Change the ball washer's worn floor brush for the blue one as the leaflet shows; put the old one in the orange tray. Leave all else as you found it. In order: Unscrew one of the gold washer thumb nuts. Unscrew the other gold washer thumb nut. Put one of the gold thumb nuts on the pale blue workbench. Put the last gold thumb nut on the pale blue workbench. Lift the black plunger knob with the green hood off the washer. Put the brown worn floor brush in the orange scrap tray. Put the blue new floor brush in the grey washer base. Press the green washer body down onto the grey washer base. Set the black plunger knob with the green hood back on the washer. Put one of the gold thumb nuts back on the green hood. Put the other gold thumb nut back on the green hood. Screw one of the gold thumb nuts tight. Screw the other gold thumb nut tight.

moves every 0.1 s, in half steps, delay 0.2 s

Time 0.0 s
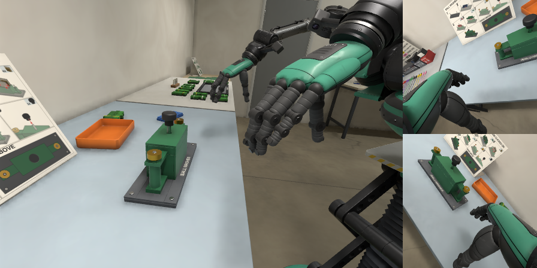C521 R527534427500600501404500472096t515488623i521606624m504606625r487607622l472604602e622464474 L531525321500600500596500530096t515512623i521394624m504394625r487393622l472396602e594527272

hold
R500484500
R500462500
R500436500
R500422500
R500424500
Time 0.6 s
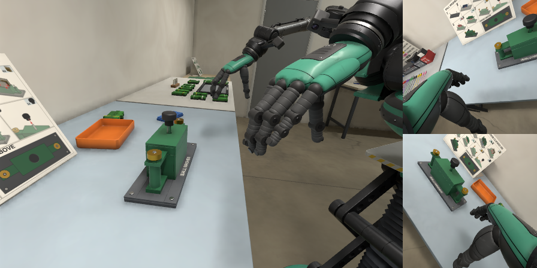C521 R527528427500600500404500472096t515488623i521606624m504606625r487607622l472604602e623464474 L531525321500600500596500530096t515512623i521394624m504394625r487393622l472396602e594527272

R500442500
R501466499
R500486500
R500496500
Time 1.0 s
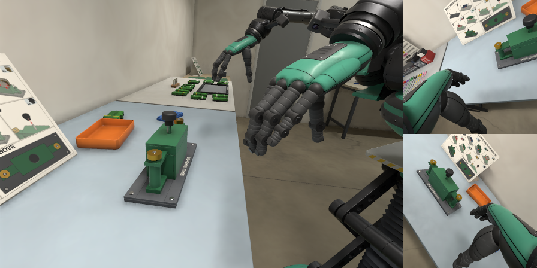C521 R527516427500600500404500472096t515488623i521606624m504606625r487607622l472604602e624465474 L531525321500600500596500529096t515512623i521394624m504394625r487393622l472396602e594527272

hold
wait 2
R503502494
R503508483500498497500e487512507
R507512466500494494500e471530513
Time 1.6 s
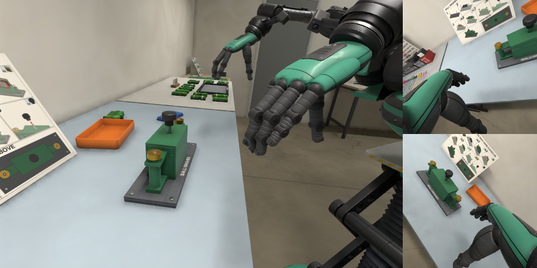C521 R527515427500600500404500472096t515488623i521606624m504606625r487607622l472604602e624465474 L531525321500600500596500529096t515512623i521394624m504394625r487393622l472396602e594527272

R510516452500494492500e455548519
R512516442502494493500e447560522
R511512435503494494500e431572520
R510504434e424576513
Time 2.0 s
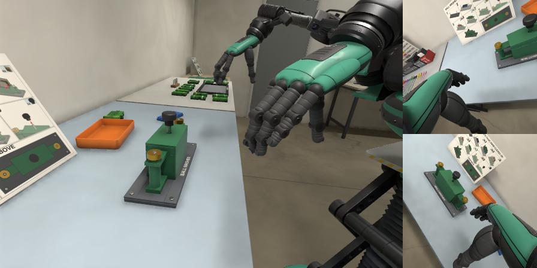C521 R528518420504600501405505469096t515488623i521606624m504606625r487607622l472604602e620470476 L531525321500600500596500530096t515512623i521394624m504394625r487393622l472396602e594527272

R508498435500500500500e422580504
R508490441500504506500e428576496
R505484449498506507500e434568490
R503484459498506507500
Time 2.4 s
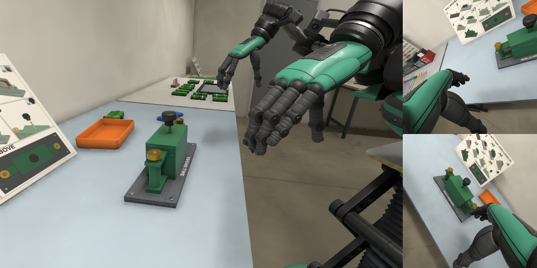C521 R530519407505600502406506467096t515488623i521606624m504606625r487607622l472604602e606484479 L531525321499600500596500529096t515512623i521394624m504394625r487393622l472396602e594527272

R503484470497506506500
R504490480498504504500
hold
hold
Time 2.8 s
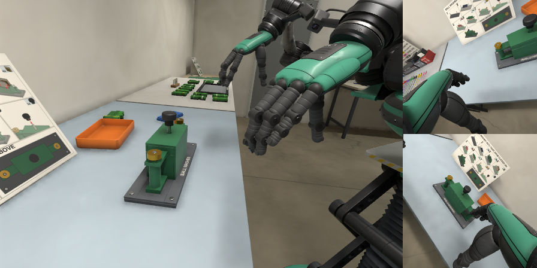C521 R531515399500600500404500472096t515488623i521606624m504606625r487607622l472604602e593497476 L531525321500600500596500529096t515512623i521394624m504394625r487393622l472396602e594527272

hold
B501500499
B505498495
B512495489
B519492483
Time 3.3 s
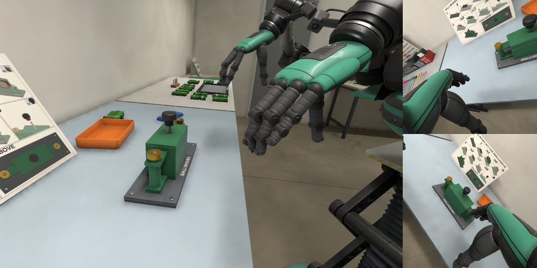C521 R531515399500600500404500472096t515488623i521606624m504606625r487607622l472604602e592498476 L531525322499600500596501529096t515512623i521394624m504394625r487393622l472396602e593527272

B526490477
B531488471
B536486466
B539484464
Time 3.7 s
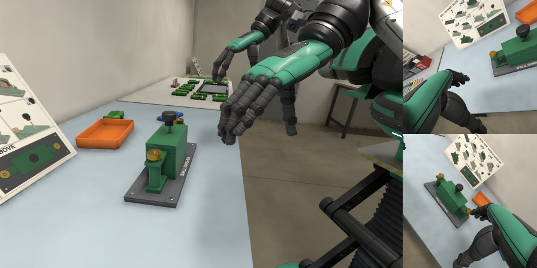C521 R524515406500600500403500477096t515488623i521606624m504606625r487607622l472604602e590498479 L521525328499600500597501524096t515512623i521394624m504394625r487393622l472396602e583527275

B542483462
B542482461
B542483461
B540484463
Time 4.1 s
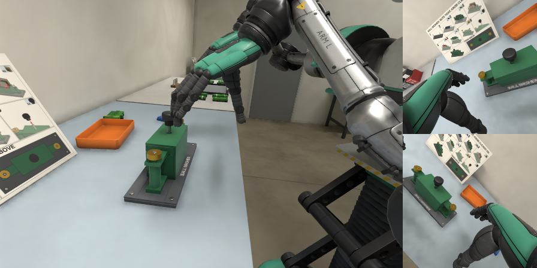C521 R513515420500600500401500487096t515488623i521606624m504606625r487607622l472604602e586498486 L501525344500600500599500514096t515512623i521394624m504394625r487393622l472396602e559527284

B537486466
B532487471
B526489476
B520492482
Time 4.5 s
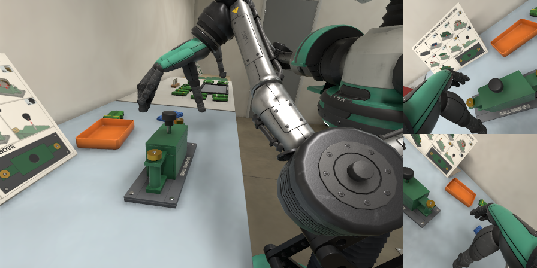C521 R501515437500600500400500498096t515488623i521606624m504606625r487607622l472604602e581498495 L482525362500600500600500504096t515512623i521394624m504394625r487393622l472396602e530527298

B513495488
hold
hold
hold
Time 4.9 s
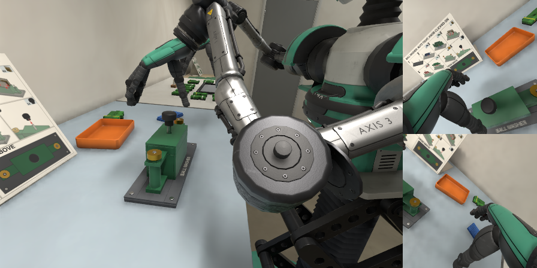C521 R498516444500600500400500501096t515488623i521606624m504606625r487607622l472604602e580498499 L476525369500600500600500500096t515512623i521394624m504394625r487393622l472396602e521527303

hold
hold
hold
hold
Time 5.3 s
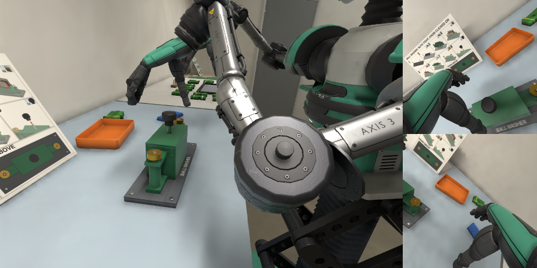C521 R499515443500600500400500501096t515488623i521606624m504606625r487607622l472604602e580498498 L476525369499600500600501500096t515512623i521394624m504394625r487393622l472396602e521527303

Li501500500r500511501l500502501
Li502500500m501500500r500542494l502524507
Li502500500m502500500r502563467l506554496
Lr503549448l507560468
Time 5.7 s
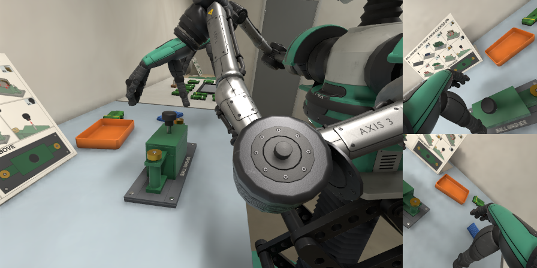C521 R499515443500600500400500501096t515488623i521606624m504606625r487607622l472604602e580498498 L476525369500600500600500500096t515512623i522395624m504394625r487401622l472398604e521527303

Ll505537455
Ll501510466
Ll500500486
Lr500500498l500498495
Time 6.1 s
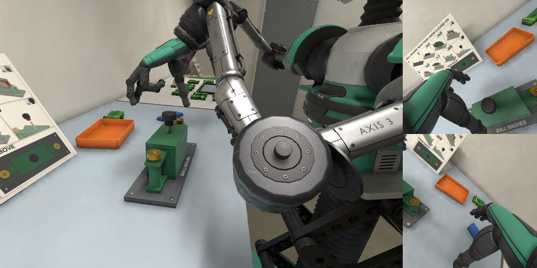C521 R499515443500600500400500501096t515488623i521606624m504606625r487607622l472604602e580498498 L476525369500600500600500500096t515512623i523394624m506394625r490460572l479463569e521527303

Lr500499496l500499497
Ri501500500r500489501l500498501
Ri502500500m501500500r500458494l502476507 Lr500500498
Ri502500500m502500500r502437467l506446496
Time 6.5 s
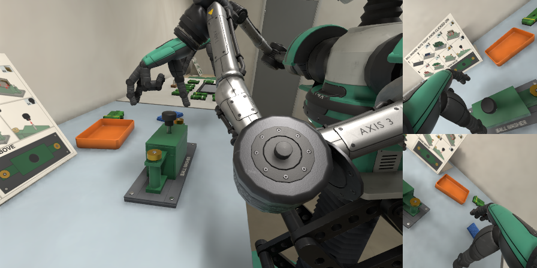C521 R499515443500600500400500501096t515488623i521606624m504606625r488604622l472604603e580498498 L476525369500600500600500500096t515512623i523394624m506394625r490459567l478461560e521527303

Rr503451448l507440468
Rl505463455
Rl501490466
Rl500500486
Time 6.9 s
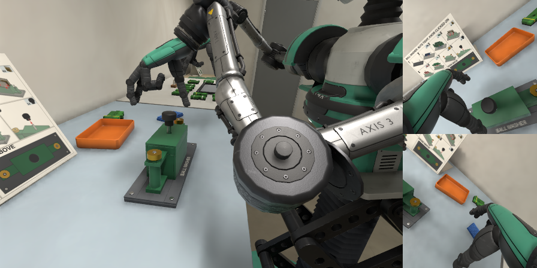C521 R499515443500600500400500501096t515488623i523606624m506606625r490540580l478541585e580498498 L476525369500600500600500500096t515512623i523394624m506394625r490460567l478461560e521527303

Ri500498501r500501495l500501494 Li500502501
R497502494500504500500t500502500i500496501m500499500 L500498494500514500500t500495501i500505501m500505500e502494479
R495506486500512500500t500513504i500491503m500493501r500500497l501501497 L501500486500534500500e505482446
R493512474500520500500t500502501i501497500m500497500l500500499 L500500476500560500500t500492501i501508500m500510500e514484421
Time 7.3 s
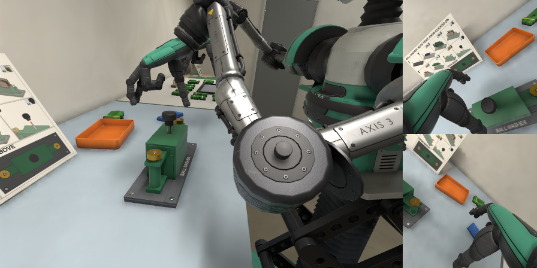C521 R499515443500600500400500502096t515488623i523603625m506606625r490540567l479539560e579499498 L476525369500600500600500497096t515511623i523397625m506395625r490460567l478461560e522527302

R489514464500526500500t500504501i501496500m500495500 L500500467500580500500t500493500m500511500
R488518457500532500500t500506499i500493499m500492499 L501498463501594499500t500489500i500509500m500512500
R485520451501538499500t500511500i500491500m500489500e403538459 L503500462501600499500t500488500i500511500m500512500
R484522450501542499500t500510500i500490500m500488500e408516457 L501500463503600500500t500487500i500512500m500512500
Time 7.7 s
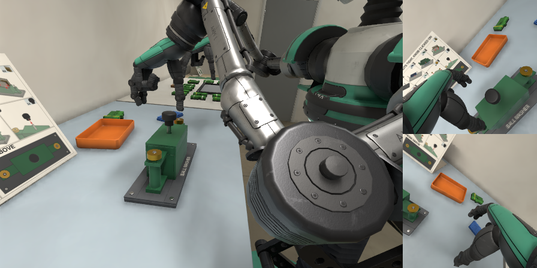C521 R496518437500600499402500519085t515497625i524595626m506598625r490540566l478539559e565509494 L477525363500600499586500450078t515500624i524406625m506408625r490460567l478461560e525526288

R481522447501542501500t500511500i500489500m500488500e415496456 L501498463503600500500t500487500i500512500m500512500
R482524446501542501500t500511500i500490500m500488500e428468460 L500498462503600500500t500496500i500502500m500502500r500500499
R484524444500540500500t500509500i500491500m500489500e438436465 L500498462500600500500t501482498i499508499m500508498r500500497l501500498
R484522447499542499500t500502500m500495500e443414462 L501498463500600500500t500498500i500504500m500503500r500500499l501500500
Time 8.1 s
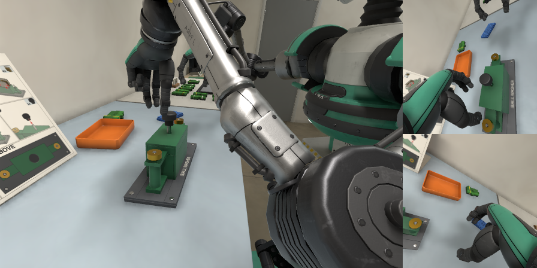C521 R493523426500600500411500546056t515511625i524581626m506583625r490540566l478539559e548509486 L477525356499600500535500406050t515486624i524420625m506422625r490460566l478461560e528526282

R484524450499542499500t500502500m500497500e445414455 L501502466500600500500t500499500i500502500m500501500r500500501e475462517
R484526450500542500500t500503500e447422446 L501506469501600499500t501487497i500509499m500508499r500500499l500500499e473440512
R482526448500542500500e447432437 L500508473499600499500t500501500i500501500m501500500r500500501l499500500e473424512
R484522450500540500500t500509499i500495499m500495499r500500499e452444433 L501510477500600500500m500498501l500500501e474420522
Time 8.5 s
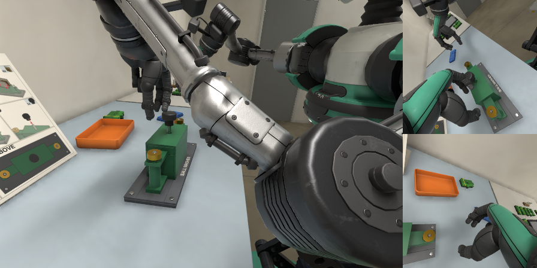C521 R490527417500600500426500567047t515515625i524576626m506577625r490540566l478539559e540496480 L477525350499600500475500403042t515481624i524424625m506424625r490460566l479461560e525522285

R486520456500538500500t500501500i500499500m501500500r500501500e457458433 L501520483500598500500l500500501e475426532
R489516461500534500500i500501500e467468441 L500526492500596500500e479418536
R489516467500528500500t500497500e474478448 L500530497500592500500e481404542
R493512474500520500500m500501500e482484460 L500524497500576500500e489414538
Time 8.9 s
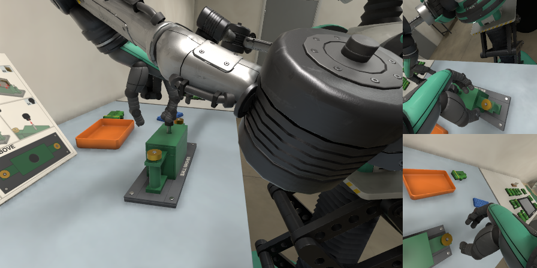C521 R486532407500600501449499586041t515519625i524575626m507575625r490541566l478539559e528483464 L477529346500600501415500447042t515481624i524425625m506424626r490460566l478461560e519503291

R495508483500514500500e490488474 L500518497500554500500e494438532
R498504489r500499500e496488484 L501512499500532500500e498466521
R499500493499504501500e500484492 L500504500499516501500e500482511
Re502488496
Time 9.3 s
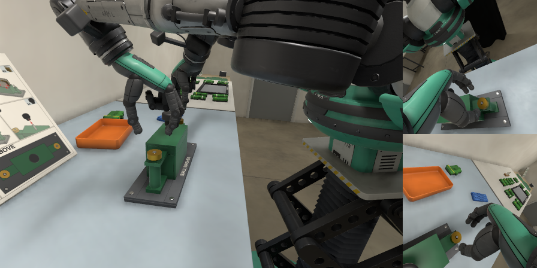C521 R485534403500600501459499591043t515518624i524576626m507576625r490541566l478539559e525481458 L477533345500600501401500486042t515482624i524425625m506424626r490460566l478461560e518489297

hold
L500500500500500500500
hold
hold
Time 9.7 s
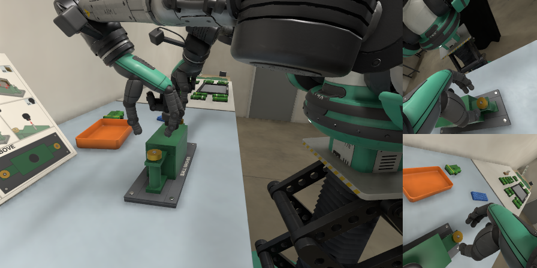C521 R485534402499600500460500592043t515518624i524576626m507576625r490540566l478539559e526479457 L477533345499600500401499488042t515482624i524425625m506424626r490460566l478461560e517489297

R500506500 L500508500
R501516499e499496499 L500516500
R501524499500500497500e502494496 L500524500
R501526499e499490490 L500526500
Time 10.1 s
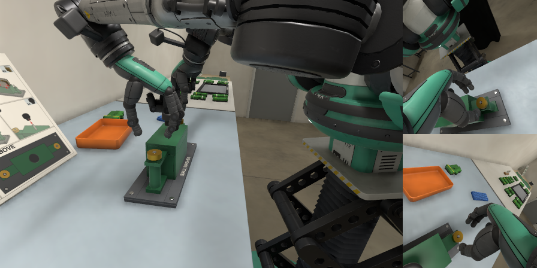C521 R485536402500600500460500592043t515518624i524576626m507576625r490540566l478539559e526479457 L477535345499600500401499488042t515482624i524425625m506424626r490460566l478461560e517490297

R501526499e498496491 L499528499499500499500
R500522497e499494493 L499524499
R501518499e500492494 L500520500
R501514499e502486493 L500516500
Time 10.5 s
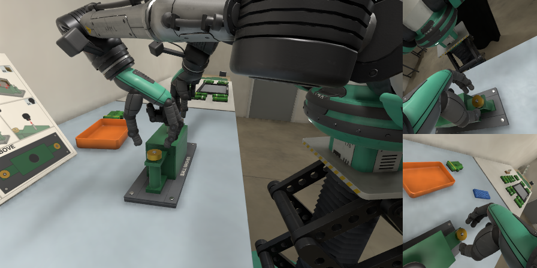C521 R485540402501600500460500592043t515518624i524576626m507576625r490540566l478539559e525478456 L477540345500600500401500488042t515482624i524425625m506424626r490460566l478461560e517491298

R503512500e502486493 L500512500
R503514500e502490496 L500514500
R500514500e502490496 L501514499
R499514501500502500500t500503500i500497500m500497500e500492494 L500514500t500497500i500502500m500503499
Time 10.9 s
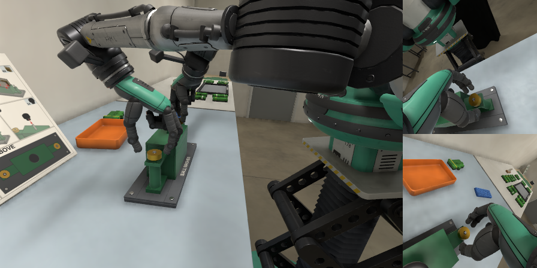C521 R485544402501600500460500592043t515518624i524576626m507576625r490540566l478539559e526475454 L477543345500600500401500488042t515482624i524425625m506424626r490460566l478461560e517493298

R499510501t500505500i500494500m500495500e500492494 L500510500t500495500i500504500m500506499
R501510499t500505500m500495500e499500499 L501512501i500504500m500505500
R501506499t500504500i500494500m500495500 Lt500496500i500504500m500504500
Rt500504500i500494500m500495500 Lt500497500i500504500m500504500
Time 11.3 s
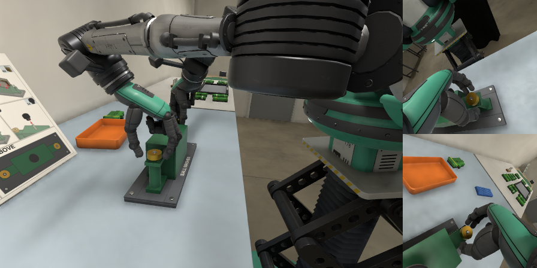C521 R485546402501600500461500592036t515521624i524572626m507572625r490540566l478539559e526474453 L477546345500600500401500488035t515478624i524428625m506428625r490460566l478461560e517494298

Rt500504500i500499500m500495500 Lt500497500i500504500m500505500
Rt500504500m500498500 Lt500497500i500504500m500504500
Rt500505500m500501500 Lt499497500i500505500m500499500
Rt500505500 Lt499496500i500499500
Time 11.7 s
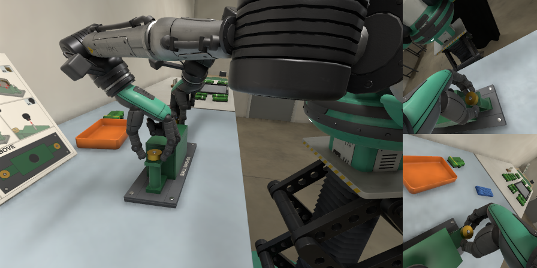C521 R485547402501600500461500592027t515526624i524569626m507568626r490540566l478539559e525475453 L477547345500600500401500488027t516474624i524432625m506432625r490460566l478461560e517494298

Rt500505500 Lt500496500
R500500500500492500500t500506498i499494498m500495498 L500500500500492500500t500501500i500502500m500501500
R501500501500454500500t502521492i498486496m499487495r500500498l501501498 L501500499500454500500t501489497i499509498m500507498r500500498l501500498
R500500503499410501500t504534484i497479494m499481492r500500497 L503500500500412500500t502480493i498513497m500511496r500500497l501500497e523504427
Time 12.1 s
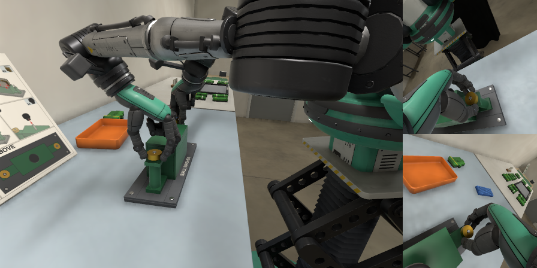C521 R485547402501600500459500591024t515530625i524569626m507569625r490540566l478539559e525475453 L477547345500600500401500486025t515471624i524432626m506431625r490460566l478461560e517494298

R503498503499386501500t504538481i497479493m499480492r500500497l501501497e556494590 L503500497500386500500r500500497
R501496501499380501500r500500497 L503498500500378500500t503478492i498513496m500512496r500500497l501500497
R500498503500380500500r500500497l500500498e574518598 L503498500500378500500t504474490i498515495m500513495r500500497e559496393
R500498503500380500500r500500497l500500498 L503500500501380501500t505470487i498516494m499515494r500500497l500500498
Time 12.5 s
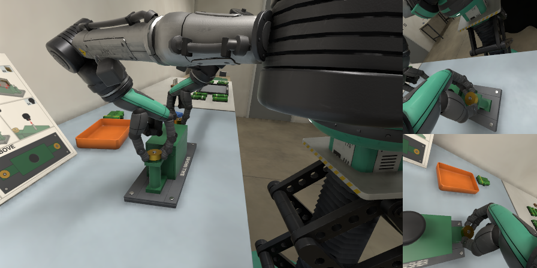C521 R485547402501600500410501545020t516532624i523567625m506566625r490540563l479540556e535474468 L477547345500600499432499427021t514470624i524435625m506433625r490460563l479461557e523495281

R500498503499386501500r500500497l500500498e573532576 L503500500501386501500t504472488i498515495m499514494r500500497l500500498e565478418
R499498501497394500500 L501500501501392501500t505468486i497516495m499515494r500500497l500500498
R499498501497402500500t503537481r500501497l500501498 L503500503500402500500t505465484i496518494m500517493l500499498
R497498500497408500500 L501500501501408501500t506463482i496519493m500518492r499499498l500499498e541460468
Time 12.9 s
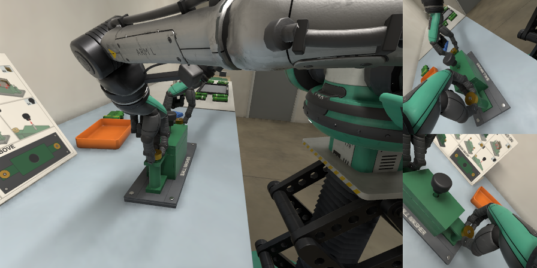C521 R485547402501600501403501476020t516532624i523567625m505566625r491540560l479540554e545479481 L477547345500600499495499400020t515470624i525436625m506434625r491460560l479461554e532493267

R497496500499414501500 L501500501500414500500
R496496498499440501500t503537481r499501499l500501499 L501500501501440501500l500499499
R496496498499472501500e497504500 L501500501500472500500r500499499
L500500500
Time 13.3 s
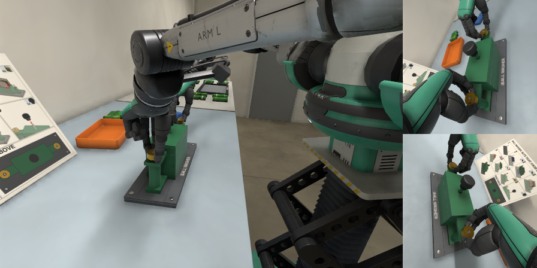C521 R485547403501600500434501425020t516531624i523566625m505566625r491541557l479541552e551483487 L478546345500600500554500416020t515470624i524437625m507434624r490460557l479460552e541485260

R499496499r500502499l500500499
Lr500498499l500499499
R499498499500488500500 L500500500500488500500
R499498501500458500500e490528498 L501500501499458499500
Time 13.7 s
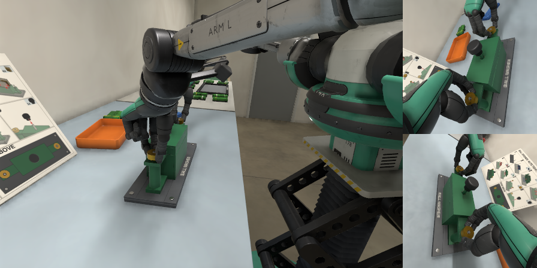C521 R485547403501600500439500421020t516531624i523566625m505566625r490543556l478542551e551484487 L478546345500600500559500419019t515470624i524437625m507434624r490458556l478459551e542483260

R499498501500430500500t502538481i498482494e475556493 L503500500497430500500e497494503
R497500503500412500500 L503498500497412500500e487506509
R499500501500402500500 L501498501499402501500
R497500500501394501500 L501498501499394501500
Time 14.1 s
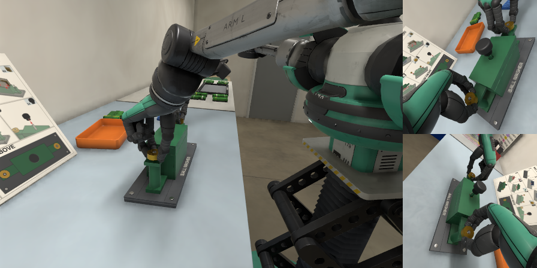C521 R485547403501600500467500406020t516531624i523566625m505566625r490543556l478542551e549489486 L478546346500600500581500441019t514469624i524436625m507433625r490457556l478458551e542482260

R497500500501386501500 L500498503499386501500e442472573
R497500500500380500500 L499498501497380500500
R497500497500378500500t500537481i498481493 L499498501497378500500e437476599
R499502496501378499500t499526490i499487496m500487495e433498404 L499498501497378500500t504475490i498513496m499512495
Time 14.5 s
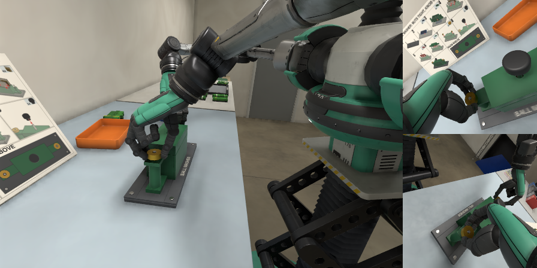C521 R484547403500600500539500408020t516531624i523566625m506566625r490543556l478542551e538495478 L478546346500600501599500511019t515469624i524436625m507433625r490457556l478458551e535480268

R499502496503378500500t500506498i500497499m500497499 L497498500497378500500t501494498i500503499m500503499
R502500496503390500500t500499500i499501500m500501500e457486415 L499498501496392498500t500501500i500499500m500499500e461504588
R502502496503432500500t500499500i499502500m500501500 L500498500497434500500t500501500i500498500m500499500
R501500499504486499500t499499500i499502500m500502500e489496480 L500496500499488499500t501501500i499498500m500498500e499486517
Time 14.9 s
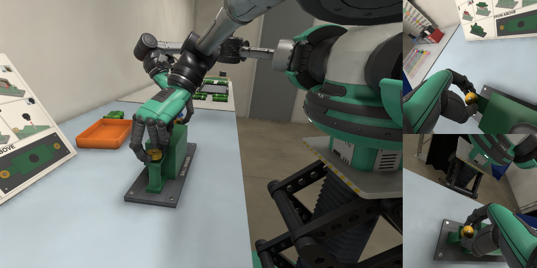C521 R484547402500600498597499474023t518529624i524567625m506567625r490543556l478542551e523495456 L477546346500600501553499585022t514471624i524435625m507432625r490457556l478458551e522478291

R503496503506550500500t499499500i500502500m500503500 L503496497499550499500t501501500i499498500m500498500e520476468
R505492506503596500500t499492500i500506500m500506500r500499502l500499501e538498574 L503494494501596499500t501508500i500493500m500493500r500501502l500501501
R505494506503618500500t498492500i500507500r500497503l501498505e553500593 L506496495501618499500t500508500i500494500m500495500r500503503l501503503e546502400
R503494503501622499500t499494500i500504500m500502500r500498506l500499504e564496593 L503494497501622499500m500498500r500502506l500501504e555514395
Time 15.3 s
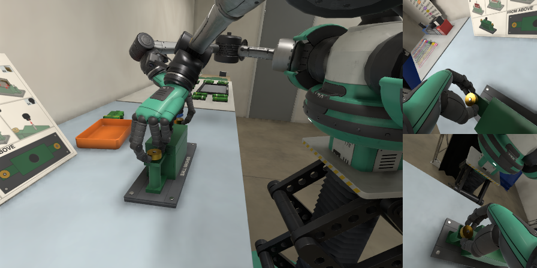C521 R484547402500600500589500454030t517526624i523571625m506571625r490543556l478541551e525494461 L477546346500600500570500572030t515475624i524431625m507428625r490457556l478458551e524475287

R503500500500622500500t499499500i500499500m501500500r500499504l501498504 L503500497500622500500t500501500m500502500r500501504l500501503
R503500503500620500500i500497500l501499504e579490585 L501500499501620501500l501501506
R504498502500614500500r500500502l501500504 L501500499503614500500r500500502
R504498502497608500500r500500502e545492537 L501498499503608500500e546522447
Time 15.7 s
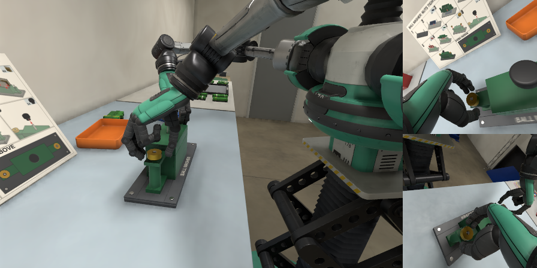C521 R484546403500600501526501404037t515521624i523574625m506573625r490540562l479539557e538493478 L477545346501600499600499497037t515480624i524427625m507427625r490460562l478461556e535479268

R503498500499600501500r500500502e558482542 L499498499503600500500r500500502
R503500500499592501500r500500502l500500501 L499498499503592500500m499500500r500500502
R501496499499588501500r500500502 L497498500503588500500r500500502
R504502499500588500500 L499500499503588500500r500500502e490552495
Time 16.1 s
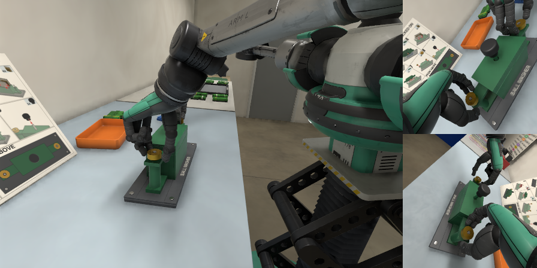C521 R485546403501600500458501409037t515521624i523573625m507573625r490540564l479539559e549490486 L478545346500600499575499434037t515479624i524427625m507427625r490460564l479461559e542482260

R501500499501588501500r500500501 L497500500504590499500e477566508
R501502499501592499500 L499500499503592497500e465570521
R499496499500598500500 L497496500501598499500
R501502499501604499500 L500504500501604499500
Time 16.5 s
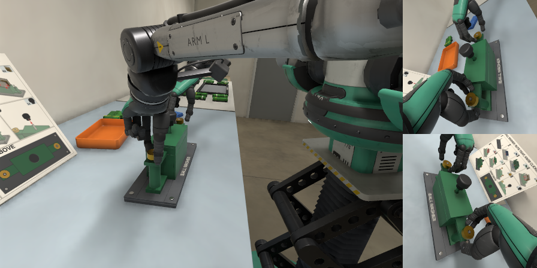C521 R485546402501600500418501443037t515521624i523573625m507573625r490540566l479539560e551488488 L477545345500600499531499405037t515479624i524427625m506427625r490460566l479461559e540490260

R499498499503612500500 L499500501503612500500e438518574
R497500497503618500500 L499500501501618499500
R497500500503622500500e419478406 L500500500501622499500e437496602
R499500499504622499500t500503500i501497500m500496500 L501500501499622499500t500498500i500503500m500503500
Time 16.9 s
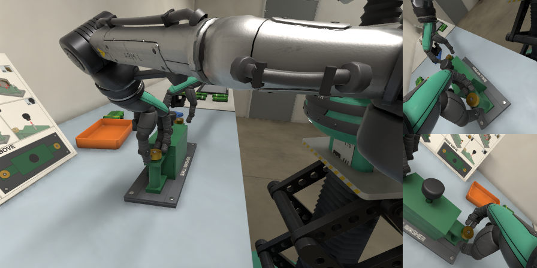C521 R485546402501600499401501512037t515521624i523573625m507573625r490540566l479539560e543484481 L477545345499600500460500408037t515479624i524427625m506428625r490460566l479461559e530498270

R500498500504622499500t500505500i501495500m500495500e435488400 L499500501499620501500t500496500i500505500m500504500e455486607
R501498499503610497500i500495500m500495500e448494412 L500498503497610500500i500505500m500504500e468480595
R503498500503570497500t500504500i500495500m500495500 L500498500497570500500t500497500i500505500m500504500
R503500500503528497500t500504500i500496500 L501498499497530500500t500497500i500504500m500504500
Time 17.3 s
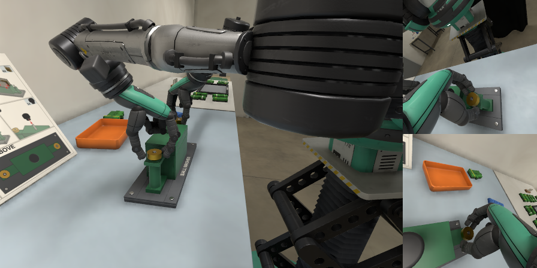C521 R484546402500600499442501581029t515524624i524569625m507569625r490540566l479539560e528481463 L477546346500600502405500468031t515477624i524431625m506431625r490460566l479461559e519497290

Rt500509498i499496499m499495498r500500499l500500499 Li500501500
R501498499501490499500t502522493i498490497m499489495r500500497l500500497 L500498500497490500500t500497500e501494499
R503500500500450500500t503529488i498485495m499485493l501500497 L500500500497448500500t500501500i500502500m501500500e511488468
R503498500500408500500r500500497 L501500499499406501500t501485496i499510497m500508497r500500499l500499499
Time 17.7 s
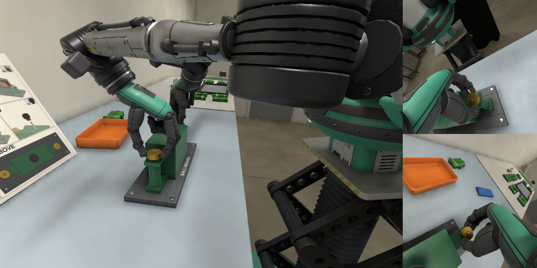C521 R484546402500600500460500591023t515529624i524566625m506567625r490540565l479539559e525481456 L477546346500600501401500489026t515474624i524433626m506434625r490460566l479461559e517495297

R504498502500384500500t502529489i498484495m500484494r500500497l501501498 L502498496499384501500t503470489i498518494m499515494r500500497l500500498
R501498501500378500500t501529488m500483493l500500498 L501498499500378500500t505462483i497522492m499518491l501500497
R501498501499378501500t501526490i497485495m500485494r500500497l500500498 L501498499500378500500t507464484i496519493m500516493r500500497l501500497
R504498502499380501500t500521493i498489497m499488496l500500498e584516585 L501496499501378501500t508465485i496519493r500500497e566490401
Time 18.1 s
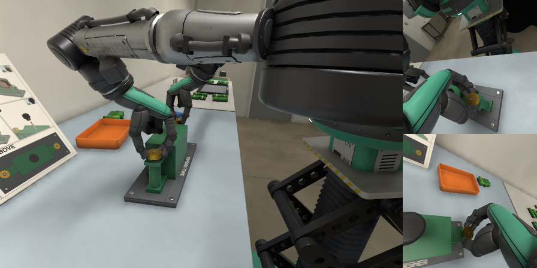C521 R485546402501600500409501542020t517530624i524564625m507566625r490540561l479540555e534481471 L477546345500600499433499426019t512471623i525436625m506437624r490460563l479461557e523495281

R504498502499384501500t499516495i499492498m499491497r500501497l500501498 L504496499501384501500t507471489i496516495m499513495r500500497l500500498
R503498503499390501500t498510497i499495498m500494498l500501498 L504498499501390501500t507478493i498513497m499509497r500500497l500500498
R501500501497398500500t498506498i499496498m500495498l500501498 L504498499500398500500t506486496i498509498m499506498r500500497l500500498e553474448
R501500501497406500500t498505499i499497499r499501498e525516521 L503498500500404500500t506491498i499507498m500504499l500499498
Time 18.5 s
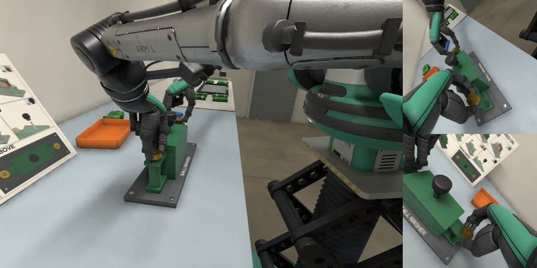C521 R485546402501600501403501474020t516530624i524565625m506566625r490541558l479540553e545483483 L477546345500600499497499400019t513471624i524436625m506437624r491460560l479461555e533493267

R500498503497410500500t499508498i499494499m500493498r499501499l500501499 L504498502500408500500t505494499i498506498m500503499r499499498l500499498
R500498503499410501500t500517495i499491498m500490497 L504498502500410503500t504495499i498505499m500501500
R500500503497410500500t501525491i498487496m500486494r500501500e479536492 L506500500499410501500t503496499i499504499r500498500l500499500
R500500503497406500500t501522492i498489496m500487495e482528495 L504500502499406501500t503497500m501500500r500499501l500499501e491496508
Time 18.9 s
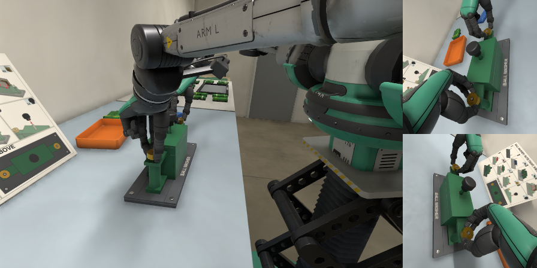C521 R485546402501600501445501416021t515529624i524565625m506566625r490542556l478542551e550488487 L477545345501600500564499423022t514472624i524435626m506437625r490459557l479460552e542486260

R499500501497400500500t501520494i498489497e452532468 L503500503499398501500t503496499m500502499r500499502l500500502
R499500501500392500500t500517495i499490497m499488496 L501500501499392501500t503492498i499507498m500504498
R499500501499384499500t500516495i499491497m499490496r500501499 L501500501499386501500t503489497m500506498r500499499l500500499
R499500501499380499500t499514496i499493498m500492497e421512420 L501500501499380501500t503487497i498509498m500507498r500499498
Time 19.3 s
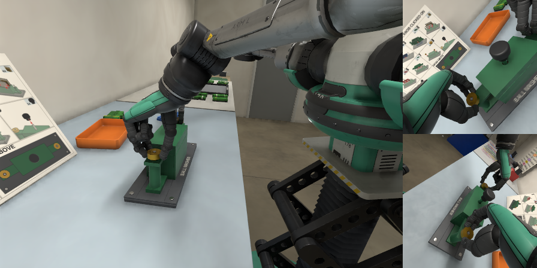C521 R485546403500600500500500400020t516530624i524564625m507566625r490542556l478542551e545492484 L477545345501600500596499471023t515473624i524435626m506435625r490458559l478459553e540485261

R499500499499378499500t499510497i499495499m500493498 L500498503496378501500t503483495i498511497m500509497r500499498e434482596
R499500499500378500500t499507498i499497499m500495498e432490405 L500498503496378501500t502488497i499507498m500505498r500500499e439482605
R499500499501378499500t500502500i500499500m500499500 L500498503497378500500t500497500i500501500m500501500r500500501l500500501e448490606
R499500499503392500500t501500500i500501500m500501500 L500498503497392500500t500501500i500499500m500499500e462486595
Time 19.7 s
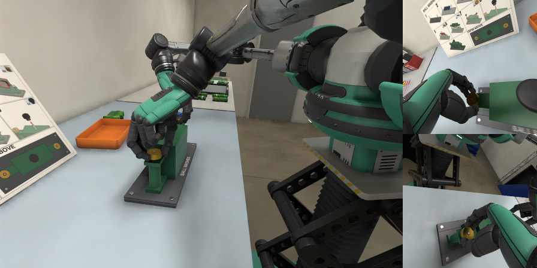C521 R485546403500600499580499439021t516529624i524564625m506566625r490543556l478542551e527495465 L477545345500600501581499558021t515472624i524435626m506436625r490457557l478459552e526481281

R500500497501434499500t500499500i500501500m500501500 L501498501497432500500t501501500i500498500m500498500r500500501
R501500499501474499500t499499500i500502500m500502500 Lt501502500i500497500m500498500
Rt499498500i500502500m500503500 Lt501502500i500497500m500498500
Rt499494500i500506500m500506500r500498502l500499501 L500498500t500505500i500493500m500494500r500501502l500500501
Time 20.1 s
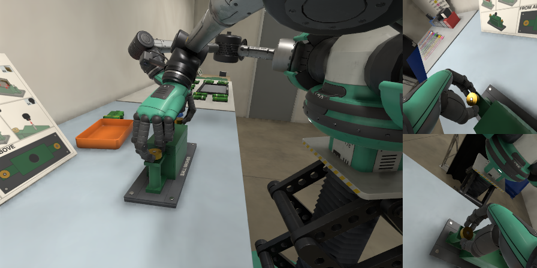C521 R484546403501600499599499484025t517527624i524566625m506567626r490543556l478542551e522494455 L477545346500600500543499590026t515474624i524434626m506434625r490457558l478459553e521479292

Rt499494500m500504500r500497504l500500503 Lt500504500i500495500r500500503l500500502
Rr500498507l500499503 Lr500500503l501502505
R500500500500514500500t499499500l501497504 L500500500500514500500r500500502
R499500501501554501500r500500503l501498505 L500500503500554500500i499500499r500500502
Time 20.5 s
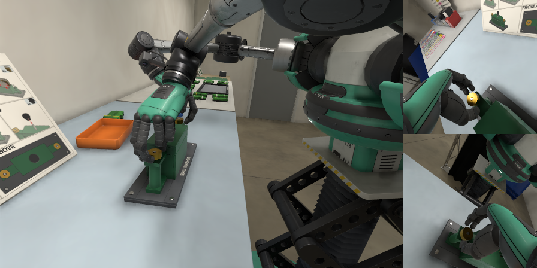C521 R485546402501600500599499485036t516521624i524572625m506572626r490541559l478541553e522494454 L477545346500600500543500590036t515478624i524427626m506428625r490458561l478459555e521479293

R500498503501596501500r500500502l500500503e533502568 L501502501500596500500r500500502l500500502e534484433
R501498501500618500500r500500502l500500503 L503500500501616499500
R503496500497622500500r500500502e564496593 L504498499501620499500r500501501e560500400
R503498500497622500500r500500502 L503496497503622500500r500501501
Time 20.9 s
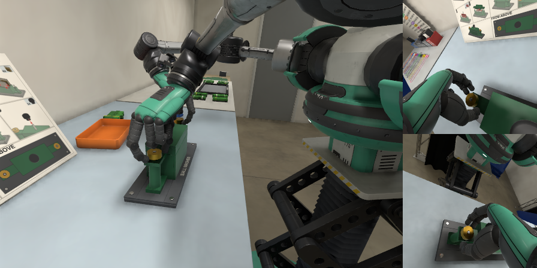C521 R484546403500600501584500445037t515521624i524572625m506572626r490540564l478539558e525495461 L477546346500600500577500564036t515479624i524427625m506428625r490458564l478461559e524478286

R501496501499620501500 L501498499503620500500e566522406
R504498502500614500500 L503502497503614500500r500501501
R503496500499608501500 L501498499503608500500
R503500500497600500500e541496530 L500500497503600500500r500501501e534520463
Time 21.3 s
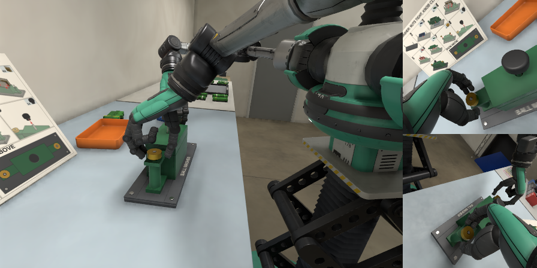C521 R485546403500600501517501401037t515521624i524572625m506572626r490540566l478539560e538494478 L478545346501600499599499487037t515479624i523427625m506428625r490459565l478461559e535480268

R501498499499594501500e544480530 L496498498504594499500
R501500499499590501500 L496498498504590499500
R501494499500590503500 L497494500504592499500e489548500
R503500497500592500500 L500498500503592500500e475562512
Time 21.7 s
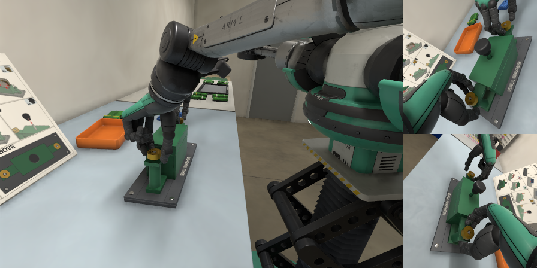C521 R485546403501600501444501417037t515521624i524572625m506572626r490540566l478539560e550489487 L477545345500600499563499422037t515479624i523427625m506428625r490460566l478461559e542485260

R502498496500596500500e483488488 L500500500504596499500e483540511
R500500497500600500500 L499502499504600499500e453538543
R499502499500606500500 L497502500501608499500
R497500500503614500500e427472436 L497502503500614500500
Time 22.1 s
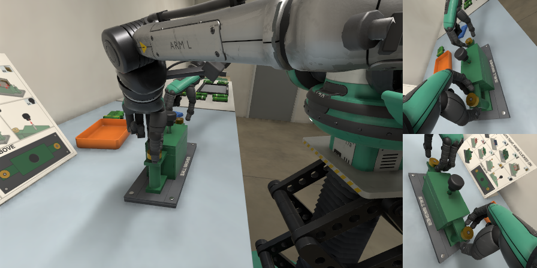C521 R485546402501600500409501460037t515521624i524572625m506572626r490540566l478539560e550486487 L478545345500600500512500401037t515479624i523427625m506428625r490460566l478461559e538493262

R499500499501620499500 L499498501500618500500e433508592
R499498499503622500500 L500500500500620500500e437494602
R500498497503622497500t500505500i500495500m500495500 L500498500499622499500t500496500i500503500m500505500
R501500499503622497500m500494500e436476396 L500498503499622499500t500495500i500504500e457488610
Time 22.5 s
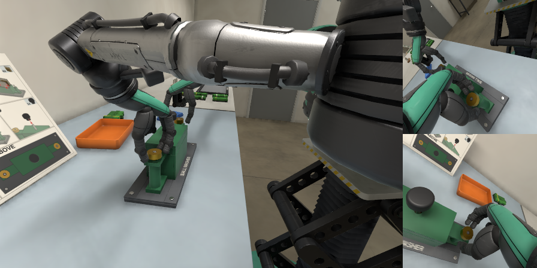C521 R485546402500600498411501545037t515521624i524572625m506572626r490540566l478539560e534482472 L477546345500600501431500428037t515479624i523427625m506428625r490460566l478461559e523498281

R501502499503604497500t500505500i500495500m500494500e460456406 L500498503497604500500m500505500
R500498500504562499500t500505500i500496500m500496500 L500498500497562500500t500496500i500504500m500504500
Rt501507498i499496499m500496498r500500499 Lt500496500i500504500
Rt502521493i498491497m500489495r500500497l501501498
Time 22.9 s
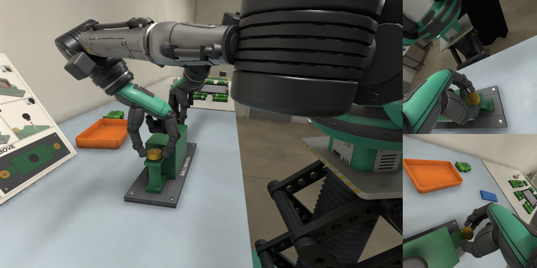C521 R484546402500600500458500591025t515526625i524566625m506567626r490540566l478539560e526476455 L477546346501600501401501487026t515474624i523431625m506434625r490460566l478461559e517496297

R503498500500482500500t503533486i498484494m499483492 L500498500499482501500t501492498m500504498
R503498500500440500500t503532486i498484494m499483492r500500497l501501497 L500498500499440501500t502481494i499507498m500510496r500500497l501500497
R503498500500402500500t503533486i498483494m499481492r500500497 L501498499499402501500t503475491i498511497m499513495e527502420
R504496502500382500500t502531487i497485495m499483493r500500497l500500498 L503498497499382501500t503474490i498513496m499513494r500500497
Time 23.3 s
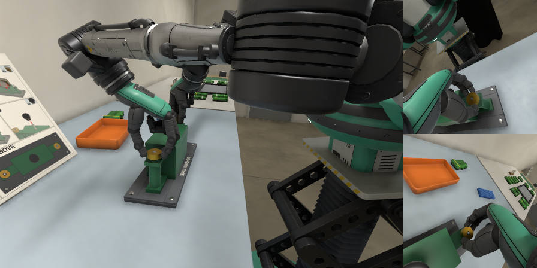C521 R484546402500600500453500588020t516530624i524564625m506565625r490540563l479540558e526476455 L477546346500600500402501481022t515472624i524433625m506435625r490460566l478461559e517496297

R504496502500378500500t502528489i497487496m499485494r500500497l500500498 L504498499500378500500t504473489m499514494r500500497l501499497e552496392
R504498502499378501500t501523492i498489497m500487495r500500497l500500498 L504498499500378500500i499513495
R504498502499380501500t499518494i499491497m501490496l500501498 L504496499500380500500t504475490i499512496m500511495r500500497l500500498
R503498503499386501500t498514496i500493498m501492497r500501497l500501498e574532568 L506496500500386500500t504479492i499510497m501510496r500500497l500500498e567480419
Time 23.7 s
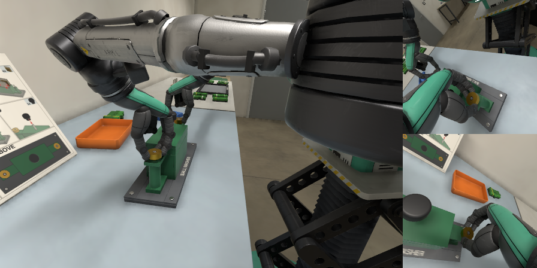C521 R485546402501600500404501529020t517530624i523564625m505565625r490540560l479540555e535477471 L477546345500600499444500417020t514470624i523434625m505437624r490460561l479460555e524497280

R503498503499392501500t498511497i499495499m500493498l500501498 L504498502501392501500t504481494i499509498m501509497l500500498
R503498503497400500500t498510498m500493498l500501498 L504496502501400501500t504482494i499508498m500508497r499499498l500499498e551462452
R503498503497406500500t498509498r499501499 L504498502501404501500t503483495i499507498m500507497
R500500503497408500500 L504498502500408500500t503486496i499505498m500506497r500499499l500499499
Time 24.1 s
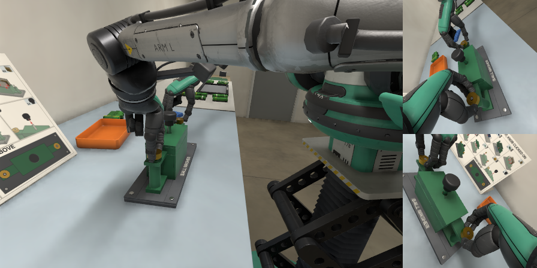C521 R485546402501600501415501447021t515529624i524565625m506566626r490541557l478541552e550484486 L477545345500600499526499403020t514471624i524435625m506436625r490460558l479460552e538492262

R500500503499410501500t499507498i500496499m500494498r500502499 L504498502499410501500t503487497m500506498r500499499l500499499
R499500501499410501500t499506498e475538491 L506498503499410501500t504485496i499506499e503458506
R499500501497406500500i500497499m500495498 L504498504499406501500t504477492i498511497m499511496r500498499
R499500501499400499500t499507498i499497499m500494498 L504498504499400501500t505475491i498512497m499513495e473464536
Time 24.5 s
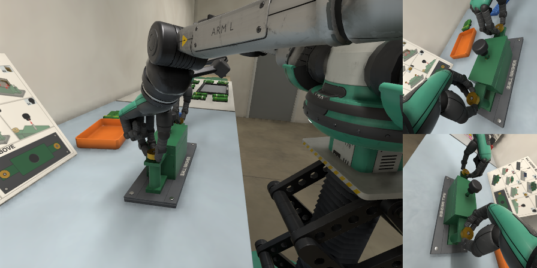C521 R485546402500600501462501408022t515528624i524565625m506566626r490543556l478542551e549489486 L477545345501600500577499436021t514471624i524434625m506436625r490459557l478459551e542485260

R499500501499394499500t499513497i499495499m500492497 L501500504499394501500i498513496m500514495
R499500501499386499500t500518495i498492498m500489496 L501500504499386501500t505478493m500513496e443470574
R499500501499380499500t500519493i499491497m500489495 L500500506499382501500t504479493i498511497m500511496
R497500500499378499500t500517495i499492498m500490496e427502409 L500500506496380501500t504482495i499509498m500509497e438476604
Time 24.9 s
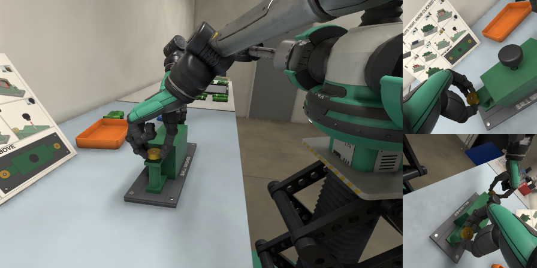C521 R485546403500600501522501402021t515529624i524564625m506566626r490543556l478542551e541493481 L477545345501600501600499492020t514470624i524434625m506437625r490457556l478458551e538480265

R499500499499378499500t500510498i499495499m500494498 L500500506497378500500t502489497i499505499m500505498
R497500497500378500500t500502500i499500500m500499500 L498500504497378500500t501498500i500501500m500501500e446502607
R497500497500394500500t500499500i500501500m500501500 L498500504497396500500t501500500i500499500m500499500
R499500499501438499500t500499500i500502500m500502500 L498500504497438500500t501501500i500498500m500499500
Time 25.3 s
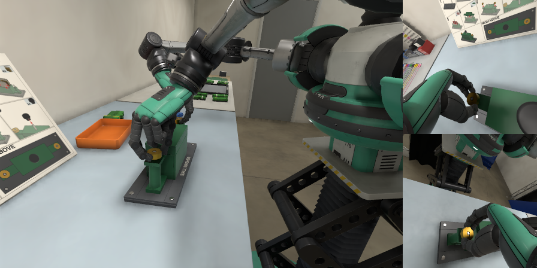C521 R484546403500600499591500459022t516528624i524564625m507566626r490543556l478542551e524495460 L477545346500600501566499575022t513472624i523434625m506436625r490457556l478458551e524477287

R500502500501494499500t499498500i500502500m500502500 L500500503499494501500t501501500i500498500m500499500
R501500501501556499500t499498500i500502500m500502500e517498536 L500500500500556500500t501502500i500497500m500498500e520488463
R501498501501598499500t499494500i500506500m500505500r500498502l500499502 L501498499500598500500t501506499i500494500m500493499r500501502l500501501
R504498502500618500500i500505500r500499504l501498503e553496590 L503498500500618500500t501506500i500496500m500493499r500503504l500501503
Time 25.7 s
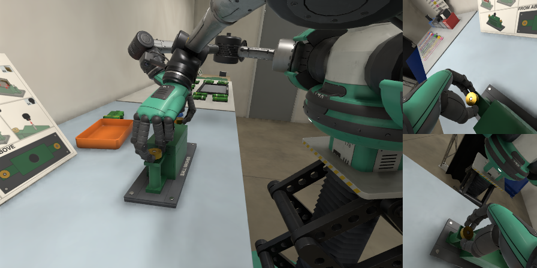C521 R484546402500600500595500470027t516526624i524568625m507569626r490543556l478542551e523495457 L477545346500600500557500582027t514474624i524432625m506433626r490457556l478458551e522477290

R503498500500622500500i500503500r500497505l501498505 L503498500501622499500t501504500m500496500r500502506l500501503
R503496500500622500500t500499500r500499506l500499504 L501498499501622499500r500501504l501501505e562516402
R503498500497620500500 L503498497503618500500l500500503
R503498500497614500500r500500504l500500502e575486569 L501498499503614500500r500500502l500500503e558524427
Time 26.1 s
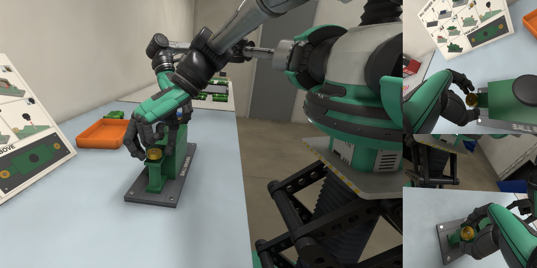C521 R484546403500600501553501415036t515521624i524573625m507573626r490540560l479540555e531494470 L477545346501600499597499525037t515479624i524428625m506427625r490460561l478460554e529477277

R503498500499608501500 L500498497503608500500
R503496500499598501500r500500502l501500502 L497498497503598500500r500500502l500500502
R503498497499590501500 L499500499504590499500r500500502
R501498499499588501500 L499498499504588499500r500500502
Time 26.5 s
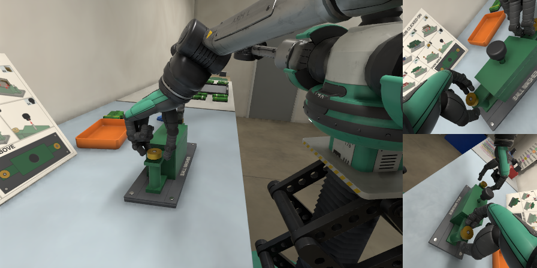C521 R485546403501600501479501402037t515521624i524572625m507573626r490540565l478539558e545492484 L478545346501600499587499451037t515480624i524428625m506427625r490460564l478460558e540481262

R501500499500588500500l500500501e515476508 L497498500504588499500l501501501
R501500499500588500500 L497498500503588500500e477556510
R502498496500592500500e485488490 L500500500503592500500e481544509
R500496497500598500500 L499500499503600500500e456538541
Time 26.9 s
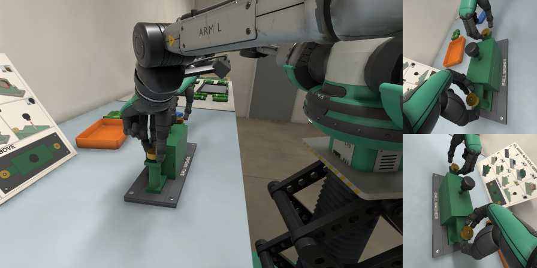C521 R485546403501600500422501437037t515521624i524572625m507573626r490540566l479539559e551487487 L477545345500600499537499407037t515480624i524428625m506427625r490460566l479461560e539490261

R501502499500606500500 L497502500501606499500
R499498499503612500500 L497500503500614497500
R499502499501618499500 L499502501501618499500
R497500497501622499500e416480406 L499502501501620499500e438498601
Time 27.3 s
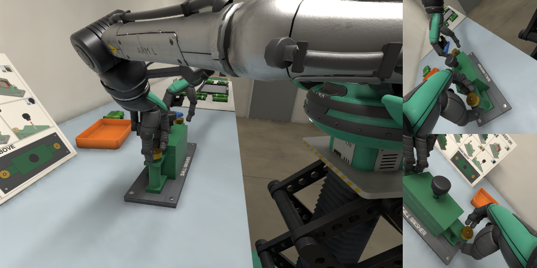C521 R485545402500600499400500493037t515521624i524572625m507573626r490540566l479539560e546485484 L477545345500600500477500403037t515480624i524428625m506427625r490460566l479461560e533495267

R499500499501622499500t500504500i500496500m500495500 L500500500500620500500t500496500i500503500m500504500
R501498499503622497500t500505500i500495500m500494500e436474396 L500498500497622500500t500495500i500504500m500505500e456484609
R501498499503608497500t500505500i500495500m500494500e456460402 L501498501497608500500i500504500m500505500
R501496499504566499500t500504500i500495500m500496499 L500498503497566500500t500496500i500504500m500505500
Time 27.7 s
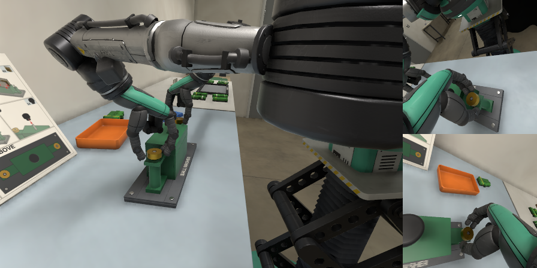C521 R484546402500600498427501569032t515523624i524570625m507570626r490540566l479539560e531482467 L477545345500600502413501451033t515478624i524429625m506429625r490460566l479461560e521497285

R503498500503526497500t500505499i499497499m499496498 Lt500496500i500504500
Rt501519494i499491497m499490496r500500498l500500498
Rt503532487i498485495m499483493r500500497 Lt501490498i499504499m500505498l500500499
R501500499500498500500t504536484i498482494m499481492l501500497 L501498499t502476491i498512496m500512494r500500497l500500497
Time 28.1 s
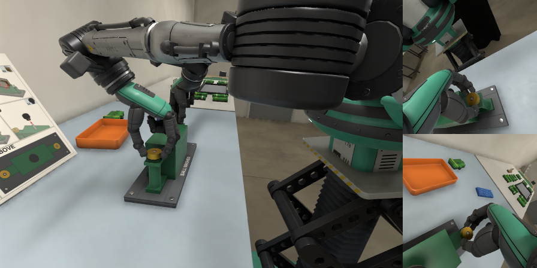C521 R484545402500600500460500592022t515528624i524565625m506566625r490540565l479539559e525478455 L477545346501600501401501488024t515473624i524433625m506435626r490460566l479461560e517496298

R503498500500468500500i497482494m499480492r500500497e512490516 L501498499499468501500t504467486i498517494m499517492
R503498500500422500500t503533485i497484494m499481492r500500497l501501498 L501498499499424501500t504471488i498516495m499514494r500500497l501500497
R503498500500390500500t502528489i497487496m500484494l500500498e549490580 L503498497499390501500i498516495m499515494r500500497l501499498e532504408
R504498502499380501500t500522492i498490497m501488495r500500497l500500498 L503496497500378500500t504473490i498515496m500513495l501499498
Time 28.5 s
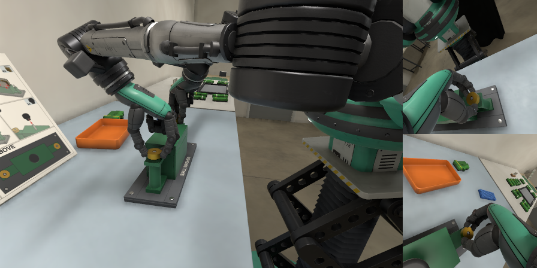C521 R484545402501600500448500585019t517530624i524564625m505565625r491540562l479540556e526477456 L477546346500600500403500475019t515470624i524434625m506437624r491460563l479461557e517496296

R504500502499380501500t499516495i499493498m501491497l500500498e574516598 L503496497500376500500t503478492i498512496m500510496r500500497l500500498e557494390
R504500502499378501500t498511497i499495499m500493498r499501497l500501498 L503498497500378500500t503482494i498509497m500508497l500500498
R504500502500382500500t497507498i500497499m500495498l500501498e575528578 L504498499501382501500t503487496i499506498m500505498r499500497l500500498
R504500502499388501500t497505499i500498500m500496499l500501498 L504498499501388501500t503491498i499504499m501504499l500499498
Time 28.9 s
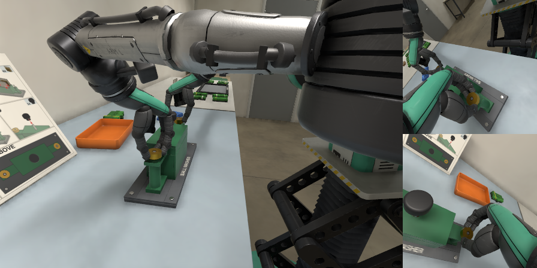C521 R485545402501600500402501521020t517529624i524564625m506565625r491540559l479540554e537477473 L477545345500600499452499413020t514471624i524435625m505437625r491460560l479460554e525496278

R503500503497396500500r500501499 L503496500501394501500t503493498m501503499r500499498e559472440
R503502503497404500500t498509498i499495499m500493498r500502499 L503498500501402501500t503492498l500499499e547460459
R500500503497408500500t499510497i499494498m500492497 L504498502501408501500t504488497i499507498m500506498r500498499l500499499
R500500503497410500500t499508497i499495498m500493497 L504498502500410500500t504481495i499510498m499509497
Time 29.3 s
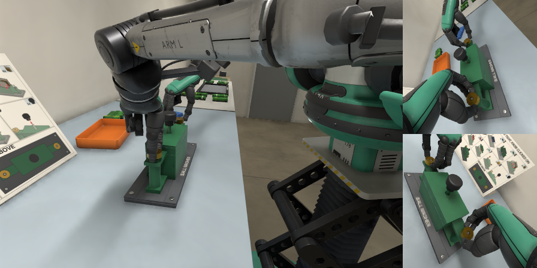C521 R485545402501600501414501448022t515529624i524565626m506566626r490541557l478541551e549483485 L477545345500600499524499403022t514472624i523434625m506436625r490459557l479459552e537492263

R500500503497410500500t499508498e483544497 L504498502500410500500t504477493i499512497m499511496
R500500503499410501500t500511497i499495498m500492497 L504498502499408501500t504478493r499499499
R497500503497402500500t501519494i498491497m500488495 L504500504499402501500t504482494i498510497m500509497
R497500503499396499500t502526490i498487496m499485494e465516477 L504500504499394501500t504488497i498507498m500506498e463504534
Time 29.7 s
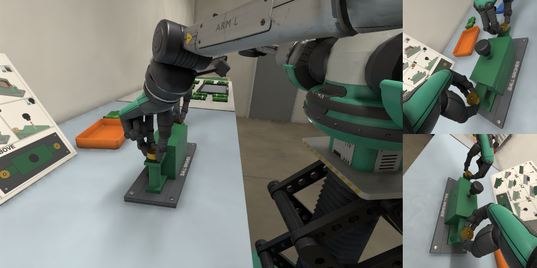C521 R485546402500600501467501406021t515529624i524564625m506566625r490543556l478541551e548490486 L477545345501600500581499441020t514471624i524435625m505437625r490458556l478458551e542484260

R499500501499388499500t501526490m499484494 L501500504499386501500t504492498i499505499m501504499
R497500500500382500500 L501500504499380501500t504494499i500504499m501503499r500499500e436492575
R496500498500378497500t500524491 L500500506497378500500t503495499
R497500500499378499500t500520493i498490497m500488495 L500500506497378500500t502495499i499503499m500502499e436478605
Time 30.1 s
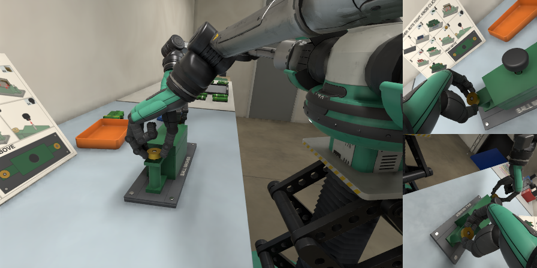C521 R485546403500600500531500405020t516530624i524564625m506565625r490543556l478541551e540493479 L477545345501600501600499502021t515472624i524434625m506436625r490457556l478458551e536484265

R497500497500378500500t500509498i499496499m500495498e439496404 L500500506497378500500t501498500i499501500m500501500r500501500e441486607
R497500497500380500500t500499500i500501500m499500500 L500500506497382500500t501500500i500499500m499500500e456482606
R497500497501416499500m500501500 L500500506497416500500t501500500i500498500m500499500e473486577
Rt499499500i500501500m500502500 L500500503t501501500i500498500m500499500
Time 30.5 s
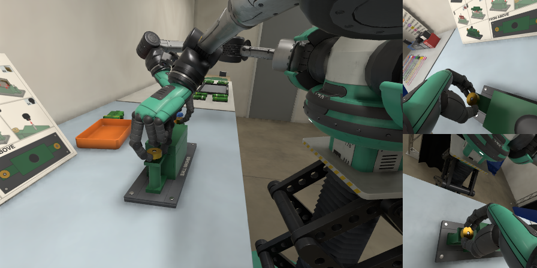C521 R484545403500600499591500458021t516529624i524565625m506566625r490543556l478541551e526494463 L477545346500600501565499576023t514473625i523434625m506435626r490457556l478458551e524480284

R501500501503528500500t499498500i500501500m500502500 L503500500500528500500t500502499i500498500m500499499
R503500500503580500500t499496500i500503500m500504500e526504555 L503498500500580500500t500504500i500496500m500496499e525486442
R504500502500612500500t499494500i500506500m500505500r500498504l500499504 L501498499500612500500t500505500i500495500m500494499r500502503l500501501
R503498503500620500500i500506500m501504500r500499504l500499503e561496593 L501498499500620500500r500501506l501502505
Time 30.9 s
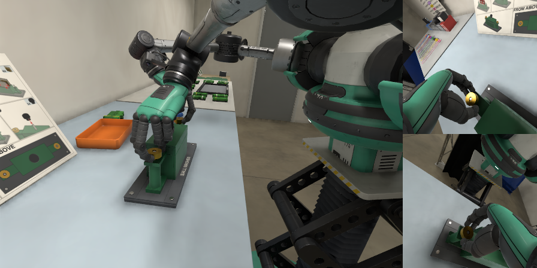C521 R484546403500600500592500461028t516526624i524568625m505569626r490543556l478541551e524494459 L477545346501600500564499577029t515475624i524431625m506432625r490458556l478458551e523478288

R501496501499622499500i500503500r500497504l501498504 L501498499503622500500m500498500r500501505l500501504
R503498500499622499500r500499505l501499504 L503498497503622500500l500501502
R503500500497618500500l500499504e575492575 L503500497503616500500r500500502l501502503
R503498500499612501500r500501503l500500503 L501500499503610500500r500500502
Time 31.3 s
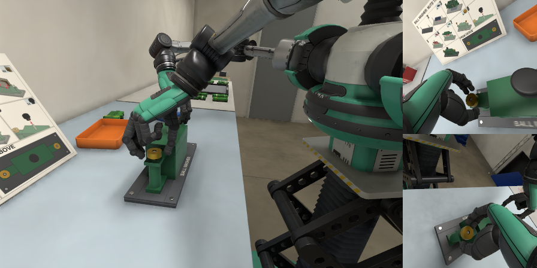C521 R484545403501600501543501410037t515521624i524573625m506573626r490540561l479539555e533493472 L477545346501600500599499515037t515479624i523427625m506427625r490459561l478460555e531478274

R503498500499604501500r500500502 L499500499503604500500r500500502
R503498500499596501500e550478533 L497498497504596499500r500500502l500500501
R501498499499590501500 L497496497504590499500r500500502l500499501
R503498497499590501500 L499498499503590500500r500500502
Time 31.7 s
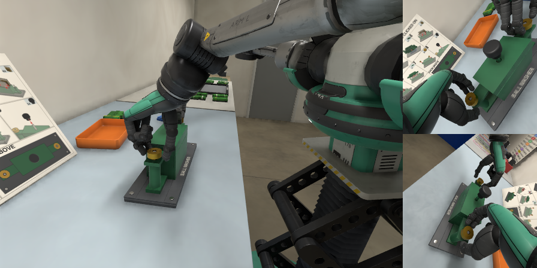C521 R485546403501600501470501405037t515521624i524573625m506573626r490540565l479539559e546491485 L478545346500600499583499444037t515479624i523427625m506427625r490460564l479462558e541484261

R503498497500590500500 L497500500503590500500l500499501
R501498499500590500500 L497500500504592499500
R500498497500596500500 L499500501503596497500
R499500499500602500500 L500500500501602499500
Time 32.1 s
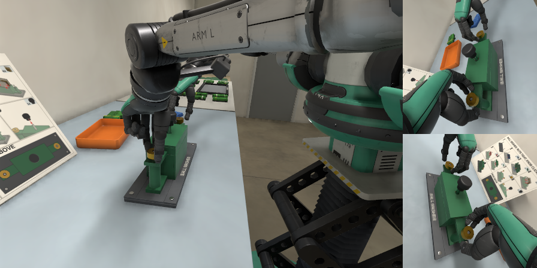C521 R485545402501600500420501439037t515521624i524573625m506573626r490540566l479539559e551487487 L477545345500600499536499407037t515479624i523427625m506427625r490460566l479461559e540489260

R497500497501610499500e434474444 L499500501501610499500
R499500499501616499500 L497500500501616499500
R499498499503622500500e416474406 L499500501501620499500
R499500499504622499500t500501500i500499500m500497499 L500502500500620500500t500498500i500502500m500501500e442502605
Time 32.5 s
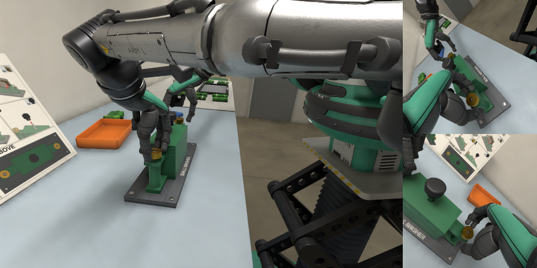C521 R485545402501600499401501516037t515521624i524573625m506573626r490540566l479539559e540482478 L477545345500600500456500410037t515479624i523427625m506427625r490460566l478461559e528496274

R499500499504622499500t500504500i500495500m500494499e428486398 L499500501500622500500t500495500i500505500m500504500
R500500500503618497500m500495500e443490406 L499498501499618501500i500505500
R503500500503584497500t500504500i500495500m500496500 L501500501497584500500t500496500i500505500m500504500
R501496499503540497500t499503500i500495500m500496500 L500498500497540500500t500496500i500504500m500504500
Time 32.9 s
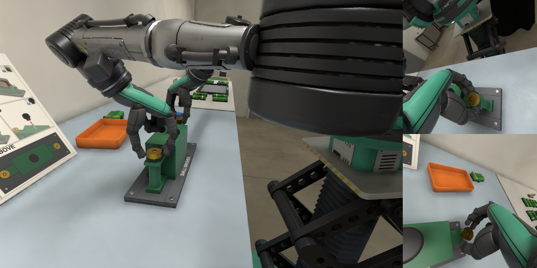C521 R484545402500600499437501578031t516523624i524570625m506569625r490540566l479539559e529479464 L477545345500600502407501462031t515476624i524430626m506430625r490460566l478461559e520497289

Rt499503500m500497500 Lt500499500i500501500m500501500
R503500497501498499500t500503500m500501500 L501498499497498500500t501488497i499506498m500504498r500500499l500500499
R503500500500462500500t501511497i499495498m500494497r500500499 L501500499499462501500t503474490i498514495m500511495r500500497l501500497e508496473
R503500500500418500500t502525491i498487496m499486494r500500497l500500498 L501500499499418501500t505462482i498520493m499517493
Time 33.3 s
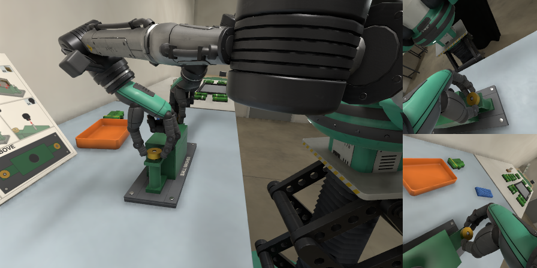C521 R484545402500600500460500592024t515527624i524565625m507567626r490540566l479539559e525479455 L477545346501600501401501489025t515473624i524433626m506433625r490460566l478461559e517496297

R504498502500388500500t504535484i497482493m499480491l501500497 L503498497499388501500m499515494r500500497l501499497
R504498502500380500500m499482492r500500497e563506594 L504498499497380500500t506464483i497521492m499516493r500500497e545502396
R504498502499378501500t502533485i497482493m499481492r500500497l501501497 L504498499500378500500t507466485i496519493m500514494l500500498
R506498503499378501500t501531487i498484494m499483493r500500497e580522595 L504498499500378500500t507471488i497516495m500512496r500500497l500500498e565490396
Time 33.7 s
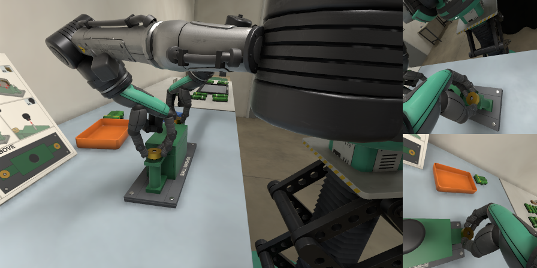C521 R485545402501600500412501548019t517530623i524563625m506565625r490540563l479539557e533479469 L477545345500600499428499430019t512470623i525435625m505436623r490460562l479460555e522497282

R504498504499384501500t500526490i498486496m500486495r500500497l500500498 L503498500500382500500t506477492i498512497m501508498l500500498
R503498503499390501500t499521493i498489497m500488496r500501497l500500498 L504498502500388500500t506483495i498509498m500505499r500499497l500499498
R501500504497396500500t498514496i498492498m500491497l500500498 L504498502501396501500t505489497i498507498m500503499r500499497l500499498e557472441
R501500504497402500500t498510497i499494498m500493497r500501498l500501498e532516525 L504498502500402503500t504492498i499505499m500501500e535478470
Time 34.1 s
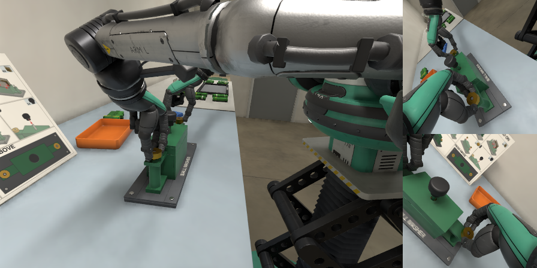C521 R485545402501600501402501480019t516530623i524564625m506566625r490540559l479540554e544482482 L477545345501600499491499400020t513470624i524435625m506436624r490460559l479460553e531495268

R501500504497408500500t498505498i500497499m500495498 L504500502499408501500t503494499i500504499m501500500r500499499l500499499e535460473
R498500504499410501500t498504499m500495499r499501499l500501499 L504498502500410500500t503492498i499505499
R498500504499410501500t499508498i499495499m500493498l500501499 L504500502501410501500t504487497i499507498m500503499r499498499
R498498504499410501500t500517496i498492498m500490497r500501500l500501500e469532485 L503498503499408501500t504485496i499508498m499505498e497460508
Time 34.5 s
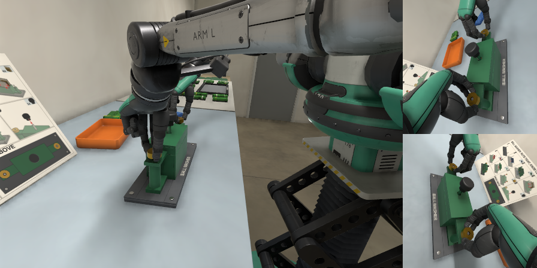C521 R485545402501600501435501424021t515529624i524564625m506566625r490541557l479541552e551486487 L477545345500600500554499416022t514472624i524435625m506435624r490458557l478459551e540490260

R497500503499408499500t501527490i498486495m500485493r500501500 L503500503499406501500t505482494i498511496m499507497
R497500503499404499500t500526490m500486494 L501500504499404501500i498511497e469464540
R497500503499396499500t500521492i498489496m500488495r500501499 L501500504499398501500t505481495i498512497m500508498
R496500501499388499500t499517494i498492497m499490496l500500499 L501500504496388501500t505478493i498514496m500509497e440468580
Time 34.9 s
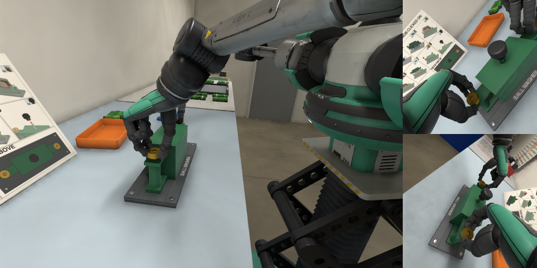C521 R485545402500600501492501400020t516530624i524563625m507565625r490542557l478542552e546492485 L477545345501600501593499464021t514471624i524434625m506435624r490457556l478458551e541482261

R496500501499382499500t499514496i498493498m499491497 L500500506496380501500t505476492i498515495m500510496
R496500498500378500500t499512497i499494499m499492498e429500408 L498500504496378501500t505481494i499512497m500508497e436482605
R496500498500378500500t499506499i500497500m500496499e436490404 L498500504499378501500t502491498i499506499m500503499
R497500497500378500500t500501500i500499500m501500500l500500501 L498500504497380500500t501500500i500499500m500499500e454498600
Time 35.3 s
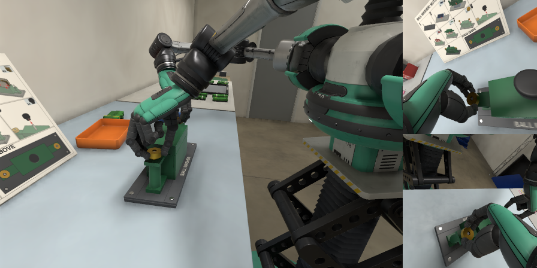C521 R485545403500600500571500429020t516529624i524564625m506566625r490543556l478542551e529495468 L478545345500600501587499548020t514471624i524435625m506436624r489457556l478458551e528477279

R497502497500406497500t500500499i500501500m501501500 L498500504497408500500t500501500
R497502497501450499500t499499499i500502499m500502499 L498500504497452500500t501501500i500498500m500499500e484500545
Rt499499499i500502499m500502499 Lt501501500i500498500m500499500
Rt499497500i500502499m500503500 Lt501503500i500496500m500498500
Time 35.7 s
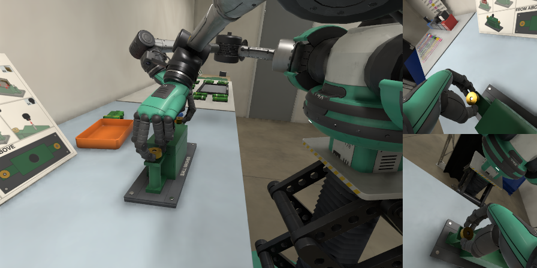C521 R484545403501600499598499482024t517527624i524566626m507567626r490543556l478542552e522494456 L477545346500600500545500589025t513473624i524433626m506434625r489457556l478458551e522477292

Rt499495501i499505500m500505500r500499502l500500501 Lt501506500i500495500m500494500r500500503l500500502
Rt499495501r500498506l501498505 Lm501493500r500500504l500501503
Rr500499504l501499503 Lm501496500r501504505l501503504
R501498501500508500500l501498505 L501500499500508500500m501500500r500502505l501502505
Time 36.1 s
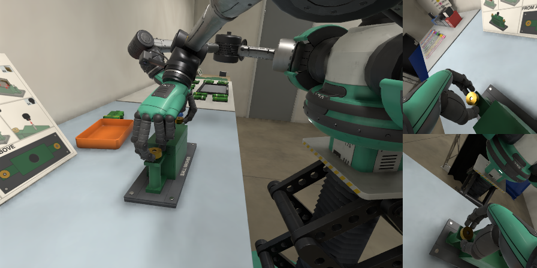C521 R484545402500600500599500485034t515523624i524571625m507572625r490542559l478541553e522494454 L477545346500600500543500590035t515478624i524428626m506427625r490457559l478459553e521476294

R501498501500546500500r500500502l501499504e516496532 L501500499500546500500m500501500r500500503l500500503
R501498501500588500500l501499503 L500500497501588499500r500499503l500500503
R501498501500614500500r500500502l500500502 L501498499501614499500r500500502e545490410
R504500502499622499500r500500502l500500501e563498594 L503498497503620500500
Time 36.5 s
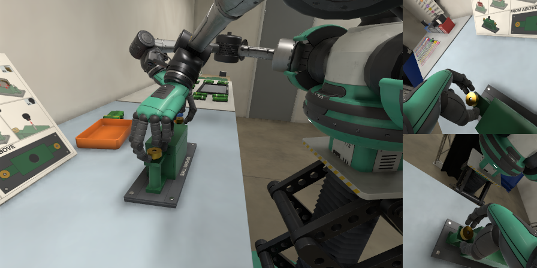C521 R484545402500600500594500466036t515521624i524572625m507573625r490541562l479539558e522494456 L477545346500600500559500580037t515479624i524427626m506427625r490459563l478460557e522476292

R504498502499622499500 L503498500503622500500r500501501l501500501
R501496501499622501500r500500502 L501498499503620500500
R503498500499616501500 L503500497501616501500r500500501e558530422
R503498500499610501500r500499501e571482559 L502498496503610500500
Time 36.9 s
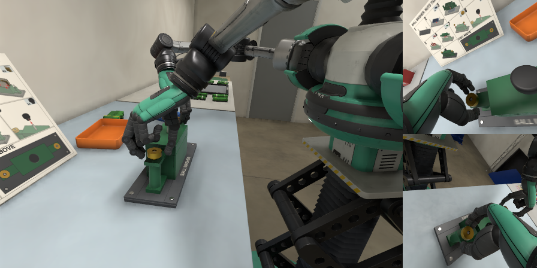C521 R485546403501600501530501405036t515521624i524572625m507573625r490541564l479539560e537493477 L477545346501600500600499501037t515479624i524427626m506427625r490460566l479461559e535477269

R504498499497600500500r500499501 L500498497503602500500
R501496499499592501500 L499498499503594500500
R503500497499588501500 L499500499503588500500
R501498499499588501500 L497498500504588499500e492542497
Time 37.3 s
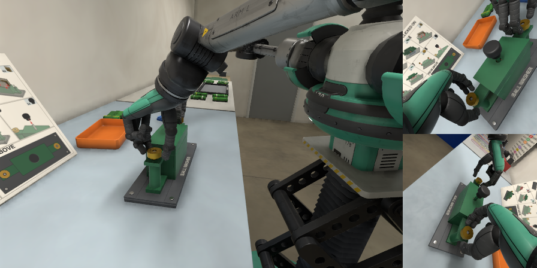C521 R485545403501600501461501408036t515521624i524572625m507573625r490540566l479539560e549490486 L478545345501600499577499436037t515479624i524427626m506427625r490460566l479461559e542482261

R503498497500588500500e506480503 L496498501504590499500e479560506
R501500499500590500500 L499500501504592499500
R500498497500596500500 L500500500503596500500
R499498499500602500500 L500500500503602500500
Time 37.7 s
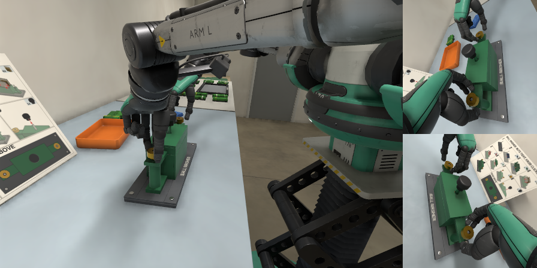C521 R485545403501600500420501440036t515521624i524572625m507573625r490540566l479539560e551488488 L477545345500600499534499406037t515479624i524427626m506427625r490460566l479461559e540488261

R499498496503610500500 L499500501501610499500
R497500497503616500500e420470422 L497500500501618499500
R497500497503622500500 L497500500500622500500e435504601
R499500499501622499500t500502500i500499500m500498500 L499502501500622500500t500498500i500504499m500502500e443490607
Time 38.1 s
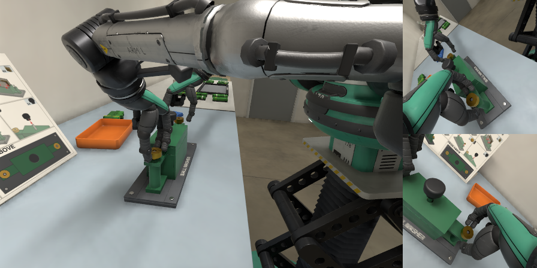C521 R485545402501600499402501517036t515521624i524572625m507573625r490540566l479539560e540483477 L477545345500600500454500411037t515479624i524427626m506427625r490460566l479461559e527497274

R501498499503622497500t500505500i500496500m500496500e433494401 L500500503499620499500t500495500i500506499m500504500
R500498500503616497500m500496500e446494409 L501498501497616500500i500505500m500504500
R501498499503580497500t500504500i500496500m500496500 L500498500497580500500t500496500i500504500m500504500
R503500497503536497500t500504500i500496500m500496500 L500500500497536500500t500496500i500503500m500504500
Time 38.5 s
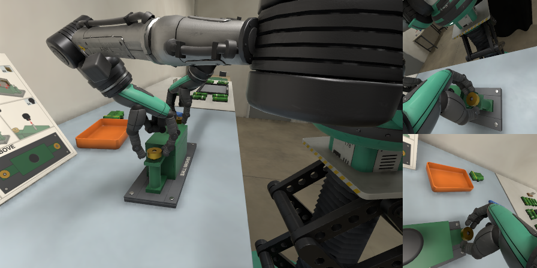C521 R484545402500600499446501584029t515525624i524569625m507570625r490540566l479539560e527480459 L477545346500600502404501473029t515475624i524432625m506431625r490460566l479461559e518495294

Rm500496500 Lt500498500i500501500m500501500
R503500500501494499500t501509498i500497499m500496499r500500499l500500499 L501498499499496501500t501484496i499508498m500506498r500500498l500500499
R503500500500458500500t502524492i499489497m499489496r500500497l500500498 L501500499499458501500t503472489i498514495m499512495r500500497l500500497
R503500500500414500500t504536484i498483494m499482492l501500497e536490559 L501500499499414501500t504467486i498517494m499514494r500500497e521502431
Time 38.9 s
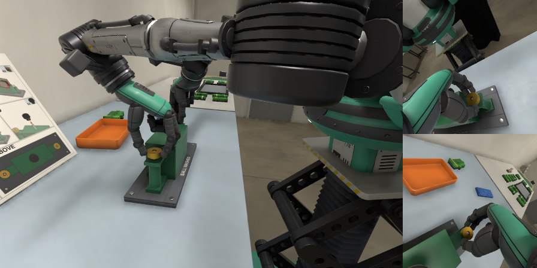C521 R484545402500600500460500592024t515528624i524566625m507567625r490540566l479539560e525480456 L477545346501600501401501489025t515473624i524433625m506434625r490460566l479461559e517495298

R504500502500388500500t503535483i497483494r500500497 L503498497497386500500t505468486i497518494r500500497l501500497
R504498502499380501500t503535484i497483494m499482492r500500497l501501497e568504595 L504498499497378500500t506467485i497519493m500514494r500500497
R503498503499378501500t502531487i498485495m499483493r500500497 L504498499500378500500t506471488i497517495m500512495r500500497l501499498
R503498503499378501500t502527489i498486496m500485494r500500497l500500498 L504498499501378501500t506475491i498514496m500510497r500500497l500500498e566486398
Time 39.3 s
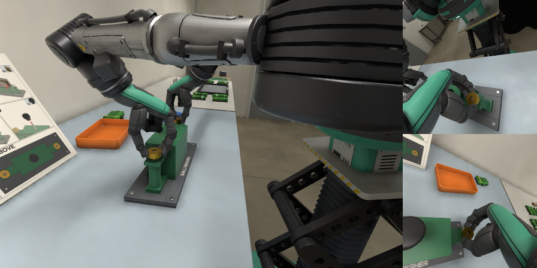C521 R485545402501600500417501555019t516531624i524564625m506566625r490540562l479539557e530479465 L477545345500600499423500437019t513470624i524435625m506436624r490460562l479461556e520495287

R503500503499384501500t501523492i498490497m500488496r500500497l500500498 L504498499501382501500t506480493i498511497m500508498l500500498
R503500503499390501500t500517495i498493498m500491497l500500498 L503498500500388500500t505485496i499509498m500505499r500499497l500500498
R501500504497396500500t499511497i499495499m500494498r500501498l500501498e548520537 L504498502500396500500t504490497i499507498m500503499l500499498e553468448
R500500503497400500500t498508498i500496499m500495498 L504500502501402501500t504492498i499505498m500502499
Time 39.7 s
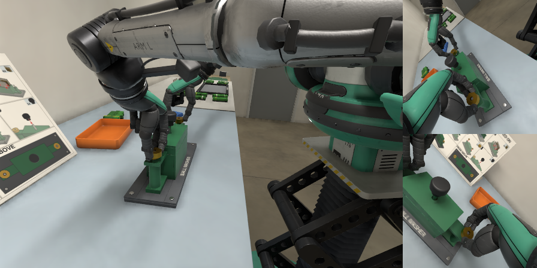C521 R485545402501600501405501469020t516530624i523565625m506566625r491540558l479540553e548485485 L477545345500600499502499400020t514471624i524435625m506436625r490460558l479460553e535493265

R500500503497406500500t498506498i500497499m500496498r499501499l500501499 L504500502501404501500t504495499i499504499m501500500r500499499l500499499
R500500503499408501500t499509497i499495499m500494498r499501499l500501499 L504498502500406500500t504493499i499505499m500501500r499498500l500499500e522462488
R497500503499410501500t500514496i499493499m500492498e478536491 L504500502499408501500t504487497i499508499m500504499
R497500503497406500500t501521493i499490497m500488496r500502499 L504500502499408501500t505479494i498512497m499508497e493484510
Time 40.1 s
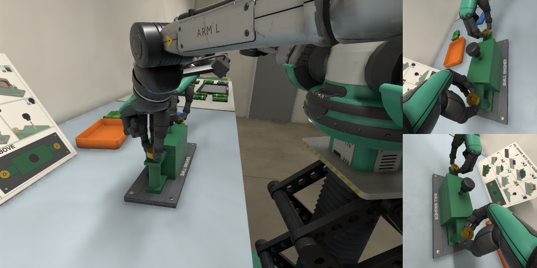C521 R485545402501600501438501422021t515529624i524565625m506567625r490541557l478541552e551487487 L477545345501600500557500418022t514472624i524435625m506435625r490458557l478459552e541488260

R497502503499400499500t501526491i498488496m500487495e475526488 L503502503499400501500t505481494e475500523
R496500501499392499500t500523492i498490496m500488495 L501500504499392501500t505485496i499510497m500506498r500500499l500500499
R497500500499384499500t500520493i498491497m499489496 L501500504499384501500t504489497i499508498m500504499
R496502498499380499500t499518494m499490496 L500502506499380501500t504490497i499507498m500503499e434478585
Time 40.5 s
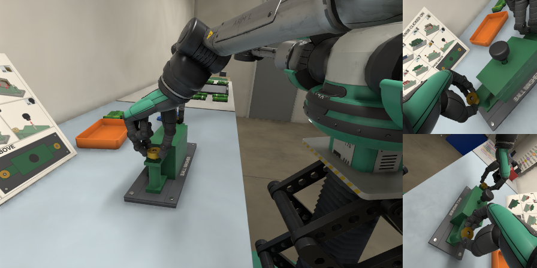C521 R485545403500600500498500400020t516531624i524565625m506566625r490543556l478542551e545493484 L477544345501600500595499469020t514470624i523434626m505436624r489457557l478459552e540484261

R496502498499378499500t499516495i499492498m500491497 L498502504497378500500t503492498i499506498m500503499e434472599
R496502498500378500500t499511497i499495499m500494498e433492407 L498500504497378500500t503495499i499504499m500501500e439476608
R497500497500378500500t500503499i500498499m500498499 L498500504497378500500t501498500i500501500
R497500497501388499500t500499500i500501500m500501500 L498500504496390501500t501500500i500499500m500499500e461484599
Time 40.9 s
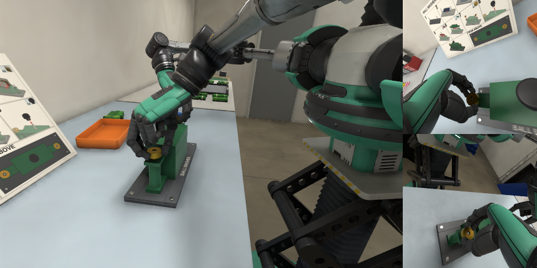C521 R484545403500600499579500438020t516530624i524565625m506566625r490543556l478542551e527495465 L477545346501600501582499557022t514472624i524434625m506435625r490457556l478459551e526479281

R499502496501428499500t500499500i500501500m500501500 L500502503497430500500t501500500i500498500m500499500
R499500499501482499500t499499500i500502500m500502500 L499498501497482500500t501501500i500498500m500498500
R503502500501546499500t499498500i500501500m500502500 L501500499500544500500t500502499i500497500m500498499e515490472
R501498501500592500500t499493500i500505500m500505500r500499502l500499501e533502568 L501498499500592500500t500506500i500494500m500494500r500501502l500500501
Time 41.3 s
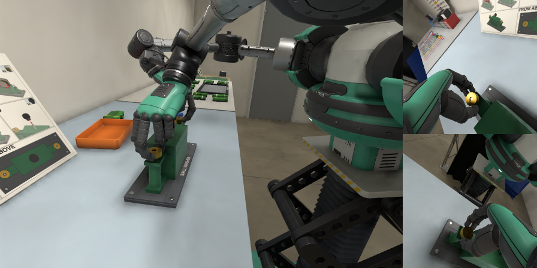C521 R484545403501600500599499483025t516528624i524567625m506568625r490543556l478542551e522494454 L477545346501600500545500589026t514473624i524432626m506433625r490457556l478459551e521477293

R503498503500616500500i500506500r500497503 L501500499501616499500i500495500l501501504e543504405
R501492501500622500500i500504500m500502500r500498506l501498505 L501494499503620500500i500497500m501497500r500502506l500501503
R506498500500622500500i500501500r500500504l501499504e570498590 L504500499503620500500t501501500r500501504l501502505e561524398
R504496499500620500500r500500503 L503498497501620501500i500501500l500500503
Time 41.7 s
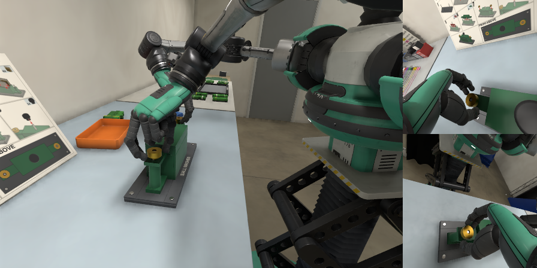C521 R484545403500600501565500424036t515521624i524573625m506573625r490540560l478540553e530495469 L477545346501600500592499539037t514479624i524427626m506427625r490459559l478460554e529477277

R504498499497614500500r500500502l500500502 L501498499503616500500r500500502l500499503
R503498500497610500500r500500502e570484558 L501498499503610500500r500500502l500500502e549526441
R501498499497602500500r500500502l500500502 L499498499503600500500r500500502
R501496499499596501500r500500502l500500502 L499498499503594500500r500500502
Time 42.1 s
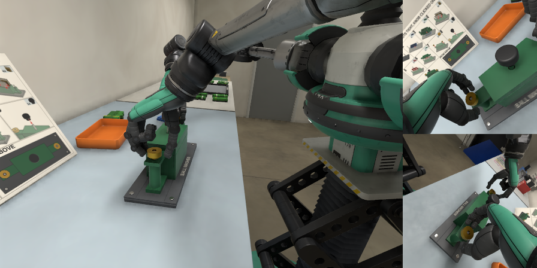C521 R485545403501600501501501400037t515521624i524573625m506572625r490541563l479539557e541494481 L478545346501600499596499470036t515479624i524428626m507427625r490459563l478460557e538481265

R503500497499590501500 L497498497504590499500r500500502l501500501
R503498497499590501500r500500502 L497498500504592499500
R503498497500592500500l501500501e503474500 L497498500504592499500l501500501e478548509
R501498499501596499500e486486488 L499500501503596500500e481536509
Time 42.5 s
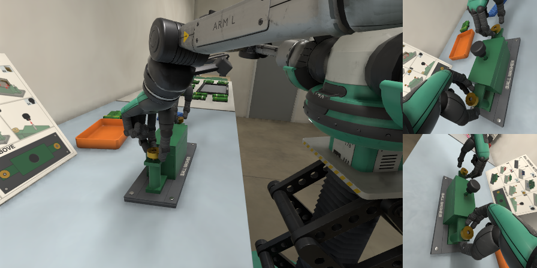C521 R485545403501600500440501420037t515521624i524573625m506572625r490541565l478539559e550490487 L478544345500600499558499419036t515479624i524428626m507427625r490460565l478460559e542485260

R500500497500602500500 L499502499501602499500
R499500499501610501500 L497498500501610499500
R497498497503616500500 L499500501503618497500
R497498497503620500500 L499500501501620499500e434514594
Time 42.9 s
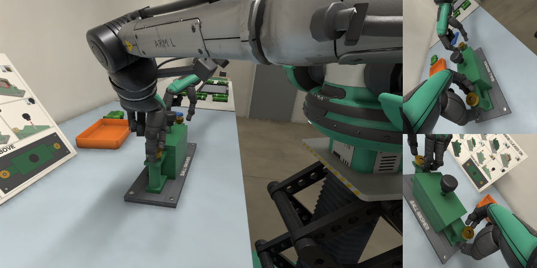C521 R485545402501600499401501485037t515521624i524573625m506572625r490541566l479539560e546487484 L477544345500600499485499401036t515479624i524428626m507427625r490459566l479460560e532494267

R499500499501622499500e420470405 L499500501501622499500
R499498499501622499500t500504500i500496500m500496500 L500498503499622499500t500496500i500505500m500504501
R501500499503622497500t500505500m500495500e437470397 L501502501499622499500t500495500i500506500
R501500499503604497500i500496500m500495500e460454406 L500500503497604500500i500506500m500505500
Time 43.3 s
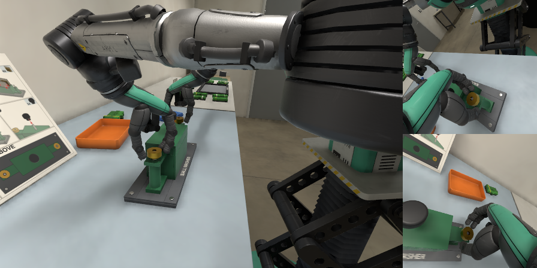C521 R484545402500600498422501563035t515522624i524572625m506571625r490541566l479539560e531482467 L477545345500600501417501444034t515478624i524429626m507428625r490459566l479460560e521496286

R501498499504562499500t500504500i500496500m500495500 L499498501497560500500t500496500i500504500m500505500
Rt499504500i500496500 L500498500497522500500t500496499i500503499m500503499
Rt500501500i499500500m500499500 Lt501482495i499511497m499509497r500500498l500500498
Rt501512497i499495499m500493497r500500498l500500499 Lt503474490i498514495m499512494r500500497
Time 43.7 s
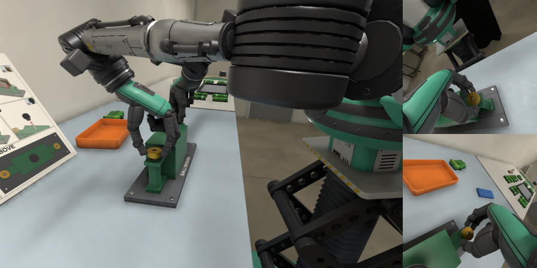C521 R484545402500600500460500592024t515527624i524566625m506567626r490541566l479539560e525476455 L477545346501600501401501489024t515473624i524434626m507434625r490459566l479460560e517495298

R501498499501498499500t503527490i498488496m500486494r500500497l500500497 L501498499499496501500r500500497l501500497
R501498501500464500500t503533485i498483494m499482492 L501498499499462501500t503475491i498515495m500511496r500500497
R501498501500418500500t502524491i499488496m499486494r500500497l501500497e535492558 L501498499499418501500t503476492r500500497l501500498e521502434
R504498502499388501500t501522492i499490497m500487495r500500497 L503498497499388501500t504475491r500500497l500500498
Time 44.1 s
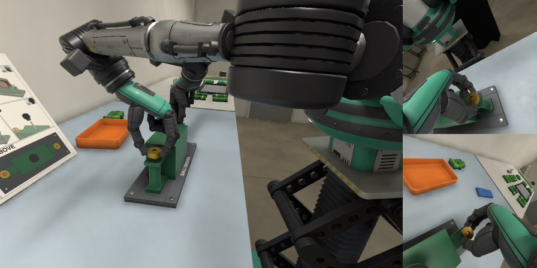C521 R484545402501600500458500591020t516530624i523565625m506566625r490541564l479539558e525476454 L477545346500600500401500487020t514471623i524435625m506436624r490460563l479460557e517496298

R504498502500380500500t501524490i499489496r500500497l501501498e567506593 L503498497500380500500t505477492i497513496m499510496r500500497l500500498e548500393
R503498503500378500500t500524491i498489497r500500497l500500498 L501498499500378500500t505480494i497511497m499508497l500500498
R501498501499378501500t499522492i498490497m499488495l500500498e580526589 L503498497500378500500t505486496i498508498m500505498r500499497l500499498e566488398
R503498503499382501500t499519493i498492498m499489496r500500497l500500498 L504498499501382501500t504489497i499507498m500503499l500499498
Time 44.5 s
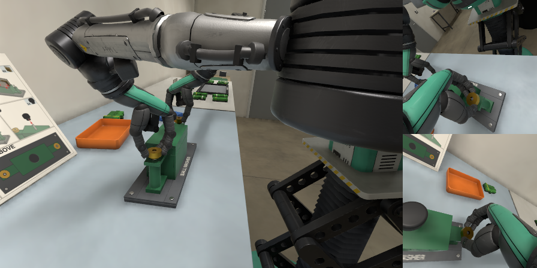C521 R485545402501600501404501529020t517530623i524565624m506566625r490541560l479540554e537477473 L477545345500600499444499417020t514471624i524435625m506436624r490460559l479460554e525496277

R503498503499388501500t499517494i499493498m500490496l500501498 L504498499501388501500t503491498i499506498m500502499l500499498
R503500503497396500500t498516495m500491496r499501498 L503498500501396501500t503492498r500499499e557474441
R501498501497404500500t498515495l500501499e532522525 L503498500501402501500t504488497i499508498m500504499l500499499e547458462
R500498503497408500500t499516495m500489496r500501499 L504498502500408500500t504481494i498511497m500508497r500498499
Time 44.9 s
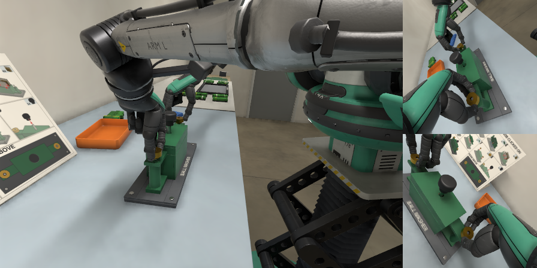C521 R485545402501600501408501462020t517530623i524565625m506566625r490541558l479540552e548482484 L477545345500600499509499400022t514472624i524435625m506436625r490459557l478459552e535494265

R499498501499410501500t500520493i499491497m500488495r500501499l500501499 L504498502500410500500t505474491i498514496m500510496
R499502501497410500500t501526490i498488496m500485494 L504500502500410500500t505476492
R499498501497408500500t502526489r500501499 L504500502499408501500t505477493i498513496m500509497e498460513
R497498503497404500500t502530488i498486496m500482493r500501499 L503500503499402501500t505480493m500508497
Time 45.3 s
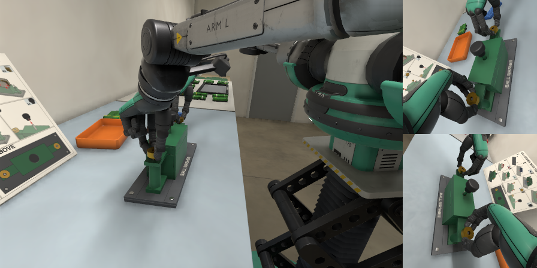C521 R485545402501600501448501415020t515530623i524564624m506566625r490542557l478542551e551486487 L477544345501600500566499425020t514471624i524435625m506436624r490457556l478458551e542486260

R499498501497398500500 L503500503499398501500t504484495i498510497m500506498
R497498500499392499500t502528489e433514442 L501500504499390501500t504488497i499508498m500504499e452468563
R496500498499384499500t502525491i498488496m499485494 L501500504496384501500t503490497m500503499
R496500498500380500500t502520493i498492497m499487495e424504415 L500500506496378501500t503491497i499507498e432472601
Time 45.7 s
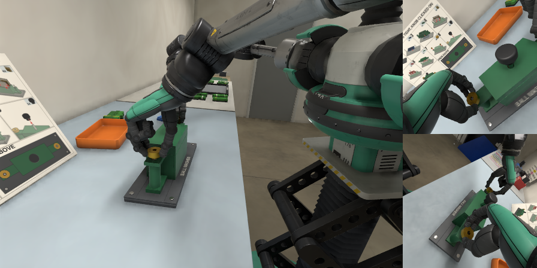C521 R485545403500600500522500402019t514530623i524564625m507566625r490543556l478542551e539492479 L477544345501600501600499492021t515471624i523434625m506436625r490457556l478458551e537478266

R497500500500378500500t501515496i498494499m499490497 L498500504497378500500t502491498m500502499
R497500497500378500500t501512497i499496499m499492497e439498404 L498500504499378501500t502488497i499508498m500503499e446494604
R497500497501382499500t500511497 L498498504497382500500t504481495i499511497m500507498
R499492499501416499500t500509498i499496499m500493498 L498490504496416501500t504475492i498513496m500509497e473496571
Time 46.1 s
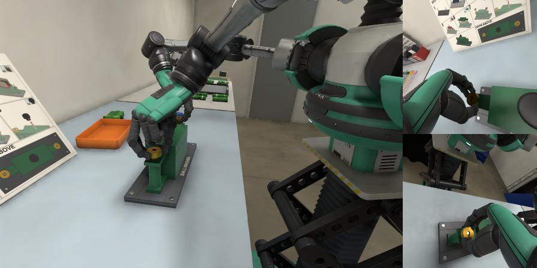C521 R484545403500600499581500441021t515530624i524564625m506566626r490543556l478542551e528493467 L477544345501600501580499560022t515472624i523435625m506436624r490457556l478458551e528475280

R499482499503460500500i499497499 L498480504497460500500t505477492e491488538
R500472500t499511497i499496499m500492498 L499472501t504481494m500508497e505474514
R501474499 L499474501t504484496i499511497m500506498e508476503
R500480500t499507498i499498499m500494498 L499480501t503487497i499510498m500505499e507480505
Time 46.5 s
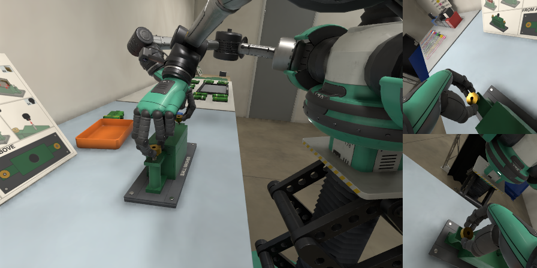C521 R484543402500600500599500486021t515529624i524565625m506566626r490543556l478542551e522492454 L477542346500600500543500590020t515471624i523435625m506436625r490457556l478458551e522474294

R500490500t500505499m500495498 L500490500t502490497i499508498m500503499
Ri500499500 Lt501492498i499507498m500501499
R500496500t500508498i500498500m500494498l500500501 L500496500t500494499i499506499
Rt501511497i500497499m499493497 Lt500495499i499505499m500499500r500501501l501500501
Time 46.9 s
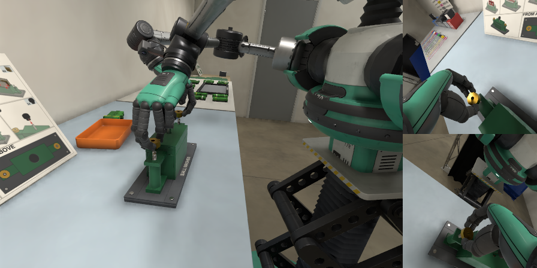C521 R484540402500600500599500485022t515528624i523565625m506566626r490543556l478542551e522490454 L477539346500600500543500590021t516472624i524435626m506437625r490457556l478458551e523471295

Lr500501502l501501502
Rt501513497i499495499m500491497 Lt501496499r500501503
R501500507500508500500t501518494i499492498m500489496 L500498494500508500500i499504499r500501503l500501502
R503498521500530500500t501521494i499491498m500488496e518494535 L499498479500530500500l500501502
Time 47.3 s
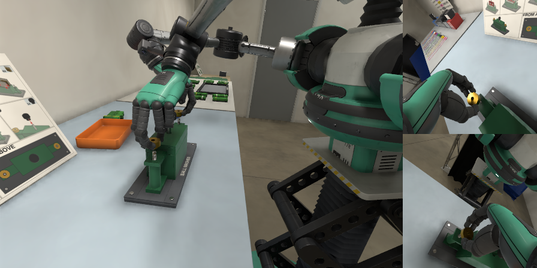C521 R484539402500600500599500485021t515529624i524564625m506566625r490543556l478542551e522490454 L477539346500600500543500590023t516473624i524435626m506435625r490458558l479459553e523471295

R505498541499556499500t501518494i499493498m499489496l500500499e530500562 L496498460500556500500t501493498i499505498m500503499
R508496558499580499500t500516495i499494498m500490496e553498590 L495498445501580501500t501491498i499506498m500504499r499500500
R510504570500594497500t500512497i499496499m500492497 L495506436503594500500t501489498i499507498r499499498l500499498
R510506573501600499500t500510497i499497499 L494512432503600500500t501485496i499509498m500505498
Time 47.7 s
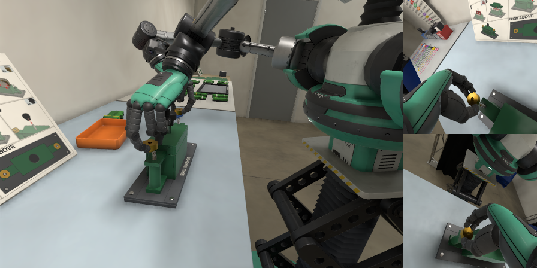C521 R485539408501600500592499461020t515529624i524564625m506566626r490543556l478542551e525490460 L476539341500600500565500576022t516473624i524435626m506436625r490459560l478460554e526470288

R510518564500600500500t500508498m500493498 L495524439500600500500t501484496i499510498m500506498r500499498e587548382
R508532550500600500500t500508498i499498500m500494498 L497534456500600500500t501487496i499509497m500505498r500499498l500499498e580550407
R506544536500600500500t500509498 L497542473501600501500t501490498i499507498m500503499r500499498e569546431
R503554527500598500500 L498552480503600500500t501493498i499506498m500502499
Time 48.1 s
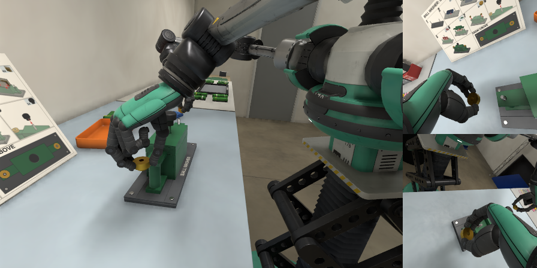C521 R486542421501600500546500411021t515528624i524564625m506566626r490543556l478542551e540492480 L475542329500600500598500519021t515472624i524435626m507437625r490458558l478459552e541476263

R503558521500596500500t500507498i500498499e579512544 L498556483503596500500t501494499i499505499m500501500l501500500
R504556519500588500500t500505499i500499499m500495498r500500501l501500501 L498556483503588500500t501495499i499504499r500501502l501501502
R504554516501580501500r500500502l501499502 L496554484503582500500
R502552514501566501500t500508498i500498500m500494498r500499503 L496550487503568500500t501496499m500501500r500501503l501501502e493542498
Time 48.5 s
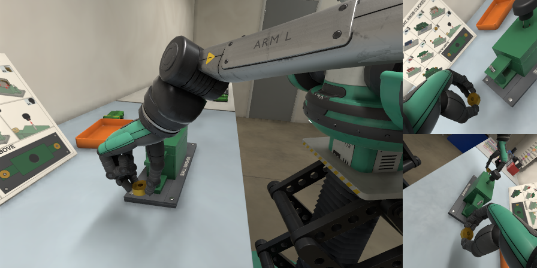C521 R487553426502600500481500402022t515528624i524564625m506566626r490543556l478542551e557495492 L475553325500600499588499453022t515473624i524435626m507436625r490457556l478458551e552484253

R501550510501552501500t500513496i499496499m499493497r500500501 L498546491503552500500i500504499l500501502e490534501
R503544506500532500500t501516496i499494499m499491497 L500544494503532500500t500496499i500503499r500501502
R501540501t501513496i499495498m500492497r500501499l500501499 L500540497l500500502
R501528501t500506499i500498500m500496499 L500530500t500498500i499501500m500500499l501500500
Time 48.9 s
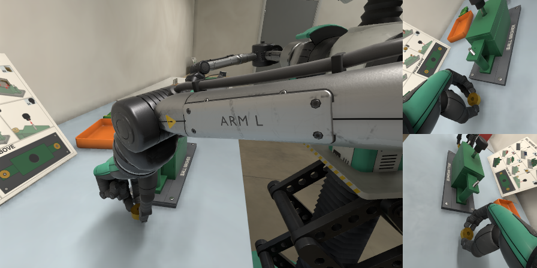C521 R488564429502600500440501420021t515529624i524564625m506566626r490542558l478541553e567497496 L474563322500600500559500419023t516473624i524435626m507436625r490459560l478460554e551492252

R500516500t500499500i500501500m501500500r500499500l500499500 L500516500t501500500i499500500m500499500r500499499l500500499
R500506500t500498500i500501500m500501500r500499501l500499501 Lt500501500i500499500
Rt500498500i500502500m500502500 Lt500502500i500498500m500498501
Rt500498500i500503500m500503500 L500500500t500503500i500498500m500497500
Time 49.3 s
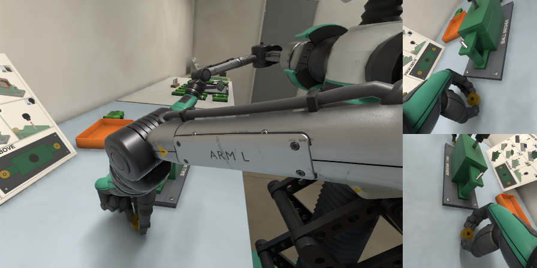C521 R488568429502600500439501420023t516527624i524565625m507566626r490542558l478541552e566498495 L474568322500600500558501419024t515474625i524434626m507435625r490459560l478460554e550494253

R500498500t500496500i500504500m500504500 Lt500504500i500496500m500496500
R500482500t500492500i500509500m500508499r500499503l501500502 L500480500t500508500i500491500m500490500r500501503l501500502
R503456500t499500500i500501500m500500499r500499505l500500503 L501450501t500499500i500499500m500498500r500502503l500500503
R513428505t500496500i500504500m500503500l500500503 L501418510500492500500t500502500i500497500m500496500r500502503l500500503
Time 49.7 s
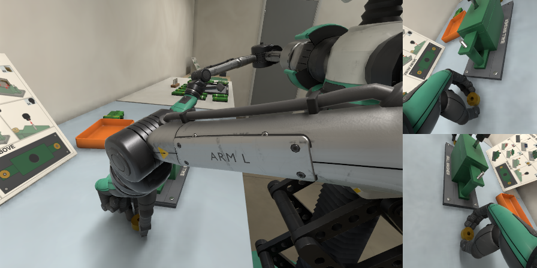C521 R488568429502600500440501420034t515522624i524570625m506572626r490542559l478541553e566498495 L474567322500600500558500419035t515479625i524429626m507430626r490458560l478460554e550494253

R525410509t500499500i500501500m500501500r499500503l500500503 L503400524500480500500t500499500i500501500m499500500r500501503
R538406514t500493500i500508500m500507500r500500502e530496505 L504390534497468500500t500506500i500494500m500494500l501500502e504454504
R542410516500498500500t500489500i500512500m500511500r500500502 L505386541497464500500t500500499i500500499m500500499r500500502e498450510
R539426516t500484500i500515500m500515500l500500501 L505390547499460499500t500504500i500496500m500496500e491448517
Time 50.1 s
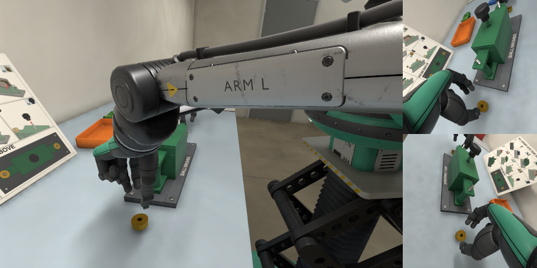C521 R492552430501600500440501420041t515519624i524575625m506575625r490541564l478540557e573497497 L475549326500600500567501426040t515480625i524426626m506426626r490460564l478460558e552488252

R529444511t500486500i500513500m500513500r500499501 L506394554500458500500t500506500i500494500m500494500r500499501l500501501e482444528
R517470506r500499501 L509416571500458500500i500493500m500493500e470436541
R507488502l501499502 L511442591500460500500e455432561
Rt500499500 L513468608500460500500
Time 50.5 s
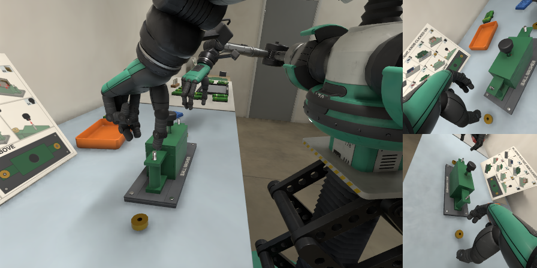C521 R498540432501600500440500420072t515503624i524590625m507590625r490540565l478540558e579497498 L476530335499600500583500445050t515485624i524421626m506421625r490460566l479461559e551480255

Rl501499501 L515488617500462500500t500501500
L515498617500462500500
L514500612500464500500e446452613
R500498500 L511498591501472501500
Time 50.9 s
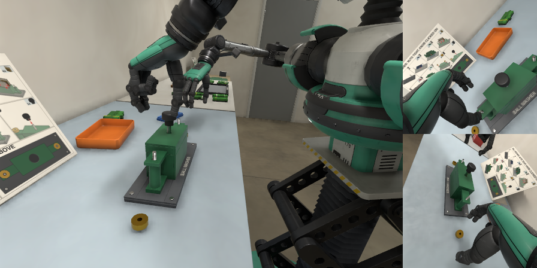C521 R498540433501600500440501420076t515501624i524592625m507592625r490540566l479539560e580497498 L479524359500600500596500472055t515488624i524418625m506418625r490460566l478461559e537465274

L507498564501480501500
R500498500 L504500534500488500500
L504500516500494500500
hold
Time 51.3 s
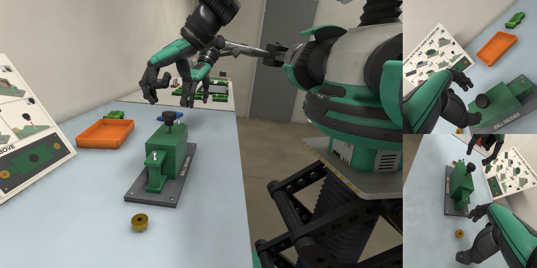C521 R498540433501600500440501420076t515501624i524592625m507592625r490540566l479539560e580497498 L480524373500600500599500486055t515488624i524418625m506418625r490460566l478461559e532460288

L501498501
hold
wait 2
L500518500
L499536499501500501500
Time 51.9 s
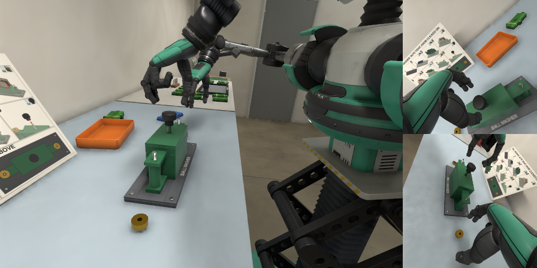C521 R498540433501600500440501420076t515501624i524592625m507592625r490540566l479539560e580497498 L481524374500600500599500488055t515488624i524418625m506418625r490460566l478461559e531460290

L500542497
L500534497t500497500i500503500m500503500
L499526499t500495500i500505500m500505500
L500522500t500495500i500505500m500505500e496504504
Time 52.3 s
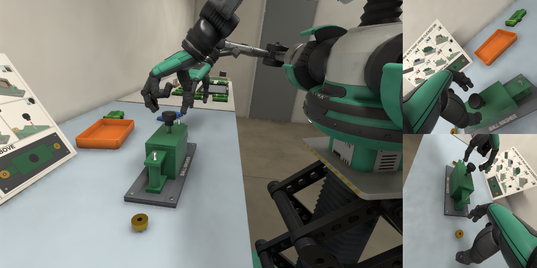C521 R498540433501600500440501420076t515501624i524592625m507592625r490540566l479539560e580497498 L481530374499600501599501488055t515488624i524418625m506418625r490460566l478461559e530462290

L500514500t500496500i500505500m500505500e500496506
Lt500496500i500505500m500505500e500498503
Lt500496500i500505500m500505500
Lt500496500i500505500m500505500
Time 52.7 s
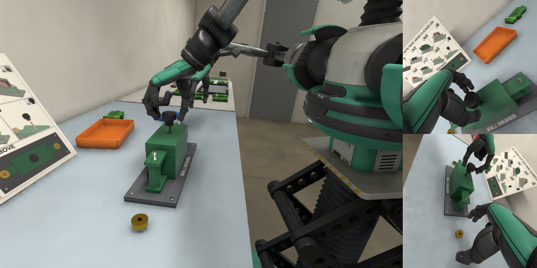C521 R498540433501600500440501420076t515501624i524592625m507592625r490540566l479539560e580497498 L480534374499600501599501488043t515483624i524425625m506425625r490460566l478461559e529463291

Lt500496500i500505500m500505500
Lt500496500i500505500m500505500
Lt500495500i500505500m500505500
Lt500499500i500501500m500501500
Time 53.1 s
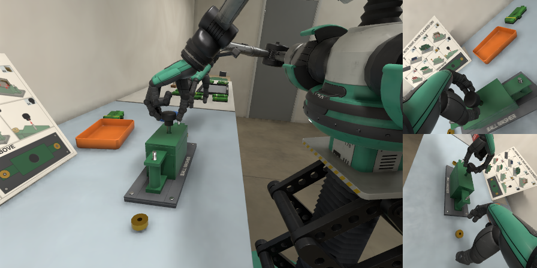C521 R498540433501600500440501420076t515501624i524592625m507592625r490540566l479539560e580497498 L480534374499600501599501488032t515478625i524431626m506431625r490460566l478461559e529463291

Lt500492498i499503499m500502499r500500499
Lt501484496i499506498m500506497r500500497l501499498
Lt501480495i499509498m500509497
L503498500i499510497r500500497l501499497
L503488500i498511497m499510497r500500497
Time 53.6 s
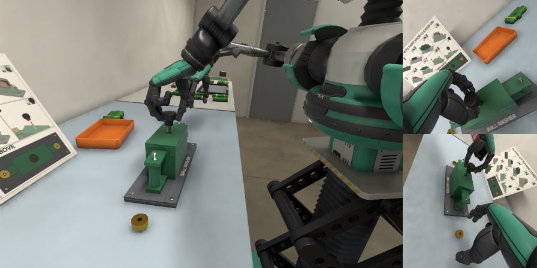C521 R498540433501600500440501420076t515501624i524592625m507592625r490540566l479539560e580497498 L480534374499600501599501488029t515476624i524432625m506432625r490460565l479461559e529463291

L500476500l500500498
L500462500r500500497l500500498
L500452500
L500438500t502481495i499510498r500499497l500499498
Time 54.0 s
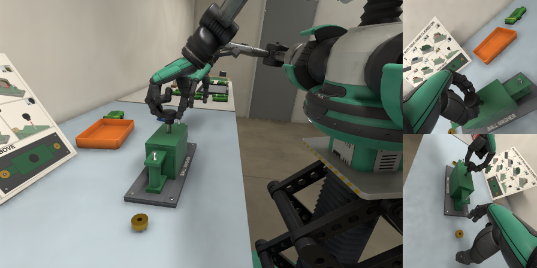C521 R498540433501600500440501420076t515501624i524592625m507592625r490540566l479539560e580497498 L480531374499600501599501488028t515476624i523433625m506433625r490460561l479460555e529462290

L500430500e519476496
L501436499r500499498l500499498e517478498
L501450499e513484499
L499470499r499499498l500499498e507490499
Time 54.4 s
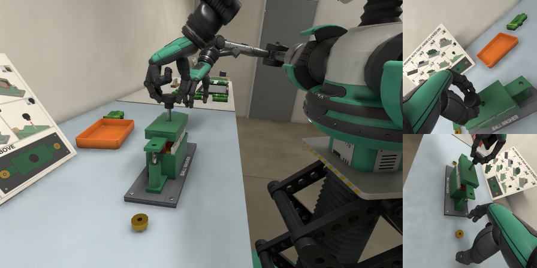C521 R498540433501600500440501420076t515501624i524592625m507592625r490540566l479539560e580497498 L481520374499600501599501488028t515476624i524433626m506433625r490459558l478459553e533458290

L500484500
hold
hold
hold
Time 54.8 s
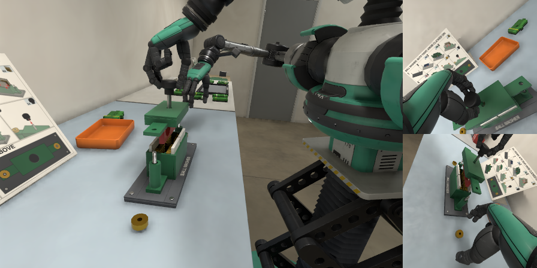C521 R498540433501600500440501420076t515501624i524592625m507592625r490540566l479539560e580497498 L481515374499600501599501488028t515476624i524433626m506433625r490458556l478458551e533457289

hold
L504496502
L519486509
L540476520
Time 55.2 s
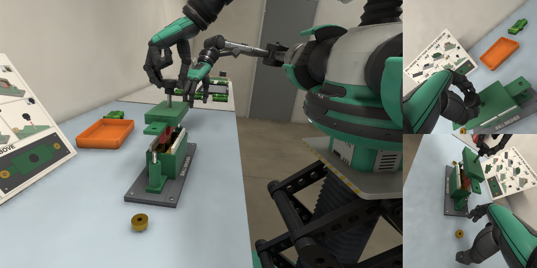C521 R498540433501600500440501420076t515501624i524592625m507592625r490540566l479539560e580497498 L481514374499600501599501488028t515476624i524433626m506433625r490458556l478458551e533457289

L561472531
L574476538
L581486540e513472529
L579498538e513472532
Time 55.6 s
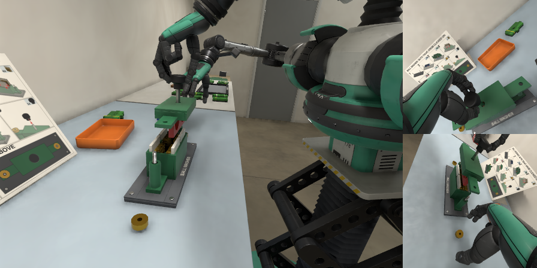C521 R498540433501600500440501420076t515501624i524592625m507592625r490540566l479539560e580497498 L487511377499600501599501488028t515476624i524433626m506433625r490458556l478458551e535454291

L569526534
L557552529
L543572523
L533578518
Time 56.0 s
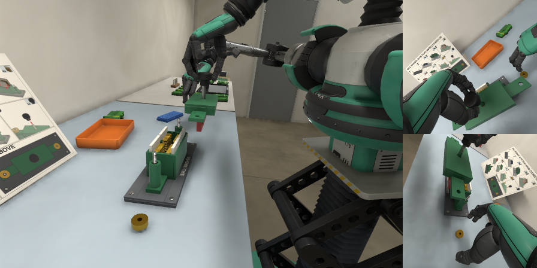C521 R498540433501600500440501420076t515501624i524592625m507592625r490540566l479539560e580497498 L504513385499600501599501488028t515476624i524433626m506433625r490458556l478458551e536450299

L528582515e483510538
L525578512e484510539
L518566508501500501500
L510550505503500500500
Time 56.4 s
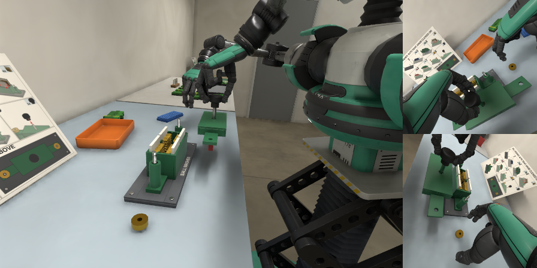C521 R498540433501600500440501420076t515501624i524592625m507592625r490540566l479539560e580497498 L510527389499600501599501488028t515476624i524433626m506433625r490458556l478458551e533451304

L504534502503500500500
L501522499
L500510500
L500506500t501486497i499508498m500506498r500499500
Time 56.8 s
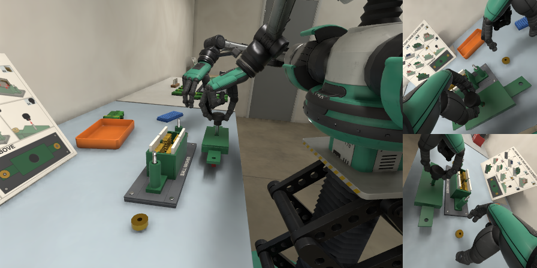C521 R498540433501600500440501420076t515501624i524592625m507592625r490540566l479539560e580497498 L512538390499600502599501488028t515476624i524433626m506433625r490458556l478458551e530454309

Lt500495499i500503499m500502499
Lt500501500i500499500m500499500r500501500
Lt500501500i500499500m500499500r500501500
Lt500501500i500498500m500498500
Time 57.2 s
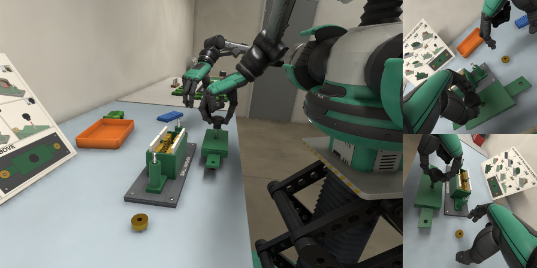C521 R498540433501600500440501420076t515501624i524592625m507592625r490540566l479539560e580497498 L512540390499600502599501488029t515477624i524433626m506433625r490457556l478458551e529455310

Lt500502500i500497500m500498500
Lt500505500i500493500m500494500r500500501l500501501
Lt500510500i499489500m500489500r500501504
Li499489500m500489500r500501507l501502505
Lt500505500r500501506l501501503
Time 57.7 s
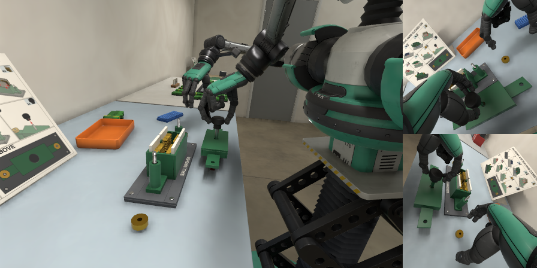C521 R498540433501600500440501420076t515501624i524592625m507592625r490540566l479539560e580497498 L512540390499600502599501488040t515482625i524427626m506427626r490458556l478459551e529455310

Ll501501506
Lr500500502
Li500500499r500500502l500501504
Lm501500500r500500502
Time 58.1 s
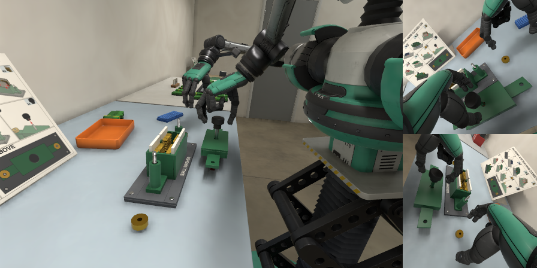C521 R498540433501600500440501420076t515501624i524592625m507592625r490540566l479539560e580497498 L512540390499600502599501488055t515488625i523418626m506418626r490460563l479460556e529455310

Lr500500502
hold
L501496499
L499474499
L489452494t500503500i500497501m500497500
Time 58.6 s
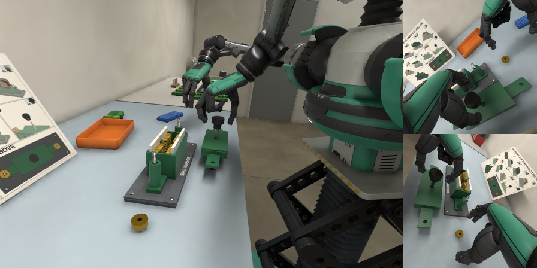C521 R498540433501600500440501420076t515501624i524592625m507592625r490540566l479539560e580497498 L512540390499600502599501488056t515489625i523418625m507418626r490460566l478461560e529455310

L457456477t500508500i500492501m500491500e514490460
L424476459497500500500t500502500i500498500m500497500
L401494449t500505500i500495500m500495500
L397502448t500505500i500496500m500496500
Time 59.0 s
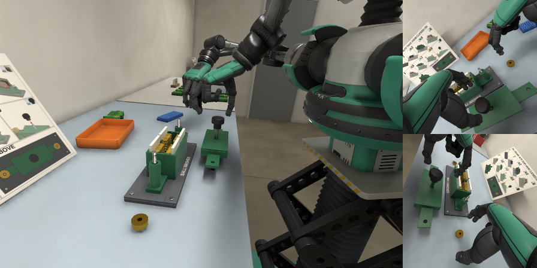C521 R498540433501600500440500420076t515501624i524592625m507592625r490540566l479539560e580497498 L505533386499600501599501488066t515494625i523412626m507412626r490460566l478461560e532453303

L401512449e493526457
L414522454e493526469
L442528469503500506500e494520484
L469532485502498509500
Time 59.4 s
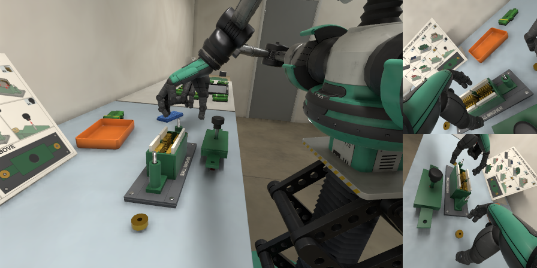C521 R498540433501600500440501420076t515501624i524592625m507592625r490540566l479539560e580497498 L487534377499600501599501488074t515498625i523409626m507408626r490460566l478461560e530458295

L490522495501500510500
L499512499
L500504500500500503500
L500500500
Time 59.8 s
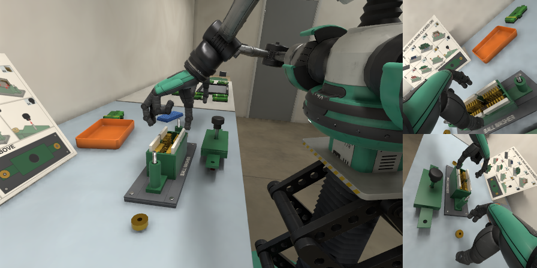C521 R498540433501600500440501420076t515501624i524592625m507592625r490540566l479539560e580497498 L481539374494600501599506488075t515498625i523409626m507408626r490460566l478461560e529461293

hold
hold
L499514499
L499528499500498503500
L499534499
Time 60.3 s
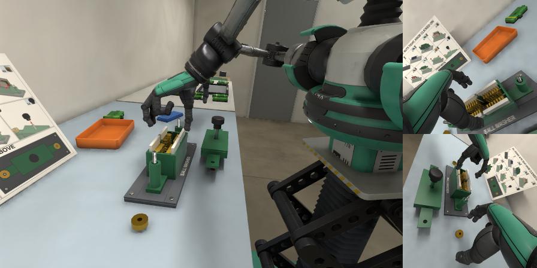C521 R498540433501600500440501420076t515501624i524592625m507592625r490540566l479539560e580497498 L481540374494600501599506488075t515498625i523409626m507408626r490460566l478461560e529461293

L497528500t500499500i500501500m500503500
L499524499t500497500i500503500m500505500
L500520500
Lt500497500i500503500m500505500
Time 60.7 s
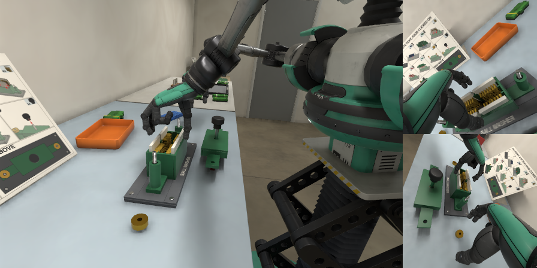C521 R498540433501600500440501420076t515501624i524592625m507592625r490540566l479539560e580497498 L480546374493600501599507489074t515498625i523409626m507410626r490460566l478461560e527464294

Lt500497500i500503500m500505500
Lt500497500m500505500
Lt500497500i500503500m500505500
Lt500497500i500503500m500505500
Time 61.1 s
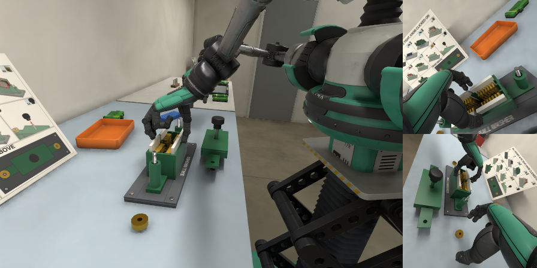C521 R498540433501600500440501420076t515501624i524592625m507592625r490540566l479539560e580497498 L480548374493600501599507489065t515494625i523413626m507416626r490460566l478461560e526465295

Lt500496500i500503500m500506500
Li500504500m500501500
Lt500501500
Li500504500
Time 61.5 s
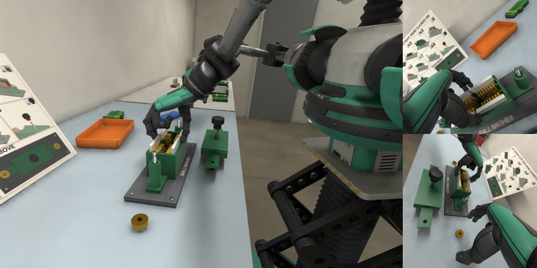C521 R498540433501600500440501420076t515501624i524592625m507592625r490540566l479539560e580497498 L480548374493600501599507489058t515491625i523417626m507421626r490460566l478461560e526465295

Li500505500
Li500505500
Lt500498499i500501499m500502499
L501490499t501488499i500505499m499506498r500500498l501499498
L501478499t501478498i499510498m499511497r500500497l501500497
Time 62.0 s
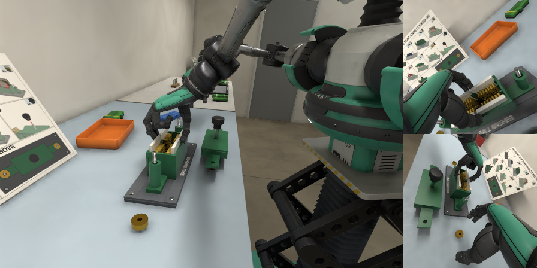C521 R498540433501600500440501420076t515501624i524592625m507592625r490540566l479539560e580497498 L480548374493600501599507489057t515493625i523422626m507420626r490460566l478461560e526465295

L500466500t502471496i499515498m499514497r500500497l501500497e513478496
L501464501m500513497r500500497l501500497
L501472501t502470494i499517497m500516496r500500497
L501484499i499516497r500500497l500500498
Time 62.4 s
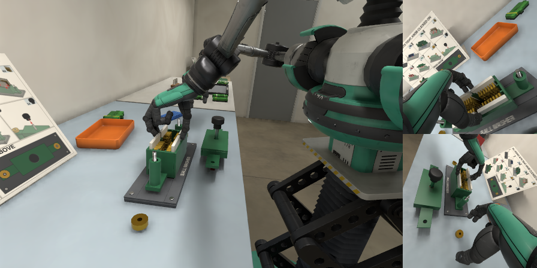C521 R498540433501600500440501420076t515501624i524592625m507592625r490540566l479539560e580497498 L480545374493600501599507489052t515489624i523423625m506423625r490460563l479461557e527464294

Lt501470494r500500497l500500498
L500494500l500500498
Lr500499497l500499498
hold
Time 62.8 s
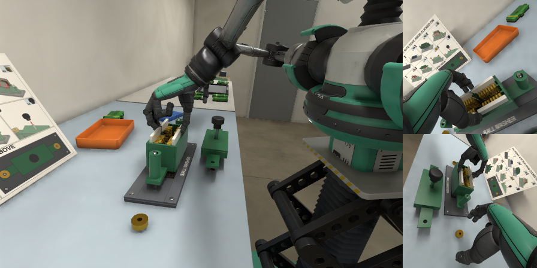C521 R498540433501600500440501420076t515501624i524592625m507592625r490540566l479539560e580497498 L480541374493600501599507489051t515489624i524423625m507423625r490460559l479461554e528462294

Ll500499499
Lr500499499l500499499
Ll500499499
Lr499499499l500499499
Lr499499499
Lr500498499
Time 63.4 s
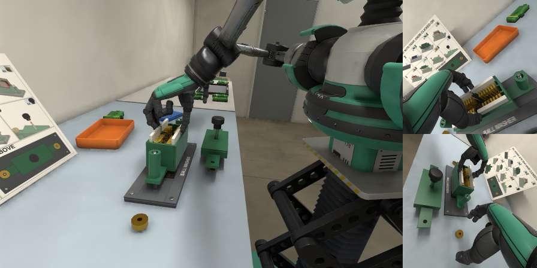C521 R498540433501600500440501420076t515501624i524592625m507592625r490540566l479539560e580497498 L480541374493600501599507489051t515489624i524423625m507423625r490457556l478458551e528462294

hold
Lr500499500
hold
Li498516497
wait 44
L501474499
L501452499
L501434499
R499498496500502500500 L503434500
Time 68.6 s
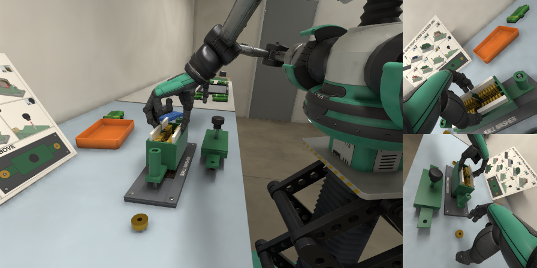C521 R498540433501600500440501420076t515501624i524592625m507592625r490540566l479539560e580497498 L480539374493600501599507489051t515489624i523424625m507423625r490457556l478458551e529461294

R484498480500512500500 L501432499e522476491
R466500458501522501500 L502436493e523478487
R449500433501536501500 L497444470500502497500e527486467
R440500414500544503500 L494456440500502494500e529500446
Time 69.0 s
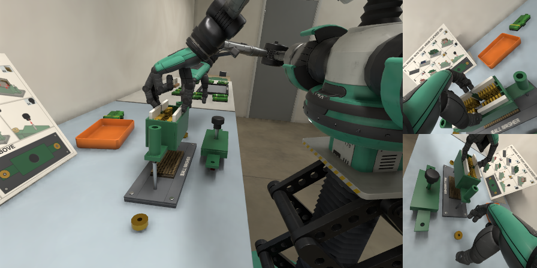C521 R495540429501600500434501425076t515501624i524592625m507592625r490540566l479539560e576496498 L481524373493600501599508489051t515489624i523424625m507423625r490457556l478458551e533456290

R446498397500550503500 L491464416500500492500e534508431
R462500388500552503500 L491470408500500492500e537516428
R483500385500554503500 L491478405e540522428
R499504384500554503500 L491486405499500499500e541528429
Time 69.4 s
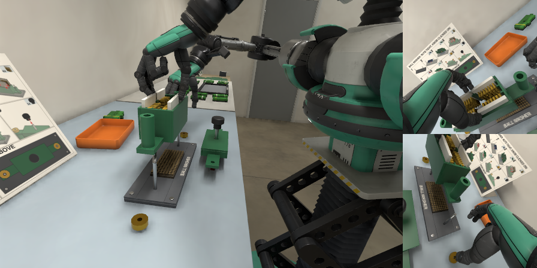C521 R485540413501600500416501445076t515501624i524592625m506592625r490540566l479539560e562491493 L479518362497600502599504488051t515489624i523424625m507423625r490457556l478458551e538456282

R503518385500554503500 L491492405e542532434
R499534390500554503500 L490496403499500499500e543534438
R491554402500552500500 L488498402e545538439
R485562419500546500500 L490498403e546540444
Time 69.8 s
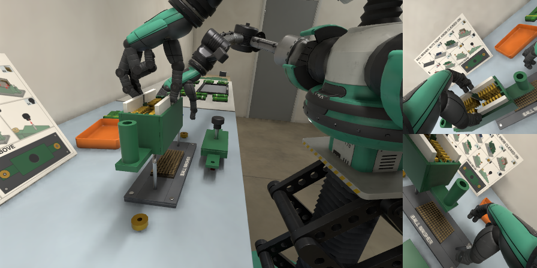C521 R484542391500600500402500479076t515501624i524592625m506592625r490540566l479539560e540483478 L477516342498600501599502488051t515489624i523424625m507423625r490457556l478458551e546462267

R488556443500534500500 L490502403e546544449
R493538466499524501500 L492508406e546544455
R495518483 L491514408e544546459
R498508491499506501500 L491516413e535554465
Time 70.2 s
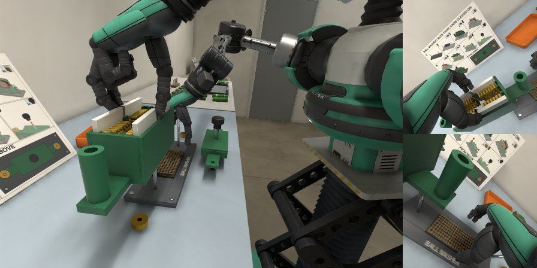C521 R481553376500600501400500508076t515501624i524592625m506592625r490540566l479539560e524485457 L475517323498600501599502488051t515489624i523424625m507423625r490457556l478458551e556470256

L493516428
L495512445
L498504472
L500500492
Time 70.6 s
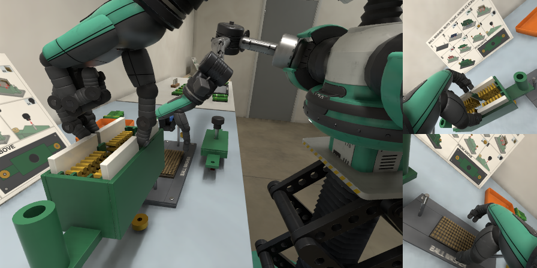C521 R480555374500600500401500512076t515501624i524592625m506592625r490540566l479539560e522486453 L473520306498600501599502488051t514489624i523424625m507423625r490457556l478458551e563480249

hold
hold
hold
hold
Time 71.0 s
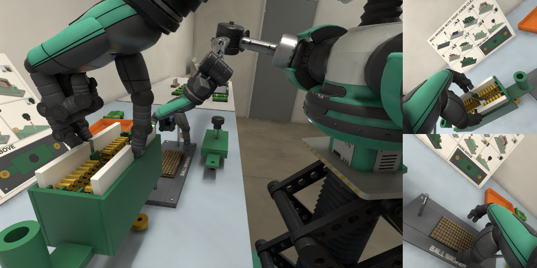C521 R480555374500600500401500512076t515501624i524592625m506592625r490540566l479539560e522486453 L473521304498600501599502488051t514489624i523424625m507423625r490457556l478458551e565482247

hold
hold
hold
R501518501
R501538501501500501500
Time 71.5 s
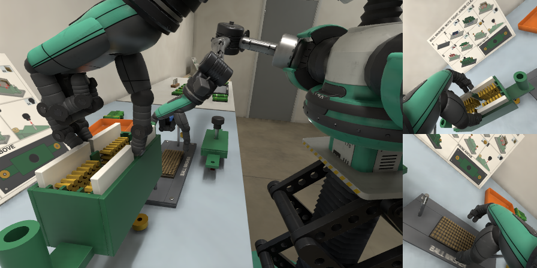C521 R480555374500600500401500512076t515501624i524592625m506592625r490540566l479539560e522486453 L473521304498600501599502488051t514489624i523424625m507423625r490457556l478458551e565482247

R501546501
R501536501t500503500i500497500m500497500
R501528501t500505500i500495500m500495500
R501522499500500500500i500495500m500495500
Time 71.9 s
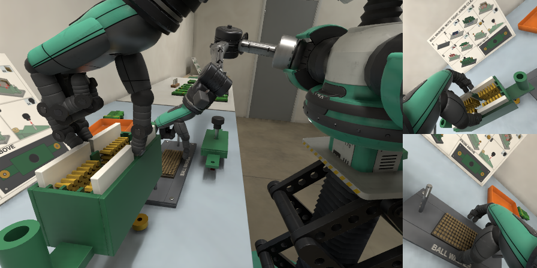C521 R480563374499600501401499512075t515502624i524591625m506591625r490540566l479539560e521490452 L473521304498600501599502488051t514489624i523424625m507423625r490457556l478458551e565482247

R501514499t500505500i500495500m500495500
Rt500504500i500495500m500495500
R501502501t500504500i500495500m500495500
Rt500505500i500495500m500495500
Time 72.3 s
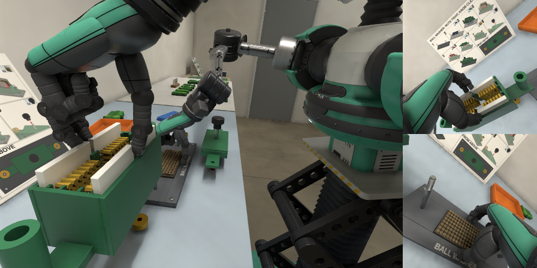C521 R480566374499600501401499512063t515507624i524585625m506585625r490540566l479539560e521492451 L473521304498600501599502488051t514489624i523424625m507423625r490457556l478458551e565482248

Ri500495500m500495500
Rt500505500i500495500m500495500
Rt500505500i500499500m500495500
Rt500502500m500499500
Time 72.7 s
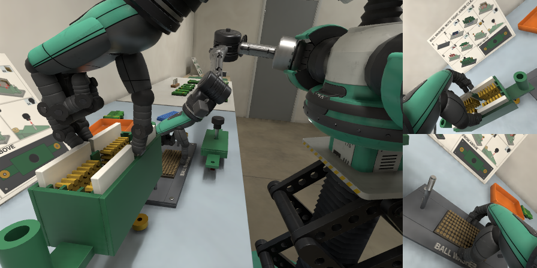C521 R480566374499600501401499512055t515509624i524579625m506579625r490540566l479539560e521492451 L473521304498600501599502488051t514489624i523424625m507423625r490457556l478458551e565482247

Rt501512499i499494499m500495499r500501499l500500499
R501500501t501523497i499489498m500490497r500500497l500500497
R501490501t502530495i499485498m499486497
R501478501m499487497r500500497l501500497
R500466500t502530494i498484497m499485496r500500497
R501462499i498484497r500500497l501501498
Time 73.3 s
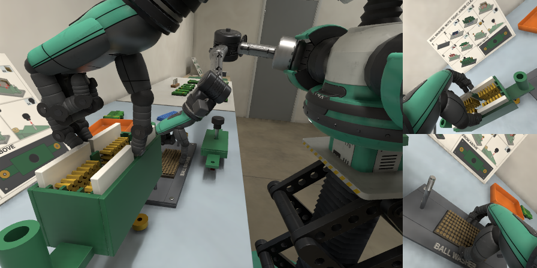C521 R481565374499600501401499512052t515512624i524578625m506578625r490540563l479539557e521491452 L473521304498600501599502488051t514489624i523424625m507423625r490457556l478458551e565482247

R500470500r500500497l500500498
R501484501
Rr500501497l500500498
hold
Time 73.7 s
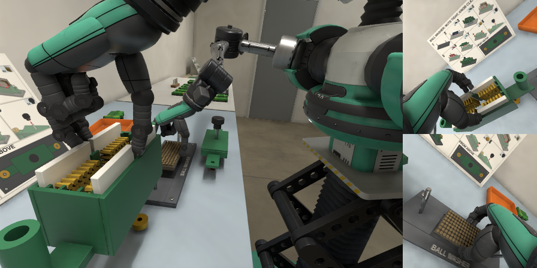C521 R481559374499600501401499512051t515512624i523578625m506578625r491540560l479540554e521489452 L473521304498600501599502488051t514489624i523424625m507423625r490457556l478458551e565482248

R500498500
Rr499501499l500501499
hold
Lt502470494
Rr500501499l500501499
hold
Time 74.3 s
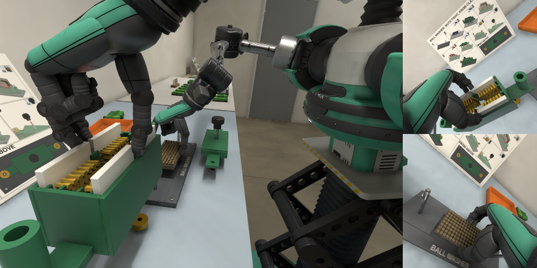C521 R480559374499600501401499512051t515512624i523578625m506578625r490542556l478541551e522489453 L473521304498600501599502488051t514489624i523424625m507423625r490457556l478458551e565482247

hold
R484488512
R465476527500498500500e511486520
R442466543500496500500e516482529
R430464554500494500500e520484536
R421466559500492500500e517492530
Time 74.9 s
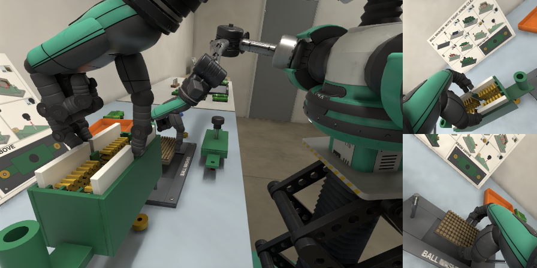C521 R476556378499600501401499511051t515512624i523578625m506578625r490542556l478542551e522488454 L473521304498600501599502488051t514489624i523424625m507423625r490457556l478458551e565482247

R417474560500492500500
R416486562500494500500
R413494565499494501500
R413498565500494503500t501530494r500501500
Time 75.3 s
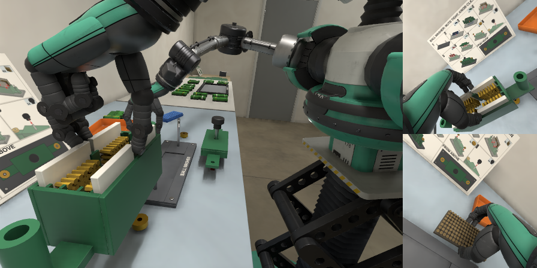C521 R458550391500600501400500506051t515512624i523578625m506578625r490542556l478542551e526486461 L473521304498600501599502488051t514489624i523424625m507423625r490457556l478458551e565482247

R413498565500494503500e500510503
R416502562500494503500e493510493
R416508562499492501500e492512488
R420516558500494500500e487522480
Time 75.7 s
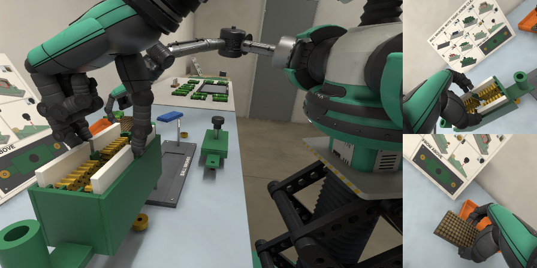C521 R440550403500600501400500501051t514512624i523578625m506578625r490543556l478542551e526489462 L473521304498600501599502488051t514489624i523424625m507423625r490457556l478458551e565482247

R427520554501494501500e487524477
R445518540
R462510527500498503500
R482506513 Lt503470495
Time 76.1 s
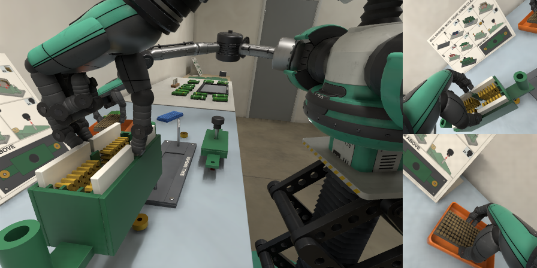C521 R426554414500600501400500497051t514512624i523578625m506578625r490543556l478542551e523493458 L473521304498600501599502488051t514489624i523424625m507423625r490457556l478458551e565482247

R493500504
R499500501500498500500 Lt503470494
hold
R501500501500500500500
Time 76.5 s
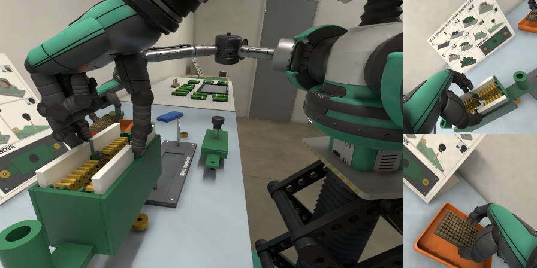C521 R423555416499600501400499497051t514512624i523578625m506578625r490543556l478542551e522495456 L473521304498600501599502488051t515490624i523424625m507424625r490457556l478458551e565482248

Lt502470494
hold
hold
hold
Lt501470494
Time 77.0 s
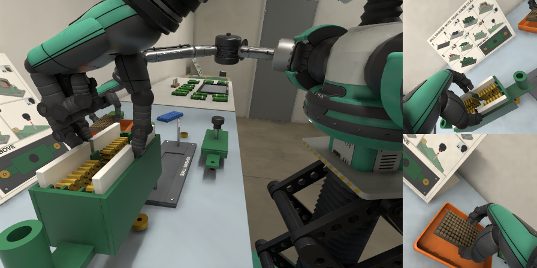C521 R423555416499600501400500496051t514512624i523578625m506578625r490543556l478542551e522495456 L473521304498600501599502488051t515490624i523424625m507424625r490457556l478458551e565482248

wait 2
R502514514
R502532526
R502542526
R501538513
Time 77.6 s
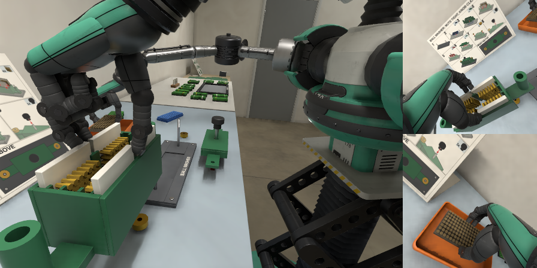C521 R423558419500600501400500496051t514512624i523578625m506578625r490543556l478542551e523496457 L473521304498600501599502488051t515490624i523424625m507424625r490457556l478458551e565482247

R503534506
R501530501
R501520501
R500510500t502523497i499488499m500489498
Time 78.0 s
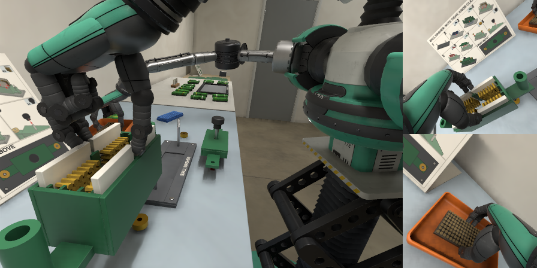C521 R423565420500600501400500496051t514512624i523578625m506578625r490543556l478542551e523500458 L473521304498600501599502488051t515490624i523424625m507424625r490457556l478458551e565482248

R500502500t500508500i500496500m500496500
Rt500499500i500501500m500501500
Rt500499500
Rt500499500i500502500m500502500
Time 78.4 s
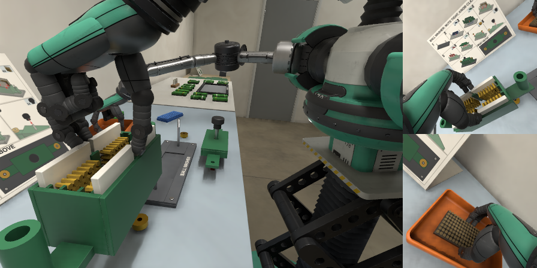C521 R423567420500600501400500496054t514510625i524579626m506579626r490543556l478542551e523501457 L473521304498600501599502488051t515490624i523424625m507424625r490457556l478458551e565482248

Rt500499500i500502500m500502500
Rt500496500i500506500m500505500r500499501l500499501
Rt501495500i500507500m500507500r500498504
Rt501497500l501498505
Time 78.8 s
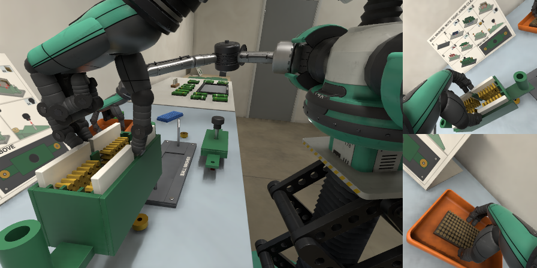C521 R423567420499600501400500496058t514508625i524581625m506581625r490543556l478542551e523501457 L473521304498600501599502488051t515490624i523424625m507424625r490457556l478458551e565482248

Rr500499507l501499504
Rt501501500l501498504
Rr500500504l501499503
Rt500501500r500500502l500500502
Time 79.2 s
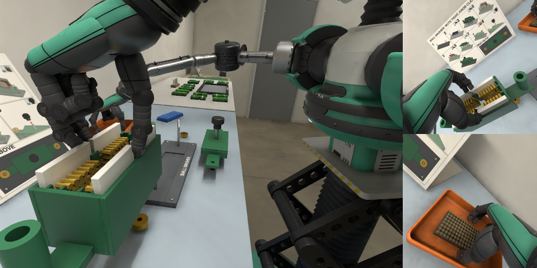C521 R423567420500600501400500496068t515505625i524587625m506588625r490540563l479539556e523501457 L473521304498600501599502488051t515490624i523424625m507424625r490457556l478458551e565482248

Rl500500502
R501494501r500500501
R501472501l500500501
R504448504t500499500i500502500m500502500e505472512
R520436525500506500500e517464533
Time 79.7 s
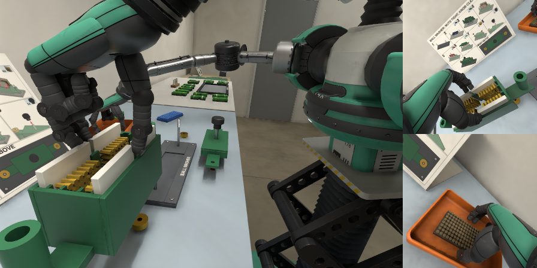C521 R423566420500600501400500496067t515506624i524587625m506588625r490540566l479538559e523501457 L473521304498600501599502488051t515490624i523424625m507424625r490457556l478458551e565482248

R539442554500512500500t500497500i500503500m500503500e535462558
R554454579500518500500t500497500i500503500m500503500
R560468589500520500500t500497500
R564482593500522500500
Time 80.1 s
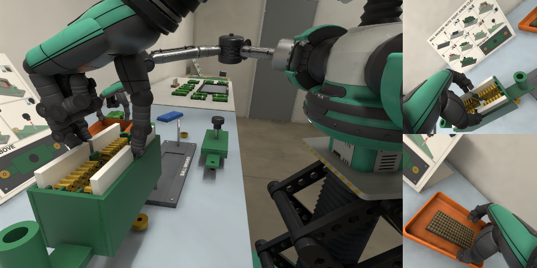C521 R428555427499600501400499501071t515504625i524590626m506590625r490540566l479539559e526494464 L473521304498600501599502488051t515490624i523424625m507424625r490457556l478458551e565482247

R564488596499522499500
R566494597499522499500
R566498597499522499500e573496558
R567500596501522499500
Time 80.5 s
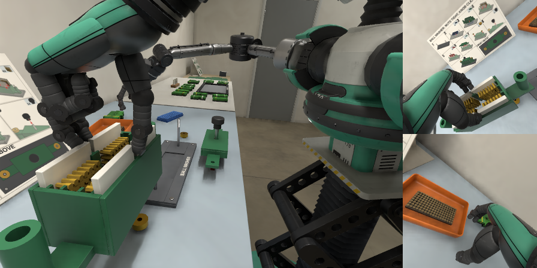C521 R442551447498600500402498518075t515502625i524592626m506592625r490540566l479539559e542492482 L473521304498600501599502488051t515490624i523424625m507424625r490457556l478458551e565482247

R566500595501522499500
R566506595501522499500
R563512594499522499500
R560518592499520499500
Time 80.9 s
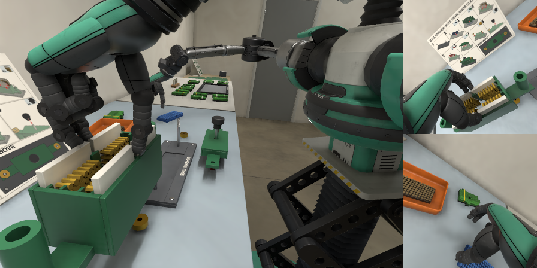C521 R453551464499600501405498531075t515502625i524592626m506592625r490540566l479539559e553492489 L473521304498600501599502488051t515490624i523424625m507424625r490457556l478458551e565482247

R555520583499518499500
R544516563501514499500
R530510541501510499500
R515506522500506500500
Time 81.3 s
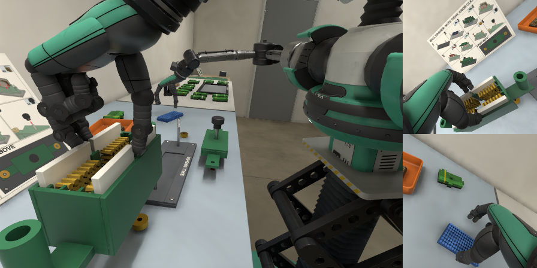C521 R466555482499600501410499544075t515502625i524592626m506592625r490540566l479539559e570497496 L473521304498600501599502488051t515490624i523424625m507424625r490457556l478458551e565482247

R507504510
hold
hold
hold
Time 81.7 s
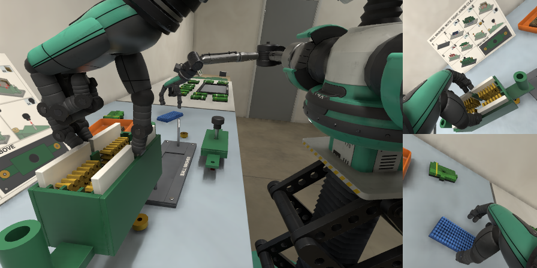C521 R468556485499600501412499547075t515502625i524592626m506592625r490540566l479539559e572497497 L473521304498600501599502488051t515490624i523424625m507424625r490457556l478458551e565482247

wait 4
R500520500
R499542501501500499500
R499552501
R499542501t500502500i500498500m500497500
R499534501t500504500i500496500m500495500
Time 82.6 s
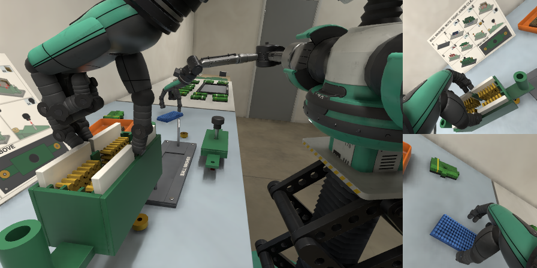C521 R468561485500600501412499547075t515502625i524592626m506592625r490540566l479539559e571498497 L473521304498600501599502488051t515490624i523424625m507424625r490457556l478458551e565482247

R501526501t500504500i500496500m500495500
R501514501t500504500i500496500m500495500
Rt500504500i500496500m500495500
R501500499t500504500i500495500m500495500
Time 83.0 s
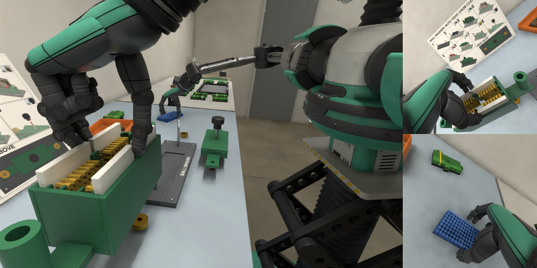C521 R467568486500600501412499547067t515505625i524588626m506587625r490540566l479539559e569499496 L473521304498600501599502488051t515490624i523424625m507424625r490457556l478458551e565482247

Rt500504500i500496500m500495500
Rt500504500i500495500m500495500
Rt500504500i500495500m500495500
Rt500499500i500495500m501500500
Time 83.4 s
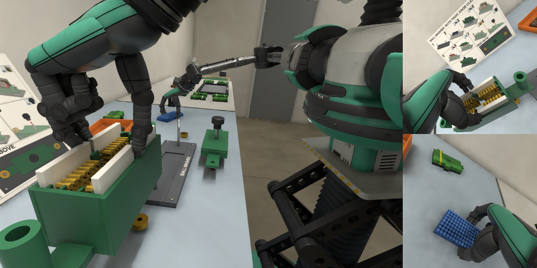C521 R467568485500600501412499547056t515510625i524582626m506581626r490540566l479539559e569499496 L473521304498600501599502488051t515490624i523424625m507424625r490457556l478458551e565482247

Rt500501500i500499500m500499500
Rt500513499i500496499m500494498r500500499l500501499
R500498500t501525497i499491499m500489497r500500497l501501498
R500488500t502531494i499487498m500486496l501501497
R500474500i499487498r500500497
R500464500t502530494i499484498m499484496r500500497l500500498
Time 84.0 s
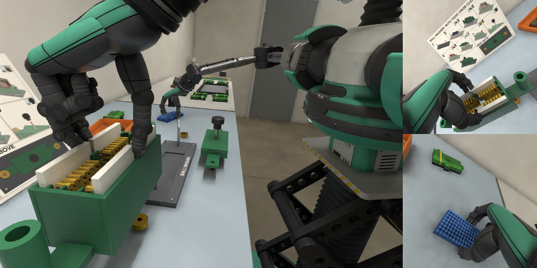C521 R467568485500600501412499547052t515512624i524579625m507579625r490540564l479540558e569499496 L473521304498600501599502488051t515490624i523424625m507424625r490457556l478458551e565482247

R501464501r500500497l500500498
R500472500r500500497l500500498
R501484499
R501494499r500501497l500501498
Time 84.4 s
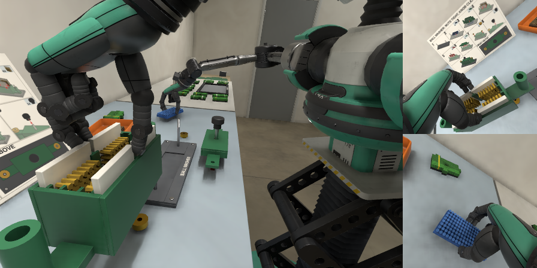C521 R467563485500600501412499547051t515512625i524579626m506579625r490540561l479540555e570498497 L473521304498600501599502488051t515490624i523424625m507424625r490457556l478458551e565482247

hold
hold
Rr499501498l500501498
hold
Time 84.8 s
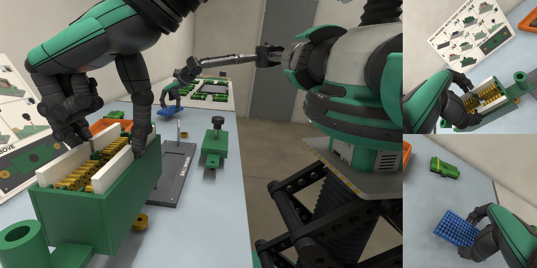C521 R467561485500600501412499547051t515512625i524578626m506578625r490541557l478541552e571498497 L473521304498600501599502488051t515490624i523424625m507424625r490457556l478458551e565482247

hold
R500472500500498500500
R500442500500496500500
R501410499500494500500
R503396494500494500500e506482503
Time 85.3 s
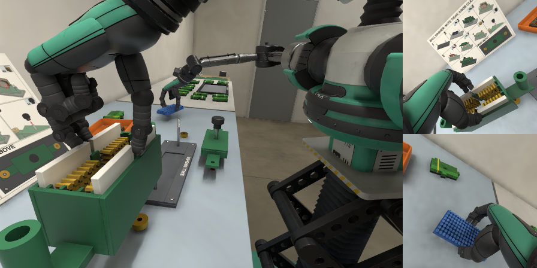C521 R467558485500600501411499546051t515512625i524578626m506578625r490542556l478542551e571498497 L473521304498600501599502488051t515490624i523424625m507424625r490457556l478458551e565482247

R505390479500492500500e501478501
R507398458500492500500e493478498
R511428427500492500500e486482497
R511458403500492500500e478484493
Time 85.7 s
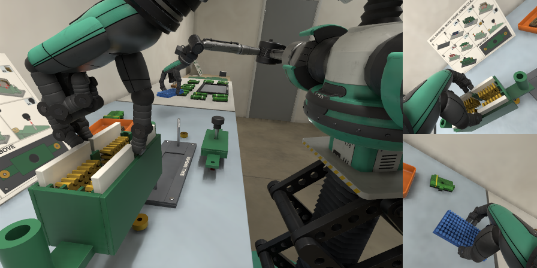C521 R468536481499600501409499541051t515512625i524578626m506578625r490542556l478542551e572494497 L473521304498600501599502488051t515490624i523424625m507424625r490457556l478458551e565482248

R513482387499492499500e469486490
R514494386499492499500e464484484
R516500385500492500500e458484484
R514502383500492500500e454478480
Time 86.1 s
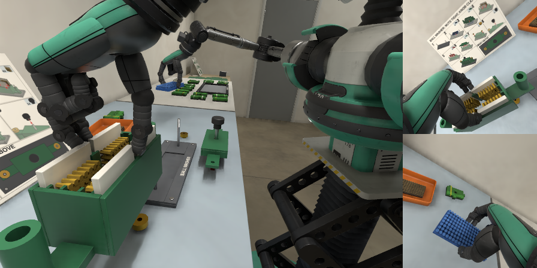C521 R470530463499600501407499537051t515512625i524578626m506578625r490542556l478542551e569492496 L473521304498600501599502488051t515490624i523424625m507424625r490457556l478458551e565482248

R514502383499492499500
R514500383499492499500
R516500385500492500500
R516500385500492500500e438476459
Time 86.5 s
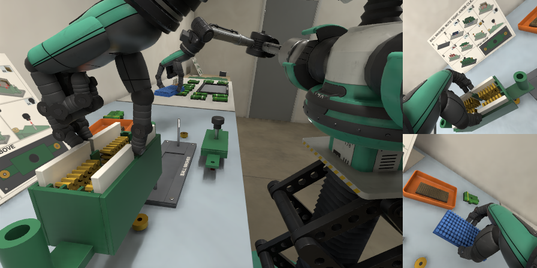C521 R473530440499600501405499532051t515512625i524578626m506578625r490542556l478542551e560488492 L473521304498600501599502488051t515490624i523424625m507424625r490457556l478458551e565482248

R516500385500494500500e437470452
R514500383499492499500e433472442
R516502385499492499500e433480437
R514498383499492499500e436478431
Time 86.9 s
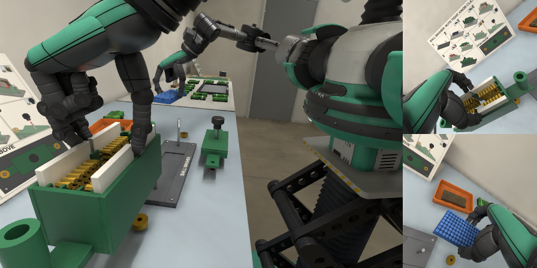C521 R475531417499600502404499527051t515512625i524578626m506578625r490542556l478542551e547483484 L473521304498600501599502488051t515490624i523424625m507424625r490457556l478458551e565482248

R516500385500494500500e438480424
R514504386500492500500e442484420
R514518389500492500500e447494419
R514534397499492501500e452504422
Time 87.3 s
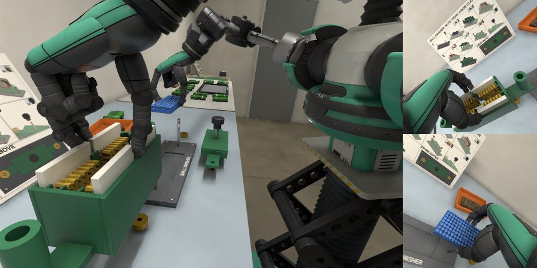C521 R478531394500600502403499523051t515512625i524578626m506578625r490542556l478542551e534478470 L473521304498600501599502488051t515490624i523424625m507424625r490457556l478458551e565482248

R511568427497492500500e464520441
R506590456497490500500
R502606485500492500500
R503602497499494501500
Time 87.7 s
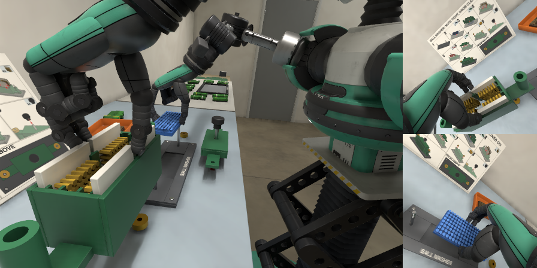C521 R480540376500600501401500517051t515512625i524578626m506578625r490542556l478542551e525479455 L473521304498600501599502488051t515490624i523424625m507424625r490457556l478458551e565482248

R503580503497496503500
R503554503494496503500e498524504
R500528503
R500512503
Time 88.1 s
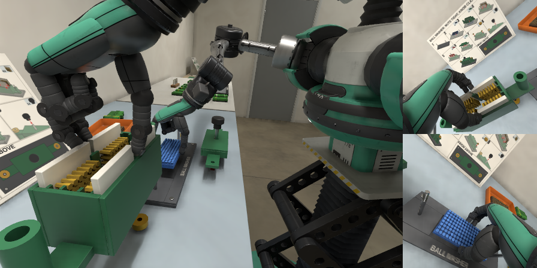C521 R480559374499600500401499513051t515512625i524578626m506578625r490542556l478542551e522488453 L473521304498600501599502488051t515490624i523424625m507424625r490457556l478458551e565482248

hold
hold
hold
hold
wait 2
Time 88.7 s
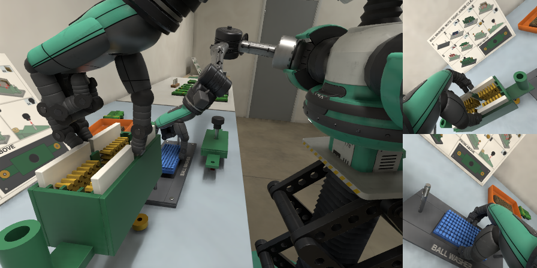C521 R480562375499600499401499512051t515512625i524578626m506578625r490542556l478542551e522490453 L473521304498600501599502488051t515490624i523424625m507424625r490457556l478458551e565482247

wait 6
Rt503530494i498485497m500485497r500501500
hold
hold
hold
hold
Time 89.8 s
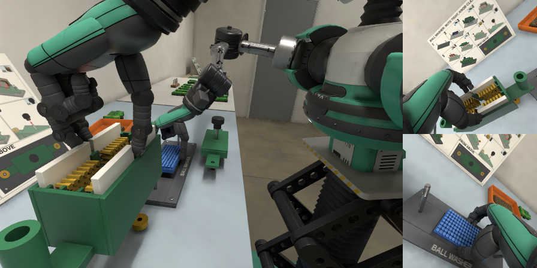C521 R480562375499600499401499512051t516512625i523578625m506578626r490543556l478542551e522490453 L473521304498600501599502488051t515490624i523424625m507424625r490457556l478458551e565482247

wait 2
R503504500507500493500
R503510500513498488500
R503512497512498489500
R500512500
R500508500t501531493
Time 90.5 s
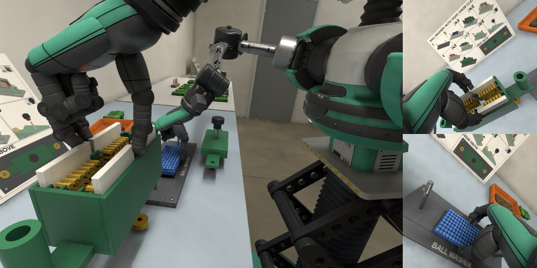C521 R481563375505600505401504511051t516512625i523578625m506578626r490543556l478542551e520490450 L473521304498600501599502488051t515490624i523424625m507424625r490457556l478458551e565482248

R499504501
R497500497
R496500496
R499502499497500506500
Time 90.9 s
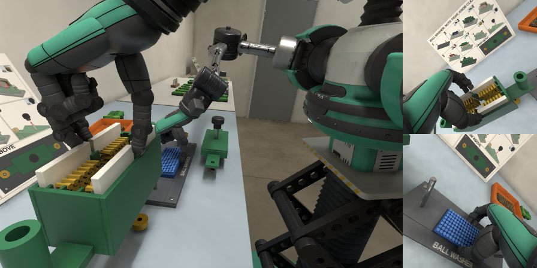C521 R480565375505600506401504511051t515512624i523578625m506578626r490543556l478542551e520490449 L473521304498600501599502488051t515490624i523424625m507424625r490457556l478458551e565482248

R501504501494500511500
R504504502
R501504501497500506500t501523496i499489498m500489497
R501502501t500508499i500496499m500496499
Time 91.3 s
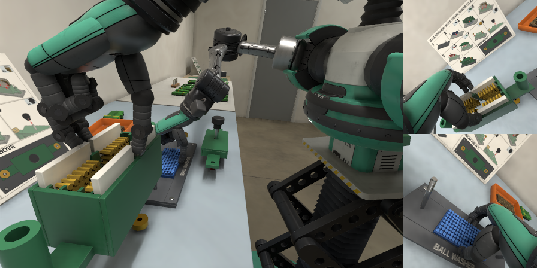C521 R480565374500600503401500511051t515512624i523578625m506578626r490543556l478542551e520491450 L473521304498600501599502488051t515490624i523424625m507424625r490457556l478458551e565482247

Rt500499500i500501500m500501500
Rt500499500i500502500m500502500
Rt500499500i500502500m500502500 Lm500515496
Rt500499500i500502500m500502500
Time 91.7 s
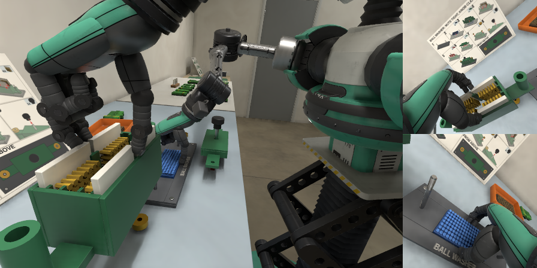C521 R480566374499600503401499511056t515509624i523580625m506580626r490543556l478542551e520491451 L473521304498600501599502488051t515490624i523424625m507424625r490457556l478458551e565482247

Rt500496500i500505500m500506500r500499501l500499501
Rt500492500i500509500m500510500r500497503
Rt500495500r500498506l501498505
Rt500498500l501499504
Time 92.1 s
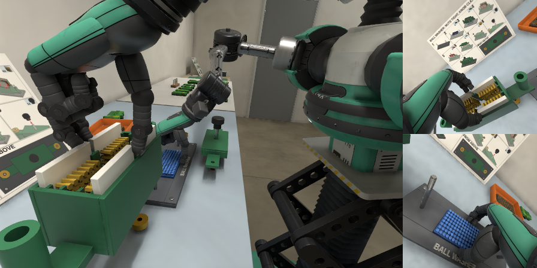C521 R480566374499600503401499511062t515506624i523584625m507584626r490542557l478541551e520491451 L473521304498600501599502488051t515489624i523424625m507423625r490457556l478458551e565482247

Rt500501500r500500503
Rr500500502l501499503
Rr500500502
Rr500500502l500499502
R501496499r500500502l500500502
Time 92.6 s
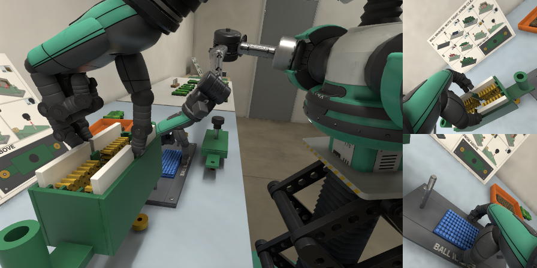C521 R480566374499600503401499511072t515503624i523590625m507590626r490540564l479539558e520491451 L473521304498600501599502488051t515489624i523424625m507423625r490457556l478458551e565482247

R501480499r500500502 Lt502470494
R500462500
R501456501e505474506
R501462501
R503476500
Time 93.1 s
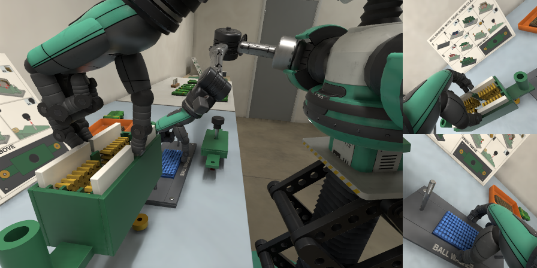C521 R480561374499600502401499511071t515503624i523590625m507590626r490540566l479539559e521489452 L473521304498600501599502488051t515489624i523424625m507423625r490457556l478458551e565482247

R500488500
R500496500
hold
Lt503470494
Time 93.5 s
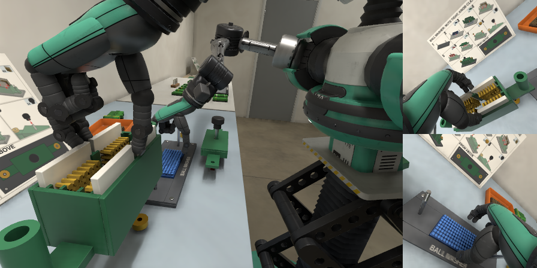C521 R480557374499600503401499511071t515503624i523590625m507590626r490540566l479539559e521487452 L473521304498600501599502488051t515489624i523424625m507423625r490457556l478458551e565482247

hold
hold
hold
Lt502470494
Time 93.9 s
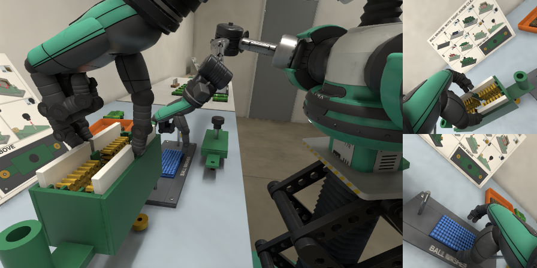C521 R480557374499600503401499511071t515503624i523590625m507590626r490540566l479539559e521487452 L473521304498600501599502488051t515489624i523424625m507424625r490457556l478458551e565482247

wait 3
R506478519500488500500 L503496527
R513456537499476499500 L506496554
R516434561497464500500 L509494584
R518428579496456498500e578478611 L510494594e456460532
R513436597499450499500e597490620 L512494598e453456538
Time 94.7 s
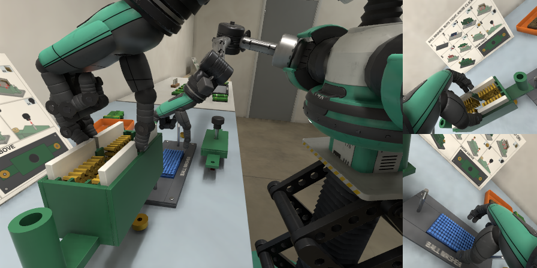C521 R482552378499600502400499501071t515503624i523590625m507590626r490540566l479539559e527484462 L474521310498600501599502488051t515489624i523424625m507424625r490457556l478458551e560479250

R506452606499446499500e607508613 L512494598e452454545
R501474613499446499500 L512494598500498500500e448458550
R502488618500448500500 L510494597e450458557
R518496617500448500500 L510494597e451460562
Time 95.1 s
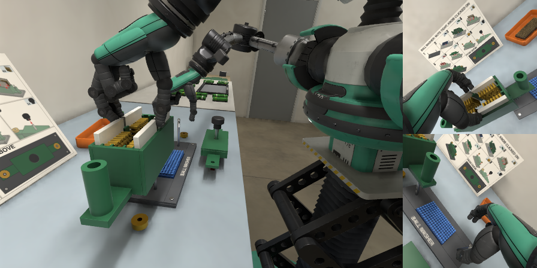C521 R484540398500600501406500467072t515503624i523590625m507590626r490540566l479539559e547485485 L476520330498600501599502488051t515489624i523424625m507424625r490457556l478458551e550470259

R535498612501448499500 L510494597e455462563
R554498600501450499500 L512494598e455466569
R563500586501454499500 L513496597e457472575
R554498564500464500500 L510492597e460474578
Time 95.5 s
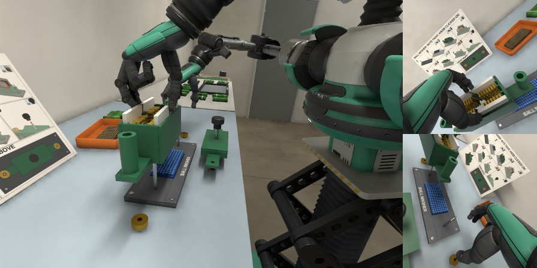C521 R487539418500600500420500439072t515503624i523590625m507590626r490540566l479539559e564491494 L477520347498600501599502489051t515489624i523424625m507424625r490457556l478458551e543464268

R541500544501474499500 L509496592501498501500e464480576
R520500522 L507498572501500504500e476484560
R510502507 L507508548503500506500
L503504524503500506500i498515497
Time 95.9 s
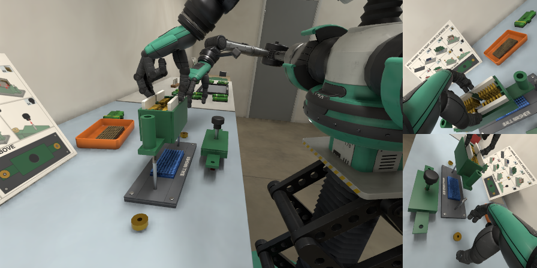C521 R497539431499600500438499421072t515503624i523590625m507590626r490540566l479539559e580497498 L479519367498600501599502490051t515489624i523424625m507424625r490457556l478458551e535459284

L504502510
hold
Lt501470494
L500496500
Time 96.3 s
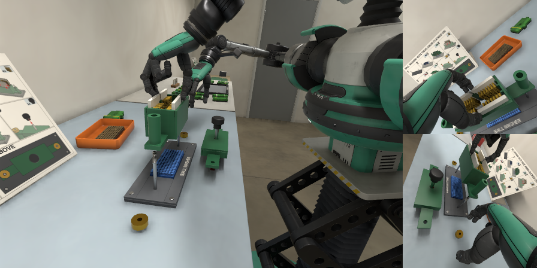C521 R498539432500600501440500420072t515503624i523590625m507590626r490540566l479539559e581497499 L480521373495600502599505490051t515489624i523424625m507424625r490457556l478458551e532458290

R500500500
hold
hold
hold
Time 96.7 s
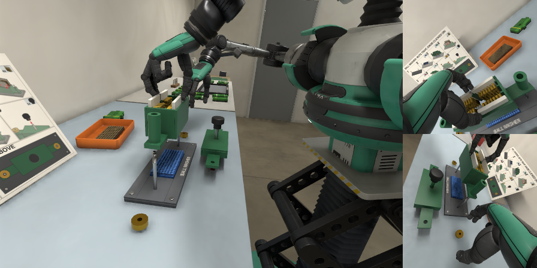C521 R498540432500600501440501420072t515503624i523590625m507590626r490540566l479539559e581497499 L480521374495600502599505490051t515489624i523424625m507424625r490457556l478458551e532458290

hold
hold
hold
Li499515497
hold
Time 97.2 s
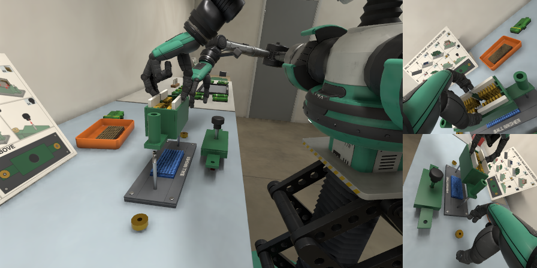C521 R498540432500600501440501420072t515503624i523590625m507590626r490540566l479539559e581497498 L480521374495600502599505490051t515489624i523424625m507424625r490457556l478458551e532458289

hold
hold
hold
hold
hold
hold
Lt502470494
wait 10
Lm499515495
hold
hold
hold
hold
L500504500
L499510501
L499516501
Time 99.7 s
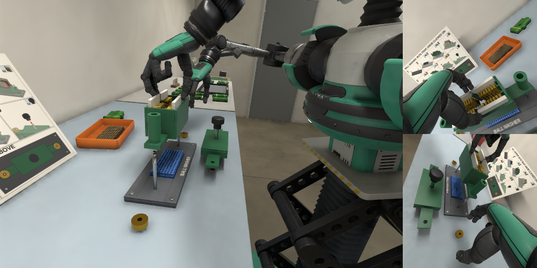C521 R498540432500600501440501420072t515503624i523590625m507590626r490540566l479539559e581497498 L480521374495600502599505490051t515489624i523424625m507424625r490457556l478458551e532458289

L499516501
L500520500
L501524499
L501534499
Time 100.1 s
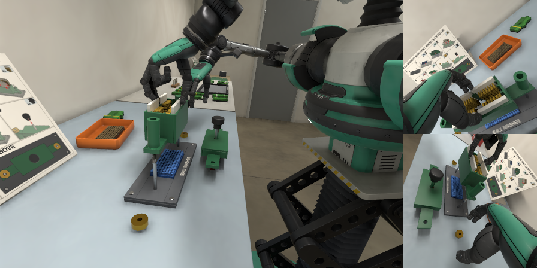C521 R498540432500600501440501420072t515503624i523590625m507590626r490540566l479539559e581497498 L479524374495600502599505490051t515490624i523424625m507424625r490457556l478458551e531460290

L501544501e490510507
L501552501e488512511
L501554501
L503560503t504469495i499514498
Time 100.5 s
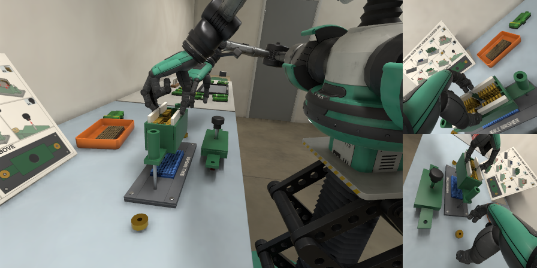C521 R498540432500600501440501420072t515503624i523590625m507590626r490540566l479539559e581497498 L479532374495600501599505490051t514490624i523424625m507424625r490457556l478458551e529462291

L500562506t506469495
L501568504t505468495i500514497m499514497
L491504502499500499500
L491504502
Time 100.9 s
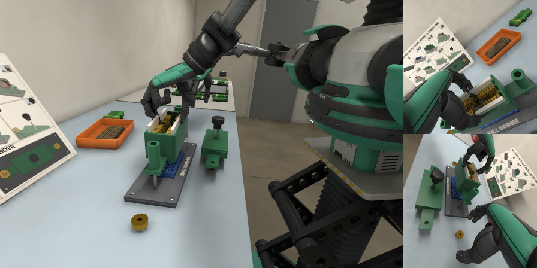C521 R499539432499600501440500420072t515503624i523590625m507590626r490540566l479539559e581497498 L479535373494600502599506490051t511491623i522425625m506425624r490457556l478458551e528463291

hold
L499498501501500504500
Li499512498m500513496
Lt503469495m500515495
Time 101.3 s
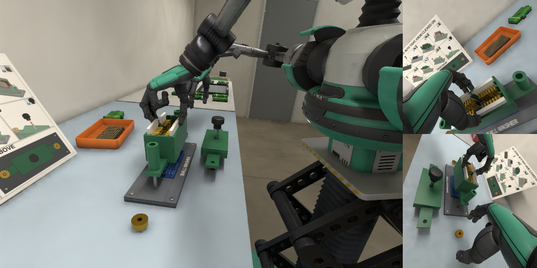C521 R498540433500600501440501420072t515503624i523590625m507590626r490540566l479539559e581498499 L478537374496600501599504490048t512491624i523431624m506424626r490457556l478458551e527464292

Lt502472495m500518494
Lt502473495
hold
hold
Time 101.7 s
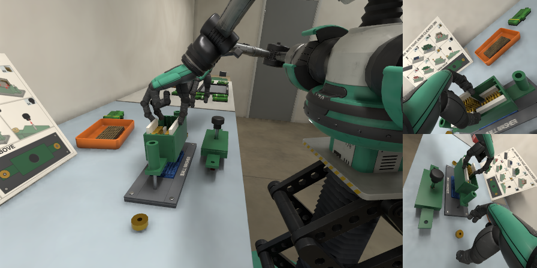C521 R499539432500600501440500420072t515503624i523590625m507590626r490540566l479539559e581497499 L479536374495600502599505490043t513488624i522438623m507422626r490457556l478458551e528464291

hold
Lt501472495
hold
hold
hold
hold
hold
hold
hold
hold
Lt500472495
hold
hold
hold
hold
hold
hold
hold
hold
hold
hold
Lt500472495
hold
hold
Lt499472495
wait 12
Lt499472495
hold
hold
hold
Lt498472495
hold
hold
Lm500519494
hold
hold
hold
hold
hold
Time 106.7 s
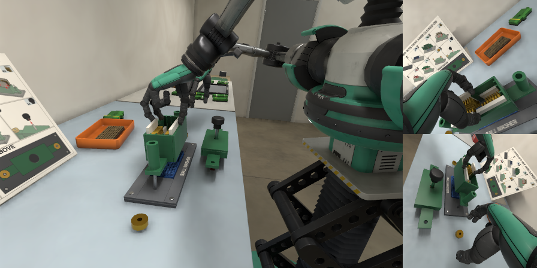C521 R499539432500600501440500420072t515503624i523590625m507590626r490540566l479539559e581497498 L479536374495600502599505491044t512488624i522438623m507422626r490457556l478458551e528464292

hold
hold
hold
hold
hold
hold
hold
Lm499519493
hold
hold
Lm499518494
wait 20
Lt498472495
hold
hold
hold
hold
hold
hold
hold
Lt497472495
hold
hold
hold
hold
hold
hold
hold
hold
hold
hold
hold
L499500496500502506500
L503504497500502511500
L504508496500500511500e503492503
L503510497498500510500
L499514499
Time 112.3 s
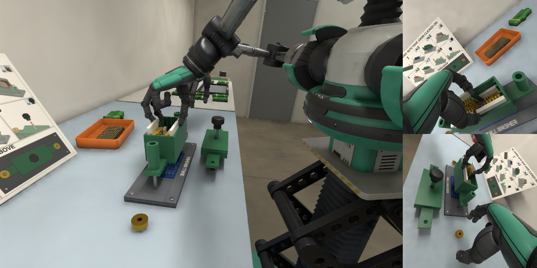C521 R499540432500600501440500420072t515503624i523590625m507590626r490540566l479539559e581497498 L479537374491600502599509490043t512488624i522438623m507422626r490457556l478458551e528464292

L499520499m500519493
L496520498
L496516498
L497510500
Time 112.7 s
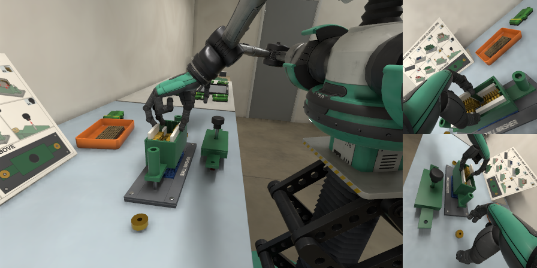C521 R499540432500600501440500420072t515503624i523590625m507590626r490540566l479539559e581497498 L480540374489599501599511491043t512488624i522438623m507422626r490457556l478458551e527464293

hold
L496498498
hold
hold
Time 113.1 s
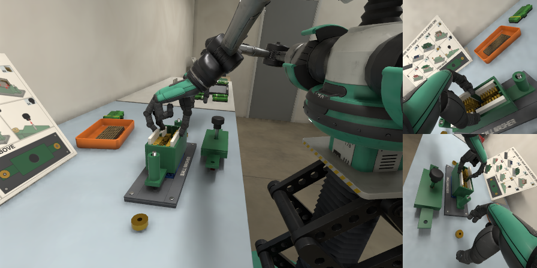C521 R499540432500600501440500420072t515503624i523590625m507590626r490540566l479539559e581497498 L480543374489599501599511491043t512488624i522438623m507422626r490457556l478458551e526466293

hold
hold
Lt498472495
hold
hold
hold
hold
hold
hold
hold
hold
hold
hold
Lt499472495
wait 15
Lm499519493
hold
hold
hold
hold
hold
L496500498
L496506498
L497508500
L497506500
L496502498
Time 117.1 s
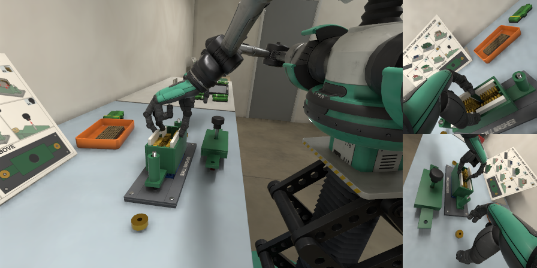C521 R499539432500600501440500420072t515503624i523590625m507590626r490540566l479539559e581497498 L480544374489599501599511491043t512488624i522438623m507422626r490457556l478458551e526466294

L497500497t499479497m499515495
Lt500493500m500505499
Lt500501500i500499500m500499500
Lt500501500i500498500m500499500
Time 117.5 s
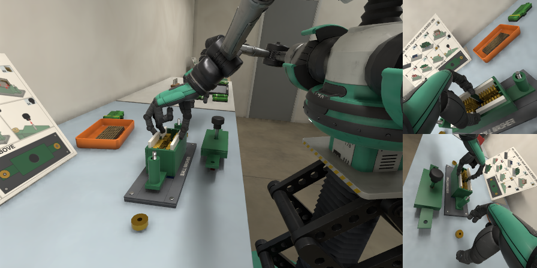C521 R498540432500600501440500420072t515503624i523590625m507590626r490540566l479539559e581497498 L480545374489599501599511491044t512488624i522438623m507421626r490457556l478458551e525467294

Lt500501500i500497500m500498500
L500498500501500501500t499502500i500497500m500497500
Lt500504500i500492501m500495500r500501501l500501501
Lt502508499i501480502m500491499r500500503
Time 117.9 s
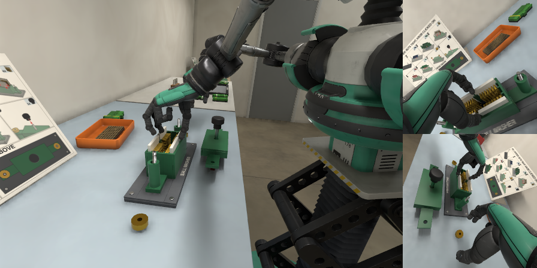C521 R498540432500600501440501420072t515503624i523590625m507590626r490540566l479539559e581497498 L479545374488599501599512490049t512491624i522435623m507420626r490457556l478458551e525467294

Lt503509499i501479502m499491499r500501505l501502505
Lt502504500i501485501m499495500r500503505l501501504
Lt501498500r500502505l501502504
Li500497500r500501504l501501503
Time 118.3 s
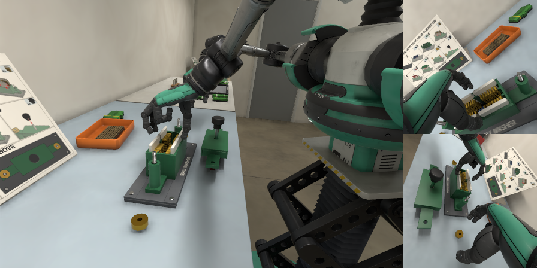C521 R498540432500600501440501420072t515503624i523590625m507590626r490540566l479539559e581497498 L479545374488599502599512490070t514499624i523417625m507411625r490457559l478460553e525467293

hold
Lr500500502l500500502
Lr500500502
Ll500500501
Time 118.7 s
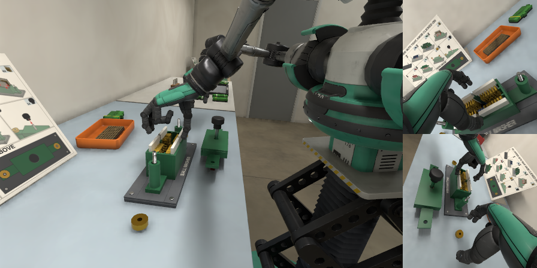C521 R498540432500600501440501420072t515503624i523590625m507590626r490540566l479539559e581497498 L479545374488599502599512490072t515497624i523410625m506410626r490460566l479461559e525467293

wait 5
L500498497
hold
hold
hold
L507478505t500499501i500501500m500501500
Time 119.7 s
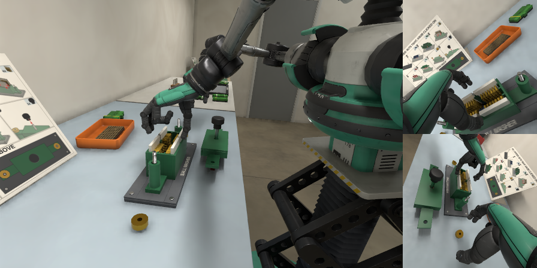C521 R498540432500600501440501420072t515503624i523590625m507590626r490540566l479539559e581497498 L479545374488599502599512490072t515497624i523410625m506410626r490460566l479461559e526467293

L519456509499500496500t500495501i500503500m500503500e514474501
L549452523498502491500t500494500i500505500m500505500e515466510
L576464538498502486500t500496500i500505500m500505500e509470524
L594472546498502486500t500497500i500505500m500505500e506474533
L596474548498502489500t500498500i500502500m500502499e506474538
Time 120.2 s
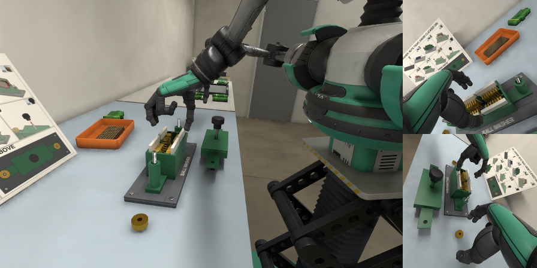C521 R498540432500600501440501420072t515503624i523590625m507590626r490540566l479539559e581497498 L484539376490600502599510490065t515493625i523413625m506412626r490460566l479461559e528463294

L593476545499502493500t501488499i500505500m500505499r500500498l500499499e507474540
L586476540t500501500i500501500m500501500r499500500l500499501e508474541
L570482531t500490499i500506499m500506499r500500499l500499500
L547488522499502499500t500504500i500499500m500499500r500500501l500500501
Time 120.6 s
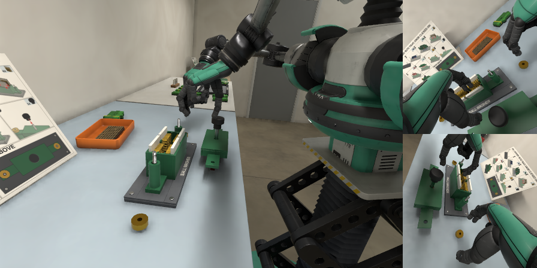C521 R498540432500600501440501420072t515503624i523590625m507590626r490540566l479539559e581497498 L502534385498600501599502489055t515487624i523418625m506418625r490460566l479461559e529458301

L525494512
Lm500497501
L501498501
hold
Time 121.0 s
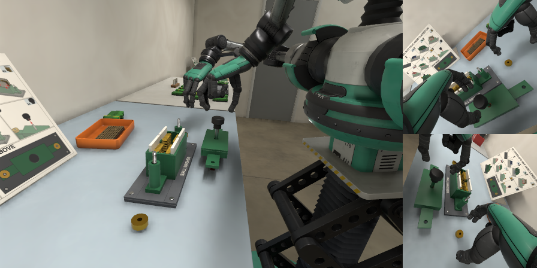C521 R499540432500600501440500420072t515503624i523590625m507590626r490540566l479539559e581497498 L513531390498600500599502488052t515486624i523419625m506419625r490460566l478461560e530455306

hold
hold
L500518500
L499534501501502501500
L499540501
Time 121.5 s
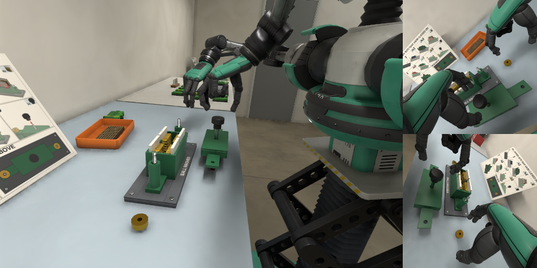C521 R498540432500600501440501420072t515503624i523590625m507590626r490540566l479539559e581497498 L513531390499600500599501488055t515488624i523419625m506418625r490460566l478461560e529455307

L497532500t500496500i500503500m500503500
L499526501t500494500i500505500m500505500
L500522500i500505500m500505500
Lt500496500i500505500m500505500
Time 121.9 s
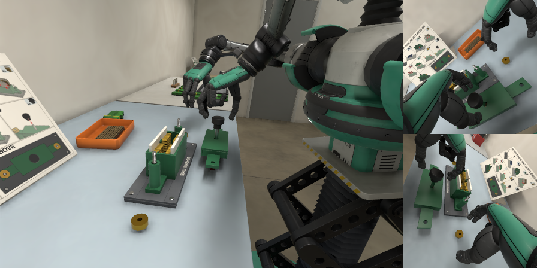C521 R498540432500600501440501420072t515503624i523590625m507590626r490540566l479539559e581497498 L513538390498600501599502487052t515487624i523420625m506420625r490460566l478461560e527458309

L500504500t500496500i500505500m500505500
L500500500i500505500m500505500
Lt500496500i500505500m500505500
Lt500496500i500505500m500505500
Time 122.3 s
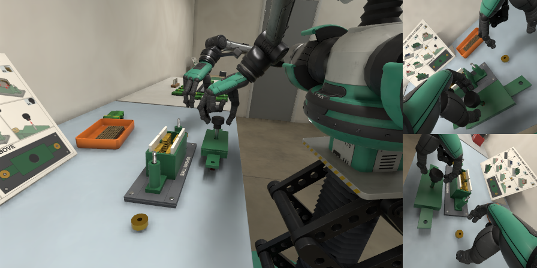C521 R498540432500600501440501420072t515503624i523590625m507590626r490540566l479539559e581497498 L513540390498600501599502487041t515482624i523426625m506425625r490460566l478461560e527459309

Lt500496500i500505500m500505500
Lt499496500i500505500m500505500
Lt500497499i500501499m500502499
Lt500489498i500504499m500504498r500500498l501500498
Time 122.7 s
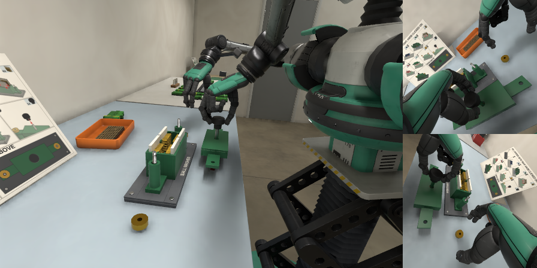C521 R498540432500600501440501420072t515503624i523590625m507590626r490540566l479539559e581497498 L513541390498600501599502487032t516478624i524432626m506431626r490460566l478461560e527459309

Lt501482496i499507498m500507497r500500497
Lt501481495i499508498m500508497r500500497l501500497
L500498500t501481495i499510497m500510496r500500497
L500490500r500500497l501500498
L500482500r500500497l501500498e509488495
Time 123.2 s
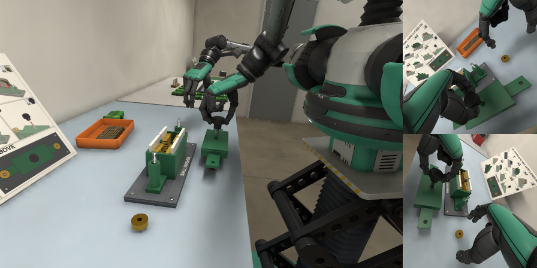C521 R498540432500600501440501420072t515503624i523590625m507590626r490540566l479539559e581497498 L513541390498600501599502487028t516475624i524433625m506432625r490460563l479461557e527459309

L500476500m499510497r500500497l500500498
L503476500
L501472499t502482495i498509498r500499497l500500498
L501472499
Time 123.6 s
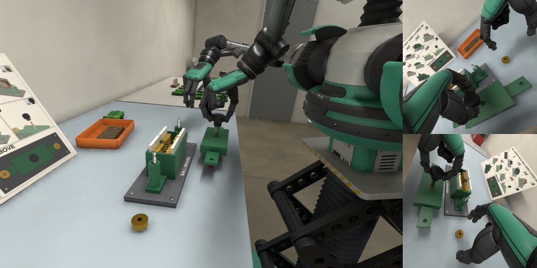C521 R498540432500600501440501420072t515503624i523590625m507590626r490540566l479539559e581497498 L513538390498600501599502487028t515476624i524433625m506432625r490460560l479461554e528457308

L500480500
L500490500r500499499l500499499
L500496500
hold
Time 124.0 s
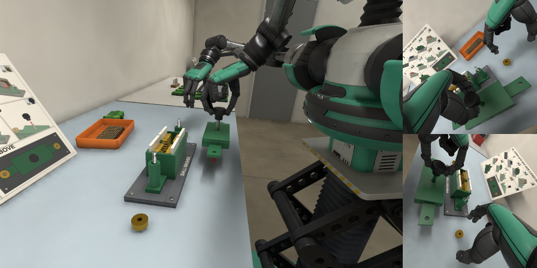C521 R498540432500600501440501420072t515503624i523590625m507590626r490540566l479539559e581497498 L513533390498600501599502487028t516476624i524433625m506433625r490459558l479461553e529456307

Lr499499499l500499499
hold
hold
hold
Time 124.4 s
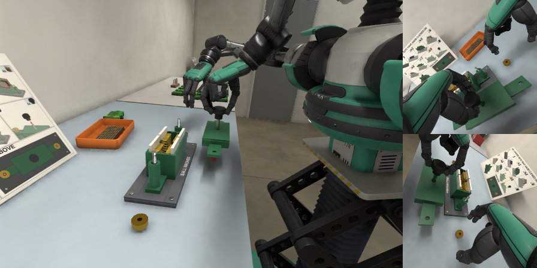C521 R498540432500600501440501420072t515503624i523590625m507590626r490540566l479539559e581497498 L513533390498600501599502487028t516476624i524433625m506433625r490458556l478459551e529456307

hold
hold
hold
hold
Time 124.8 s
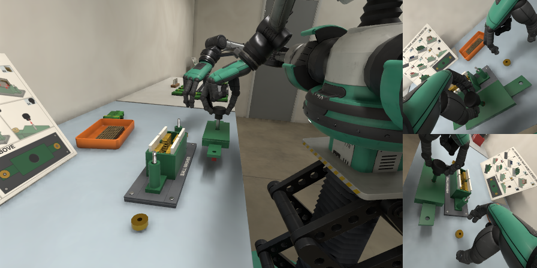C521 R498540432500600501440501420072t515503624i523590625m507590626r490540566l479539559e581497498 L513533390498600501599502487028t516476624i524433625m506433625r490458556l478459551e529456307

hold
L490474495
L479448489
L468424483e519484458
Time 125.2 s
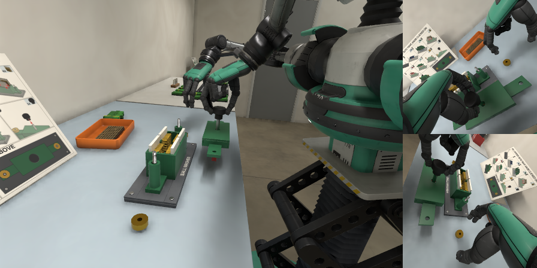C521 R498540432500600501440501420072t515503624i523590625m507590626r490540566l479539559e581497498 L513533390498600501599502487028t516476624i524433625m506433625r490458556l478459551e529456306

L463420477501500499500e522484456
L449428471
L436446466
L422470460
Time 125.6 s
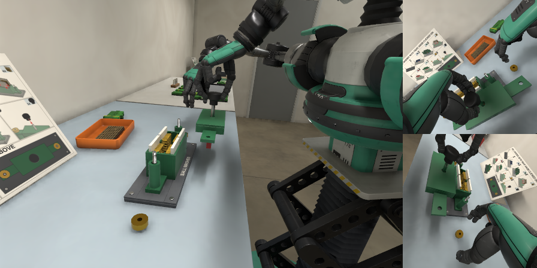C521 R498539432500600501440500420072t515503624i523590625m507590626r490540566l479539559e581497498 L507521387498600501599502487028t516476624i524433625m506433625r490458556l478459551e532453300

L417486457
L417496457e498520472
L424498462500498500500e498516480
L436504475499498493500e490518493
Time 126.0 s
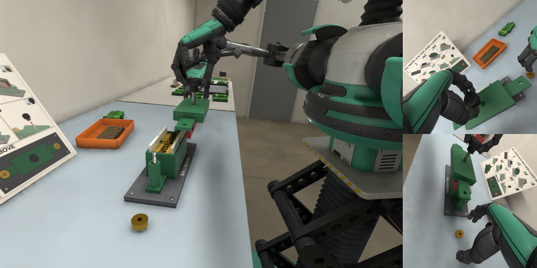C521 R498540432500600501440501420072t515503624i523590625m507590626r490540566l479539559e581497498 L493514380499600501599501487028t516476624i524433625m506433625r490458556l478459551e533456292

L450508487498500483500e483520508
L459514500495500474500
L460516504497500470500
L463518507497500470500
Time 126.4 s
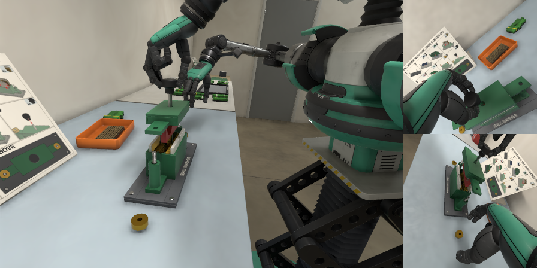C521 R498539432500600501440500420072t515503624i523590625m507590626r490540566l479539559e581497499 L480515374505600500599495488028t516476624i524433625m506433625r490458556l478459551e531460290

L463518504497500470500
L469516504497500470500
L472514505498500474500
L481508504498500483500
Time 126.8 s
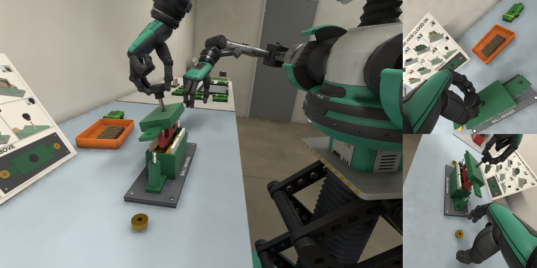C521 R498540432500600501440501420072t515503624i523590625m507590626r490540566l479539559e581497499 L473518375525597498596474488028t516476624i524433625m506433625r490458556l478459551e525466297

L490502501
L497498500
L500498500500500500500
hold
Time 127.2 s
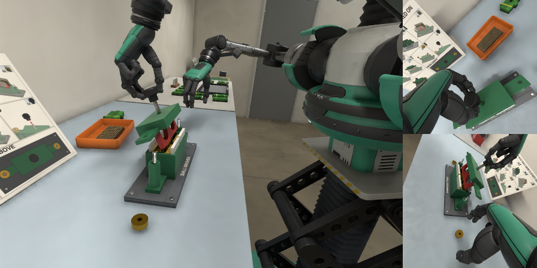C521 R498540432500600501440501420072t515503624i523590625m507590626r490540566l479539559e581497498 L469520375538592496592462488028t516476624i524433625m506433625r490458556l478459551e522470304

hold
Lt500482495i498510497r500499499l500499500
hold
L501498499
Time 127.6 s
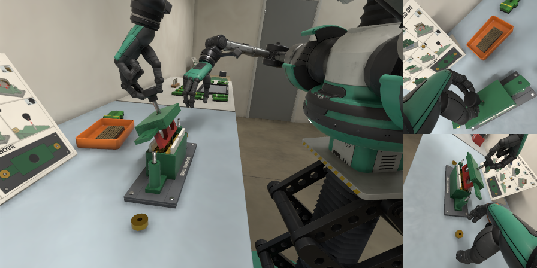C521 R498540432500600501440501420072t515503624i523590625m507590626r490540566l479539559e581497498 L469521375538592496592462488028t516476624i524433625m506433625r490458556l478459551e522470304

hold
hold
L499500499500500497500
hold
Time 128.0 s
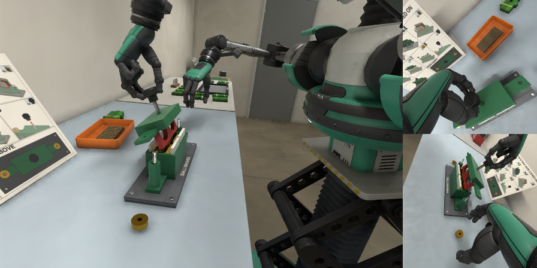C521 R498540432500600501440501420072t515503624i523590625m507590626r490540566l479539559e581497498 L469521375538592496592462488028t515476624i523433625m506433625r490457556l478458551e522470304

L499502499
L500502497499498499500
L500502497
hold
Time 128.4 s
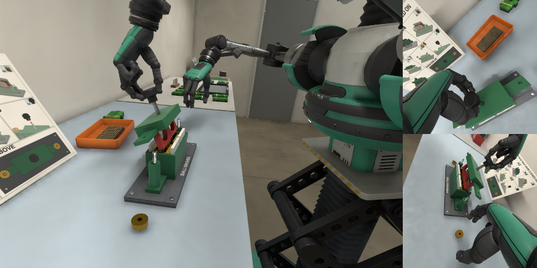C521 R498540432500600501440501420072t515503624i523590625m507590626r490540566l479539559e581497498 L468521375539592496591461489028t515476624i523433625m506433625r490457556l478458551e521470304

L500502500
L500504500
L500506500
L501504499
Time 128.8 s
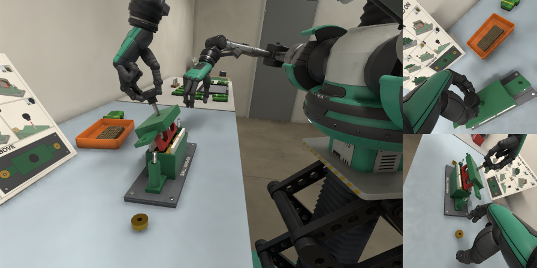C521 R498540432500600501440501420072t515503624i523590625m507590626r490540566l479539559e581497498 L468522375540592496591460489028t515476624i523433625m506433625r490457556l478458551e521470304

L501502499
L500500500
L500500500
hold
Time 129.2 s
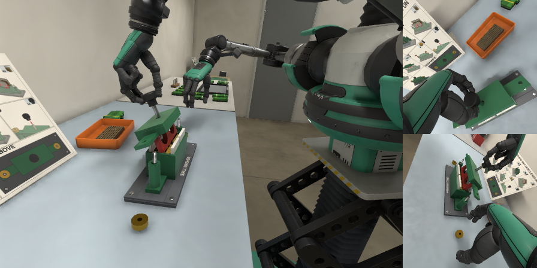C521 R498540432500600501440501420072t515503624i523590625m507590626r490540566l479539559e581497498 L468523375540592496591460489028t515476624i523433625m506433625r490457556l478458551e521471304

hold
hold
L497498500501500499500
L496498501
L496498501501500501500e501496501
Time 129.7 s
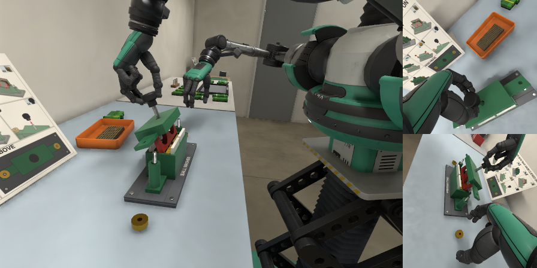C521 R498540432500600501440501420072t515503624i523590625m507590626r490540566l479539559e581497498 L468523375540592496591460489028t515476624i523433625m506433625r490457556l478458551e521471304

L500498500500500506500e506490495
L511494498502500514500e511482479
L526492495502500523500
L534490493505500528500
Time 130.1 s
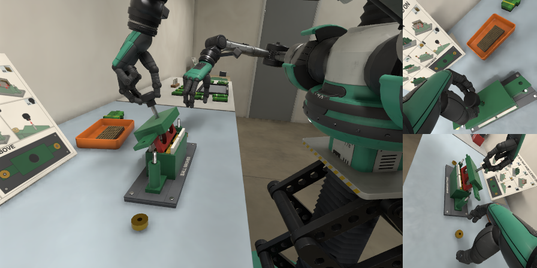C521 R498540432500600501440501420072t515503624i523590625m507590626r490540566l479539559e581497498 L468523375538593497592462489028t515476624i523433625m506433625r490457556l478458551e521470304

L537492493504500531500
L538494494504500531500
L537498496503500530500
L537500496503500527500
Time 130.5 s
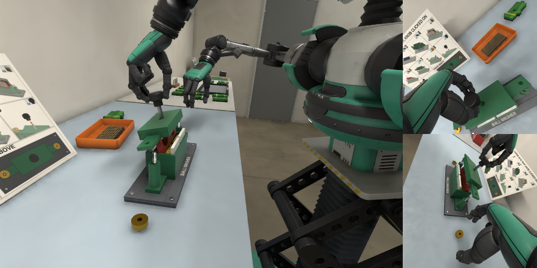C521 R498540432500600501440501420072t515503624i523590625m507590626r490540566l479539559e581497498 L474522374516599500598484488028t515476624i523433625m506433625r490457556l478458551e527465293

L535500497503500524500e522480477
L524498497502500514500
hold
hold
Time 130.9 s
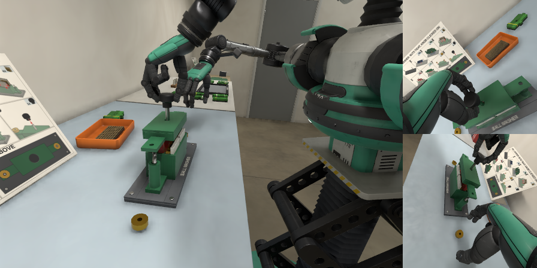C521 R498540432500600501440501420072t515503624i523590625m507590626r490540566l479539559e581497499 L480523373500600502599500488028t515476624i523433625m506433625r490457556l478458551e530462289

hold
L503506500
L506512500
L506518500
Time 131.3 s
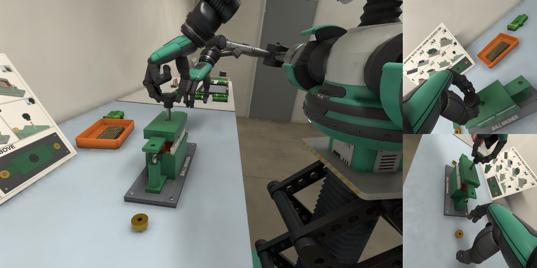C521 R498540432500600501440501420072t515503624i523590625m507590626r490540566l479539559e581497498 L480523373500600502599500488028t515476624i523433625m506433625r490457556l478458551e531461288

L503518500
L500520500
L500520500
L500524500
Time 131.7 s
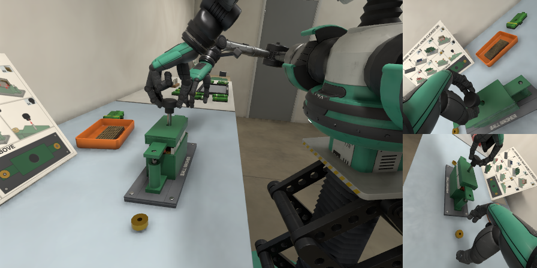C521 R498540432500600501440501420072t515503624i523590625m507590626r490540566l479539559e581497498 L481527373500600502599500488028t515476624i523433625m506433625r490457556l478458551e530463288

L500526500
L500524500
L500518500
L501512501e498498504
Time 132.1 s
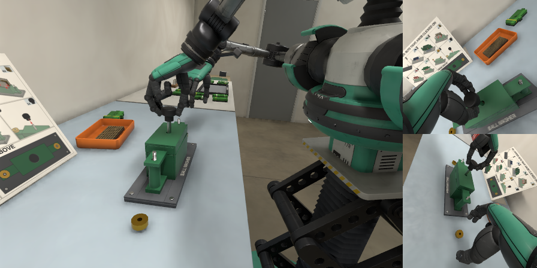C521 R498540432500600501440501420072t515503624i523590625m507590626r490540566l479539559e581497498 L481532373500600502599500488028t515476624i523433625m506433625r490457556l478458551e529464289

hold
L500500500
hold
hold
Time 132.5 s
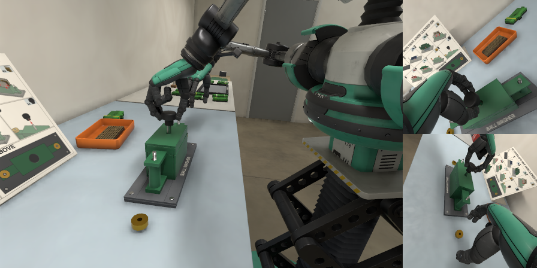C521 R498540432500600501440501420072t515503624i523590625m507590626r490540566l479539559e581497498 L481534374500600502599500488028t515476624i523433625m506433625r490457556l478458551e528465290

hold
R492516497t500501500i500499500 Lt501491498i499505499m500505498
R483536494t500506500i500497500m500498499 Lt499500500i500501500m500501500
R475560491t500503500 Lt500501500i500499500m500499500
R468570489t500505500i500494500m500495500 Lt500501500i500498500m500498500
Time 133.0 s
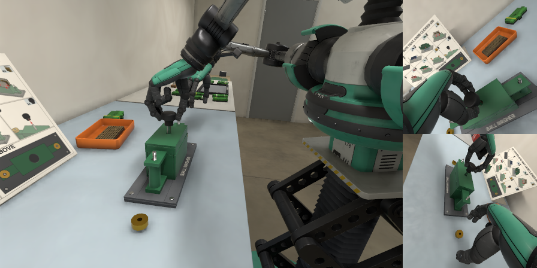C521 R497542432500600501440501420071t515504624i523589625m507590626r490540566l479539559e579497498 L481534374500600502599500488029t515476624i523433625m506432625r490457556l478458551e528465290

R467574487t500505500i500494500m500495500 Lt500501500i500497500m500497500
R468568489i500495500m500495500 L501496499t500502500i500497500m500497500
R476552492t500501500i500499500m500499500 L502474496t500507500i500492500m500491500r500502504l501502502
R486534494t500507500i500496500m500497500r500500499 L499452487500502500500t500502500i500497500m500497500l501502503
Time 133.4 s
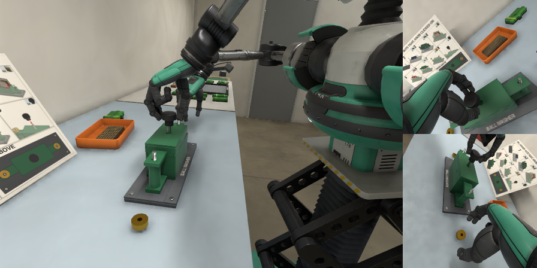C521 R492554430501600501440501420060t515510624i523583625m506586625r490540566l479539559e573497497 L480534374500600502599500488033t515478624i523431625m506430626r490457556l478458551e528465290

R494518497499502501500t500501500i500499500m500498500r500500501 L495456450500514500500t500505500i500494500m500494500r500501503l501503504
R499508499t500505500i500497500m500497500r500501500 L491476413500528500500t500502500i500498500m501499500r500501505l500501505e545518407
R499502499t500498500i500501500m500499500r500500501 L487494386500536500500t500505500i500494500m501495500r500501505e558536386
L486500382499538501500t500503500r500500504e565544391
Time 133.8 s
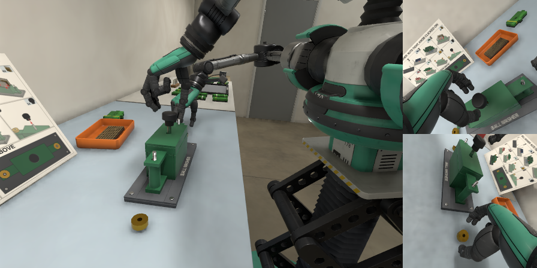C521 R489562429500600500439500421051t515514624i523580625m506582625r490540566l479539559e569497496 L480527368500600501598500482045t515484624i523424625m506423626r490459560l478461555e533465279

L488508383500538500500r500500502l501500502e568552402
L487516389500538500500r500500502
L490542403500540500500
L490570419500544500500
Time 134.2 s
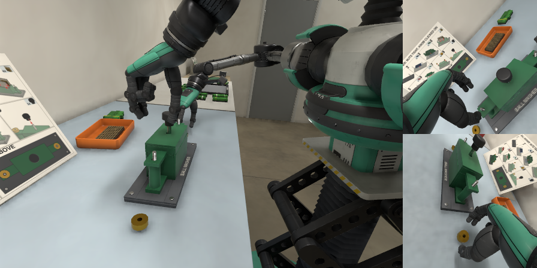C521 R488562429500600500439500421052t515513624i523580625m506581625r490540566l479539559e569497496 L477527347499600501592501461052t515487624i523419625m507419626r490460564l478461558e543472263

L493594436499542499500
L494602449499540501500
L496602460499536501500e505536490
L496594466500534500500e499530496
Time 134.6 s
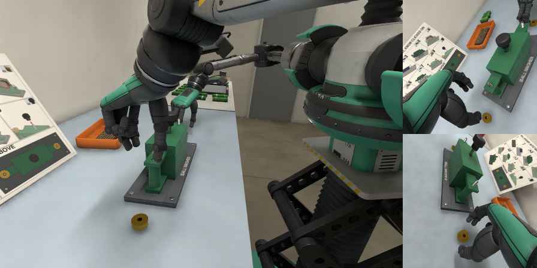C521 R488562429500600500439500421053t515513624i523580625m506581625r490540566l479539559e569498496 L476539330500600501577501437053t515487624i523419625m507419626r490460566l479461559e552484253

L498572474500526500500e493524501
L498548483500516500500e499516499
L498522491500508503500
L500508497
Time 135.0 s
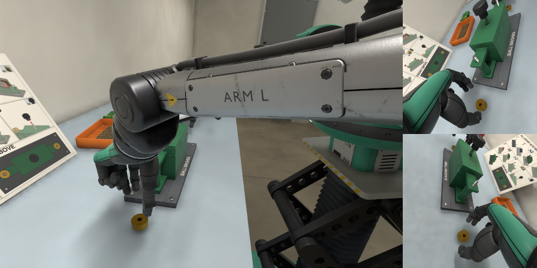C521 R488562429500600500439500421053t515513624i523580625m506581625r490540566l479539559e569498496 L475559323500600501560501420053t515487624i523419625m507419626r490460566l479461559e552492252

L501504499500502500500
hold
hold
hold
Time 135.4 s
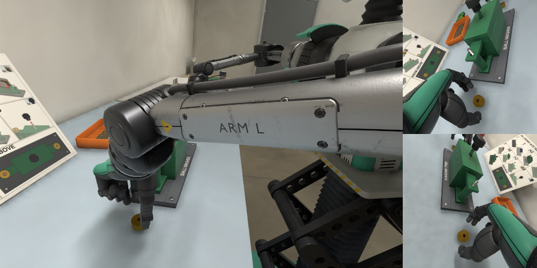C521 R488562429500600500439500421053t515513624i523580625m506581625r490540566l479539559e569497496 L475561322499600501558501418053t515487624i523419625m507419626r490460566l479461559e552492252

hold
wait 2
R499500499
hold
hold
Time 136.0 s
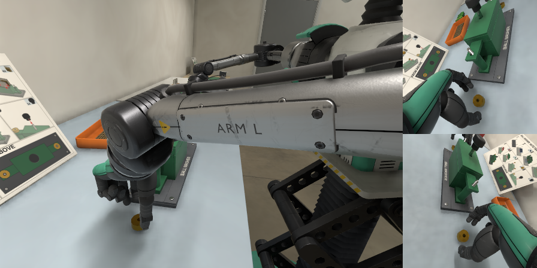C521 R488562429500600500439500421053t515513624i523580625m506581625r490540566l479539559e568497496 L474561322500600501558501418053t515487624i523419625m507419626r490460566l479461559e551492252

hold
R500510503t500501500i500499500 L501510501t500498500i500501500m500501500
R497520506t501512499i500494500m500495499r500500498l500500499 L503522503t501488499i500506500m500506499r500500499l500500499
R497524506t500502500i500498500m500498500r500500499l500500501 L504526502t500498500i500502500m500503500r500500501l500500501
R497520503t500507500i500496500m500496500l500501500 L501522501t500493499i500504499m500505499r500500499l501500500
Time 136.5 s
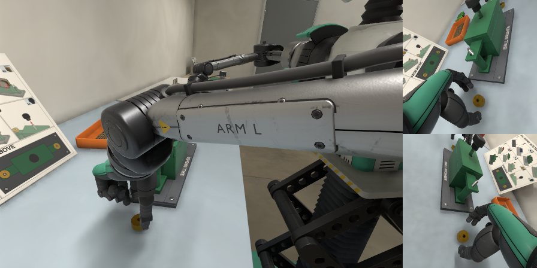C521 R488563429500600500439500421052t515513624i523580625m506581625r490540566l479539559e568497496 L474562322499600501558501418053t515487624i523419625m507419626r490460566l479461559e551492252

R499518501t501518496i499490498m500490498r500501498l500501498 L501518501t501481496i499510498m499511497r500500498l500500498
R500516500t500503500i500495500m500496500r500500501l501500500 L501516501t500497500i500505500m500505500r500500501l501500500
Rt499501501i501493501m500494501l500500501 L501510499t500500501i501507501m500503501r500500501l500500501
R501504499t499492502i501503501 Lt500503501i501499501m500499501
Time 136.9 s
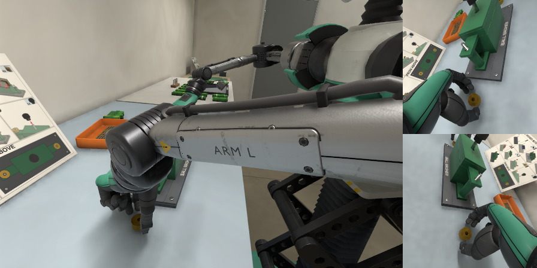C521 R487567429500600500439500421034t516525624i523573625m506575624r490540565l479540559e567498496 L475567322500600501558501418033t515475623i523426624m506427624r490460565l479461559e550494252

Rm500496500 L500500500t501482495i499508498m500509497r500500498l500500499
Ri500504500m500495500 Lt503466487i498515495m499517494r500500497l501500497
Rt501516497i499490499m500494498r500500499l501500499 Lt504464484i498519494m499518493r500500497
R500496500500498500500t503532490i498481496m499488495r500500497l501500497 L500496500500498500500t504467485r500500497l501500497
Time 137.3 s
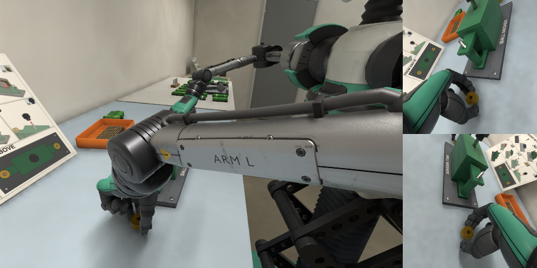C521 R488569429500600500439500421033t515523625i524572625m506569625r490540566l478539560e567498496 L475568322500600501558501418024t516470623i524431625m506432624r490460565l479461559e550494252

R500482500500492500500t505541482i497477493m499484492 L501482501500492500500t504467484i497521493m500518493r500500497
R500464497500482500500t504535483m499482491r500500497l500500497 L501464501500482500500r500500497l500500498
R499448493500460500500t502529488i498483495m500483493r500500497 L501450504500460500500t504466484r500500497l500500498
R499442487500440500500t501523492i499486496m500486495r500500497l501500498 L502444509500440500500t504468485i498519494m500516493l500499498
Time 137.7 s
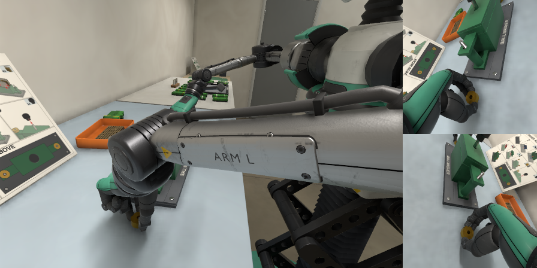C521 R488568429500600500441500419020t516531623i523566625m506566624r490540564l479539557e567498496 L475567322500600501559501420019t516467623i524432625m505434624r490460561l479461556e551494252

R498434483500422500500t501524491r500500497l501501498e447480481 L502440514499422499500t503469486i498518495m500515494r500499497l500499498e509492498
R498430480500410500500t501523491i498487496m499488495r500500497l500501498e432476470 L501434516499410499500t503472487i499516495m500514494l500499498e494494505
R495428480501404499500t501521493i498489497m500490496l500500498e422476460 L499432514500402500500t502474489i499515495m500512495
R497432479500402497500t501516495i499491498m500491497r500501498l500500498e414476449 L498432515500402500500t502477491i498514496m500511496r500499499l500499499
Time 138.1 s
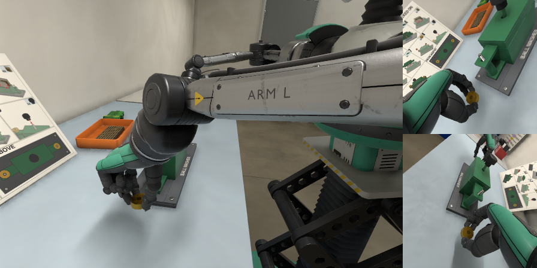C521 R488557427500600500474500404020t515530624i524565625m506566625r490540560l479540555e561496494 L475556324500600501584501446020t516468623i523432625m506434624r490460558l479460553e553491251

R498440472500402497500t501515496i499492498l500501498e415476440 L501440518500402500500t501479492i498512496m500510496
R497442462499402499500t501513496i499493498m500492497r500501499e412476429 L502442526499402499500t501480493i498512497r499498499l500499499
R496460446501402499500t501512496i499494498m500493497r499501499e411482416 L504454540499402499500
R494480432501402499500i499495498l500501499e412488402 L508472558497404497500t502478492e409454614
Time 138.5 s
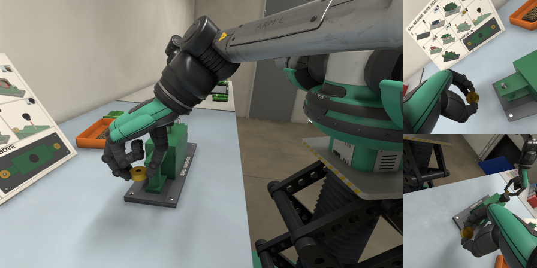C521 R487542422500600500546500411021t515529624i524565625m506566625r491541558l479541552e541490481 L475542327499600502598501518020t516468623i524432625m506434625r490459556l478459551e543483259

R493496425501406499500t501515496i499494498m499492497r499501499e419494395 L507488567497406497500e413466627
R493500428500410500500t502524492i498489497m499488495r500502499e433496395 L507494570497410497500t502477491e431466632
R497504443501432501500t503532487i498485495m499484493e455498419 L508504555499430499500e456472606
R500510465501458501500 L507508534499456499500e477476570
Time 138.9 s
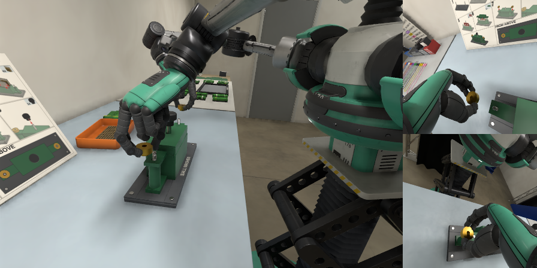C521 R485538409501600500591499458021t515529624i524565625m506565625r490542556l478542551e526488461 L476537338499600502567500574020t515469623i524432625m506434624r490457556l478458551e526476282

R502510485501480501500t503530488i498484495 L505510514500478497500
R500506492t502522492i498488496m500487495 L503506506
R500504497500498500500t501516495i499492498m500492497 L501504504500498500500
Rt501514496i499493498m500493498
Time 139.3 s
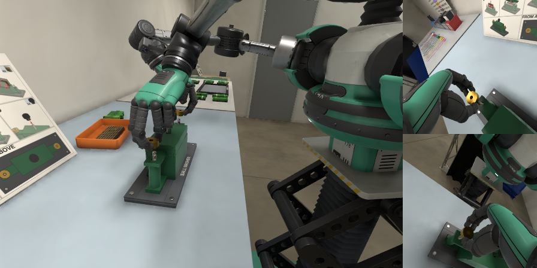C521 R485540403500600500599500484020t515530624i524565625m506565625r490543556l478542551e522488455 L477538344499600501544499590020t515468623i524432625m506434624r490457556l478458551e523473291

Rt500512497i499495499
Rt500510498
Ri499496499m500494498
R500498500t501510498 L501500499
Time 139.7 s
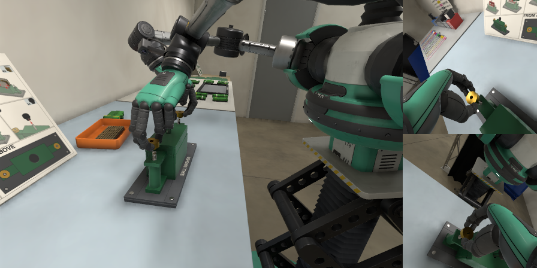C521 R485540402500600500599500485021t515529624i524565625m506566625r490543556l478542551e522489454 L477539345499600501543499590020t515468623i524432625m506434624r490457556l478458551e523473292

R497498500m500495498 L504504502
R494500500t500509497i500497499 L504506504
R497504500t500508498m500496499 L504508504
R499508501 L501508501
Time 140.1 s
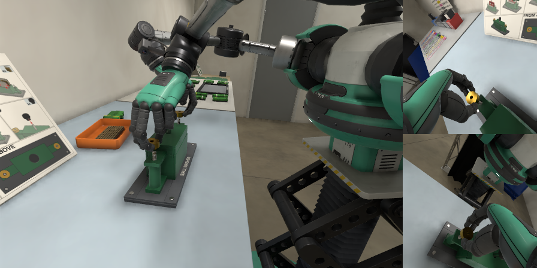C521 R485540402500600500599500485022t515528624i524565625m506565625r490543556l478542551e522489454 L477540345499600501543499590020t515468623i524432625m506434624r490457556l478458551e523474292

R500510500t501511497i499496499m500494498 L501508501
R500510500t501514496i499494498m499492497 L501510501
R501512499 L501512501
R500514500t501515496i499493498m500491497 L501516499
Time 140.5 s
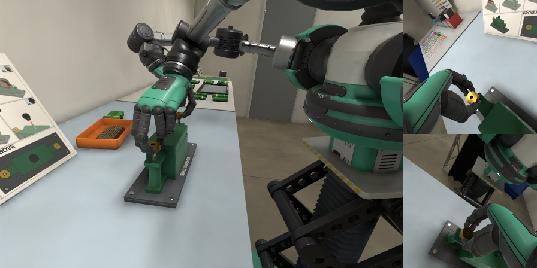C521 R484542402500600500599500485022t515528624i524565625m507566625r490543556l478542551e522490454 L478541346499600501543499590020t515468623i524432625m506434624r490457556l478458551e522475293

R500514500t501517495 L501518499t503477491i498514496m499511496
R499510499 L500520500t504476491m499512496
R499506499 L501518501t504475490i498515495m500512495
Rm499491496 Lt505475490
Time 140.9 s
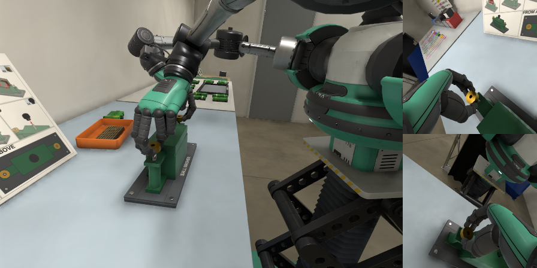C521 R484544402500600500599500485021t515528624i524564625m507565625r490543556l478542551e522491454 L478542345499600501543500590019t514468623i524432625m506434624r490457556l478458551e522475293

Rt501515496
Rt501517495 Lt506473488i497517495m499513495
R499500499t502519494i498492498m500490496 L500514500t506471487m499514495
Rt502521494i498491498 Lt506470487i497518495
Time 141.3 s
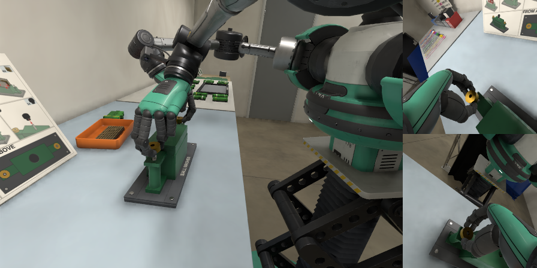C521 R484545402500600500599500485021t515528624i524564625m506565625r490543556l478542551e522491454 L478543346499600501543500590019t514467623i525432625m506435624r490457556l478458551e522475293

Li497519494
Rt501518495i499493498m499491497 L500506500t506471488
Rt501516495i499494498m499493497 L500494500
Rt501514496i499495498m499494498 L499486499t505473488i497518494m500513495
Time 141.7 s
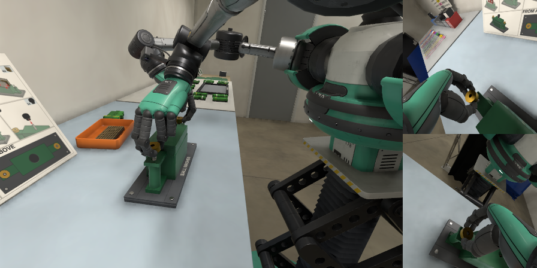C521 R484545402500600500599500485021t515528624i524564625m507565625r490543556l478542551e522491454 L478543346499600501543500590019t515467623i524432625m505435624r490457556l478458551e522475293

Rt501511497i499496499m500495498 L499480499t504474489i497517495m500511496
Rt501512497i499494499m500492498 L501482499t503477491i498516496m501509497
Rt501516495i498492498m500490496 L501488499t502478492i498515496m501508497
L500494500t502480493i498514496m500507497
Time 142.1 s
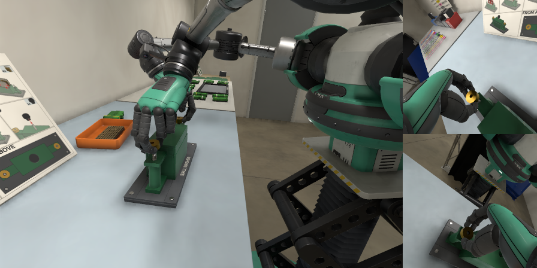C521 R484545402501600500599500485021t515529624i524565625m506566625r490543556l478542551e522491454 L478541346499600501543499590019t517468623i523431625m505436624r490457556l478458551e522475292

Rt501515496i499493498m499492497 Lt501482493i498512496m500506497
Rt501514496 Lt501484495i499511497m500505498
Ri499494498m500492497 Lt501483494
Rt500513496 Lt502477491i498515496m500509497
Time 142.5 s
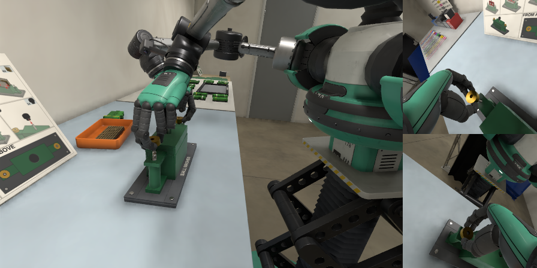C521 R484545402500600500599500485021t516529624i524565625m506565625r490543556l478542551e522491454 L478539346499600501543499590020t517468623i523432625m506436624r490457556l478458551e523474292

Lt502475490e503490503
Rt500515496i499493498 L503502503t503474490i497517495m500511496
Rt501518495i499492498m499490496 L504502504e502486511
Rt501520494i498491498 L504506504t502476490e502486511
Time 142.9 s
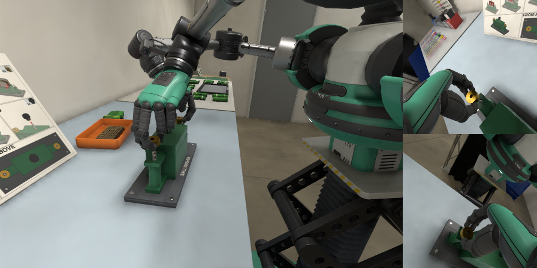C521 R484545402500600500599500485021t516528624i524565625m507565625r490543556l478542551e522491454 L478539346499600501543499590019t516468623i524432625m506435624r490457556l478458551e523473293

Rt501519494 L501506501t502477491i498515496m500509497e502488509
Rt500518495 L500508500t502478492m500508497e501494501
Rt500516496i499492498m500491497 L501512499t502479492i499514496
Rt500515496i499493498m500492497 L501514499t501481493i499513496m500507497
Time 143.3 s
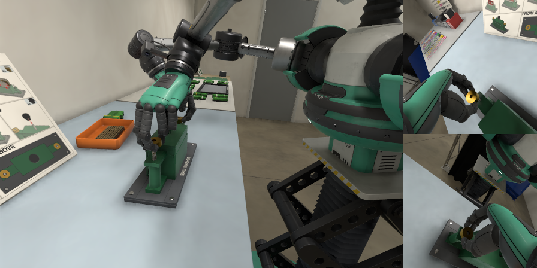C521 R484545402500600500599500485021t516529624i523565625m506565625r490543556l478542551e522491454 L478540346499600501543499590019t516468623i523432625m506436624r490457556l478458551e523471294

Rt500513496i499494498m500494498 L500516500t501482494i498512497m500507498
Rt499510497i499495498m500495498 L500514500t501483495m500506498
Rt499509498i499496499m500496499 L500514500t502482494
Rt499510497m500494498 L499514499
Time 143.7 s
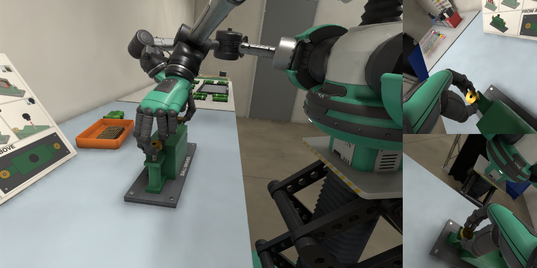C521 R484545402500600500599500485021t516528624i524565625m506565625r490543556l478542551e522491454 L478542346499600501543499590019t515468624i524432625m506436624r490457556l478458551e523472294

Rt500516495i499493498m500492497
R499500499 Lt503478493i499512497m500507498
Rt500517495 Lt502486495m500506498
Rt500518495i499492498m499490496 Lt500498500i500503500
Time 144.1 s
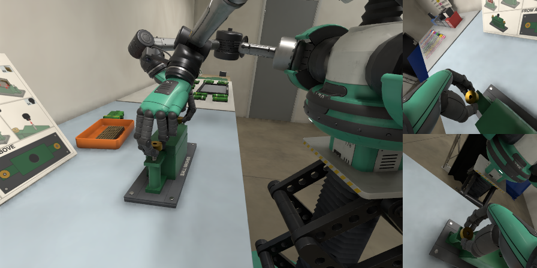C521 R484545402500600500599500485022t516528624i523565625m506565625r490543556l478542551e522491454 L478544346499600501543499590011t516463622i523436624m506438624r490457556l478458551e523472295

L501500499t499503502i500501500m500500501
Rt499512497i499494499m500493498 Lt499506503i500500501m500497502
L501494499t499506502
Ri499494498m500492497 L500484500m500498501r500500501l501501501
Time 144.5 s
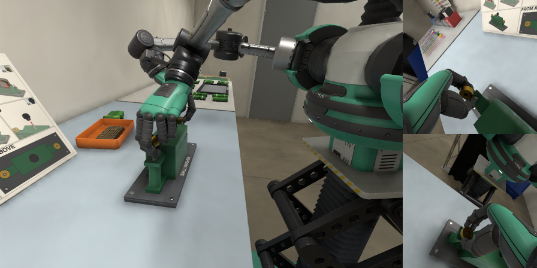C521 R484545402500600500599500485021t516529624i524565625m506565625r490543556l478542551e522491454 L478544347499600501543499590000t516456621i523441624m506443622r490457556l478458551e522472295

Rm500494498 L499474499t500502501i501500500r500501503l501501502
Rt499511497i499495498 L499474496t500506501i501497500m500496501r500501504l501501503
Rm500493497 L498482483500510500500l500501503
Ri499495499 L497490470500526500500t500502500i500499500m500500501r500501503l500501503
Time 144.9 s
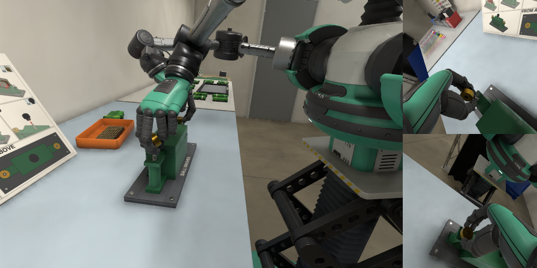C521 R484545402500600500599500485022t516528624i524565625m507565625r490543556l478542551e522491454 L478542346499600501543499590007t515463623i523440625m506440624r490458557l478459552e523472294

Rt499514496i499493499m499492497 L496498457500540500500t500497500
Rt500518495i499491498m499490496 L498502450500546500500t500497500r500500502l501500502e537494431
Rt500517495 L498506448500548500500r500500502
Rt499515496i498493498m500491497 L496506449500550500500
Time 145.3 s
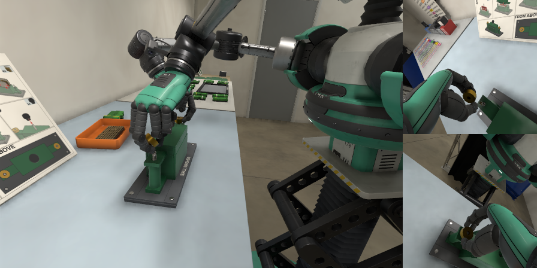C521 R484545402500600500599500485022t516529624i524565625m507565625r490543556l478542551e522491454 L478539341499600501556499583014t515467624i524437625m506438625r490459561l478460555e526470287

Rt499513496i498494498m500493497 L495512450500550497500l500500501
Rt499512497m500493498 L495522450502550493500r500500501
Ri499494498 L495530456505548482500
Rt499513496m500492497 L494538462508544471500e528526460
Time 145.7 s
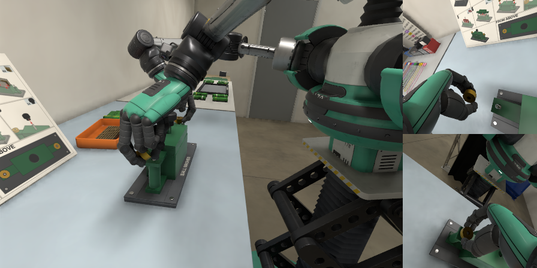C521 R484545402500600500599500485021t516529624i524565625m507565625r490543556l478542551e522491454 L477541331500600501581499559014t515466624i524437625m506438626r490459563l479460557e535472272

L493542469508540465500
L493544474509536462500
Rt499515496i499493498 L494548479507536463500
Rt499517495i499492498m499491496 L492548480507536463500
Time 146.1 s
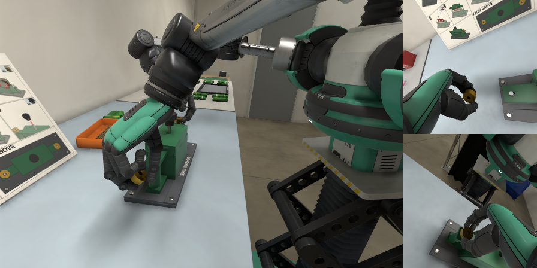C521 R484545402500600500599500485021t516528624i524565625m507565625r490543556l478542551e522491454 L476549323521598503594479528014t515466624i524437625m506438626r490459564l478460557e541479262

Rt499518495 L494550481507536466500
L495548483507534466500
Rm500490497 L496540484507528472500
Rt499516495m500491497 L498530489505522479500
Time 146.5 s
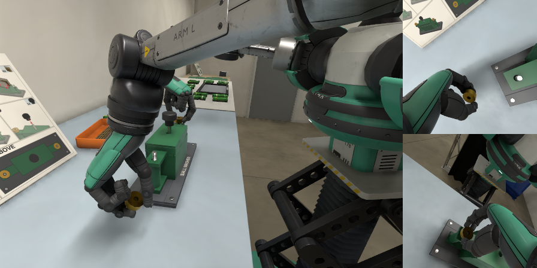C521 R484545402500600500599500485021t516529624i524565625m506565625r490543556l478542551e522491454 L476558319543590500590457507014t515466624i524437625m506438626r490459564l478460557e538483264

Rt499514496m500492497 L499518493502514487500
Rt499513496i499493498m500493497 L500508497
Rt499512496i499494498 L500502497500502497500
Rt499512497
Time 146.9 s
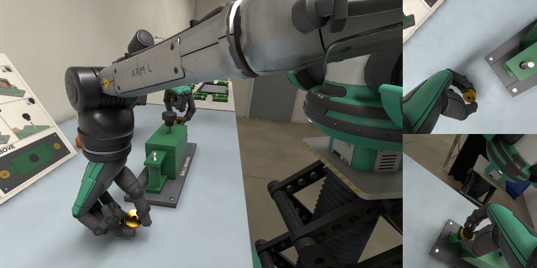C521 R484545402500600500599500485021t516529624i524565625m507566625r490543556l478542551e522491454 L476565317557582494582443491014t515466624i524437625m506438626r490459564l478460557e533488267

Rt499513496m499492497
Rt500519494i498491497m499489496
Rt500522493i498490497m499488495
Rt500523492i498489497 L500500500
L500506500
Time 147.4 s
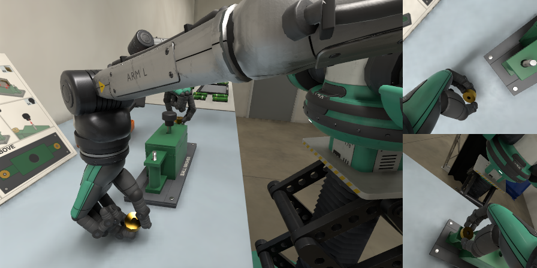C521 R484545402500600500599500485021t515529624i524565625m506565625r490543556l478542551e522491454 L476565316557582494581442490014t515466624i524437625m506438626r490459564l478460557e533488267

Rt500522493 L500512500
Rt500521493 L500510500
Rt500520494i499490497m500489496 Lt500499500
Rt500518495i499491498m500490497 L500496500t500499500i500501500m500501500e503490500
Rt499516495i499492498m500491497 L501494499t500501500i500499500m500499500
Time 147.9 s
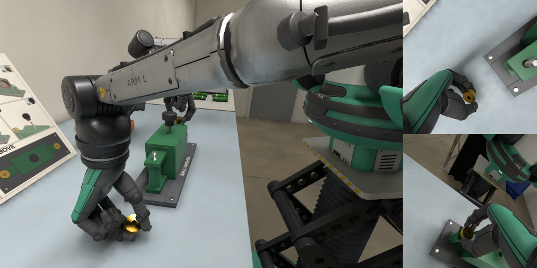C521 R484545402500600500599500485021t515529624i524564625m506565625r490543556l478542551e522491454 L476566317557582494581442490014t515466624i524437625m506438626r490459564l478460557e533489268

Rt499514496i498493498m500493497 L500492500t500502500i500498500m500498500
Rt499511497i498494498m500494498 L501494499t500500499i500500499m500500499
Rt498509498i499496499m500495499 L500492500t500501500i500499500m500499500
Rm499494498 L500492500t500504500i500497500m500497500
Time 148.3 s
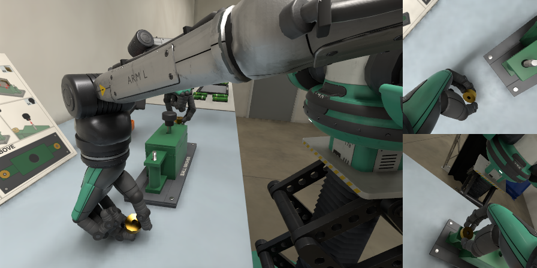C521 R484545402500600500599500485021t515529624i524565625m507565625r490543556l478542551e522491454 L476566316557582494581442490016t515467624i524436625m506437626r490459564l478460557e533487268

L500494500t500511500i500490500m500490500r500500501l500500501
Rt499508498m500495498 L499492499t500515500i500485500m500486499
Ri499496499 L499486499500500503500t500515500i500486501m500486500r500500502l500500501
L499482499501500510500i500493500
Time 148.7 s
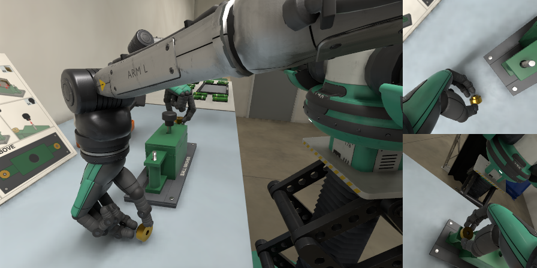C521 R484545402500600500599500485022t515528624i524565625m506566625r490543556l478542551e522491454 L476564317557582494581443490030t515475624i524429625m506430625r490459564l478460558e533487268

Rt499509498m499494498 L501484499504500531500i500498500r500501501l501500501
Rt499510498i499495499m499493498 L504488499506500551500
Rt499510497 L509492498508500561500
L509494498508500561500l500501500
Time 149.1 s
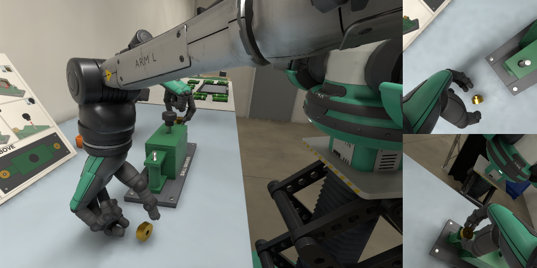C521 R484545402500600500599500485022t515528624i524565625m506566625r490543556l478542551e522491454 L475561316545589495588454489052t515487624i524419625m506419625r490460566l479460559e540486261

Rt499509498i499496499m500495499 L507496499508500553500
Rm500494498 L506496500505500541500e545512469
L504500502503500524500
Rt499508498m500496498 L501498501501500513500
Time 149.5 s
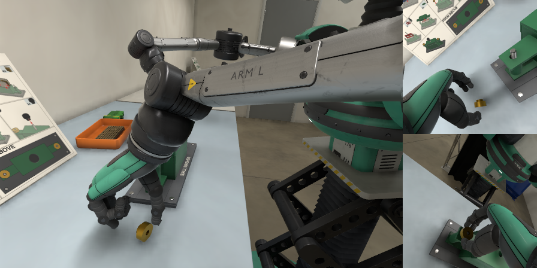C521 R484545402500600500599500485022t515528624i524565625m506565625r490543556l478542551e522491454 L475561316511599499599489488053t515487624i524419625m506419625r490460566l479461559e550489253

Rt498507498i500497499
Rm500497499l500500501 L499500499
Rm500494498r500500501
Rt499512497i499494499m500493498
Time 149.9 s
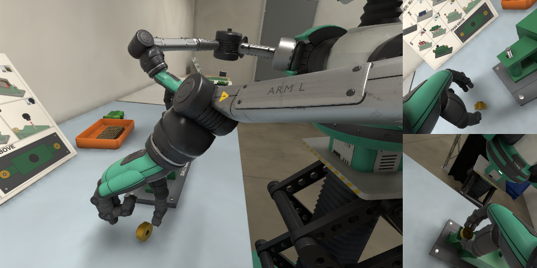C521 R484545402500600500599500485022t515528624i524565625m506566625r490543556l478542551e522491454 L475560317499600500599501488053t515487624i524419625m506419625r490460566l479461559e554489251

Rt500516496i498492498m500491497
Rr500500499 L499508496
Rt499513496i499494498m500493497 L499520490
Rt499511497i499495498m499495498l501500499 L496524490
Rt499508498i499496499m499496499 L493518495
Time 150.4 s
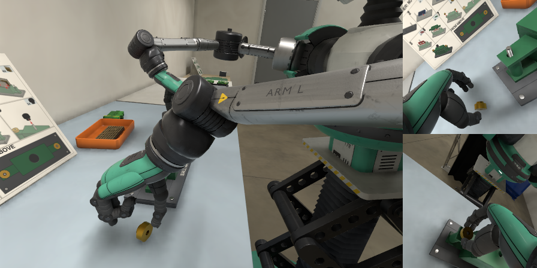C521 R484545402500600500599500485021t515529624i524565625m507565625r490543556l478542551e522491454 L475562316499600500599501488053t515487624i524419625m506419625r490460566l479461559e554490251

Rm500494498 L488510505
Rt499512497i499494499m500492497 L486504508
L484500506
Rt499511497 L484500506
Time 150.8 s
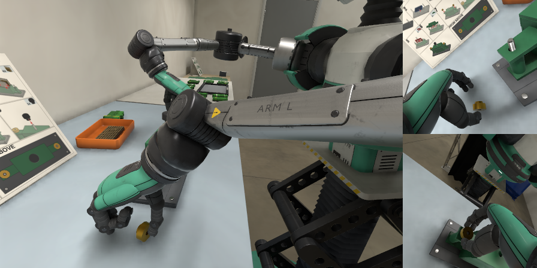C521 R484545402500600500599500485022t515528624i523565625m507566625r490543556l478542551e522491454 L473565316499600500599501488053t515487624i524419625m506419625r490460566l479461559e552490252

Rt499510497i499495498m500495498 L484500506
Rt499509498i499496499 L484500506
Rm500494498 L487496507
Rt499512497i499494499m499492498 L488490505
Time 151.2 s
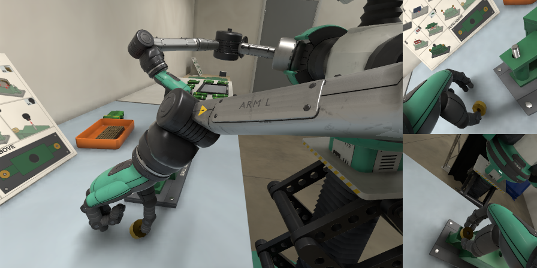C521 R484545402500600500599500485022t515528624i524565625m507566625r490543556l478542551e522491454 L470565318500600500599500488053t515487624i524419625m506419625r490460566l479461559e549490254

Rt499514496i499493498m499491497 L497486503
Rt499513496m500492497 L510482502
Rt499511497i499495498m500495498 L523484501
Rt499510498 L530488500
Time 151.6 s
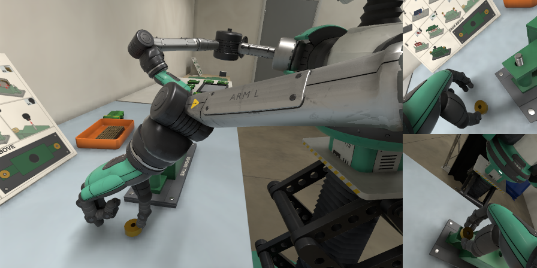C521 R484545402500600500599500485021t515529624i524565625m506565625r490543556l478542551e522491454 L469563318499600500599501488053t515487624i524419625m506419625r490460566l479461559e548489254

Ri499495499m500493498 L527494500
Rt499514496i499493499m500492497 L517498501
hold
Rt499512497i499495499m499494498
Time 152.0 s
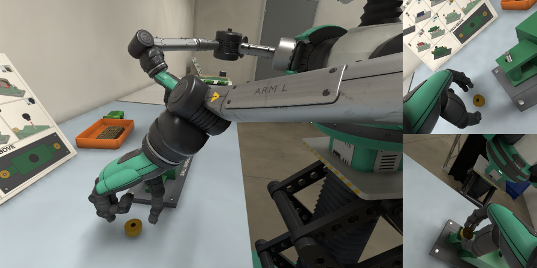C521 R484545402500600500599500485022t515528625i524565625m507565625r490543556l478542551e522492454 L474561319499600500599501488053t515487624i524419625m506419625r490460566l479461559e551490252

Rt499508498i499496499m500496499
Rt499506499i499497499m500497499
Rt499504499i500498499r500500501l500499501
Rt499503499i500499499m500498499r500499502l500499502 L500502500t500499500m500501500
Rm500497499r500499503l500499503 L497512500t501487499i499506500m500506499r500499499l500499499
Rt499507498i499497499m499495498 L496522501t500497500i500503500m500503500r500499500l500500501
Rt499512497i499494499m499492497 L496524501t500501500m500501500l500500501
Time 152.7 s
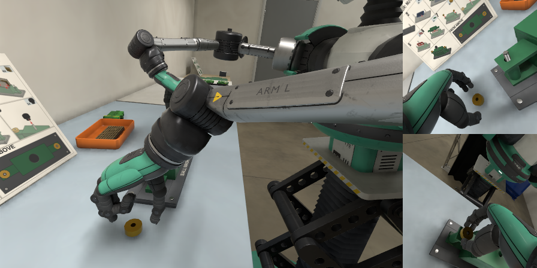C521 R484545402500600500599500485023t515528624i524566625m507566625r490542557l478541552e522491454 L474561319499600500599501488052t515486624i524419625m506420625r490460566l479461559e551490252

Rt500520494i498490498m499489496l501500500 L499522501t500500501i500503500m500503500r500500501
Rt501525491i498487496m500486494r500501498l501500499 L500518500t500492500i500509500m500509500e496500501
Rt501523492i498489496m500487495l500501498e500494497 L500516500t500489500i500512500m500512500e494498503
Rt500520494i499490497m500489496r499501498 Lt500497500i500501500m500501500
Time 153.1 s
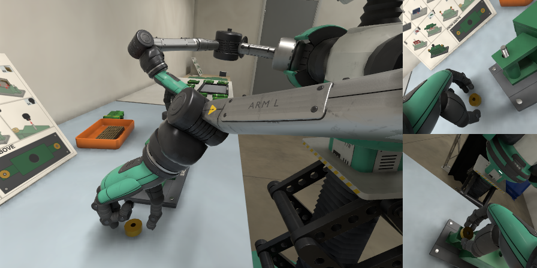C521 R484545402500600500599500485021t515529624i524565625m506565625r490542559l478541554e522491454 L473565319499600500599501488045t515483624i524423625m506423625r490459566l478461560e550491253

Rt500518494i499492497m499490496 Lt501486497i499505499m500506498r500500498l501500498
Rt500516495i499492498m499492497r500500499l500500499 L501502499t500498500i500503500m500503500r500501500l501500500
Rt499514496i499494498m500493497 Lt500495499i500503500m500503500r500500499
Rt499513496m500492497 Lt502481494i499510498m500509497r500500498l500499498
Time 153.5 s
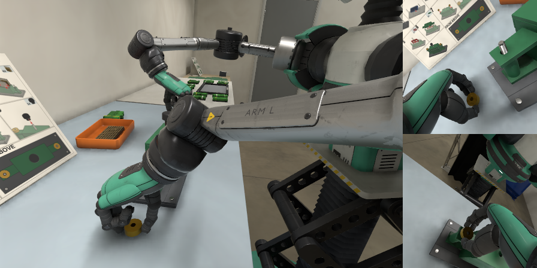C521 R484545402500600500599500485021t515529624i524564625m507565625r490543557l478542552e522491454 L473567319499600500599501488027t515473624i524431625m506431625r490460566l478461559e549491253

L501496499t504466485i498516494m499515493r500500497l500500497
Rt500514496 L501478501t504464483i497518493m499517492r500500497l501500497
Rt500518495i498492498m499490496 L501454504t504464483i497521492m500519491r500500497l501499498
Rt500521494i498490498m499488496 L501428513m500519492r500500497l501499498
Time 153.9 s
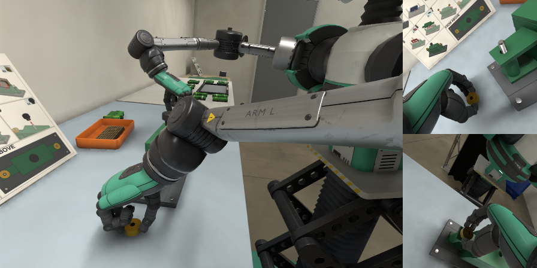C521 R484545402500600500599500485021t515529624i524565625m507565625r490543556l478542551e522491454 L473567319499600500599501488020t516468623i524433625m505434624r490460563l479461557e550491253

Ri498490497 L504412519t504467484i498521493m500518492r500500497l500500498
Rt500519494m500489496 L506400527t503469486i498519494m499516493r500500497l500500498e504464504
Rt500515495i499493498m500492497 L507402534500500500500t502474490i498515496m500513495l500500498e494458514
Rt499511497i499495499m500494498 L508418555t502478492i498513496m500511496r500499498l500499498e478460523
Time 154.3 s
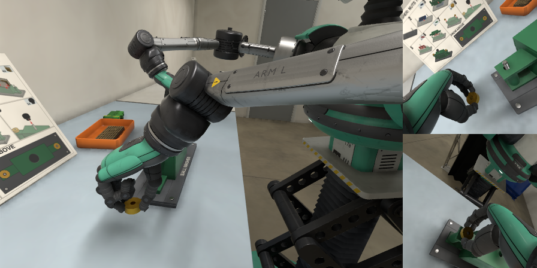C521 R484545402500600500599500485021t515529624i523565625m506565625r490543556l478542551e522491454 L474555321499600500599501488020t516469623i524433625m506435624r490460560l479460555e551488253

Rt499510497i499496499m500495498 L511442574t502482494i498511497m500509497r500499498l500499498e462460538
Rt499509498 L514470588500502500500t501486495i498509497m500508497e453462546
Rm500494498 L514492583t501488497i498508498m500506498r499499499l500499499
Rt499511498m500493498 L510508561
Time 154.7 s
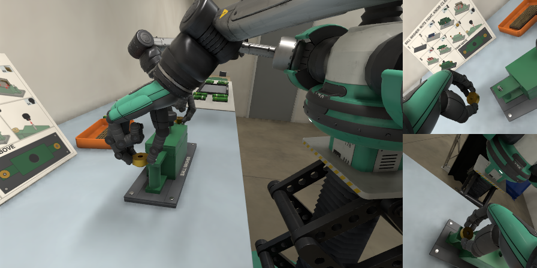C521 R484545402500600500599500485022t515528624i523565625m506565625r490543556l478542551e522491454 L476539332499600501599501488020t515469624i524433625m506434625r490459557l479459552e547480257

Rt499512497i499494499 L506514533t502482495i499510498m499508497r500498499
Ri499495499 L502510514t502480493i499511497m499509496
Rt499509497m500495498 Li498512497m500510497
Rt499507498i500497499m500496498 Lt501483495i498511497m500509497
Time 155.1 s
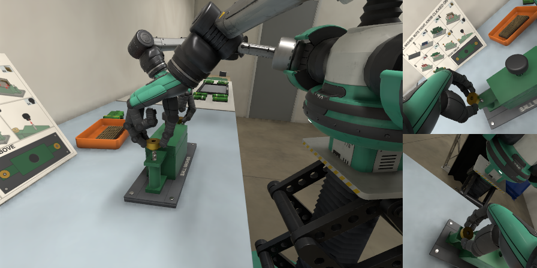C521 R484545402500600500599500485022t515528625i523565626m507566625r490543556l478542551e522491454 L478539345499600500599501488021t515470624i524433625m506435625r490458556l478458551e539476265

Rt498505499m500497499 L500500500
Rt499507498m500494498r500500501l501500501 Lt501485495i499510497m500508497
Rt499512496i499494498m499492497 Lt501486496i499508498m500507498
Rt500515496i499493498m499491497r499500500 Lt501489497i499507498m500505498
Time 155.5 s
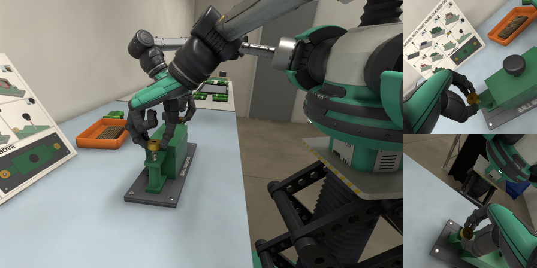C521 R484545402500600500599500485023t515528624i524565625m507566625r490543556l478542551e522491454 L478539345499600501599501488021t515470624i524434625m506435625r490457556l478458551e539476265

Rt500516496i499492498l500500499 L499500499
Rt500522493i498490497m500488495 L499502499
Rt500521493 L500506500
Rt500518495i498491498m500489496r500501499 L500508500t501487496
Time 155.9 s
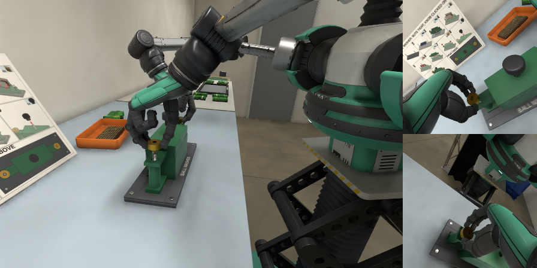C521 R484545402500600500599500485021t515529624i524565625m506565625r489543557l478542551e522491454 L478540345499600501599501488021t515471624i524434625m506435625r490457556l478458551e539476265

Rt500516495i499492498m499491497 L500508500
Rt499515496i499493498m499493497 L500506500t502486496i498508498m500506498
Rt499513497i499494499m500494498 L500504500t502484496i498509498m500507498
Rt499510497i499495498m500495498 L500502500t502482495i498510497m500508497
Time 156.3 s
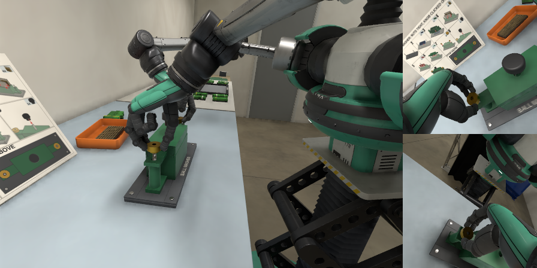C521 R484545402500600500599500485021t515529624i524565625m507565625r490543556l478542551e522491454 L477541345499600501599501488021t515471624i524434625m506435625r490457556l478458551e538477265

Rt499509498i499496499 Lt502483495
Rt499507498m500496499 Lt501485496i499509498m500507498
Rt499509498m500493498 Lt501488497i499508498m500505498
Rt499511497i499494498 Lt501489497i499507498
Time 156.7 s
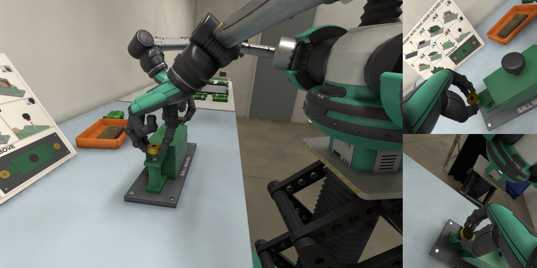C521 R484545402500600500599500485022t515528624i524565625m506566625r490543556l478542551e522491454 L477542345499600501599501488021t516470624i524434625m506435625r490457556l478458551e538477266

Lt501491497i499506498m500504498
Rt499510497 L500502500t501492498i499505499m500503499
Rt499511497i499495499m500493497 L500510500t501490498
Rt499514497i499494499m500492497 L501514499t501485496i499507498m500506498
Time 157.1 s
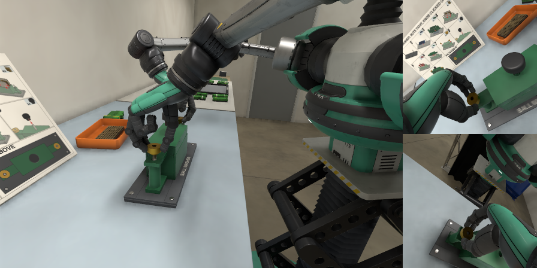C521 R484545402500600500599500485022t515528624i524565625m507565625r490543556l478542551e522491454 L477542345499600501599501488022t515471624i524434625m506435625r490457556l478458551e538477266

Rt500516495i499492498m499491496 L501512499t502482494i499509497m500507497
Ri499493498 L499506499t501485496m500506498
Rt499513496i499494498m500494497 Lt502487496i499508498
Rt499511497m500493497 L500500500t502485496m500506498
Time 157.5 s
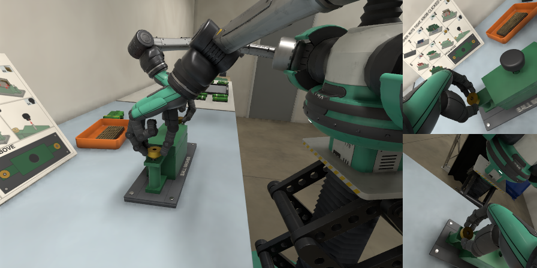C521 R484545402500600500599500485021t515529624i524565625m506565625r490543556l478542551e522491454 L478544345499600501599501488021t515471624i524434625m506435625r490457556l478458551e538478265

Rt499513497
Rt500516495i498492498m499491497
Rt500518495m499490497 Lt502487496m500505498
Rt500517495 Lt501494498i499503499m500502499
Lt500501500i500499500m500499500
Rt500515496i499493498m500491497
Rt499513496m500492497 Lt500501500i500498500m500498500
Ri499494498m500493497 Lt500502500i500498500m500498500
Rt499512497 Lt500504500i500496500m500496500
Lt500506500i500496500m500495500r500500503l501502502
Rt500515496i499493498m500491497 Lr500501504l500502505
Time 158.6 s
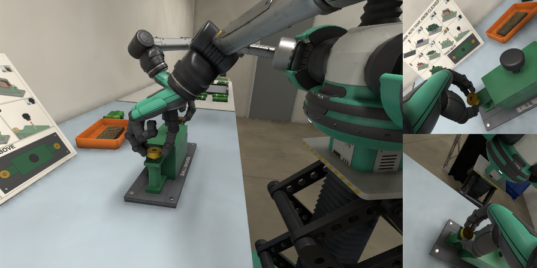C521 R484545402500600500599500485021t515528624i523565625m506565625r490543556l478542551e522491454 L477544345499600501599501488027t515474624i524431625m506432625r490457556l478458551e538478266

Rt500517495i499492498m500490496 Lr500502507l500501504
L500500500500498500500m500499500r500501504l500501502
L500500500499466499500r499499503l500500502
Rt499516496m500491497 L499500501500422497500r500500502e457478562
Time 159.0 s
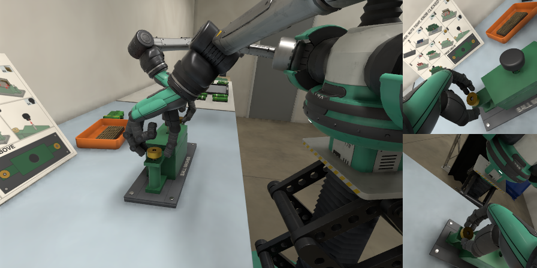C521 R484545402500600500599500485021t515529624i524565625m506565625r490543556l478542551e522491454 L477544345499600501599501488036t515479624i524428625m507428625r490459562l478460555e538478266

L497500503499390499500r500500502
Rt499515496i499493498m500492497 L497500503497380500500t500499500i500501500m500501500r500502503l501501503e438484604
Rt499512497i499494499m500494498 L499500501497378500500t500495500i500505500m500505500r500501502
Rt499510497i499495499m500495498 L499500501497378500500e452506599
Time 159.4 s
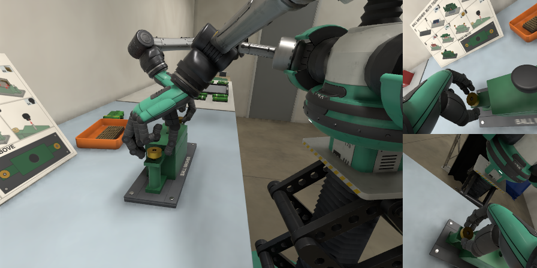C521 R484545402500600500599500485021t515529624i524565625m507565625r490543556l478542551e522491454 L477544346500600501592500540037t515479624i524428625m507427625r490459564l478460557e528475280

Rt499508498i499496499m500496499 L499500501499410501500t500496500i500505500m500505500
Rt498506498i499497499m500496499 L501500501499456501500t500496500i500504500m500504500
Rt499505499m500496499r500500501l500500501
Rm499495498r500499501l501500501 Lt500495499i499503499m500503499
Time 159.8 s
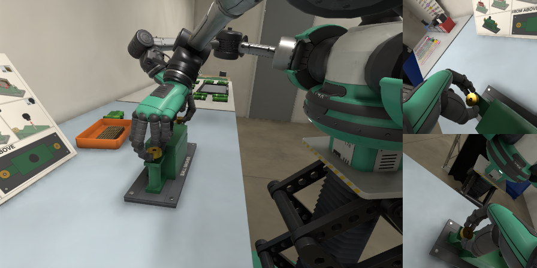C521 R484545402500600500599500485022t515529624i524565626m507566625r490543556l478542551e522491454 L477544346500600500547500588027t515475624i524433625m507432625r490460566l479461559e522476293

Rt499510497i499495498m499493497 Lt502480494i498510497m499510496r500500497l500499498
Rt499513496i499494498m499492497 Lt503467486i497516494m499517492l501500497
Rt499514496i499493498m500492497r500501499 Lt503468486i498516494m499517492r500500497l501500497
R501498499500512500500t500521493i498490497m500488495 L500498497500512500500t503469487i498517494m499518493r500500497l501500497
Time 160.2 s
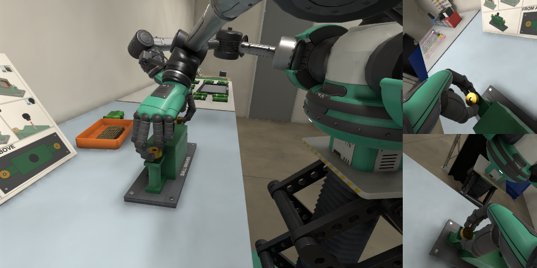C521 R484545402500600500599500485022t515528624i524565625m506566625r490542557l478542552e522491454 L477545346500600500543500590022t515472624i524435625m507434625r490460566l479461559e521476294

R500498500500554500500t501524492i498488497m500487495 L500498497500554500500t503471488i498516495m499517493r500500497
R500496500501596501500l500500499e534502569 L500498497501594499500t502474490i497513496m499515494r500500497l500500498e532486432
R501496499500618500500t502522493i498489497m499487495 L503498497501618499500t501479493i498509497m500511496r500500497l500500498
R501496499499622501500t501519494i498490497m499490496e563494594 L503498497500622500500t499485495i499506498m500508497l500500498e555502400
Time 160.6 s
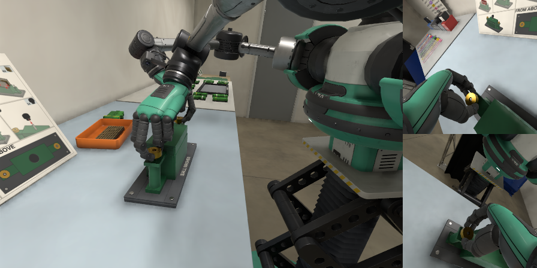C521 R484545403500600500593500464021t515529624i524565625m507566625r490543557l479542552e525491460 L477545346500600500562500578019t516471624i524438625m506435625r490460561l479461555e524475287

R500496500499622501500t501515495i499493498m499492497 L502498496500622500500t498490497i499505499m501505498r500499497l500499498
R503496500499620501500t501512497i499495499m499494498e576486582 L502498496503620500500t497493498i499503499m501504499e563522409
R501498499497614500500t500509498i499496499m500495498 L502498496503616500500t496494499m501503499l500499499
R501498499499608501500t501508498 L502496496503610500500t496492498m500504499r499499499l500499499
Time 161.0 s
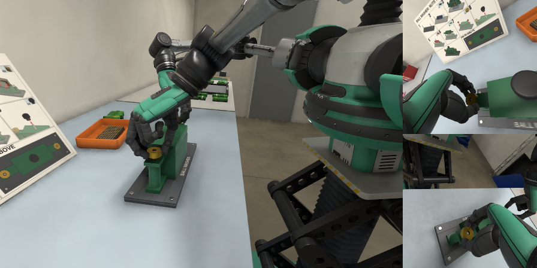C521 R485545403500600501536501407021t514529624i524564625m506566625r490543556l478542551e538490477 L477545346501600499600499508021t517471624i524436625m506435625r491459558l479460552e535477268

R501498499499600501500t501508498i499497499e556472540 L500498497503600500500t497489497i499506499m500507498
R503498500499592501500t501508498m500494498 L500496497503592500500t498488496i499507498m500508497r499498499l500499499
R503496500499586501500t501509498i499496499e533460513 L499496496503588500500
R503498500500586500500t501512497i499494498m499492497 L497496497503588500500t498489497
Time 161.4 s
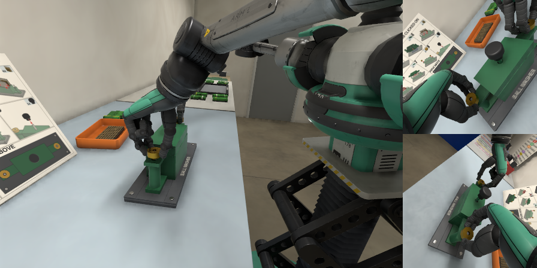C521 R485545402500600501466501406022t514528624i523565625m507566625r490543556l478542551e549485486 L478544346501600499580499440021t515471624i524436625m506434626r490458556l478459551e542482260

R504498499500586500500t502514496m499491496e504484499 L499496499503588500500e477558508
R503498497500590500500t502513496e487512495 L499496499503590500500t499486496i499508498m499509497
R501498499500598500500i499493498m500490496 L499498499503598500500i499507498
R501498499500608500500t503515496i499492498m500489496 L497496500503608500500
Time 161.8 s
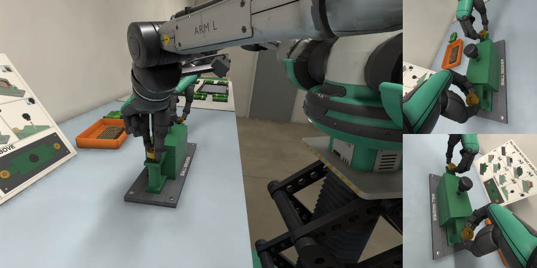C521 R485545402500600500424500435021t514529624i523565625m506566625r490543556l478542551e551481486 L477544345500600499539499408021t515471624i524436625m507434625r490457556l478458551e540488261

R500498497501616499500t503518494i499490497m500487495 L497496500503616500500t498487496m500508497
R500498497501620499500t503519494m499487495 L497498500501620499500
R500498497503622500500e419472403 L497498500501622499500t498489496i499506498m500507497e437500602
R501498499504622499500t502513496i499494498m499491497e426472397 L499498501501622499500t498492498i499504499m500505498
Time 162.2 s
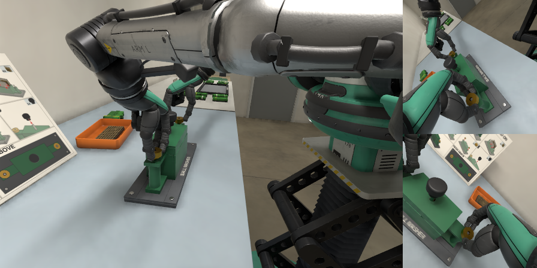C521 R485545402500600499400500501021t514530624i523565625m507566625r490543556l478542551e543481480 L477545345500600500469499405021t516471624i524436625m506434625r490457556l478458551e530496270

R501498499503622497500t500504499i500498499m500498499 L497496503500622500500t499498500i500501500m500502500
R501498499503610497500t500499500i500501500m501501500e453482408 L497496503500610500500t500501500i500499500m500499500e467490596
R503498497503570497500t500499500i500501500m501501500 L500498503499570499500t500501500i500499500m500499500
R504496499504520499500t500498500i500502500m500501500 L501498501499520499500t500502500i500499500m500498500
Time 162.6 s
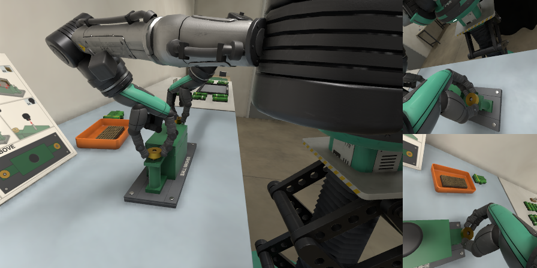C521 R484545402499600499433500574022t514529624i524565625m506567625r490543556l478542551e529477462 L477545345500600501409500458022t516471624i524435625m506434626r490457556l478458551e519496290

R504500499501456499500t500498500i500503500m500502500e516492526 L501500499499456501500t500502500i500499500m500498500
R503500500500408500500t500494500i499506500m500505499r500499502l500499501 L501498499499408501500t500506500i500494500m500495500r500501502l500501501
R504500502500384500500t501494500m500505500r500498503l500499504 L503498497500384500500t499505500i499493499r500502504l500501503e538502400
R504498502500378500500i500503500m500502500r500497504l501498504 L503498500500378500500i499495499r500501503l501502506
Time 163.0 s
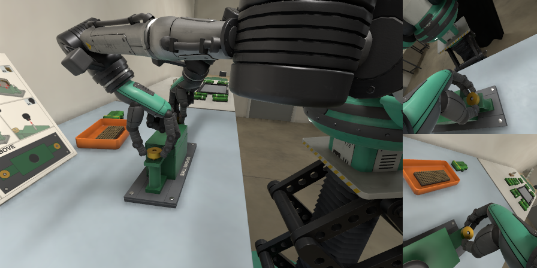C521 R484545402500600500449500586027t514527624i524568625m507570625r490543556l478542551e527474456 L477545345500600500403500477027t516474624i525433626m506431626r490457556l478458551e518495295

R504498502500378500500r500499505l500500504 L503498500500378500500i499499500r500501506e559490396
R503498503500380500500r500500504l500500502 L503498500500380500500l500500502
R503498503499384501500r500500504l500500502 L501496499501384501500m500500499r500501505l500500502
R501500504499390501500r500500502 L503498500501390501500r500500502l501501502e562478432
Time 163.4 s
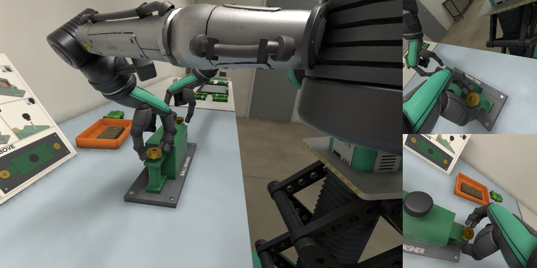C521 R485545402501600500401501512037t515521624i524572625m507573625r490541562l478540556e542478478 L477545345500600499459499409037t515479624i524427625m506427626r490459562l479461556e529494271

R498500504499398501500r500500502l501500502 L501498501501398501500r500500502l501501503
R497498503499406501500r500500502 L501498501501404501500e544456465
R497498503499410501500l500500502 L500498500501408501500
R497498503499410501500 L501498499501410501500
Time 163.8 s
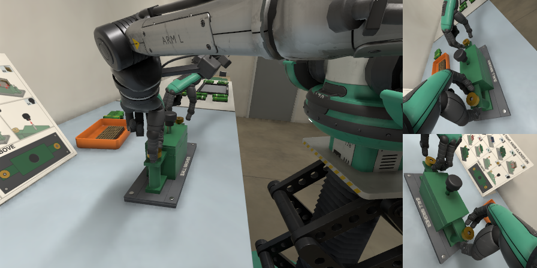C521 R485545402500600501418501442037t515521624i524572625m507573625r490541565l478540558e551484487 L477544345500600499531499405037t515479624i523427625m506427625r490460566l479461559e540489261

R497498500497410500500l500499501e476546492 L501500501501412501500
R497500500499406499500 L501500501499408501500e490492510
R499502501500400497500 L500500503499400501500
R496500501500392500500 L499502501499390501500
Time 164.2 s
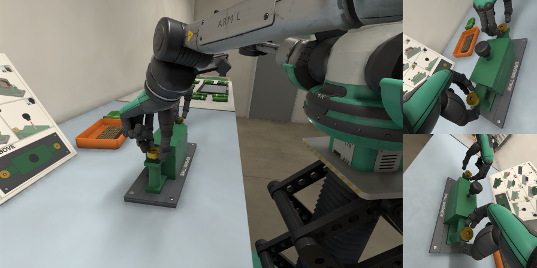C521 R485545402500600501467500406037t515521624i524572625m507573625r490541566l478539559e547491485 L477544345500600500580500440037t515479624i523427625m506427625r490460566l479461559e542483260

R497498500499386499500 L497498500499384501500
R499500499499382499500 L499500501497380500500
R499500499501378499500e428502411 L500500503497378500500e432484598
R499500499503378500500t500503500i500497500m499496500e433488404 L500502503497378500500t500497500i500504500m500503500e439480608
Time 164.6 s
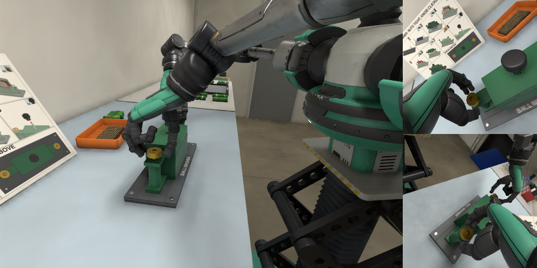C521 R484545403499600500530501405037t515521624i524572625m507573625r490541566l478539559e537495478 L477545345500600501600500500037t515479624i523427625m506427625r490460566l479461559e535482267

R499498499503378500500t500504500i500496500m499495500 L500500500497378500500t500496500i500505500m500504500
R500500497503392500500t500504500i500496500m500495500e457492418 L503502500496392498500t500496500i500505500m500504500e462486595
R499498499501434499500t500503500i500496500m500495500 L503500503496434498500t500496500i500505500m500504500
R500498500t500503500i500496500 L501498501m500504500
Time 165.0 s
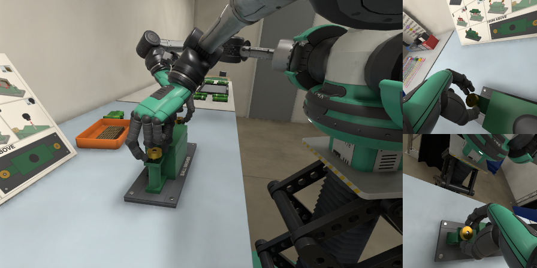C521 R484545402500600499595500467030t515524624i524569625m506569625r490541566l478539559e523494457 L477545346499600501559499581030t515476624i523431625m506431625r490460566l479461559e522479290

R501500501503496500500t500503500i500501500m500499500 L503500500499496499500t500497500
R501500501503514500500t500501500i500499500m500499500 L501498499500514497500t500491498i500504499m500504499r500500499
R500500503503556500500t502517496i499491498m500491497r500500498l501500499 L501500499501554499500t502476492i499512496m499511495r500500497l500499498e518486464
R501500501501596501500t503531488i498483495m499484493r500500497l501500497 L501500499501596499500t504464484i497518493m499517492l501500497
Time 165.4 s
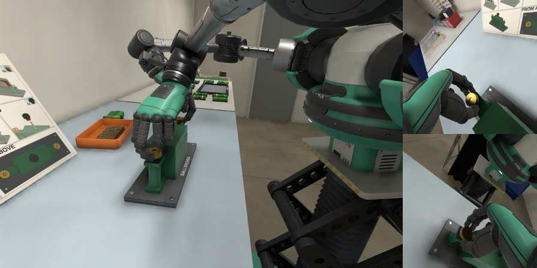C521 R484545402500600499599500486026t515526624i524568625m506566625r490541566l478539559e522494454 L477545346499600500543500590024t515473624i524435625m506434625r490460566l479461559e521478293

R501498501500618500500t504535484i497481493m499481491r500500497e552498588 L504498499500618500500t503466485i498515494m499515493r500500497l501499497
R501498501500622500500t505533485r500500497l501500497 L503496497500622500500t502467486i498516495m500515494r500500497l501499497
R503496500500622500500t505529487i497485494m500484493r500500497 L502496496500622500500t501470488i498516495r500500497
R503496500499620501500t505525490i498487496m500487495r500500497l501501498e580490587 L502496496503620500500t500474490i498513496m500512495r500500497l500500498
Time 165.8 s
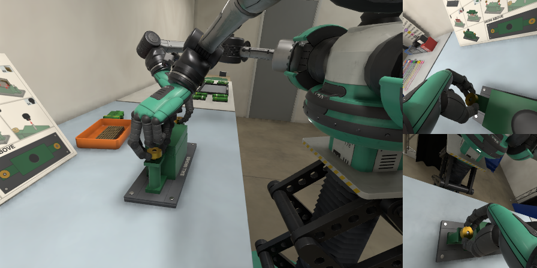C521 R484545402500600501578501437020t514530623i524565625m505565625r490540564l479539557e527495465 L477545346501600500583499556019t517470624i523437625m506436624r490460563l479461557e526476282

R503496500496614501500t504520493i498489497m500489496r500500497l500500498 L502496496503616500500t499480494i498509497m499509497r500499497l500500498
R504496499499608501500t504517495i498491498m501491497l500500498 L502496496503610500500t498488496i498506498m499505498l500500498
R504496499499602501500t503514496i498492498m501492497r500501497l500500498 L500496497503602500500t497492498i498504499m500504499r500499497l500499498
R504498499499596501500t503511497i498493498m501493497l500501498e546476529 L499496496503594500500t497495499i499503499m500503499e516518477
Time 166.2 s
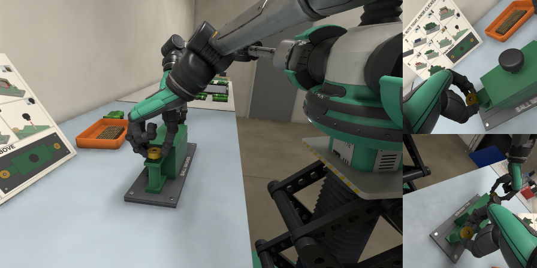C521 R484545403500600501508501400020t514530623i525565625m505565625r490540560l479540554e541493481 L477545346501600499598499478020t517471624i524437625m506435625r490460559l479460554e538481265

R506498497499592501500t503509498i498495499m500495498 L499496496503590500500t497495499r500499499l500499499
R506498497500590500500m500494498r500501499l500501499 L497496497503592500500t497493498i500505499m500504499r500498499e489538502
R506498497500592500500t504515496i498492498m500491497l500501499 L497496497503594500500t497491497i499506498m500505498
R504498496500596500500t504518494i498490497m500489496r499501499e485490490 L497496497504598502500t497488497i499507498m500506498e483528511
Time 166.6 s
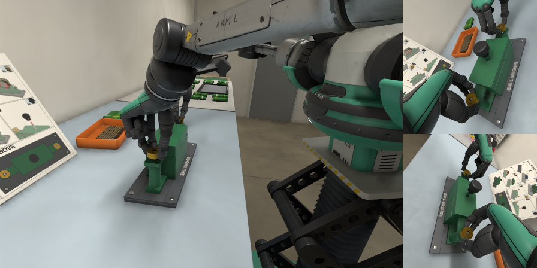C521 R485545403500600501445501417022t514529624i524566625m506566625r490541557l479540552e550489487 L477545345501600499564499423022t516472624i524436625m506434625r490458557l478459552e542485260

R503500494499602501500r499501499l500501500 L499498499503602500500e453536541
R503498494500606500500t503516495 L497498500501608499500t498484495i499509497m500508497
R502498496500612500500t504516495r500501499 L497498500501614499500t499486496e435526577
R500498494503618500500e417470416 L497496500503618500500t499487496i499507498
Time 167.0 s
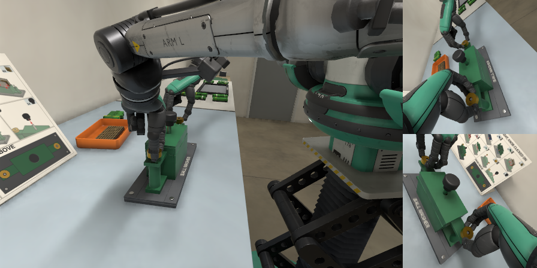C521 R485545402500600500403500477021t514530623i524566625m506566625r490542556l478542551e545486483 L478545345500600499494499400021t515471624i524436625m506434625r490457556l478459551e532495267

R500498494503622500500 L496496501503622500500i498506498m500507497
R500498494503622500500t502510497i499494498m500493497e423486399 L496498501501622499500t499492498i499504499m500504499e445498611
R499498496500622500500t500502500i500499500m500499500e439474399 L497498503500622500500t500499500i500501500m500501500
R500498497503604500500t500499500i500501500m500501500e460458406 L498496504500606500500t500501500i501500500m500499500
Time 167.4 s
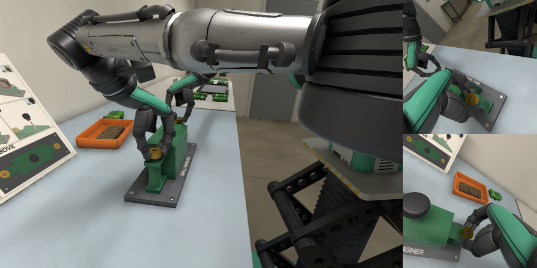C521 R485545402500600500411501545021t515530624i524566625m506566625r490543556l478542551e534482471 L477545345499600500431500428021t516471624i524437625m506434625r490457556l478459551e523497280

R500498497503562500500t500499500i500502500m500501500 L500498503499564499500t499502500i500500499
Rt501498500i499502500m500502500 Lt499502500i500499500m500498500
R501498499500504500500t500498500i500502500m500502500 Lt499502500i500498500m500497500
Rt500494500i500505500m500505500r500498502l500499502 Lt499505500i499494500m500494500r500501502l500501502
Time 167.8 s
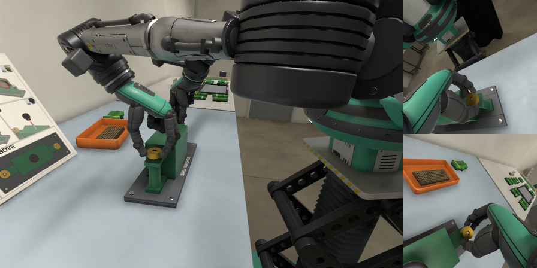C521 R485545402500600500458500591025t514528624i524568626m506568626r490543556l478542551e525477455 L477545345500600500401500487025t517473624i525434625m506433625r490457556l478459551e517495297

Ri500504500r500499504l501498503 Li499494500m500496500r500503504l501503503
Rt501496501i500502500m500502500r500497505l501498506 Lr500503505l501501505
R500500500500486500500r500499506e507490507 L500500500500486500500r500501506l500501503
R500500500500444500500l500500503 L500500500500446500500l500501503
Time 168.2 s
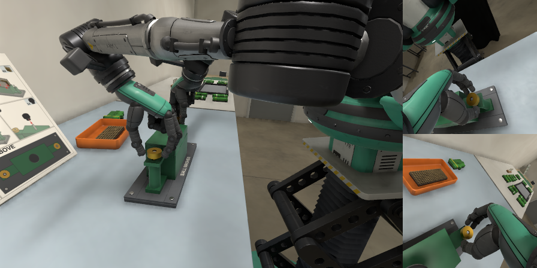C521 R485545402500600500460500591034t514523624i524573626m506573626r490542558l478541553e525477454 L477545345500600500401500488034t515477624i524429625m507428625r490458558l478460553e517495297

R501498501500404500500t500499500r500501503l500500502 L501498499500404500500r500499503l500500502e526506422
R504498502500384500500r500500502l500500502e556502590 L503498497500382500500r500500502l501500502
R504498502500380500500r500500502 L503496497501378501500
R504498502499378501500e577520595 L503498500501378501500l500500502e562496393
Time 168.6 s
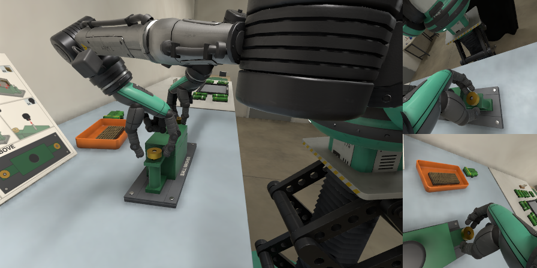C521 R484545402500600500432500573036t515521625i524573626m506573626r490541564l478540558e529475461 L477545345500600499410500457036t515479624i524427625m507427625r490459564l478461557e519496290

R503498503499380501500 L503498500501380501500r500500501
R503498503499386501500 L503498500501386501500
R501500504499392501500e556528552 L501498499501392501500e559480434
R500500503499400501500m501500500 L500498500501398501500e551462452
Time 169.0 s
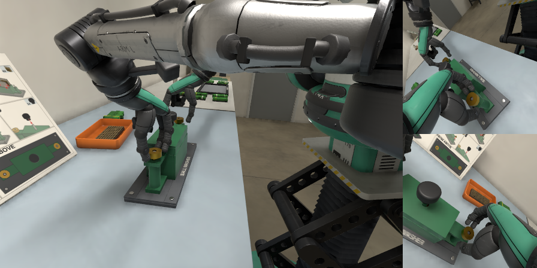C521 R485545402501600501400501490037t515521625i524573626m506573626r490541566l478539559e546481482 L477545345500600499480499402036t515479624i524427625m507427625r490460566l478461560e533495267

R497498503499406501500 L500498500501404501500
R497498503497410500500 L501498501501410501500
R496496501497410500500e490536501 L501500501501412501500e517464492
R497498500497410500500e473552492 L501500501500410500500
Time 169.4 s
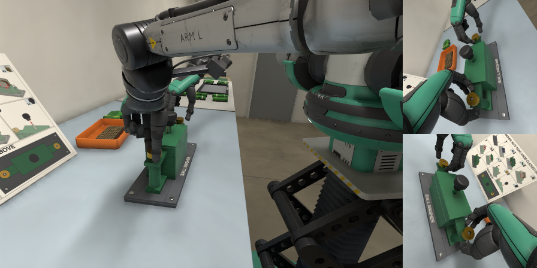C521 R485545402500600502429501430037t515521625i524573626m507573626r490541566l478539559e551484487 L477545345500600499547499412036t515479624i524427625m507427625r490460566l478461560e541488260

R497500500497406500500e479538495 L501500501499406501500e487492512
R497502503499400499500 L499502501499398501500
R494496500500392500500 L497498503499390501500
R499502499501384499500 L499502501499384501500
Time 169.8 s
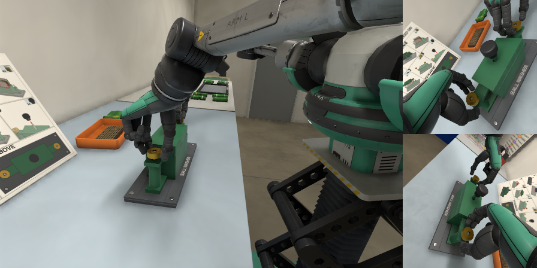C521 R485545403499600500484500401037t515521625i524573626m507573626r490541566l478539559e544491483 L478545345500600500590500456036t515479624i524427625m507427625r490460566l478461560e540485261

R499500499499380499500 L499500501497380500500
R499500499500378497500e428506411 L499500501497378500500e434478599
R497500497501378499500t500505500i500495500m500495500e432492403 L500500500497378500500t500496500i500505500m500505500e442478608
R499498499503380500500t500506500i500494500m500494500 L500500500496378501500t500495500e449488607
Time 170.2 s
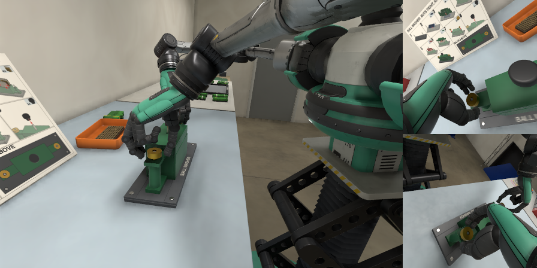C521 R485545403500600499559500419037t515521625i524573626m507573626r490541566l478539559e530495469 L477545346500600501594499533036t515479624i524427625m507427625r490460566l478461560e528482276

R499498499503396500500i500494500m500494500 L503500500496396498500i500505500m500505500e464490591
R499496499503438500500i500498500m500499500 L501498501497438497500t500499500i500501500m500501500
R500498500t501509498i499495499m499495498r500500499 Lt501487497i499507499m500506498r500500498l501500498
Rt502521493i498488496m499489495r500500497l501500498 L503502500499496499500t502473491i498514496m499513495r500500497l501500497
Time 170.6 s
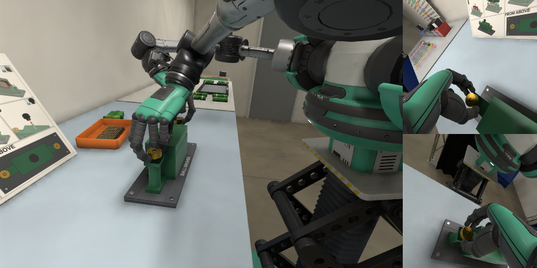C521 R484545402501600499598499482026t515526625i524568626m507567626r490541566l478539559e522493454 L477545346499600501546500589027t515475624i524433625m506433625r490460566l478461560e521479292

R501500501501518501500t503532487i498482494m499484493 L503500500500516500500t504461482i497520492m499519491
R500498503501560501500r500500497l501500497 L501498499500560500500t504463483i498517493r500500497l501500497
R501498501500600500500t504531487m500485494r500500497e537500572 L503498497501600499500t503465484m499518492r500500497e535486426
R501498501500618500500t505528488i497485495m500486494l500500498 L503498497500618500500t502467486i498515495m499517493l501500498
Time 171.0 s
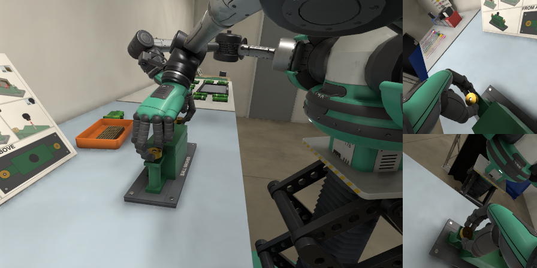C521 R484545402500600500598500482021t514530624i524566625m506565625r490541563l479540558e522493454 L477545346500600500545500589019t516470624i523437625m506435624r490460564l479461557e521479292

R503498500500622500500t505524491i497487496m500488495r500500497l500500498 L503498497500622500500t501472489i498512496m499514495r500500497l500500498
R503498500499622501500t505519493i497490497m500490496l500501498e574492592 L503498497500622500500t500477492i498509497m500511496l500500498
R504498502499620501500t505516495i497492497m500492497r500501497l500501498 L502496496501620499500t499484495i499506498m500508497r499500497l500500498
R504498502499614501500t504513496i498493498m500494498l500501498 L502496496503614500500t498489497i499504499m500505498l500499498
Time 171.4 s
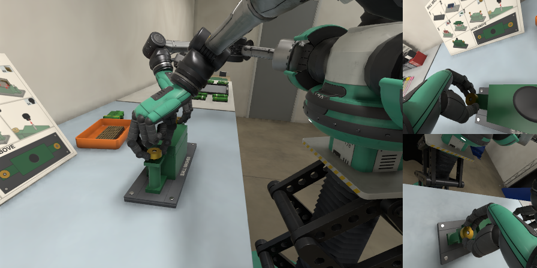C521 R484546402500600501553501415020t513530624i525565625m506565625r490540560l479540555e534493474 L477545346500600500597500526019t517470624i524437625m506435625r491460560l479461554e532480271

R504498499497608500500t504512497r500501498l500501498e567484555 L500498497503608500500t497493498i499503500m500504499r500499498e548522442
R504498499497602500500t504514496i498491498m500493498l500501498 L500496497503600500500t496492498l500499499
R506498497497594500500t504518494i498489497m500491497r500501499 L500496497503594500500t497490497i499505499m500506498r500499499l500499499
R506498497499590501500t505521493i498488497m500490496 L499496496503590500500t498487496i499506498m500508497r499499499
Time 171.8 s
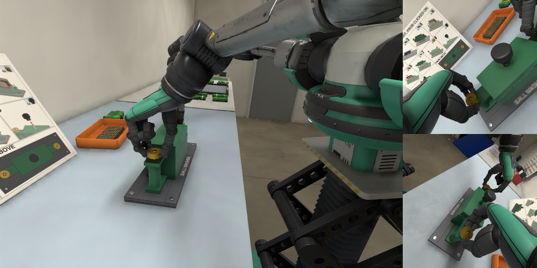C521 R484546403500600501479501402021t514529624i524566625m506565625r490541557l478541552e547490485 L477545346501600499588499452021t517471624i524436625m506434625r490459557l479460552e541484261

R504498496500590500500t505522492i498487496r499501499 L497496497503590500500t498488497l500499499e489538502
R504498496500590500500m500489496r499501499 L497496497503590500500t498487496i499506498r500498499
R504498496500594500500t505521493 L497496497503594500500t498485496i499507498m500509497l500499500
R504498496500600500500i497488496 L497498497503600500500t498484495
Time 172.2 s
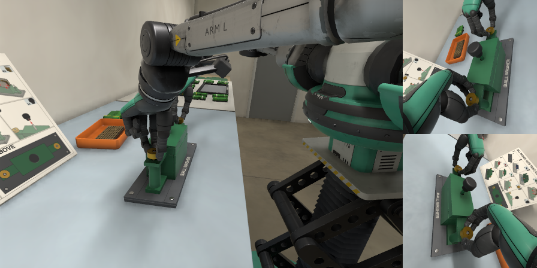C521 R485546403501600500426501433021t514530623i524566625m506565625r490542556l478542551e551486487 L477545345500600499544499410021t516471624i524436625m506435625r490458556l478459551e540491260

R503498494500606500500t505519494i497489497m500490496 L497496500503608500500
R502498493500614500500t504517495i498490497m500491497 L497498500501614499500t497486496e436518578
R502498493500618500500t504516495 L497498500501620499500t497487496
R500498494501622501500t504515495m500492497e417476402 L496496501501622499500i499506498m500508497e436502605
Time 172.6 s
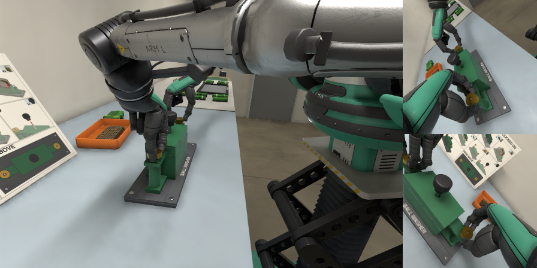C521 R485545402500600500400500495021t514530624i524566625m506565625r490543556l478542551e542483480 L477545345499600499476499403020t516471624i524436625m506434625r490457556l478458551e530496271

R500500494503622500500t503509497i499494498m500495498 L496498501501622499500t498492498i499504499m500505498
R497498494501622499500t500502500i499499500m500499500e436488398 L497498503501622499500t500499500i500501500m500501500e455492607
R499498496501604499500t500499500i500501500m500501500 L497498503500606497500t500501500i500499500m500499500
R499498496501562499500t501499500i500502500m500501500 L500496503499562499500t500502500i500499500m500499500
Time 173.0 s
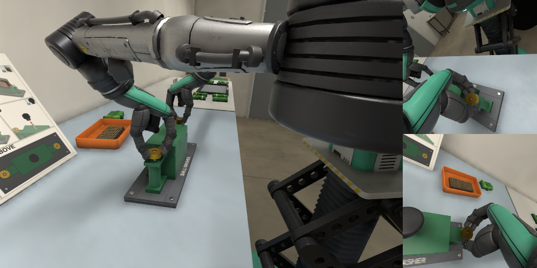C521 R485545402500600500429500571022t514529623i524566625m506566625r490543556l478542551e528480461 L477545345499600500412500452021t516471624i524435625m507434625r490457556l478458551e519496291

R501500499501506499500t501499500i500502500m500501500e496496493 L501498501497506500500t499502500i500499500m500498500
R501498499500444500500t501498500i500503500m500502500 L501498499499444501500t499502500i500498500m500498500
R503498500499400501500t501494500i500505500m500505500r500499502l500499502e543486570 L501498499500402500500t499505500i500494500m500495500r500502502l500501502e526504422
R506500500500382500500i500503500m500506499r500499504l500499503 L501498499500382500500t499505500i499494500r500501504l501502503
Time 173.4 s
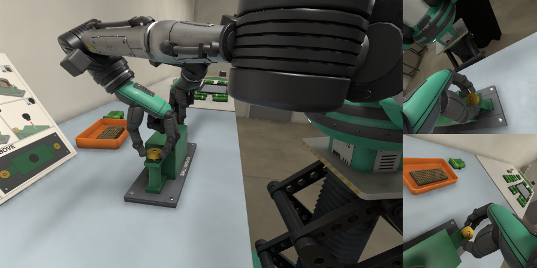C521 R484545402501600500457500590026t514527624i524568625m506568625r490543556l478542551e525479456 L477545345500600500401500484026t517473624i524433626m507432626r490457556l478458551e517496296

R504498502501380501500m500504499r501497505l501498506 L503498500500378500500i500496500r500503505l501502506
R504498502499380501500m500501500r500499506l501499504e577520595 L503498500500378500500i500499500r500501506l500501503e562494396
R503498503499380501500l500500503 L503498500503380500500
R503498503499386501500m500499500r500501503l500500502 L503496500501386501500r500499503l500500502
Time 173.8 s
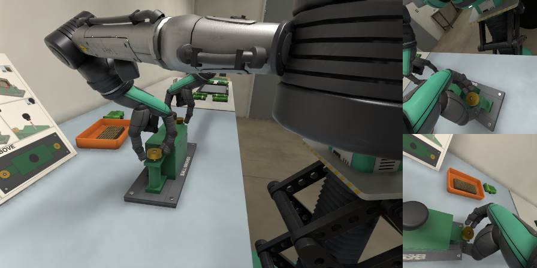C521 R485545402501600501408500538036t515522624i524572625m506574625r490541560l478540554e535479471 L477545345500600499437499423036t516478624i524427626m507427626r490459560l479460554e524497279

R503502503499392501500t500500501m500499500r500500502 L503498500501392501500r500500502e561476436
R499500501497400500500r500500502 L501498501501400501500r500500502
R497498503497408500500l501500501 L501498501501406501500l500500502
R497498503497410500500r500500501 L501500501501410501500
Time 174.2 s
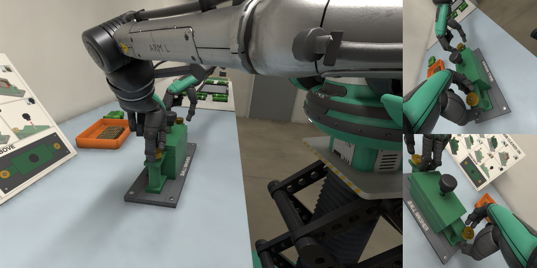C521 R486546402500600501411501454036t515521624i524572625m506573625r490541565l478540558e550485486 L477545345500600499519499402037t515479624i524427626m507427626r490460565l478460558e538492261

R497500503497410500500 L501498501501410501500l501500501
R496498501497408500500l500499501e471538486 L500500503501408501500
R497500500499402499500 L500500503499402501500
R497500500499396499500 L499502501497394500500
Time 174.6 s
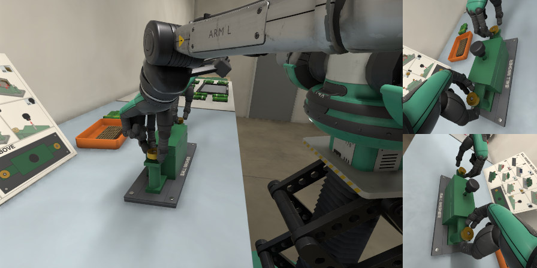C521 R485545402500600501455501411036t515521625i524572625m506573625r490541566l479540559e549490486 L477545345500600500573500431037t515479624i524427626m507427626r490459566l479460559e542487259

R497498500500390500500 L499498501499388501500e453476552
R499500499500384500500 L499500501499384501500
R499500499500380500500e424506418 L499498501497380500500e433478589
R499500499501378499500 L499500501497378500500
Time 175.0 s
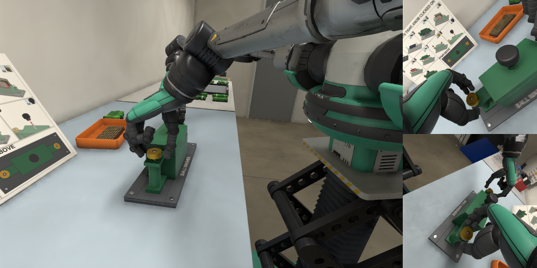C521 R485545403500600501516501401036t515521625i524572625m506573625r490540566l479539560e540494480 L477545345501600501599499487037t515479624i524427626m507427626r490459566l479460559e537485264

R499500499501378499500t500506500i500495500m500495500e434486403 L499500501497378500500t500495500i500506500m500506500e439494605
R500500497501378499500 L501504501496378498500e452484604
R499498499503404500500t500506500i500495500m500495500 L503500500496404498500i500506500m500506500e470472588
R501498499504448499500t500501499i500499500m500498500 L503498500496448498500t499500500i500501500m500501500
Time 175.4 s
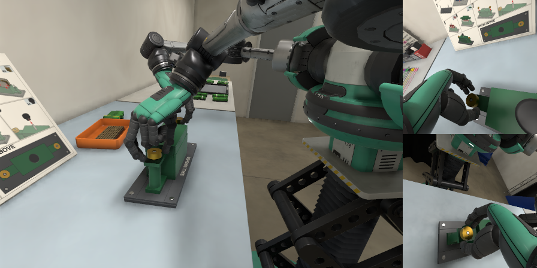C521 R484546402499600499583500445034t515523625i524571625m506572625r490540566l479539560e526495464 L477545346499600502577499564034t515478624i524428626m507428626r490459566l479460559e525483282

Rt501512497i499494499m500495499r500500499l500501499 Lt500490498i499506499m500506498r500500499l500500499
R500498500t503527490i498487496m500489495r500500497l501500497 Lt502475492i498513496m499513495r500500497l500500498
R500498500501500501500t505539482i497480493m499483492l501500497 L501498501500500500500t504462484i497519493m499519491l500500497
Rt505536483r500500497l501500497 Lr500500497
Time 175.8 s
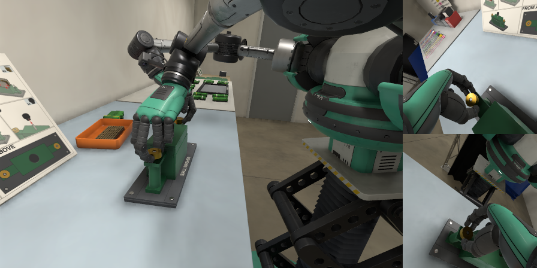C521 R484545402500600500599499485024t515528624i524567625m506566625r490540566l479539560e521494454 L477545346500600500543500590025t515474624i524434625m507434625r490459566l479460559e521479293

Rt505535484r500500497l501500497 Lt503466485i498516494m499518492r500500497l501500498
Rt504531487i498482494m500487495r500500497 Lt503471489i499514496m499515494l501499498
Rt503527490i498485496m501489496r500500497l500500498 Lt502477492i499510497m499512495r500500497l500499498
Rt502521493i498488497m501492498r500501497l500500498 Lt501484495i499507498m499509497l500500498
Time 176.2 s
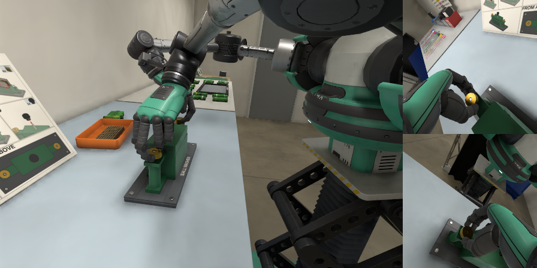C521 R484546402500600500599500485019t515531624i524566625m505564624r490540562l479539556e521494454 L477546346500600500543500590020t515471624i523437625m507435625r490460562l479460556e521479293

Rt502515495i498491497m500495498l500501498 L503496500t500488497i499505499m499507498r500500497l500500498
Rt502511497i499493498m500497499r500501498l500501498 Lt500492498i500503499m500505498l500499498
Rt501508498i499495499m500498499r500501498 Lt500494498i500502499m500504498r499499498l500499498
Rt501509498i499494499l500501499 Lt499496499
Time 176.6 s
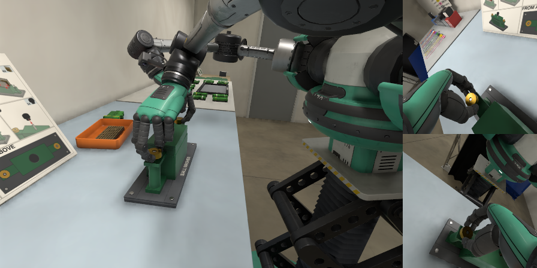C521 R484545402500600500599500485021t514530624i524567625m506565625r490541558l479540553e521493454 L477545346500600500543500590021t515472624i524436625m506435626r491460558l479460553e521479293

Rt502513496i498492497m500495498r499501499 Li499502499r499498500l500500501
R501500501500508500500t502514496i499491497r499501499l500501499 L501498499500506500500t500491498i499504499m500507498r500499501
R501500501500546500500t502515496i499490498m500494498 L501498499500546500500t501483495i499508498m500510496
R501498501500588500500t503520494i498488497m500491497l500501500e533500562 L503496497501588499500t501478493i499510497m500512495r500499500e531486433
R503498503500614500500t504523492i498486496m500490496r500501500 L504496499501614499500m500511496r500499499l500500499
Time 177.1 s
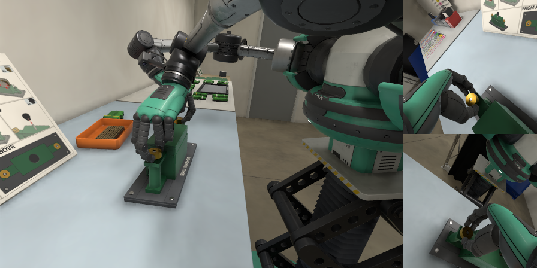C521 R484546402500600500599500484021t514530624i524567625m506565624r490542556l478541551e522494454 L477545346500600500544500590022t515472624i524436625m506435625r490458558l478459552e521479293

R504498502500622500500t504521493i498488496m500491497e561496593 L504496499500620500500t500480494i499508498m499510496r500499498e555498403
R504498502499622501500t504518495i498490497m500493498 L504496499500622500500t499482495i498507498m499509497
R504498502499620501500t505515496i498491498e577492587 L503496497503622500500t498485496i498506498m500508497l500499499e566520406
R506498500499616501500t505514496i498492498m499495498 L503496497503616500500t498489497i499505499m500507498
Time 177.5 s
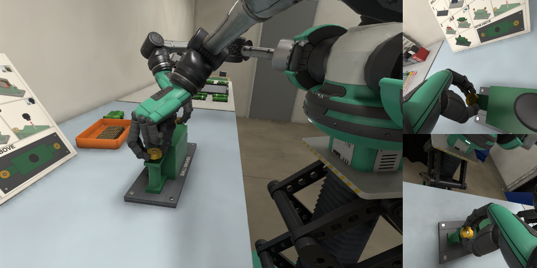C521 R484546402500600501558501418020t513530624i525566625m506565625r490543556l478542551e533493473 L477545346500600500595500532020t517471624i524437625m506435625r490457557l478459552e531479273

R504498499497610500500t505510498i499494499m500496499 L503496497503610500500t497493498i500503499m500505498
R504500499497602500500t504508498m500497499e561478545 L502496496503602500500t497495499m500504499
R506498497499596501500t504506499i499495499m500498500 L502496496503596500500t497497499i499502499r500501501l501501501
R506498497499590501500t503505499i499496499m500499500r500500501l501499501 L500496497503592500500t498497499m500504499r500501502l501501502
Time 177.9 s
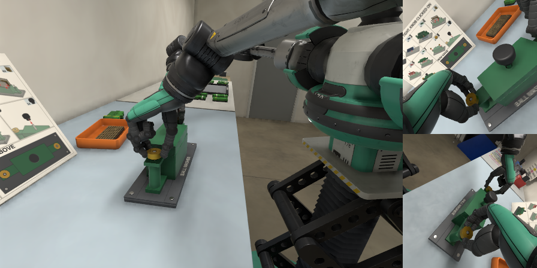C521 R484546403500600501484501401021t514529624i524566626m506565625r490543556l478542551e546491485 L477545346501600499590499456021t516472624i524436625m506435626r490457556l478458551e541483261

R504500496499590501500t503504499r500499502l501499502 L500496497503590500500t498498499r500501503l501502503
R504500496500590500500t503504499i499497499r500499503l501499503 L499496499503590500500t499495499i500504500m500506498r500501503e480554508
R504500496500592500500t503503499m500499499r500499503 L499498499503592500500t499490498i500506499m500507497r500500501l500500501
R503500494500596500500t503506499i499496499m500498499l500499502 L500500497503598497500t500484496i499508498m500509496r500499499l500499499
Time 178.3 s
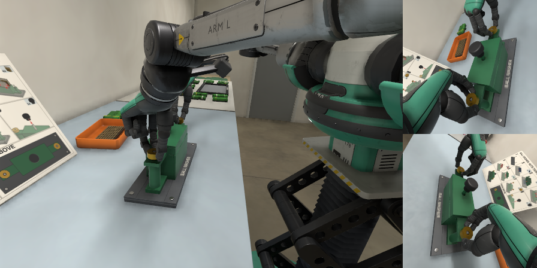C521 R485546403500600500435500424022t514529624i524566626m506566625r490543557l478541552e551488487 L477545345500600499554499416023t515473624i523435625m506434626r490458558l478459553e541487260

R502500496500604500500t503510498i499494499m500495499 L499498499501604499500t499487497i499506498m500507497r500499498l500499498
R502500496501612501500t504516496i499491498m500492498r500500499l500500499 L499498499501612499500t499491498i499504499m500506498r500499497
R500500494503618500500t504521494i498489497m500490497r500501498e421472420 L499498499501618499500t499494498i499503499m500505498l500499498e434512588
R499500496503620500500t504517495i498490497m500492497r500501497l501501498 L497500500501622499500t499496499i499503499m499504498r499500500l501500500e437500602
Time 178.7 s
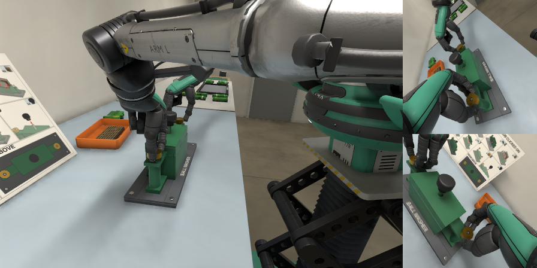C521 R485546402501600500402501480022t514529624i524566626m506566625r490542560l478540555e546485484 L477545345500600499491499400021t515472624i524436625m507435626r490458558l478459553e534496266

R499500496503620500500t503511497i499494498m500495498l500500499 L499500501501622499500t499497499i500502499m500503498r500500501e442488608
R499500496503622500500t501504499i500498500m500499500r500499501e435494400 L499500501500622497500t499499500i500501500m500501500l500500501
R499500496501614499500t500500499i500501500m500501500l500500501e448496409 L499498501499614499500t499500500i500500501m501500500r500500499
R499498496501576499500t500499500i500501500m500501500l500500501 L499498501499576499500t500501500i500499500m500499500r500500499
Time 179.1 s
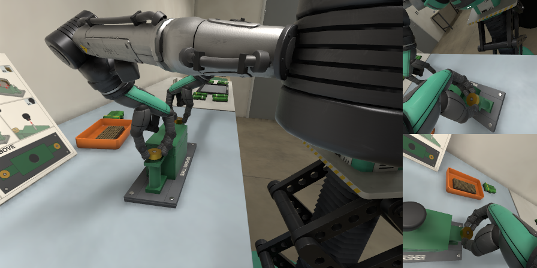C521 R485545402500600500418500557021t515529624i524566626m506566625r490543558l479541553e532480467 L477545345499600501421500438023t515472624i524435625m506434626r490457557l479459552e522497284

R500498497503526500500t501498500i500502500m500502500 L500498500499526499500t500501500i500498500m500498500
R503500500501460501500t501498500i500503500m500502500 L501502499497460500500t500502500i500499499m500498500
R503500500500410500500t501494500i500506500m500505500r500500501l500500501 L501498499499412501500t500505500i500495499m500494500r500500501l500501501e521504431
R504498502500386500500m500506500r500500502l500500502e556496587 L504498499500386500500t500505500i500494500r500502503l501502503
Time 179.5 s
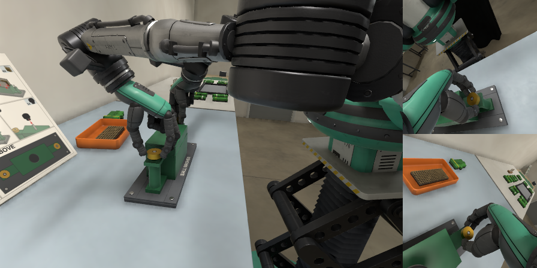C521 R484545402500600500458500591026t514527624i524568626m506569626r490541559l478540554e525480455 L477545345500600501401500486026t515474624i524433626m507433626r490457557l478458552e517496297

R504498502500380500500i500502500m500502500l500500503 L504496499500378500500r500503504l500500503
R504498502499378501500r500500502 L503496500500376500500i500499500r500503504l501501505
R503502503500378500500t500499500r500500502e581524588 L503500500500378500500r500502503e565496402
R500500503499384501500r500500502l501500502 L501498501503384500500r500500502l501501503
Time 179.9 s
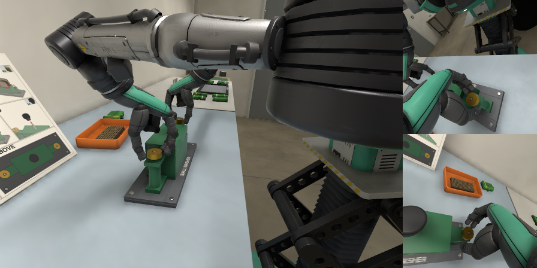C521 R485545402501600500406500534037t515522624i524573626m506574626r490541561l478540556e538481475 L477545345499600499440499420037t515479624i524427626m507427626r490460561l478460555e526496276

R500498503499390501500r500500502 L501498501503390500500m499501499r500500502
R500498503499398501500r500500502 L503498500501398501500e553472448
R500498503499406501500l500499501 L503498500501404501500r500500502l500500501
R497498503497410500500r500499501 L501498501501408501500r500499501
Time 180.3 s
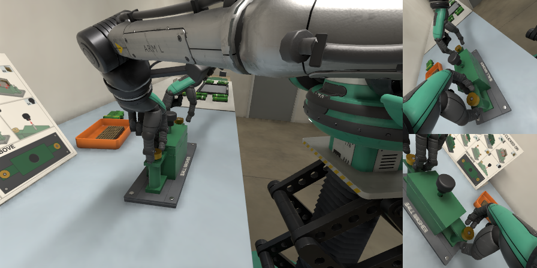C521 R485546402501600501409501458037t515521624i524573626m506573626r490541564l478540558e550486486 L477545345500600499513499401037t515479624i524428625m506427625r490461564l479461559e538493262

R497498503497410500500r500499501 L501500501501408501500r500499501
R496500501497408500500e478534491 L501500501500408500500r500499501
R497500500499404499500l501500501 L501500501499404501500
R497500500499398499500r500500501 L500500503499398501500
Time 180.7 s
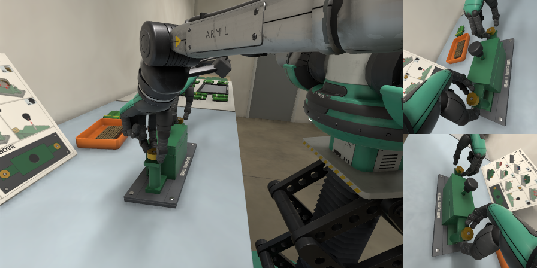C521 R485546402500600501445501417037t515521624i524573626m506573626r490541565l478539559e550488487 L477545345500600500564500423036t515479624i524428625m506428625r490460565l479461560e542488259

R497498500499392499500 L497498503499392501500
R499500499499386499500 L499500501499386501500e444476566
R499500499500380500500 L499500501497380500500
R499498499500378500500e426502411 L499498501496378501500e432482598
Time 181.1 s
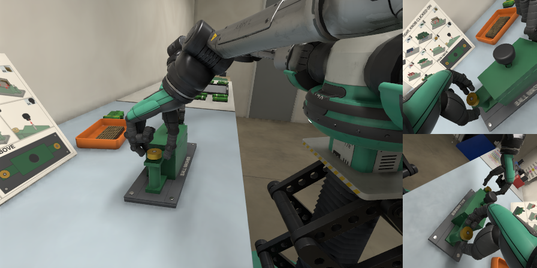C521 R485546403500600500520500402037t515521624i524573626m506573626r490540566l479539560e537495478 L477545345501600501600500490036t515479624i524428625m506428625r490460566l479461560e535484266

R499502499501378499500t500504500i500495500m500495500e434490405 L501502501497378500500t500496500i500504500m500503500
R497500497503380500500t500505500i500494500m500494500 L500502500497378500500t500495500i500505500m500504500e448496600
R499498496503392500500t500505500i500493500m500494500 L501500501496392498500t500495500i499505500m500504500
R500498497504434499500t500504500m500496499 L503500500496434498500t500495500i499505500m500504500e477502557
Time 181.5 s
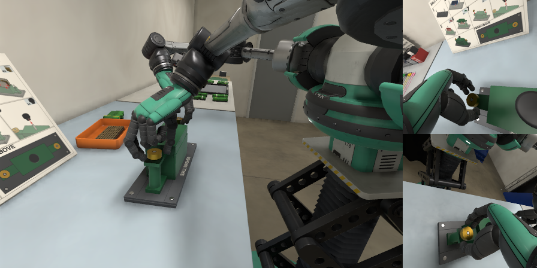C521 R484546403499600499580500440035t515522624i524572626m506572626r490540566l479539560e527495465 L477545346499600501581500559035t515478624i524429625m506428625r490460566l479461560e526482280

R500498500504474499500t500501500i500497499m500498499 Lt500499500i500501500m500502500
Rt501510498i499493498m500495498r500500498l500500498 L503498500499496499500t501488497i500505499m500505499r500500499l500500499
R500498503501514501500t502520493i498488496m500490496r500500497 L501498501499512499500t502475491i499511496m500510496r500500497l500500497
R500500503501556501500t503524491i498486495m499488495r500500497l501500497e517500539 L500500500501554499500t502476492l501500497
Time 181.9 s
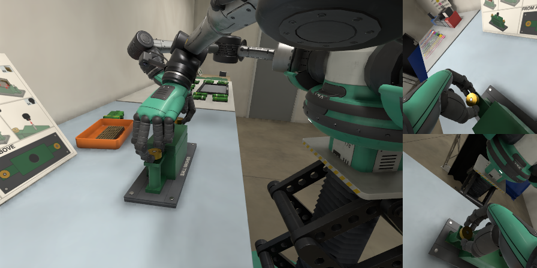C521 R484546402500600500599499486024t515527624i524567626m506565625r490540566l479539560e521494454 L477545346499600500543500590025t515474625i524434625m506434625r490460566l479461560e520482292

R501498504500596500500t502518494i498488496m499491496r500500497 L500498497501596499500t502476491i498512496m500510495r500500497e534488428
R503498503500618500500t503519494i498488496m499490496r500500497l501500497 L503496497501618499500t503473490i498512496m500511495r500500497l501499498
R503498503500622500500t505523492i498486496m500489496r500500497e566494595 L501496499500622500500t503470488i498513496m500512495l501500498e558498400
R504498502500624500500t505522492i498487496r500500497l500500498 L501498499501622501500t502469487i498514495r500500497l500500498
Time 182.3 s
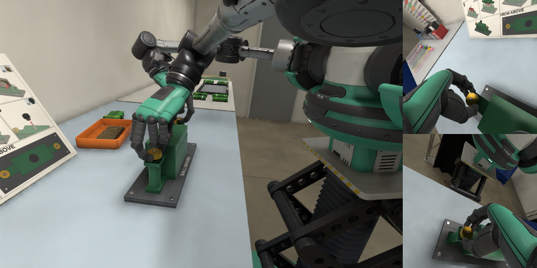C521 R484546402500600500589500455020t514529623i524565625m506564624r490540563l479539557e524494460 L477545346500600501569499572021t516471624i524436624m506435624r490460563l479461557e523481285

R504498502497622500500t505520493i498488496m500490496r500500497l500500498 L501496499501620501500t502470488i498515495m499513495l500500498
R504498502497616500500t505518494i498489497m500491497l500500498e574490571 L501496499503616500500t501474490i498513496m499512496r500500497l500500498e564522427
R504498502497608500500t505516495i498491497m500493497r500501498l500501498 L501496499503610500500t500478493i498511497m499510497l500499498
R506498500499600501500t505515496 L501496499503602500500t500481494i498510497m500509497r499499498l500499498
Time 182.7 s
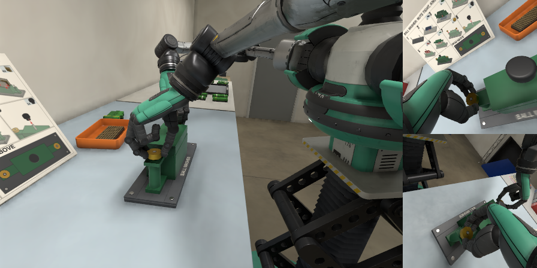C521 R484546402500600501527501404020t513529623i524565625m506564624r490540559l479540554e538494478 L477545346501600500600499498020t516471624i524436625m506435624r491460559l479460554e535483267

R506498497499594501500t504514496m500494497r499501499l500501499 L501496499503596500500t499484495i498509498m500507498
R506498497499592501500r499501499l500501499e532472517 L501496499503592500500t499487496i498507498m500506498r500499499l500499499
R506498497499592499500t504516495i499490497m500493497 L500496500503592500500t499489497i499506498m500505498r500498499
R507498496500592500500t504520494i499488497m500491497r500501499l500501499 L500496500503594500500t499491498l500499499e475546515
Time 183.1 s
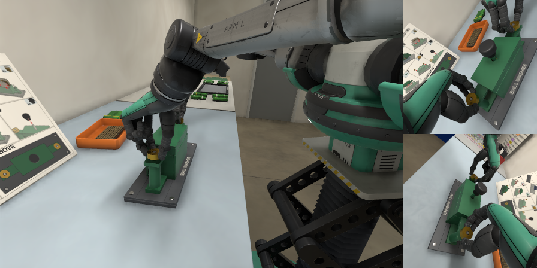C521 R484546403500600501459501409021t514529624i523565625m506564624r490541557l479541552e549491486 L477545345501600499575499434021t516471624i524436625m506435625r490459557l479459552e542487259

R506498495500596500500t505524491i498485495m500488495r500502499 L500496500503598500500t499490497
R506498495499602501500t505525491 L499496499503602500500t500486496i498507498m500506498
R503498494499608501500t506523492 L499496499503608500500t500483495i498508498m500507498
R503498494500614500500t506522492i498486496m499489496 L500496500503614500500t500479493i498511497m500509496
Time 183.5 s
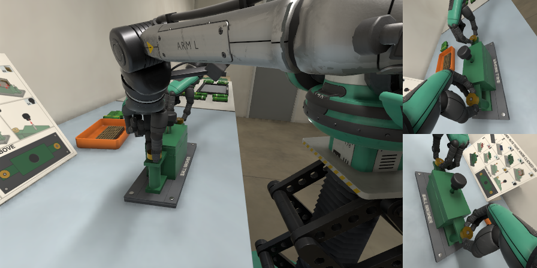C521 R485546403501600501409501459020t513530623i524565625m506564624r490543556l478542551e548486485 L477545345500600499512499401021t515472624i524436625m506435625r490458556l478458551e535496264

R502498493501618499500t506520493i498487496e417474416 L500496500501618499500m500510496e434506594
R502498493501620499500t505518495i498489497m499491497 L499498501501622499500t500481494i499510497e436490605
R500498494501622501500t503511497i499493498m500495498 L499498501500622500500t500488497i499506498m500506498
R500498494501622501500t500502500i500499500m501499500e438476394 L499498501500622500500t500498500i500501500m500501500e455488607
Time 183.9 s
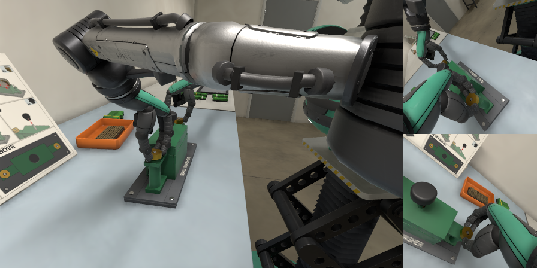C521 R485546402501600500406501535020t514529623i523565625m506564624r490543556l478542551e534482471 L477545345500600500439500421020t516471624i524436625m506435625r490458556l478458551e523498280

R499498493503604500500t500500499i500501500m501501500e458456405 L499496501499604499500t500501500i500499500m500499500e470482591
R499498496503562500500t501499500i500502500m500501500 L499496501499562499500t500501500i500498500m500498500
Rt501499500i500502500m500501500 Lt499502500i499498500m500498500
R501500499t501498500i500502500m500501499 Lt499502500i499498500m500498500
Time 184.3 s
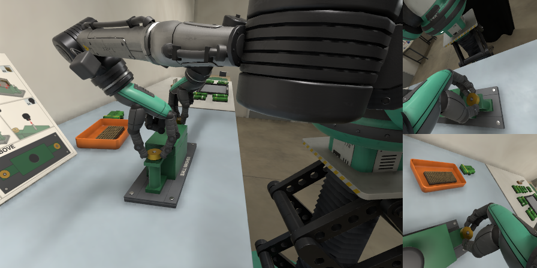C521 R485546402500600500456500590024t512528624i524567625m506567625r490543556l478542551e525477455 L477545345500600501401500484024t517473624i524434626m506433625r490458556l478458551e517495297

Rt501494500i500505500m500505499r500498502l500499502 Lt499506500i500495500m500495500r500501502l500501502
Rm500506500r500497504l500499503 L501500501500502500500t499505500i500495500m500496500r500501504l500501503
Rr500498507l501498506 Lm500497500r500503505l501502506
Rt501499501m500501501l500499504 L503500500500500500500r500501506l500501504
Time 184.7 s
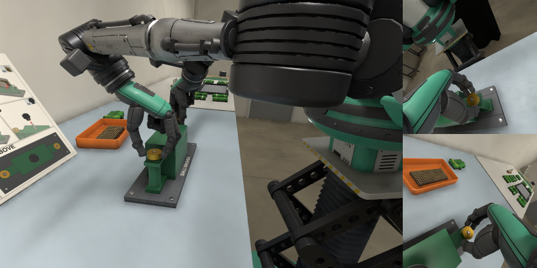C521 R484546402500600500459499591032t514523624i524571625m506571624r490542557l478541552e525477454 L477545345500600500401500487032t516477624i524430625m506429625r490458557l478459552e517495297

R501500501500468500500r500499503l500500503e513490520 L501500499499466501500l500500503
R501500501500422500500r500500502l500500502 L501500499499422501500r500499503l500500502e518502440
R504498502500390500500r500500502 L500498497500390500500r500500502
R504496502500380500500r500500502 L501496499500380500500r500500502e546498397
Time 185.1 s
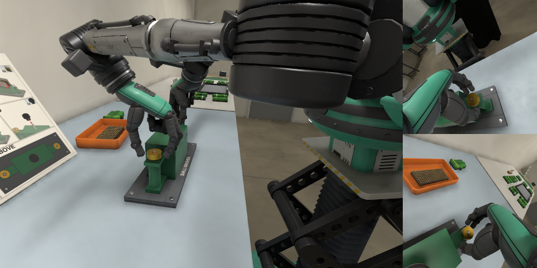C521 R484546402500600500447500585037t515521625i524573625m506573625r490540563l478540557e528476458 L477545345500600500403499474036t515479624i524428625m506428625r490460564l478460557e518496292

R504500502500380500500r500500502l501500501 L504498499500378500500l501500501
R503500503499380501500e578526594 L503498500501378501500e565490396
R501498501499384501500 L500498500501382501500l500501501
R501496501499388501500l500499501 L501498499503386500500l500501501
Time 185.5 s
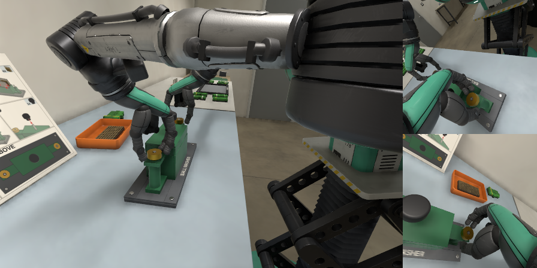C521 R485546402501600501402500520036t515521625i524573625m506573625r490540566l479540559e540478477 L477545345500600498452499413037t515479624i524428625m506427625r490460566l479460559e528495273

R501498501497396500500 L503498500503394500500e559474440
R500498503497404500500e532516525 L501498501503404503500e548460458
R497498503497412500500 L501498501500410503500
R494496503499414501500 L500496500501412501500
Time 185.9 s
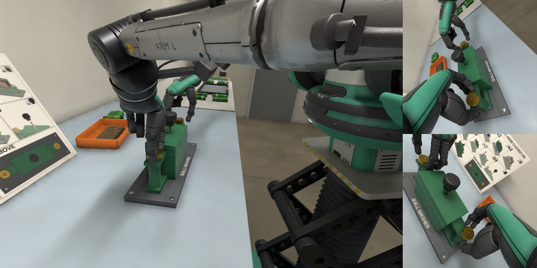C521 R486546402501600501414501448036t515521625i524573625m506573625r490540566l479539560e550483486 L477545345501600499525499403037t515479624i524428625m506428625r490460566l479461560e539490261

R496500501497412500500e485546498 L503500500500412500500
R497500500497410500500 L501500501500410500500
R499500501499406499500 L500500503499406501500e481488518
R499500501500400500500 L499500501499398501500
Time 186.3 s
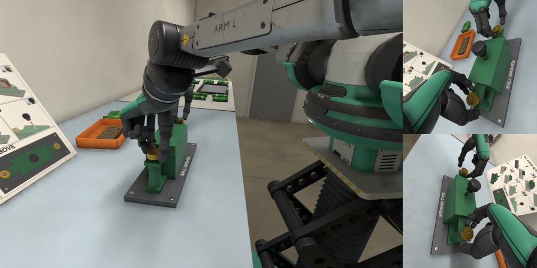C521 R485546402500600501452501412036t515521625i524573625m506573625r490540566l478539560e550487486 L478545345500600500570500429037t515479624i524428625m506428625r490460566l479461560e542485259

R497500500500392500500 L497500500499390501500
R499500499499384499500 L497500500499384501500e440472574
R499500499500380497500 L499500501497380500500
R499500499501378499500t500501500i500499500m500499500e427502407 L499500501497378500500t500499500i500501500
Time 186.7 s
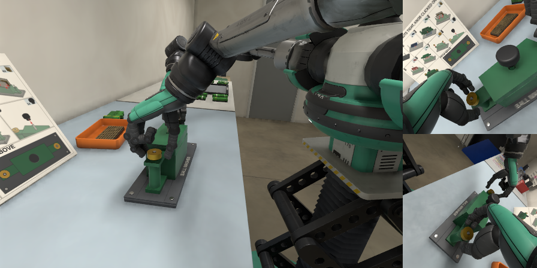C521 R485546403499600501518501402036t515521625i524573625m506573625r490540566l478539560e540493480 L478545345500600501599500489037t515479624i524428625m506428625r490460566l479461560e537482265

R496500498501380501500t500506500i500495500m500495500e436490404 L500500503496378498500t500495500i500505500m500504500
R497498497501380501500i500495500m500495500 L501500501496380498500i500505500e452494604
R499500499503408500500t500506500i500495500m500495500 L503500500496408498500t500495500i500506500m500504500e470488582
R500498500504452499500t500505499m500497499 L503498500497452500500t500495500m500504500
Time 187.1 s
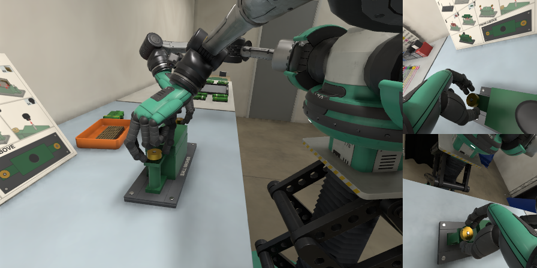C521 R484546402500600499589500455030t515525625i524570625m506570626r490540566l478539560e524493459 L477545346499600501568500573031t515476624i524431626m506430625r490460566l479461560e523479288

Rt502518495i499491498m500491497r500500498l501500498 Lt500495499m500502500
Rt503530488i498484495m499486494r500500497l501500497 Lt501482495i499507498m500507498r500500498l500500498
R501498501501528501500t504534485i498482494m499485493r500500497 L501500499500528497500t502476492i498511496m500509496r500500497l501500497
R501498501501574501500t504531487i498483494m499486494r500500497l501500497e523502552 L501500499500572497500t501481494i499509497m500507497e520486448
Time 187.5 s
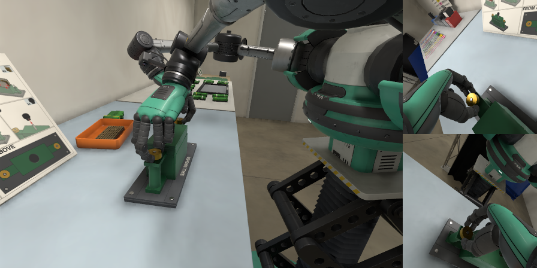C521 R484546402501600500599499485022t515529624i524567626m506566625r490540566l479539559e521493454 L477545346499600500542500591024t515473625i524435626m506433625r490460566l479461560e521478293

R503498503501608501500t504527489i498485495m500488495r500500497 L501498499501608499500t501479493i499509497m500508497r500500497l501499497
R504498502500620500500t505523492i498488497m500490497r500500497l501500498e559498593 L503498497500620500500t502475490i499511496m500509496r500500497
R504498502499622501500t505518494i498490497m501492497r500500497l500500498 L503498497501622501500t502474490m499510496r500500497l500500498
R504498502499622501500t505513496i498493498m500495498l500500498e574492589 L503496497501622501500t501476491r500500497l500500498
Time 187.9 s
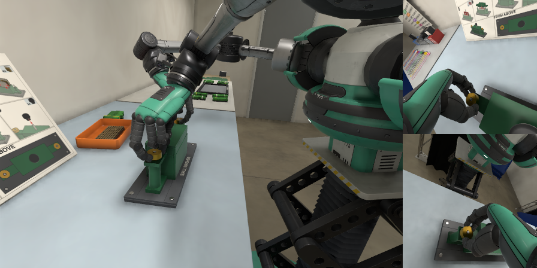C521 R484546402500600501585501447019t513531624i525566625m505565624r490540562l479539556e525494462 L477546346501600500575499567021t516471624i524436625m506435624r490460563l479461556e525476285

R506498500497618500500t504510498i498494499m500496499r500501497l500500498 L501496499503620500500t501475491l500500498
R506498500497614500500t503507499i499495499m500497500l500501498e575484567 L500496497501614499500t500477491m500509496r500499497l500499498
R504498499497606500500t503509498 L500496497503606500500t500480493i498510497m501508497l500499498
R504498499499598501500t503508498i499496499m500498499r499501499l500501499 L500496497503598500500t500481494i498509497m501507497
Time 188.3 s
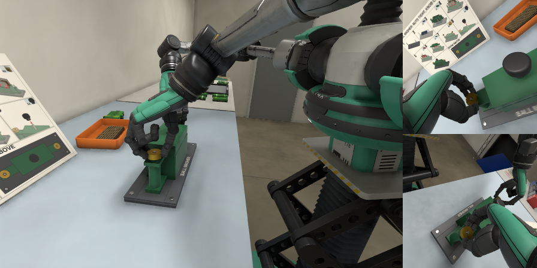C521 R484546403500600501510501400021t514529624i524566626m506565625r490540558l479539553e542492482 L477545346501600500598499481020t516470624i524436625m505435624r491460559l479460553e539481264

R506500497499592501500t503506499m500498499r499502499l500501500 L500496497504594502500t499482494r499499499l500499499
R506500497499590501500t503505499i499497499m500499499r500502500l500501501e525474515 L499494499503592500500t499483494
R506500497500590500500r500501502 L499494499503592500500r499499499e486550502
R504500496500590500500t504507498i500496499m500497499 L500494500503592500500t500479493i498511497m499510497r500498499e473564514
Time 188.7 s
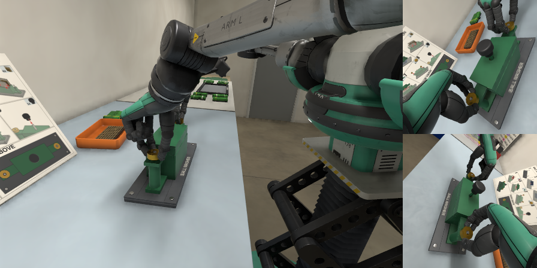C521 R485546403500600501446501416022t514529624i523566626m506565625r490542557l478541552e551488487 L478545345501600499565499424021t516470624i524436625m506434624r490459557l478459551e542486260

R503500494500596500500t504510498i499494499m500495499r499500500 L499496499503596500500t500476491i498512496m499511496
R503498494500602500500t504515496i499491498m500493498r500500499l500500499 L497496500503602500500t501473490i498515495m500514495
R503498494499608501500t505519494i498490497m500492497r500500498 L497496500503610500500t501474490
R500500494501616501500t504516495r500501498 L499496501503616500500t500475491i498515496m500513495
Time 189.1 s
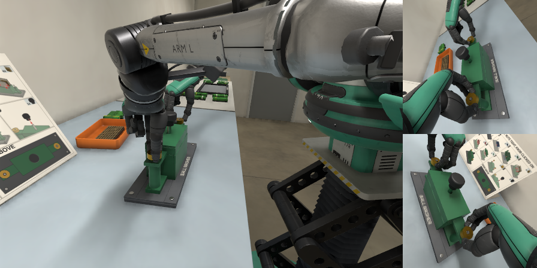C521 R485546403501600500406501465022t514529624i524566626m506566625r490542558l478541553e547483484 L477546345500600499508499400020t516470624i523436625m505434624r490457556l478458551e535497265

R500500494501620501500t504513496i499492498m500494498 L499496501503620500500t500477492i498513496m499512496e434504596
R499498496501622501500t504511497i499493498m500495499 L499496501501622499500t499480494i499511497m499510497e439488605
R499498496500622500500t502506499i500497500m500498500e427490401 L499496501500624500500t500490498i499505499m500505499
R499500496501622499500t500501500i499500500m500500499r500499500e443480400 L497498503500622500500t501500500i500499500m501500500
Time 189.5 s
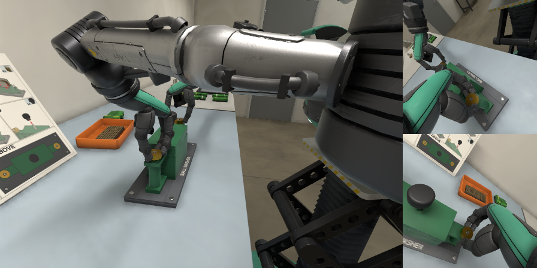C521 R485546402500600500405501532021t514529624i523566625m506565625r490543556l478541552e537481474 L477546345500600500443500418020t516471624i524437625m506435624r490457556l478458551e526499277

R499498496501592499500t500499500i500501500m500501500e465470418 L497498503500594497500t500500499m501499500e476484583
R499498496503548500500i500502500m500502500 L499498501499550499500t499501499i500499499m500498499
Rt501499500i500502500m500502500 Lt499501499i500499499m500498499
Rt501498500i500503500m500503500 Lt499503500i500498500m500497500
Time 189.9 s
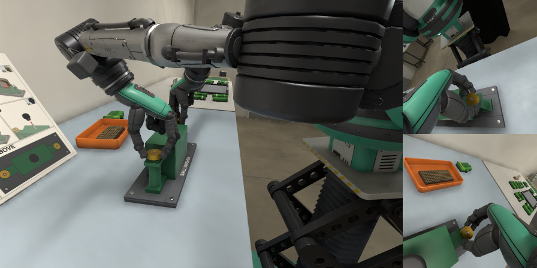C521 R485546402500600500454500589024t513528625i523567626m506567625r490542557l478541552e526477456 L477546345500600500402500481023t517472624i524434625m507433625r490457556l478458551e517496296

Rt501494500i500505500m500505500r500500502l501499503 Lt499507500i499494500m500494500r500500503l500501503
Ri500503500m500505500r500499506l500499503 Lt499506501m500496501r500502506
Rm500502500r500500505 Li500497500r500501503l501503504
Rr500500502l501498503 L501500501t500501500r500502505l501501504
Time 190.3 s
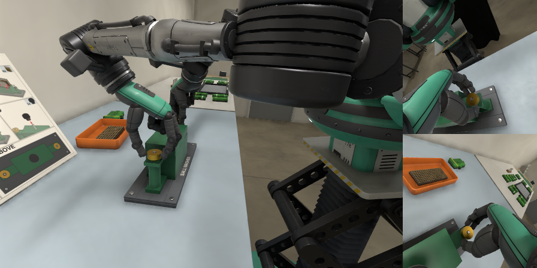C521 R485546402500600500460500592033t515524625i523572626m506572625r490542558l478540553e525476454 L477545345500600500401500488034t516477624i524430625m506428625r490457558l478459553e517495297

Rr500500502l501498503 Lr500501504l501501504
Rl501499503 Lr500501504
Rr500500502 L500500500l500500502
Rr500500502l500500502 Lr500500502
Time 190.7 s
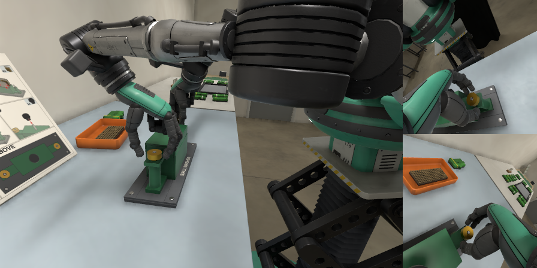C521 R485546402500600500460500592036t515521624i523572626m506573625r490541562l479538556e525476454 L477545345500600500401500488037t515479624i524428625m506427626r490459563l479461557e517495298

Ll500500501
R501500501500490500500r500499501l500501501 L500500500500490500500
R501500501500450500500r500499501 L500500500500450500500
R501500501500408500500e536490565 L501500499500408500500e524504423
R503500500500384500500 L502500496500382500500
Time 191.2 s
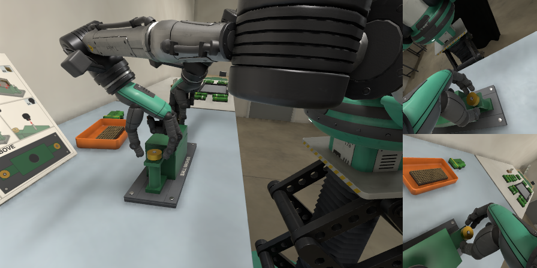C521 R484546402500600500455500589036t515521624i523572626m506573625r490541565l478539559e526476456 L477546345500600500401500483037t515479624i524428625m506427626r490459566l479461559e517496295

R506500500499380501500e567506596 L503498497501378501500e551498390
R506498500499378501500 L501496499501378501500
R504498502499380501500e580526592 L503496500501380501500
R503500503499386501500 L503500500501384501500
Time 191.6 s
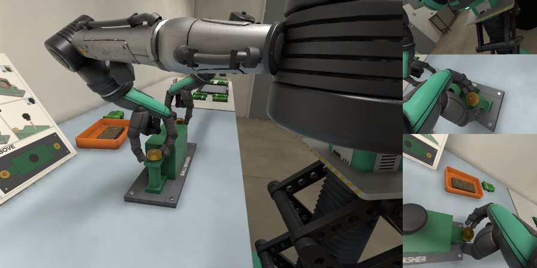C521 R485546402501600501409500542036t515521624i523572626m506573625r490540566l478539559e534476469 L477546345500600499434499425037t515479624i524428625m507427625r490459566l479461559e523496281

R501500504499392501500 L501500499501390501500e562476432
R500502503499400499500 L500500500501398501500e551462452
R500500503497406500500 L500498500501406501500
R499498501497412500500 L503498500501412501500
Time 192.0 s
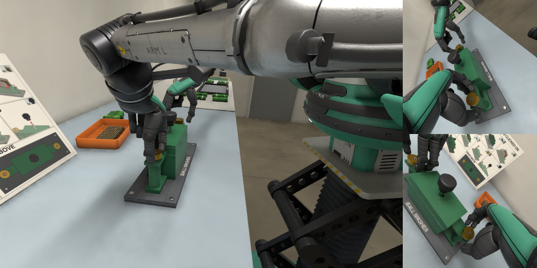C521 R486546402500600501410501457036t515521624i523572626m506573625r490540566l478539559e550482485 L477546345500600499515499401037t515479624i524428625m506427625r490459566l479461559e538492262

R497500503499414501500e496534504 L503502500500414500500e516466491
R496500501497412500500e480550496 L501500501500412500500
R497500503499408499500e467562487 L500502500499408501500e492458518
R497498503499402499500 L500500500499402501500
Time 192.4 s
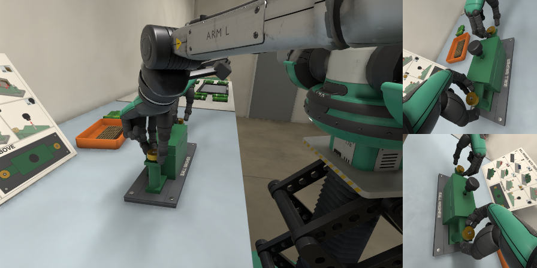C521 R486546402500600502444501417036t515521624i523572626m506573625r490540566l478539559e550485487 L477546345500600500564500423037t515479624i524428625m506427625r490459566l479461559e542486259

R499500501499396499500 L501500501499396501500
R497500500499390499500 L501500501499388501500e448472564
R496502498500384500500 L499500501499382501500
R496502498500380500500e424504412 L499500501496378501500
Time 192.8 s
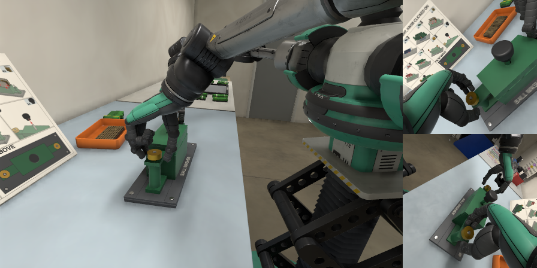C521 R485546403500600500516500401036t515521624i523572626m506573625r490540566l478539559e538496479 L478546345500600501599500487037t515479624i524428625m506427625r490459566l479461559e536479267

R497502500501378499500t500503500i500496500m500497500e432490405 L500502503497378500500t500498501i500502501m500503500
R497500500503378500500t500505500i500494500m500495500 L501500504497378500500t500496501i500504501m500505500
R497500497503386500500t500505500i500493500m500495500e453488410 L503502503496386498500t500496500i500505500m500506500e455512593
R497500497503424500500t500505500i500493500m500495500 L504500502497424497500t500494500i500507500m500506500
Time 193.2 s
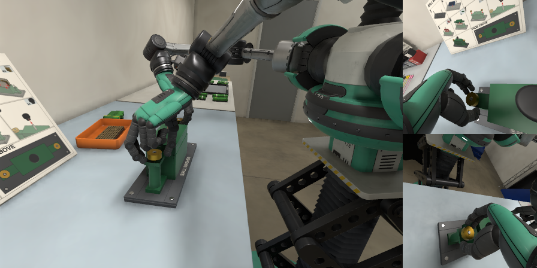C521 R484547403500600499583500445033t515523624i523570626m506571625r490540566l478539559e525495461 L477546346499600501577500564035t515479624i524429626m506429626r490459566l479461559e524477286

Rt500504500i500498499m500495500 Lt500495500i500507500m500506500
Rt500504500m500498500 L503500500499494499500t500495500i500507500m500501500
Rt500501500i500495499 Lt500493498i499505498m500505498
Rt501515495i499487497m500492496r500500499l501500499 L503502503t502477492i498512495m499512494r500500497l500499498
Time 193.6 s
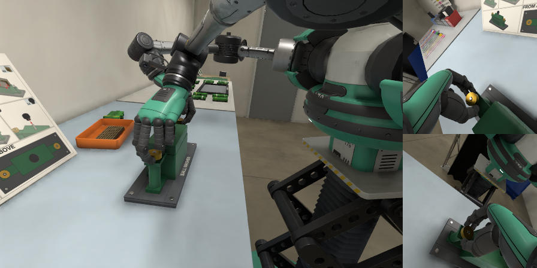C521 R484547402500600499599499486024t515528625i524567626m506566626r490540566l478539559e522494454 L477546346499600500542500591024t515474625i524435626m507434626r490459566l479461559e521478293

Rt503530488i497480494m500484493r500500497l501500497 Lt504464484i496520492m499519491l501500497
Rt505539481i496475491m499480491 Lt504461481i496522491m499521490r500500497l501500497
R500498503501508501500r500500497l501500497 L501500501501508499500i496523491m499521490r500500497l501499497
R501498504501546501500t506537482r500500497 L503500500501546499500t504462482r500500497l501500498
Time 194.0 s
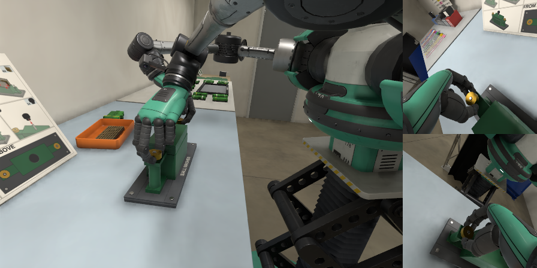C521 R484547402500600500599500485020t515531624i524566626m506565625r490540564l479539557e522494454 L477546346499600500542500591020t516471624i524436625m507435625r490459563l479461557e521478294

R501498504500588500500l500500498e533504565 L501500499501588499500r500500497l500500498e532486435
R503498503500616500500r500500497l500500498 L503500497500614500500r500500497l500500498
R504498504500622500500e564496596 L503500497500622500500
R506498503500624500500t507537481r500501497l500501498 L503498497501622499500i496521491r500499497l500499498
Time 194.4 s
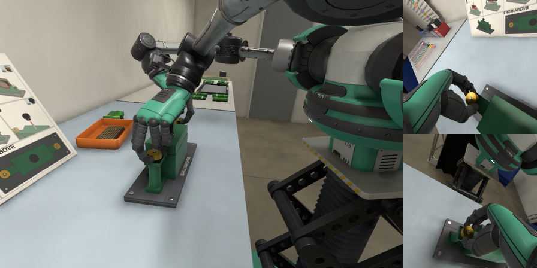C521 R484547403500600500586500450019t514531624i524566626m504564625r490540561l479539555e527495464 L477546346500600500573500568020t516471624i525437625m508435625r490459560l479461554e526476283

R507498502500622500500 L503498497501622499500e566520406
R507498502499616501500e578490575 L503498497500616500500
R508498500499610501500i496476490r500501499l500501499 L503498497500610500500i495521492r499499499l500499499
R507498499499602501500 L502498496501602499500
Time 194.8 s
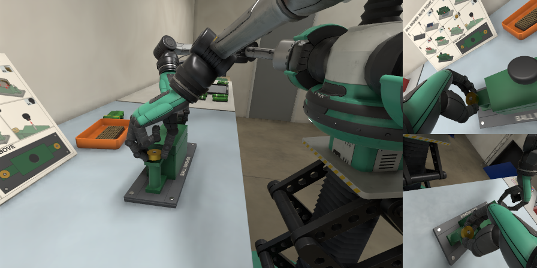C521 R484547403500600501531501405019t513531624i524565626m504564625r490541558l479540552e537494477 L477546345501600500600499502019t516471624i525437625m508435625r490459557l479460552e535478269

R507498499499594501500e548478532 L502498496503594500500
R506498497499590501500r499501499l500501499 L500498497503588500500
R507498496500588500500 L500498497503588500500
R507500496500590500500 L500498497501590499500
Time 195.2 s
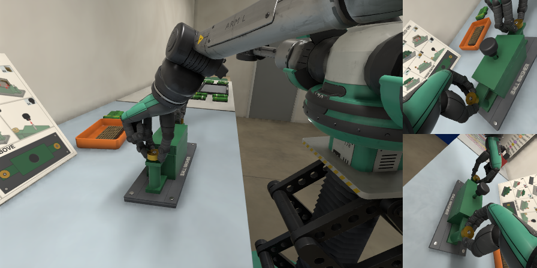C521 R485547403500600501455501411019t514531624i521567626m504564625r490542557l478541552e550490487 L477546345500600499572500431020t517470624i525436626m507435625r490458556l478459551e542484260

R506500495500592500500 L499498499501592499500
R506498495500598500500 L499498499501598499500
R505498493500604500500 L499498499501604499500
R502500493500612500500e431482444 L499498499501612499500
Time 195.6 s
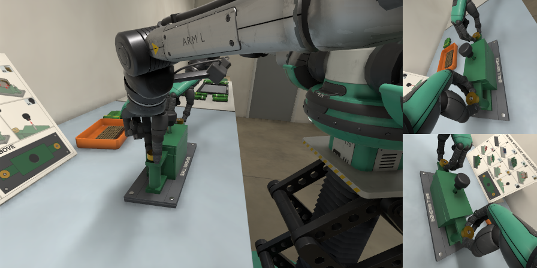C521 R485547402500600501416501446019t514531624i521566626m504564625r490542556l478542551e550488487 L477546345500600499527499404019t519471624i524436626m507436625r490458556l478459551e539489262

R500498494500618500500 L499498499501618499500t496462481i496524490m498518491r500499499e433518587
R500498494500622500500e416478406 L500498497501622499500
R499498496503624500500 L499498499500624500500t490463482m499515493
R500498497503624500500t515537483i499478492m501480491r500501500e432482397 L500498500497624500500t487465483i498527489m501514493e452496613
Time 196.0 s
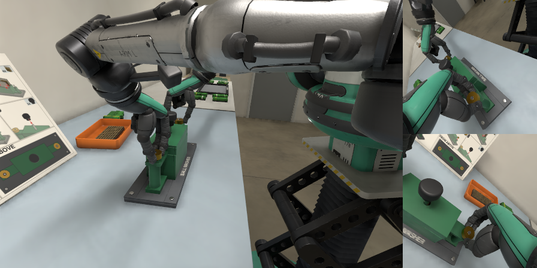C521 R485547402500600499401501517019t509531623i521565625m504565625r490542556l478542551e539485477 L476546346499600500456500410017t526469624i523435626m506439624r490458556l478459551e527495274

R501498499501618499500t519537482m500479490e450464399 L501498499497618500500t483467483i499527489
R504498499501582499500t523537483i498481493e473460430 L500498497497582500500t490466483i498528490m501516492
R503496497501540499500t525536482m499478489 L500496497497540500500
Rt526538481i493478491m501477489
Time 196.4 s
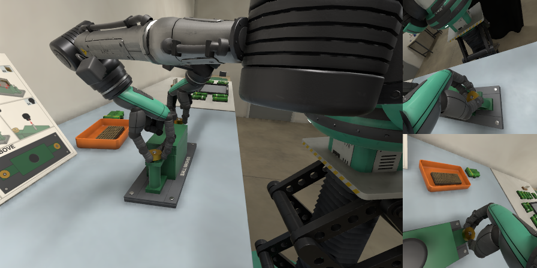C521 R484547402500600500452500588014t501534621i526560625m505565625r490543556l478542551e525479456 L477547346500600501402500479009t534463621i527435626m504443623r490457556l478459551e517495297

Rt527537481i492476490m500476489 Lt487471485i496528490m502514493
Rt518536483i494475490m499478490 Lt486479489m502514493
R495496488t515530486i498477491m497484492l500500501 Lt490481491i494524491m503511494r500500501
Rt513511496i497491496m496495497r500499502l500500502 Lt488498499i491507496m504500498r500501502l501501503
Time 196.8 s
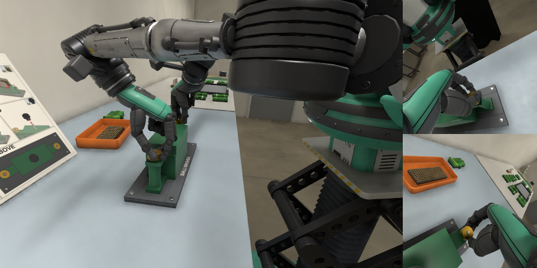C521 R485547403500600501460499592010t503537621i522564626m508561624r490543556l478542551e525479455 L477547346501600500401501488000t536452618i526436626m502447623r490457556l478459551e517495298

Rt512486503i501508499m498509500r500498507l501497505 Lt485522506i492489500m505484502r500502506l501502507
Rt514476504i501514499m499517501r500498508l501497507 Lt485534507i494486499m503478501r500503506l500501505
Rt513475504i501514499m499517501 Lt482537506i498486499m503477501r500501507l500501503
Rt508484502i500509500m499512501r500499503l500500504 Lt483538504i499491499m501488500l500500502
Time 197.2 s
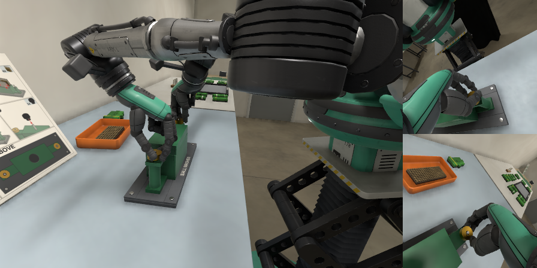C521 R485547403501600501460500592011t501538620i523565625m507563624r490542559l478541553e525479455 L477547346500600500401500488001t536454618i526434626m504442623r490459559l479460554e517495298

Rt503495501i500503501m500503501r500500502 Lt486515500i500498500m501498500r500500502
Ri500499501m500499501r500500501 L500500503500500500500t494499500r500500501l500500502
Rm500497500 Lt499493501
Rl501500500
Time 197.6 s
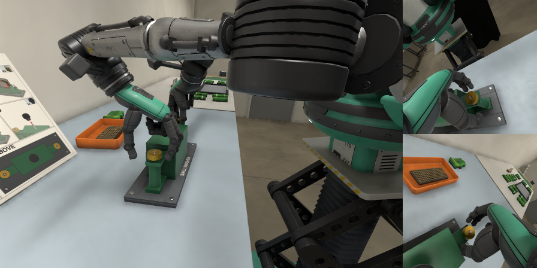C521 R484547402501600500460500592049t515515624i524579626m506580626r490540566l478539560e524478454 L476547346500600500401500488055t514492624i524422625m507421625r490460565l478460558e517494298

Lt502497500
hold
R500492500 L500488500
R500472500t501497500e509472498 L501468499
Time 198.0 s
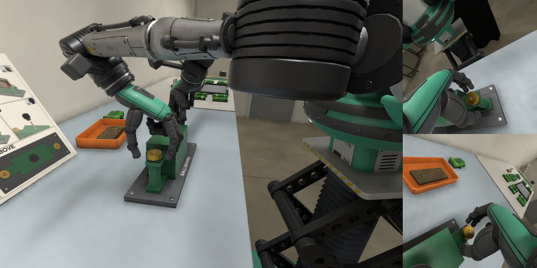C521 R484546401500600500460500592045t515517624i524578626m506578625r490541566l479539560e524478454 L476546346500600500401500488048t515485624i524422625m507422625r490460566l478461559e517494298

R504452504500490500500t500493500i500505500m500505500e521452508 L506446486500488500500t500505500i500494500m500495500
R513438518501470501500t500489500i500508500m500508500e537450534 L518438464500466500500t500509500i500491500m500491500
R523434533500448500500t499497500i500504500m500504500 L532436440500446500500t500504500i500496500m500496500
R530436541501432499500t499495500i500506500m500506500 L541442429500432500500t500506500i500494500m500494500
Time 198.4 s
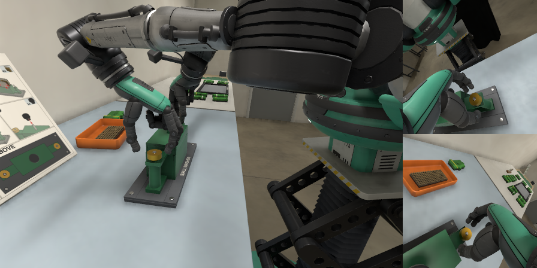C521 R484542402500600500458500591050t516514624i524579626m506579625r490541566l479539560e526474454 L477541345500600500401500485050t515486624i524421625m507421625r490460566l478461559e517492297

R531440545501428499500t500492500i500510500m500510500 L541444427501430499500t500510500i500491500m500491500e570482381
R529446544500430500500 L540448428501432499500t500509500
R524454538500440500500 L535456438501440499500
R519466529500456500500t500498500 L526468454500454497500
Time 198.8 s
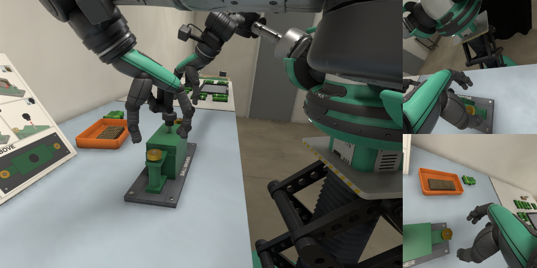C521 R489530409501600501425500566068t515505625i524588626m506588626r490541566l479539560e539469471 L484529332500600500415500447069t515495624i524411626m507411625r490460566l478461559e527488275

R511478517500472500500m500501500 L514478471500472497500
R504490507 L505490487
R500498503501496499500 L502498496500496500500
hold
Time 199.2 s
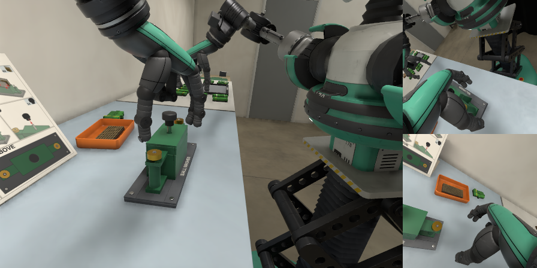C521 R493522415500600500408500538079t515500625i524593626m506594625r490541566l479539560e552473483 L489522322500600501437501422079t515500624i524407625m507406625r490460566l478461559e539487262

hold
hold
hold
hold
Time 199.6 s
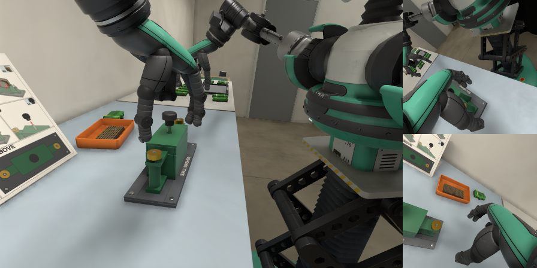C521 R493522415501600501407500536079t515500625i524593626m506594625r490541566l479539560e552473484 L489522322500600501439501421079t515500624i524407625m507406625r490460566l478461559e540487261

hold
L500500500
hold
hold
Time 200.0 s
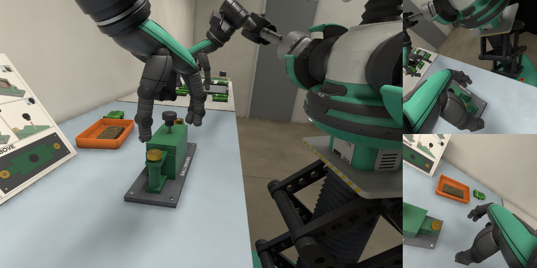C521 R493522415501600501407500537079t515500625i524593626m506594625r490541566l479539560e552473484 L489522322500600501439501421079t515500624i524407625m507406625r490460566l478461559e540487261

hold
hold
hold
hold
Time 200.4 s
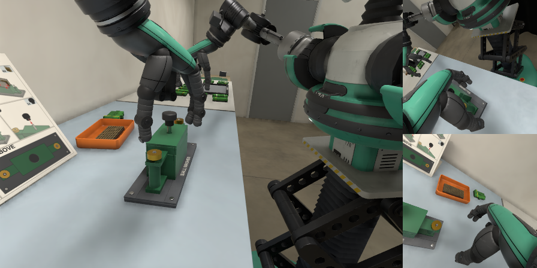C521 R493522415501600501407500537079t515500625i524593626m506594625r490541566l479539560e552473484 L489522322500600501439501421079t515500624i524407625m507406625r490460566l478461559e540487261

done
